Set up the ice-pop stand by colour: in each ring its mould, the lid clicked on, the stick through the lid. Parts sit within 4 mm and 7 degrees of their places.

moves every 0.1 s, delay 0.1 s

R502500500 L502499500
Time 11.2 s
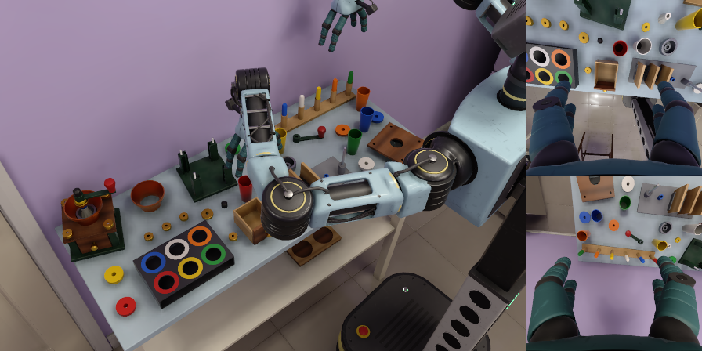C551 R555708548500600500426500433112t519434631i519566631m481566631r481434631e630665536 L494733460500600500574500567111t519566631i519434631m481434631r481566631e511689386

B501502501
B502508503
B504517506
B506526509
R497499496 B509533512
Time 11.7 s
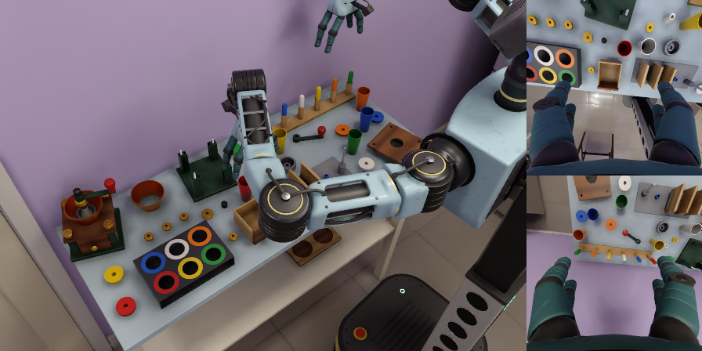C551 R551708545500600500427500432112t519434631i519566631m481566631r481434631e626665534 L491732457500600500574500568111t519566631i519434631m481434631r481566631e508689383

B511540514
B512547517
B513553519
B514557520
B515560521
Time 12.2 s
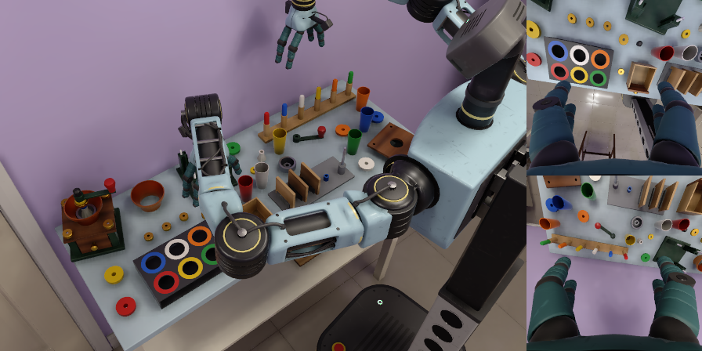C551 R521708528500600500431500428112t519434631i519566631m481566631r481434631e600665522 L467733436500600500569500572111t519566631i519434631m481434631r481566631e491689365

B515563523
B516564523
B516564523
B516563523
L502499500 B515561522
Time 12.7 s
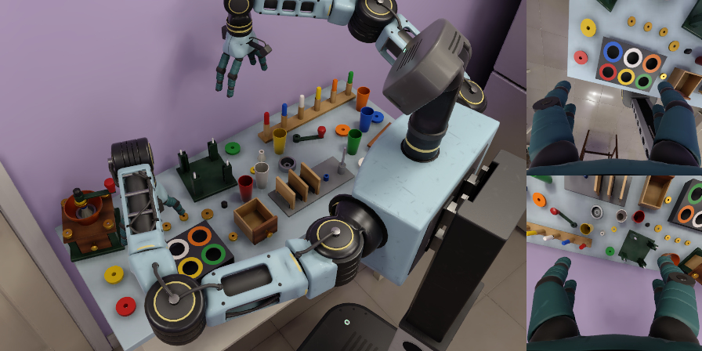C551 R479708498500600500438500422112t519434631i519566631m481566631r481434631e555665498 L434733402500600500562500578111t519566631i519434631m481434631r481566631e462689331

B514557520
B513553519
B512548517
B510541515
B509534512
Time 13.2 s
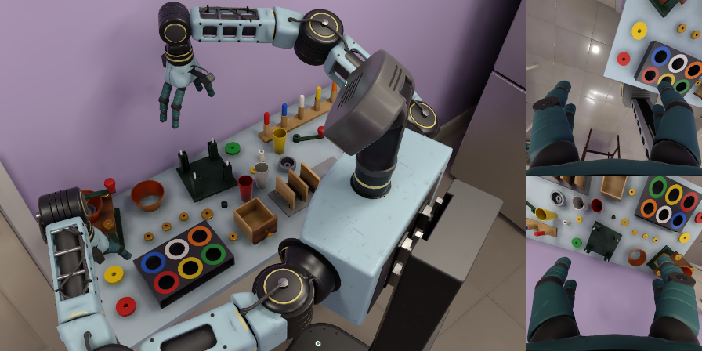C551 R452708476500600500443500418112t519434631i519566631m481566631r481434631e531665483 L413733376500600500558500582111t519566631i519434631m481434631r481566631e447689310

B507526510
B505518506
B502510503
hold
hold
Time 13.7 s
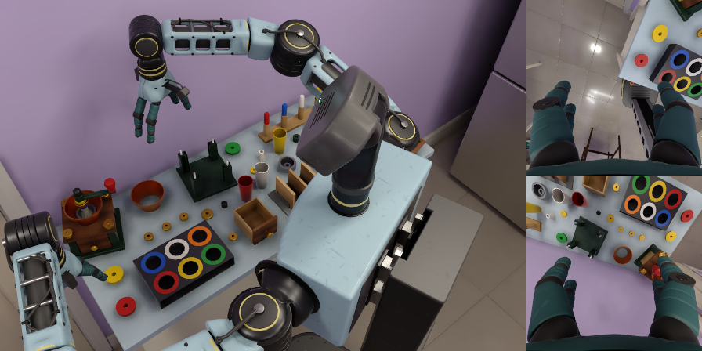C551 R442708466500600500445500417112t519434631i519566631m481566631r481434631e518665473 L405733366500600500555500583111t519566631i519434631m481434631r481566631e439689298

hold
hold
hold
hold
hold
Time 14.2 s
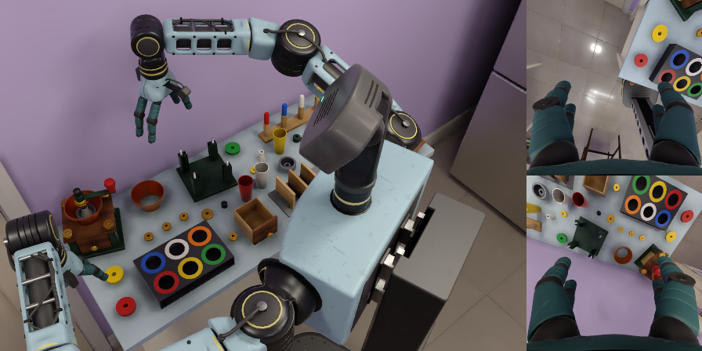C551 R442708466500600500445500417112t519434631i519566631m481566631r481434631e518665473 L405733366500600500555500583111t519566631i519434631m481434631r481566631e439689298

hold
hold
R502502500 L502501500
R502509500e498510498 L501508500e499509502
R502518500e498519498 L501518500e499519502
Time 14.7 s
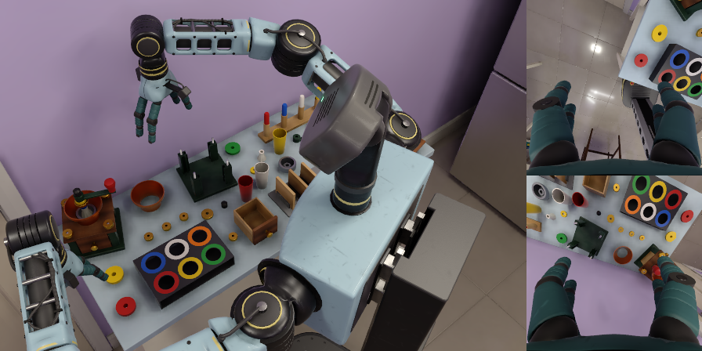C551 R442708466500600500445500417112t519434631i519566631m481566631r481434631e518665473 L405733366500600500555500583111t519566631i519434631m481434631r481566631e439689298

R502526500e498528499 L501526500e499528502
R501530500e498531500 L501530501e499530502
R502531500e498530500 L502531500e499528501
R502527500e498528499 L502527500e499527501
R502518500e498522497 L502518500e499522502
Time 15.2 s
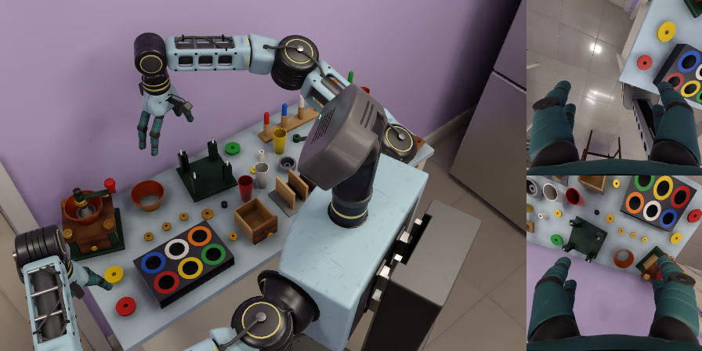C551 R442719466500600500445500417112t519434631i519566631m481566631r481434631e518675473 L405745366500600500555500583111t519566631i519434631m481434631r481566631e439698298

hold
hold
hold
hold
R510501507t500506500i500494500m500494500r500506500 L493500503t500494500i500506500m500506500r500494500
R520501514t500512500i500488500m500488500r500512500 L484502505t500488500i500512500m500512500r500488500
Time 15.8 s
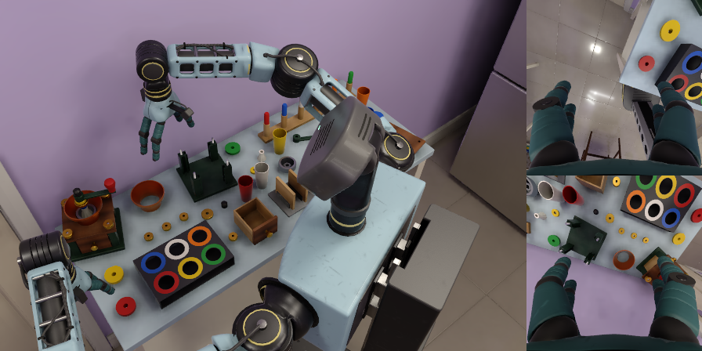C551 R442723466500600500445500417112t519434631i519566631m481566631r481434631e518680473 L405748366500600500555500583111t519566631i519434631m481434631r481566631e439704298

R535500525t500511500 L481508506t500488500i500512500m500512500r500488500
R546500533t500511500i500489500m500489500r500511500 L485514506500501500500t500489500i500511500m500511500r500489500
R555500539t500511500i500489500m500489500r500511500e551501535 L492513504t500489500i500511500m500511500r500489500
R559500541t500511500i500489500m500489500r500511500e555502532 L497507502t500489500i500511500m500511500r500489500
R561501542t500511500i500490500m500490500r500510500e556505528 Lt500489500i500511500m500511500r500489500
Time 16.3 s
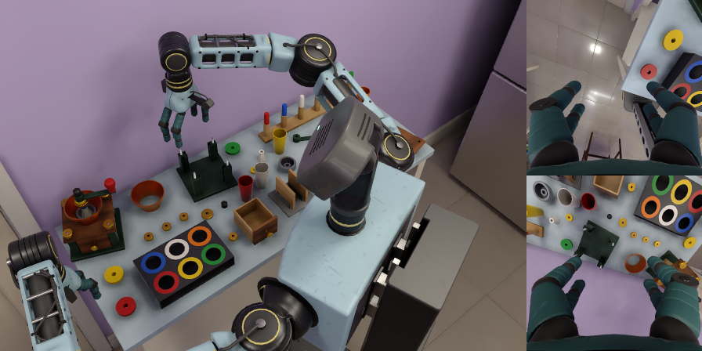C551 R457723478500600500445500417080t519453631i519549632m481549632r481451632e536680487 L399752368501600500556499583080t519547631i519451631m481451631r481549631e437705302

R561502542t500511500i500490500m500490500r500510500e556508524 L501500499500500501500t500489500i500511500m500511500r500489500
R560502542t500511500i500489500m500489500r500511500 Lt500489500i500511500m500511500r500489500
R560503542t500511500i500489500m500489500r500511500 Lt500495500i500510500m500510500r500490500
R560503543t500505499i500489499m500489499r500511499 Lt500496500i500505500m500505500r500495500
R560503543500501499500t500504499i500495499m500495499r500505499 L501499500
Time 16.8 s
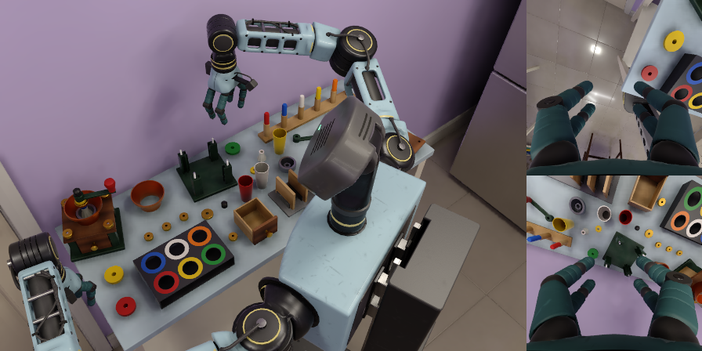C551 R482724495499600500445500417048t519469632i519534632m481534632r481466632e560685495 L398752368500600500556500583051t519533631i519466632m481466632r481534632e437705302

R561504543 Lt500492498i500510498m500510498r500490498
R560504542t500507499i500492498m500492498r500508498 Lt500499499i500501499m500501499r500499499
R560506542t500500501i500499500m500499500r500501500 Lt500501500i500501500m500501500r500499500
R560506542t500506499i500489498m500489498r500511498
R560507542t500497501i500502501m500502501r500498501 Li500499500m500499500r500501500
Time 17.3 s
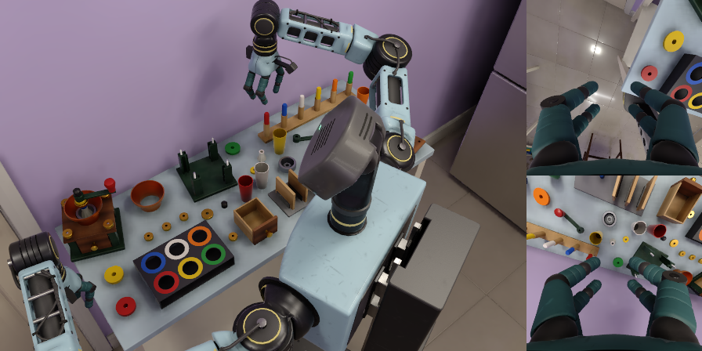C551 R503725511499600500444499417036t519474630i519526630m481526630r481474630e576691496 L399752368500600500556500583043t519530630i519470631m481470631r481530631e437705302

R560508542t500498500 Li500499500m500499500r500501500
R560509542
R560510542
R560512542i500501500m500501500
R559513542
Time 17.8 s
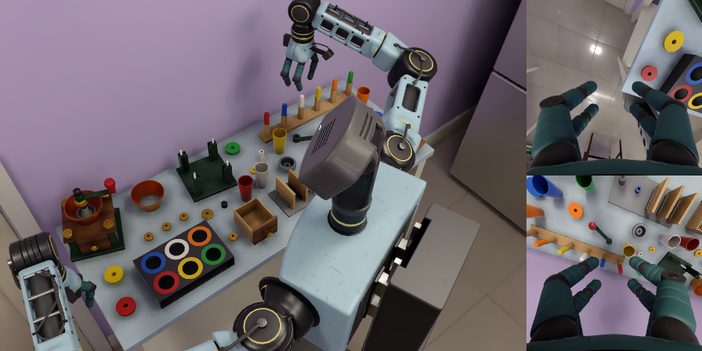C551 R527729528499600499444499417040t519472631i519528631m481528631r481472631e591698493 L399752368500600500556500583046t519531631i519469631m481469631r481531631e437705302

R559515541
R558516541
R558519540501501500500
R557521540
R557525539
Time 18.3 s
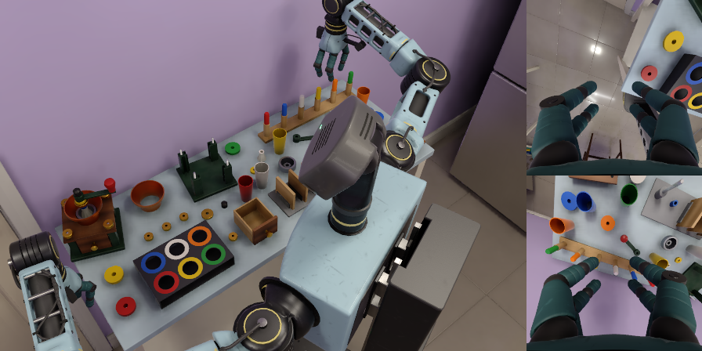C551 R551735545499600499444499417040t519472631i519528631m481528631r481472631e599702489 L399752368500600500556500583046t519531631i519469631m481469631r481531631e437705302

R555529538
R552535536
R548540534
R541547529
R534552523
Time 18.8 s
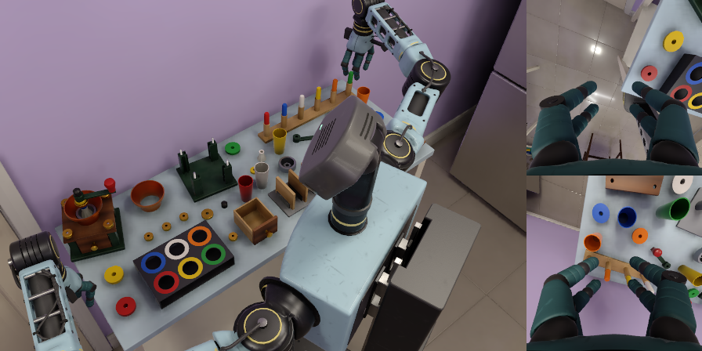C551 R572748561499600499443498418040t519472631i519528631m481528631r481472631e598703490 L399752368500600500556500583046t519531631i519469631m481469631r481531631e437705302

R524548515
R515538508
R508523504
hold
hold
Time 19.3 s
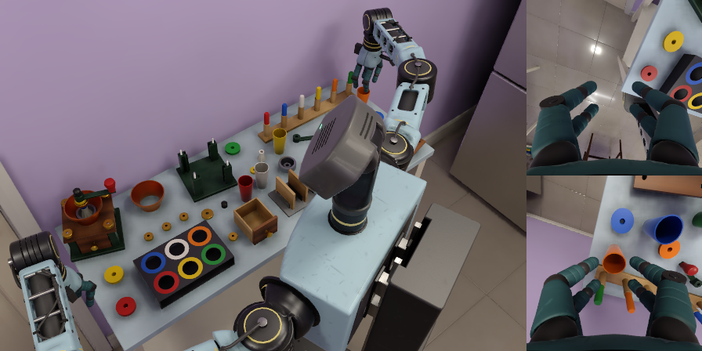C551 R582766567499600499443499418040t519472631i519528631m481528631r481472631e593704492 L399752368500600500556500583046t519531631i519469631m481469631r481531631e437705302

R500500499
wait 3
R500499498
R500498497 L501500498
hold
hold
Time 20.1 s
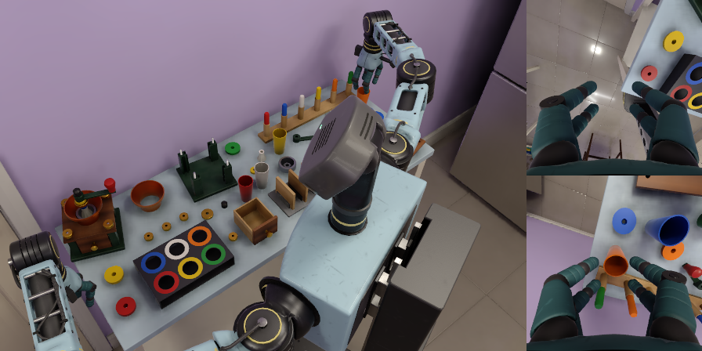C551 R582767568499600500443500418040t519472631i519528631m481528631r481472631e593705492 L399752368500600500556500583046t519531631i519469631m481469631r481531631e437705302

L500499498
hold
hold
R500505498
R499511498
R499517498
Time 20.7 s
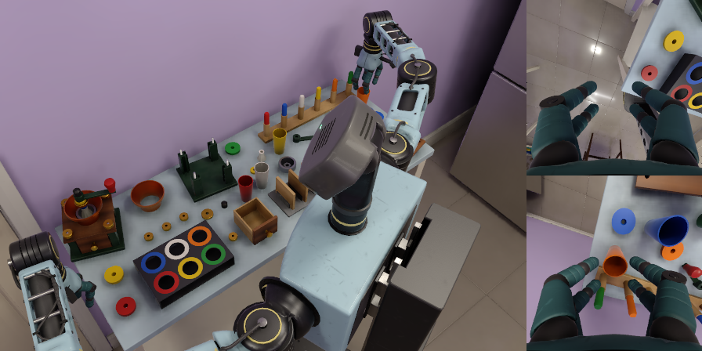C551 R582768567500600500443500418040t519472631i519528631m481528631r481472631e594705492 L399752368500600500556500583046t519531631i519469631m481469631r481531631e437705302

R499520498t500505500i500495500m500495500r500505500
R500519498
R500516498r500505500
Rt500504500i500495500m500495500r500505500
R500504499t500504500i500495500m500495500r500505500
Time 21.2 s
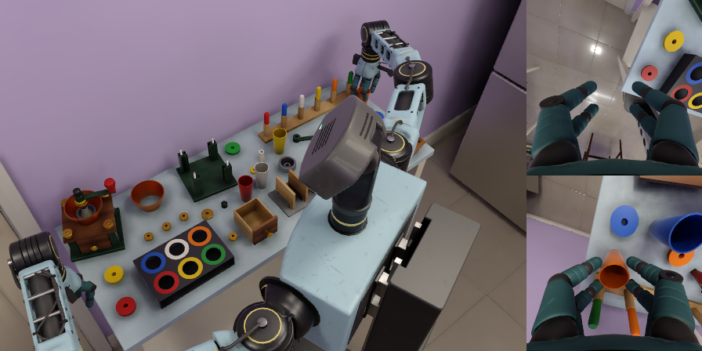C551 R582776567500600500443500418031t519477631i519524631m481524631r481477631e593706492 L399752368500600500556500583046t519531631i519469631m481469631r481531631e437705302

Rt500504500r500505500
Rt500504500i500496500m500496500r500505500
Rt500504500i500496500m500495500r500505500
R501497498t500501500i500499500m500499500r500501500
R500489498t500503499i500493498m500493498r500507498
R499477497t500507497i500488495m500488495r500512495
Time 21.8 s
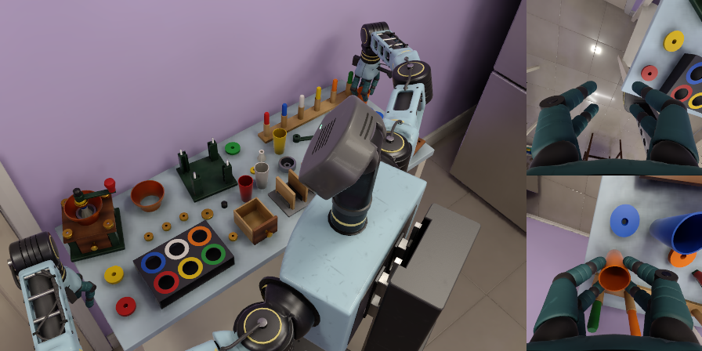C551 R582776567499600500443500418022t519482631i519519631m481519631r481482632e592706492 L399752368500600500556500583046t519531631i519469631m481469631r481531631e437705302

R493462491500499500500t500509496i500485494m500485494r500515494
R486450484t500508497
R477448473500497500500
R468452463500496500500
R461461455500495500500
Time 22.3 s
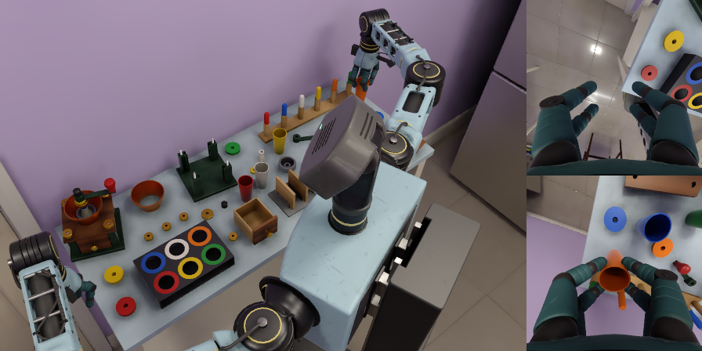C551 R578762563499600500444500417018t519483630i519517630m481517630r481483631e599704489 L399752368500600500556500583046t519531631i519469631m481469631r481531631e437705302

R456468450500495500500
R454476447499494500500
R452481446499494500500e507503494
R451486445498493500500e502503497
R451490444499493500500e498502500
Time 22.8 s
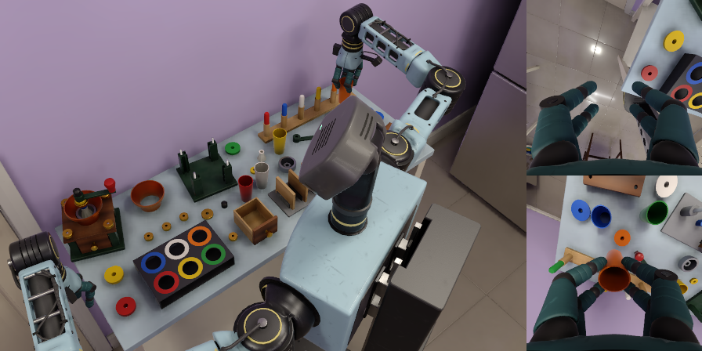C551 R558749542500600502452501413018t519483630i519517630m481517630r481483631e607705484 L399752368500600500556500583046t519531631i519469631m481469631r481531631e437705302

R450492444498493500500e495499504
R450494444498494501500e491497507
R450496444498494501500e486496510
R450498444499494501500e482496512 L501500499
R450499444499493500500
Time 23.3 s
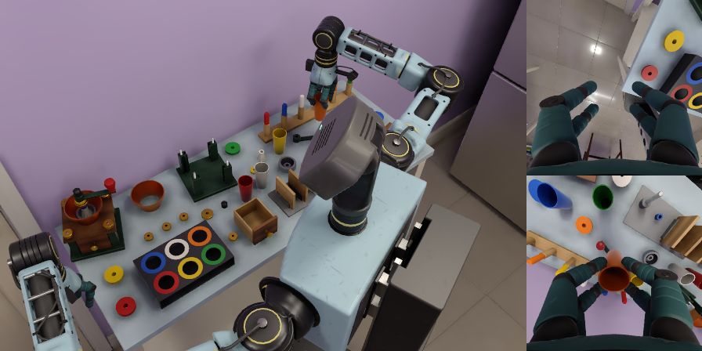C551 R539746522500600501459501409018t519483630i519517630m481517630r481483631e605705485 L399752368500600500556500583046t519531631i519469631m481469631r481531631e437705302

R450500443499493500500
R450500443499493500500
R451500443499494501500
R451500444498494501500
R451500444498494501500e452488516
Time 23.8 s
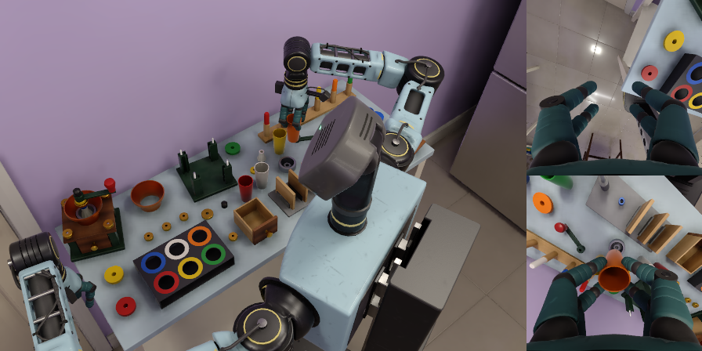C551 R519746500501600502467502406018t519483630i519517630m481517630r481483631e594702492 L399752368500600500556500583046t519531631i519469631m481469631r481531631e437705302

R450500444498493500500e445487515
R450500444499493500500e439485511
R450500443499493500500e436487507
R451501443499494501500e435490502
R451501444499494501500e432490496
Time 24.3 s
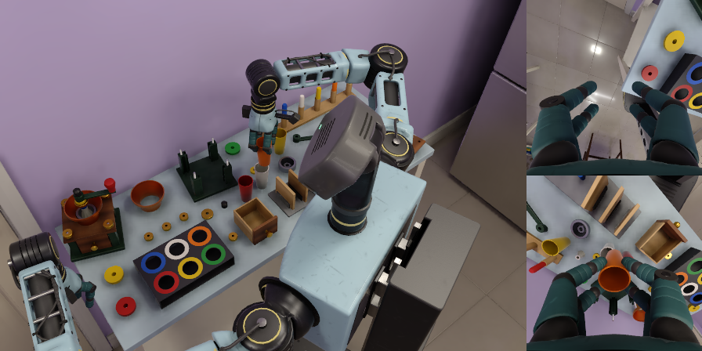C551 R498746478501600501476501403018t519483630i519517630m481517630r481483631e571697497 L399752368500600500556500583046t519531631i519469631m481469631r481531631e437705302

R451502444499494501500
R451504444499493501500
R451506444499493501500
R451511444499494501500e434498474
R453515445499494501500
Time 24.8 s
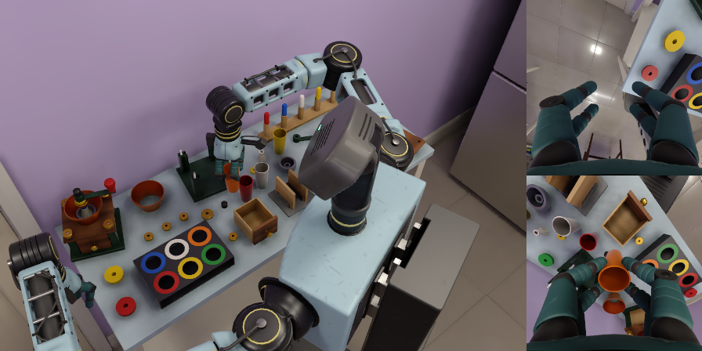C551 R477747456501600501485501401018t519483630i519517630m481517630r481483631e544694494 L399752368500600500556500583046t519531631i519469631m481469631r481531631e437705302

R456523449499495501500
R461530454499496501500
R472534466
R483532478500498501500
R493523490
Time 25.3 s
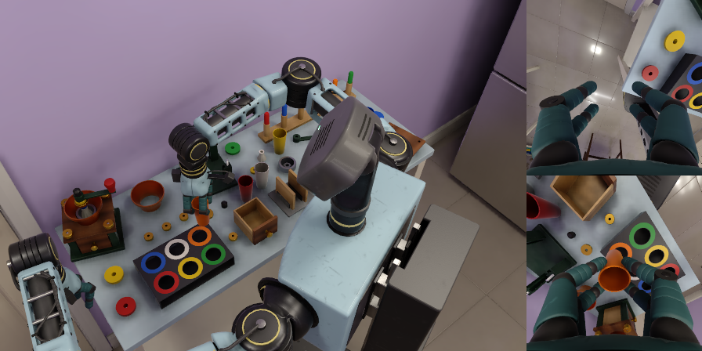C551 R460756437501600500491500400018t519483630i519517630m481517630r481483631e521697482 L398752368500600500556500583046t519531631i519469631m481469631r481531631e437705302

hold
hold
R501501499
hold
hold
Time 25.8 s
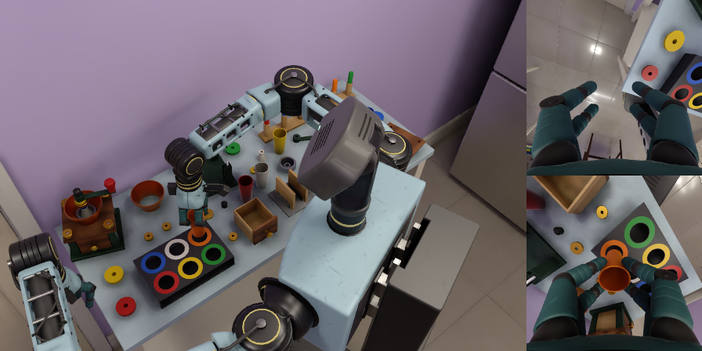C551 R457762434500600501492501400018t519483630i519517630m481517630r481483631e519700480 L399752368500600500556500583046t519531631i519469631m481469631r481531631e437705302

hold
hold
R503499502
hold
hold
hold
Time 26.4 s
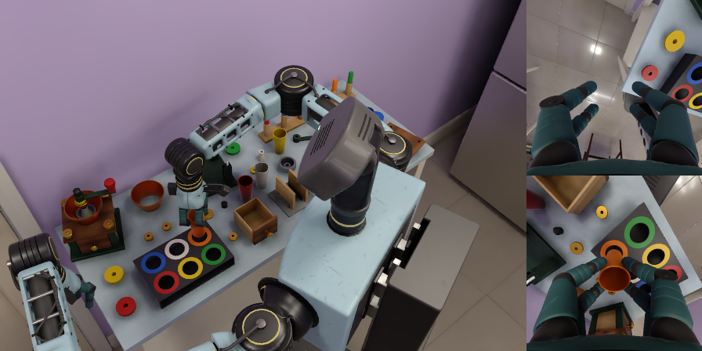C551 R458762434500600500492500400018t519483630i519517630m481517630r481483631e519700480 L398752368500600500556500583046t519531631i519469631m481469631r481531631e437705302

hold
R501508500
R501516500
R501526500
R502530500e499511499
R502528500
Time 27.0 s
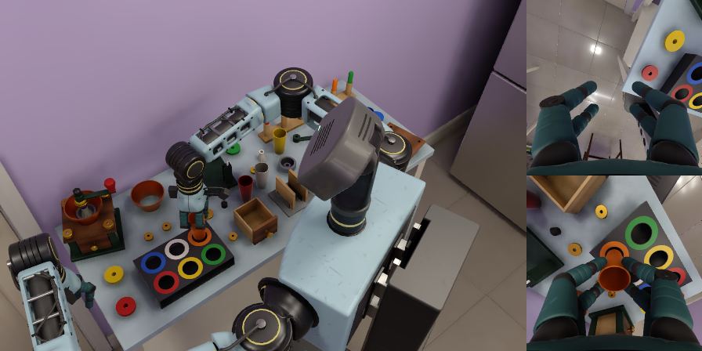C551 R457766434500600500492500400018t519483630i519517630m481517630r481483631e519702480 L398752368500600500556500583046t519531631i519469631m481469631r481531631e437705302

R502522500t500505499i501491497m501491497r501510496
R502514501t500502500i500497499m500497499r500504499
R501507501t500499500i500501500m500501500r500499500
R501503501t500497500i500503500m500503500r500497500
R501499500t500495500i500505500m500505500r500495500
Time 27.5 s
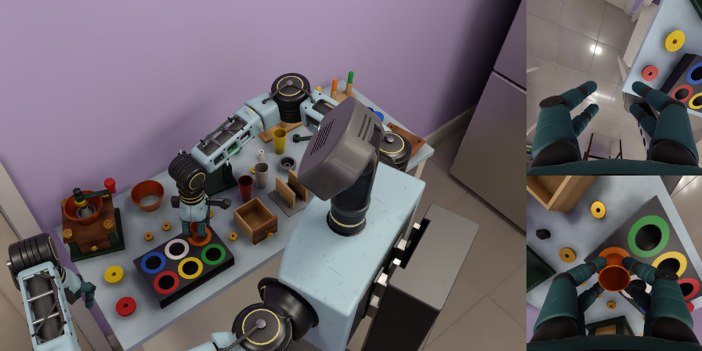C551 R458775434500600500492500400020t519482631i519518630m481518630r481482631e518705479 L398752368500600500556500583046t519531631i519469631m481469631r481531631e437705302

R502491500t500490500i500509500m500509500r500490500
R503480502500501500500i500509500m500509500r500491500
R509468510500504500500t500495500i500505500m500506500r500494500
R517460520500508500500m500502500r500498500
R528464534500514500500
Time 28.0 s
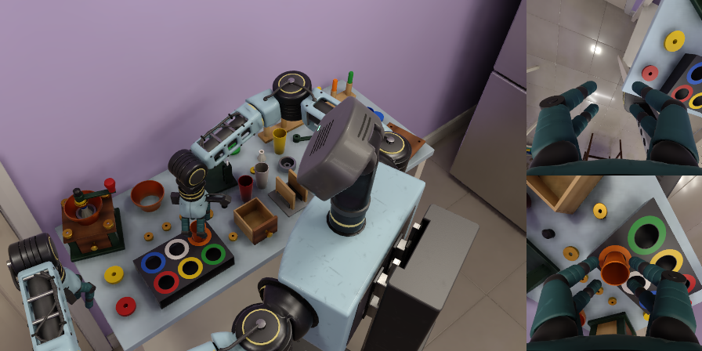C551 R458770435500600501491501400040t519472631i519528631m481528631r481472631e519703480 L398752368500600500556500583046t519531631i519469631m481469631r481531631e437705302

R537473544500518500500e545486530
R543484551500521500500e552490530
R545490554500521500500e558493528
R545495555500522499500
R545498555500522499500
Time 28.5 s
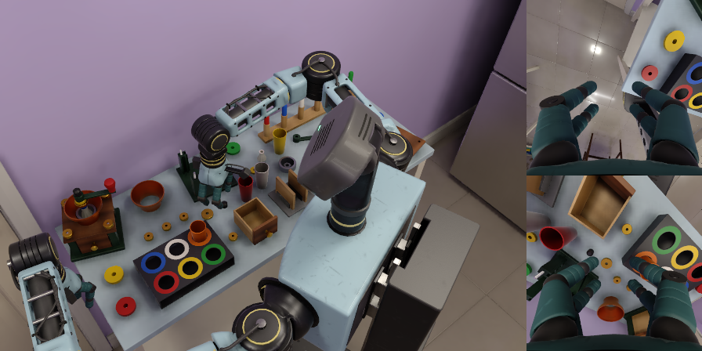C551 R474759454499600500465500406040t519472631i519528631m481528631r481472631e543698494 L399752368500600500556500583046t519531631i519469631m481469631r481531631e437705302

R546501555500522499500
R546504555500522499500
R545509553500521499500
R541513550500520499500
R533518539500515499500
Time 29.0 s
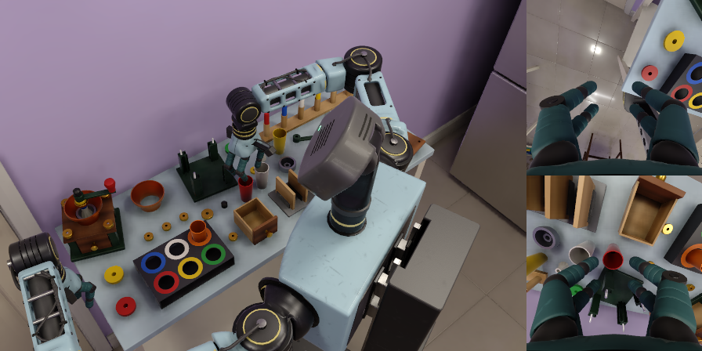C551 R490760475499600500440499420040t519472631i519528631m481528631r481472631e563700498 L399752368500600500556500583046t519531631i519469631m481469631r481531631e437705302

R523519527
R513515514501504499500
hold
R502502501501501500500
R501500500
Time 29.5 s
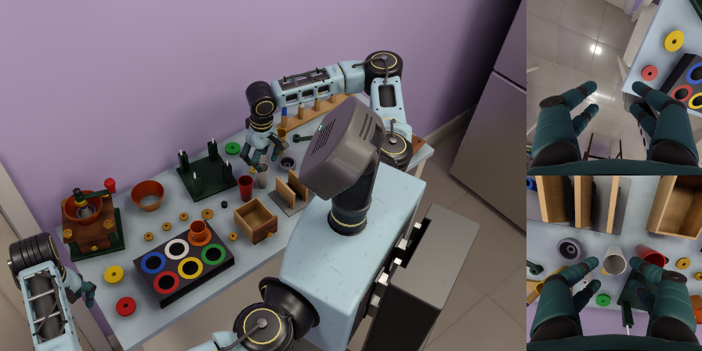C551 R499766486500600500430500428040t519472631i519528631m481528631r481472631e574703497 L399752368500600500556500583046t519531631i519469631m481469631r481531631e437705302

hold
hold
R500506499e497498500
R500513499
R500519499
R501521499t500504500i500496500m500496500r500505500
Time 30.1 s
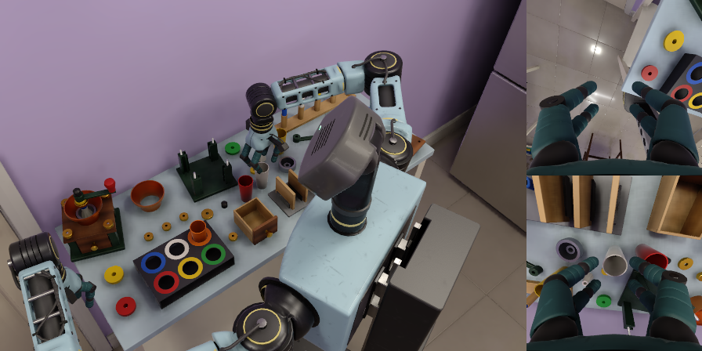C551 R499768486500600500430500429040t519472631i519528631m481528631r481472631e574703497 L399752368500600500556500583046t519531631i519469631m481469631r481531631e437705302

R501520499
R501517499t500504500i500496500m500496500r500505500
R501511499t500504500i500496500m500496500r500505500
Rt500504500i500496500m500496500r500505500
Rt500504500i500496500m500496500r500505500
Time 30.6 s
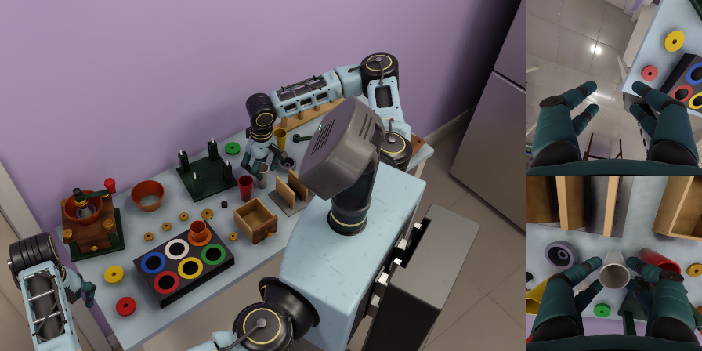C551 R498776486500600500430500429031t519477631i519524631m481524631r481477631e573705498 L399752368500600500556500583046t519531631i519469631m481469631r481531631e437705302

Rt500504500i500496500m500496500r500505500
Rt500504500i500496500m500496500r500505500
R501498500t500501500i500501500m500501500r500499500
R500490500t500502499i500495499m500495499r500505498
R500479499t500505498i500489497m500489497r500511496
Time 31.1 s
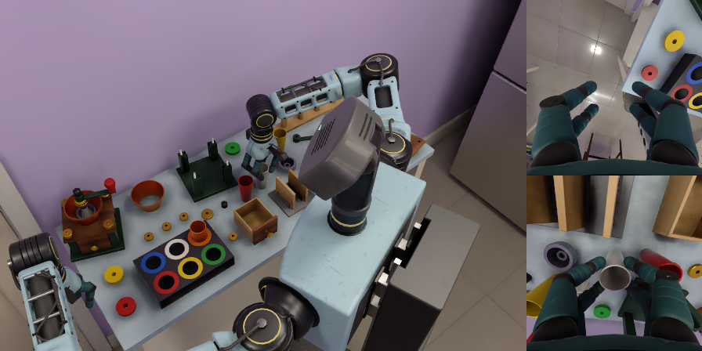C551 R499776485500600500430500429023t519481631i519520631m481520631r481482631e573705498 L399752368500600500556500583046t519531631i519469631m481469631r481531631e437705302

R498462497500497500500t500508497i500485495m500485495r500515494
R496449494500494500500
R490441487500489500500m500489496
R483441479500485500500e477478500
R474447470500483500500e466479500
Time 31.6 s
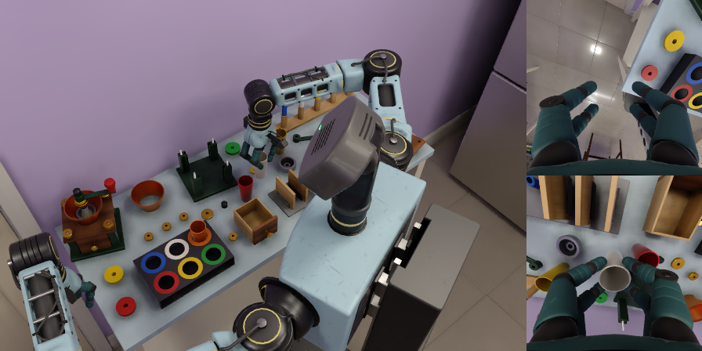C551 R497761484500600500434500425019t519483630i519518630m481517630r481483630e573701498 L399752368500600500556500583046t519531631i519469631m481469631r481531631e437705302

R467456462500482500500e456479498
R462468455500482499500e445482494
R458478451500482499500e440485490
R456488449499482500500e439490486
R455495448499482501500e439492481
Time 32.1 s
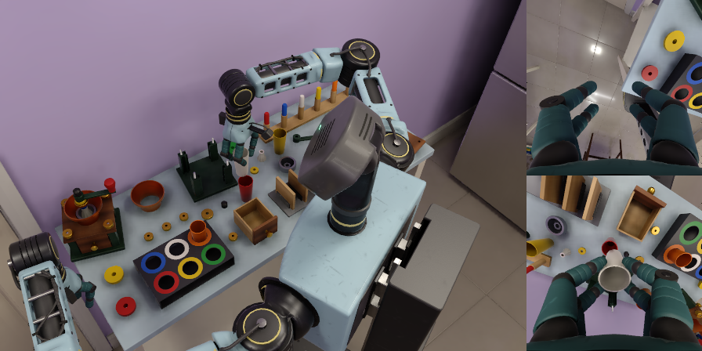C551 R481744467501600501457501410019t519483630i519518630m481517630r481483630e549692495 L399752368500600500556500583046t519531631i519469631m481469631r481531631e437705302

R455500447499482501500
R455503447500482501500
R455506448500482501500
R456510448500481501500
R457515449499481501500e450506461
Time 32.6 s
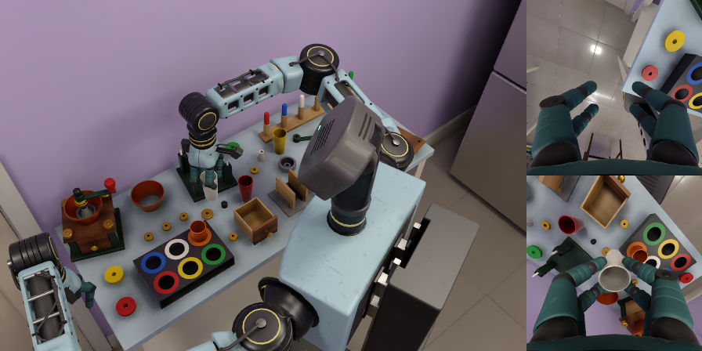C551 R464744448501600501479501402019t519483630i519518630m481517630r481483630e530691487 L398752368500600500556500583046t519531631i519469631m481469631r481531631e437705302

R458520451499482501500e453510458
R462529456499484501500e459515459
R468537463500486502500e466520463
R478539475500490502500e477519473
R488534486500494502500
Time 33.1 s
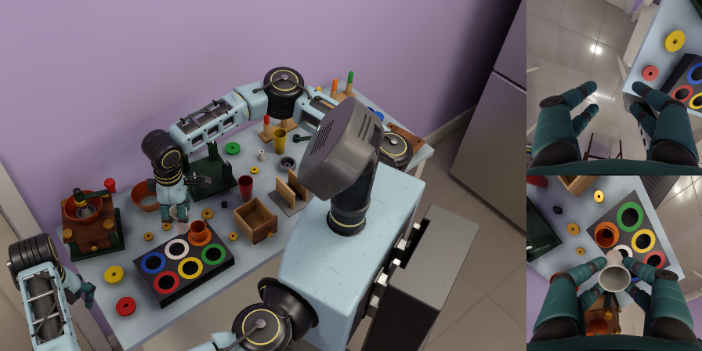C551 R446755427502600500505500400019t519483630i519518630m481517630r481483630e509697468 L398752368500600500556500583046t519531631i519469631m481469631r481531631e437705302

R495522495
hold
R501503500500499501500
hold
hold
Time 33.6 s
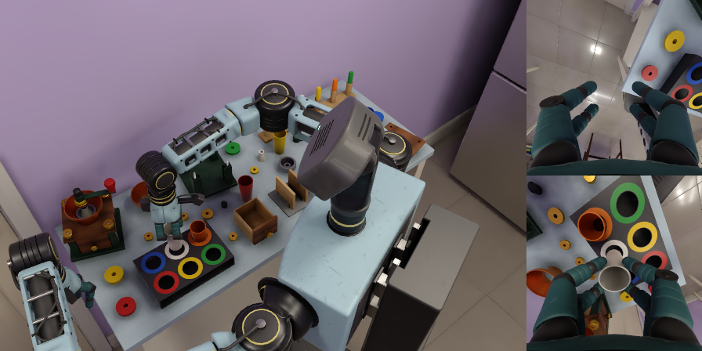C551 R443762424500600500509500400019t519483630i519518630m481517630r481483630e507699466 L399752368500600500556500583046t519531631i519469631m481469631r481531631e437705302

hold
R502507502
R502515502
R502525502
R502530501
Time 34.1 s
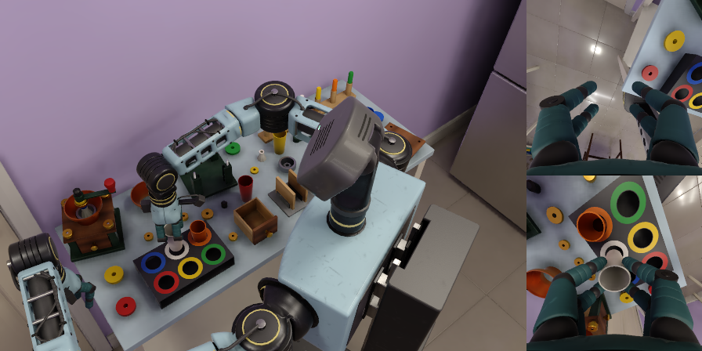C551 R444765425500600500510500400019t519483630i519518630m481517630r481483630e507702466 L398752368500600500556500583046t519531631i519469631m481469631r481531631e437705302

R501528500
R502523500t499504499i500490497m500491497r500510497
R502514500t500501500i500497499m500497499r500503499
R502507501t500499500i500501500m500501500r500499500
Rt500497500i500503500m500503500r500497500
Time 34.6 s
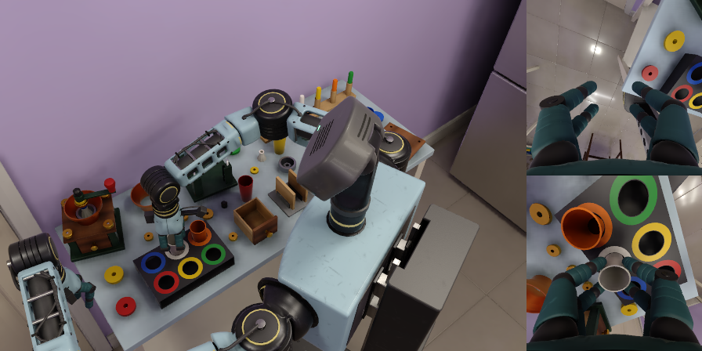C551 R444774425500600500510500400020t519483630i519518630m481518630r481483631e507706466 L398752368500600500556500583046t519531631i519469631m481469631r481531631e437705302

R501499501t500495500i500505500m500505500r500495500
R501491500t500491500i500509500m500509500r500490500
R503481502500501500500
R511471510500504500500t499495500i500505500r500494500e508483513 Le498500502
R521467521500508500500t499498501r500498500e519480525
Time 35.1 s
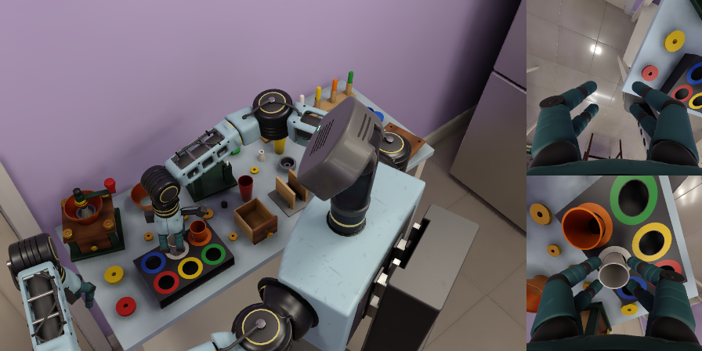C551 R444771425500600501509501400038t519473630i519527631m481527631r481473631e508704467 L398752368500600500556500583046t519531631i519469631m481469631r481531631e437705302

R531472534500513500500e527482534
R539480543500517500500e536487540
R544487548499520500500e543492542
R546493550499522500500e549494541
R547496551500522499500
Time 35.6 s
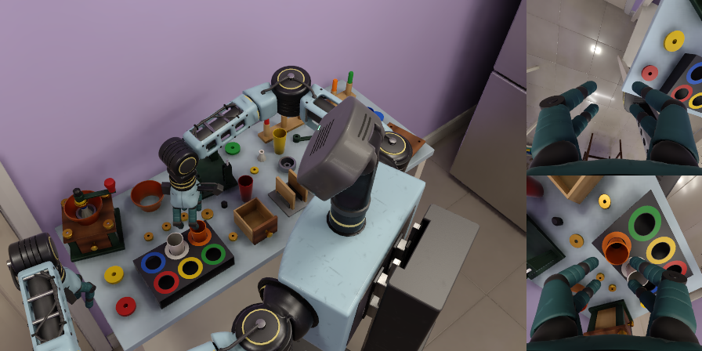C551 R457762440499600500488500401040t518472631i519528631m481528631r481472631e523698484 L399752368500600500556500583046t519531631i519469631m481469631r481531631e437705302

R547499551500522499500
R548501551500522499500
R547503551500522499500
R546505550500522499500
R543507547500520499500e552502513
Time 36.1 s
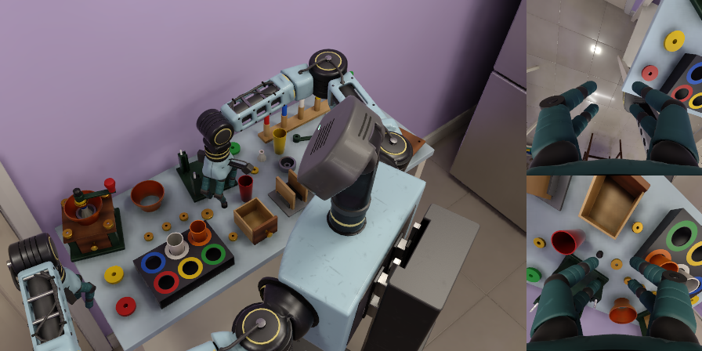C551 R474762458499600500461499408040t518472631i519528631m481528631r481472631e542698494 L398752368500600500556500583046t519531631i519469631m481469631r481531631e437705302

R536510538500515499500
R526512527500509499500
R515509515
hold
R503502502
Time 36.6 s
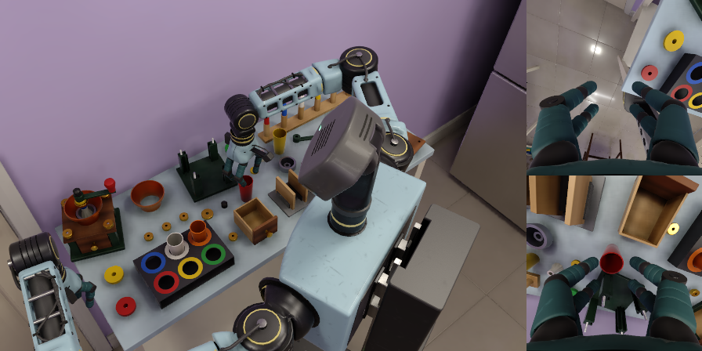C551 R487766473500600500444499417040t518472631i519528631m481528631r481472631e559700498 L399752368500600500556500583046t519531631i519469631m481469631r481531631e437705302

hold
hold
hold
R501506499
R501512499
R501519499
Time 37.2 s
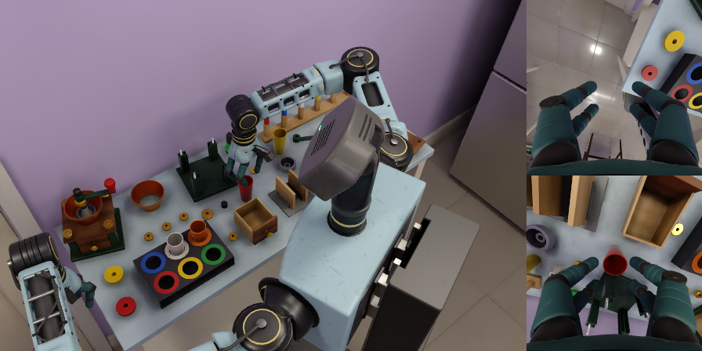C551 R488767474500600500444500417040t518472631i519528631m481528631r481472631e560700498 L399752368500600500556500583046t519531631i519469631m481469631r481531631e437705302

R501522499t500505500i500496500m500496500r500505500
R501521499
R501517499t500505500i500496500
R501510500t500505500i500496500m500496500r500505500
R501505500t500505500i500496500r500504500
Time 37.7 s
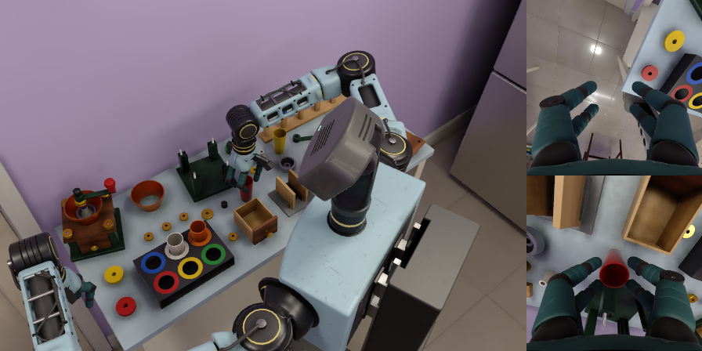C551 R487775473500600500444500417032t518477631i519525631m481525631r481476631e558703498 L399752368500600500556500583046t519531631i519469631m481469631r481531631e437705302

Rt500505500i500496500m500496500r500504500
Rt500505500i500496500m500496500r500504500
Rt500505500i500496501r500504501
R501498500t500500499i500496500m500501500r500504500
R501490499t500502499i500499500m500499500r500501500
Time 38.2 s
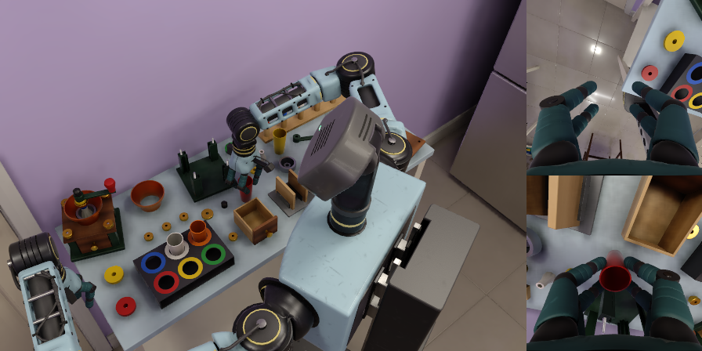C551 R487776473500600500444500417021t518483632i519520631m481521631r481481631e558704498 L399752368500600500556500583046t519531631i519469631m481469631r481531631e437705302

R500480499t500506498i500493497m500493498r500506497
R498464496500498500500t500510497i500488495m500486496r500511495
R495452491500495500500t500510496i500485494m500484494r500514494
R489447480500492500500t500509497i500486495m500485495r500513495e485480497
R482450470500489500500e473478494
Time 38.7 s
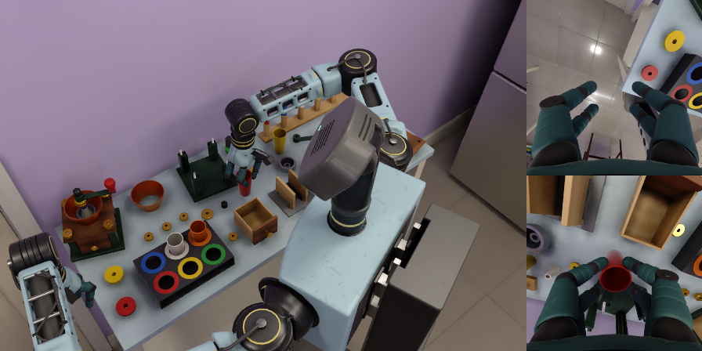C551 R487767472500600500445500416017t519485630i519518630m481519630r481484630e559701498 L399752368500600500556500583046t519531631i519469631m481469631r481531631e437705302

R475459459500487500500e460479490
R470468452500485500500e452484486
R467479447500485500500e448488482
R466487445500485500500e445491477
R465494444500486500500e446493473
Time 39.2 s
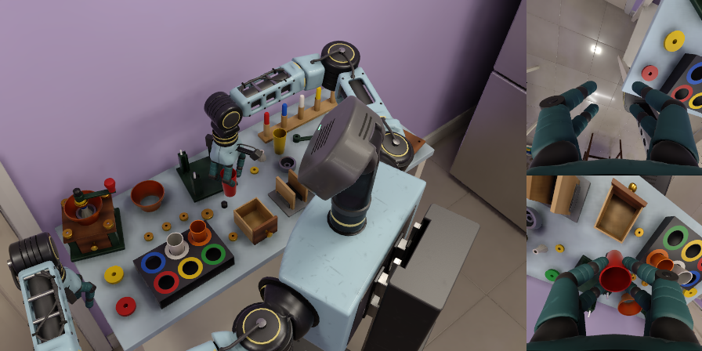C551 R476750457500600500461500408017t519485630i519518630m481519630r481484630e543693494 L398752368500600500556500583046t519531631i519469631m481469631r481531631e437705302

R465497443499486500500
R464500443499485501500
R464502443499485501500
R465504443500485501500
R465506443500486501500e457503453
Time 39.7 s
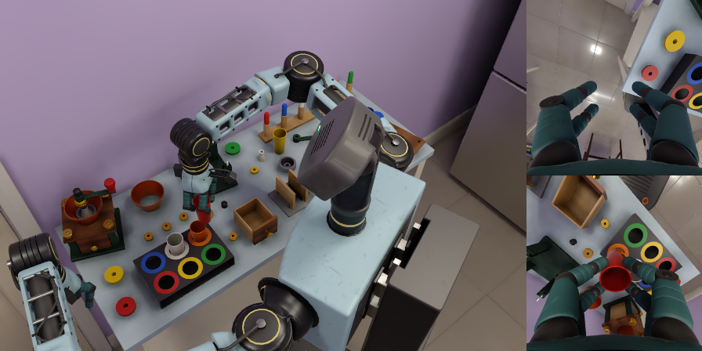C551 R461749433501600500481501402017t519485630i519518630m481519630r481484630e521692480 L398752368500600500556500583046t519531631i519469631m481469631r481531631e437705302

R465509444500486501500
R465512445499486502500
R467518448499487502500
R470523453499488502500
R478526465500492501500
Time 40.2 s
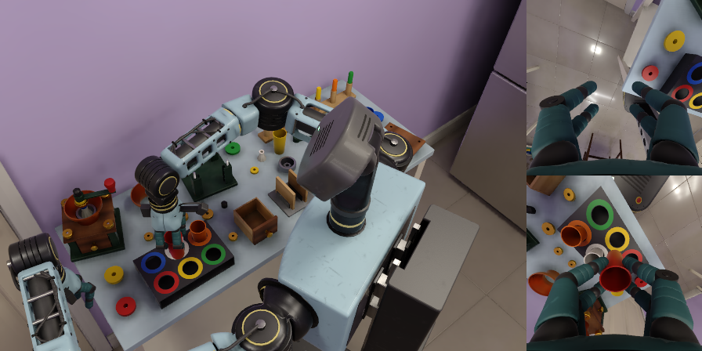C551 R445754408501600500503500400017t519485630i519518630m481519630r481484630e502696455 L398752368500600500556500583046t519531631i519469631m481469631r481531631e437705302

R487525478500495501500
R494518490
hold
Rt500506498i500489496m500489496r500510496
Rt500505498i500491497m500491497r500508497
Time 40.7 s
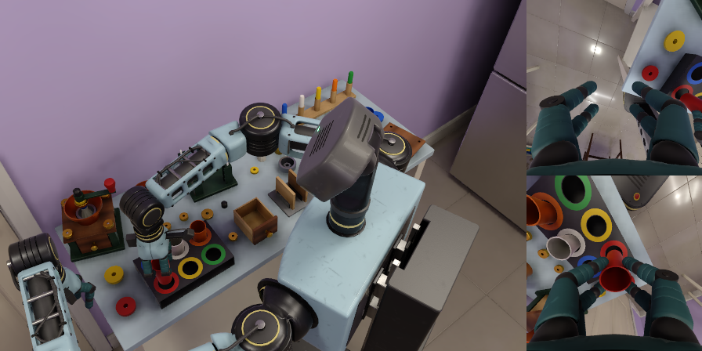C551 R440762401501600500509500400017t519485630i519518630m481519630r481484630e499700448 L398752368500600500556500583046t519531631i519469631m481469631r481531631e437705302

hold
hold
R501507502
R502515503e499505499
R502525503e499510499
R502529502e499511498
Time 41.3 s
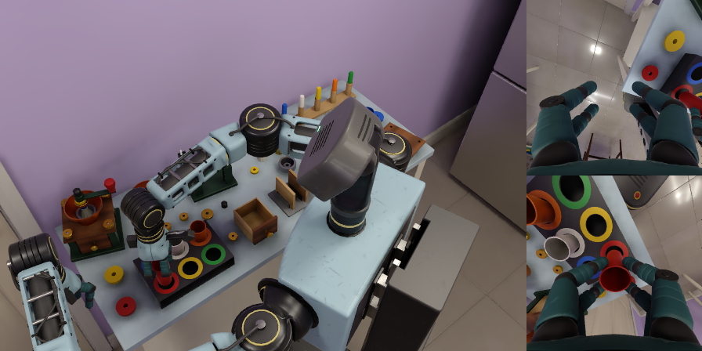C551 R439764401500600500509500400018t519485630i519518630m481519630r481483630e499701448 L398752368500600500556500583046t519531631i519469631m481469631r481531631e437705302

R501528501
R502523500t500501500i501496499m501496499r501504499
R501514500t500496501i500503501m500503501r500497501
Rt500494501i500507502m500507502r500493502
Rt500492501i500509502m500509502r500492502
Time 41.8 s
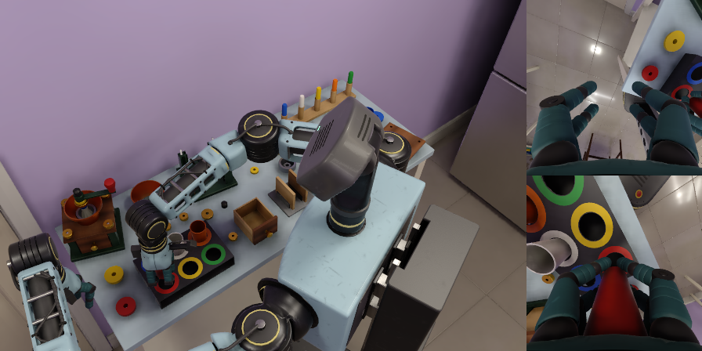C551 R440774401500600500509500400008t519488629i519512629m481512628r481489628e499705448 L398752368500600500556500583046t519531631i519469631m481469631r481531631e437705302

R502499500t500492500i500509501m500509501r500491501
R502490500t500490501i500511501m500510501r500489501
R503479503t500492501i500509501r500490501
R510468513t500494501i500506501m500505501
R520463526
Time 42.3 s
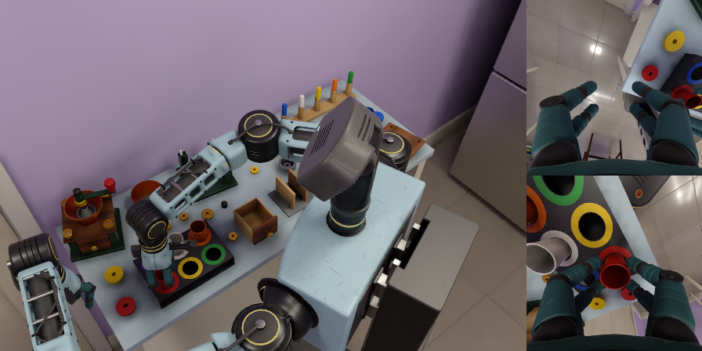C551 R440771402500600500509500400036t519474631i519526631m481526630r481475631e500703450 L398752368500600500556500583046t519531631i519469631m481469631r481531631e437705302

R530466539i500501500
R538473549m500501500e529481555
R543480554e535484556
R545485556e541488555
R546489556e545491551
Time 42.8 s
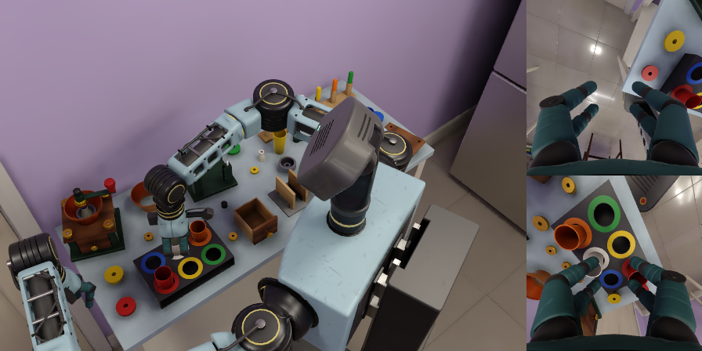C551 R452760419499600500509500400039t519472631i519528631m481528631r481473631e512696472 L398752368500600500556500583046t519531631i519469631m481469631r481531631e437705302

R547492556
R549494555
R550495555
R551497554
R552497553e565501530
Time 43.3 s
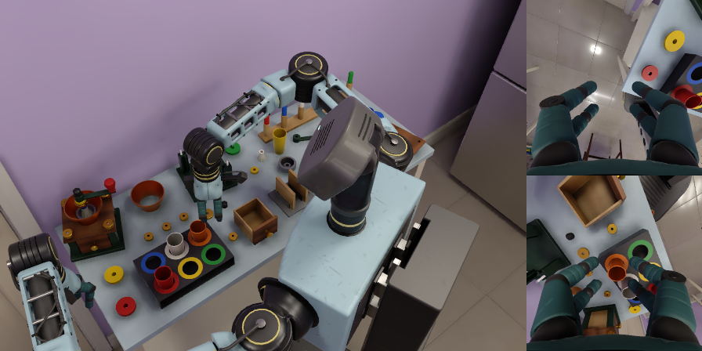C551 R469757439499600500509500400040t519472631i519528631m481528631r481472631e529695487 L398752368500600500556500583046t519531631i519469631m481469631r481531631e437705302

R553498552e567502524
R553498551e571503519
R554499551e571506512
R554500550
R555500549
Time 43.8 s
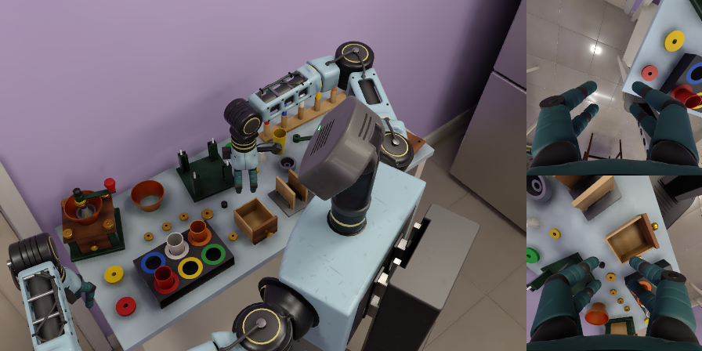C551 R490756460499600500509500400040t519472631i519528631m481528631r481472631e558696497 L399752368500600500556500583046t519531631i519469631m481469631r481531631e437705302

R556500548
R557501547
R558501546
R558502545
R559502544
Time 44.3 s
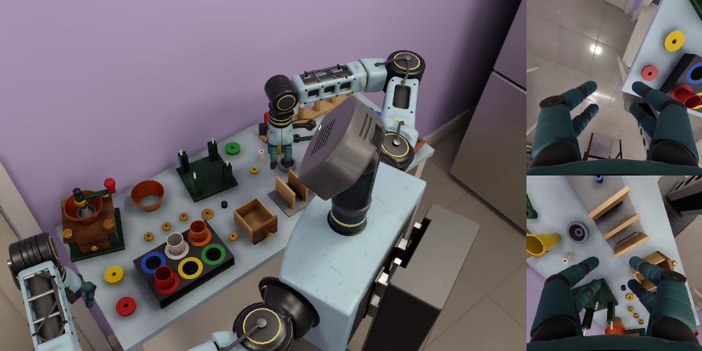C551 R512756480499600500509500400040t519472631i519528631m481528631r481472631e588702494 L399752368500600500556500583046t519531631i519469631m481469631r481531631e437705302

R559503543
R560503542e549515465
R561504541e542514465
R561505540e537513465
R562507539e530511467
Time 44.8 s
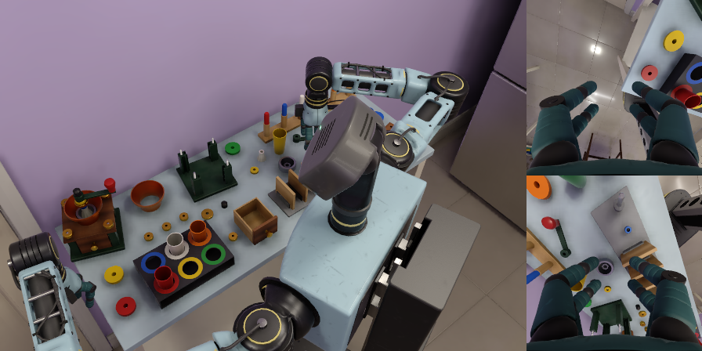C551 R536757498499600500509500400040t519472631i519528631m481528631r481472631e611708480 L399752368500600500556500583046t519531631i519469631m481469631r481531631e437705302

R562509539e527509468
R561513536e521507472
R558516534e517505476
R547518526
R534519518
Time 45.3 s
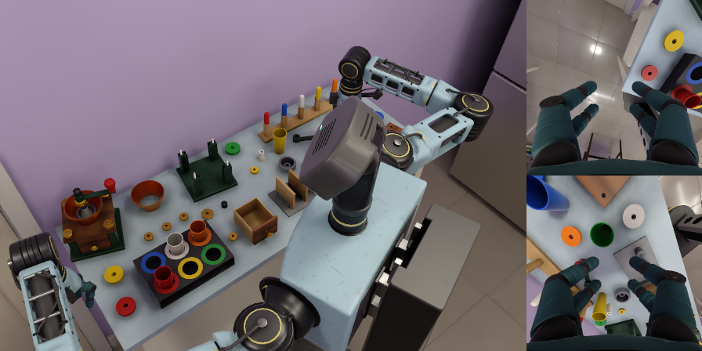C551 R560761514499600500509500400040t519472631i519528631m481528631r481472631e622711468 L399752368500600500556500583046t519531631i519469631m481469631r481531631e437705302

R520514510
hold
hold
hold
hold
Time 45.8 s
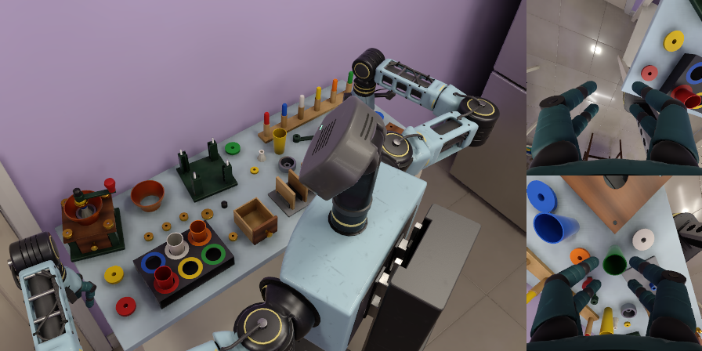C551 R569766519500600500509500400040t519472631i519528631m481528631r481472631e624712465 L399752368500600500556500583046t519531631i519469631m481469631r481531631e437705302

hold
hold
R500500498
hold
hold
R500499499
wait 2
R500506499
R500513499
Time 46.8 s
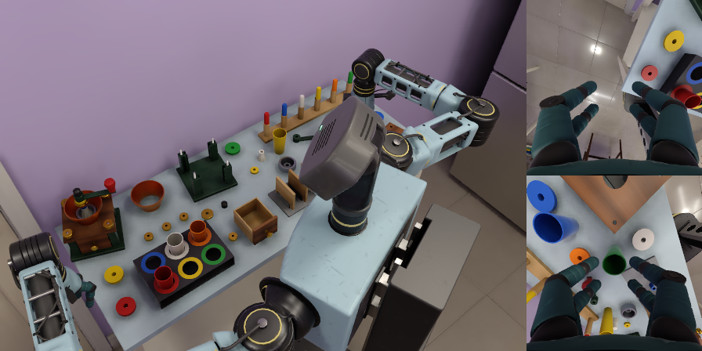C551 R569766518500600500509500400040t519472631i519528631m481528631r481472631e624711465 L399752368500600500556500583046t519531631i519469631m481469631r481531631e437705302

R500520499
R501522499t500505500i500495500m500495500r500505500
R501521499
R501517499t500505500i500495500r500505500e499502501
R500510499t500505500i500495500m500495500r500505500e499503501
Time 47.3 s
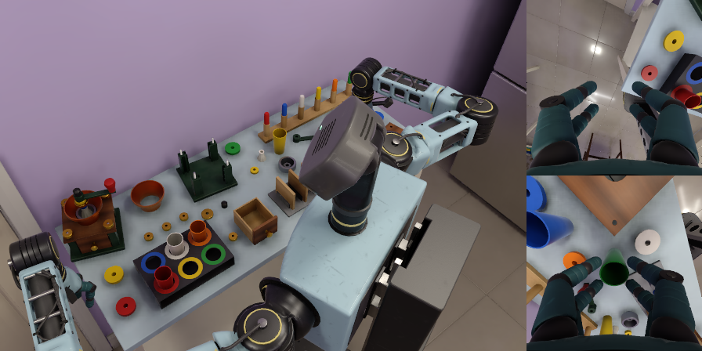C551 R569774518500600500509500400032t519476631i519524631m481524631r481476631e623711465 L399752368500600500556500583046t519531631i519469631m481469631r481531631e437705302

R500505499t500505500i500495500m500495500r500505500
Rt500505500i500495500r500505500
Rt500505500i500495500m500496500r500505500
Rt500502499i500497499m500497499r500503499
R501498499t500505498i500491497m500491497r500508497
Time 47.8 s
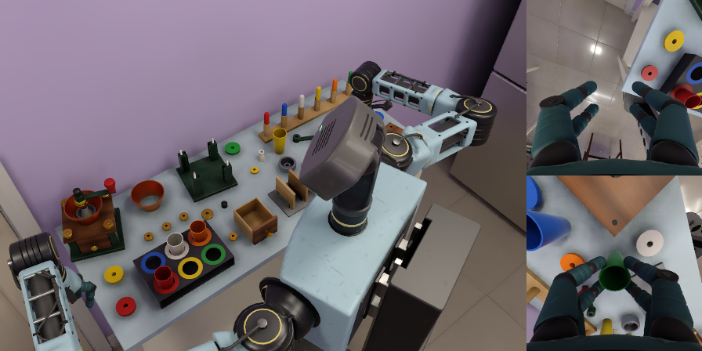C551 R568776518500600500509500400022t519482632i519520632m481520631r481481631e623712465 L399752368500600500556500583046t519531631i519469631m481469631r481531631e437705302

R501490499t500508497i500485495m500486495r500514495
R499479499t500509497i500485495m500486495r500514495
R495463496500499500500t499507497i500489496m500489496r500511496
R489450493500498500500t499505498i500492497m500492498r500508497e497501504
R478445486500496500500t499506498i500490496m500491497r500510496
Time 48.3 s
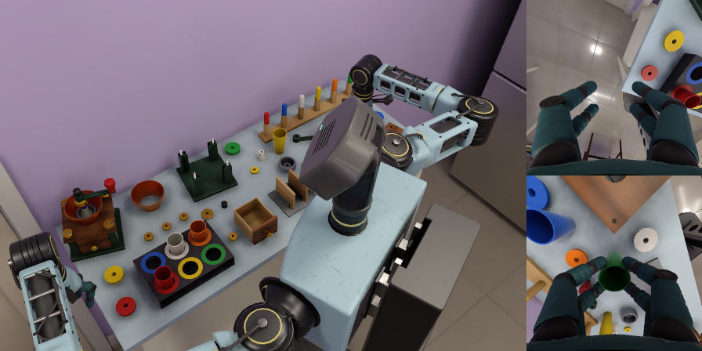C551 R567766517500600500510500400019t519483630i519518631m481518630r481483631e623711465 L399752368500600500556500583046t519531631i519469631m481469631r481531631e437705302

R468446481500495500500t500507498i500488496m500489496r500511496
R458453474500494500500t500508497i500487495m500487495r500513495
R452460470499493500500
R448468466499493500500
R446475463499493500500
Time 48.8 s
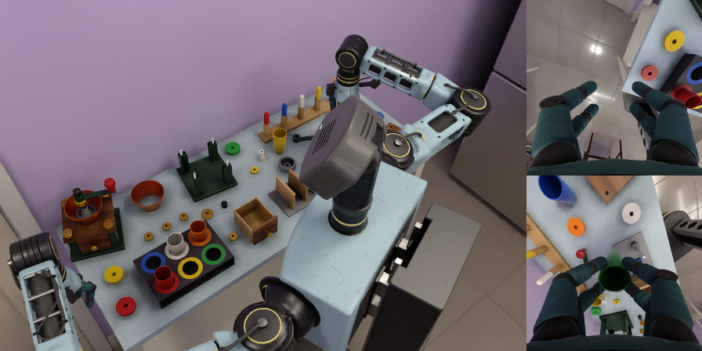C551 R553749509500600501517501401019t519483630i519518631m481518630r481483630e619710471 L399752368500600500556500583046t519531631i519469631m481469631r481531631e437705302

R445480460500492500500
R445484458500492501500
R445488456499492501500
R445491455499493501500
R446493453499493501500
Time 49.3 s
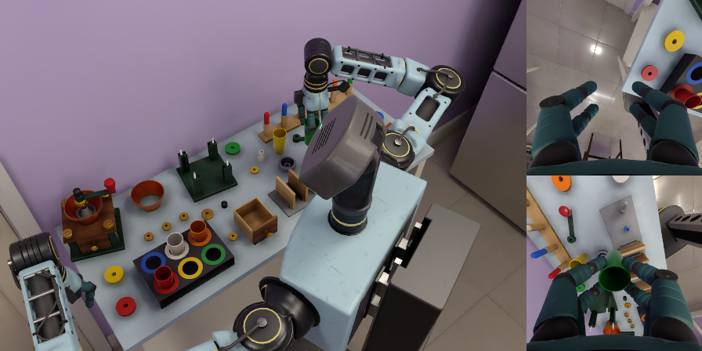C551 R530741493500600501527501404018t519483630i519518631m481518630r481483630e606704485 L399752368500600500556500583046t519531631i519469631m481469631r481531631e437705302

R447495452499493501500
R448496450499493501500e440481522
R449498449499493501500e437482518
R451498449500493500500e433481513
R452499448499492500500e431482507
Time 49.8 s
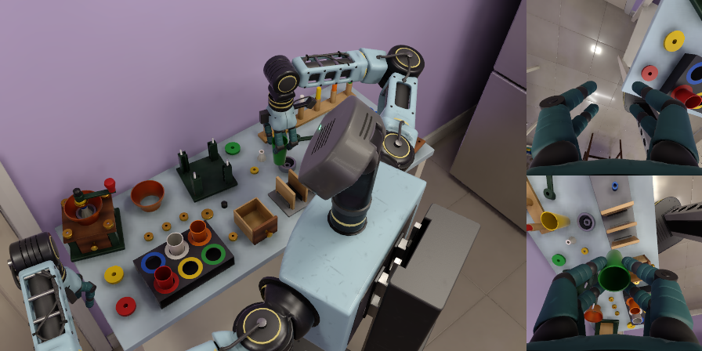C551 R508740474500600501536501407018t519483630i519518631m481518630r481483630e583698495 L399752368500600500556500583046t519531631i519469631m481469631r481531631e437705302

R453500446499492501500
R454502445499493501500
R456503444499493501500
R457505443499493501500
R459508442499493501500e433493478
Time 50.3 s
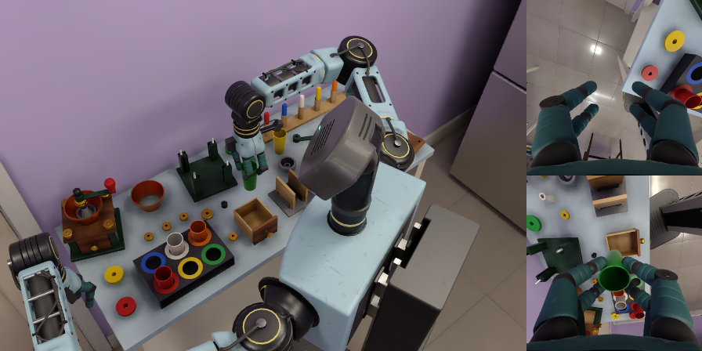C551 R489740453501600501546500411018t519483630i519518631m481518630r481483630e554691496 L399752368500600500556500583046t519531631i519469631m481469631r481531631e437705302

R460512442499493501500e435496473
R463519442500493501500e440498470
R465525445500493501500
R470535451500494502500
R476542459499495502500
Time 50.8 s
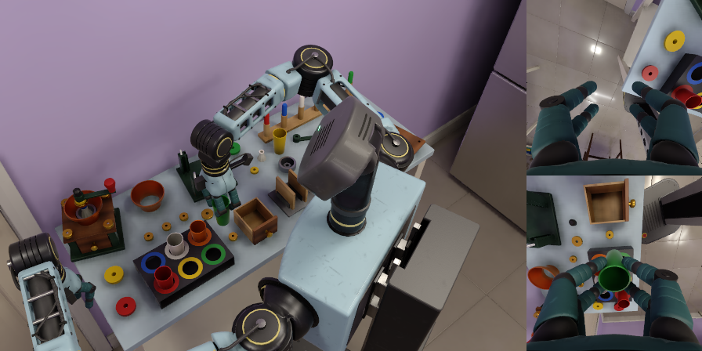C551 R472748428501600501555500417018t519483630i519518631m481518630r481483630e524691483 L398752368500600500556500583046t519531631i519469631m481469631r481531631e437705302

R485542472499496502500
R492536483
R498523493
R500512497
hold
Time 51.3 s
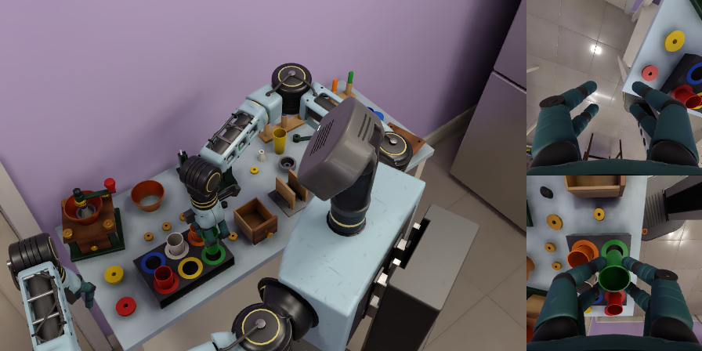C551 R467761420500600500558500418018t519483630i519518631m481518630r481483630e517697478 L398752368500600500556500583046t519531631i519469631m481469631r481531631e437705302

hold
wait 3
R502499501
R502499502
hold
hold
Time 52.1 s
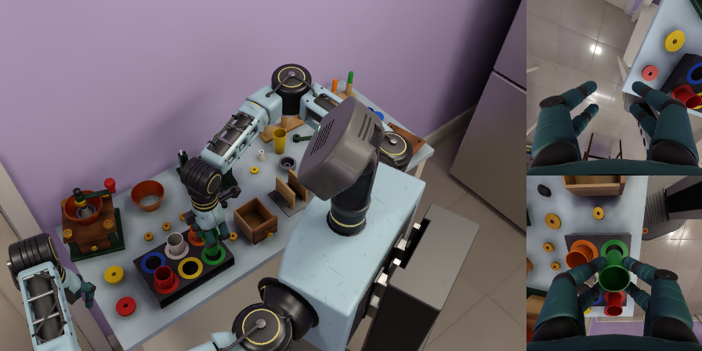C551 R467762420500600500558500418018t519483630i519518631m481518630r481483630e517697478 L398752368500600500556500583046t519531631i519469631m481469631r481531631e437705302

hold
R502500500
Re499510500
Re500523502
Re500533501 Le499500502
Re501534501
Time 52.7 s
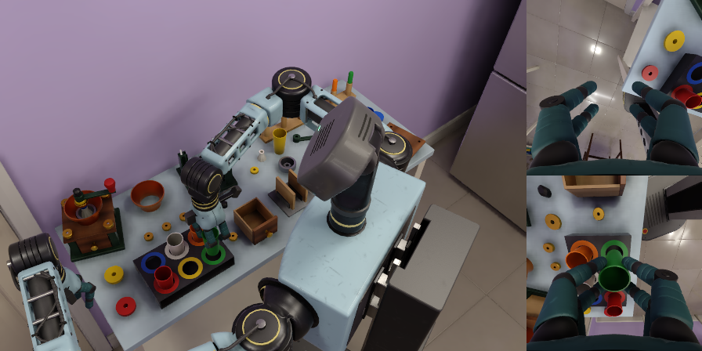C551 R467762420500600500558500419018t519483630i519518631m481518630r481483630e517700478 L398752368500600500556500583046t519531631i519469631m481469631r481531631e437705302

hold
hold
hold
hold
hold
Re499496499
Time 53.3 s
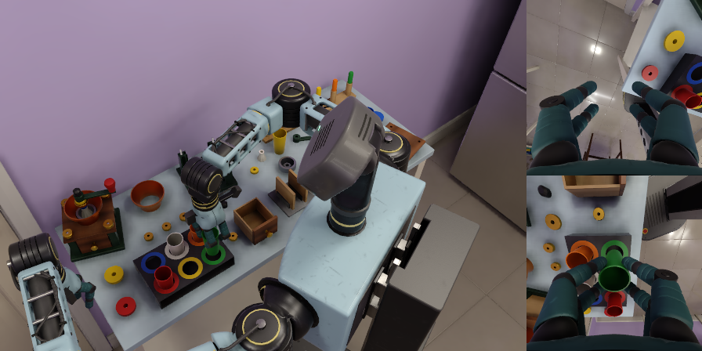C551 R467762421500600500558500418018t519483630i519518631m481518630r481483630e517708479 L398752368500600500556500583046t519531631i519469631m481469631r481531631e437705302

Re498483500
Rt499507498i501487495m501487495r501512495e499473499 Le499501503
Re500473500
hold
Rt499504499i501491497m501492497r501508498
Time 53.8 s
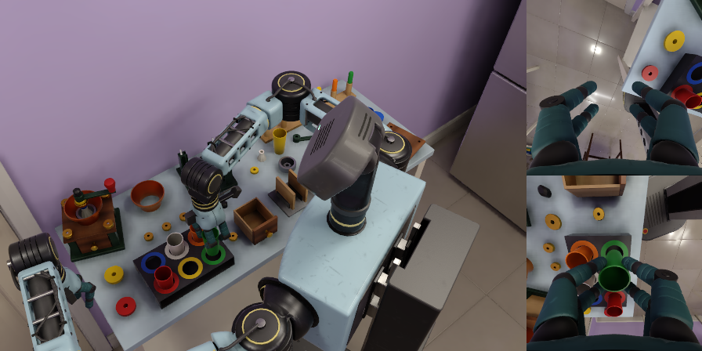C551 R467762421500600500558501419019t519483630i519518630m481518630r481483630e517702478 L398752368500600500556500583046t519531631i519469631m481469631r481531631e437705302

Ri501491497m501492497r501508498
Ri501491497m501492497r501508497
Ri501492497m501492498r501509497
hold
hold
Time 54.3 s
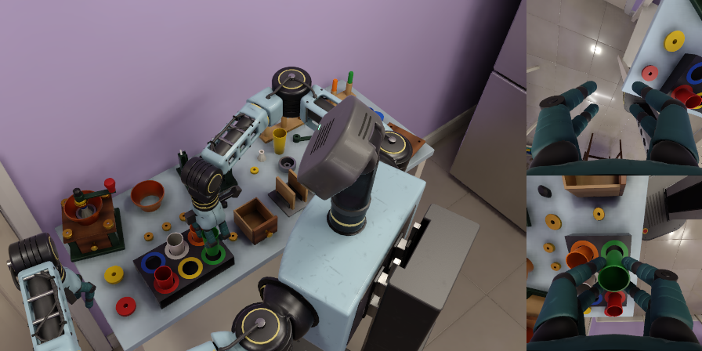C551 R467762421500600500558500418019t519482631i519518630m481518630r481482631e517700478 L398752368500600500556500583046t519531631i519469631m481469631r481531631e437705302

R502506500
R502514500
R502524500
R501529500500500500500
R501528500
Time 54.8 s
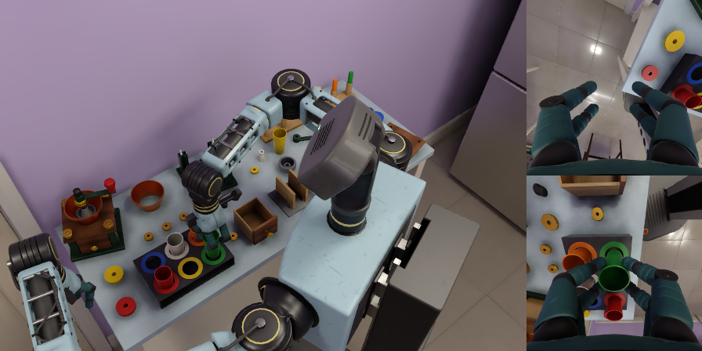C551 R467766421500600500558500418020t519482631i519518630m481518631r481482631e517702478 L398752368500600500556500583046t519531631i519469631m481469631r481531631e437705302

R501523500t500504499i501493498m501493498r501507498
R502515500t500502499i500497499m500497499r500503499
R502508500t500499500i500501500m500501500r500499500
Rt500497500i500503500m500503500r500497500
R501499501t500495500i500505500m500505500r500495500
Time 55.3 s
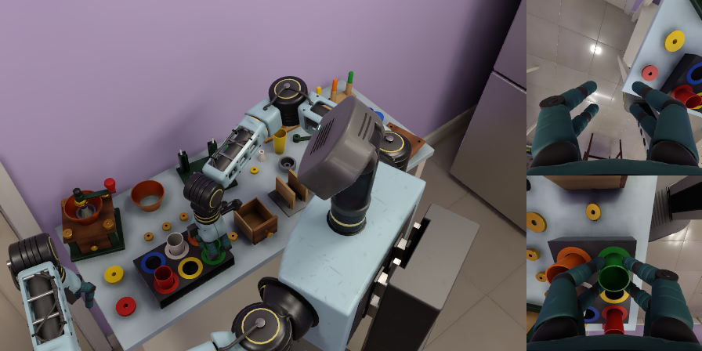C551 R467775420500600500558500419021t519481631i519519631m481519631r481481631e516706478 L398752368500600500556500583046t519531631i519469631m481469631r481531631e437705302

R501491501t500491500i500509500m500509500r500491500
R502481501
R507469508500501500500i500505500m500505500r500495500e508483508 Le499500501
R515460518500502500500e517479515
R524461531500504500500e531478525
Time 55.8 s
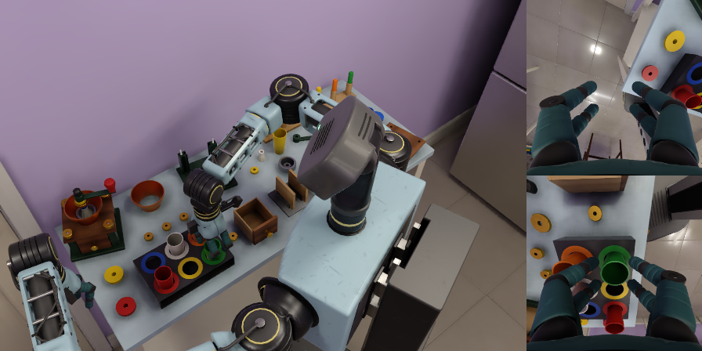C551 R468770421500600500558500418039t519472631i519528631m481527631r481472631e517704479 L398752368500600500556500583046t519531631i519469631m481469631r481531631e437705302

R533467542500506500500
R539477550500509500500
R543484554500510499500
R544490555500511499500
R545493554500511499500
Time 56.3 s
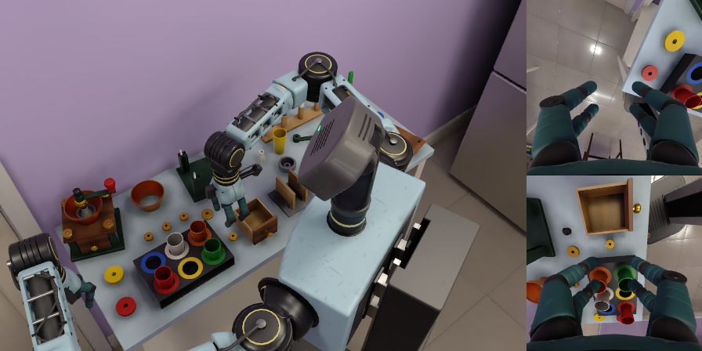C551 R480757437499600500550501413040t519472631i519528631m481528631r481472631e535698491 L399752368500600500556500583046t519531631i519469631m481469631r481531631e437705302

R545496554500511499500
R546497554500511499500e571503510
R547499554501511499500
R547500553501512499500
R547500553501512499500
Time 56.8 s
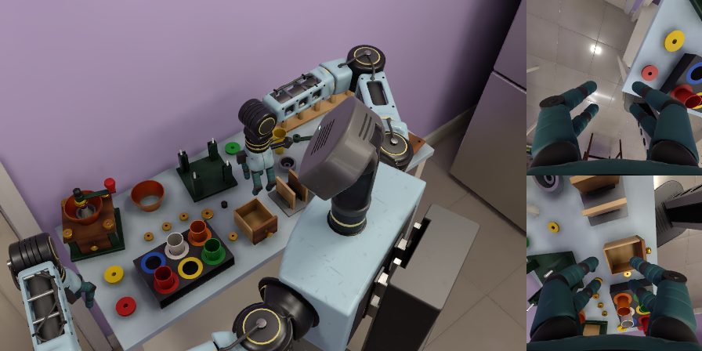C551 R498755460499600499536500407040t519472631i519528631m481528631r481472631e565699498 L399752368500600500556500583046t519531631i519469631m481469631r481531631e437705302

R547501552500512499500
R548501552500511499500
R549501552501511499500
R549501552501511499500
R550501551501511499500
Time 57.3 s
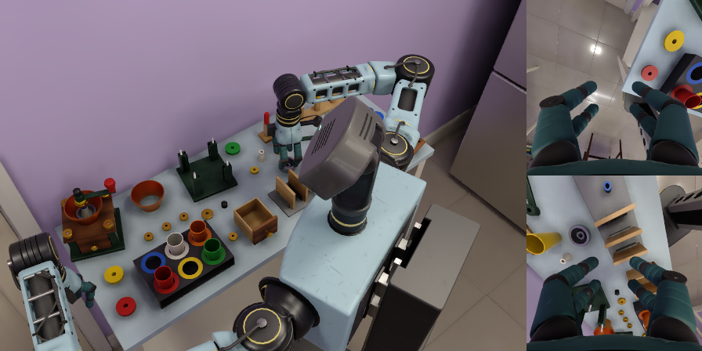C551 R517756481499600499521499402040t519472631i519528631m481528631r481472631e593703492 L399752368500600500556500583046t519531631i519469631m481469631r481531631e437705302

R550502550501512499500
R550502550501512499500e534508474
R551502550501512499500e529510475
R551503550501511499500
R552504549500511499500
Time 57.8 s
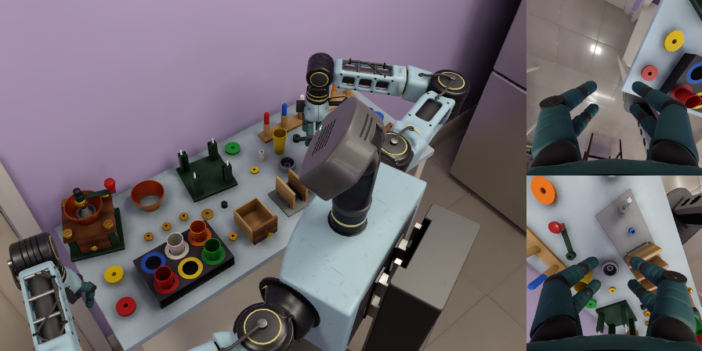C551 R537756502499600500504500400040t519472631i519528631m481528631r481472631e611706481 L399752368500600500556500583046t519531631i519469631m481469631r481531631e437705302

R552505548500511499500
R552505548501512499500
R552505547501512499500
R553506547501511499500e505502494
R553508546501510499500e503503496
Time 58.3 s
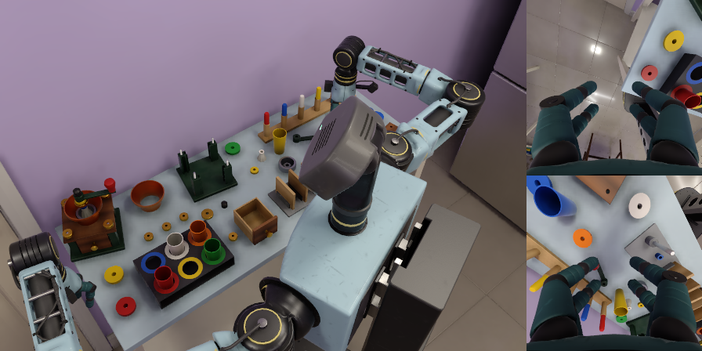C551 R557758522499600499488499401040t519472631i519528631m481528631r481472631e617707474 L399752368500600500556500583046t519531631i519469631m481469631r481531631e437705302

R552511545501509499500
R550514542501508499500
R541516534501506499500
R530517524
R518513513
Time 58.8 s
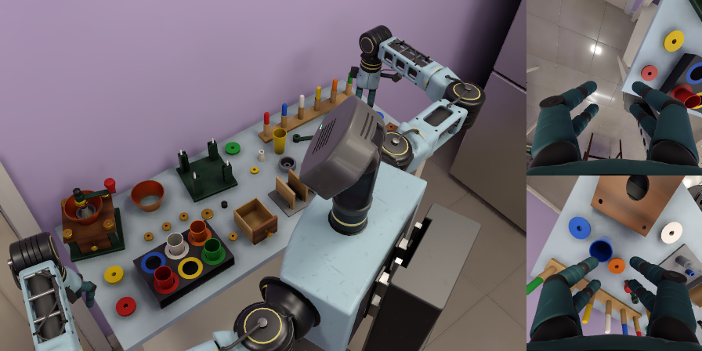C551 R577763540499600499476499403040t519472631i519528631m481528631r481472631e617707474 L399752368500600500556500583046t519531631i519469631m481469631r481531631e437705302

hold
hold
hold
hold
hold
hold
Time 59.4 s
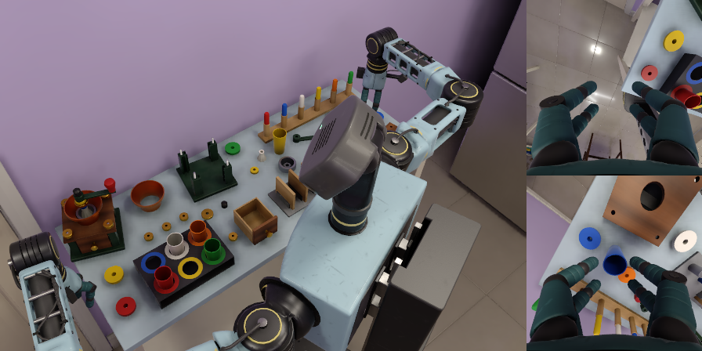C551 R582766543500600500475500403040t519472631i519528631m481528631r481472631e616707475 L399752368500600500556500583046t519531631i519469631m481469631r481531631e437705302

hold
R499499498
hold
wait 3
R501506498
R501513498
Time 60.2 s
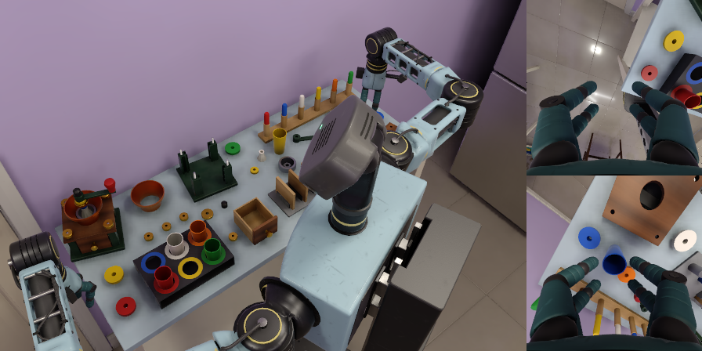C551 R581766543500600500475500403040t519472631i519528631m481528631r481472631e616707475 L399752368500600500556500583046t519531631i519469631m481469631r481531631e437705302

R501519498
R500522499t500504500i500495500m500496500r500505500
R500521499
R500517499t500504500m500496500
R501510499t500504500i500496500m500496500r500505500
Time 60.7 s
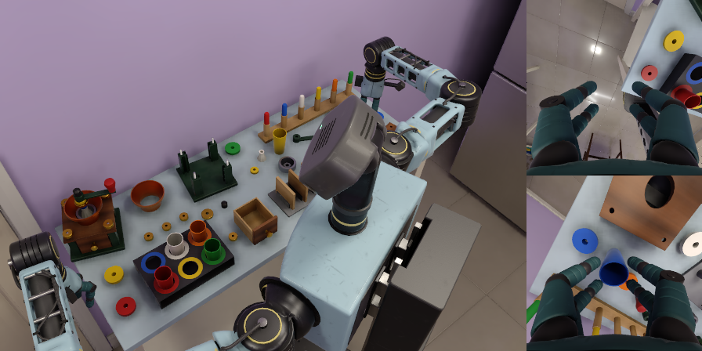C551 R581775543500600500475500403033t519475631i519524631m481525631r481476631e616707476 L399752368500600500556500583046t519531631i519469631m481469631r481531631e437705302

Rt500504500i500496500m500496500r500504500
Rt500504500i500496500m500496500r500504500
Rt500504500i500496500m500496500r500504500
Rt500504500i500496500m500496500r500504500
R500497499t500504500i500496500m500496500r500505500
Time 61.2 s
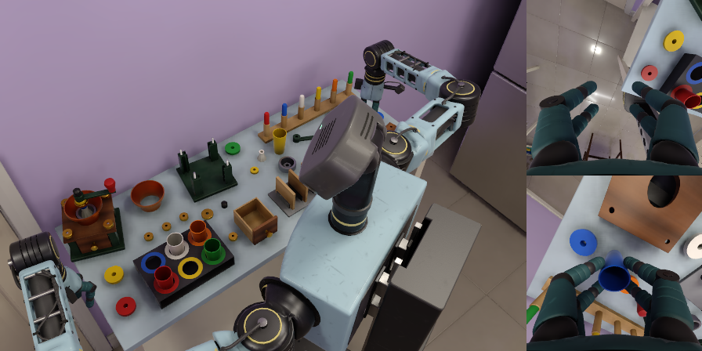C551 R581776543500600500475500403022t519481631i519519631m481520631r481481631e616707476 L399752368500600500556500583046t519531631i519469631m481469631r481531631e437705302

R500489499t499500500i500499500m500499500r500501500e502502497
R499478498t500503499i500494498m500494498r500506498e503502496
R495461494500499500500t500507498i500488496m500488496r500512496e504503495
R489448489500498500500t500509496i500485494m500485494r500515494
R480443481500496500500t500508497m500487495
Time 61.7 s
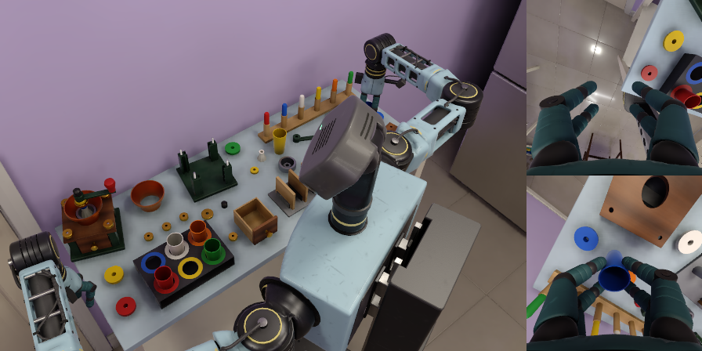C551 R580768542500600500476500403019t519483631i519517631m481518631r481483631e617708475 L399752368500600500556500583046t519531631i519469631m481469631r481531631e437705302

R470445473500495500500i500487495
R461452465500493500500
R455460460499492500500
R451469456499491500500
R449475454499491500500
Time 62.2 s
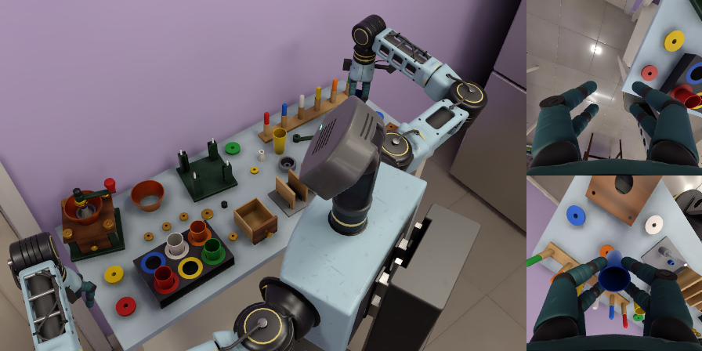C551 R566748530500600501484501401017t519483630i519517630m481517630r481483631e617707474 L399752368500600500556500583046t519531631i519469631m481469631r481531631e437705302

R447481453499490500500e486500514
R446485452499490500500
R445489451499490501500
R445491451499491501500
R445494450499491501500
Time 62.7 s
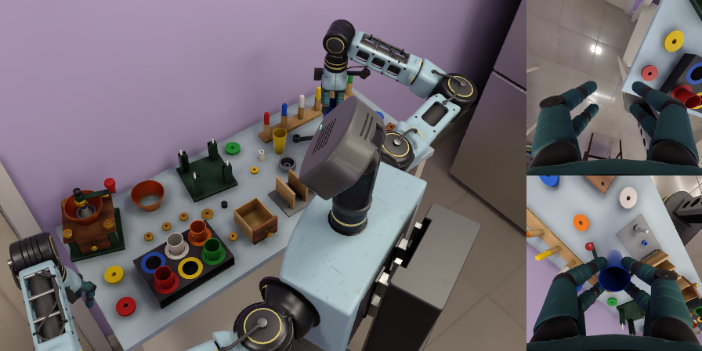C551 R542741510500600501499501400017t519483630i519517630m481517630r481483631e610705481 L399752368500600500556500583046t519531631i519469631m481469631r481531631e437705302

R445496450499491500500
R445498450499490501500
R445498451499490501500
R445499450499490501500
R444500450499491501500
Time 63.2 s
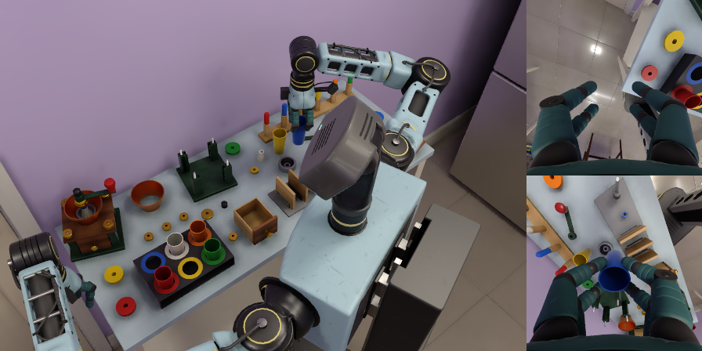C551 R519740490500600501512501401017t519483630i519517630m481517630r481483631e594701492 L399752368500600500556500583046t519531631i519469631m481469631r481531631e437705302

R444500450499491500500e437488520
R444500450499491500500e433487515
R445500450499490501500e430485508
R445500450499491501500
R445500450499491501500
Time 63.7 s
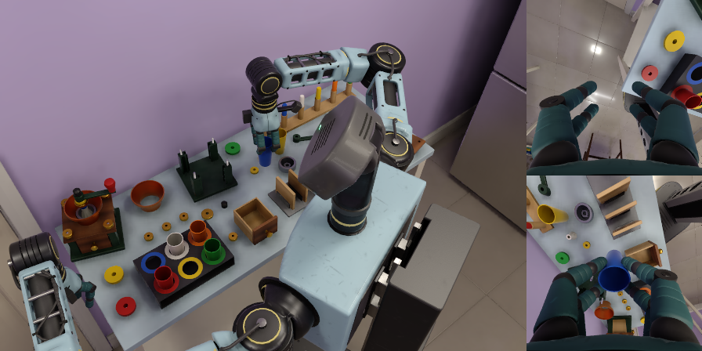C551 R499740473501600501524501403017t519483630i519517630m481517630r481483631e572697497 L399752368500600500556500583046t519531631i519469631m481469631r481531631e437705302

R445500451499491501500
R445501451499490501500
R445502450499490501500e430494478
R446503450499491501500e434494473
R446504450500491501500e436495467
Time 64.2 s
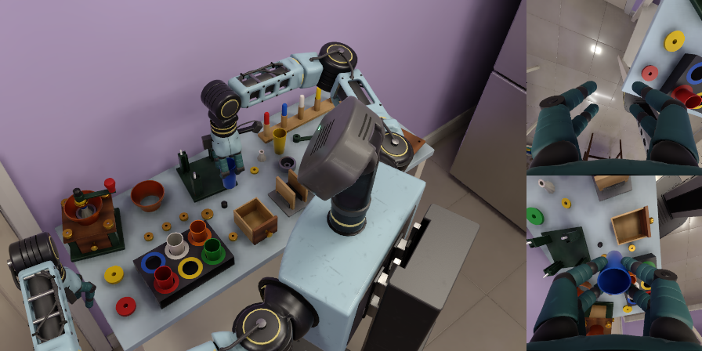C551 R476740453501600500536500407016t519484630i519516630m481516630r481484630e543694494 L398752368500600500556500583046t519531631i519469631m481469631r481531631e437705302

R446506451500491501500e439498462
R446508451500491501500e442501457
R446510452499491502500e446504453
R446513452499491502500e451505449
R447517453499491502500
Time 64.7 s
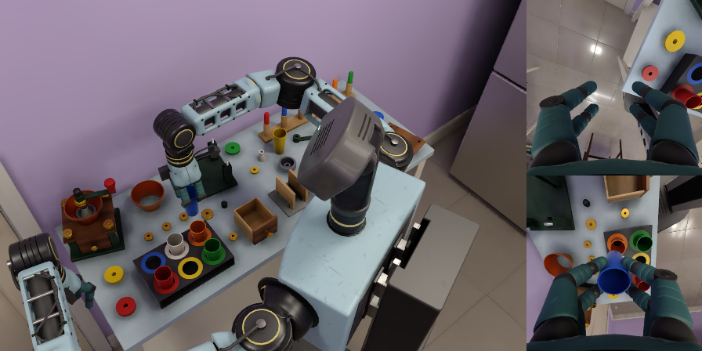C551 R450743432501600500549500413016t519484630i519516630m481516630r481484630e514693474 L398752368500600500556500583046t519531631i519469631m481469631r481531631e437705302

R449523454500491502500
R454532458500493502500
R460538464500494502500
R472539474
R484535484
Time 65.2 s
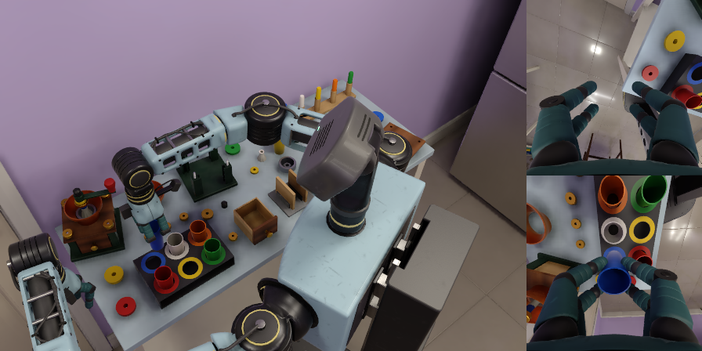C551 R433754417501600500557499418016t519484630i519516630m481516630r481484630e502698455 L398752368500600500556500583046t519531631i519469631m481469631r481531631e437705302

R494523493
R499512497
hold
hold
hold
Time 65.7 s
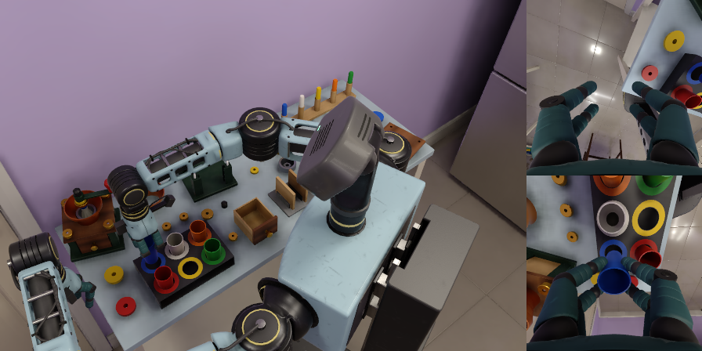C551 R430762414500600500558500418016t519484630i519516630m481516630r481484630e499703448 L399752368500600500556500583046t519531631i519469631m481469631r481531631e437705302

hold
hold
R502499501
R503499502
hold
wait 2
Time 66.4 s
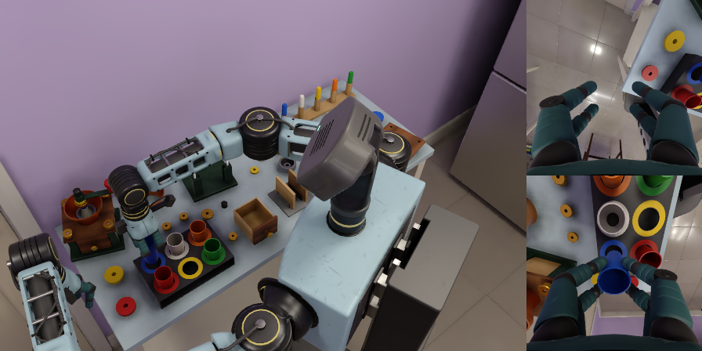C551 R430762414500600500558500418016t519484630i519516630m481516630r481484630e499703448 L398752368500600500556500583046t519531631i519469631m481469631r481531631e437705302

hold
R502505501m501490497
R502512501
R502519501
R501523501
R501525501
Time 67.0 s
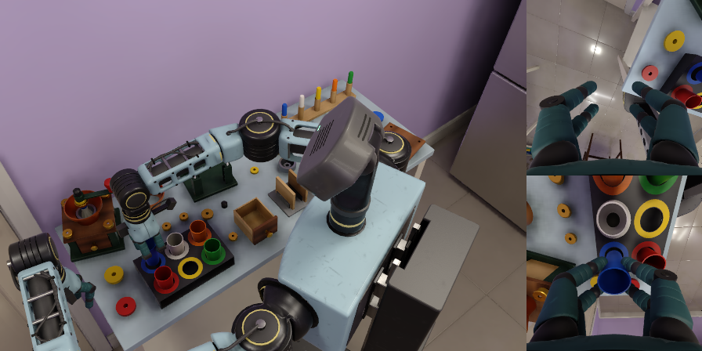C551 R430766415500600500558500418016t519484630i519516630m481516630r481484630e499705448 L398752368500600500556500583046t519531631i519469631m481469631r481531631e437705302

R502526501e499511495
R502522500
R502517500t499505499i501490497m501492498r501509497
R502510500t500502499i500497499m500497499r500503499
R502505500t500499500i500501500m500501500r500499500
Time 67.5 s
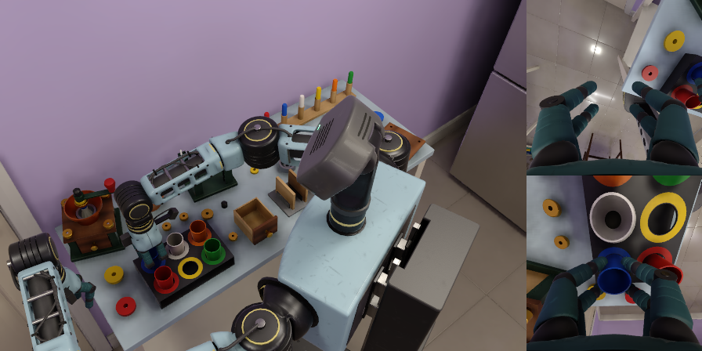C551 R430775415500600500558500418017t519484630i519517630m481516630r481484630e499709447 L398752368500600500556500583046t519531631i519469631m481469631r481531631e437705302

R502502500t500497500i500503500m500503500r500497500
R502499500t500495500i500505500m500505500r500495500 L503499501
R502491500t499489500i500510500m500511500r500489500 L508499508
R503480502t499489500i500510500m500510500r500489500 L515500517
R509468510t499494501i500506501m500506501r500494501 L525504531
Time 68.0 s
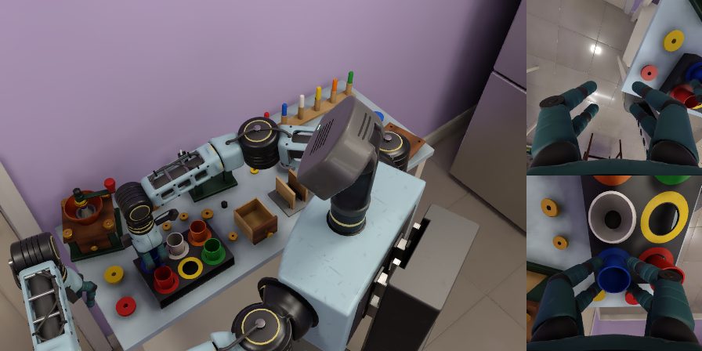C551 R430775415500600500558500418033t519475630i519524631m481524631r481476631e499710447 L400752369500600500556500583046t519531631i519469631m481469631r481531631e437705302

R518460521 L533511541
R528463535e518478546 L536525545e493505518
R536469545 L534539542e492514526
R541478551 L526552531
R543484553 L519558521500501500500
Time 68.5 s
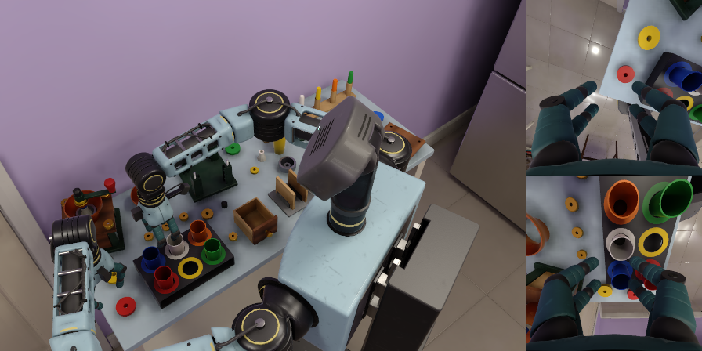C551 R439761426499600500558501418041t518472631i519528631m481528631r481472631e504702461 L412761385500600499556500583046t519531631i519469631m481469631r481531631e434707310

R544488554 L511553511
R545491554e545493546 L507542505
R545493555 L504525502
R545495555
R545496556 L501503500
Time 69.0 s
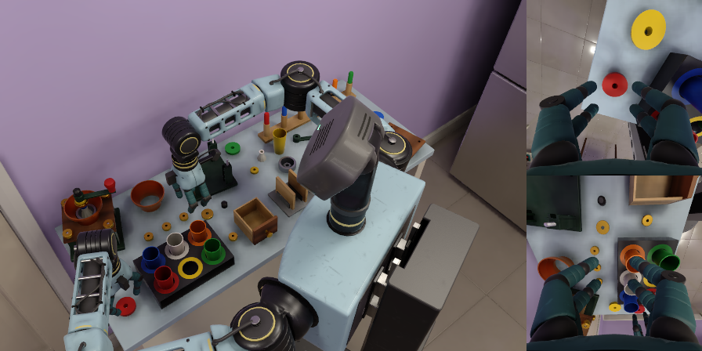C551 R458757450499600500558501418041t518472631i519528632m481528631r481472631e526699486 L415780389500600500557500582046t519531631i519469631m481469631r481531631e434715315

R545497556
R545498556
R545499555e552502519
R545500555e553500515
R545500555
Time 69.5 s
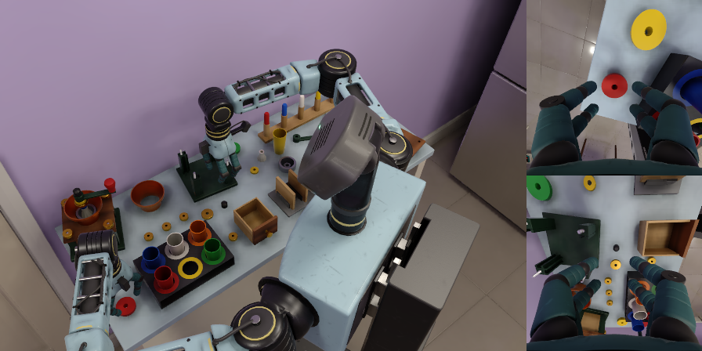C551 R476756473499600500558500418041t518472631i519528632m481528631r481472631e549699496 L415780389500600500557500582046t519531631i519469631m481469631r481531631e434715315

R545501555
R544502555
R544503555
R544504555
R544506554
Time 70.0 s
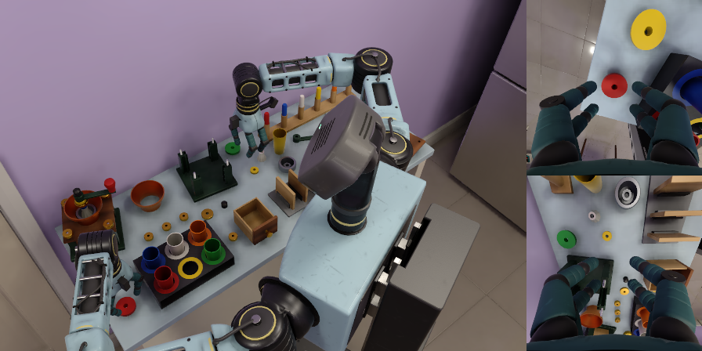C551 R493757496499600499558500418041t518472631i519528632m481528631r481472631e571701498 L415780389500600500557500582046t519531631i519469631m481469631r481531631e434715315

R544508554 L501500499
R542512552
R539516548
R531519537
R521519525
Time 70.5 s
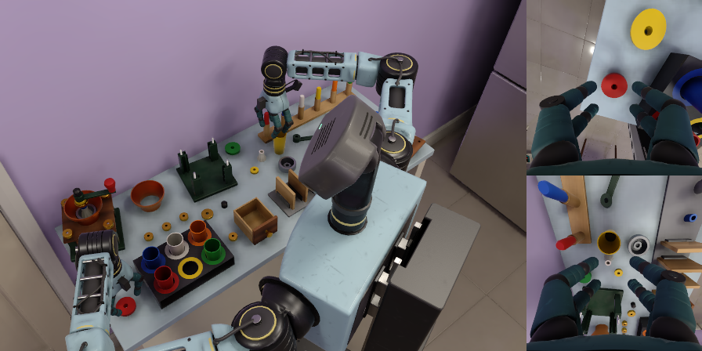C551 R509762515499600499558500418041t518472631i519528632m481528631r481472631e582703496 L415780389500600500557500582046t519531631i519469631m481469631r481531631e434715315

R511514513
hold
hold
R501500499
hold
hold
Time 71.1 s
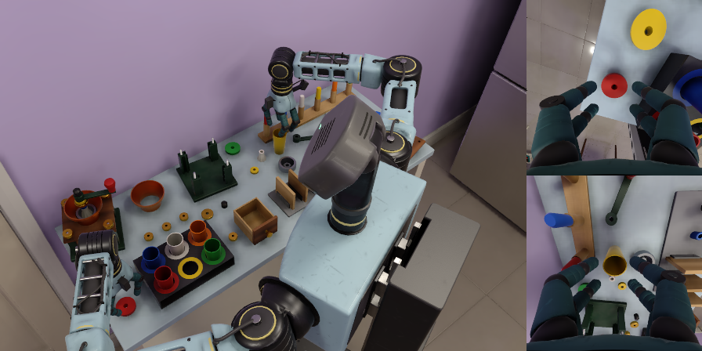C551 R513766520500600500558500418041t518472631i519528632m481528631r481472631e585704495 L415780389500600500557500582046t519531631i519469631m481469631r481531631e434715315

hold
hold
R499499497
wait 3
R500499499
hold
hold
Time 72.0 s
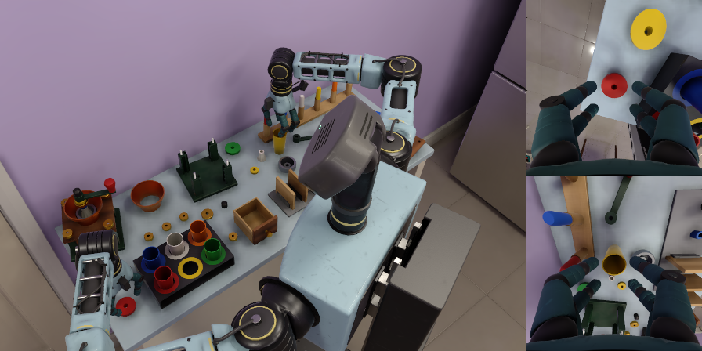C551 R512766520500600500558500418041t518472631i519528632m481528631r481472631e585704495 L415780389500600500557500582046t519531631i519469631m481469631r481531631e434715315

R501506499
R501513499
R501519499
R501522499t500505500i500494500m500494500r500506500
R500520499
R501517499t500505500i500494500m500494500r500506500
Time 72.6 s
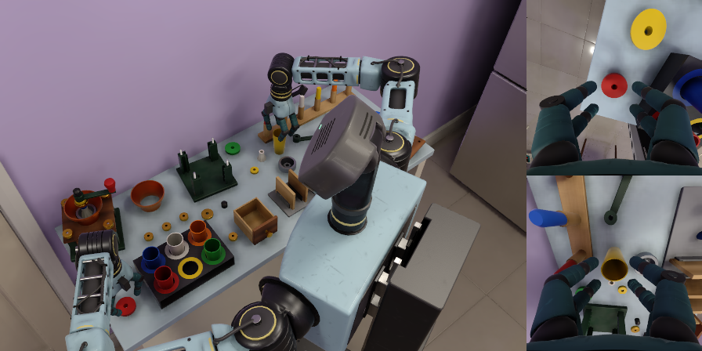C551 R512772520500600500558500418036t518474631i519526632m481526631r481474631e584706495 L415780389500600500557500582046t519531631i519469631m481469631r481531631e434715315

R501511499t500505500i500494500m500494500r500506500
Rt500505500i500494500m500494500r500506500
Rt500505500i500494500m500494500r500506500
Rt500505500i500494500m500494500r500506500
Rt500502499i500495498m500495498r500505498
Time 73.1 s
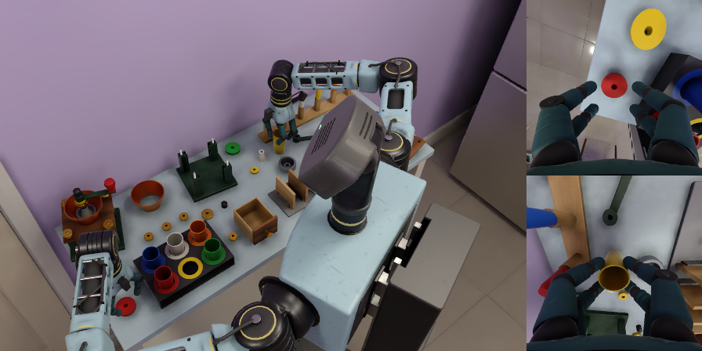C551 R512776519500600500558500418021t518481632i519518632m481518632r481482632e584706495 L415780389500600500557500582046t519531631i519469631m481469631r481531631e434715315

R501498499t500505498i500490496m500490496r500510496
R500490499t500509496i500485493m500485493r500515493
R500479498i500485494r500516494
R497464492r500515494e500490500 Le500500500
R493453484m500487495
R486450471
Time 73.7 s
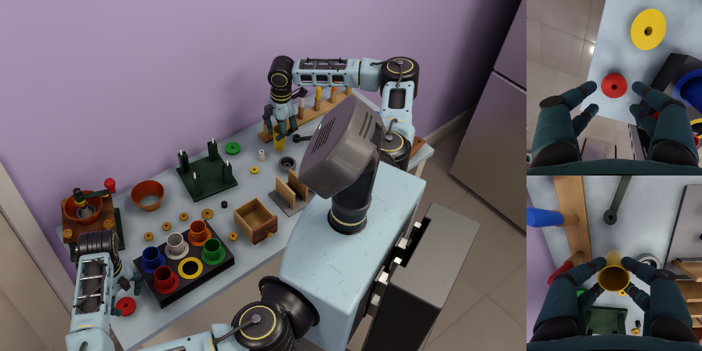C551 R512771519500600500558500418018t519482630i519517631m481516631r481483631e585705495 L415780389500600500557500582046t519531631i519469631m481469631r481531631e434715315

R480453461
R474461451
R471469446
R470476441
R469481439e466491505
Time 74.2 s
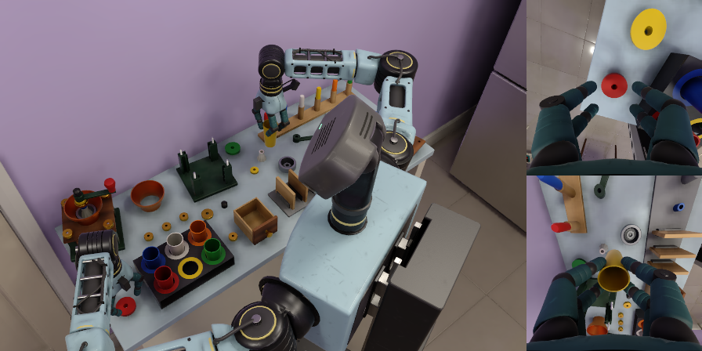C551 R504753504500600501558501418018t519482630i519517631m481516631r481483631e580701496 L415780389500600500557500582046t519531631i519469631m481469631r481531631e434715315

R469485438e462490504
R469489438e458490502
R468492438e452489499
R468494438
R468495438
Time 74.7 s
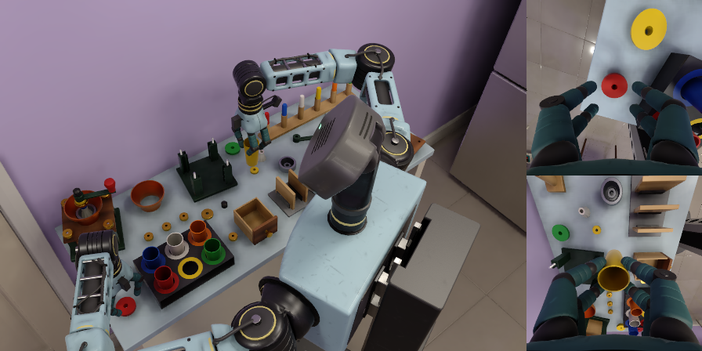C551 R489747477500600501558501418018t519482630i519517631m481516631r481483631e561696497 L415780389500600500557500582046t519531631i519469631m481469631r481531631e434715315

R468496437
R468498437
R468499437e443494481
R468501437e443494476
R468502437e445494472
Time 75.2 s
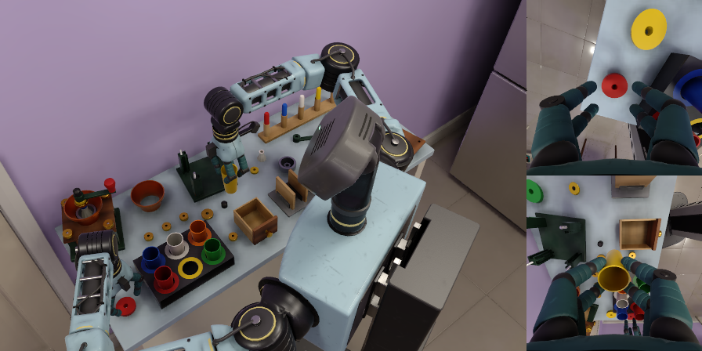C551 R477746454500600501558501418018t519482630i519517631m481516631r481483631e543694493 L415780389500600500557500582046t519531631i519469631m481469631r481531631e434715315

R468505437e446496467
R469507438
R469511439
R470516440
R472524444
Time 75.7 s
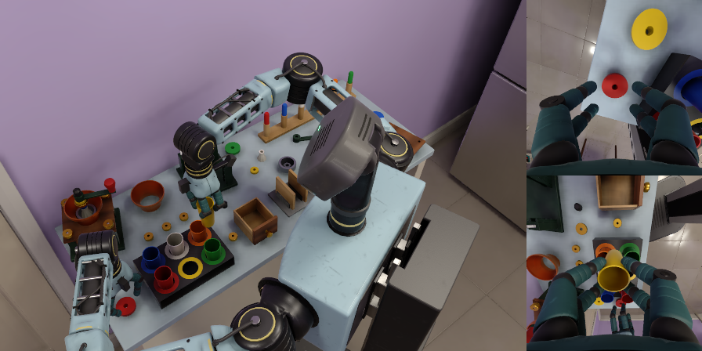C551 R463748429501600501558500418018t519482630i519517631m481516631r481483631e520693480 L415780389500600500557500582046t519531631i519469631m481469631r481531631e434715315

R476531451
R483533465
R490530478e486512481
R496520490e493509491
Re497504496
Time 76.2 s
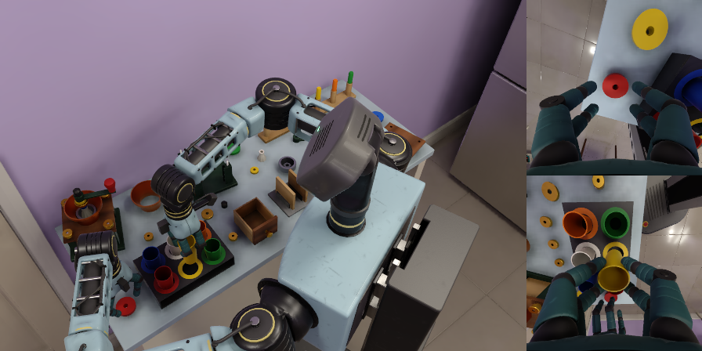C551 R454759411501600501558500418018t519482630i519517631m481516631r481483631e507698466 L415780388500600500557500582046t519531631i519469631m481469631r481531631e434715315

hold
R501501500
hold
hold
hold
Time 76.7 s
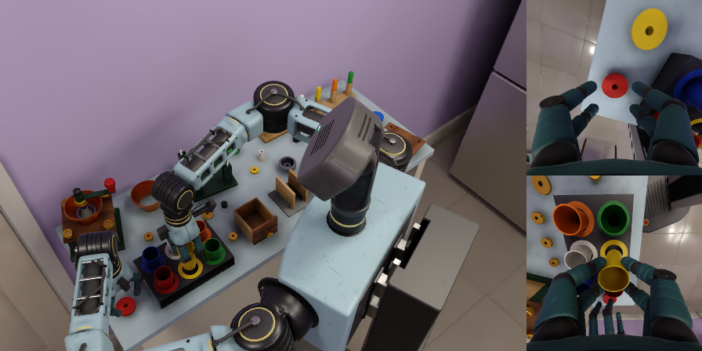C551 R453762410500600500558500418018t519482630i519517631m481516631r481483631e507699465 L415780389500600500557500582046t519531631i519469631m481469631r481531631e434715315

hold
R502500501
R502500502
hold
R502499501
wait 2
R502507500 L501506501
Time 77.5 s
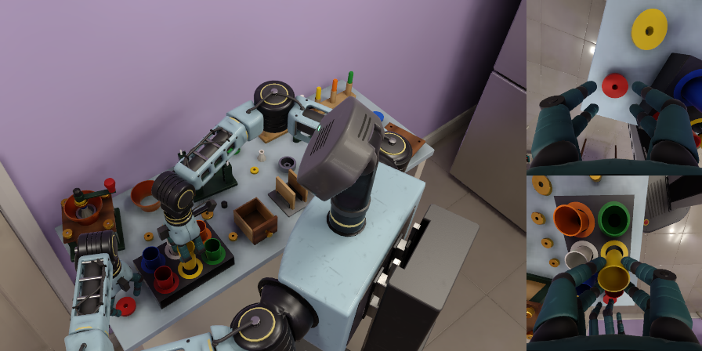C551 R454762411500600500558500418018t519482630i519517631m481516631r481483631e507699465 L415780389500600500557500582046t519531631i519469631m481469631r481531631e434715315

R502515500 L501512501
R502524500 L502519501
R502529500 L502521501t500495500i500505500m500505500r500495500
R502528500 L501520501
R502522500t500506498i500490496m500490497r500512496 L501517500t500495500i500505500m500505500r500495500
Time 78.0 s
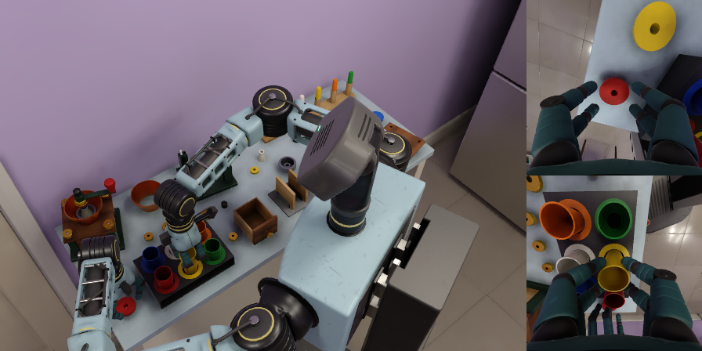C551 R454770411500600500558500418018t519482630i519517631m481516631r481483631e507702465 L415786389500600500557500582042t519529631i519471631m481471631r481529631e434717316

R502514500t500502500i500496499m500497499r500504499 Lt500495500i500505500m500505500r500495500
R502507500t500499500i500501500m500501500r500499500 L502505500t500495500i500505500m500505500r500495500
Rt500497500i500503500m500503500r500497500 Lt500495500i500505500m500505500r500495500
R501499500t500495500i500505500m500505500r500495500 Lt500499500i500501500m500501500r500499500
R501490500t500490500i500510500m500511500r500489500 Lt500496498i500506498m500507498r500494498
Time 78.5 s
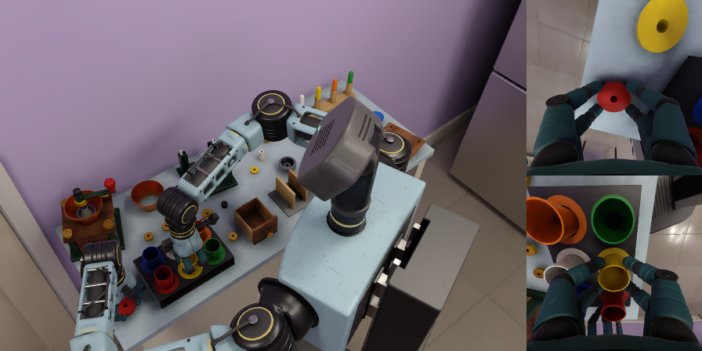C551 R454775411500600500558500418023t519480631i519519631m481519631r481481631e506706465 L415790389500600500557500582030t519523631i519476631m481476631r481524631e434719316

R502479502i500510500 L501498500t500493497i500512496m500513496r500488496
R510467511t500496500i500506500m500506500r500494500e508481512 L501490500t500490497i500515495m500516495r500485495
R521462523500501500500t500496501i500505500m500505500r500496500 L502477501500501500500t500491498e498490500
R532464536500503500500 L506459503500506500500m500514496e497482499
R541471546500504499500t500498500 L512446506500511500500
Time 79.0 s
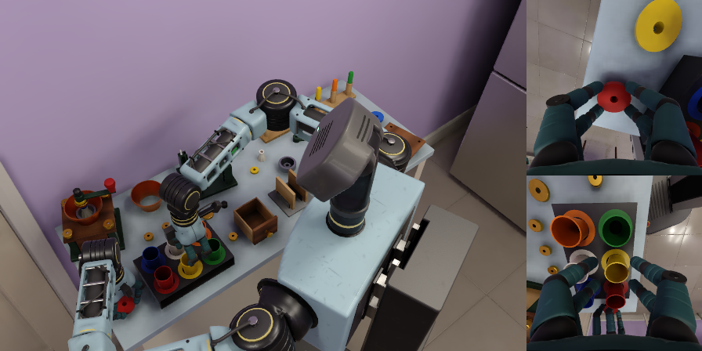C551 R457765415499600500557500418043t519470631i519529631m481529631r481471631e509701469 L415786389500600500557500582027t519521630i519478630m481477631r481522630e434718316

R546480552500505499500 L523442511500515500500
R547486555500506499500 L535446517500518500500
R548490555500507499500 L547460523499519500500
R548492555500507499500 L554474526499519500500
R549494555501507499500e566499531 L550487524499515500500
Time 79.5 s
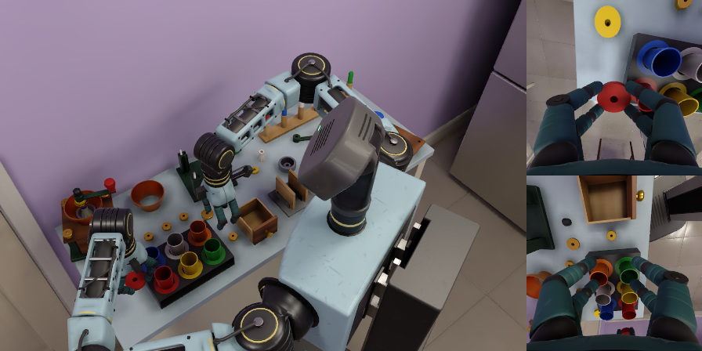C551 R475757436499600500551500414046t519469631i519531631m481531631r481470631e528696487 L427765395500600500574500567027t519521630i519478630m481477631r481522630e433711317

R549496556501507499500e569500525 L540494519500510500500
R549497555501507499500e572501519 L525498511
R548498555500507499500 L513499505
R548499554500507499500 L505500501500501499500
R548499555501507499500
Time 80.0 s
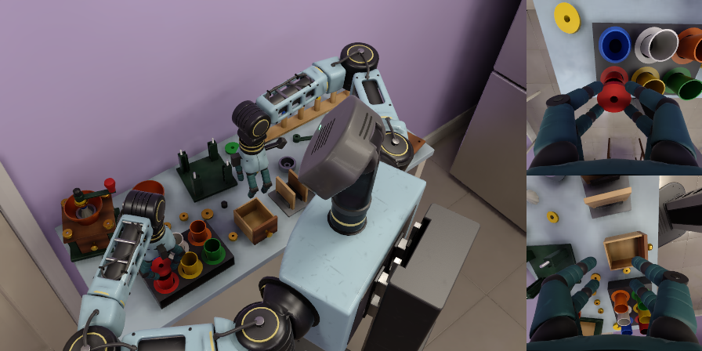C551 R494756458499600499542500409046t519469631i519531631m481531631r481470631e558697497 L440763401499600500581501558027t519521630i519478630m481477631r481522630e432711325

R548500555501506499500
R549500555501506499500
R549501554500507499500
R549502554501507499500
R548503555501507499500
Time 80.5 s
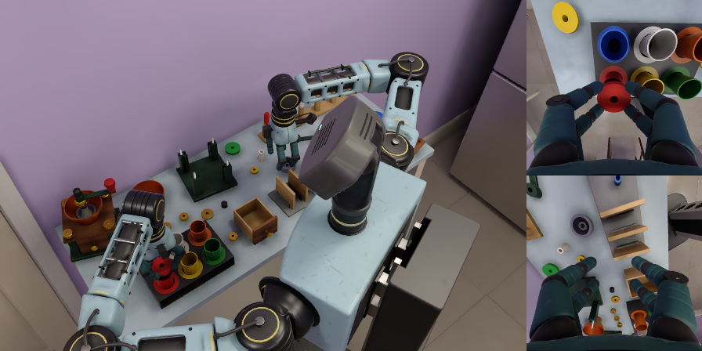C551 R514756481499600499533500406046t519469631i519531631m481531631r481470631e587702494 L440763401500600500582500558027t519521630i519478630m481477631r481522630e432711325

R548504555501507499500
R549505555501507499500
R549506554501507499500e530509477
R549508554501507499500
R548510554501507499500
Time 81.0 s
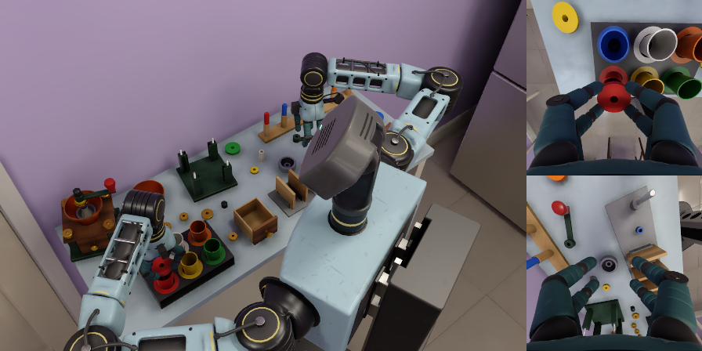C551 R533758504499600499524500403046t519469631i519531631m481531631r481470631e606705484 L440763401500600500582500558027t519521630i519478630m481477631r481522630e432711325

R548513554501507499500
R547515553501507499500
R547519552501507499500
R545523550501506499500e501503498
R542531546501505499500
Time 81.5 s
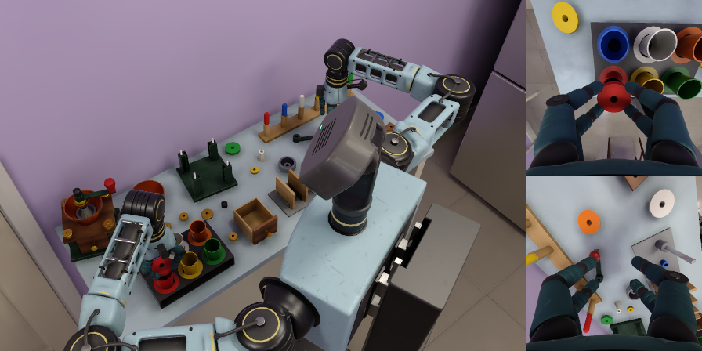C551 R554765528499600499514499401046t519469631i519531631m481531631r481470631e613707479 L440763401500600500582500558027t519521630i519478630m481477631r481522630e432711325

R536538540501504499500
R527539528502503499500
R517534517
R509522507
R504511502501501500500 L500499498
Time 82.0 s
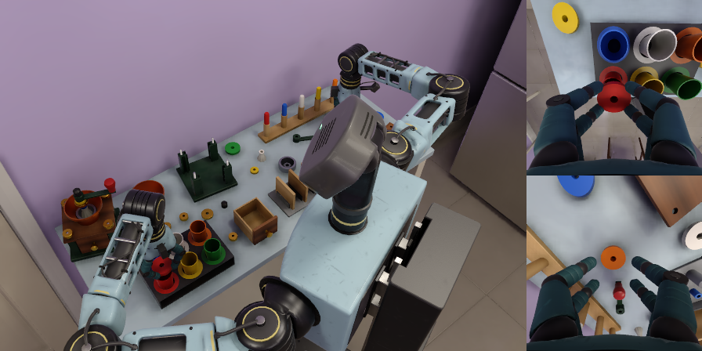C551 R563778539500600499510499401046t519469631i519531631m481531631r481470631e611707481 L440763401500600500582500558027t519521630i519478630m481477631r481522630e432711325

hold
hold
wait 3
R500498498
R499498497
hold
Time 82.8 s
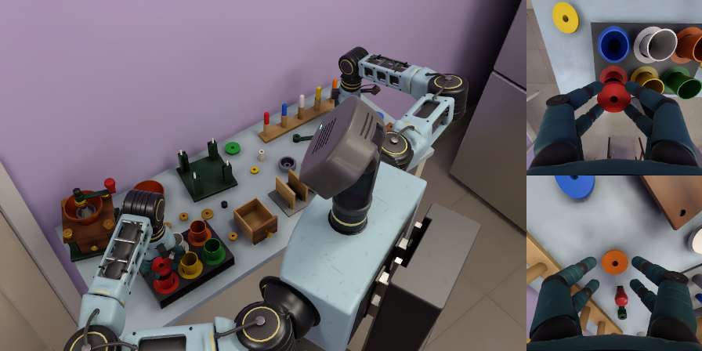C551 R564780539500600500509500400046t519469631i519531631m481531631r481470631e610707481 L440763401500600500582500558027t519521630i519478630m481477631r481522630e432711325

hold
hold
L500507497
L500513496t499484494i501526490m501527489r501474490
L500517496t499473486i501541476m501542475r501459476
L500517497t499468482i501546468m501547467r501454468
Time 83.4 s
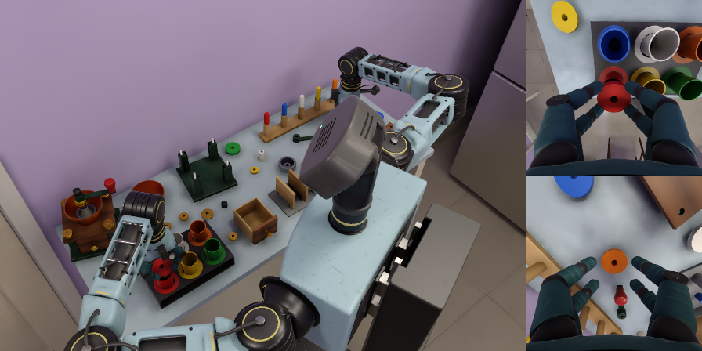C551 R564780539500600500509500400046t519469631i519531631m481531631r481470631e611707481 L440765401500600499582500558026t519521630i519478630m481478631r481522630e432711325

L500516498
L500515499t499470484m501547466
L500513499m501546466
L500513499m501546467
L500513499
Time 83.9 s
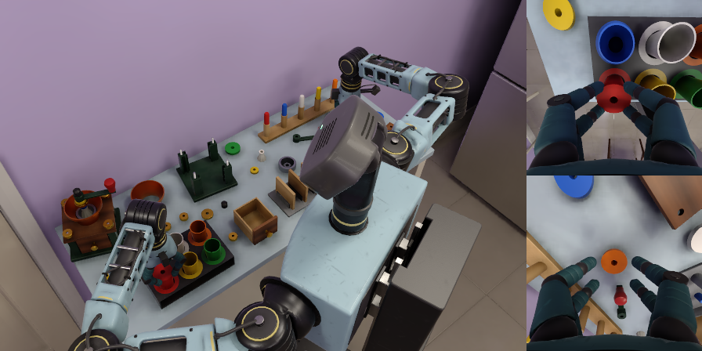C551 R564780539500600500509500400046t519469631i519531631m481531631r481470631e610707481 L440770401499600500582501558023t519519629i519479630m481479630r481520630e432714325

hold
L500505499
L500497499
L500488499
L500481499e499491500
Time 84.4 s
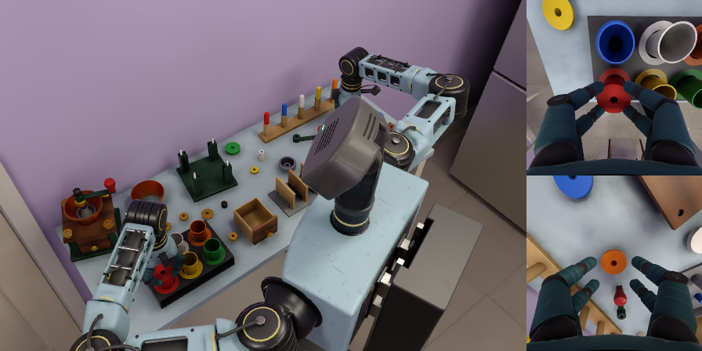C551 R564780539500600500509500400046t519469631i519531631m481531631r481470631e610707481 L440770401500600499582501558023t519519629i519479630m481479630r481520630e432714325

L501481499e499490500
Le499492500
hold
hold
hold
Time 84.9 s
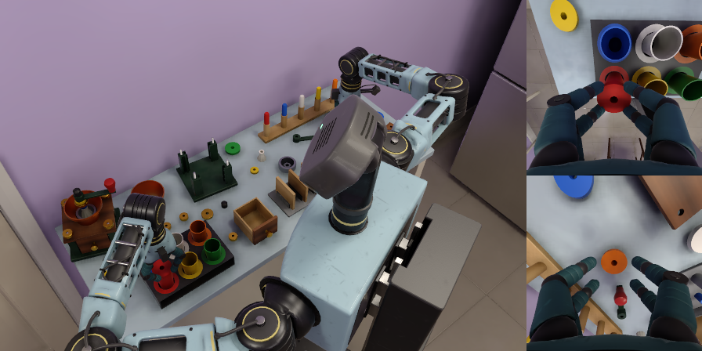C551 R564780539500600500509500400046t519469631i519531631m481531631r481470631e611707481 L440765401500600500582500558023t519519629i519479630m481479630r481520630e432711325

hold
hold
R500506499 L500505498
R500513499 L499510498
R500520499 L499513498
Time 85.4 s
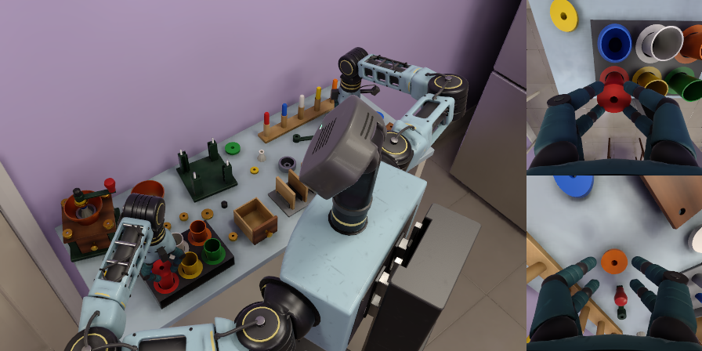C551 R564781539500600500509500400046t519469631i519531631m481531631r481470631e610707481 L440766401500600500582500558023t519519629i519479630m481479630r481520630e432711325

R500522499t500505500i500495500m500495500r500506500 L500512498t499476489i500537479m500537479r500463479
R500521499 L501509499t500492497i500514495m500514495r500486495
R500517499t500505500i500495500m500495500 Lt500501500i500499500m500499500r500501500
Rt500505500i500495500m500495500r500506500 Lt500503500i500497500m500497500r500503500
R500504498t500505500i500495500m500495500r500506500 L500499498t500504500i500496500m500496500r500504500
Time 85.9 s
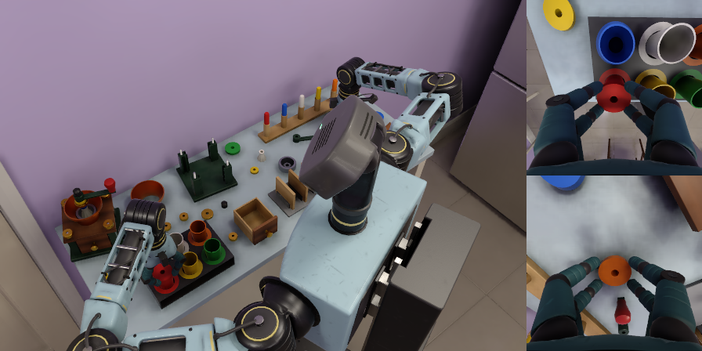C551 R563789539500600500509500400036t519474631i519526631m481526631r481475631e608707483 L440770401500600500582500558028t520521629i519477630m481477631r481522630e432713324

Rt500505500i500499500m500495500r500503500 L499491498t499509501i500493500m500493500r500508500
Rt500501500i500498500m500498500r500503499 L496483499500499500500t499510501i500492500m500492500r500509500
Rt500513495i500477492m500479492r500523491 L482478504500494500500t499507501
R500499499t500526487i500459478m500461478r500540477 L465480509500488500500t499502501i500497501m500498501r500503501
R500490499t500534481i500451466m500452466r500549465 L450487513500483500500i500500501r500500501
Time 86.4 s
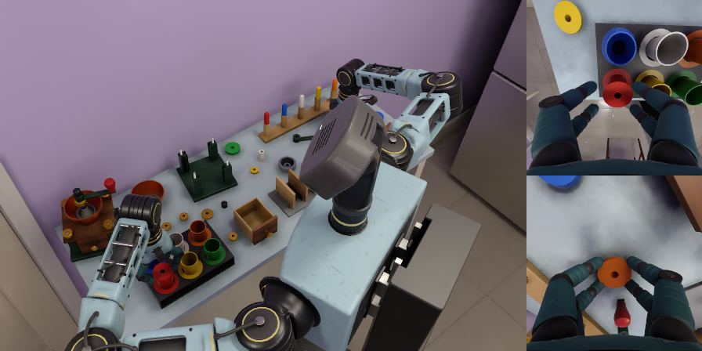C551 R563790539500600500509500400028t519479630i519523631m481522631r481479631e608707483 L436765401500600500580500561046t519532630i519469630m481469631r481531630e432711325

R499478499t499531483r500547466 L442496515501479500500
R497461496500499500500 L440506515501478501500
R493448492e510502492 L441516514501477501500e501502525
R487441484500497500500 L449528512500477501500
R479441477500497500500 L458538509500479502500
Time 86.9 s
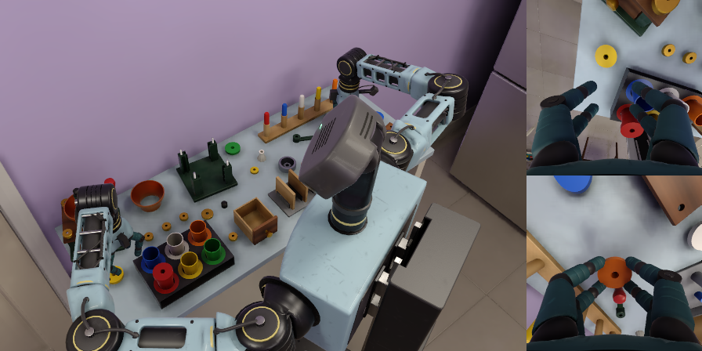C551 R562777538500600500510500401025t520481629i519522631m481521630r481481630e610707481 L413766408501600500558500581045t518531631i519469631m481469631r481531631e432711332

R470447469500496500500 L472539506500484502500
R464455462499495500500 L485535502501489502500
R458464456499495500500 L494523500
R455472452499495500500
R452480450499495500500
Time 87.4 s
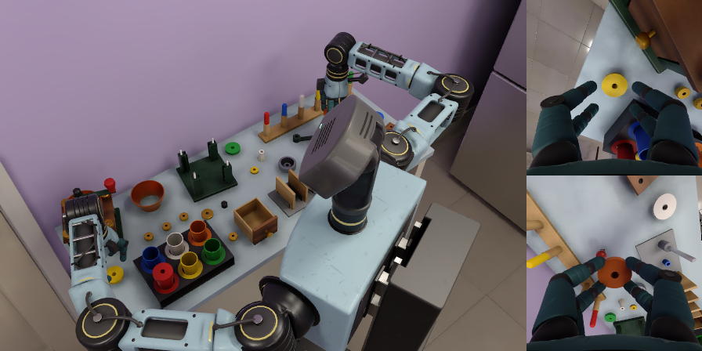C551 R546757523500600501517501401025t520481629i519522631m481521630r481481630e611706480 L404780410500600500542500591045t518531631i519469631m481469631r481531631e433716340

R451486449499495500500
R450492449499495500500 L500500499
R450495448499495500500
R450498447499495500500
R450499447499495500500
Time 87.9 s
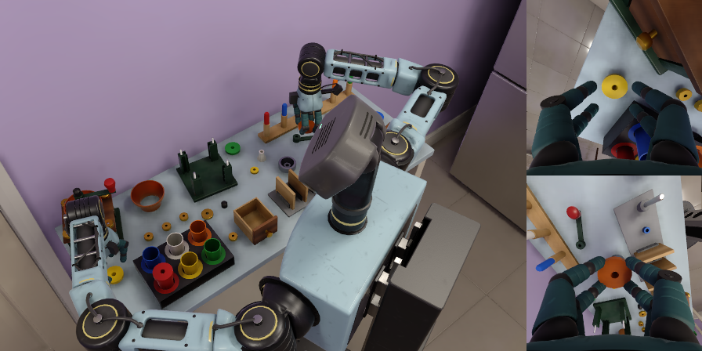C551 R528753505500600501523500403025t520481629i519522631m481521630r481481630e604704486 L404780410500600500542500591045t518531631i519469631m481469631r481531631e433716340

R449500447499495501500
R449500447499495501500e449490520
R449501447500495501500e443488518
R450501447500495500500
R450501447500495500500
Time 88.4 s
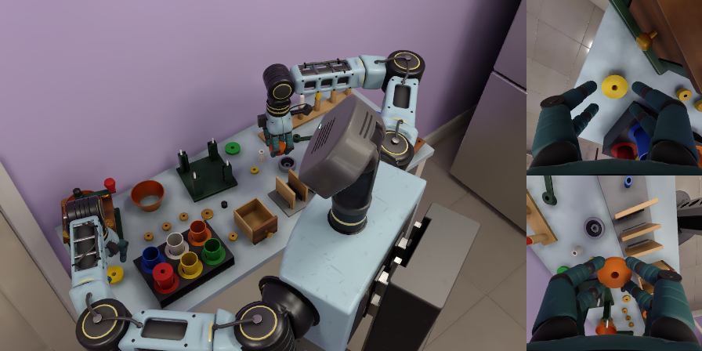C551 R507754484500600501529500404025t520481629i519522631m481521630r481481630e585701495 L404780410499600500542500591045t518531631i519469631m481469631r481531631e433716339

R450501447499495500500
R450502447499495501500
R450503447499495501500
R450504447499495501500e430493488
R450505447499495501500t498529485i501453466m501454467r501545467
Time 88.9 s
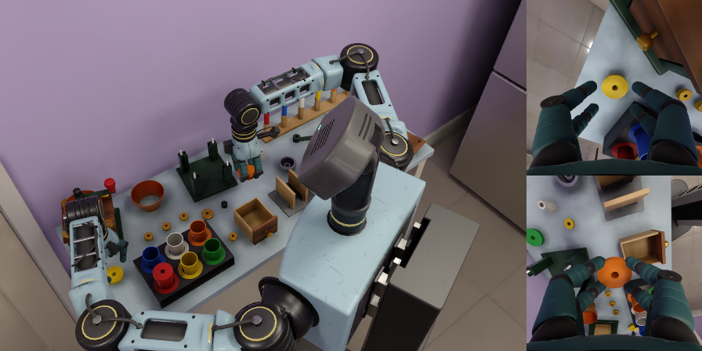C551 R484755461501600501537500407025t520481629i519522631m481521630r481481630e552697496 L404780410500600500542500591045t518531631i519469631m481469631r481531631e433717339

R450506447499496501500
R451508448500496501500
R452511449500496501500
R455514452
R464517461499498502500e458507470
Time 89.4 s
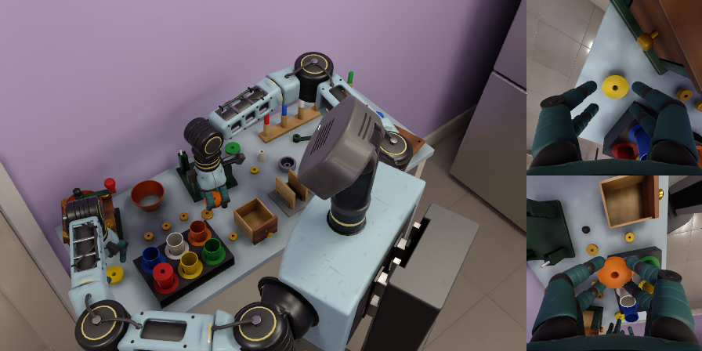C551 R466758443501600501541500409025t520481629i519522630m481521630r481481630e530697488 L404780410500600500542500591045t518531631i519469631m481469631r481531631e433716339

R475518472499498502500
R487513484
R495508493i501453466m501454467r501545467
R499503498500500501500i501453466m501454467r501545467
Ri501453466m501454467r501545467
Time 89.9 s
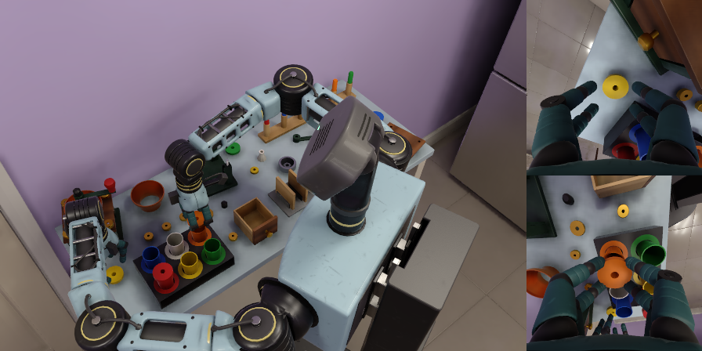C551 R457763434500600500543500410025t520481629i519522630m481521630r481481630e519699480 L404780410500600500542500591045t518531631i519469631m481469631r481531631e433716339

Ri501453466m501454467r501545467
Ri501453466m501454467r501545467
Ri501453466m501454467r501545467
Ri501453466m501454467r501545467
R502499501i501453466m501454467r502545467 L502499501
Ri502453466m502454467r502545467
Ri502453466m502454466r502545467
Ri502453466m502454466r502545467
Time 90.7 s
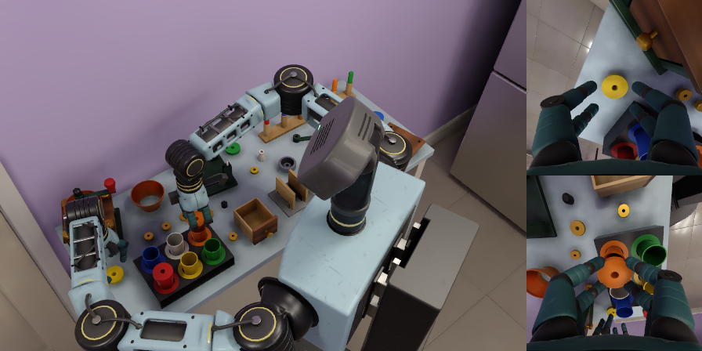C551 R457763434500600500543500410025t520481629i519522630m481520630r481481630e519699480 L404780411500600500542500591045t518531631i519469631m481469631r481531631e433716339

Ri502453466m502454466r502545467
Ri502453466m502454466r502545467
Ri502453466m502454466r502545467
R501503500i502453466m502454466r502545467
R501510500i502453466m502454467r502545467
R501516500i502453466m502454467r502545467
R501518499i502453466m502454467r502545467
R501517500i502453465m502454466r502545467
R501515500i502453465m502454466r502545467
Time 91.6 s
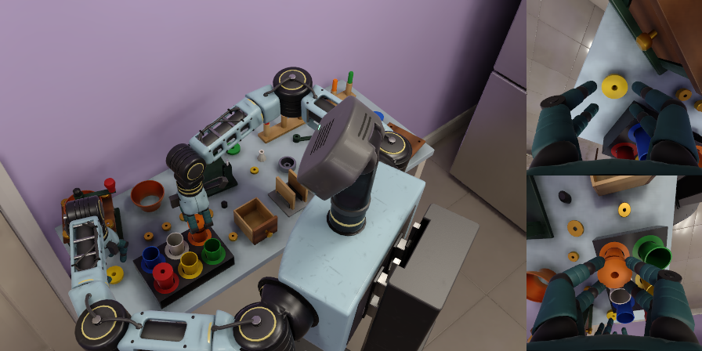C551 R457768434500600500543500410025t520481629i519522630m481521630r481481630e518701479 L404780411500600500542500591045t518531631i519469631m481469631r481531631e433716339

R501513500t498529486i502453466m502454466r502545467
R502512500i502453466m502454467r502546467
R501514500i502454466m502455467r502546467
R501513500t499530483i500454468m500455468
R501509501
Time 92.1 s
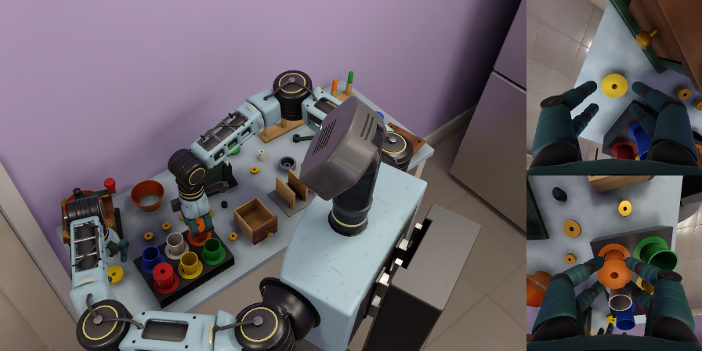C551 R457771434499600500543500410024t520481629i519521630m481520630r481480630e518703479 L404780410499600500542500591045t518531631i519469631m481469631r481531631e433716340

R501501501
R501493501
R501485501
R502481500
hold
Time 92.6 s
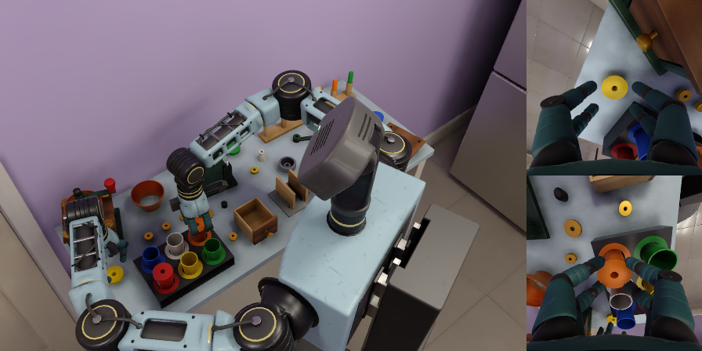C551 R457769434500600500543500410024t521481629i519521630m481520630r481481630e518703479 L404780411500600500542500591045t518531631i519469631m481469631r481531631e433717340

hold
R501497500
hold
hold
hold
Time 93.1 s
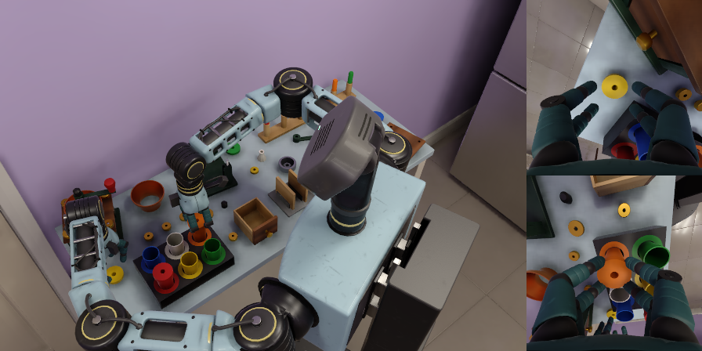C551 R457766434500600500543500410024t521481629i519521630m481520630r481481630e519701480 L404780411500600500542500591045t518531631i519469631m481469631r481531631e433716339

R502504499 L502505499
R501509499 L502512500
R501513500e499503499 L502520500
R501512500t499523489i500462479m500463479r500538478 L501522500t500495500i500505500m500506500r500495500
R501508500t499508497i500486495m500486495r500514495 L501521500
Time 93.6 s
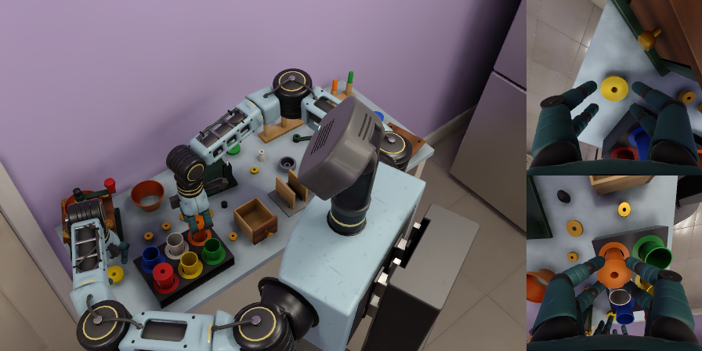C551 R457768434500600500543500410024t521481629i519521630m481520630r481481630e518702479 L404783411500600500542500591045t518531631i519469631m481469631r481531631e433718340

R501504500t500499500i500501500m500501500r500499500 L502517500t500495500i500505500m500506500r500495500
R501502500t500497500i500503500m500503500r500497500 L502510500t500495500i500506500m500506500r500495500
R501499500t500496500i500504500m500504500r500496500 Lt500495500i500506500m500506500r500495500
R502491500t499491501i500507500m500508500r500491500 Lt500495500i500506500m500506500r500495500
R504481502t499489501i500508500m500509500r500490500 Lt500494498i500510497m500511497r500490497
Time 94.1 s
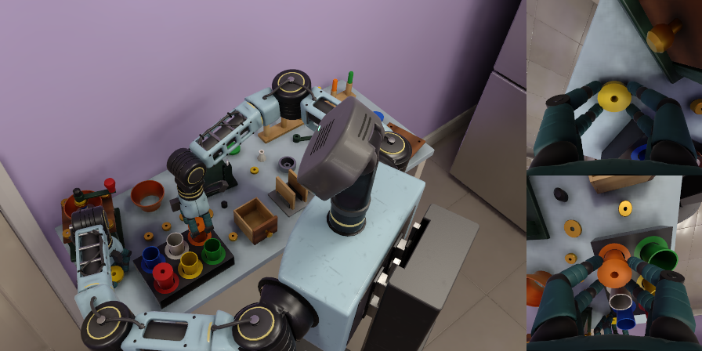C551 R457770434500600500543500410032t521478629i519525630m481524630r481477631e518702479 L404790411500600500542500591031t518524631i519476631m481476632r481525631e434721341

R514471512500501500500t498493501i500505500r500493500 Lt500480492i500530486m500531486r500470487
R526467523500503500500t499498501i500502500m500503500r500497500 L501499499t500469484i500545471m500546470r500455472
R539471534500505500500i500500501m500500501 L501490500t500467481i500548465m500549464r500452466e499493501
R547478541500507500500 L502478500500501500500t500468482i500547466
R552486545500508499500 L507461500500504500500t499470484m500548465
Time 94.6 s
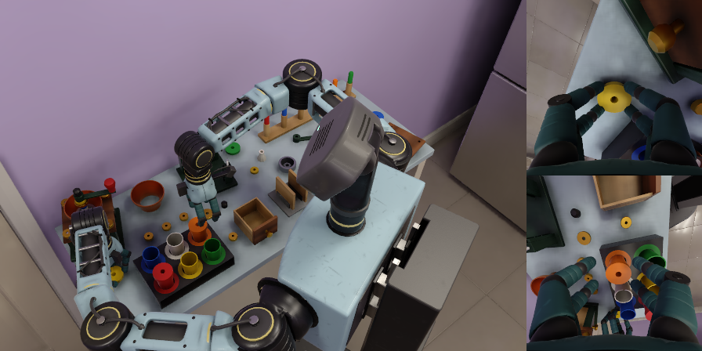C551 R464760440499600500541500409047t519469631i519532631m481532630r481468631e526698485 L404789411500600500542500591024t519520629i519479630m481479631r481522630e434720341

R554491546500509499500e562498527 L514449500500509500500
R555494546500510499500e565500522 L526444499500513500500i500546467m500545466r500455468
R555496547500510499500e569500517 L538446499500517500500
R555497547500511499500 L552456499499518500500
R555499547500511499500 L561467500499519500500
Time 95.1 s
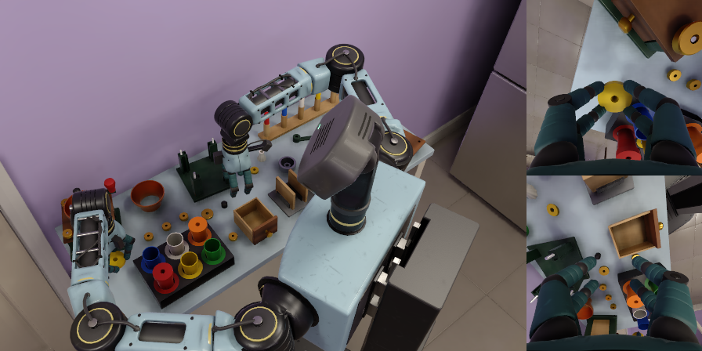C551 R485756459499600500529500404047t519469631i519532631m481531631r481468631e552697496 L411771411499600501553500585023t521519629i519480630m481481631r481520630e432713336

R554500547500511499500 L567479500499519499500e499492497
R554500547501510499500 L570487500499519499500
R554501547501510499500 L570495499499518499500
R555501546501510499500 L568499498500517499500
R555502546500511499500 L557503498500513499500
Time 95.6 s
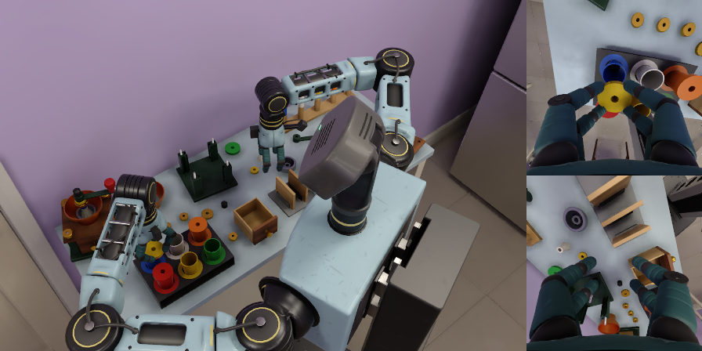C551 R507756479499600500514500401047t519469631i519531631m481531631r481468631e582701496 L437762411499600500573501568023t521519629i519480630m481481630r481520630e431710335

R555502546500511499500 L544506499500509499500
R554502546501511499500 L526506499
R554503547501511499500 Li501546466m501545466r501455468
R554503547501510499500e535510473 L504501499500501499500
R554504547501510499500e529509476 Li501546466m501545466r501455468
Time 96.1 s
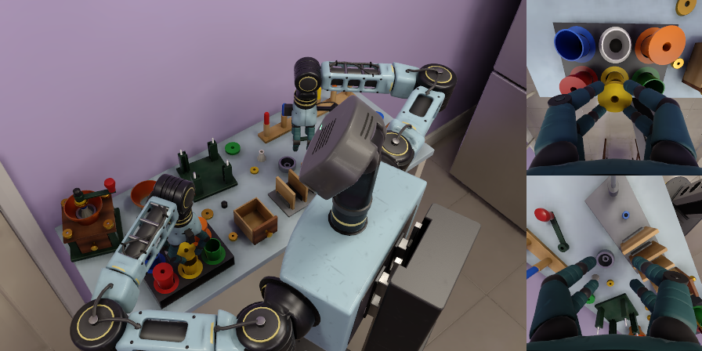C551 R531757500499600499498499400047t519469631i519531631m481531631r481468631e608706483 L454764411499600500581501558023t521519629i519480630m481481630r481520630e432712338

R554504546501510499500e524509478 Li501546466m501545466r501455468
R554505546501511499500e521506480 Li502546466m502545466r502455468
R555506546501511499500e515505484 Li502546466m502545466r502455468
R554507546501511499500e511503488 L500499498i502546466m502545466r502455468
R554508546501511499500e507502492 Lt496471485i502546466m502545466r502455468
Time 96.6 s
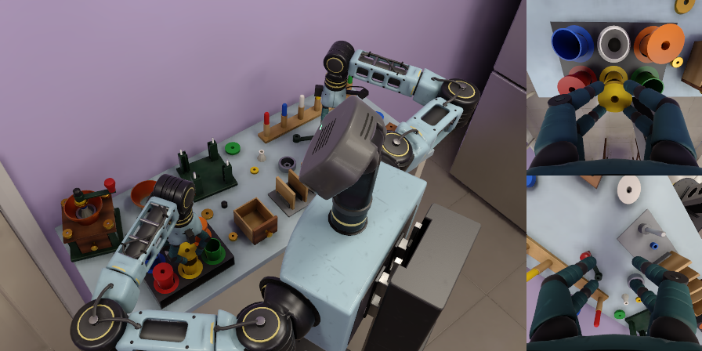C551 R550759517499600500484499401047t519469631i519531631m481531631r481468631e615708476 L454764411500600500582500558023t521519629i519480630m481481630r481520630e432712338

R554510546501511499500e504502495 Li502546466m502545466r502455468
R554512546501510499500 Li502546466m502545466r502455468
R554514545501510499500 Li502546466m502545466r502455468
R553517545501510499500 Li502546466m502545466r502455468
R552521543501510499500 Li502546466m502545466r502455468
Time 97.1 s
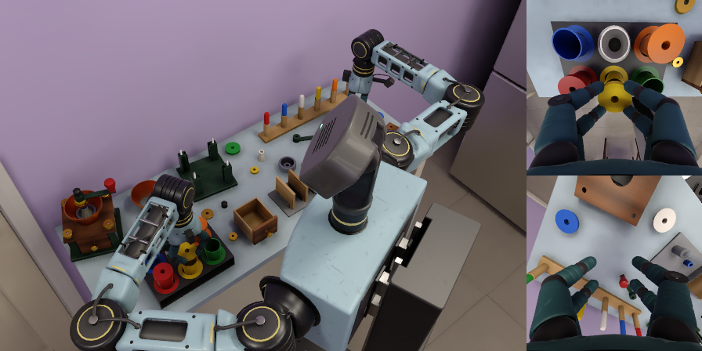C551 R572763536499600499470499405047t519469631i519531631m481531631r481468631e617709474 L454763411500600500582500558023t521519629i519480630m481481630r481520630e432711337

R548528540501508499500 Li502546466m502545466r502455468
R543533536501507499500 Li502546466m502545466r502455468
R532534526 Li502546466m502545466r503455468
R521529517502503499500 Li503546466m503545466r503455468
R511519508 Li503546466m503545466r503455468
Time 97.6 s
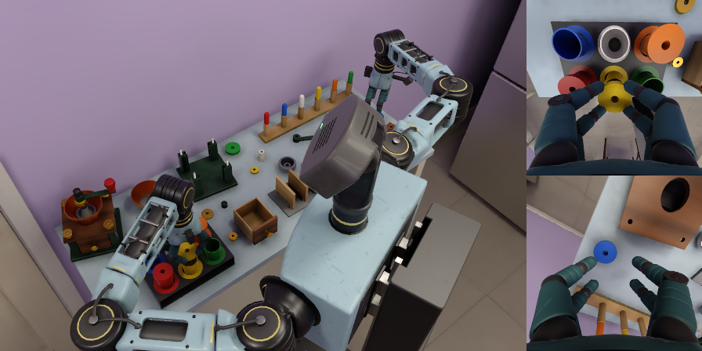C551 R590775552499600498460498409047t519469631i519531631m481531631r481468631e611707480 L454763411500600500582500558023t521519629i519480630m481481630r481520630e432711337

Li503546466m503545466r503455468
Li503546466m503545466r503455468
R501500499 Li503546466m503545466r503455468
Li503546466m503545466r503455468
Li503546466m503545466r503455468
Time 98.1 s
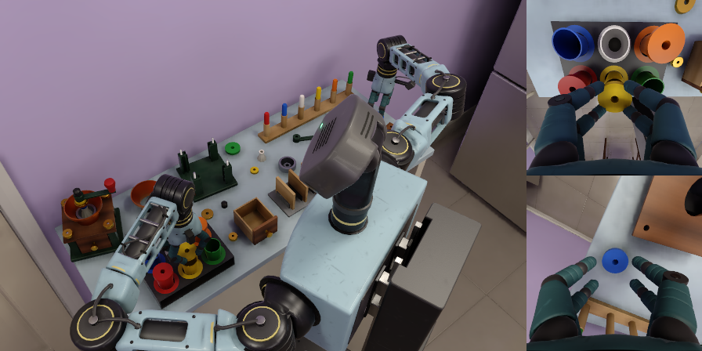C551 R593780555500600500459500409047t519469631i519531631m481531631r481468631e610707482 L454763411500600500582500558023t521519629i519480630m481481630r481520630e432711337

Li503546466m503545466r503455468
R500499498 Li503546466m503545466r503455468
R499499497 L500499498i503546466m503545466r503455468
Li503546466m503545466r503455468
Li503546466m503545466r503455468
L500500498i503546466m503545466r504455468
Li503546466m503545466r504455468
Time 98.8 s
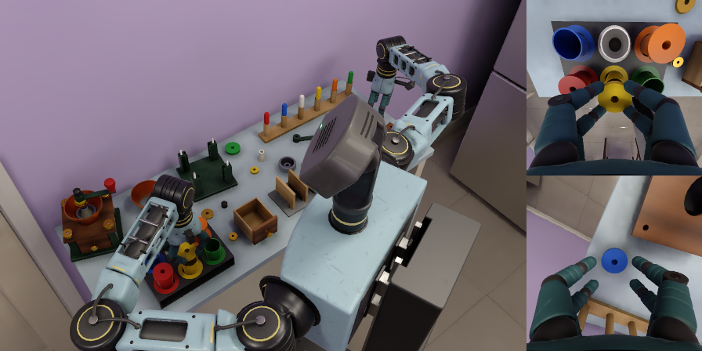C551 R592780554500600500459500409047t519469631i519531631m481531631r481468631e610707481 L454763411500600500582500558023t521519629i519480630m481481630r481520630e432711337

Li504546466m504545466r504455468
L500499499i504546466m504545466r504455468
L501503498t496471485i504546466m504545466r504455468
L502509497i504546466m504545466r504455468
L503515496i504546465m504545465r504455468
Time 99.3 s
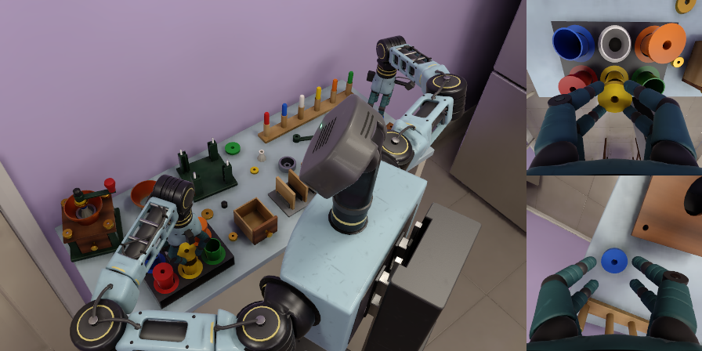C551 R592780554500600500459500409047t519469631i519531631m481531631r481468631e610707481 L454764411500600500582500558023t521519629i519480630m481481630r481520630e432711337

L502517496i504546465m504545465r504455468
L501516497i504546466m504545466r504455468
L500515498i504546466m504545466r504455468
L501513499i504546466m504545466r504455468
L501512499i504546466m504545466r504455468
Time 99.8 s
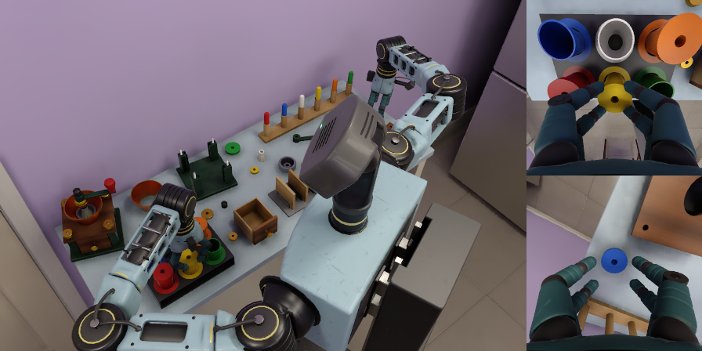C551 R592780554500600500459500409047t519469631i519531631m481531631r481468631e610707481 L454770410500600500582500558023t520520629i519480630m481482630r481520630e432715336

L501513498i504546466m504544466r504455468
L500513497t498469483i500545467m500544467
L500508498
L500501498
L500493498
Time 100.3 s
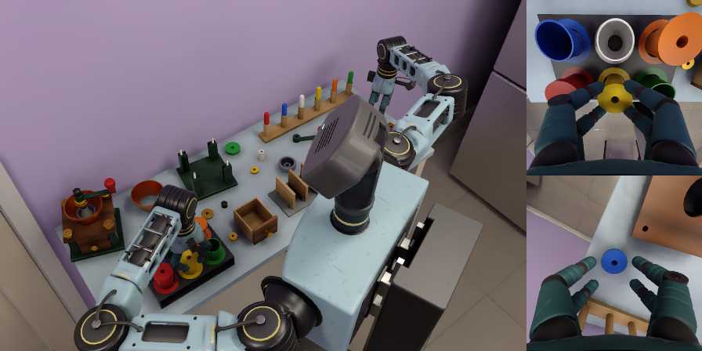C551 R593780554500600500459500409047t519469631i519531631m481531631r481468631e610707482 L454771410499600501582500558022t522519629i519480630m481482630r481520630e432715336

L501484498
L501481498
L502484498
hold
hold
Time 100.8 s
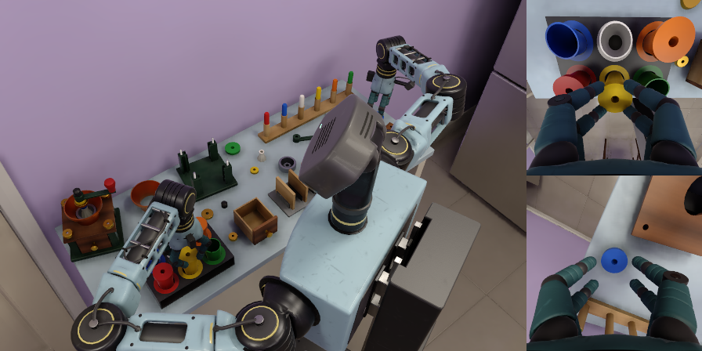C551 R592780554500600500459500409047t519469631i519531631m481531631r481468631e610708481 L454766410500600500582500558022t522519629i519480630m481482630r481520630e432713336

hold
hold
R501505498 L500505498
R501512498 L500511498e500500501
R501519498 L500514499e500502501
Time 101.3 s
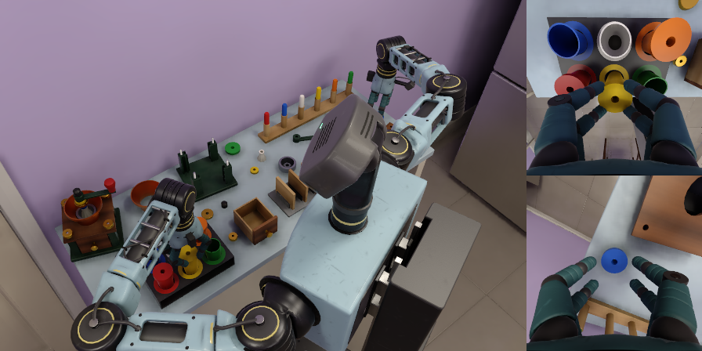C551 R592781554500600500459500409047t519469631i519531631m481531631r481468631e610708482 L454766410500600500582500558022t522519629i519480630m481482630r481520630e432713336

R500521498t499505501i500495500m500495500r500504501 L500513499t498476489i500537478m500536478r500463479
R501520498t499505501 L500509499t499492497i500514495m500514495r500486495
R501516498t500505500i500494500m500495500r500505500 Lt500501500i500499500m500499500r500501500
R501510498t500506500i500494500m500494500r500505500 Lt499503500i500497500m500497500r500503500
R500504499t500506500i500494500m500495500r500506500 L501499498t499505500i500496500m500495500r500504500
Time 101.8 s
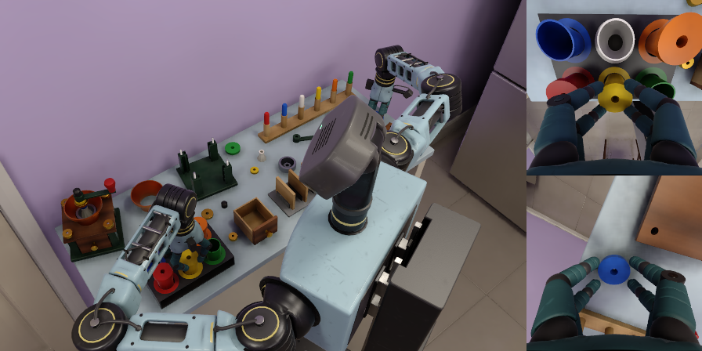C551 R593789554500600500459500409038t518474632i519527631m481527631r481472631e608708483 L454770410500600500582500558025t523520629i519479630m481481630r481522630e432714336

Rt500506500i500494500m500494500r500505500 L501492498t498510501i500491500m500489500r500508500
Rt500500499i500499500m500500499r500505500 L500481498t498511502i500490501m500487501r500509501
Rt500508497i500488496m500488496r500511497 L495465495t497507502m500490501
R500498499t500522490i500468485m500468485r500530486 L489453491t498506501i500493501m500492501r500507501
R500490498t500533483i500454470m500453471r500544472 L479449483t499511500i500488500m500488500r500512500
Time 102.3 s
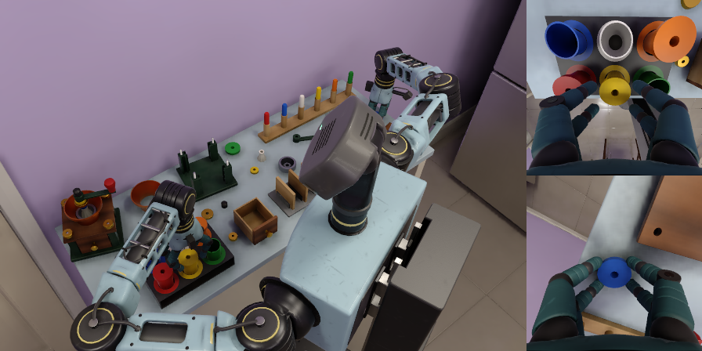C551 R593790554500600500459500409030t519477631i519523632m481524631r481477631e607708483 L454765410500600500582500558047t520532631i519469631m481468631r481531631e432712336

R498478497t500535480i500452465m500452466r500547466 L469452475i500490500m500490500
R493462492500499500500t499533482r500546467 L459460467
R486450487500498500500 L453469462
R477447478500496500500t497530484e517502484 L450477459e505489461
R468450470500494500500 L448483459
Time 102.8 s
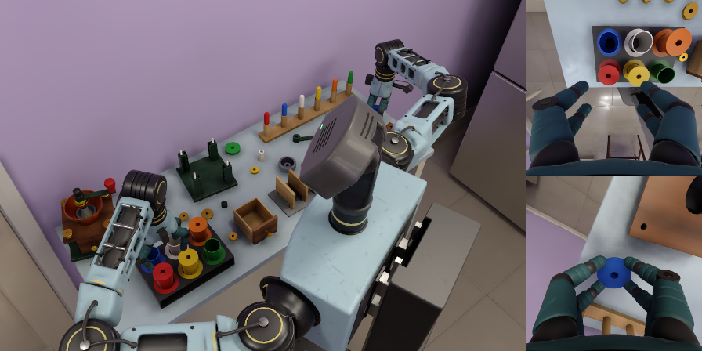C551 R591780553500600500459500409022t521482629i519520631m481521630r481479630e611708480 L441747400500600501582500558068t519543631i519458631m481457631r481542631e431705325

R460457463500492500500 L447489458
R455464459500491500500 L446493458
R451471456499490500500 L447496458
R449476454499489500500e502500498 L449498460
R448481453499489500500e499501501 L458499466
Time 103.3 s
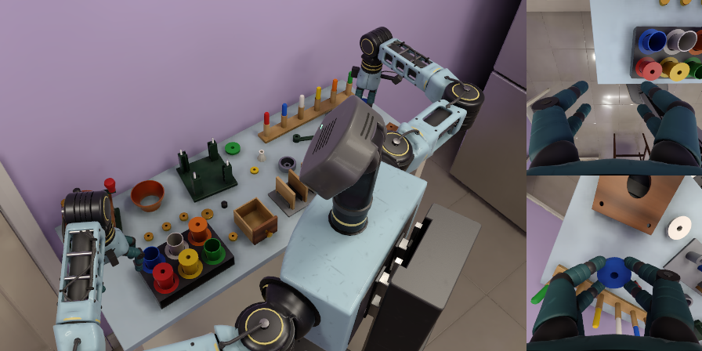C551 R575763539500600501469501405022t520482629i519520631m481521630r481479630e617708474 L419742384500600501582499558069t519543631i519458631m481457631r481543631e434703310

R447484453499489500500e494502506 L468500474
R447487452499489501500 L482500484
R446489452499489501500 L492500492
R446491451499489501500 L498500497
R446493451499489500500
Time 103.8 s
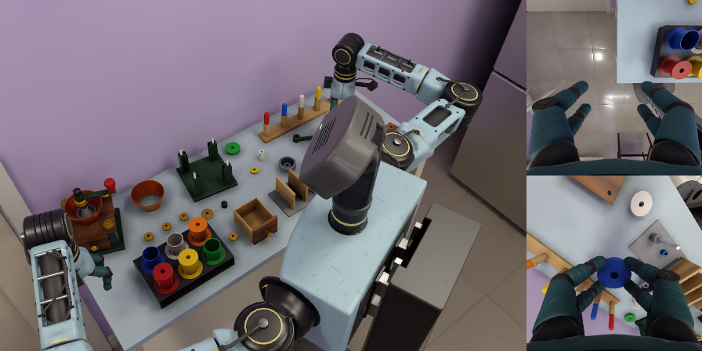C551 R553756520500600501484501401022t520482629i519520631m481521630r481479630e615708476 L406742374500600500582500558069t519543631i519458631m481457631r481543631e436703305

R446494451499489500500
R446495451498489501500
R446496451499490501500
R446497451499490501500
R446498451499489500500
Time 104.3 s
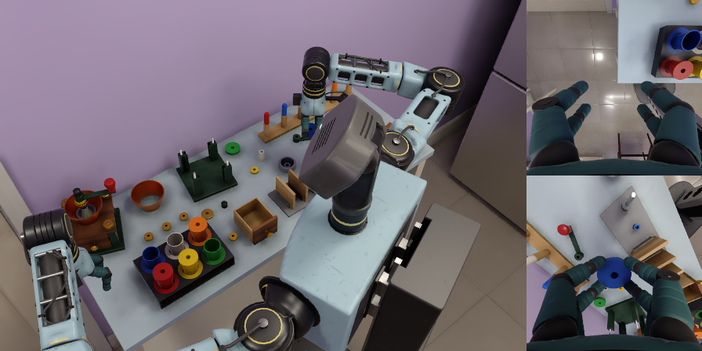C551 R528753499500600501500501400022t520482629i519520631m481521630r481479630e602704487 L406742374500600500582500558069t519543631i519458631m481457631r481543631e436703305

R446499451499489501500
R446499450499489501500t497530484i501453465m501453466r501546467
R446500450499489501500i501453465m501453466r501546467e437489519
R446500450499489500500i501453465m501453466r501546467e433487515
R446500451499489500500i501453465m501453466r501546467e430486509
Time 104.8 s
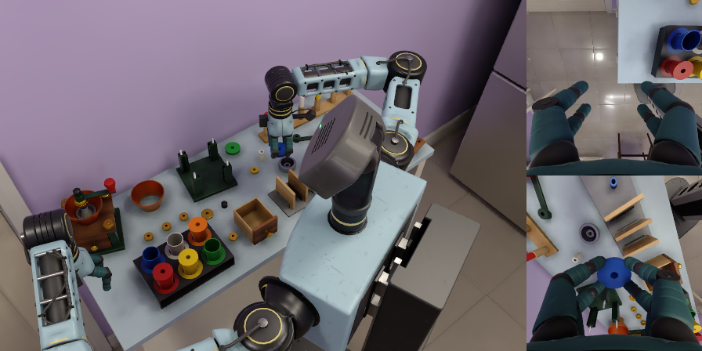C551 R508753482500600501514501401022t520482629i519520631m481521630r481479630e583701495 L406742374500600500582500558069t519543631i519458631m481457631r481543631e436703305

R446501451499489500500i501453465m501453466r501546467
R446501451499489501500i501453465m501453466r501546467
R446501450499490501500i501453465m502453466r502546467
R446502451499490501500i502453465m502453466r502546467
R446502451499489501500i502453465m502453466r502546467e431496478
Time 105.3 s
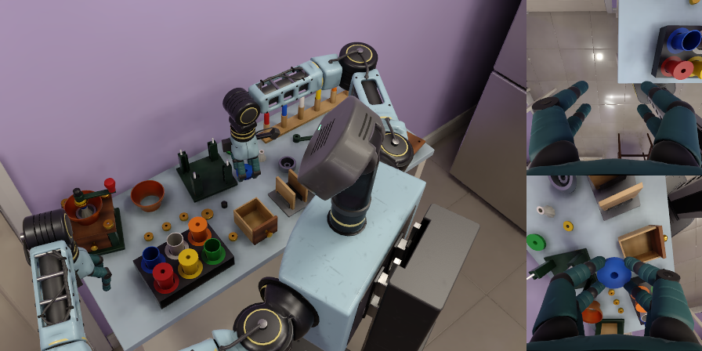C551 R486753463501600501529500404022t520482629i519520631m481521630r481480630e554696497 L406742374500600500582500558069t519543631i519458631m481457631r481543631e436703305

R446502451499489501500i502453464m502453466r502546466e433497472
R447503451500489501500i502453464m502453466r502546466e436499467
R447504451500489501500i502453465m502453466r502546467e439502462
R447505451499489501500i502453465m502453466r502546467e444502458
R447505451499490501500i502453465m502453466r502546467
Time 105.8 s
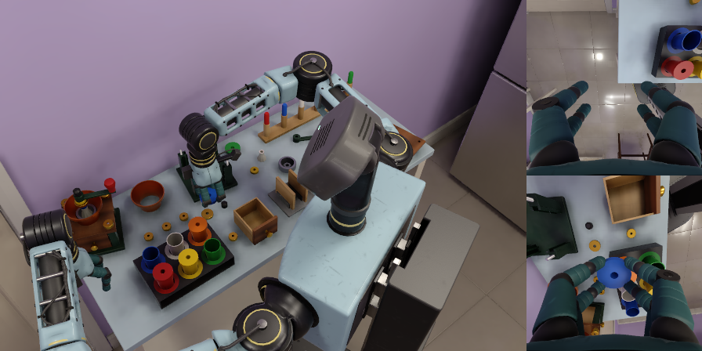C551 R463754444501600501543500410022t520482629i519520631m481521630r481480630e527695486 L406742374500600500582500558069t519543631i519458631m481457631r481543631e436703305

R448506451499490502500i502453465m502453466r502546467
R448508452500491502500t497530485i502453465m502453466r502546467
R449511453500492502500i502453465m502453466r502546467
R452514456500494501500i502453464m502454466r502546466
R462517464500496501500t498531484i502453465m502454466r502546466
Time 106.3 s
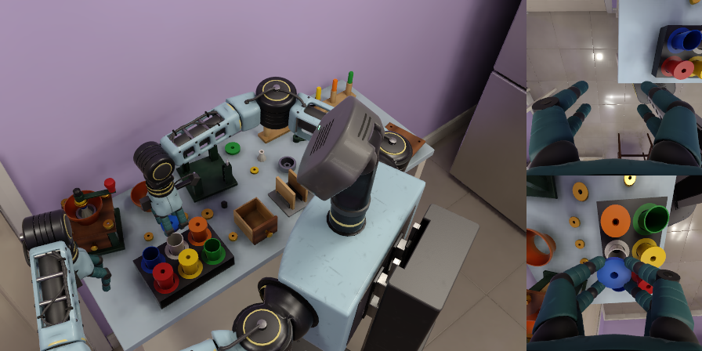C551 R441757424501600500555500416023t520481630i519520631m481520630r481479630e506698464 L406742374500600500582500558069t519543631i519458631m481457631r481543631e436703305

R474517474i502453465m502454466r502546467
R486513485500499502500i502453465m502454466r502546466
Ri502453464m502454466r502546466
Ri502453464m502454466r502546466
Rt497530484i502454465m502454466r502546466
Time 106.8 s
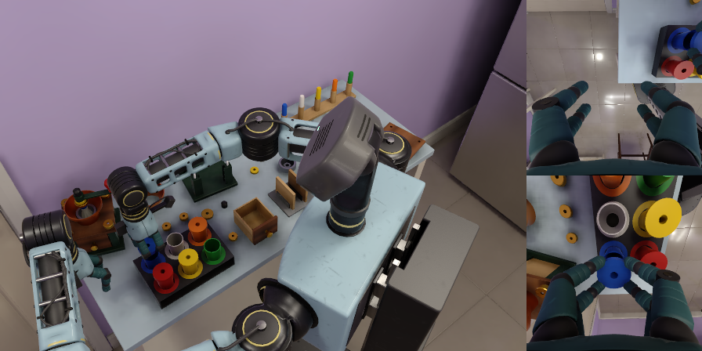C551 R430763414501600500558500418022t520482630i519520630m481520630r481479630e499703447 L406742373500600500582500558069t519543631i519458631m481457631r481543631e436703305

Ri502454465m502454466r502546466
Ri502454465m502454466r502546466
Ri502454465m502454466r502546466
Ri502454465m503454466r503546466
R503499502i503454465m503454466r503546466 L502499502
R504500502i503454465m503454466r503546466
Ri503454465m503454466r503546466
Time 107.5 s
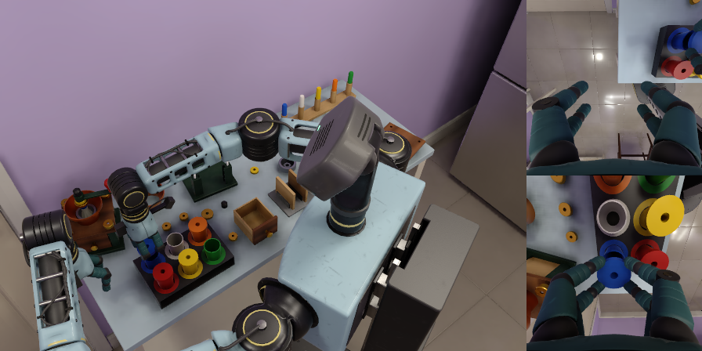C551 R429763414500600500558500418022t520482630i519520630m481520630r481479630e499703447 L406742374500600500582500558069t519543631i519458631m481457631r481543631e436703305

Ri503454465m503454466r503546466 L502499501
Ri503454465m503454466r503546466
Ri503454465m503454466r503546466
Ri503454465m503454466r503546466
R502501501i503454465m503454466r503546466
R502507501i503454465m503454466r503546466
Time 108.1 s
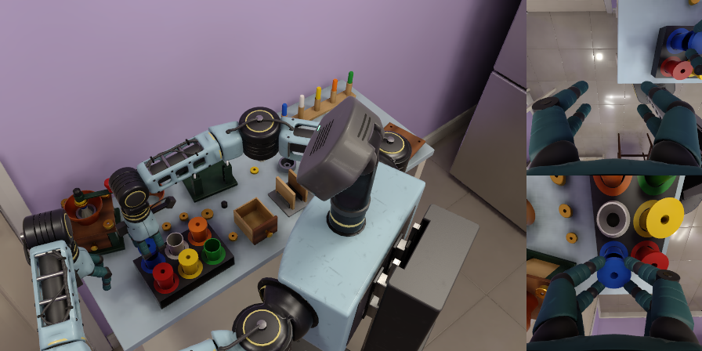C551 R430764414500600500558500418022t520482630i519520630m481520630r481479630e499703448 L406742374500600500582500558069t519543631i519458631m481457631r481543631e436703305

R502513501i503454465m503454466r503546466
R502517501t497530485i503454465m503454466r503546466
R502517500i503454465m503454466r503546466e500505497
R502515500i503454465m503454466r503546466e500504497
R502513500i503454465m503454466r503546466
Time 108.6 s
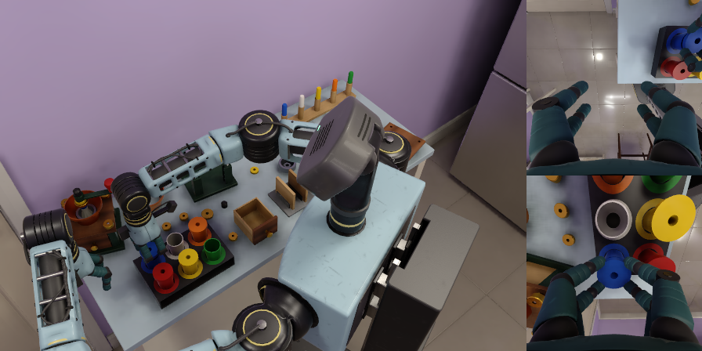C551 R430769415500600500558500418022t520481630i519520630m481521630r481479630e499706448 L406742374500600500582500558069t519543631i519458631m481457631r481543631e436703305

R502511500i503454465m503454466r503546466
R502512501i503454465m503454466r503546466
R501512501t497531484i503454465m503454466r503546465
R501509501t499533481i500454466m500454467r500546467
R501502501
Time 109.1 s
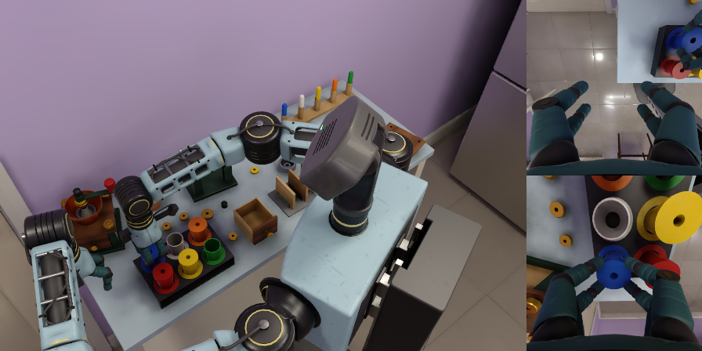C551 R430771414499600500558501418023t520481630i519519630m481520630r481479630e499706447 L407742374500600500582500558069t519543631i519458631m481457631r481543631e436703305

R502493501
R502485501
R502480501
R503483500t497528485i500458472m500458473r500542473
R503490500t497527486i500459474m500459475r500541475
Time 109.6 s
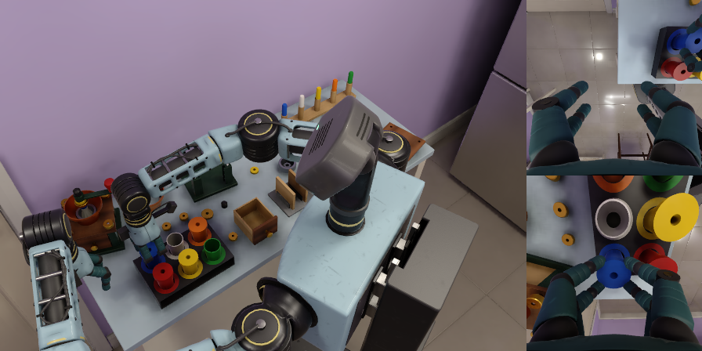C551 R430768415500600500558500418022t521482630i519520630m481520630r481479630e499705448 L406742374500600500582500558069t519543631i519458631m481457631r481543631e436703305

hold
Rm500459474
hold
hold
R503505500
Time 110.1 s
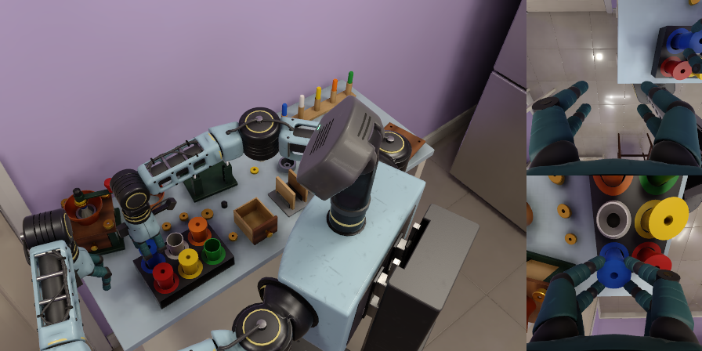C551 R430765415500600500558500418023t520481630i519520630m481521630r481479630e499704448 L406742374500600500582500558069t519543631i519458631m481457631r481543631e436703305

R503510500
R502513500
R502512500t499522490i500467482m500466482r500533483
R502509501t499508497i500488496m500488496r500512496
R502505501t500499500i500501500m500501500r500499500
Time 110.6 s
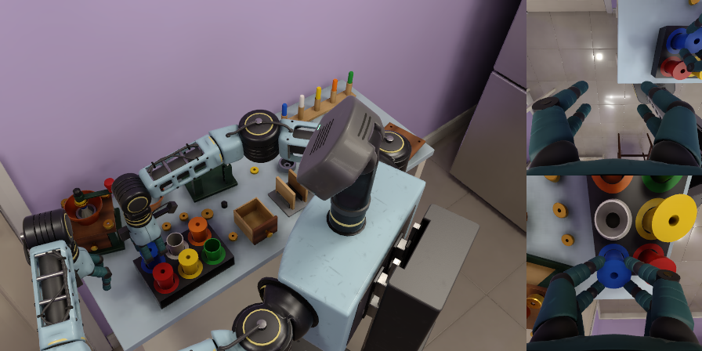C551 R430769415500600500558500418023t520481630i519520630m481521630r481479630e499705448 L406742374500600500582500558069t519543631i519458631m481457631r481543631e436703305

Rt500497500i500503500m500503500r500497500
R502499501t500495500i500504500m500504500r500496500
R502491501t499490500i500509500m500509500r500491500
R503481503t499489501i500510500m500510500r500490500
R508471515t498493501i500506500m500506500r500494500
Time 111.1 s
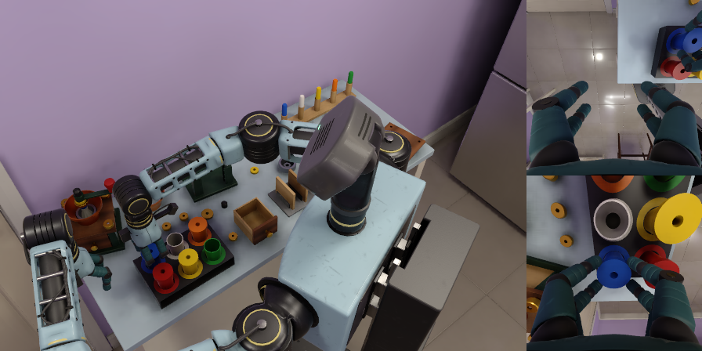C551 R430770415500600500558500418035t520475630i519526631m481526631r481474630e499706448 L406742374500600500582500558069t519543631i519458631m481457631r481543631e436703305

R515467530t499498500i500502500m500502500r500498500e511481531
R521471546t499501500m500499500e519482544
R526478556r500501500e525484549
R528485561
R529490563
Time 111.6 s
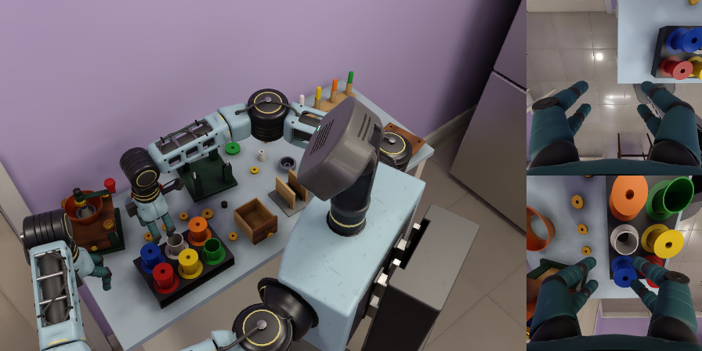C551 R437758430499600500558501418047t519469631i519531631m481531631r481468630e507698466 L406742374500600500582500558069t519543631i519458631m481457631r481543631e436703305

R529493564
R530495564
R530497564e535499535
R530499564e535499531
R529499564e535498527
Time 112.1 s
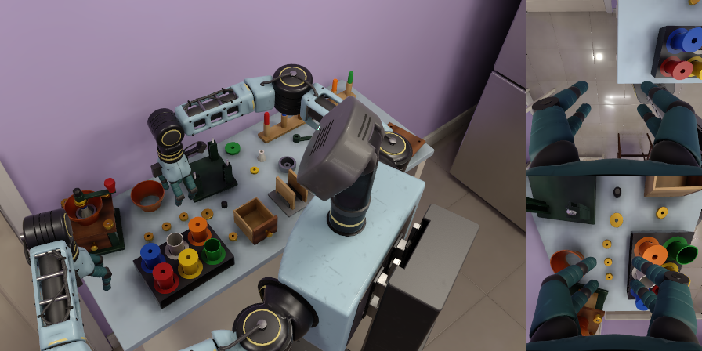C551 R448756456499600500558500418046t519469631i519531631m481531631r481469630e522698483 L406742374500600500582500558069t519543631i519458631m481457631r481543631e436703305

R529500564
R529500564
R529501564
R529503564
R529506563e527502512
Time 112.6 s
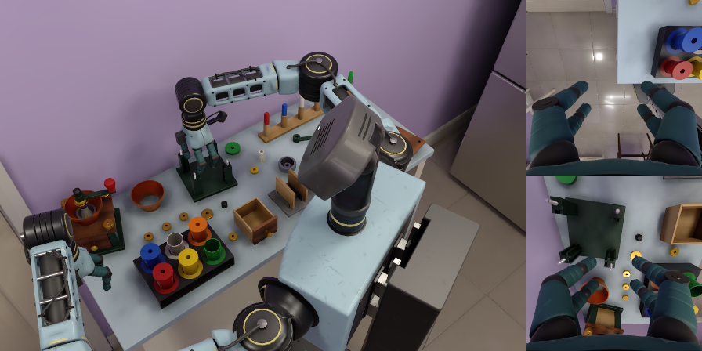C551 R458756479499600500558500418046t519469631i519531631m481531631r481469630e535698491 L406742374500600500582500558069t519543631i519458631m481457631r481543631e436703305

R529510562 Le500498501
R528514561
R527521559
R526529556
R522539548
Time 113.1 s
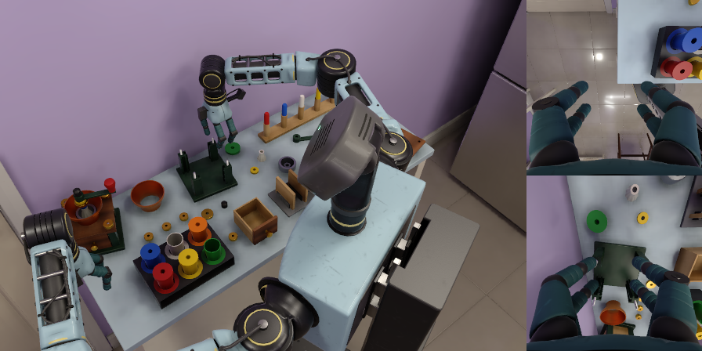C551 R469760505500600500558500418046t519469631i519531631m481531631r481469630e546700495 L406742374500600500582500558069t519543631i519458631m481457631r481543631e436703305

R517545538
R512543524
R507536513
R503522504
R502511501
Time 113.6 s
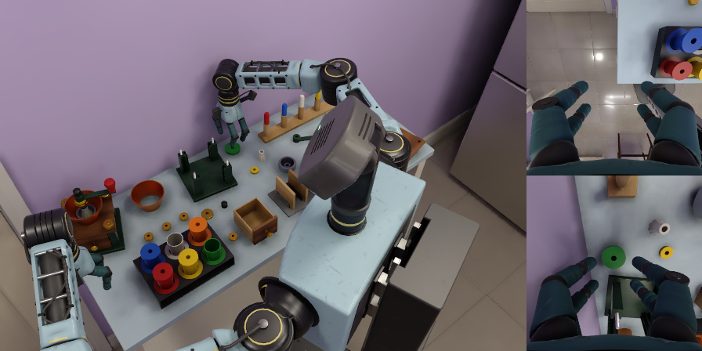C551 R476777520500600499558499418046t519469631i519531631m481531631r481469630e548707496 L406742374500600500582500558069t519543631i519458631m481457631r481543631e436703305

R501503499
hold
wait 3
R500499499
R500499498
hold
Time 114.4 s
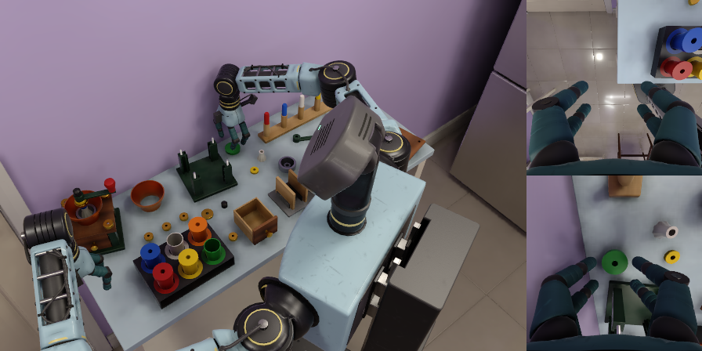C551 R476780521500600500558500418046t519469631i519531631m481531631r481469630e547709495 L406742374500600500582500558069t519543631i519458631m481457631r481543631e436703305

hold
hold
R501506499
R501513499
R501520499
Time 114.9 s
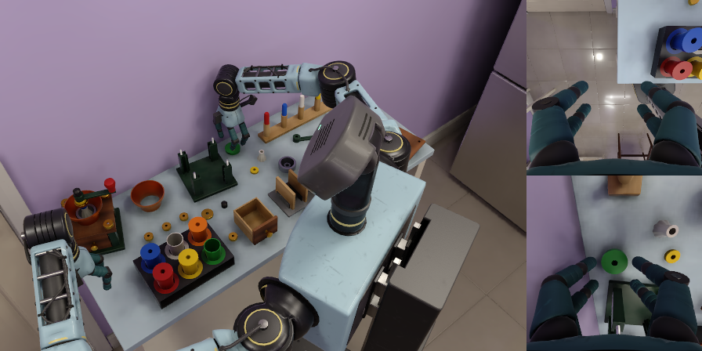C551 R476781520500600500558500418046t519469631i519531631m481531631r481469630e547709495 L406742374500600500582500558069t519543631i519458631m481457631r481543631e436703305

R501522499t500505500i500495500m500496500r500504500
R502521499
R501517499t500505500m500496500r500504500
R502511499t500504500i500495500m500496500r500504500
Rt500504500i500495500m500496500r500504500
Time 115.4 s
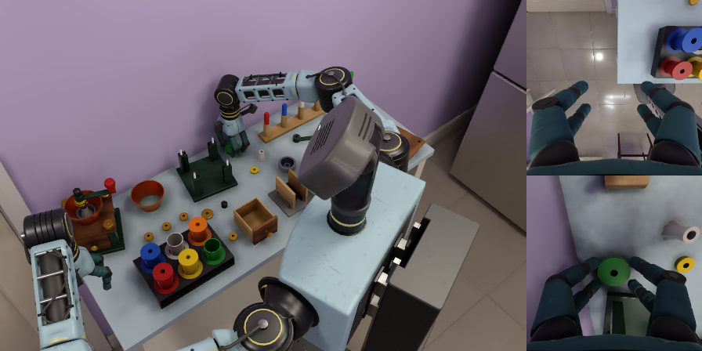C551 R476789520500600500558500418037t519474631i519527631m481528631r481472631e546712495 L406742374500600500582500558069t519543631i519458631m481457631r481543631e436703305

Rt500504500i500495500m500496500r500504500
Rt500499500i500495500m500501500r500504500
Rt500499500i500501500r500504500
R501498500t500506498i500491497m500491498r500508498
R501490499t500521492i500471487m500469488r500528488e497493501
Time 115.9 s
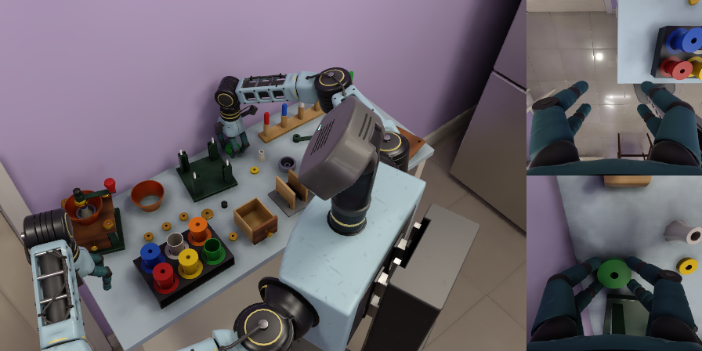C551 R476790520500600500558500418031t519476631i519523631m481526631r481477631e546713495 L406742374500600500582500558069t519543631i519458631m481457631r481543631e436703305

R500479499t500526489i500462480m500461481r500537481
R500462496m500464482
R500449492
R500441483t499523490i500463479m500464480r500537479
R499440473t499526487i500459474m500460476r500541475
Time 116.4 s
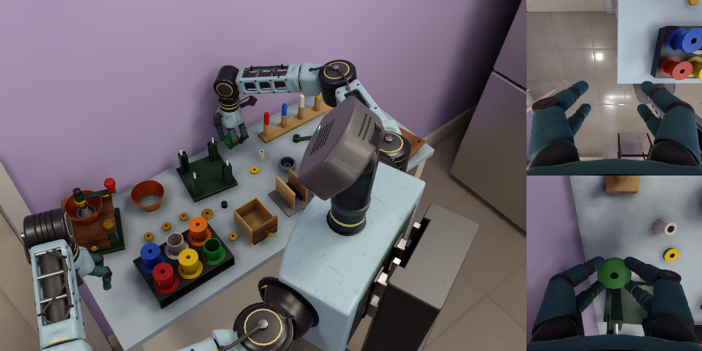C551 R476778519500600500558501418024t520480629i519520630m481522630r481479630e548708496 L406742374500600500582500558069t519543631i519458631m481457631r481543631e436703305

R498446460t499529485i500456470m500456471r500544470
R497455449t499530484i500454467m500455469r500546468e503480500
R496468440
R496478435
R496487432
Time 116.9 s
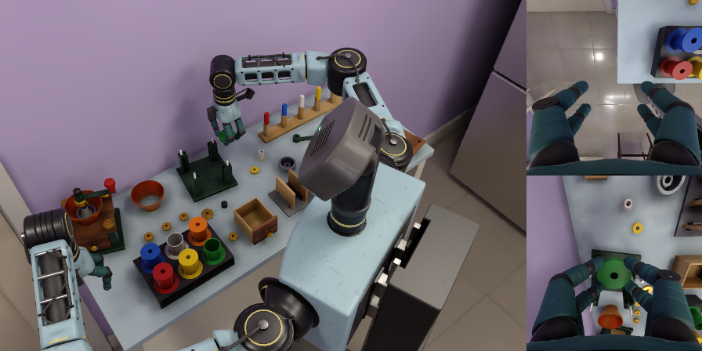C551 R474759501499600501558501418023t520481629i519520630m481521630r481479630e551700496 L406742374500600500582500558069t519543631i519458631m481457631r481543631e436703305

R495494430
R495498429
R495500429
R495500429e472496491
R495501429e469497489
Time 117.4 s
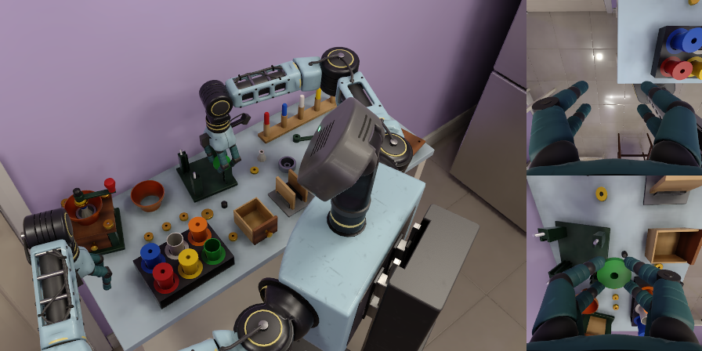C551 R472756470500600501558501418023t520481629i519520630m481521630r481479630e544698494 L406742374500600500582500558069t519543631i519458631m481457631r481543631e436703305

R495502429e466495486
R496503429
R496504429
R496505430
R496508431
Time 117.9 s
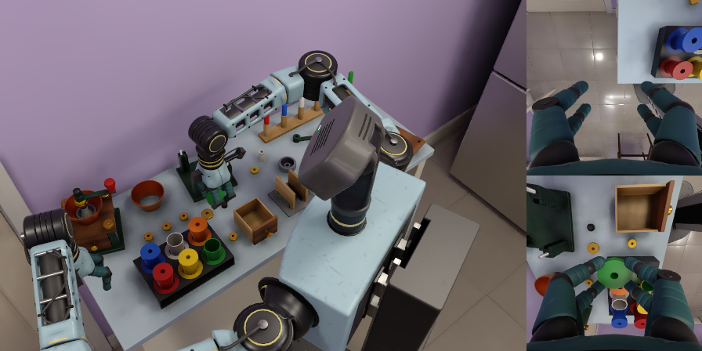C551 R469757444500600501558501418023t520481629i519520630m481521630r481479630e533697489 L406742374500600500582500558069t519543631i519458631m481457631r481543631e436703305

R496510436i501455467m501455468r501545467
R497513448e469504475
R499514463
R500511479
hold
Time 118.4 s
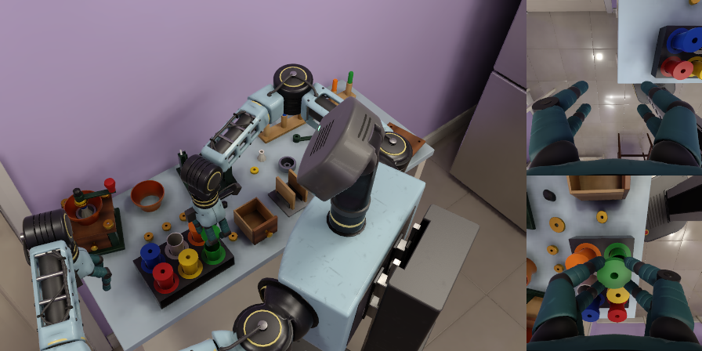C551 R467762422500600501558501418023t520481629i519520630m481521630r481479630e518698479 L406742374500600500582500558069t519543631i519458631m481457631r481543631e436703305

Rt498524489i501460475m501460475r501540475
Rt498520492i501465481m501466481r501534481
Ri501465481m501466482r501535481
Ri501465481m501466481r501535481
Ri501465481m501465482r501535481
Ri501465481m501465482r501535481
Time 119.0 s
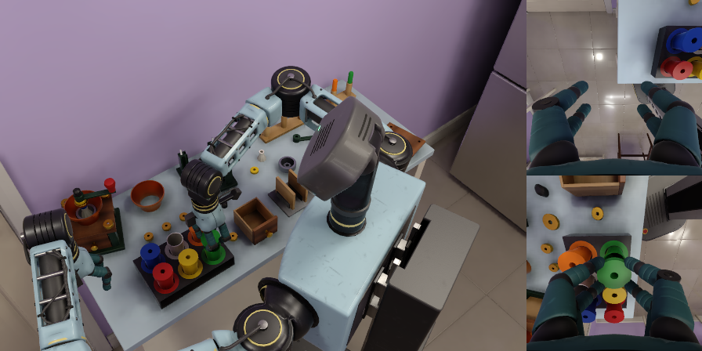C551 R467763420500600500558500418024t519480629i519520630m481522630r481479630e517699478 L406742374500600500582500558069t519543631i519458631m481457631r481543631e436703305

R502500501i501465481m501465481r501535481
Ri501465481m501465481r501535481
R502500501i502465481m502465481r502535481
Ri502465481m502465481r502535481
Ri502465481m502465481r502535481
Ri502465481m502465481r502535481
Ri502465481m502465481r502535481
R502503501i502465481m502465481r502535481
R502509501i502465481m502465481r502535481
R503515502i502465481m502465481r502535481
R502517501i502465481m502465481r502535481
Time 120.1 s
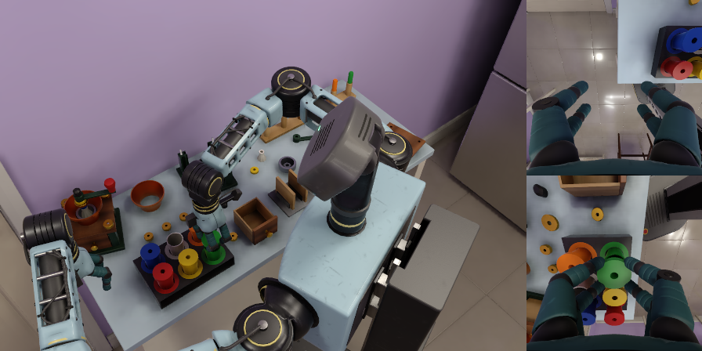C551 R468766421500600500558500418024t519480629i519520630m481522630r481479630e517700478 L406742374500600500582500558069t519543631i519458631m481457631r481543631e436703305

R502517501i502465481m502465481r502535481
R501515500i502465481m502465481r502535481
R502513500i502465481m502465481r502535481
R502512500i502465481m502465481r502535481
R502513500t498524490i502461477m502461477r502539477
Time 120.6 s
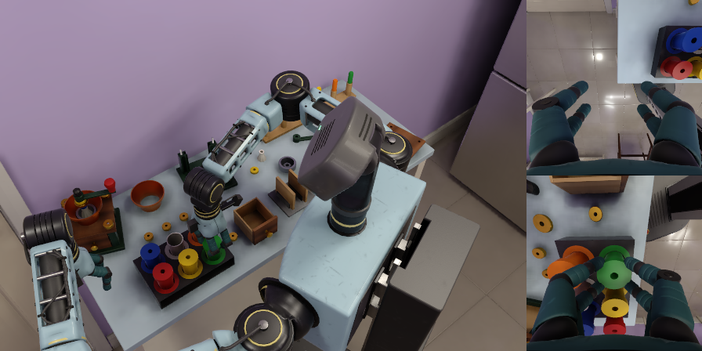C551 R468771421499600500558500418024t519481629i519520630m481521630r481479630e517703478 L406742374500600500582500558069t519543631i519458631m481457631r481543631e436703305

R501512501t499528485i500458472m500458473r500542473
R501508501t499531483i500455468m500455469r500545469
R501501501
R501492501
R502484501
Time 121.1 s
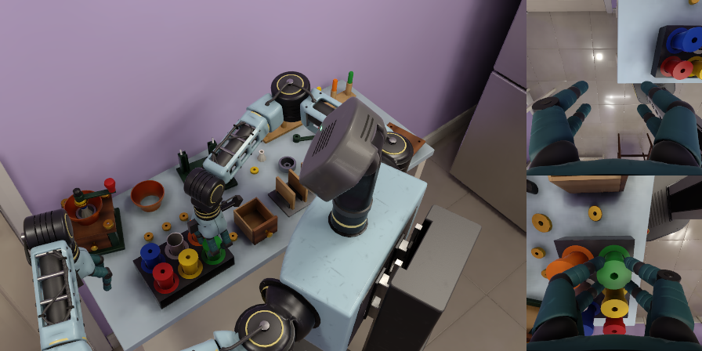C551 R468771421500600500558500418022t520481629i519520630m481521630r481479630e517703478 L406742374500600500582500558069t519543631i519458631m481457631r481543631e436703305

R502480501
Rt498526488i500460475m500460476r500540476
Rt499521491i500466481m500466482r500534482
hold
R501499500
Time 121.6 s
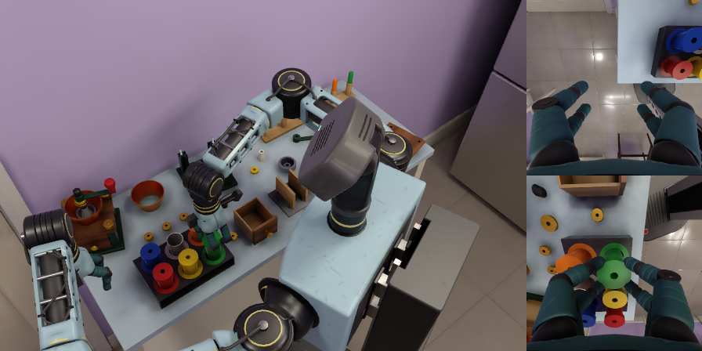C551 R468765421500600500558500418023t520481629i519520630m481521630r481479630e517701479 L406742374500600500582500558069t519543631i519458631m481457631r481543631e436703305

hold
R502500500
R502505500
R502510500e498501498
R501513500
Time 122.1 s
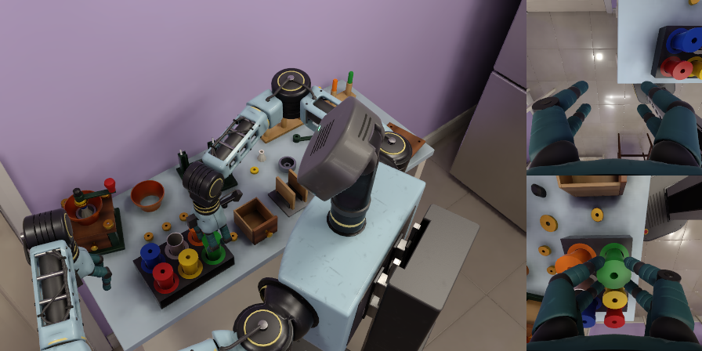C551 R468767421500600500558500418023t520481629i519520630m481521630r481479630e517701478 L406742374500600500582500558069t519543631i519458631m481457631r481543631e436703305

R501512500t499517494i500473488m500474489r500527488
R502509500t500506498i500490497m500491497r500510497
R502505500t500499500i500501500m500501500r500499500
Rt500497500i500503500m500503500r500497500
R502499500t500495500i500504500m500504500r500495500
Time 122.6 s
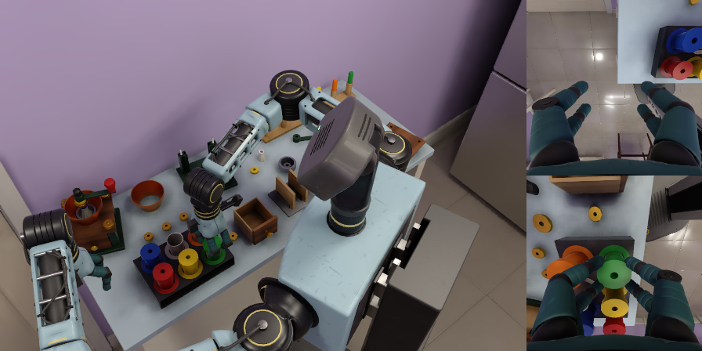C551 R468770421500600500558500418027t520479630i519522630m481523630r481477630e517702478 L406742374500600500582500558069t519543631i519458631m481457631r481543631e436703305

R502490501t499492501i500508500m500507500r500492500
R503480505t499490501i500509500m500508500r500492500
R509472520t498494501i500506500m500505500r500495500
R517471537500501500500m500502501r500498501
R525475553500503500500i500500501r500500501
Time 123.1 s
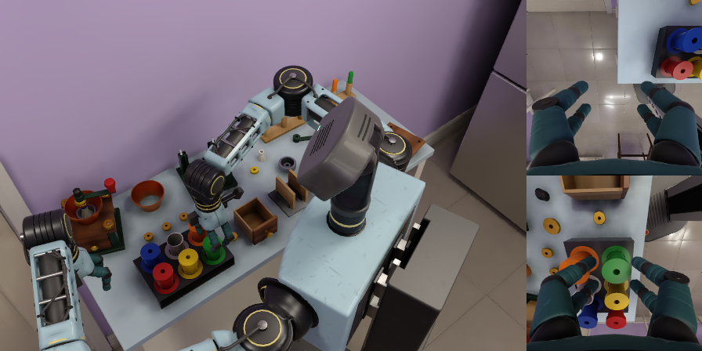C551 R469764424500600500558500418046t519469631i519531630m481531630r481469630e519700480 L406742374500600500582500558069t519543631i519458631m481457631r481543631e436703305

R531481561500504500500e555492535
R535487563500505499500e559496532
R538491563500505499500e564497528
R541493561500505499500
R544495560500505499500
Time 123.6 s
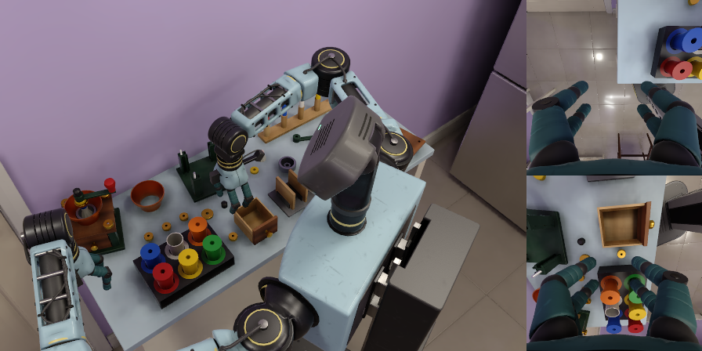C551 R483757451499600499552500415046t518469631i519531631m481531631r481469631e546697495 L406742374500600500582500558069t519543631i519458631m481457631r481543631e436703305

R548496558501505499500
R550497556501505499500
R553498553501505499500
R555499550500505499500
R558499547500505499500
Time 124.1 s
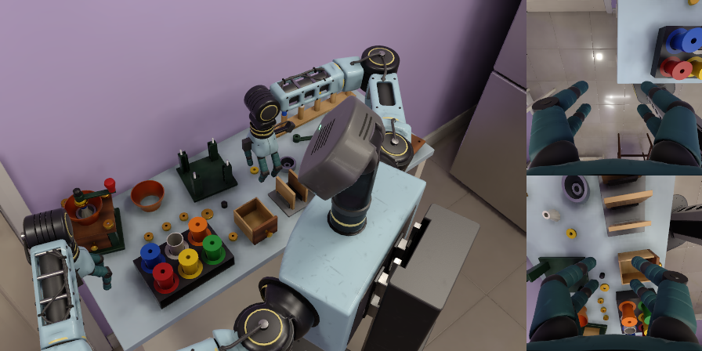C551 R501756471499600500547500412046t518469631i519531631m481531631r481469631e571699498 L406742374500600500582500558069t519543631i519458631m481457631r481543631e436703305

R560499544501505499500
R563500540501505499500
R565500537501505499500
R567500533501505499500e560514460
R568500530500505499500e557516456
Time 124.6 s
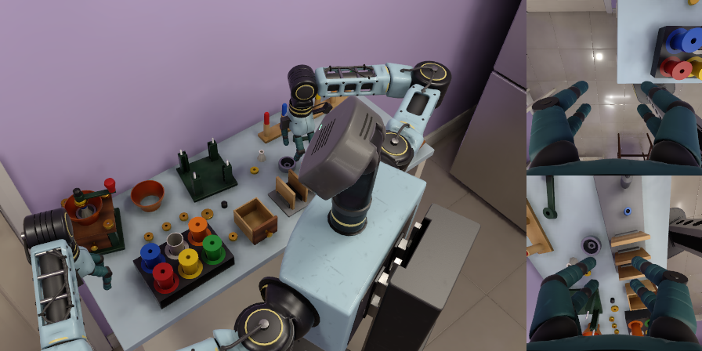C551 R526756489499600500540500409046t518469631i519531631m481531631r481469631e600704488 L406742374500600500582500558069t519543631i519458631m481457631r481543631e436703305

R570500526500505499500
R571501523500506499500
R572503520501506499500
R572507517501505499500e534510446
R569517513501505499500e527508448
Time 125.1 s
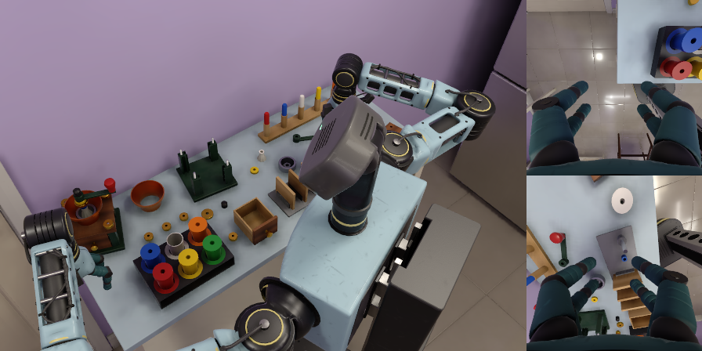C551 R554756499499600500533500406046t518469631i519531631m481531631r481469631e621710468 L406742374500600500582500558069t519543631i519458631m481457631r481543631e436703305

R563529510500505498500e521506454
R551544507500505498500e515503463
R538554504e509504474
R524551502501502499500
R513542500
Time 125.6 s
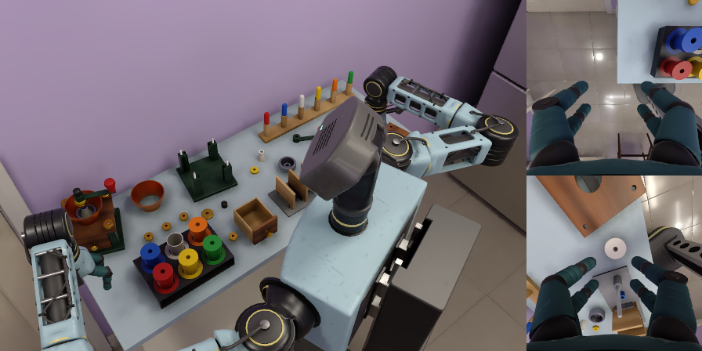C551 R575771503500600499528500404046t518469631i519531631m481531631r481469631e630713450 L406742374500600500582500558069t519543631i519458631m481457631r481543631e436703305

R506526499
R503513499500501500500
hold
hold
hold
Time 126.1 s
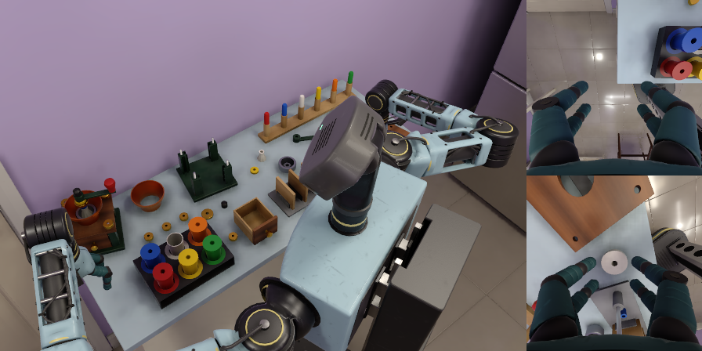C551 R578780503500600500526500404046t518469631i519531631m481531631r481469631e630713449 L406742374500600500582500558069t519543631i519458631m481457631r481543631e436703305

R500499499
hold
R500503499
R500509499
R500516499
R500521499e498504504
R500521498t500505501i500495500m500495500r500505500e498503504
R500519499e499500504
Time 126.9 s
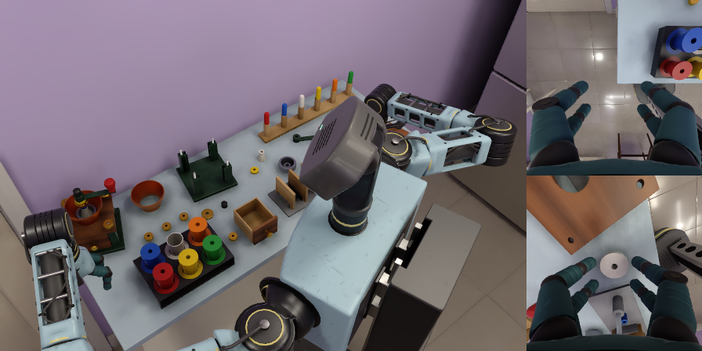C551 R577784503500600499526499404046t518469631i519531631m481531631r481469631e630713450 L406742374500600500582500558069t519543631i519458631m481457631r481543631e436703305

R500514499t500505500i500494500m500495500r500505500e499497505
Rt500506500i500494500m500494500r500506500e500497503
Rt500506500i500494500m500494500r500506500
R501500499t500506500i500494500m500494500r500506500
Rt500507498i500489497m500489497r500510497
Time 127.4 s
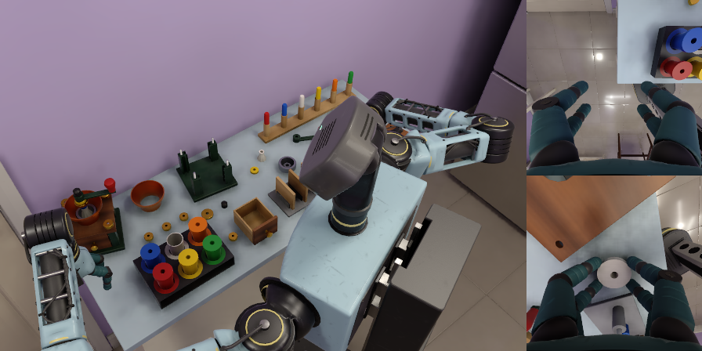C551 R577790503500600500526500404032t518476632i519524632m481525631r481476631e630713452 L406742374500600500582500558069t519543631i519458631m481457631r481543631e436703305

Rt500520491i500469485m500469486r500530486
R501494499t500531483i500454470m500454471r500545471
R500484499t500533481i500452465m500452466r500547467e501490500
R499469499e502490497
R496452499500499500500t499530484i500453465m500453466e503491495
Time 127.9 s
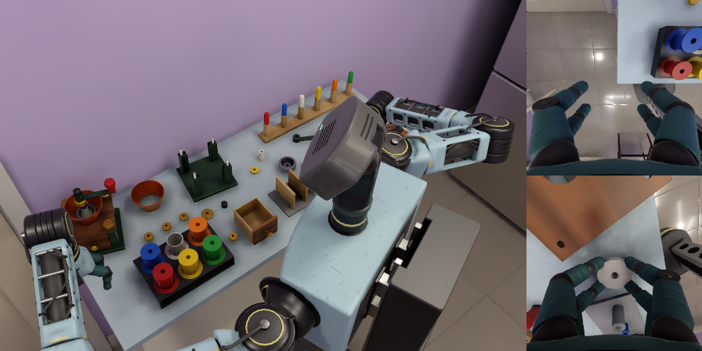C551 R577788503500600500526500404023t520481629i519521631m481521631r481480630e630712451 L406742374500600500582500558069t519543631i519458631m481457631r481543631e436703305

R492440499500498500500i500453466e501495498
R485434498500497500500e499498504
R474436497500496500500
R461443497500496500500
R449456495500496500500
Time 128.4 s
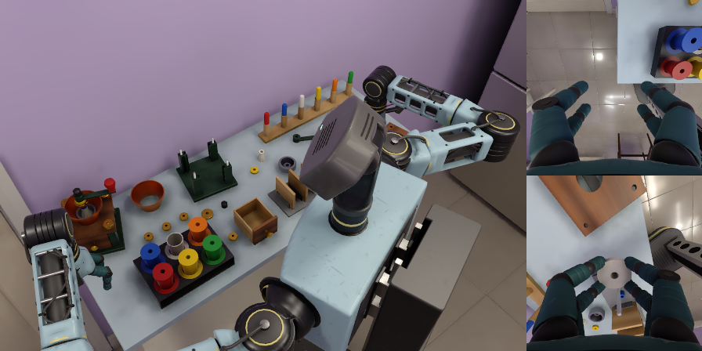C551 R571763503500600500529500404023t520482629i519521631m481521631r481480630e629709454 L406742374500600500582500558069t519543631i519458631m481457631r481543631e436702305

R439471493500496500500
R433484489499495500500
R430493486499495500500e460493556
R429497483500495501500e453495553
R429499481500496501500
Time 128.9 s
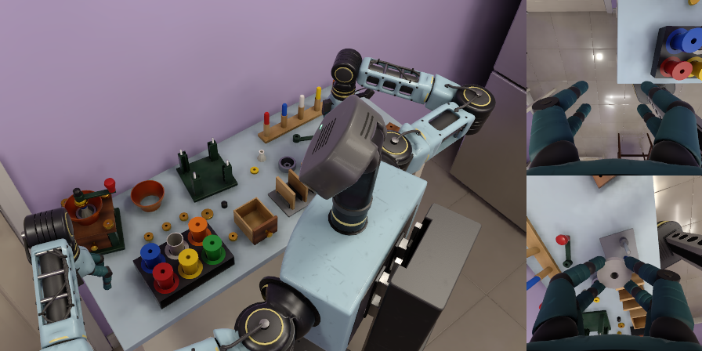C551 R549753500501600500535500406023t520482629i519521631m481521631r481480630e619706472 L406742374500600500582500558069t519543631i519458631m481457631r481543631e436702305

R430499478500496501500
R430500476500496501500
R431501473500495501500
R432501470500495501500
R434501467500495501500
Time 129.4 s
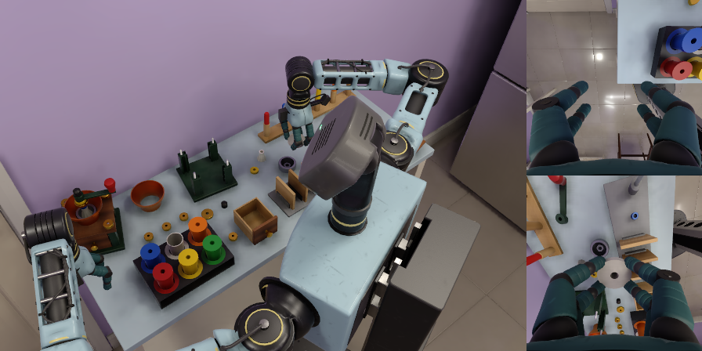C551 R520753492501600500541500409023t520482629i519521631m481521631r481480630e596703491 L406742374500600500582500558069t519543631i519458631m481457631r481543631e436703305

R435501464500496501500
R437501462500496501500e428493510
R439501459500496502500t498529485i501453466m501454466r501545468e428492503
R440501457500495502500i501453466m501454466r501545468
R442502454500495502500i501453465m501454466r501545468
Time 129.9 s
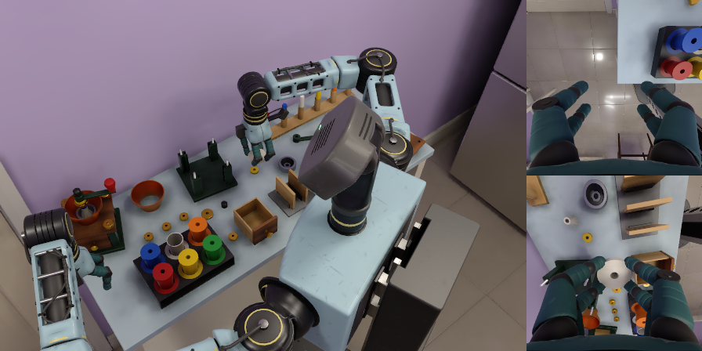C551 R493754478501600500546500411023t520481629i519521631m481521631r481480630e566700498 L406742374500600500582500558069t519543631i519458631m481457631r481543631e436703305

R444502452500496501500i501453465m501454466r501545468
R446503450500496501500i501453465m501454466r501545468
R448504448500496501500i501453466m501454466r501545468e437499476
R450505446500495501500i501453466m501454466r501545468e440499471
R453506445500495502500i501453465m501454465r501545468e441499465
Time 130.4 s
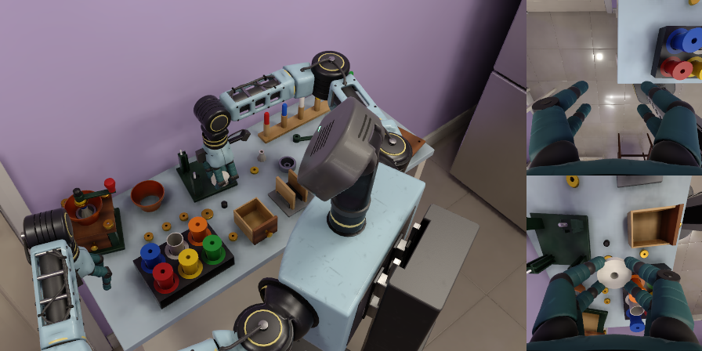C551 R470755459501600500552500414023t520481629i519520631m481521631r481480630e538700492 L406742374500600500582500558069t519543631i519458631m481457631r481543631e436703305

R455507443500496502500t498529485i501453465m501454465r502545468
R457508442500496502500i502453465m502454465r502545468
R460510442499497501500i502453465m502454466r502545468
R466513448i502453465m502454466r502545468
R475515460i502453465m502454465r502545468
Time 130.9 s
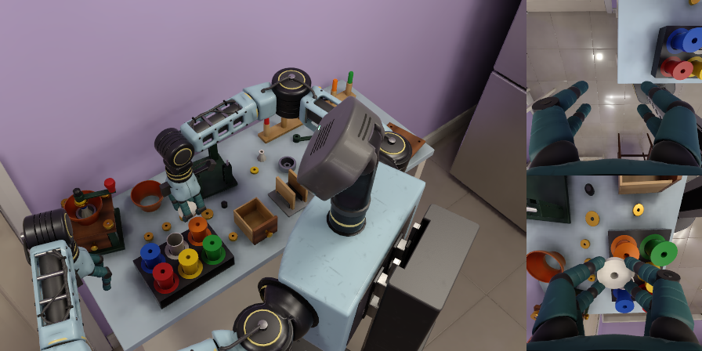C551 R451759435501600500557500418023t520481629i519520631m481521631r481480630e515701476 L406742374500600500582500558069t519543631i519458631m481457631r481543631e436703305

R484513474500499502500i502453465m502454465r502545468
R493509487i502453465m502454465r502545468
Ri502453465m502454465r502545468
Ri502453465m502454465r502545468
Ri502453465m502454465r502545468
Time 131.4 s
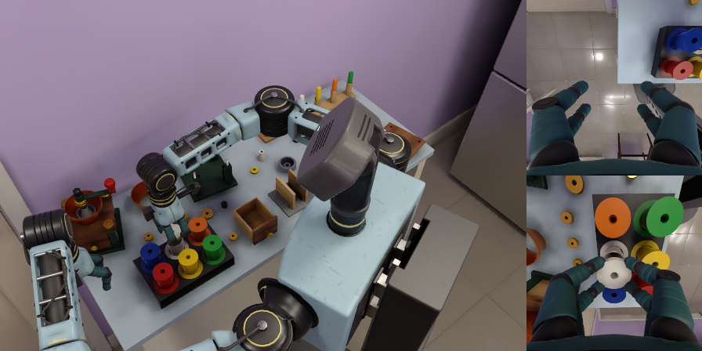C551 R443763424500600500558500418023t520481629i519520631m481521631r481480630e507704467 L406742374500600500582500558069t519543631i519458631m481457631r481543631e436703305

Ri502453465m502454465r502545468
R501500500i502453465m502454465r502545468
R501506502i502453465m502454465r502545468
R502513503i502453465m502454465r502545468
R502517503i502453465m502454465r502545468e499506499
R502518502i502453465m502454465r502545468e500507499
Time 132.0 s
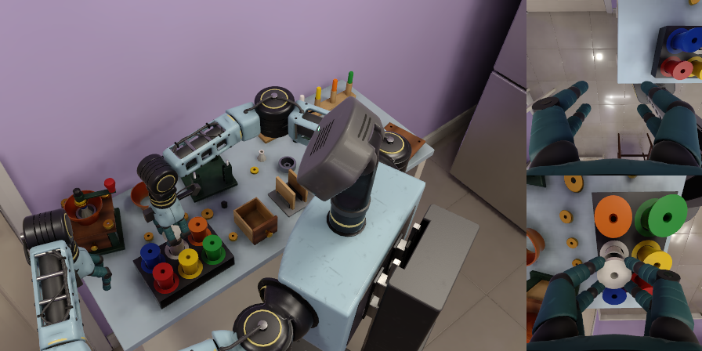C551 R443765424500600500558500418023t520481629i519520631m481521631r481480630e508705467 L406742374500600500582500558069t519543631i519458631m481457631r481543631e436703305

R502516500i502453465m502454465r502545468e499505498 Le500501501
R502515500i502453465m502454465r502545468
R502513500i502453465m502454465r502545468
R502513500i502454465m502454465r502545468
R501513501t499531483i500454467m500455468
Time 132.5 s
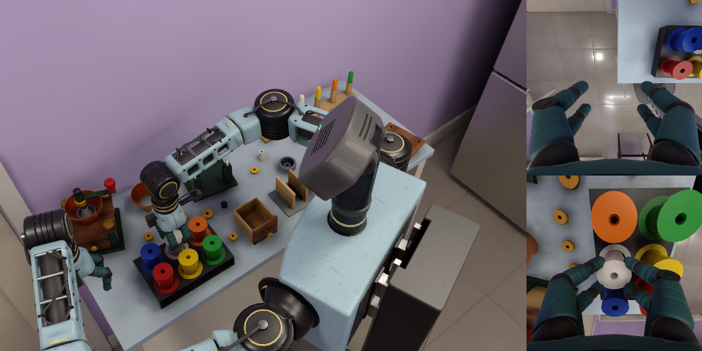C551 R444770425499600500558500418023t520481629i519520630m481520630r481480630e507706467 L406742374500600500582500558069t519543631i519458631m481457631r481543631e436703305

hold
R501505502
R501497501
R501488501
R502482501
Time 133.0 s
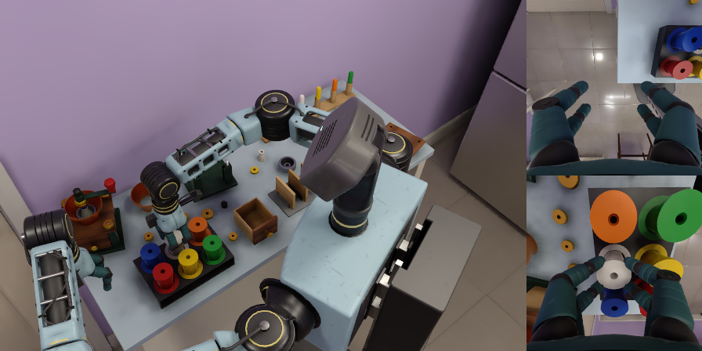C551 R444771425500600500558500419023t520481629i519520630m481520630r481479630e507707466 L406742374500600500582500558069t519543631i519458631m481457631r481543631e436703305

R502481501
hold
hold
hold
hold
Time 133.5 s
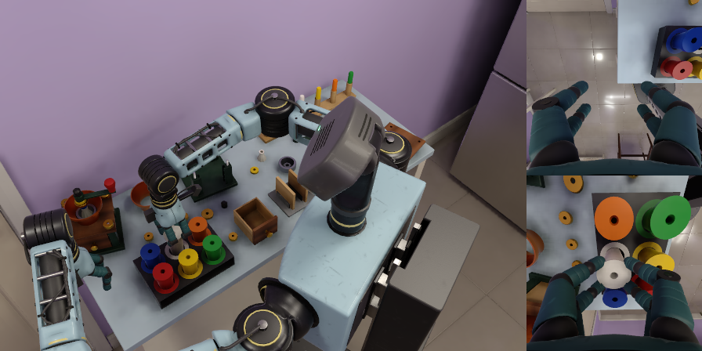C551 R444766425500600500558500418023t520481629i519520630m481520630r481479630e508704467 L406742374500600500582500558069t519543631i519458631m481457631r481543631e436703305

hold
R503505500
R503510500
R503513500
R502512500t499524489i500462478m500463479r500537479
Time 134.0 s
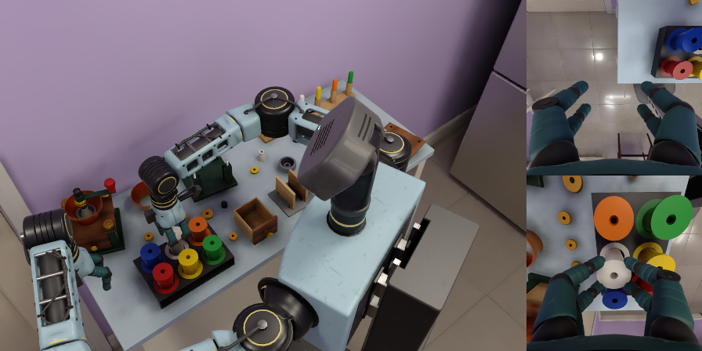C551 R444767425500600500558500419023t520481629i519520630m481520630r481479630e508705467 L406742374500600500582500558069t519543631i519458631m481457631r481543631e436703305

R502509500t499509497i500486495m500486495r500514495
Rt500499500i500501500m500501500r500499500
R501502501t500497500i500503500m500503500r500497500
R501499501t500495500i500504500m500504500r500496500
R502491501t499491501i500508500m500508500r500492500
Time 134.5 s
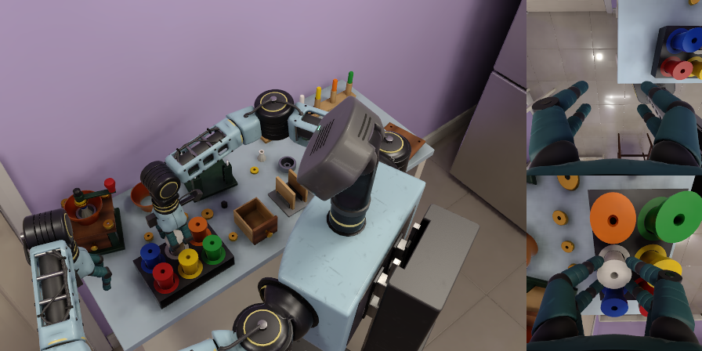C551 R444770425500600500558500418028t521479630i519523631m481523631r481477630e508707467 L406742374500600500582500558069t519543631i519458631m481457631r481543631e436703305

R504482504t499489501i500509500m500509500r500491500
R512474517500501500500t498493501m500506500r500494500e511485516 Le500500501
R522472533500502500500t499504501i500496501m500496501r500504501e522485529
R531476547500503500500t499504501i500496501m500496501r500504501e532486538
R537482555500504500500t500505500i500495500m500495500r500504500e542490543
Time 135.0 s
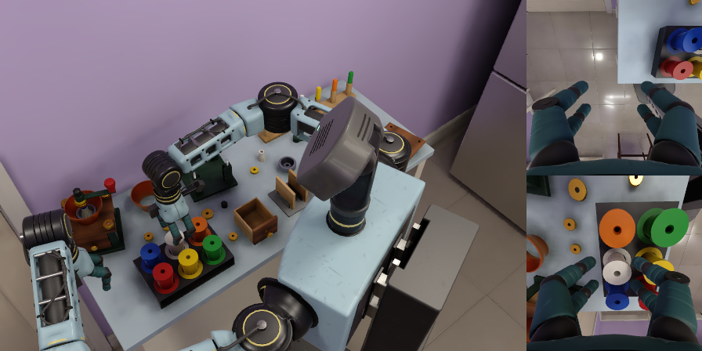C551 R446764429500600500557500418046t519469631i519531631m481530631r481469631e511703471 L406742374500600500582500558069t519543631i519458631m481457631r481543631e436703305

R539487559500505499500t500505500i500495500m500495500r500505500e546494541
R540490560500505499500t500510497i500486496m500486496r500514496e548495537
R540494560500505499500t500503500i500497500m500497500r500503500
R540496561500505499500t500509498i500486496m500486496r500513497
R540497561500506499500t500497501i500504501m500504501r500496501
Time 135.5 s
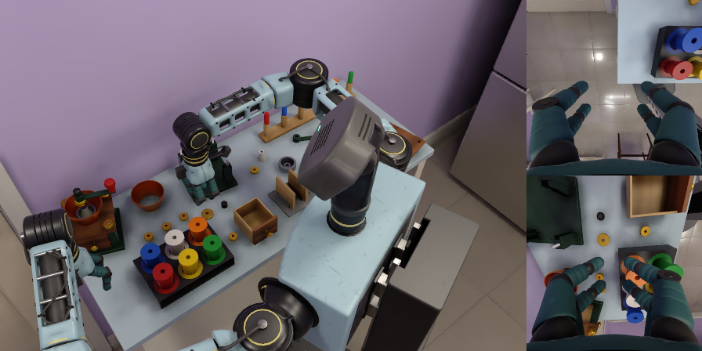C551 R463758455499600500551500414024t519479630i519520630m481519630r481480630e534700491 L406742374500600500582500558069t519543631i519458631m481457631r481543631e436703305

R541497561500506499500r500496501
R541498561500506499500e551501516
R541499561501506499500m500504501e550499512
R540499561501506499500
R540500560501505500500
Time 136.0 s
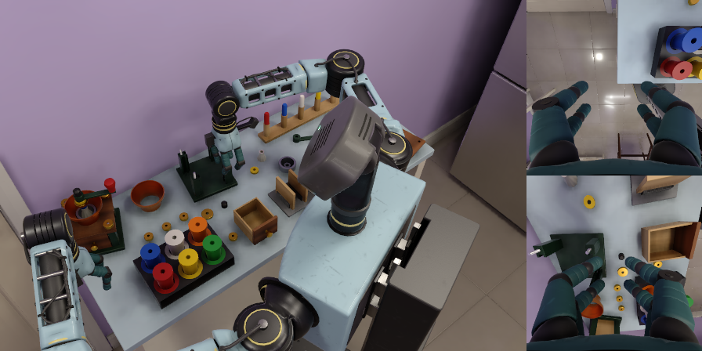C551 R477757477500600499545500411029t519477631i519522631m481522631r481478631e552701497 L406742374500600500582500558069t519543631i519458631m481457631r481543631e436703305

R540500560500505500500
R540500560500505500500
R540500560501506499500
R539500560501506499500
R539501559501506499500
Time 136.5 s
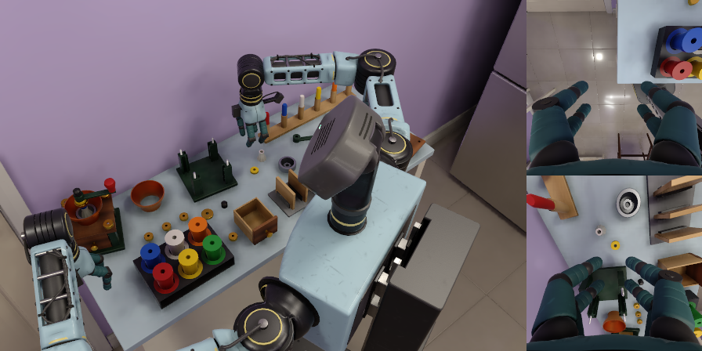C551 R493757502499600499538499408030t519477631i519523631m481523631r481477631e570702498 L406742374500600500582500558069t519543631i519458631m481457631r481543631e436703305

R539501559501505500500
R539502559501505500500
R539502559501505500500e512499498 Le499501501
R539504558501505500500e506499498
R537505555501504500500e502500499
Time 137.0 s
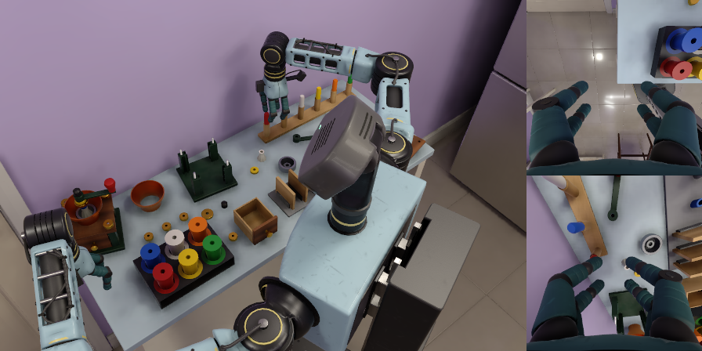C551 R509758527500600499531499405030t519477631i519523631m481523631r481477631e580703496 L406742374500600500582500558069t519543631i519458631m481457631r481543631e436703305

R531507546501503500500e498501500
R523508534
R513505520
hold
hold
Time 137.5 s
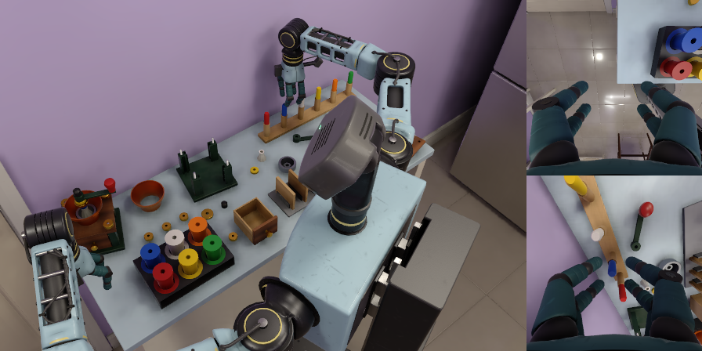C551 R521761545499600499527499404030t519477631i519523631m481523631r481477631e581703496 L406742374500600500582500558069t519543631i519458631m481457631r481543631e436704305

R500500499
hold
hold
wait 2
R500499497
hold
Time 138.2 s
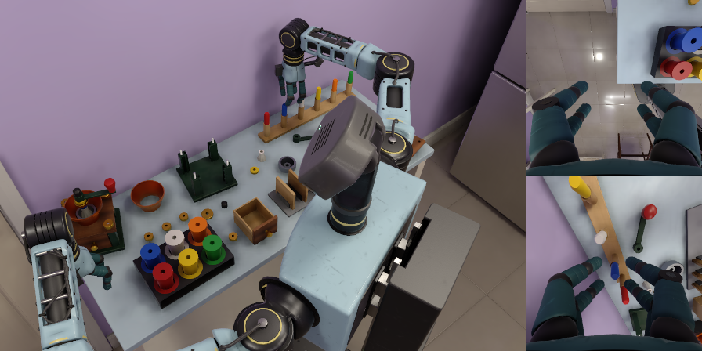C551 R521761546500600500527500404030t519477631i519523631m481523631r481477631e580703496 L406742374500600500582500558069t519543631i519458631m481457631r481543631e436704305

hold
hold
R500499499
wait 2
R500505499
R501512499t500504500i500496500m500495500r500504500
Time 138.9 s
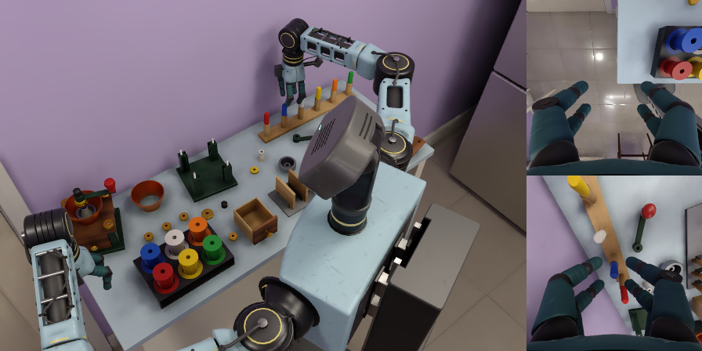C551 R521761545500600500527500404030t519477631i519523631m481523631r481477631e580703496 L406742374500600500582500558069t519543631i519458631m481457631r481543631e436704305

R501519499
R501522499t500504500r500504500
R501520499t500504500i500496500m500495500r500504500
R500516499t500504500i500496500m500496500r500504500
R500510499t500504500m500496500r500504500
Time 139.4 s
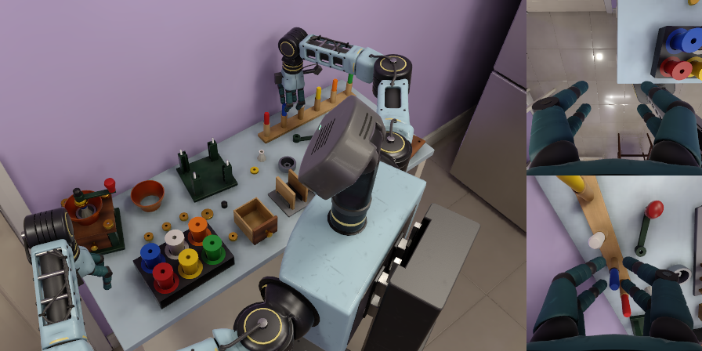C551 R521769546500600500527500404020t519482631i519518631m481517631r481482631e580705496 L406742374500600500582500558069t519543631i519458631m481457631r481543631e436704305

R500505499t500504500i500496500m500495500r500504500
Rt500504500i500496500r500504500
Rt500504500i500496500m500501500r500499500
Rt500504500i500496500m500501500r500499500
Rt500504500i500496500
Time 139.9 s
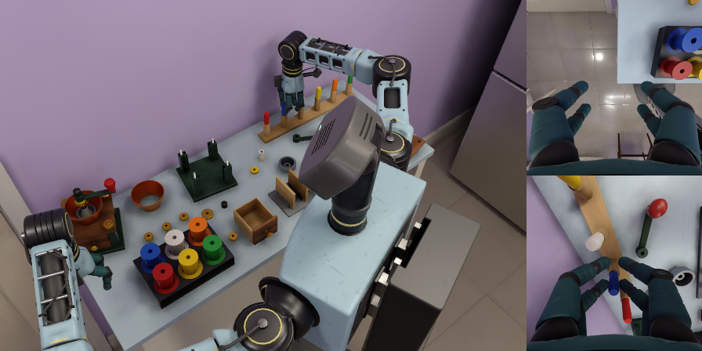C551 R521771545500600500527500404008t519488631i519513631m481514631r481484631e580705496 L406742374500600500582500558069t519543631i519458631m481457631r481543631e436704305

Rt500504500i500496500
Rt500504500i500496500
Rt500504500i500496500
R501497499i500496500
R501489499t500501500i500499500m500498500r500502500
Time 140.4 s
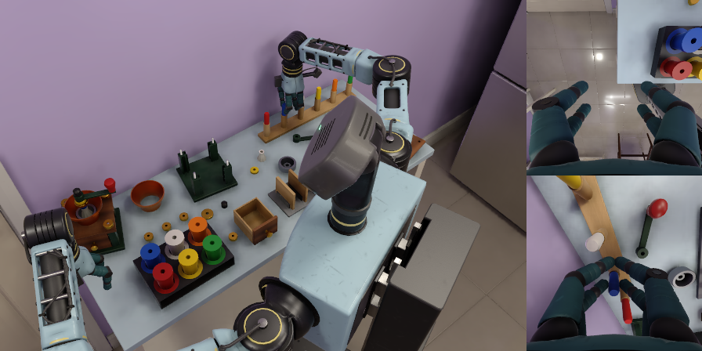C551 R521771545500600500527500404000t519494631i519508631m481515631r481484631e580705496 L406742374500600500582500558069t519543631i519458631m481457631r481543631e436704305

R501479499t500503498i500495498m500493498r500506498
R500466499
R500456498
R499449497t500503499
R496447492
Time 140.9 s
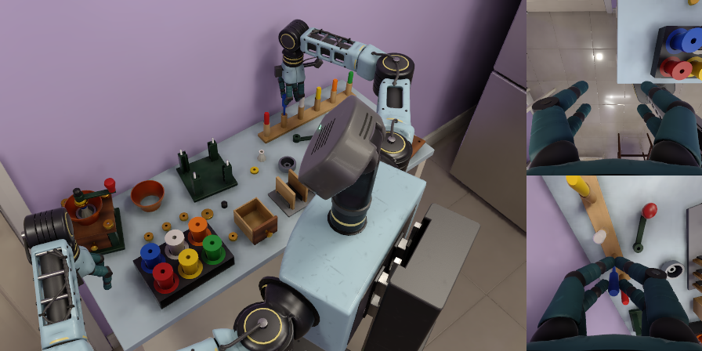C551 R521760545499600500527500404000t519494630i519507631m481513631r481485631e580704496 L406742374500600500582500558069t519543631i519458631m481457631r481543631e436704305

R487453478
R476463462e494490501
R468474449e491491502
R463482443e488491502
R462488441 Le501497500
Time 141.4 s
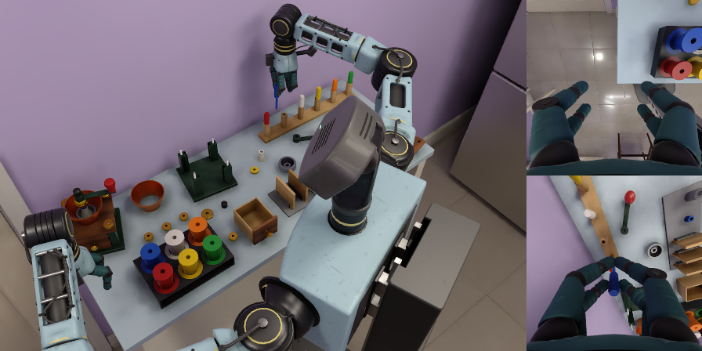C551 R513743534500600501527501404000t519495631i519507631m481513631r481485631e580700496 L406742374500600500582500558069t519543631i519458631m481457631r481543631e436704305

R461491439i500496498
R461494439
R461496438t500502499
R461497439
R461498439499500500500
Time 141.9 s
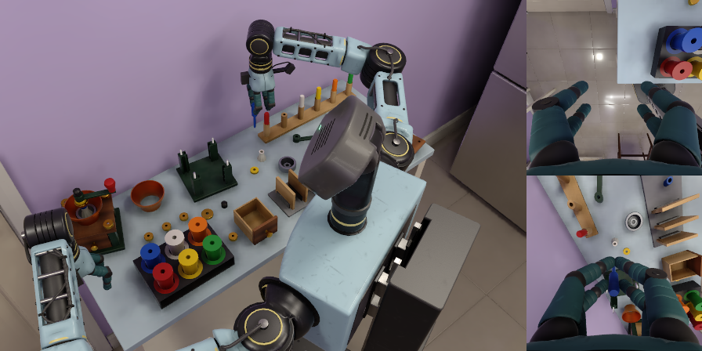C551 R497740510500600501527501404000t519494631i519507631m481513631r481485631e573697497 L406742374500600500582500558069t519543631i519458631m481457631r481543631e436703305

R461498438
R461499438e457492497
R461499438
R461500439
R461500439
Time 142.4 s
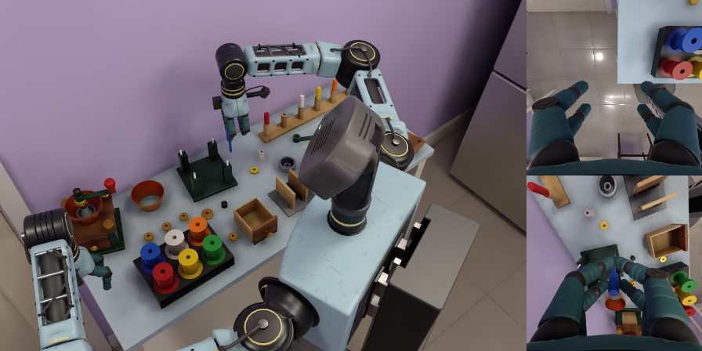C551 R480739485501600501527501404000t519494631i519507631m481513631r481485631e557695497 L406742374500600500582500558069t519543631i519458631m481457631r481543631e436703305

R462501439i500497498
R462501439e447494480
R462501439e448493476
R462501439
R462502439
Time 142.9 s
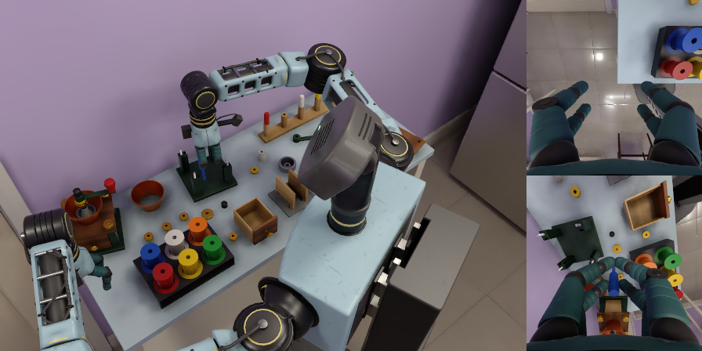C551 R462740458501600501527500404000t519494631i519508630m481513631r481485631e532692488 L406742374500600500582500558069t519543631i519458631m481457631r481543631e436703305

R462503440
R462504440
R462505440e454500454
R462506441e456501449
R463509442e460504446
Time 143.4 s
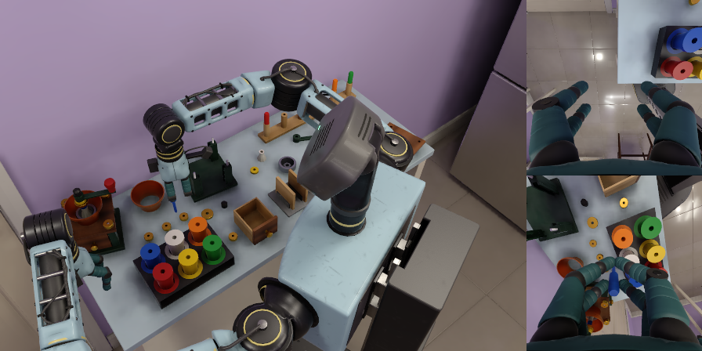C551 R448741436501600500527500404000t519494631i519508630m481513631r481485631e516692475 L406742374500600500582500558069t519543631i519458631m481457631r481543631e436703305

R465512445e465505444
R472515456e474508453
R480515469
R489511483
R496506493
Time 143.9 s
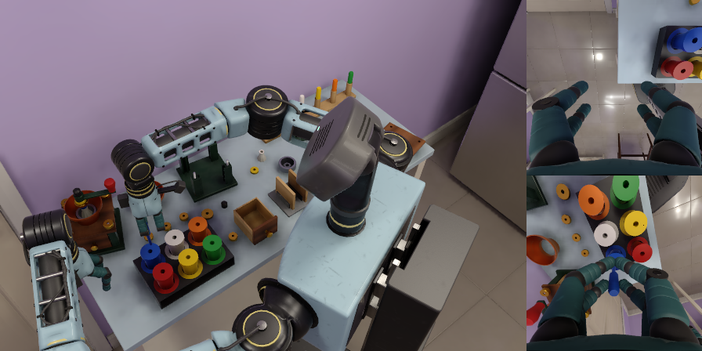C551 R435746417501600500527500404000t519494631i519508630m481513631r481485631e502694455 L406742374500600500582500558069t519543631i519458631m481457631r481543631e436703305

hold
hold
hold
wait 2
R502500501
R503500502
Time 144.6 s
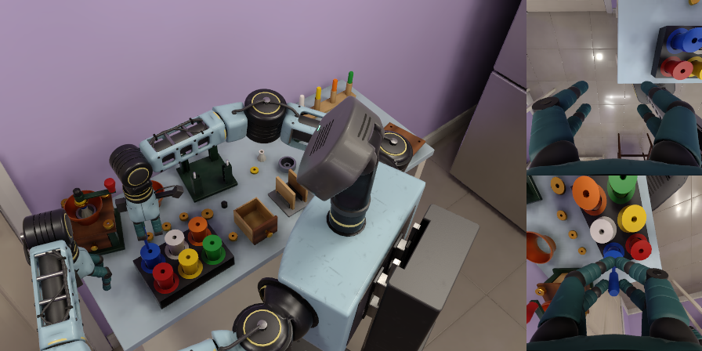C551 R434747416500600500527500404000t519494631i519508630m481513631r481485631e501695453 L406742374500600500582500558069t519543631i519458631m481457631r481543631e436703305

hold
hold
hold
hold
R502504501
R502509501
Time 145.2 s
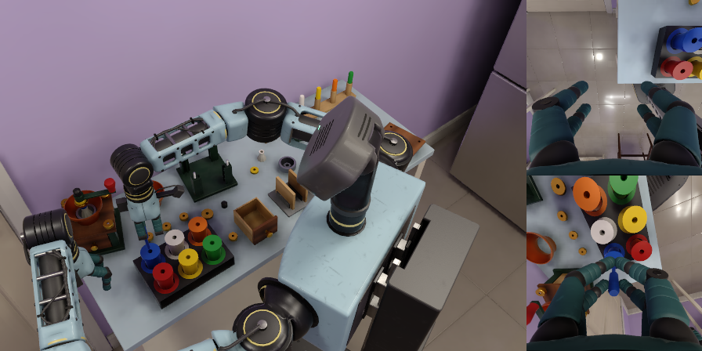C551 R434748416500600500527500404000t519494631i519508630m481513631r481485631e502695454 L406742374500600500582500558069t519543631i519458631m481457631r481543631e436703305

R503514501
R502516501
R502522500
R502528500
R502530500
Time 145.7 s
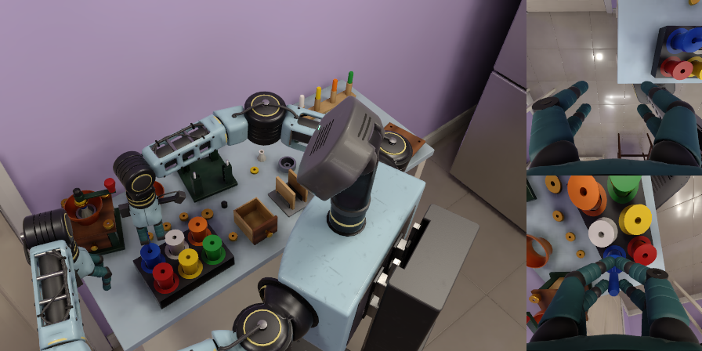C551 R435754416500600500527500404000t519494631i519508630m481513631r481485631e501698454 L406742374500600500582500558069t519543631i519458631m481457631r481543631e436703305

R502526500
R502518500t500497500i500501500m500498499r500502499
Rt500488501i500510501m500505500r500496500
Rt500483501i500516501m500509500r500492501 L502499500
R502499500t500485500m500510500r500492500
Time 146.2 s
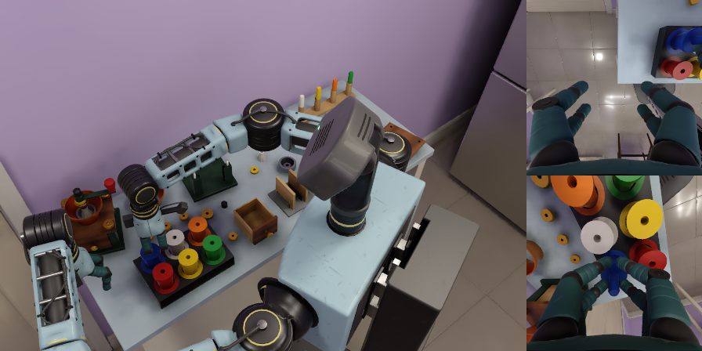C551 R435763416500600500527500404009t519488631i519512631m481515631r481483631e501703454 L406742374500600500582500558069t519543631i519458631m481457631r481543631e436703305

R502490501t500492500m500506500r500495500
R503480503
R509470513i500501500e507482513
R517467526
R526473542
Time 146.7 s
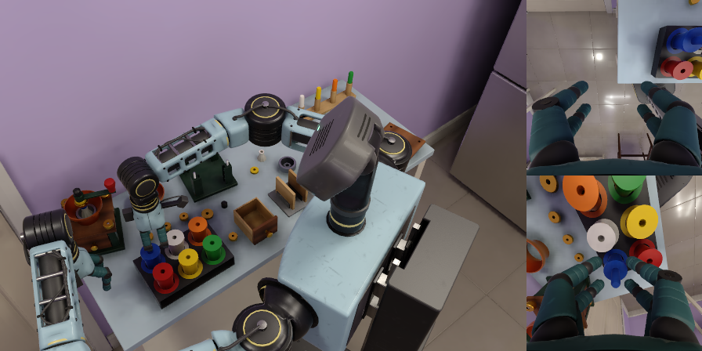C551 R437755419500600500527500404031t519476631i519523631m481523631r481477631e503698458 L406742374500600500582500558069t519543631i519458631m481457631r481543631e436703305

R533481553t500501500
R537489560
R539493562e541496549
R539496562e544498545
R539498562e545499540
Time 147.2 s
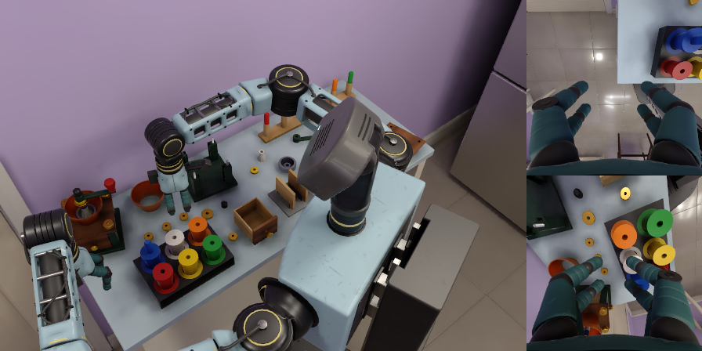C551 R449750440499600500527500404030t519477631i519523631m481523631r481477631e515696475 L406742374500600500582500558069t519543631i519458631m481457631r481543631e436703305

R539499562e547502536
R539500563e547502531
R540500563e548503527
R540500563e549502523
R540501562
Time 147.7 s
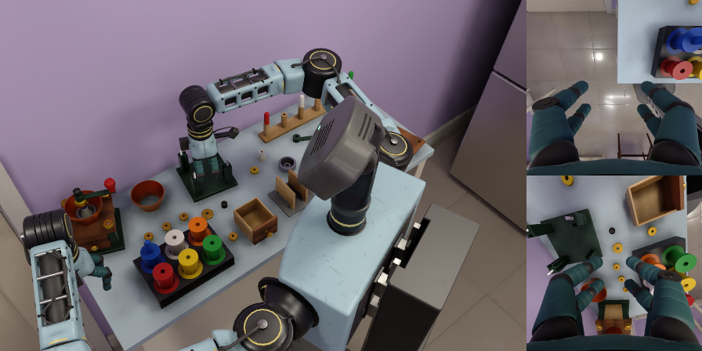C551 R464750465499600500527500404030t519477631i519523631m481523631r481477631e535696490 L406742374500600500582500558069t519543631i519458631m481457631r481543631e436703305

R539501562
R539502562
R538502562
R538503562
R539503561
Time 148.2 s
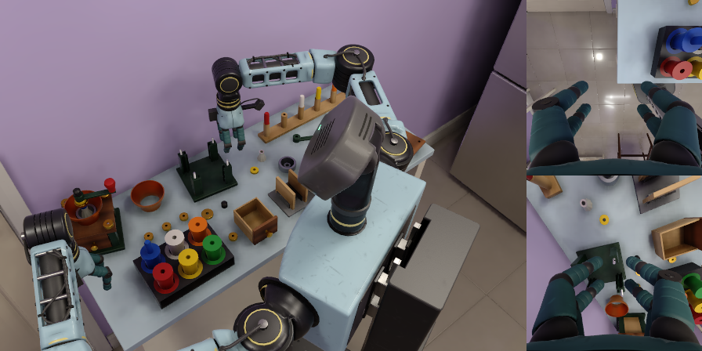C551 R480751491499600499527500404030t519477631i519523631m481523631r481477631e555698497 L406742374500600500582500558069t519543631i519458631m481457631r481543631e436703305

R539504561e531503502
R539505561e529501500
R538507561
R537509560
R536512559
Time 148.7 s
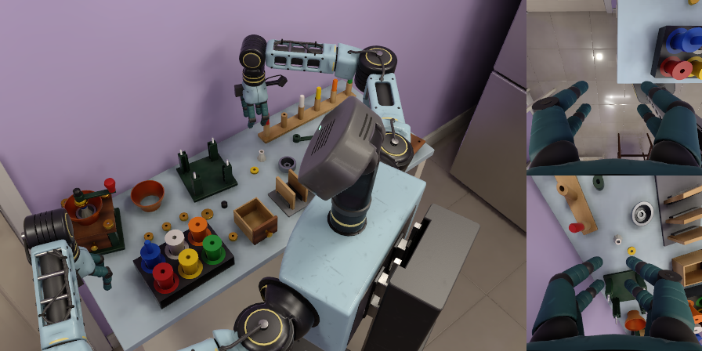C551 R495753516500600499527499404030t519477631i519523631m481523631r481477631e569700498 L406742374500600500582500558069t519543631i519458631m481457631r481543631e436703305

R534515555
R528518543
R519519529
R511514516
hold
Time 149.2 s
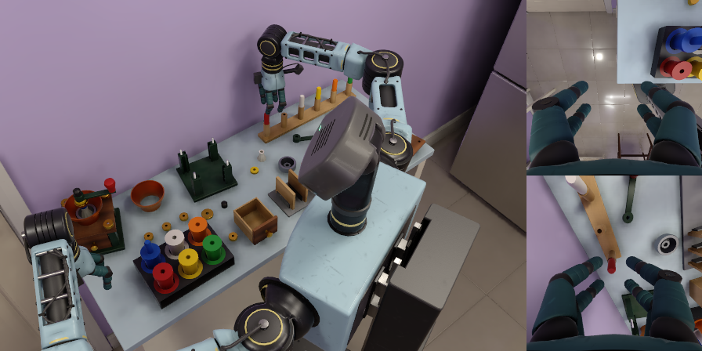C551 R507760535500600499527499404030t519477631i519523631m481523631r481477631e574702497 L406742374500600500582500558069t519543631i519458631m481457631r481543631e436703305

hold
hold
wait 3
R500499498
R499499497
hold
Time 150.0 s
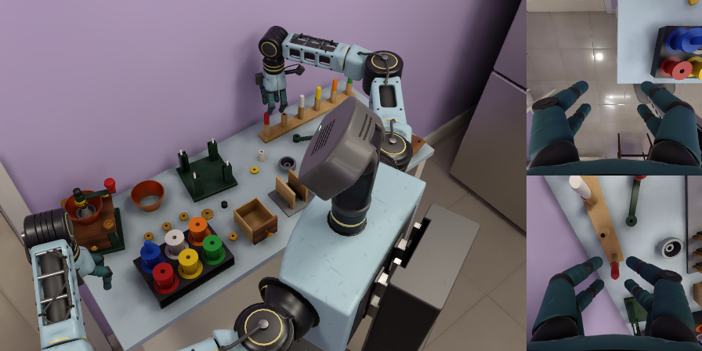C551 R507761536500600500527500404030t519477631i519523631m481523631r481477631e574703497 L406742374500600500582500558069t519543631i519458631m481457631r481543631e436703305

hold
hold
hold
R501506499
R501513499t500506500i500494500m500495500r500505500
R501520499
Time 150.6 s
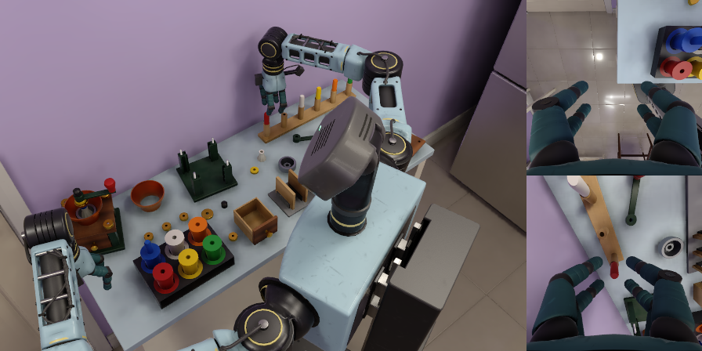C551 R507762536500600500527500404030t519478631i519523631m481523631r481477631e574703497 L406742374500600500582500558069t519543631i519458631m481457631r481543631e436703305

R501522499t500506500i500494500m500495500
R501520499t500506500i500494500m500495500r500505500
R501517499t500506500i500494500m500495500r500505500
R501510499t500506500i500494500m500495500
R501505499t500506500i500494500m500495500r500505500
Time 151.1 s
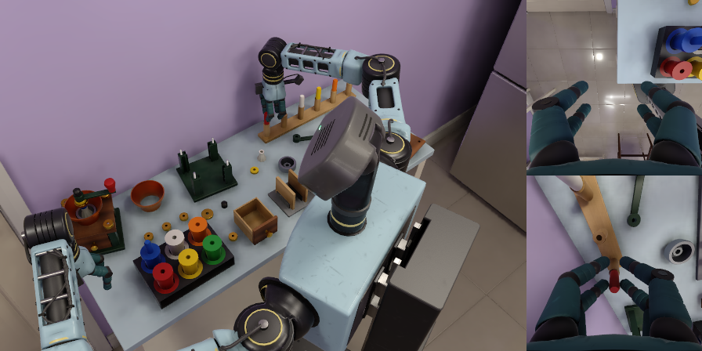C551 R507770536500600500527500404010t519488631i519514631m481515631r481485631e573705498 L406742374500600500582500558069t519543631i519458631m481457631r481543631e436703305

Rt500506500i500494500m500499500r500499500
Rt500506500i500494500r500499500
Ri500494500
Rt500502498i500496498m500494498r500506498
Rt500503498i500496497m500493498r500507498
Ri500496497
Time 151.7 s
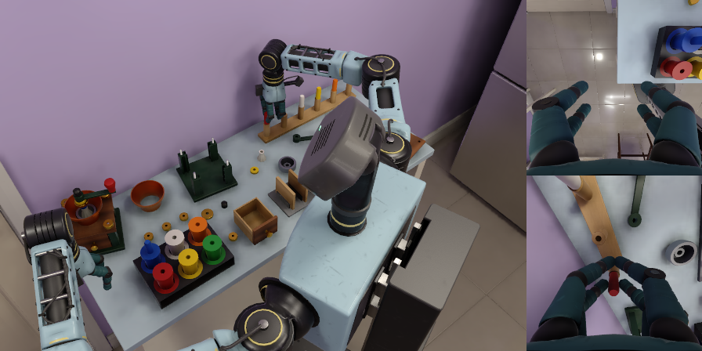C551 R507771536500600500527500404000t519494631i519507632m481513631r481485631e573706498 L406742374500600500582500558069t519543631i519458631m481457631r481543631e436703305

hold
R501498499t500502499
R501489499
R501478499e499492501
R500465499e498489500
R500456499e498486500
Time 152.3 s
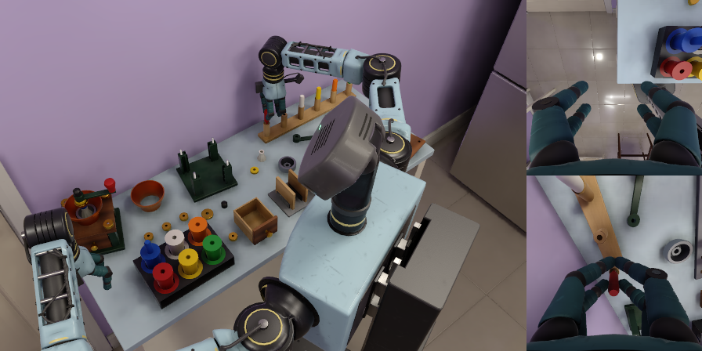C551 R507767536500600500527500404000t519495631i519507631m481513631r481485631e574705497 L406742374500600500582500558069t519543631i519458631m481457631r481543631e436703305

R499449496
R497446491
R489453474
R481463457
R474474443
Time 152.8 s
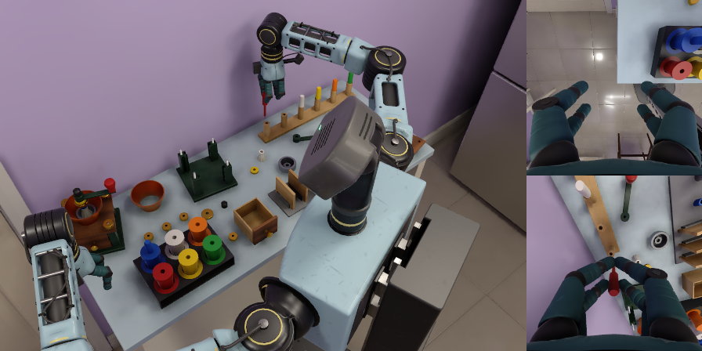C551 R505747531500600500527500404000t519494631i519507631m481513631r481485631e574699497 L406742374500600500582500558069t519543631i519458631m481457631r481543631e436703305

R471482437
R470488434e482493501
R470492433e479493501
R470495432e475492500
R470496432e469492499
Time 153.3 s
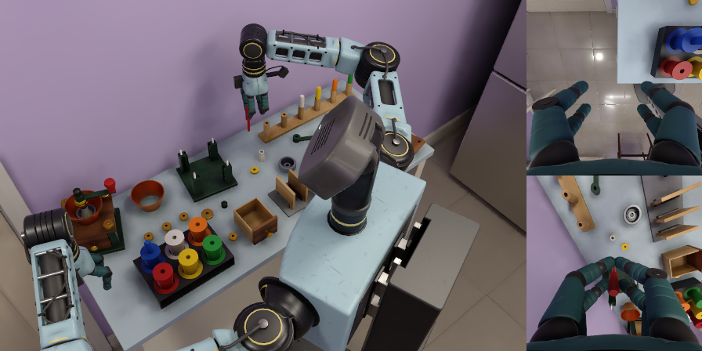C551 R493741506500600501527501404000t519494631i519507631m481513631r481485631e570697497 L406742374500600500582500558069t519543631i519458631m481457631r481543631e436703305

R470497432
R470498432
R470499432
R470499431i500497498
R470500431e453492488
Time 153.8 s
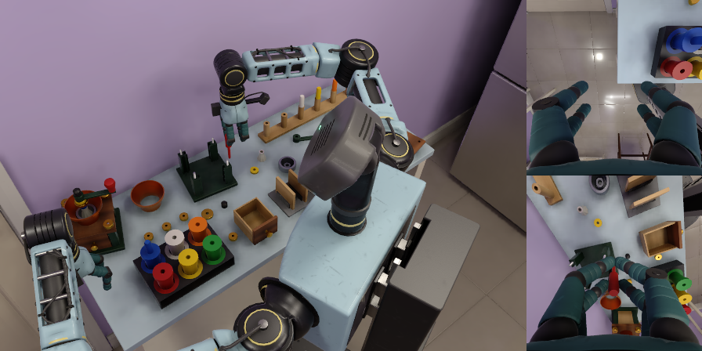C551 R479740476500600501527501404000t519495631i519508631m481513631r481485631e552693496 L406742374500600500582500558069t519543631i519458631m481457631r481543631e436703305

R470500432e451491484
R470501432e449493480
R470501432e449494476
R470502432e448495471
R470502432e449497467
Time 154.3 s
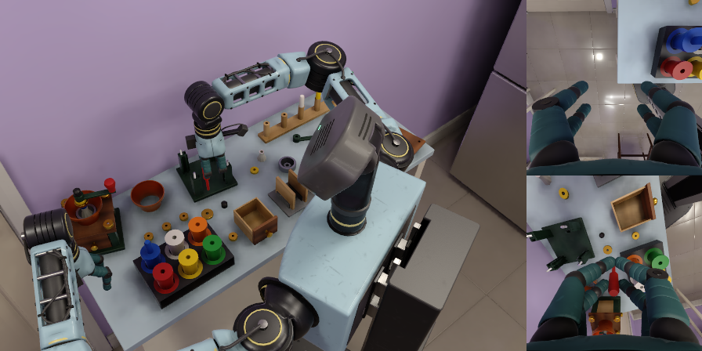C551 R466740449501600501527501404000t519495631i519508630m481513631r481485631e532690488 L406742374500600500582500558069t519543631i519458631m481457631r481543631e436703305

R470503432e450498462
R470504432e452499458
R471505432e455500454
R471507433e458501450
R472510434
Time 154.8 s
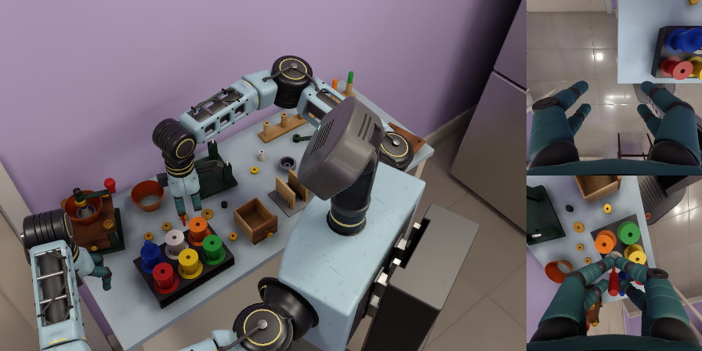C551 R455741425501600501527501404000t519495631i519508630m481513631r481485631e516689474 L406742374500600500582500558069t519543631i519458631m481457631r481543631e436703305

R473512438
R479515449
R485516463i500496499
R492513479
hold
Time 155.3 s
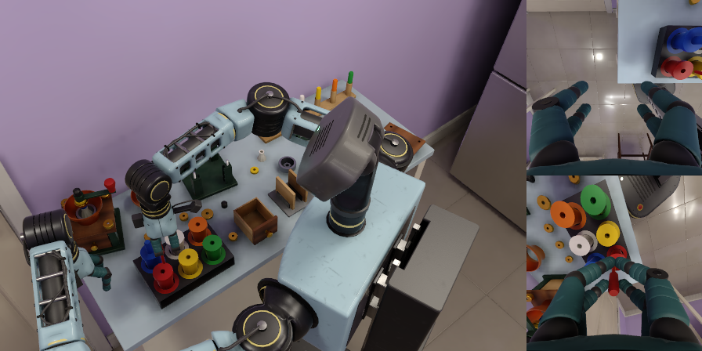C551 R445746403501600501527501404000t519495631i519508630m481513631r481485631e503691455 L406742374500600500582500558069t519543631i519458631m481457631r481543631e436703305

hold
hold
hold
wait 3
R503500502
hold
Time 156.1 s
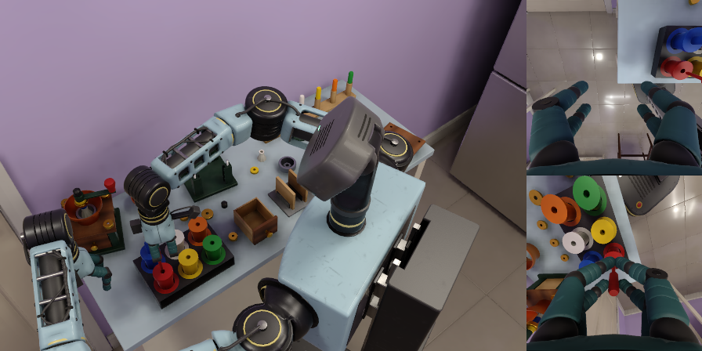C551 R444748402500600500527500404000t519495631i519508631m481513631r481485631e502693453 L406742374500600500582500558069t519543631i519458631m481457631r481543631e436703305

hold
hold
hold
R501504500
R500509500
R501513500
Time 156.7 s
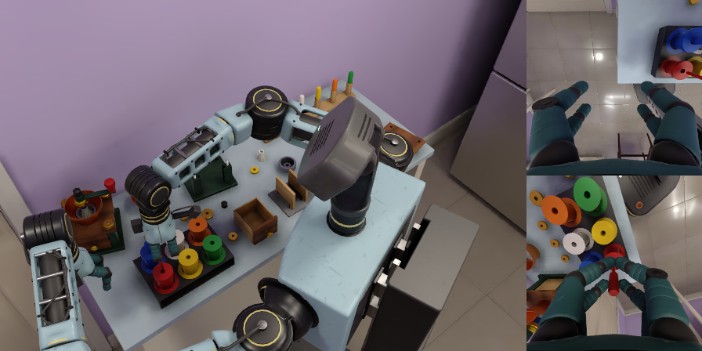C551 R444748402500600500527500404000t519495631i519508631m481513631r481485631e502693453 L406742374500600500582500558069t519543631i519458631m481457631r481543631e436703305

R501516500
R502522500
R502528500e498512499
R502529500e498510498
R501526500t500501499i500497498e498511498
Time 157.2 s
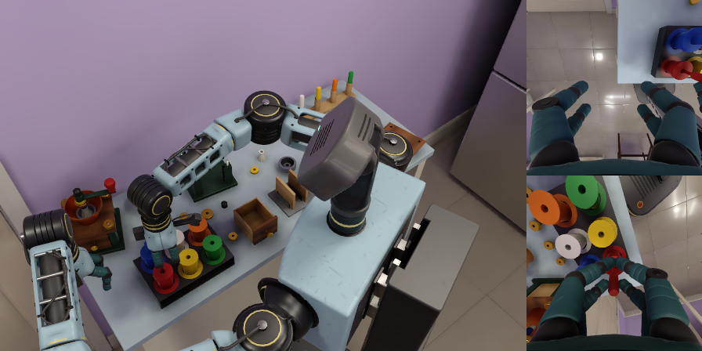C551 R444756402500600500527500404000t519495631i519508631m481513631r481485631e501697453 L406742374500600500582500558069t519543631i519458631m481457631r481543631e436703305

R501517500t500497500i500501500m500498499r500503499e499509499
R502509500t500488501i500510501m500505500r500496500e499507499
R502503501t500483501i500515501m500509500r500492500e500503500
R502499501m500509499r500492500e500501500
R501490501m500507500e500495499
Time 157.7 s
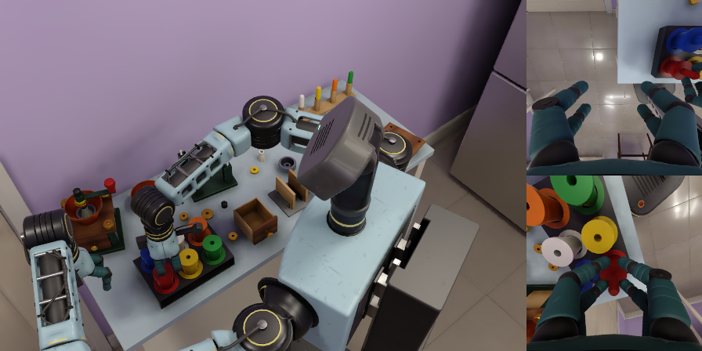C551 R444763402500600500527500404015t519484632i519515631m481517631r481482631e501700453 L406742374500600500582500558069t519543631i519458631m481457631r481543631e436703305

R502480502m500503500
R509471513500501500500r500499500
R517467526500502500500
R526473542500503500500
R533481553500505500500e531488550
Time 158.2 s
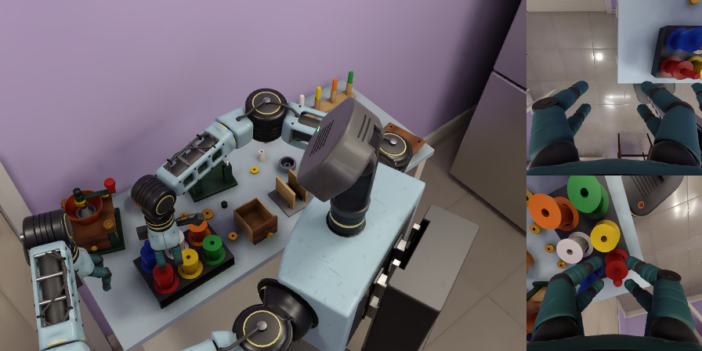C551 R447754407500600500526500403030t519477632i519523631m481523631r481477631e505695461 L406742374500600500582500558069t519543631i519458631m481457631r481543631e436703305

R537489559500507499500e537491552
R539494561500508499500e542494551
R539496561500509499500e546498548
R539497562500509499500e549501544
R539498562500509499500e551503539
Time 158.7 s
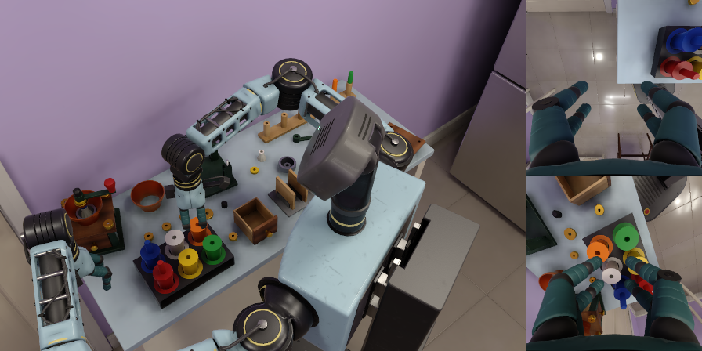C551 R461750431499600500516500401030t519477632i519523631m481523631r481477631e523692482 L406742374500600500582500558069t519543631i519458631m481457631r481543631e436703305

R539500562500509499500e555502535
R539500562500509499500
R539500562500509499500
R539500562501509499500
R539501562501509499500
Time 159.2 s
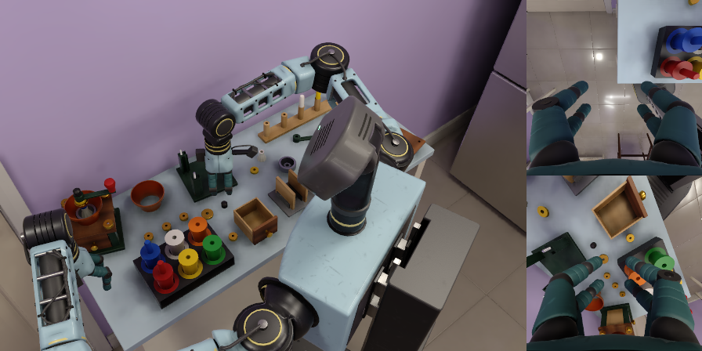C551 R475750453499600499505499400030t519477632i519523631m481523631r481477631e541693493 L406742374500600500582500558069t519543631i519458631m481457631r481543631e436703305

R539501562501509499500
R539501562500509499500e555507507
R539502562500509499500e552506503
R539502562501509499500
R539502562501510499500
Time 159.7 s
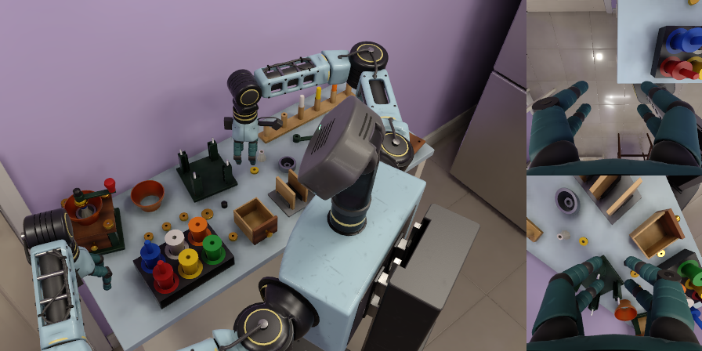C551 R490750479499600499492499400030t519477632i519523631m481523631r481477631e565696498 L406742374500600500582500558069t519543631i519458631m481457631r481543631e436703305

R539502562501510499500
R539503562501510499500
R539503562501509500500
R539504561501509500500
R539504561501509500500
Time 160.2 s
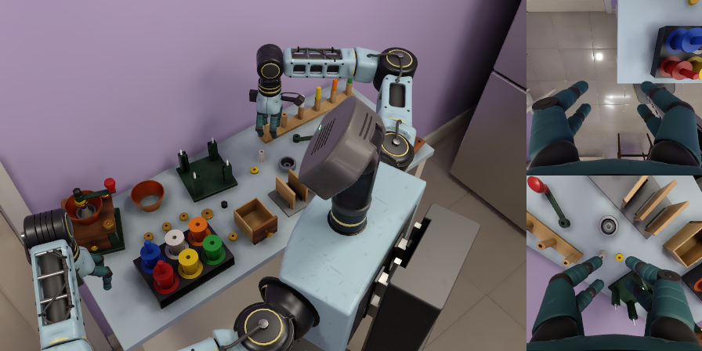C551 R507751507499600499478499403030t519477632i519523631m481523631r481477631e584701495 L406742374500600500582500558069t519543631i519458631m481457631r481543631e436703305

R539505561501509499500
R538506562501509499500
R538507562501509499500
R538509561501509499500
R538511559501508500500
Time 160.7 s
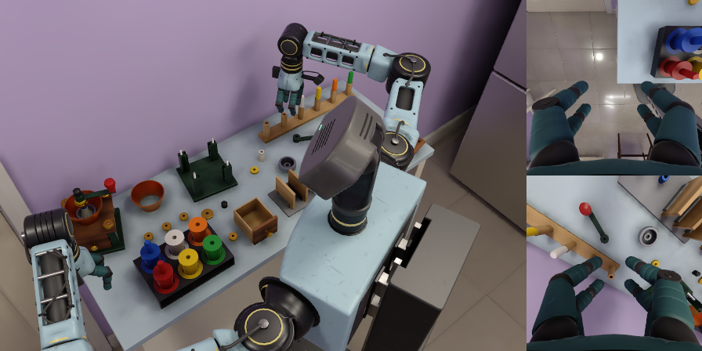C551 R522754532500600499466499406030t519477632i519523631m481523631r481477631e589702494 L406742374500600500582500558069t519543631i519458631m481457631r481543631e436703305

R536514555501506500500
R529517544501504500500e490499503 Le499501501
R521517532
R512513518
R506507508502501499500
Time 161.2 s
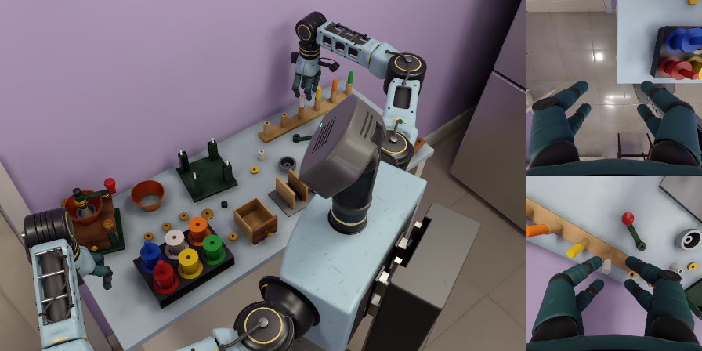C551 R533759550499600499459498409030t519477632i519523631m481523631r481477631e586702495 L407742374500600500582500558069t519543631i519458631m481457631r481543631e436703305

hold
hold
hold
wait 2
R500499498
R499499497
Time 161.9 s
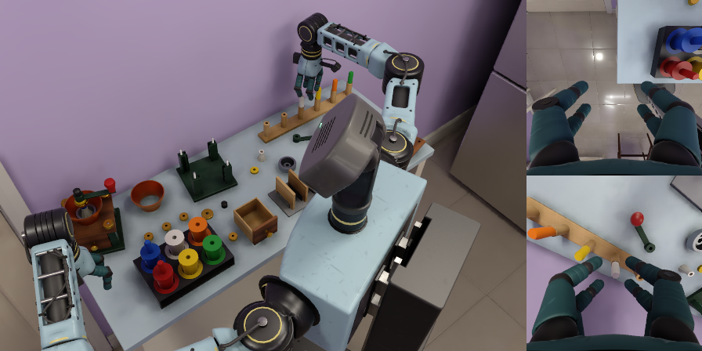C551 R535761553500600500459500409030t519477632i519523631m481523631r481477631e586702495 L406742374500600500582500558069t519543631i519458631m481457631r481543631e436703305

hold
R500499498
hold
hold
R502506498
R502512498t500506500i500494500m500495500r500505500
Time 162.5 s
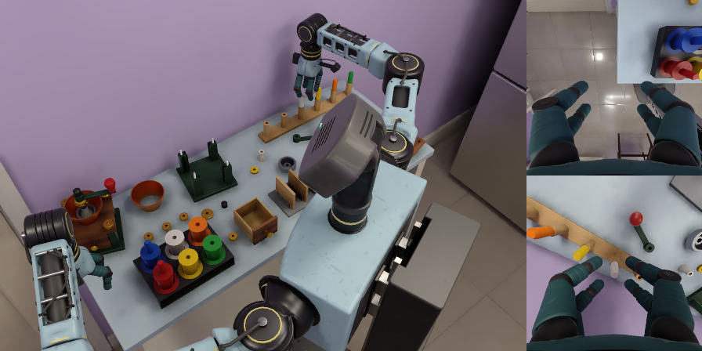C551 R534761552500600500458500409030t519477632i519523631m481523631r481477631e586702495 L406742374500600500582500558069t519543631i519458631m481457631r481543631e436703305

R502519498
R501521499t500506500i500494500m500495500r500505500
R501520499t500506500i500494500m500495500r500505500
R501517499t500506500i500494500m500495500r500505500
Rt500506500i500494500m500495500r500505500
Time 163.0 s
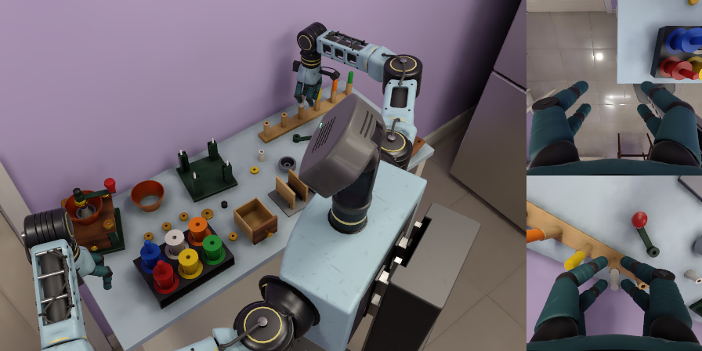C551 R535770552500600500458500409012t519486632i519514631m481516631r481484631e585704495 L406742374500600500582500558069t519543631i519458631m481457631r481543631e436703305

Rt500506500i500494500m500495500r500505500
R500501499t500506500i500494500m500499500r500501500
Rt500506500i500494500
R500500499t500502499i500498499m500497499r500503499
Rt500504497i500494496m500490496r500510496
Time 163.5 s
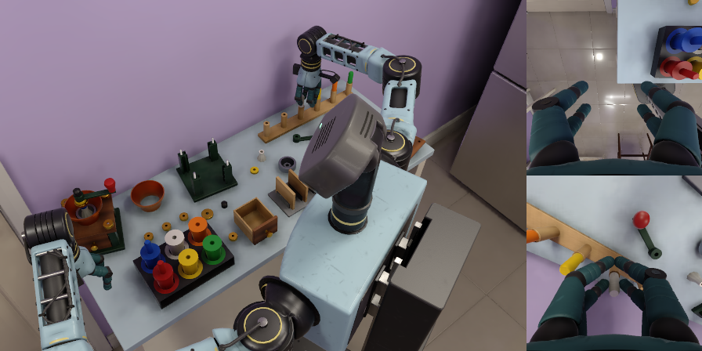C551 R535771552500600500458500409000t519494632i519508632m481515632r481485632e585704495 L406742374500600500582500558069t519543631i519458631m481457631r481543631e436703305

Rt500509495i500486492m500483493r500517493
Rt500509495m500483493r500517493
Rt500502499i500497499m500494498r500506498
R501498499
R500490499t500501500i500498499
R500480499
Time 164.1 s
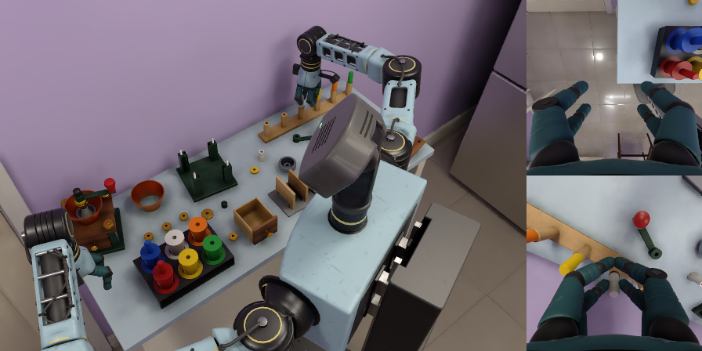C551 R535771552500600500458500409000t519494630i519507630m481513631r481486631e585704495 L406742374500600500582500558069t519543631i519458631m481457631r481543631e436703305

R500467499t500501499
R501458498
R499452496
R496452491
R485462476499499500500
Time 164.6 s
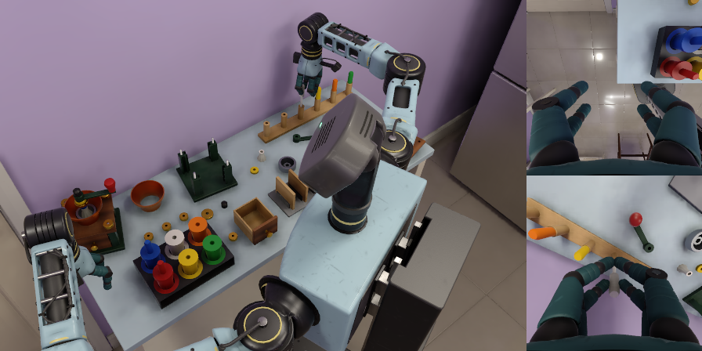C551 R535756552500600500458500409000t519493630i519507630m481513631r481486631e587702495 L406742374500600500582500558069t519543631i519458631m481457631r481543631e436703305

R474475460499498500500
R467486448500497500500
R463492443500496500500t500503500i500497499
R462495441499496500500
R462497440499495500500
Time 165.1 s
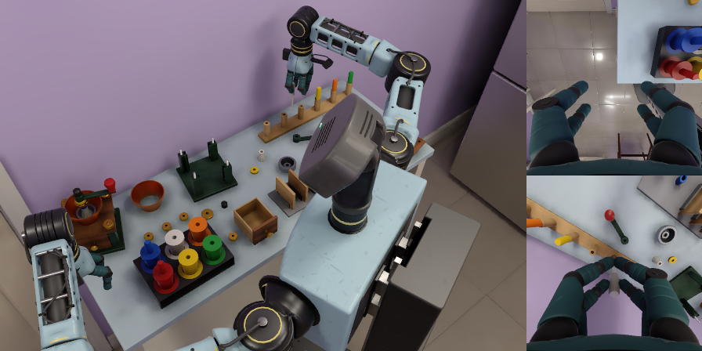C551 R523747535500600501462501408000t519494631i519507630m481513631r481486631e588701494 L406742374500600500582500558069t519543631i519458631m481457631r481543631e436703305

R462499440499495500500t500502499
R462499440499495500500
R462499440499495500500
R461499440499495500500e473488505 Le499500501
R461500440499494501500e469485505
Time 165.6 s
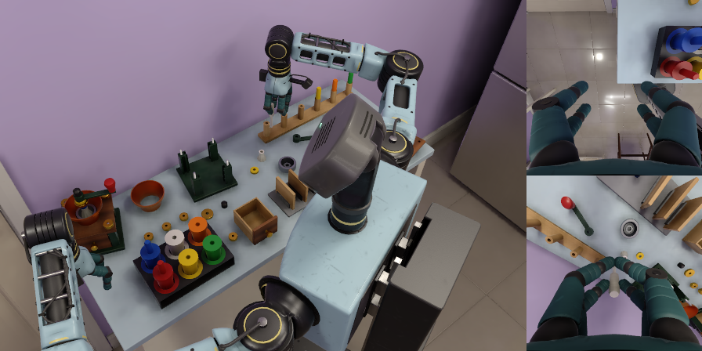C551 R509747514501600501467501406000t519494631i519507630m481513631r481486631e583701496 L406742374500600500582500558069t519543631i519458631m481457631r481543631e436703305

R462499441499495501500
R462500440499495501500
R462500440499495500500
R462500440499495500500
R462500440499495500500e450492497
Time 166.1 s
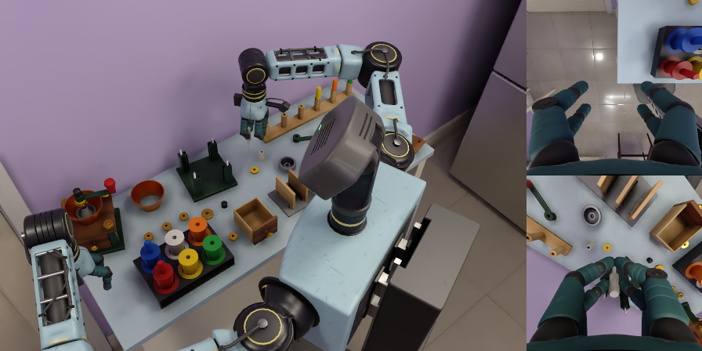C551 R493746490500600501474501403000t519494631i519507630m481513631r481486631e569696497 L406742374500600500582500558069t519543631i519458631m481457631r481543631e436703305

R462500440499495501500e448490493
R462501440499494501500e446490489
R462501440499494501500
R462500440499495501500
R462500441499495501500
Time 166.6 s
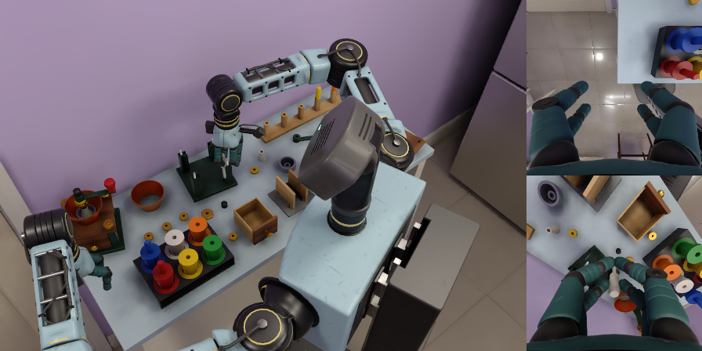C551 R477746466501600501482501402000t519494631i519507630m481513631r481486631e547692495 L406742374500600500582500558069t519543631i519458631m481457631r481543631e436703305

R462500441499495501500e444497472
R462501441499495500500e446497468
R463501440499495501500e447498463
R463501441499496501500e451499460
R465502444499496501500e457500459
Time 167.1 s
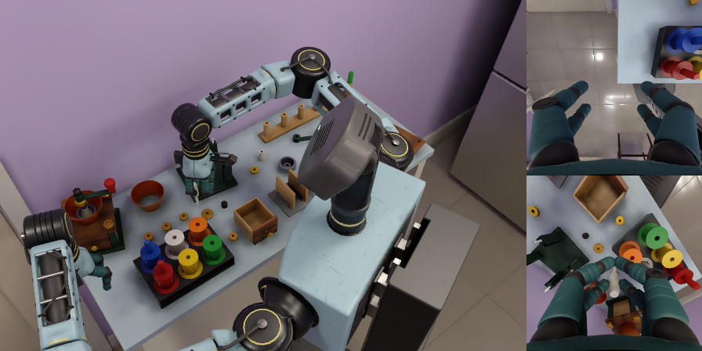C551 R461746442501600501489501401000t519494631i519507630m481513631r481486631e525691483 L406742374500600500582500558069t519543631i519458631m481457631r481543631e436703305

R471502453
R479503465
R488502479
hold
hold
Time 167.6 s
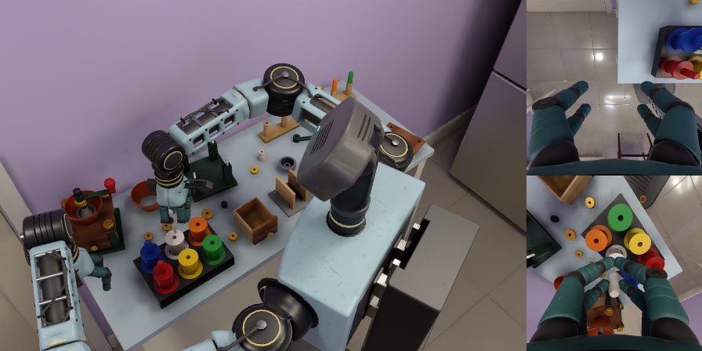C551 R449747425501600501492501400000t519494631i519507630m481513631r481486631e511691470 L406742374500600500582500558069t519543631i519458631m481457631r481543631e436703305

R501500499
hold
hold
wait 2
R502500502
hold
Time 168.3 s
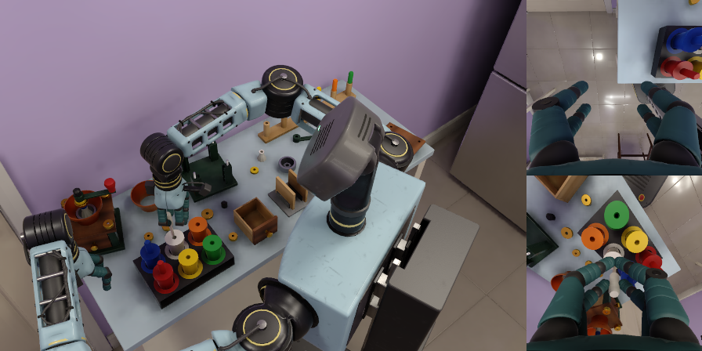C551 R449748424500600500492500400000t519494631i519507630m481513631r481486631e511691469 L406742374500600500582500558069t519543631i519458631m481457631r481543631e436703305

hold
hold
hold
R502504501
R502509502
R502514502
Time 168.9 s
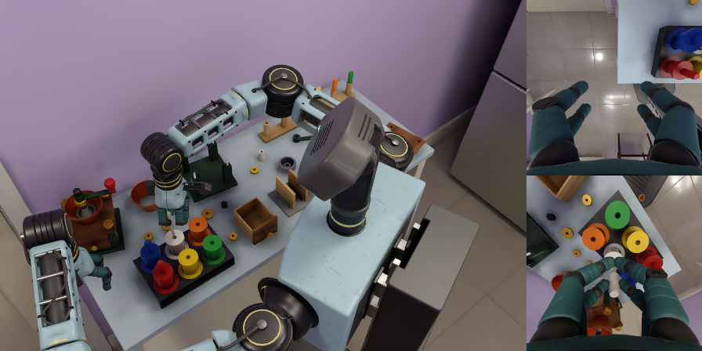C551 R449748424500600500492500400000t519494631i519507630m481513631r481486631e511691469 L406742374500600500582500558069t519543631i519458631m481457631r481543631e436703305

R502517501
R502523500
R501529500
R502531500
R501527501m500494498r500506498
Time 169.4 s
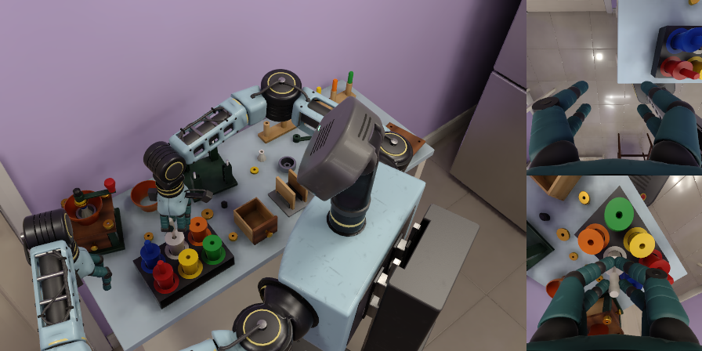C551 R449757424500600500492500400000t519494631i519507630m481513631r481486631e510697470 L406742374500600500582500558069t519543631i519458631m481457631r481543631e436703305

R502518500t500497500i500501500m500498499r500502499
R502509500t500489501i500510501m500505500r500496500
R502503500t500484501i500515501m500509500r500492500
R501499500t500487500i500514500m500509500r500491500
R501490501r500494500e500493499
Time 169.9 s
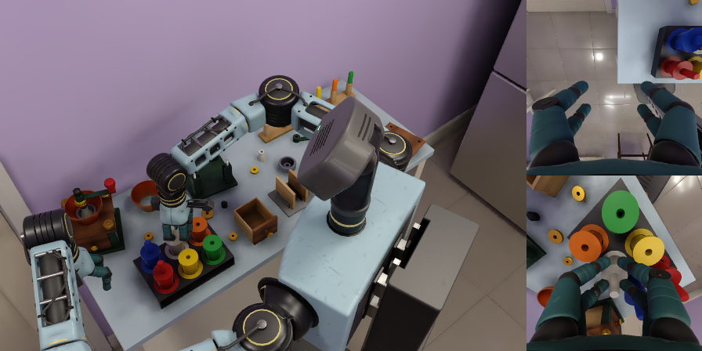C551 R449764424500600500492500400014t519484631i519514631m481517631r481483631e510699470 L406742374500600500582500558069t519543631i519458631m481457631r481543631e436703305

R502479502
R508466509m500501500
R516459518500501501500
R527464533500502501500
R536475545500503501500e539489537
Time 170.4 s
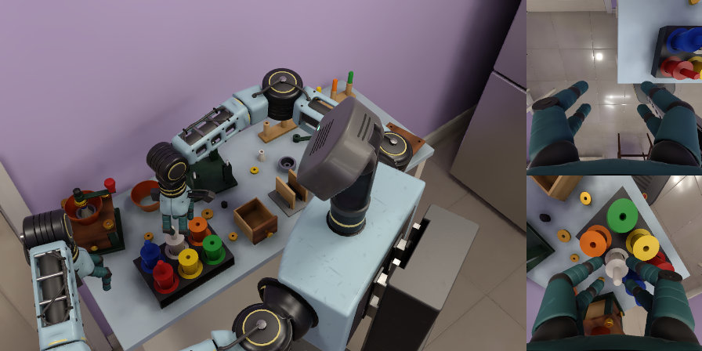C551 R450755427500600500492500400030t519477631i519523631m481523631r481477631e512694472 L406742374500600500582500558069t519543631i519458631m481457631r481543631e436703305

R543488554500505501500e549492541
R545495557500506501500
R546498557500506501500
R546500557500506501500
R546500557501506501500
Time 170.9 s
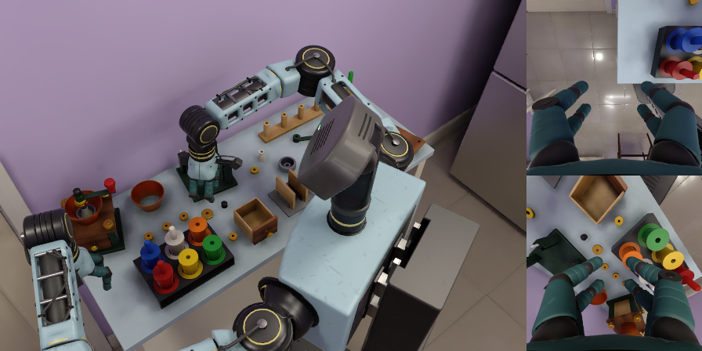C551 R466748447497600500485500401030t519477631i519523631m481523631r481477631e532691488 L406742374500600500582500558069t519543631i519458631m481457631r481543631e436703305

R547501557501507501500
R546501557501507501500e564506515
R547501557501507501500
R546501557501506501500
R546501557501506501500
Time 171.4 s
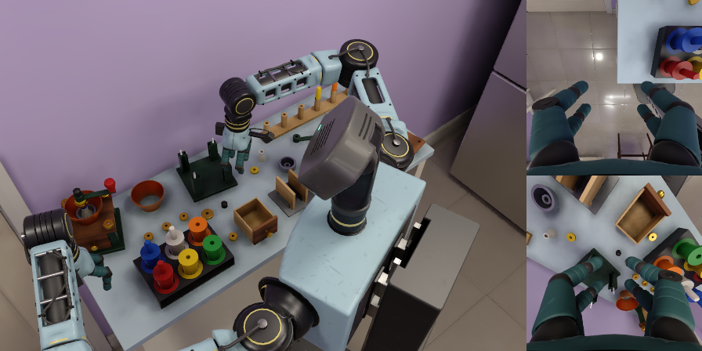C551 R484748470494600501477499403030t519477631i519523631m481523631r481477631e559694497 L406742374500600500582500558069t519543631i519458631m481457631r481543631e436703305

R546502557501506501500
R546502557501507501500
R546502557501507501500
R546502557501507501500
R547502557502507501500
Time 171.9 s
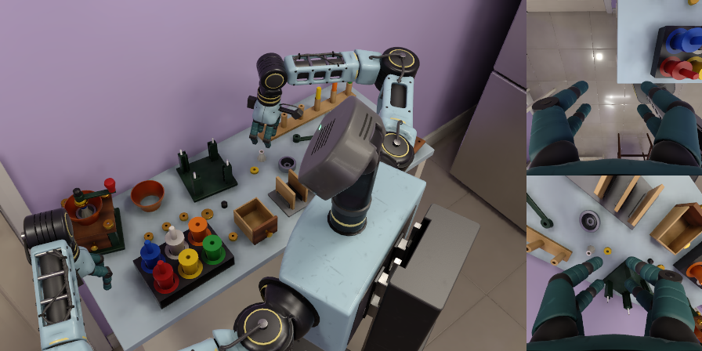C551 R502749494491600502468499405030t519477631i519523631m481523631r481477631e584700495 L406742374500600500582500558069t519543631i519458631m481457631r481543631e436703305

R547503557502507501500
R547503557502507501500
R546503557501506501500
R546504557501506501500
R546504556502507501500
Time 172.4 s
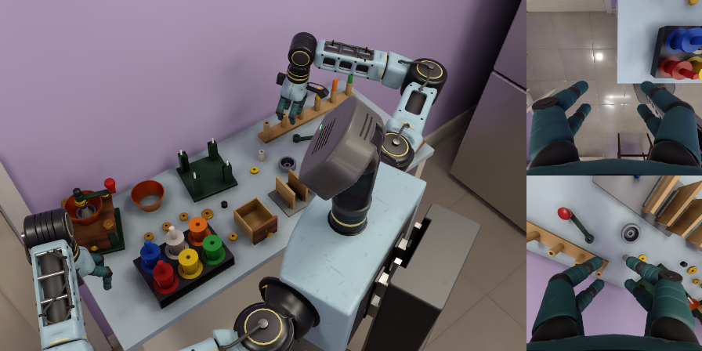C551 R521750517489599504460499409030t519477631i519523631m481523631r481477631e598703489 L406742374500600500582500558069t519543631i519458631m481457631r481543631e436703305

R546505556502507501500
R546505556502507501500
R546506557502507501500
R546507557502507501500
R546508556502506501500
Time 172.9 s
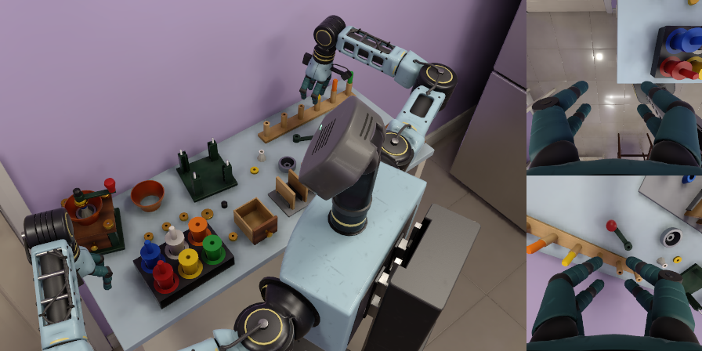C551 R539752540487599505451499413030t519477631i519523631m481523631r481477631e603704487 L406742374500600500582500558069t519543631i519458631m481457631r481543631e436703305

R545510555503506501500
R544513554503505501500
R542516551502505500500
R534518541
R524519528502502499500
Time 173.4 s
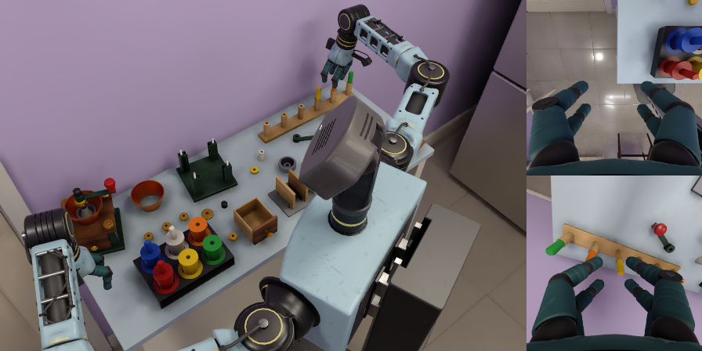C551 R556757563485599508445498417030t519477631i519523631m481523631r481477631e598704490 L407742374500600500582500558069t519543631i519458631m481457631r481543631e436703305

R514514515
hold
hold
hold
R501499499
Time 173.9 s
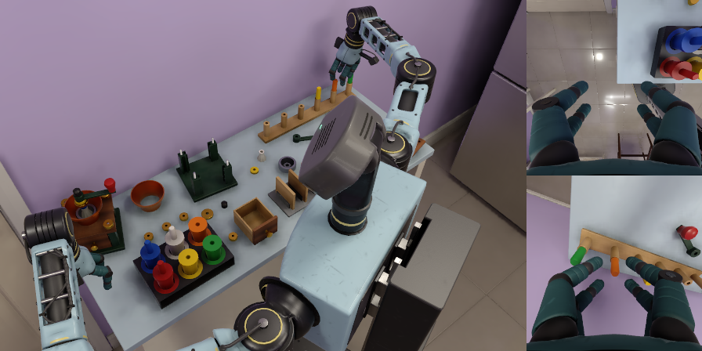C551 R563762571486599509444500417030t519477631i519523631m481523631r481477631e593704492 L406742374500600500582500558069t519543631i519458631m481457631r481543631e436703305

hold
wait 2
R499499498
R499499497
hold
hold
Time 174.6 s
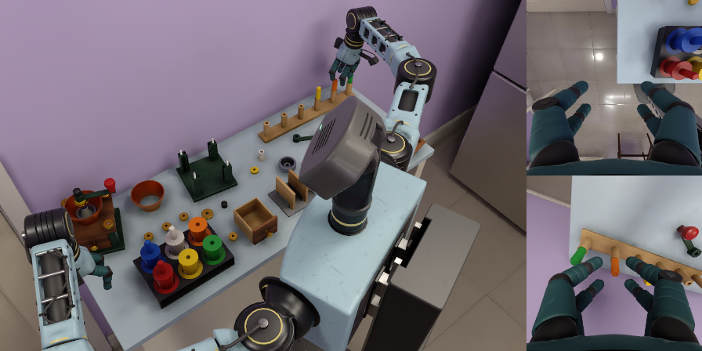C551 R563762571487599510443500418030t519477631i519523631m481523631r481477631e593704492 L406742374500600500582500558069t519543631i519458631m481457631r481543631e436703305

hold
R500505498
R500512498t500505500i500496500m500494500r500505500
R500518498
R501521498t500505500i500496500m500494500r500506500
R501520498t500505500i500496500m500494500r500506500
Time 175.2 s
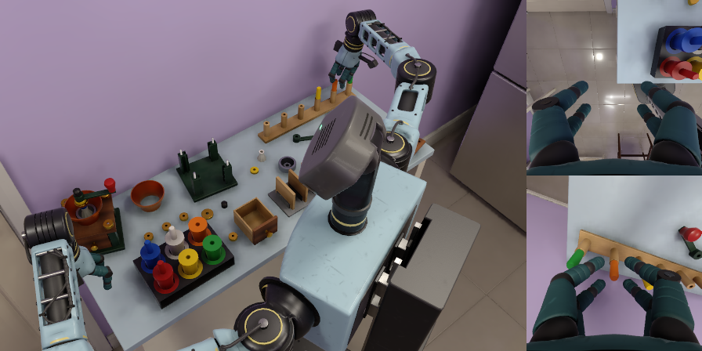C551 R562765570486599510443500418024t519481631i519521631m481520631r481480631e593705492 L406742374500600500582500558069t519543631i519458631m481457631r481543631e436703305

R501516498t500505500i500496500m500494500r500505500
R500509498t500505500i500496500m500494500r500506500
R500504499t500505500i500496500m500497500r500503500
Rt500505500i500496500m500500499r500500499
Rt500505500i500496500m500500499r500500499
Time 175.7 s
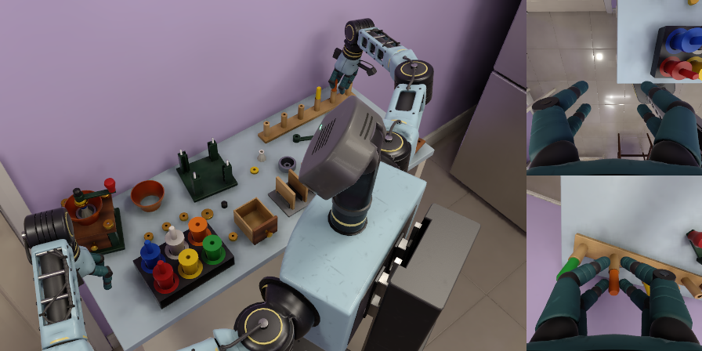C551 R562771570486599510443500418011t519488631i519515631m481514632r481485632e592706492 L406742374500600500582500558069t519543631i519458631m481457631r481543631e436703305

Rt500505500i500496500
Rt500505500i500496500
R501499498i500496500
Rt499500500i500499500m500499500r500501500
Rt500503498i500495498m500493498r500507498
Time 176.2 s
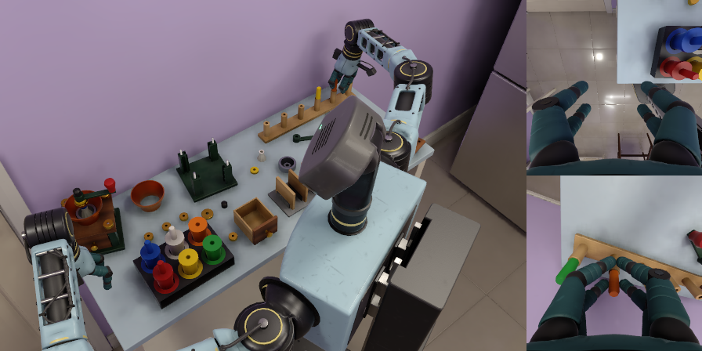C551 R562772570486599510443500418000t519495631i519510631m481514631r481484631e592706492 L406742374500600500582500558069t519543631i519458631m481457631r481543631e436703305

R500497499t500508495i500488494m500485494r500515494
R500489499t500513492i500480489m500478489r500522489
R500479499t500507497i500489495m500487495r500513495
R500466498t500500501i500499500m500496499r500504499
R500457498500500501500t500499501i500500499
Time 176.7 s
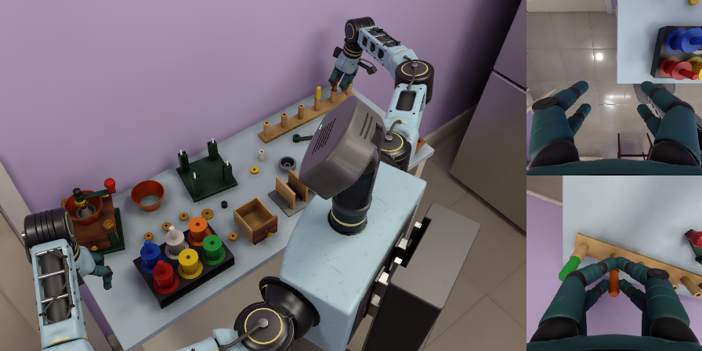C551 R563769570487599510443500418000t519497629i519508630m481513631r481486630e593705492 L406742374500600500582500558069t519543631i519458631m481457631r481543631e436703305

R498450496
R495449491t500500499
R484457477500499500500t500503498i500495498m500492497r500508497
R473468461500497500500t500508495i500486494m500484492r500516493
R464479449500495500500t500512493i500481490m500478488r500522489
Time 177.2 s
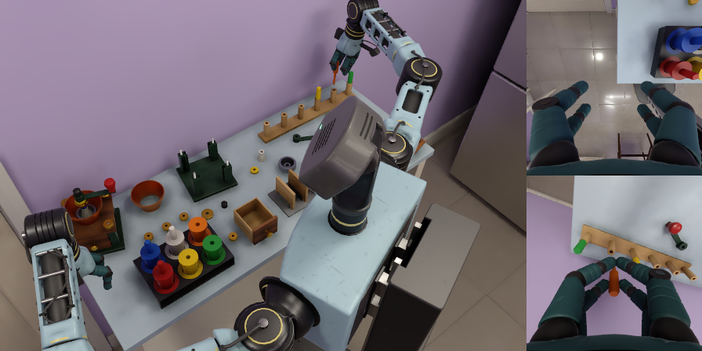C551 R561751568486599510444500417000t519496630i519509630m481513631r481485631e596703491 L406742374500600500582500558069t519543631i519458631m481457631r481543631e436703305

R461486443500493500500t500506497i500490495m500487494r500513494
R459491441499491500500t500499501i500501500m500497499r500504499
R458494441499490500500
R458496441498490500500t500499500
R458497440499490501500
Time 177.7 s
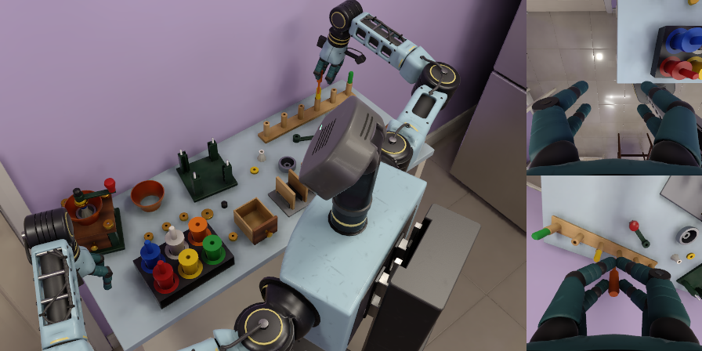C551 R543744544486599509453501412000t519495630i519510630m481513631r481485631e605703486 L406742374500600500582500558069t519543631i519458631m481457631r481543631e436703305

R458497440499490501500t500505497i500491496m500488495r500512495
R458498440499490501500t500511495i500483492m500480491r500520491
R458498440498490500500t500512494i500482491m500478489r500522489
R458499440498490500500t500505498i500492497m500487495r500513495
R458499440498490500500t500498501i500501501m500497499r500504499
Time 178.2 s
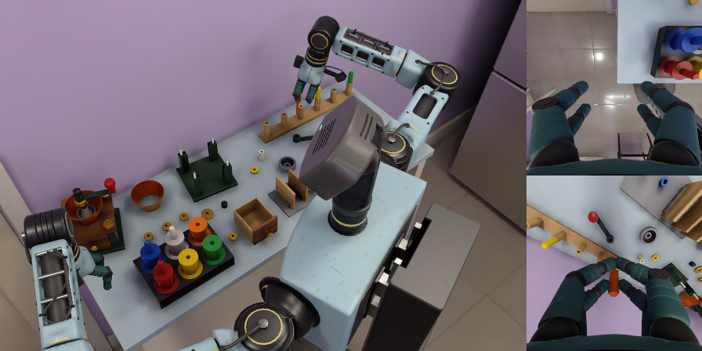C551 R528743523485599507464501407000t519497629i519508629m481512630r481486631e604703486 L406742374500600500582500558069t519543631i519458631m481457631r481543631e436703305

R458500440499490501500
R458500440499490501500i500501500
R459500440499491501500t500502499i500497498m500492497r500508497
R459500440499491500500t500508496i500488494m500484493r500516493
R458501440499490500500t500512493i500482490m500478489r500522489
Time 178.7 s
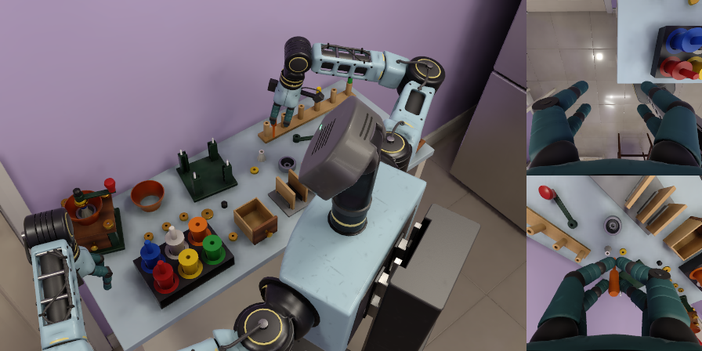C551 R510743500484599505477501403000t519495630i519509630m481513631r481485631e594703491 L406742374500600500582500558069t519543631i519458631m481457631r481543631e436703305

R458501440499490500500t500508496i500487494m500482492r500518492
R458501441499490501500t500501499i500498499m500492497r500508497e448486511 Le499500501
R459501441499490501500t500497501i500502501m500497499r500504499e446483508
R460501441499490501500r500504499e443482504
R460502441499490500500
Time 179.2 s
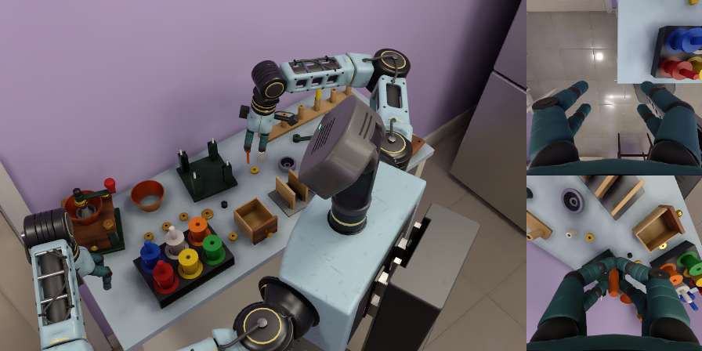C551 R493743476483599502490501401000t519495629i519509629m481513631r481486631e574700497 L406742374500600500582500558069t519543631i519458631m481457631r481543631e436703305

R459502441499491500500t500505497i500493496m500488495r500512495
R459503441499491501500t500511495i500484492m500480491r500520491
R459504441499491501500t500512494i500483491m500478489r500522489
R460505442499492501500t500505498i500493496m500487494r500513494
R462507445499493501500t500498501i500502501m500497499r500504499e441498476
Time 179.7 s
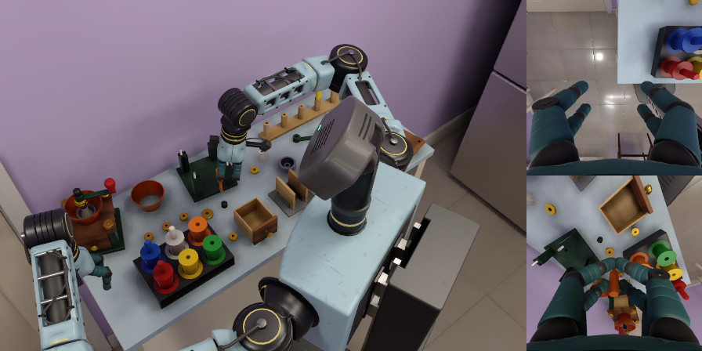C551 R474745450484599500504501400000t519496628i519507628m481512630r481486631e542697494 L406742374500600500582500558069t519543631i519458631m481457631r481543631e436704305

R469509454i500502501e453497477
R478510466499497501500e466499481
R488507480t500502499i500497499m500492497r500508497e481501489
R495504490t500508496i500488494m500484493r500516493e491502495
Rt500512494i500482491m500478489r500522489e496503498
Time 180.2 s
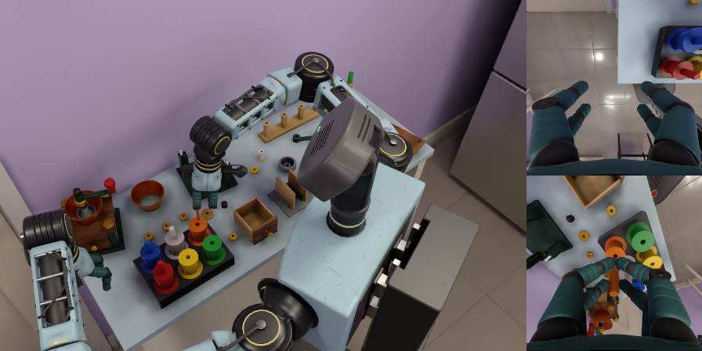C551 R463748435484599499510500400000t519495629i519509629m481513631r481486631e528696487 L406742374500600500582500558069t519543631i519458631m481457631r481543631e436704305

Rt500508496i500487494m500482492r500518492
Rt500501500i500498499m500492497r500508497
Rt500498501i500503501m500497499r500503499
Rt500498501r500504499
hold
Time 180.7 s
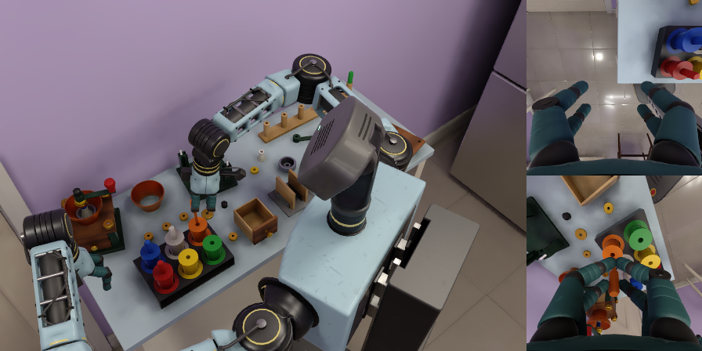C551 R462748434483599498510500400000t519495629i519509629m481513631r481485631e528697487 L406742374500600500582500558069t519543631i519458631m481457631r481543631e436704305

Rt500503499i500495498m500491497r500509497
Rt500509496i500487494m500483493r500517493
Rt500512494i500482491m500478489r500522489
Rt500509495i500486493m500481491r500519491
R502501501t500502499i500496498m500491496r500509496
R502505503t500498501i500502501m500497499r500504499
R502510504t500498501i500502501
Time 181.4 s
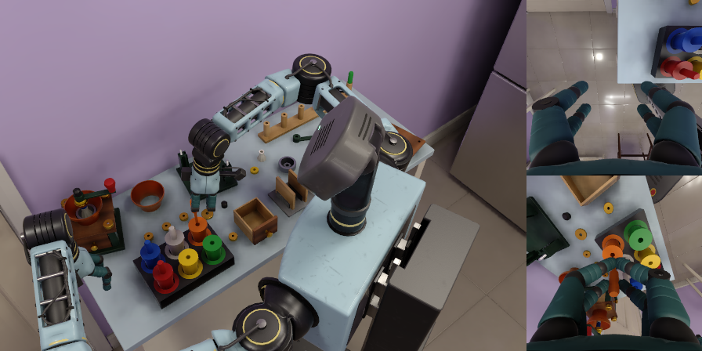C551 R462748434483599498510500400000t519496629i519508629m481512631r481486631e528697487 L406742374500600500582500558069t519543631i519458631m481457631r481543631e436704305

R502514503
R501518502t500503498i500495497m500490496r500511496
R501525500t500509495i500486493m500482492r500519492
R501530500t500512494i500483491m500478489r500522489
R502530500t500506497i500491495m500485493r500515493
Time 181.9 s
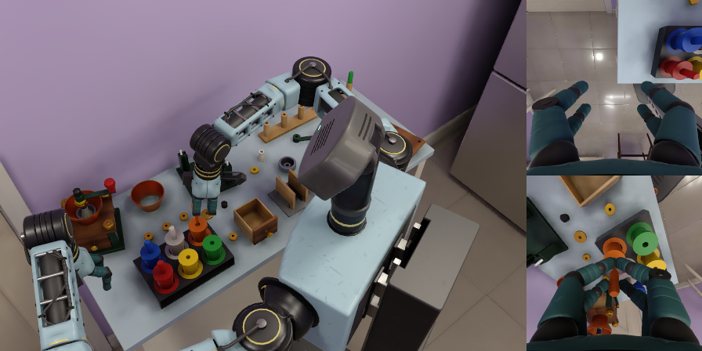C551 R462755435483599498510500400000t519496629i519508628m481513631r481486631e529700487 L406742374500600500582500558069t519543631i519458631m481457631r481543631e436704305

R502525500t500502499i500495498m500488495r500512495
R502516500t500494501i500503500m500495498r500505498
Rt500483502i500513502m500505500r500495500
Rt500479502i500518503m500510500r500491500
R501497500t500484501m500510500r500491500
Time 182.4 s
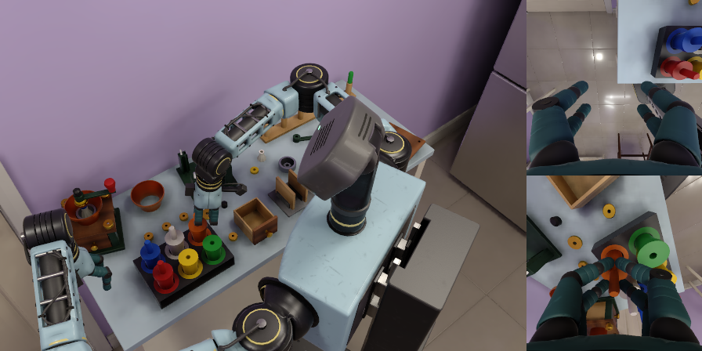C551 R463764435483599498510500400005t519490630i519511629m481514631r481485631e529704487 L406742374500600500582500558069t519543631i519458631m481457631r481543631e436704305

R501487500t500493500i500508501
R504476504t500499500m500503500r500497500
R511466515500501500500e516483509
R520465528t500501500i500499500
R530473543500503499500
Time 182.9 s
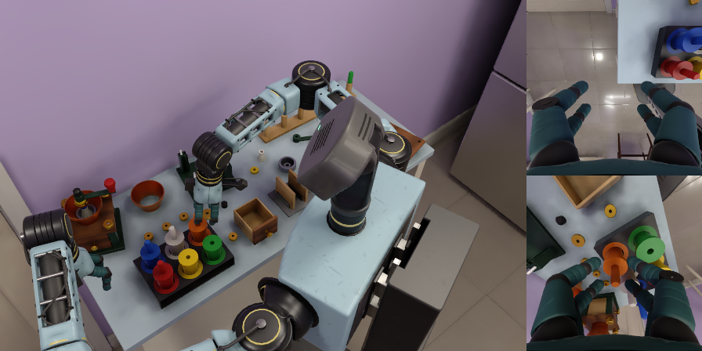C551 R463758436483599498510500400034t519475631i519525631m481523631r481477631e530702488 L406742374500600500582500558069t519543631i519458631m481457631r481543631e436704305

R537484553500503498500t500501500
R541493559500504497500
R542497560501505497500t500501500i500499500
R542499560501505497500e559500510
R542500560501506497500
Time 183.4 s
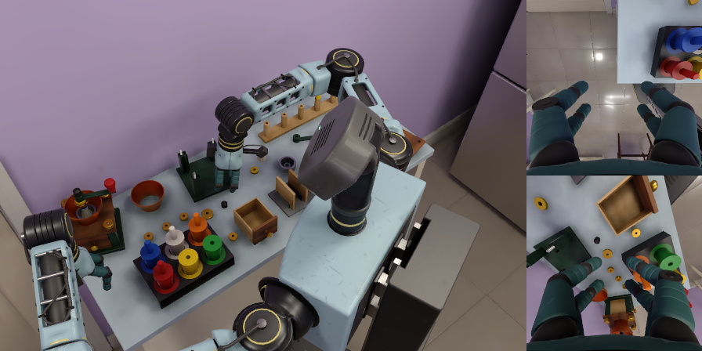C551 R477751457485599499505500400032t519476631i519524631m481523631r481477631e551700496 L406742374500600500582500558069t519543631i519458631m481457631r481543631e436704305

R542500561500506497500
R543501561500505496500
R543501561500505496500
R543502561501505496500
R542502561501506497500
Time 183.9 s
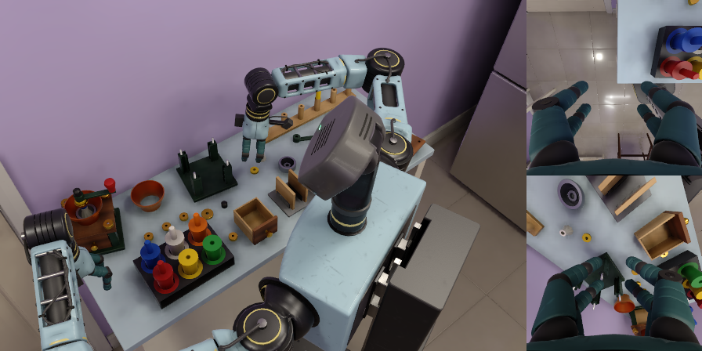C551 R496751484489599499497499400031t519476631i519523631m481523631r481477631e579702497 L406742374500600500582500558069t519543631i519458631m481457631r481543631e436704305

R542502561501506497500
R542501561500506497500
R542502561500505497500
R543503560501505497500
R543503560501505497500
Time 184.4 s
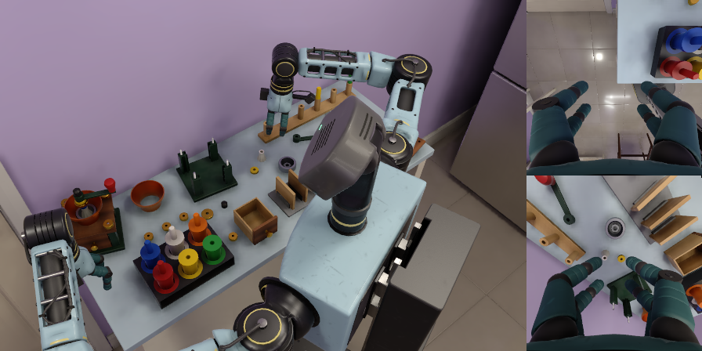C551 R512752509492600500489499401031t519476631i519523631m481523631r481477631e592703493 L406742374500600500582500558069t519543631i519458631m481457631r481543631e436704305

R542503560501506497500
R542504560500506497500
R542505561500506497500
R542505561501505497500
R542506560501505497500
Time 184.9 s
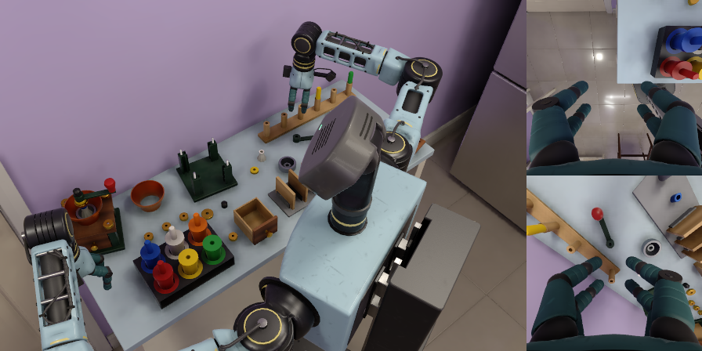C551 R529753534496600499482498402031t519476631i519523631m481523631r481477631e595703491 L406742374500600500582500558069t519543631i519458631m481457631r481543631e436704305

R542508559501505497500
R541511558501505497500
R537514552
R530516541501502498500
R521515527
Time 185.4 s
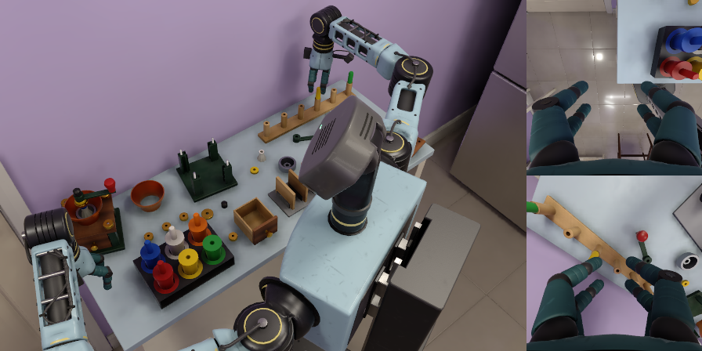C551 R544757556499600499476498403031t519476631i519523631m481523631r481477631e589704494 L406742374500600500582500558069t519543631i519458631m481457631r481543631e436704305

R512510514
Re495497502 Le498500501
R502501501
hold
hold
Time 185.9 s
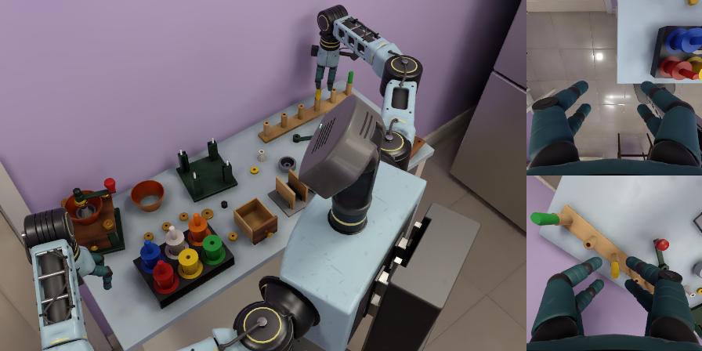C551 R549761563500600499475499403031t519476631i519523631m481523631r481477631e585704495 L406742374500600500582500558069t519543631i519458631m481457631r481543631e436704305

hold
R500506498
R501512497t500504500i500495500m500496500r500505500
R501519497
R501521497t500504500m500496500
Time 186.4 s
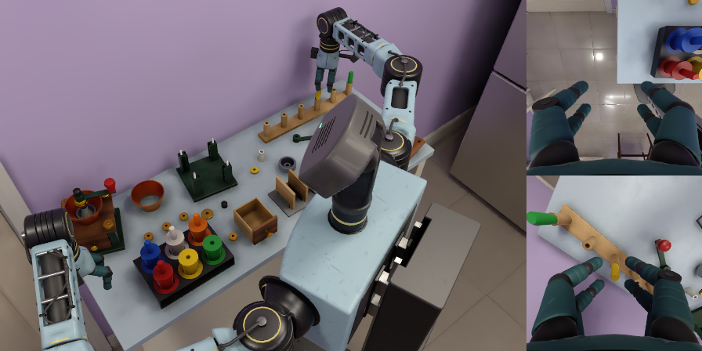C551 R549765563500600500475500403025t519479631i519520631m481521631r481480631e585705495 L406742374500600500582500558069t519543631i519458631m481457631r481543631e436704305

R500520498t500504500i500495500m500496500r500505500
R500516498t500504500i500495500m500496500r500505500
R501510499t500504500m500496500
Rt500504500i500495500m500496500r500505500
Rt500504500i500495500m500496500r500505500
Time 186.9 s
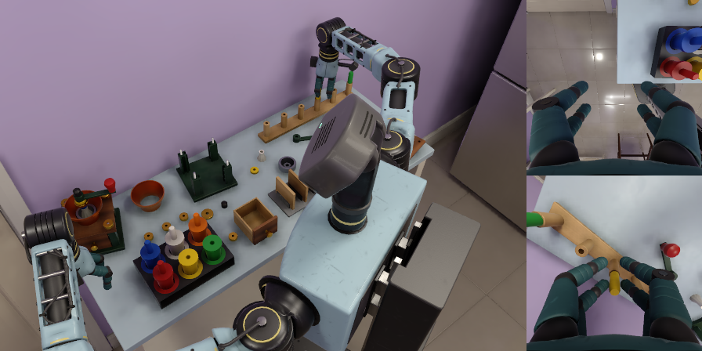C551 R549771562500600500475500403013t519485631i519514631m481516631r481485631e585706495 L406742374500600500582500558069t519543631i519458631m481457631r481543631e436704305

Rt500504500i500495500m500498500r500502500
Rt500504500i500495500m500501500r500499500
Rt500504500i500495500
Rt500504500i500495500
Rt500504500i500496500
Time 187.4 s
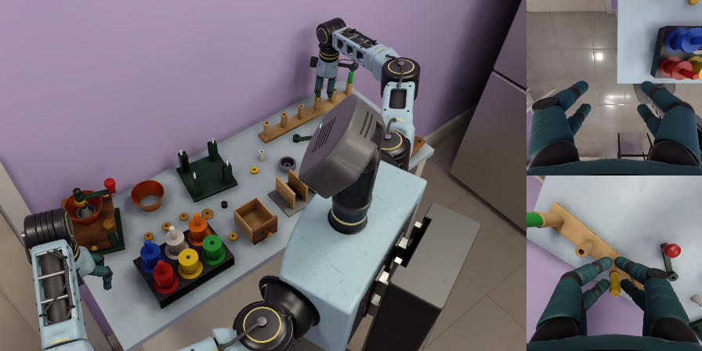C551 R549771562500600500475500403001t519491631i519507631m481516631r481485631e585706495 L406742374500600500582500558069t519543631i519458631m481457631r481543631e436704305

Rt500504500
R500497498t500501500i500497499m500496499r500504499
R500489499t500503498i500494497m500493498r500507498
R500478499t500503500i500498500m500495500r500505500
R500465499t500504499i500495498m500496499r500504499
R500456497i500494498r500505498
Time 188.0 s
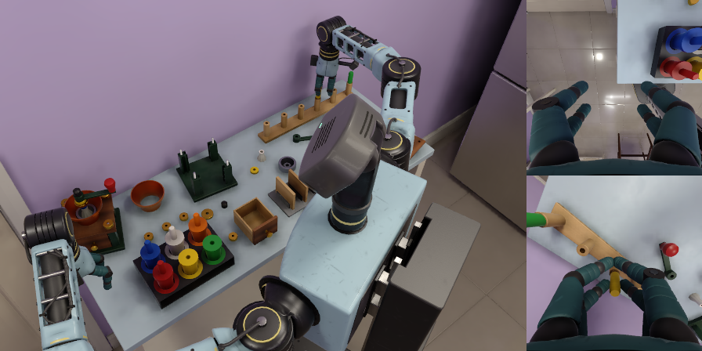C551 R549768563500600500475500403000t519493631i519506631m481515631r481487631e585706495 L406742374500600500582500558069t519543631i519458631m481457631r481543631e436704305

R497450493m500496498
R493450486t500503498i500494497
R484460471500499500500r500504498
R474473455500498500500
R467484443500496500500
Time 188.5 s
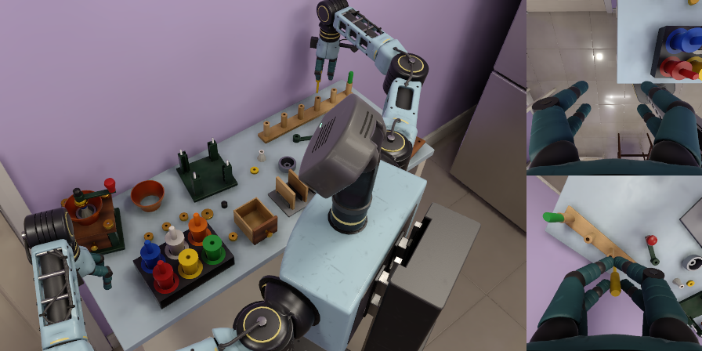C551 R547750559500600500476500403000t519493631i519506631m481515631r481487631e588702494 L406742374500600500582500558069t519543631i519458631m481457631r481543631e436704305

R464491437499495500500
R463494435499494500500t500503499
R463496434499493500500i500495498
R463497435499493500500
R463498435499493500500t500503499
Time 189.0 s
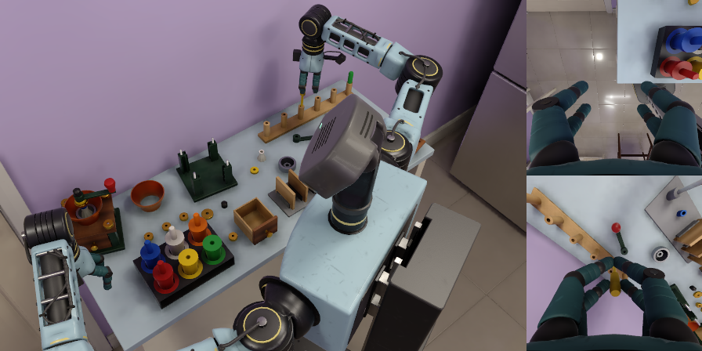C551 R532745535500600501482501402000t519493631i519506631m481515631r481487631e595702491 L406742374500600500582500558069t519543631i519458631m481457631r481543631e436704306

R463499435498493500500
R463499435498493500500t500502499i500496498
R463499435498492500500
R463499434499492501500
R463499434499493501500
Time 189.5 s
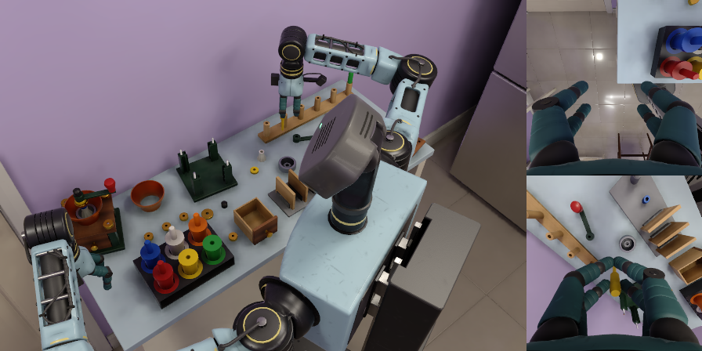C551 R517745510501600501492501400000t519493631i519506631m481515631r481487631e591702493 L406742374500600500582500558069t519543631i519458631m481457631r481543631e436704306

R463500434499493501500
R463500435498493500500
R463501435498493500500i500496498e453483507 Le499500501
R463501435499493500500e450480505
R463500435499493500500e444480501 Le499498500
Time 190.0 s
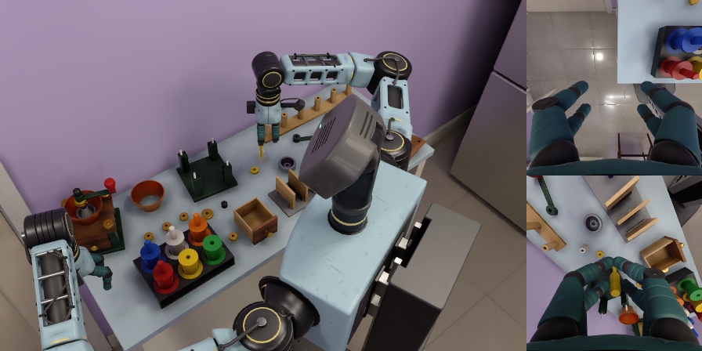C551 R501745483500600501502501400000t519493631i519506631m481515631r481487631e575702497 L406742374500600500582500558069t519543631i519458631m481457631r481543631e436704305

R464500435499493500500e439488497
R464500435499493500500e437491493
R464501435499493501500e437491488
R464502435499493501500
R463501435499493501500
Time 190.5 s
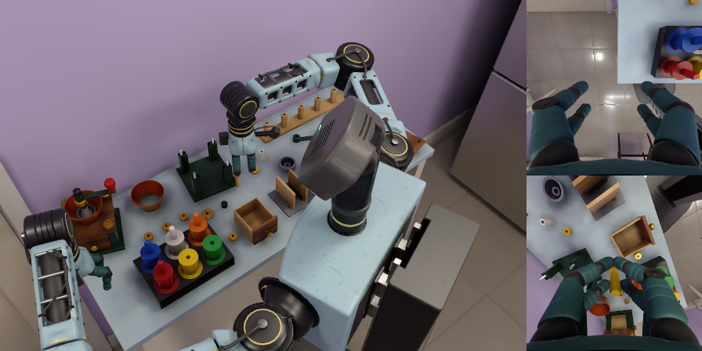C551 R486745458501600501512501401000t519493631i519506631m481515631r481487631e551696496 L406742374500600500582500558069t519543631i519458631m481457631r481543631e436703305

R463502435499493501500
R463502434499493501500t500502499
R464503435499493500500
R465503436499494500500e445499456
R467504439499495501500i500497498e452497454
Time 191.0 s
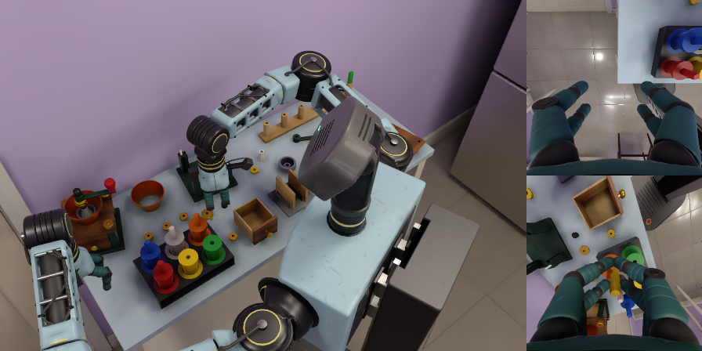C551 R470745432501600501522501402000t519493631i519506631m481515631r481487631e525694484 L406742374500600500582500558069t519543631i519458631m481457631r481543631e436703305

R472506448
R479507460499498501500
R488505476
hold
hold
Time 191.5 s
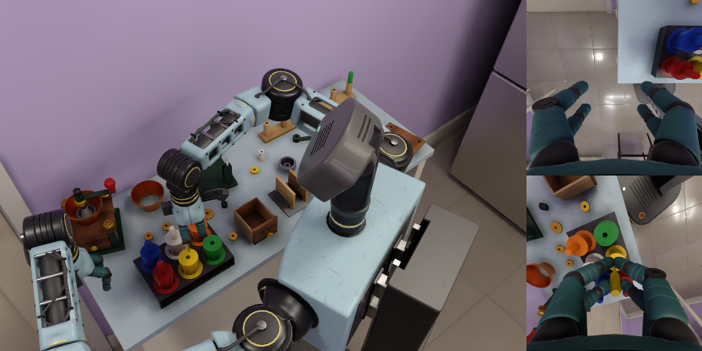C551 R459747412501600501526501404000t519493631i519506630m481515631r481487631e510694469 L406742374500600500582500558069t519543631i519458631m481457631r481543631e436704305

hold
hold
hold
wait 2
R503500501
R503500502
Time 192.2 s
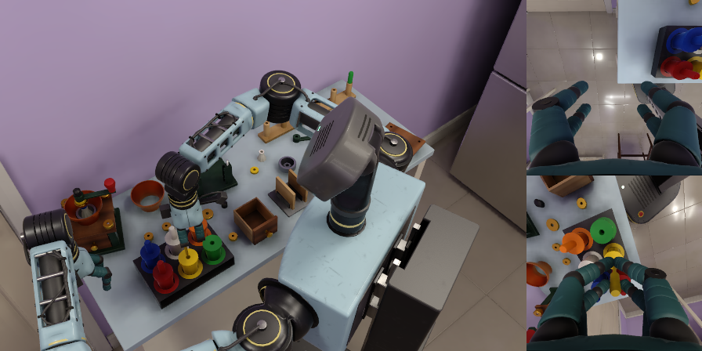C551 R458748411500600500527500404000t519493631i519506630m481515631r481487631e509694468 L406742374500600500582500558069t519543631i519458631m481457631r481543631e436704305

hold
hold
hold
R501504500
R501509501
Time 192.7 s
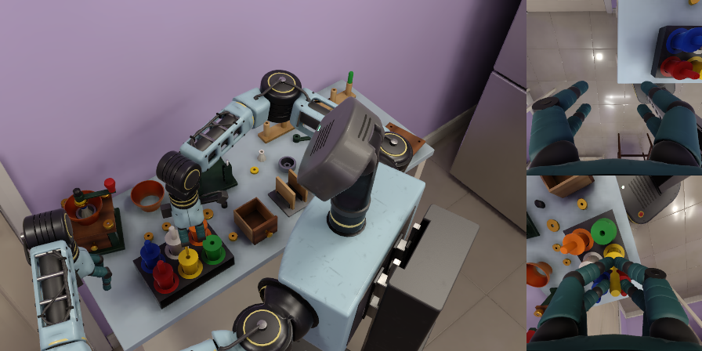C551 R458748412500600500527500404000t519493631i519506630m481515631r481487631e510694469 L406742374500600500582500558069t519543631i519458631m481457631r481543631e436704305

R501514501
R501517501
R501523501
R501528500
R501529500
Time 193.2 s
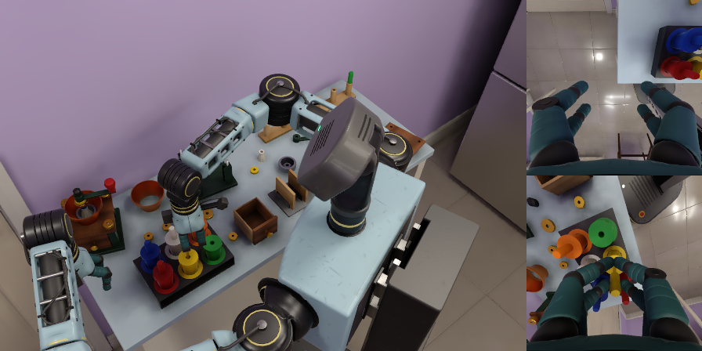C551 R458755412500600500526500404000t519493631i519506630m481515631r481487631e509697469 L406742374500600500582500558069t519543631i519458631m481457631r481543631e436704305

R502526500t500501499
R502517500t500497500i500502500m500499499r500501499
R502510500t500488501i500512501m500504500r500495500
Rt500484500i500518500m500507500r500491500
R502499500t500486500i500516500m500507500r500491500
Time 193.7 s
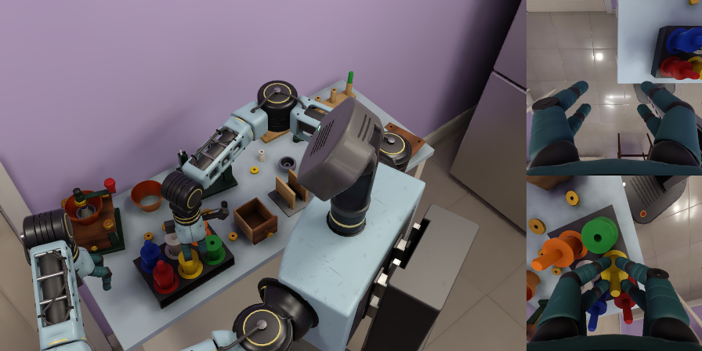C551 R458763412500600500527500404016t519483631i519515631m481518631r481483631e509702469 L406742374500600500582500558069t519543631i519458631m481457631r481543631e436704305

R502490500t500493500
R503479503i500504500e502489502
R510470513500501501500e510484512
R519467526500503501500e521482524
R529474541499507501500t500501500e534488537
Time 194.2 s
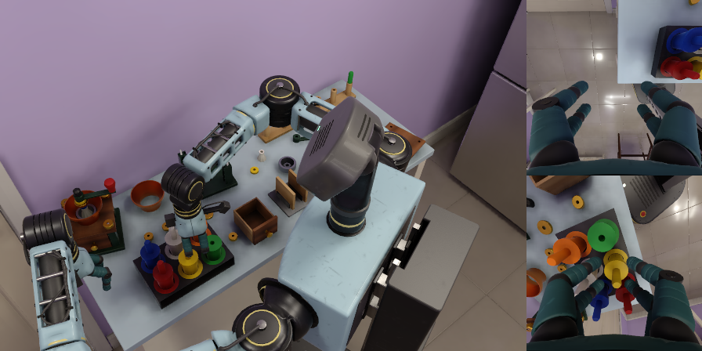C551 R460757414500600500526500403032t519476631i519524631m481523631r481477631e510699470 L406742374500600500582500558069t519543631i519458631m481457631r481543631e436703305

R536482552500510501500i500499500e544491542
R541490558500514500500
R542494560500516501500
R543496560500518501500
R543497560500519501500
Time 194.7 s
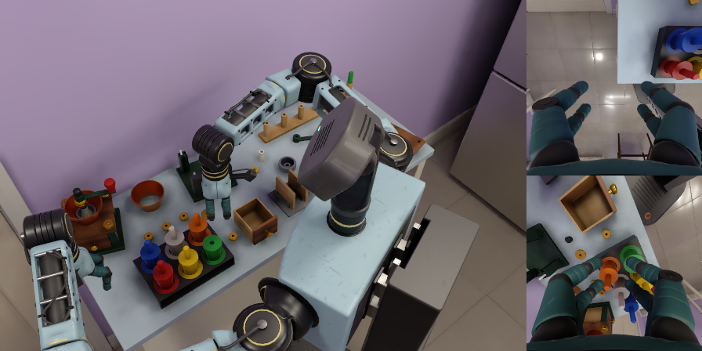C551 R474751435497600500510500400031t519477631i519523631m481523631r481477631e528696487 L406742374500600500582500558069t519543631i519458631m481457631r481543631e436704305

R543498560500520501500e570503526
R543499560500520501500e571503519
R543500560501521501500
R543501560501521501500
R543501560501521501500
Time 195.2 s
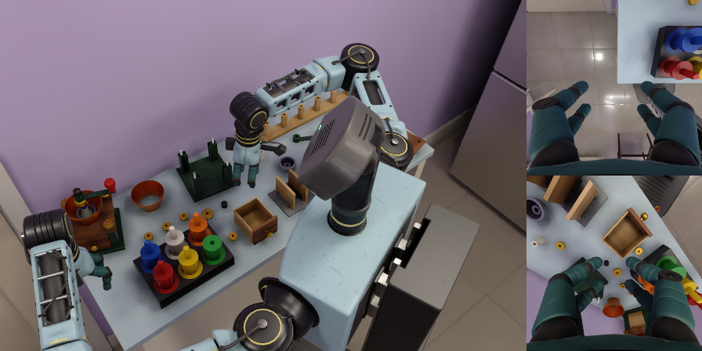C551 R491750460494600500482499402031t519477631i519523631m481523631r481477631e557697497 L406742374500600500582500558069t519543631i519458631m481457631r481543631e436703305

R543501560501520501500
R543501560501520500500
R543501560501520500500
R543501560502520501500
R543501561502520501500
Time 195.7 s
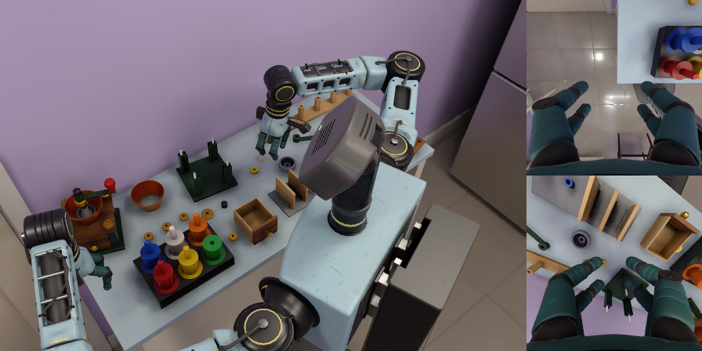C551 R508750484493600502455499411030t519477631i519523631m481523631r481477631e585701495 L406742374500600500582500558069t519543631i519458631m481457631r481543631e436703305

R543501560502521501500
R543501560502521501500
R543502560502521501500
R543502560502520500500
R543502560502520500500e517505488
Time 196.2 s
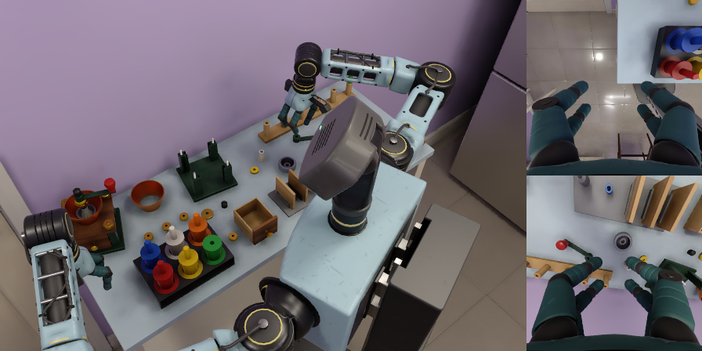C551 R526751511492599506429499429030t519477631i519523631m481523631r481477631e604704486 L406742374500600500582500558069t519543631i519458631m481457631r481543631e436703305

R543502560503520500500e512505491 Le498503502
R543503560503520501500e508504493
R543503560503521501500e504501496
R543504560503521501500e500500499
R543504559503521500500e496499502
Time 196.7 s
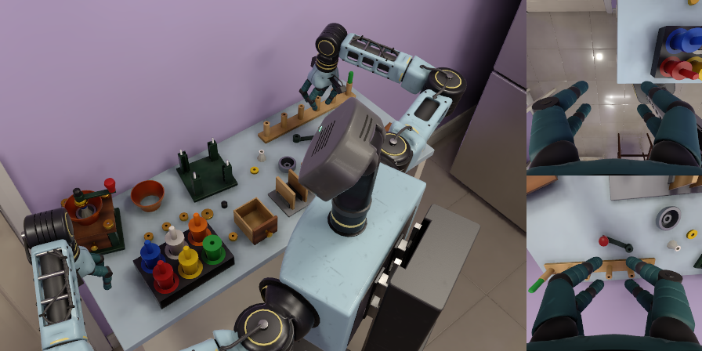C551 R542752534493599510414499450030t519477631i519523631m481523631r481477631e608705483 L406742374500600500582500558069t519543631i519458631m481457631r481543631e436704306

R543505559503520500500e491498506
R542506559503520500500e487498508
R542507559503519500500
R542508559503518499500
R541511557503516499500
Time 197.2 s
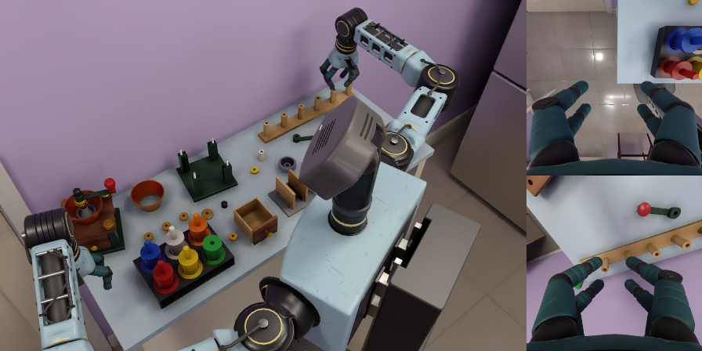C551 R559755558495599514403499475030t519477631i519523631m481523631r481477631e604704486 L406742374500600500582500558069t519543631i519458631m481457631r481543631e436704305

R539514554503513499500
R532516543502509499500
R523516531502506499500
R513511517
R507506507502501499500
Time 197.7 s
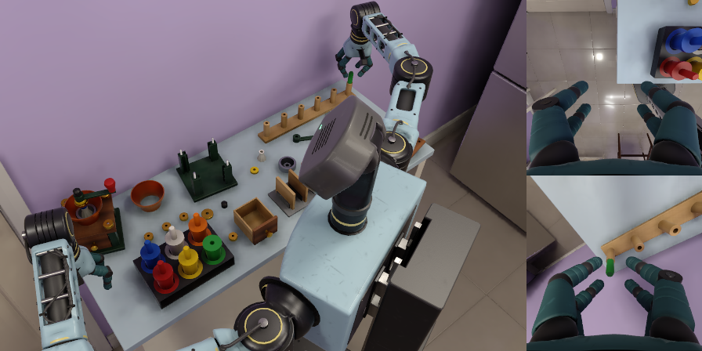C551 R572761578498599515400499490030t519477631i519523631m481523631r481477631e589704494 L406742375500600500582500558069t519543631i519458631m481457631r481543631e436704305

hold
hold
hold
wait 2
R500499499
R499499498
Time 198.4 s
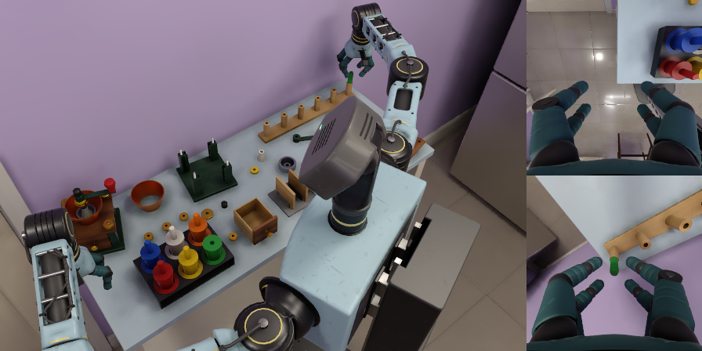C551 R573762579498599517400500490030t519477631i519523631m481523631r481477631e589704494 L406742374500600500582500558069t519543631i519458631m481457631r481543631e436704305

hold
hold
hold
R501505497
R501512496t500505500i500496500m500496500r500504500
R501518497
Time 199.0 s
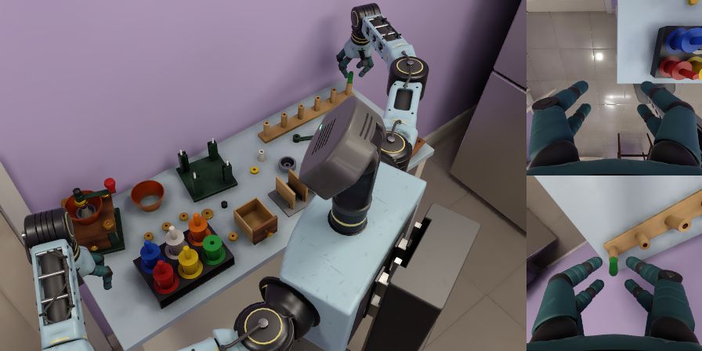C551 R573762578498599517400500490030t519477631i519523631m481523631r481477631e589705494 L406742374500600500582500558069t519543631i519458631m481457631r481543631e436704305

R500521497t500505500i500496500m500496500r500504500
R500519498t500505500i500496500m500496500r500504500
R500516498t500505500i500496500m500496500r500504500
R501509499t500505500i500496500m500496500r500504500
Rt500505500i500496500m500496500r500504500
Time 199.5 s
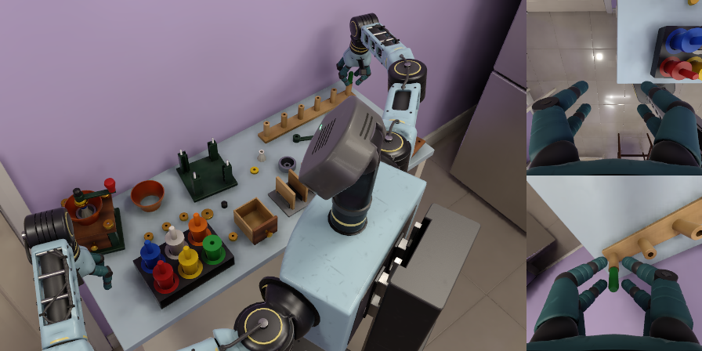C551 R573770578499599517400500490017t519485631i519518631m481518631r481482631e589706494 L406742374500600500582500558069t519543631i519458631m481457631r481543631e436704305

Rt500505500i500496500m500496500r500504500
Rt500505500i500496500m500496500r500504500
R500499498t500505500i500496500m500501500r500499500
Rt500505500i500496500
Rt500504500i500496501
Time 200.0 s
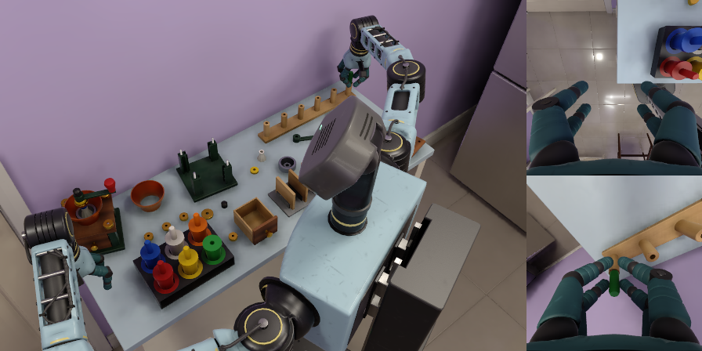C551 R573772578498599517400500490004t519492631i519512631m481515631r481485631e588707494 L406742374500600500582500558069t519543631i519458631m481457631r481543631e436704305

Rt500501500i500499500m500498500r500501500
Rt500504498i500494498m500491498r500508498
R501498499t500509495i500486493m500483494r500516494
R500490499t500514492i500479488m500477489r500523489
R500479499t500508496i500488494m500486494r500514494
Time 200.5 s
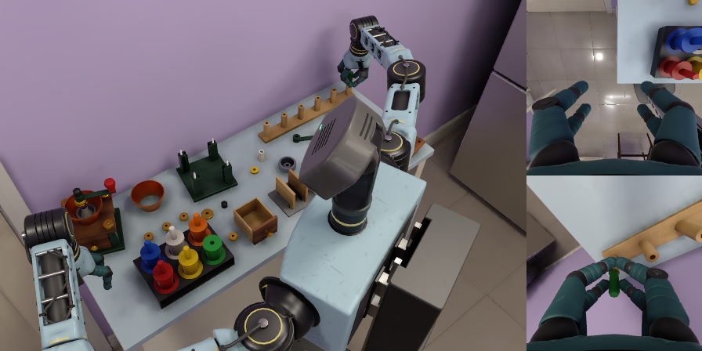C551 R573772578498599517400500490000t519497630i519508630m481513631r481486631e588707494 L406742374500600500582500558069t519543631i519458631m481457631r481543631e436704305

R500467498t500502500i500498499m500496499r500505499
R500457498t500501499i500499499
R499451497t500501499m500495498
R497448494500499500500t500501499m500495498
R486454481500497500500
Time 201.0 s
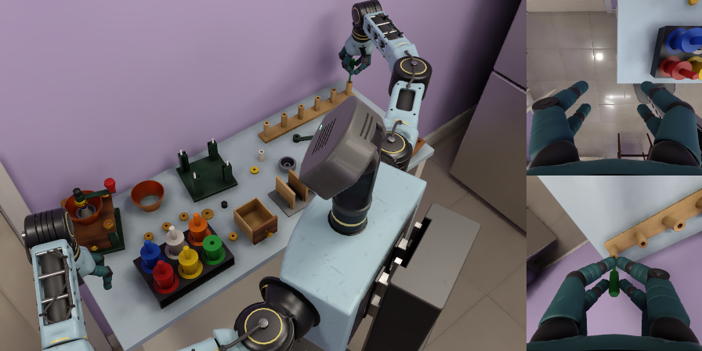C551 R572757578498599517400500490000t519496630i519509630m481514631r481486631e590704493 L407742374500600500582500558069t519543631i519458631m481457631r481543631e436704305

R475463466500494500500
R465473453500490500500
R461481446500486500500
R459487443499483500500
R459491442499481500500
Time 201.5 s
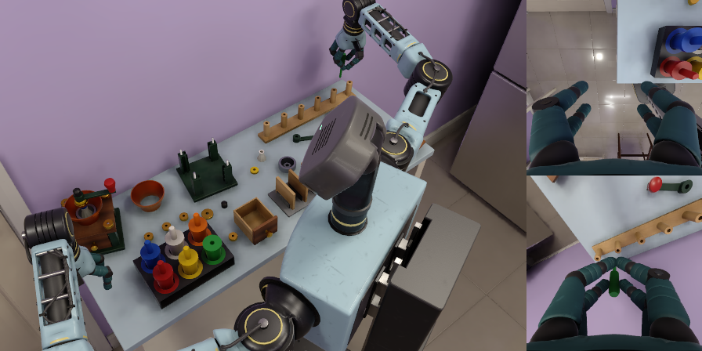C551 R559743561496598518403501476000t519496630i519509630m481514631r481486631e602703487 L407742374500600500582500558069t519543631i519458631m481457631r481543631e436704305

R459493442499480500500
R459495441499479501500
R459496441498479501500i500497499
R460497440498479501500
R460497440498478500500
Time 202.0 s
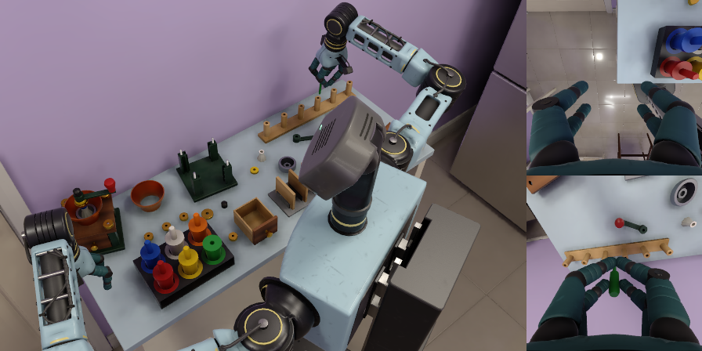C551 R544741540492598516412501452000t519496630i519509630m481514631r481486631e607703484 L406742374500600500582500558069t519543631i519458631m481457631r481543631e436704305

R460498440499478500500
R461499440499479500500
R461499440499479500500t500502499
R461499440498479500500
R462500439498478501500
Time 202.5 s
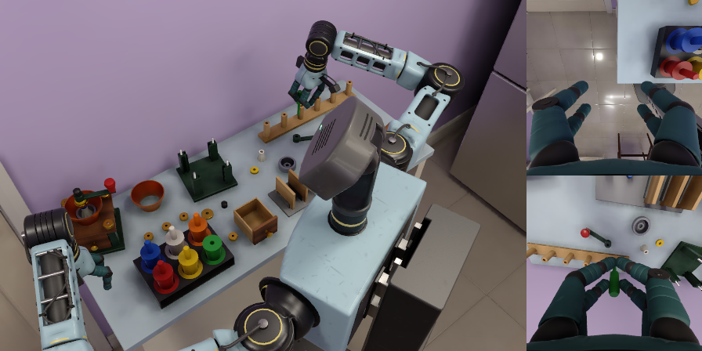C551 R528740517489598513430501429000t519496630i519509630m481514631r481486631e605703485 L406742374500600500582500558069t519543631i519458631m481457631r481543631e436704305

R462500439498478501500i500496499
R463501438499478501500t500502500
R463500438499479500500e467496516
R464500438499479500500
R464501438499479500500
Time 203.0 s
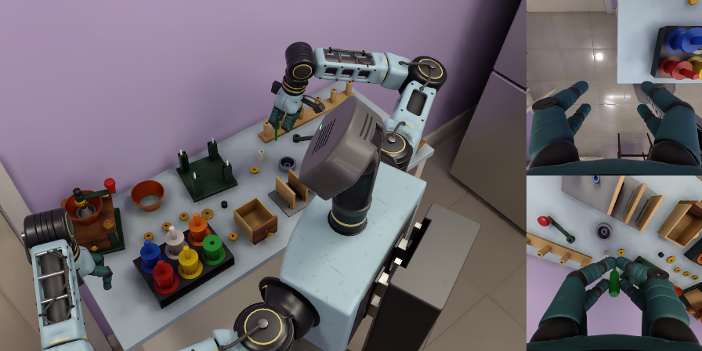C551 R512740492485598509454501411000t519496631i519509630m481514631r481486631e596702490 L406742374500600500582500558069t519543631i519458631m481457631r481543631e436704305

R465502438499479500500e454489514
R465502438499479500500e450480512
R466501438499479500500
R467502438499479500500
R467503437499478500500
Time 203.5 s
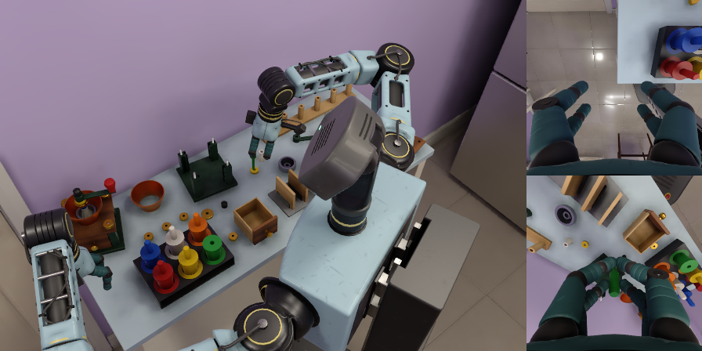C551 R497741468484599504482501402000t519496631i519509631m481514631r481486631e577697497 L406742374500600500582500558069t519543631i519458631m481457631r481543631e436704305

R467504437499478501500
R467504437498479501500e435489492
R468505436498480500500
R469506436499481500500
R470509437499483500500
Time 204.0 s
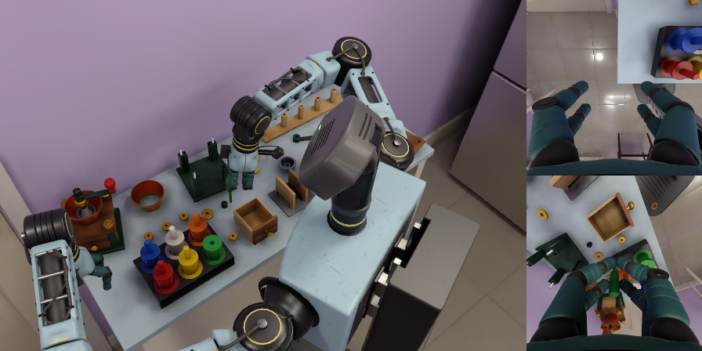C551 R483742443484599499511501401000t519496631i519509631m481514631r481486631e551691495 L406742374500600500582500558069t519543631i519458631m481457631r481543631e436703305

R472511441499486501500
R478514452499491501500e454501476
R486515464499494501500
R493512479
hold
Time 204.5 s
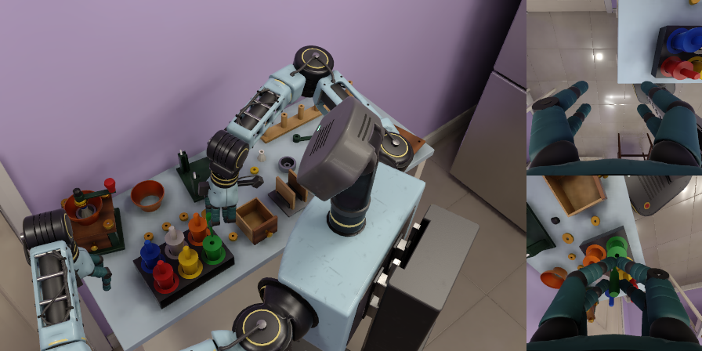C551 R472748422484599497527501404000t519496631i519509631m481514631r481486631e527691485 L406742374500600500582500558069t519543631i519458631m481457631r481543631e436704305

hold
R502500499499500500500
Rt500502499i500497499
R501500500
R501500500i500496499
R502502501
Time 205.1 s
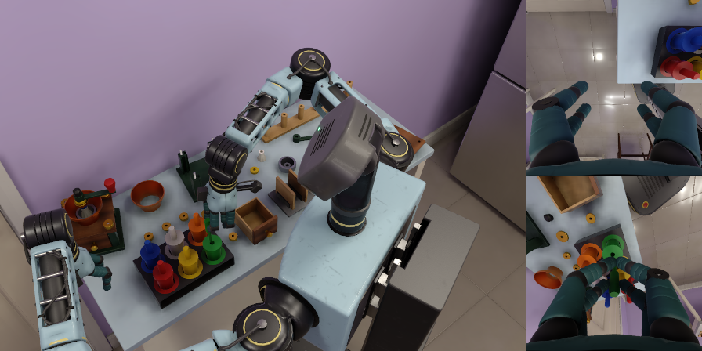C551 R472748421484599496527500404000t519496631i519509631m481514631r481486631e527691485 L406742374500600500582500558069t519543631i519458631m481457631r481543631e436704305

R503506503
R503511504i500497498
R503514503
R502520502
R501527501
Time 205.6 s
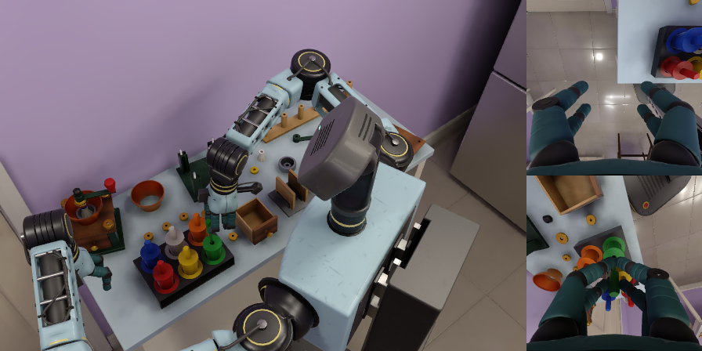C551 R473751422484599496527500404000t519496631i519509630m481514631r481486631e527693486 L406742374500600500582500558069t519543631i519458631m481457631r481543631e436704305

R501531500
R501529500
R502522500t500500499i500498499m500496498r500504498
R502513500t500493500i500504500m500501499r500499499
R502506500t500484501i500511501m500507500r500493500
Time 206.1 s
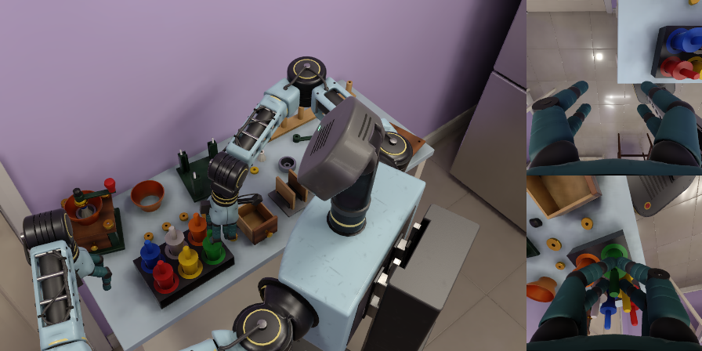C551 R472762422484599496527500404000t519496631i519509630m481514631r481486631e526698486 L406742374500600500582500558069t519543631i519458631m481457631r481543631e436704305

Rt500483501i500513501m500509500r500492500
R501496500r500493500
R501487500i500506500
R502473501e503485500
R503458502e506478501
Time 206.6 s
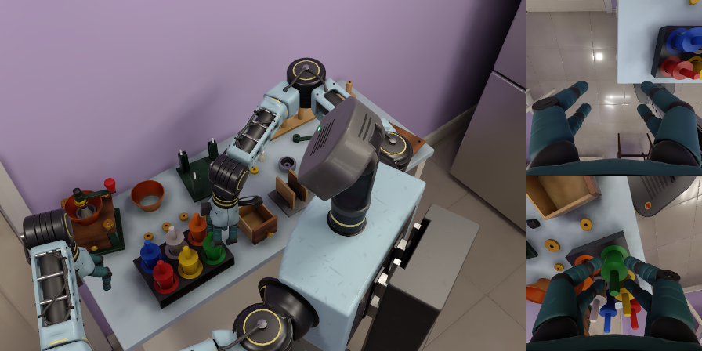C551 R473763422484599496527500404028t519478631i519522631m481523631r481478631e526699486 L406742374500600500582500558069t519543631i519458631m481457631r481543631e436704305

R510450507t500489500i500511500m500511500r500489500
R520449515t500480500i500520500m500520500r500480500
R532460524
R541475531
R543488532
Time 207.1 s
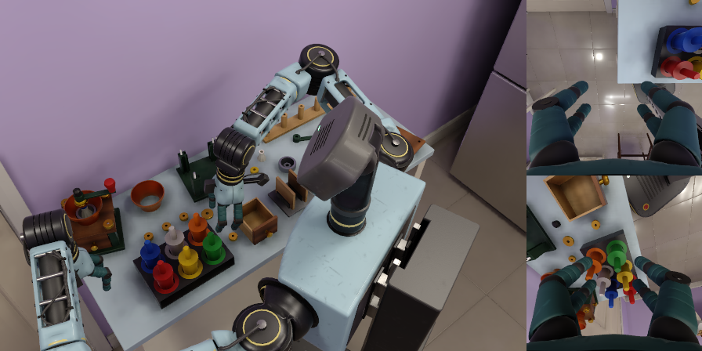C551 R479744427483598495527500404064t519459631i519540631m481540631r481460631e538690491 L406742374500600500582500558069t519543631i519458631m481457631r481543631e436703305

R537496528
R526499519
hold
hold
hold
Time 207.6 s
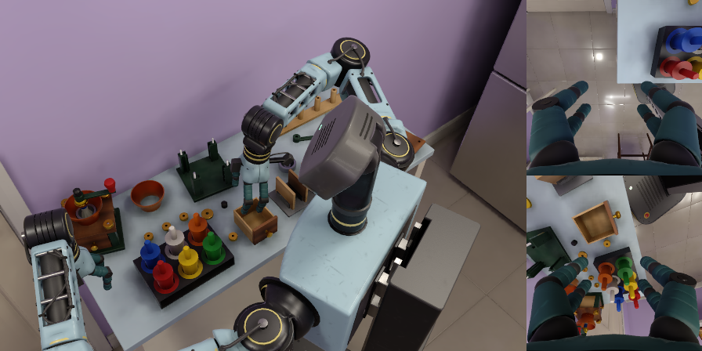C551 R490742436483598495527500404069t519458631i519543631m481543631r481457631e550692495 L406742374500600500582500558069t519543631i519458631m481457631r481543631e436703305

R502500500
hold
hold
hold
hold
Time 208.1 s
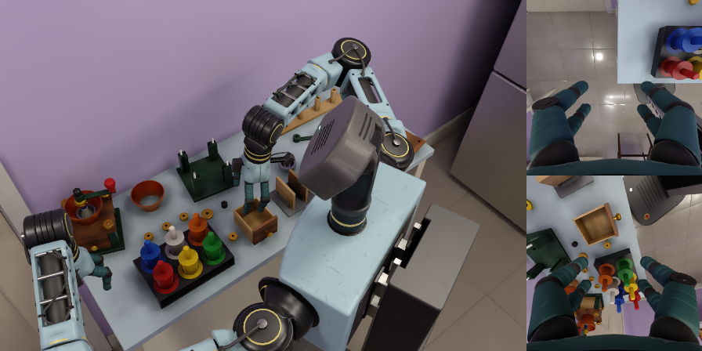C551 R491742436484599495527500404069t519458631i519543631m481543631r481457631e551692495 L406742374500600500582500558069t519543631i519458631m481457631r481543631e436703305

hold
hold
hold
hold
hold
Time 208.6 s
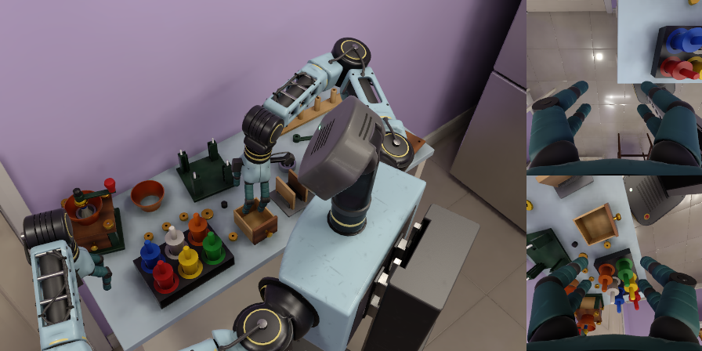C551 R491742436484599496527500404069t519458631i519543631m481543631r481457631e551692495 L406742374500600500582500558069t519543631i519458631m481457631r481543631e436703305

hold
hold
hold
hold
hold
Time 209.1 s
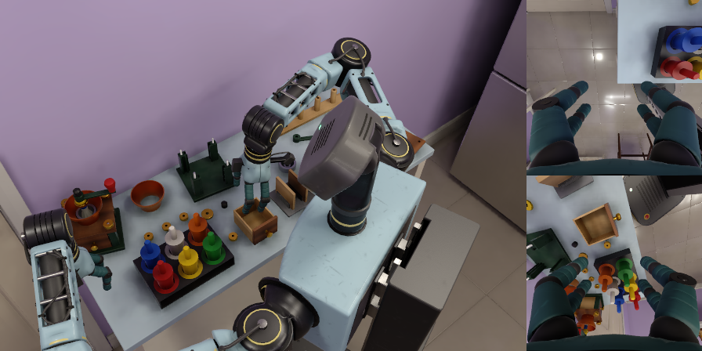C551 R491742436484599495527500404069t519458631i519543631m481543631r481457631e551692495 L406742374500600500582500558069t519543631i519458631m481457631r481543631e436703305

done
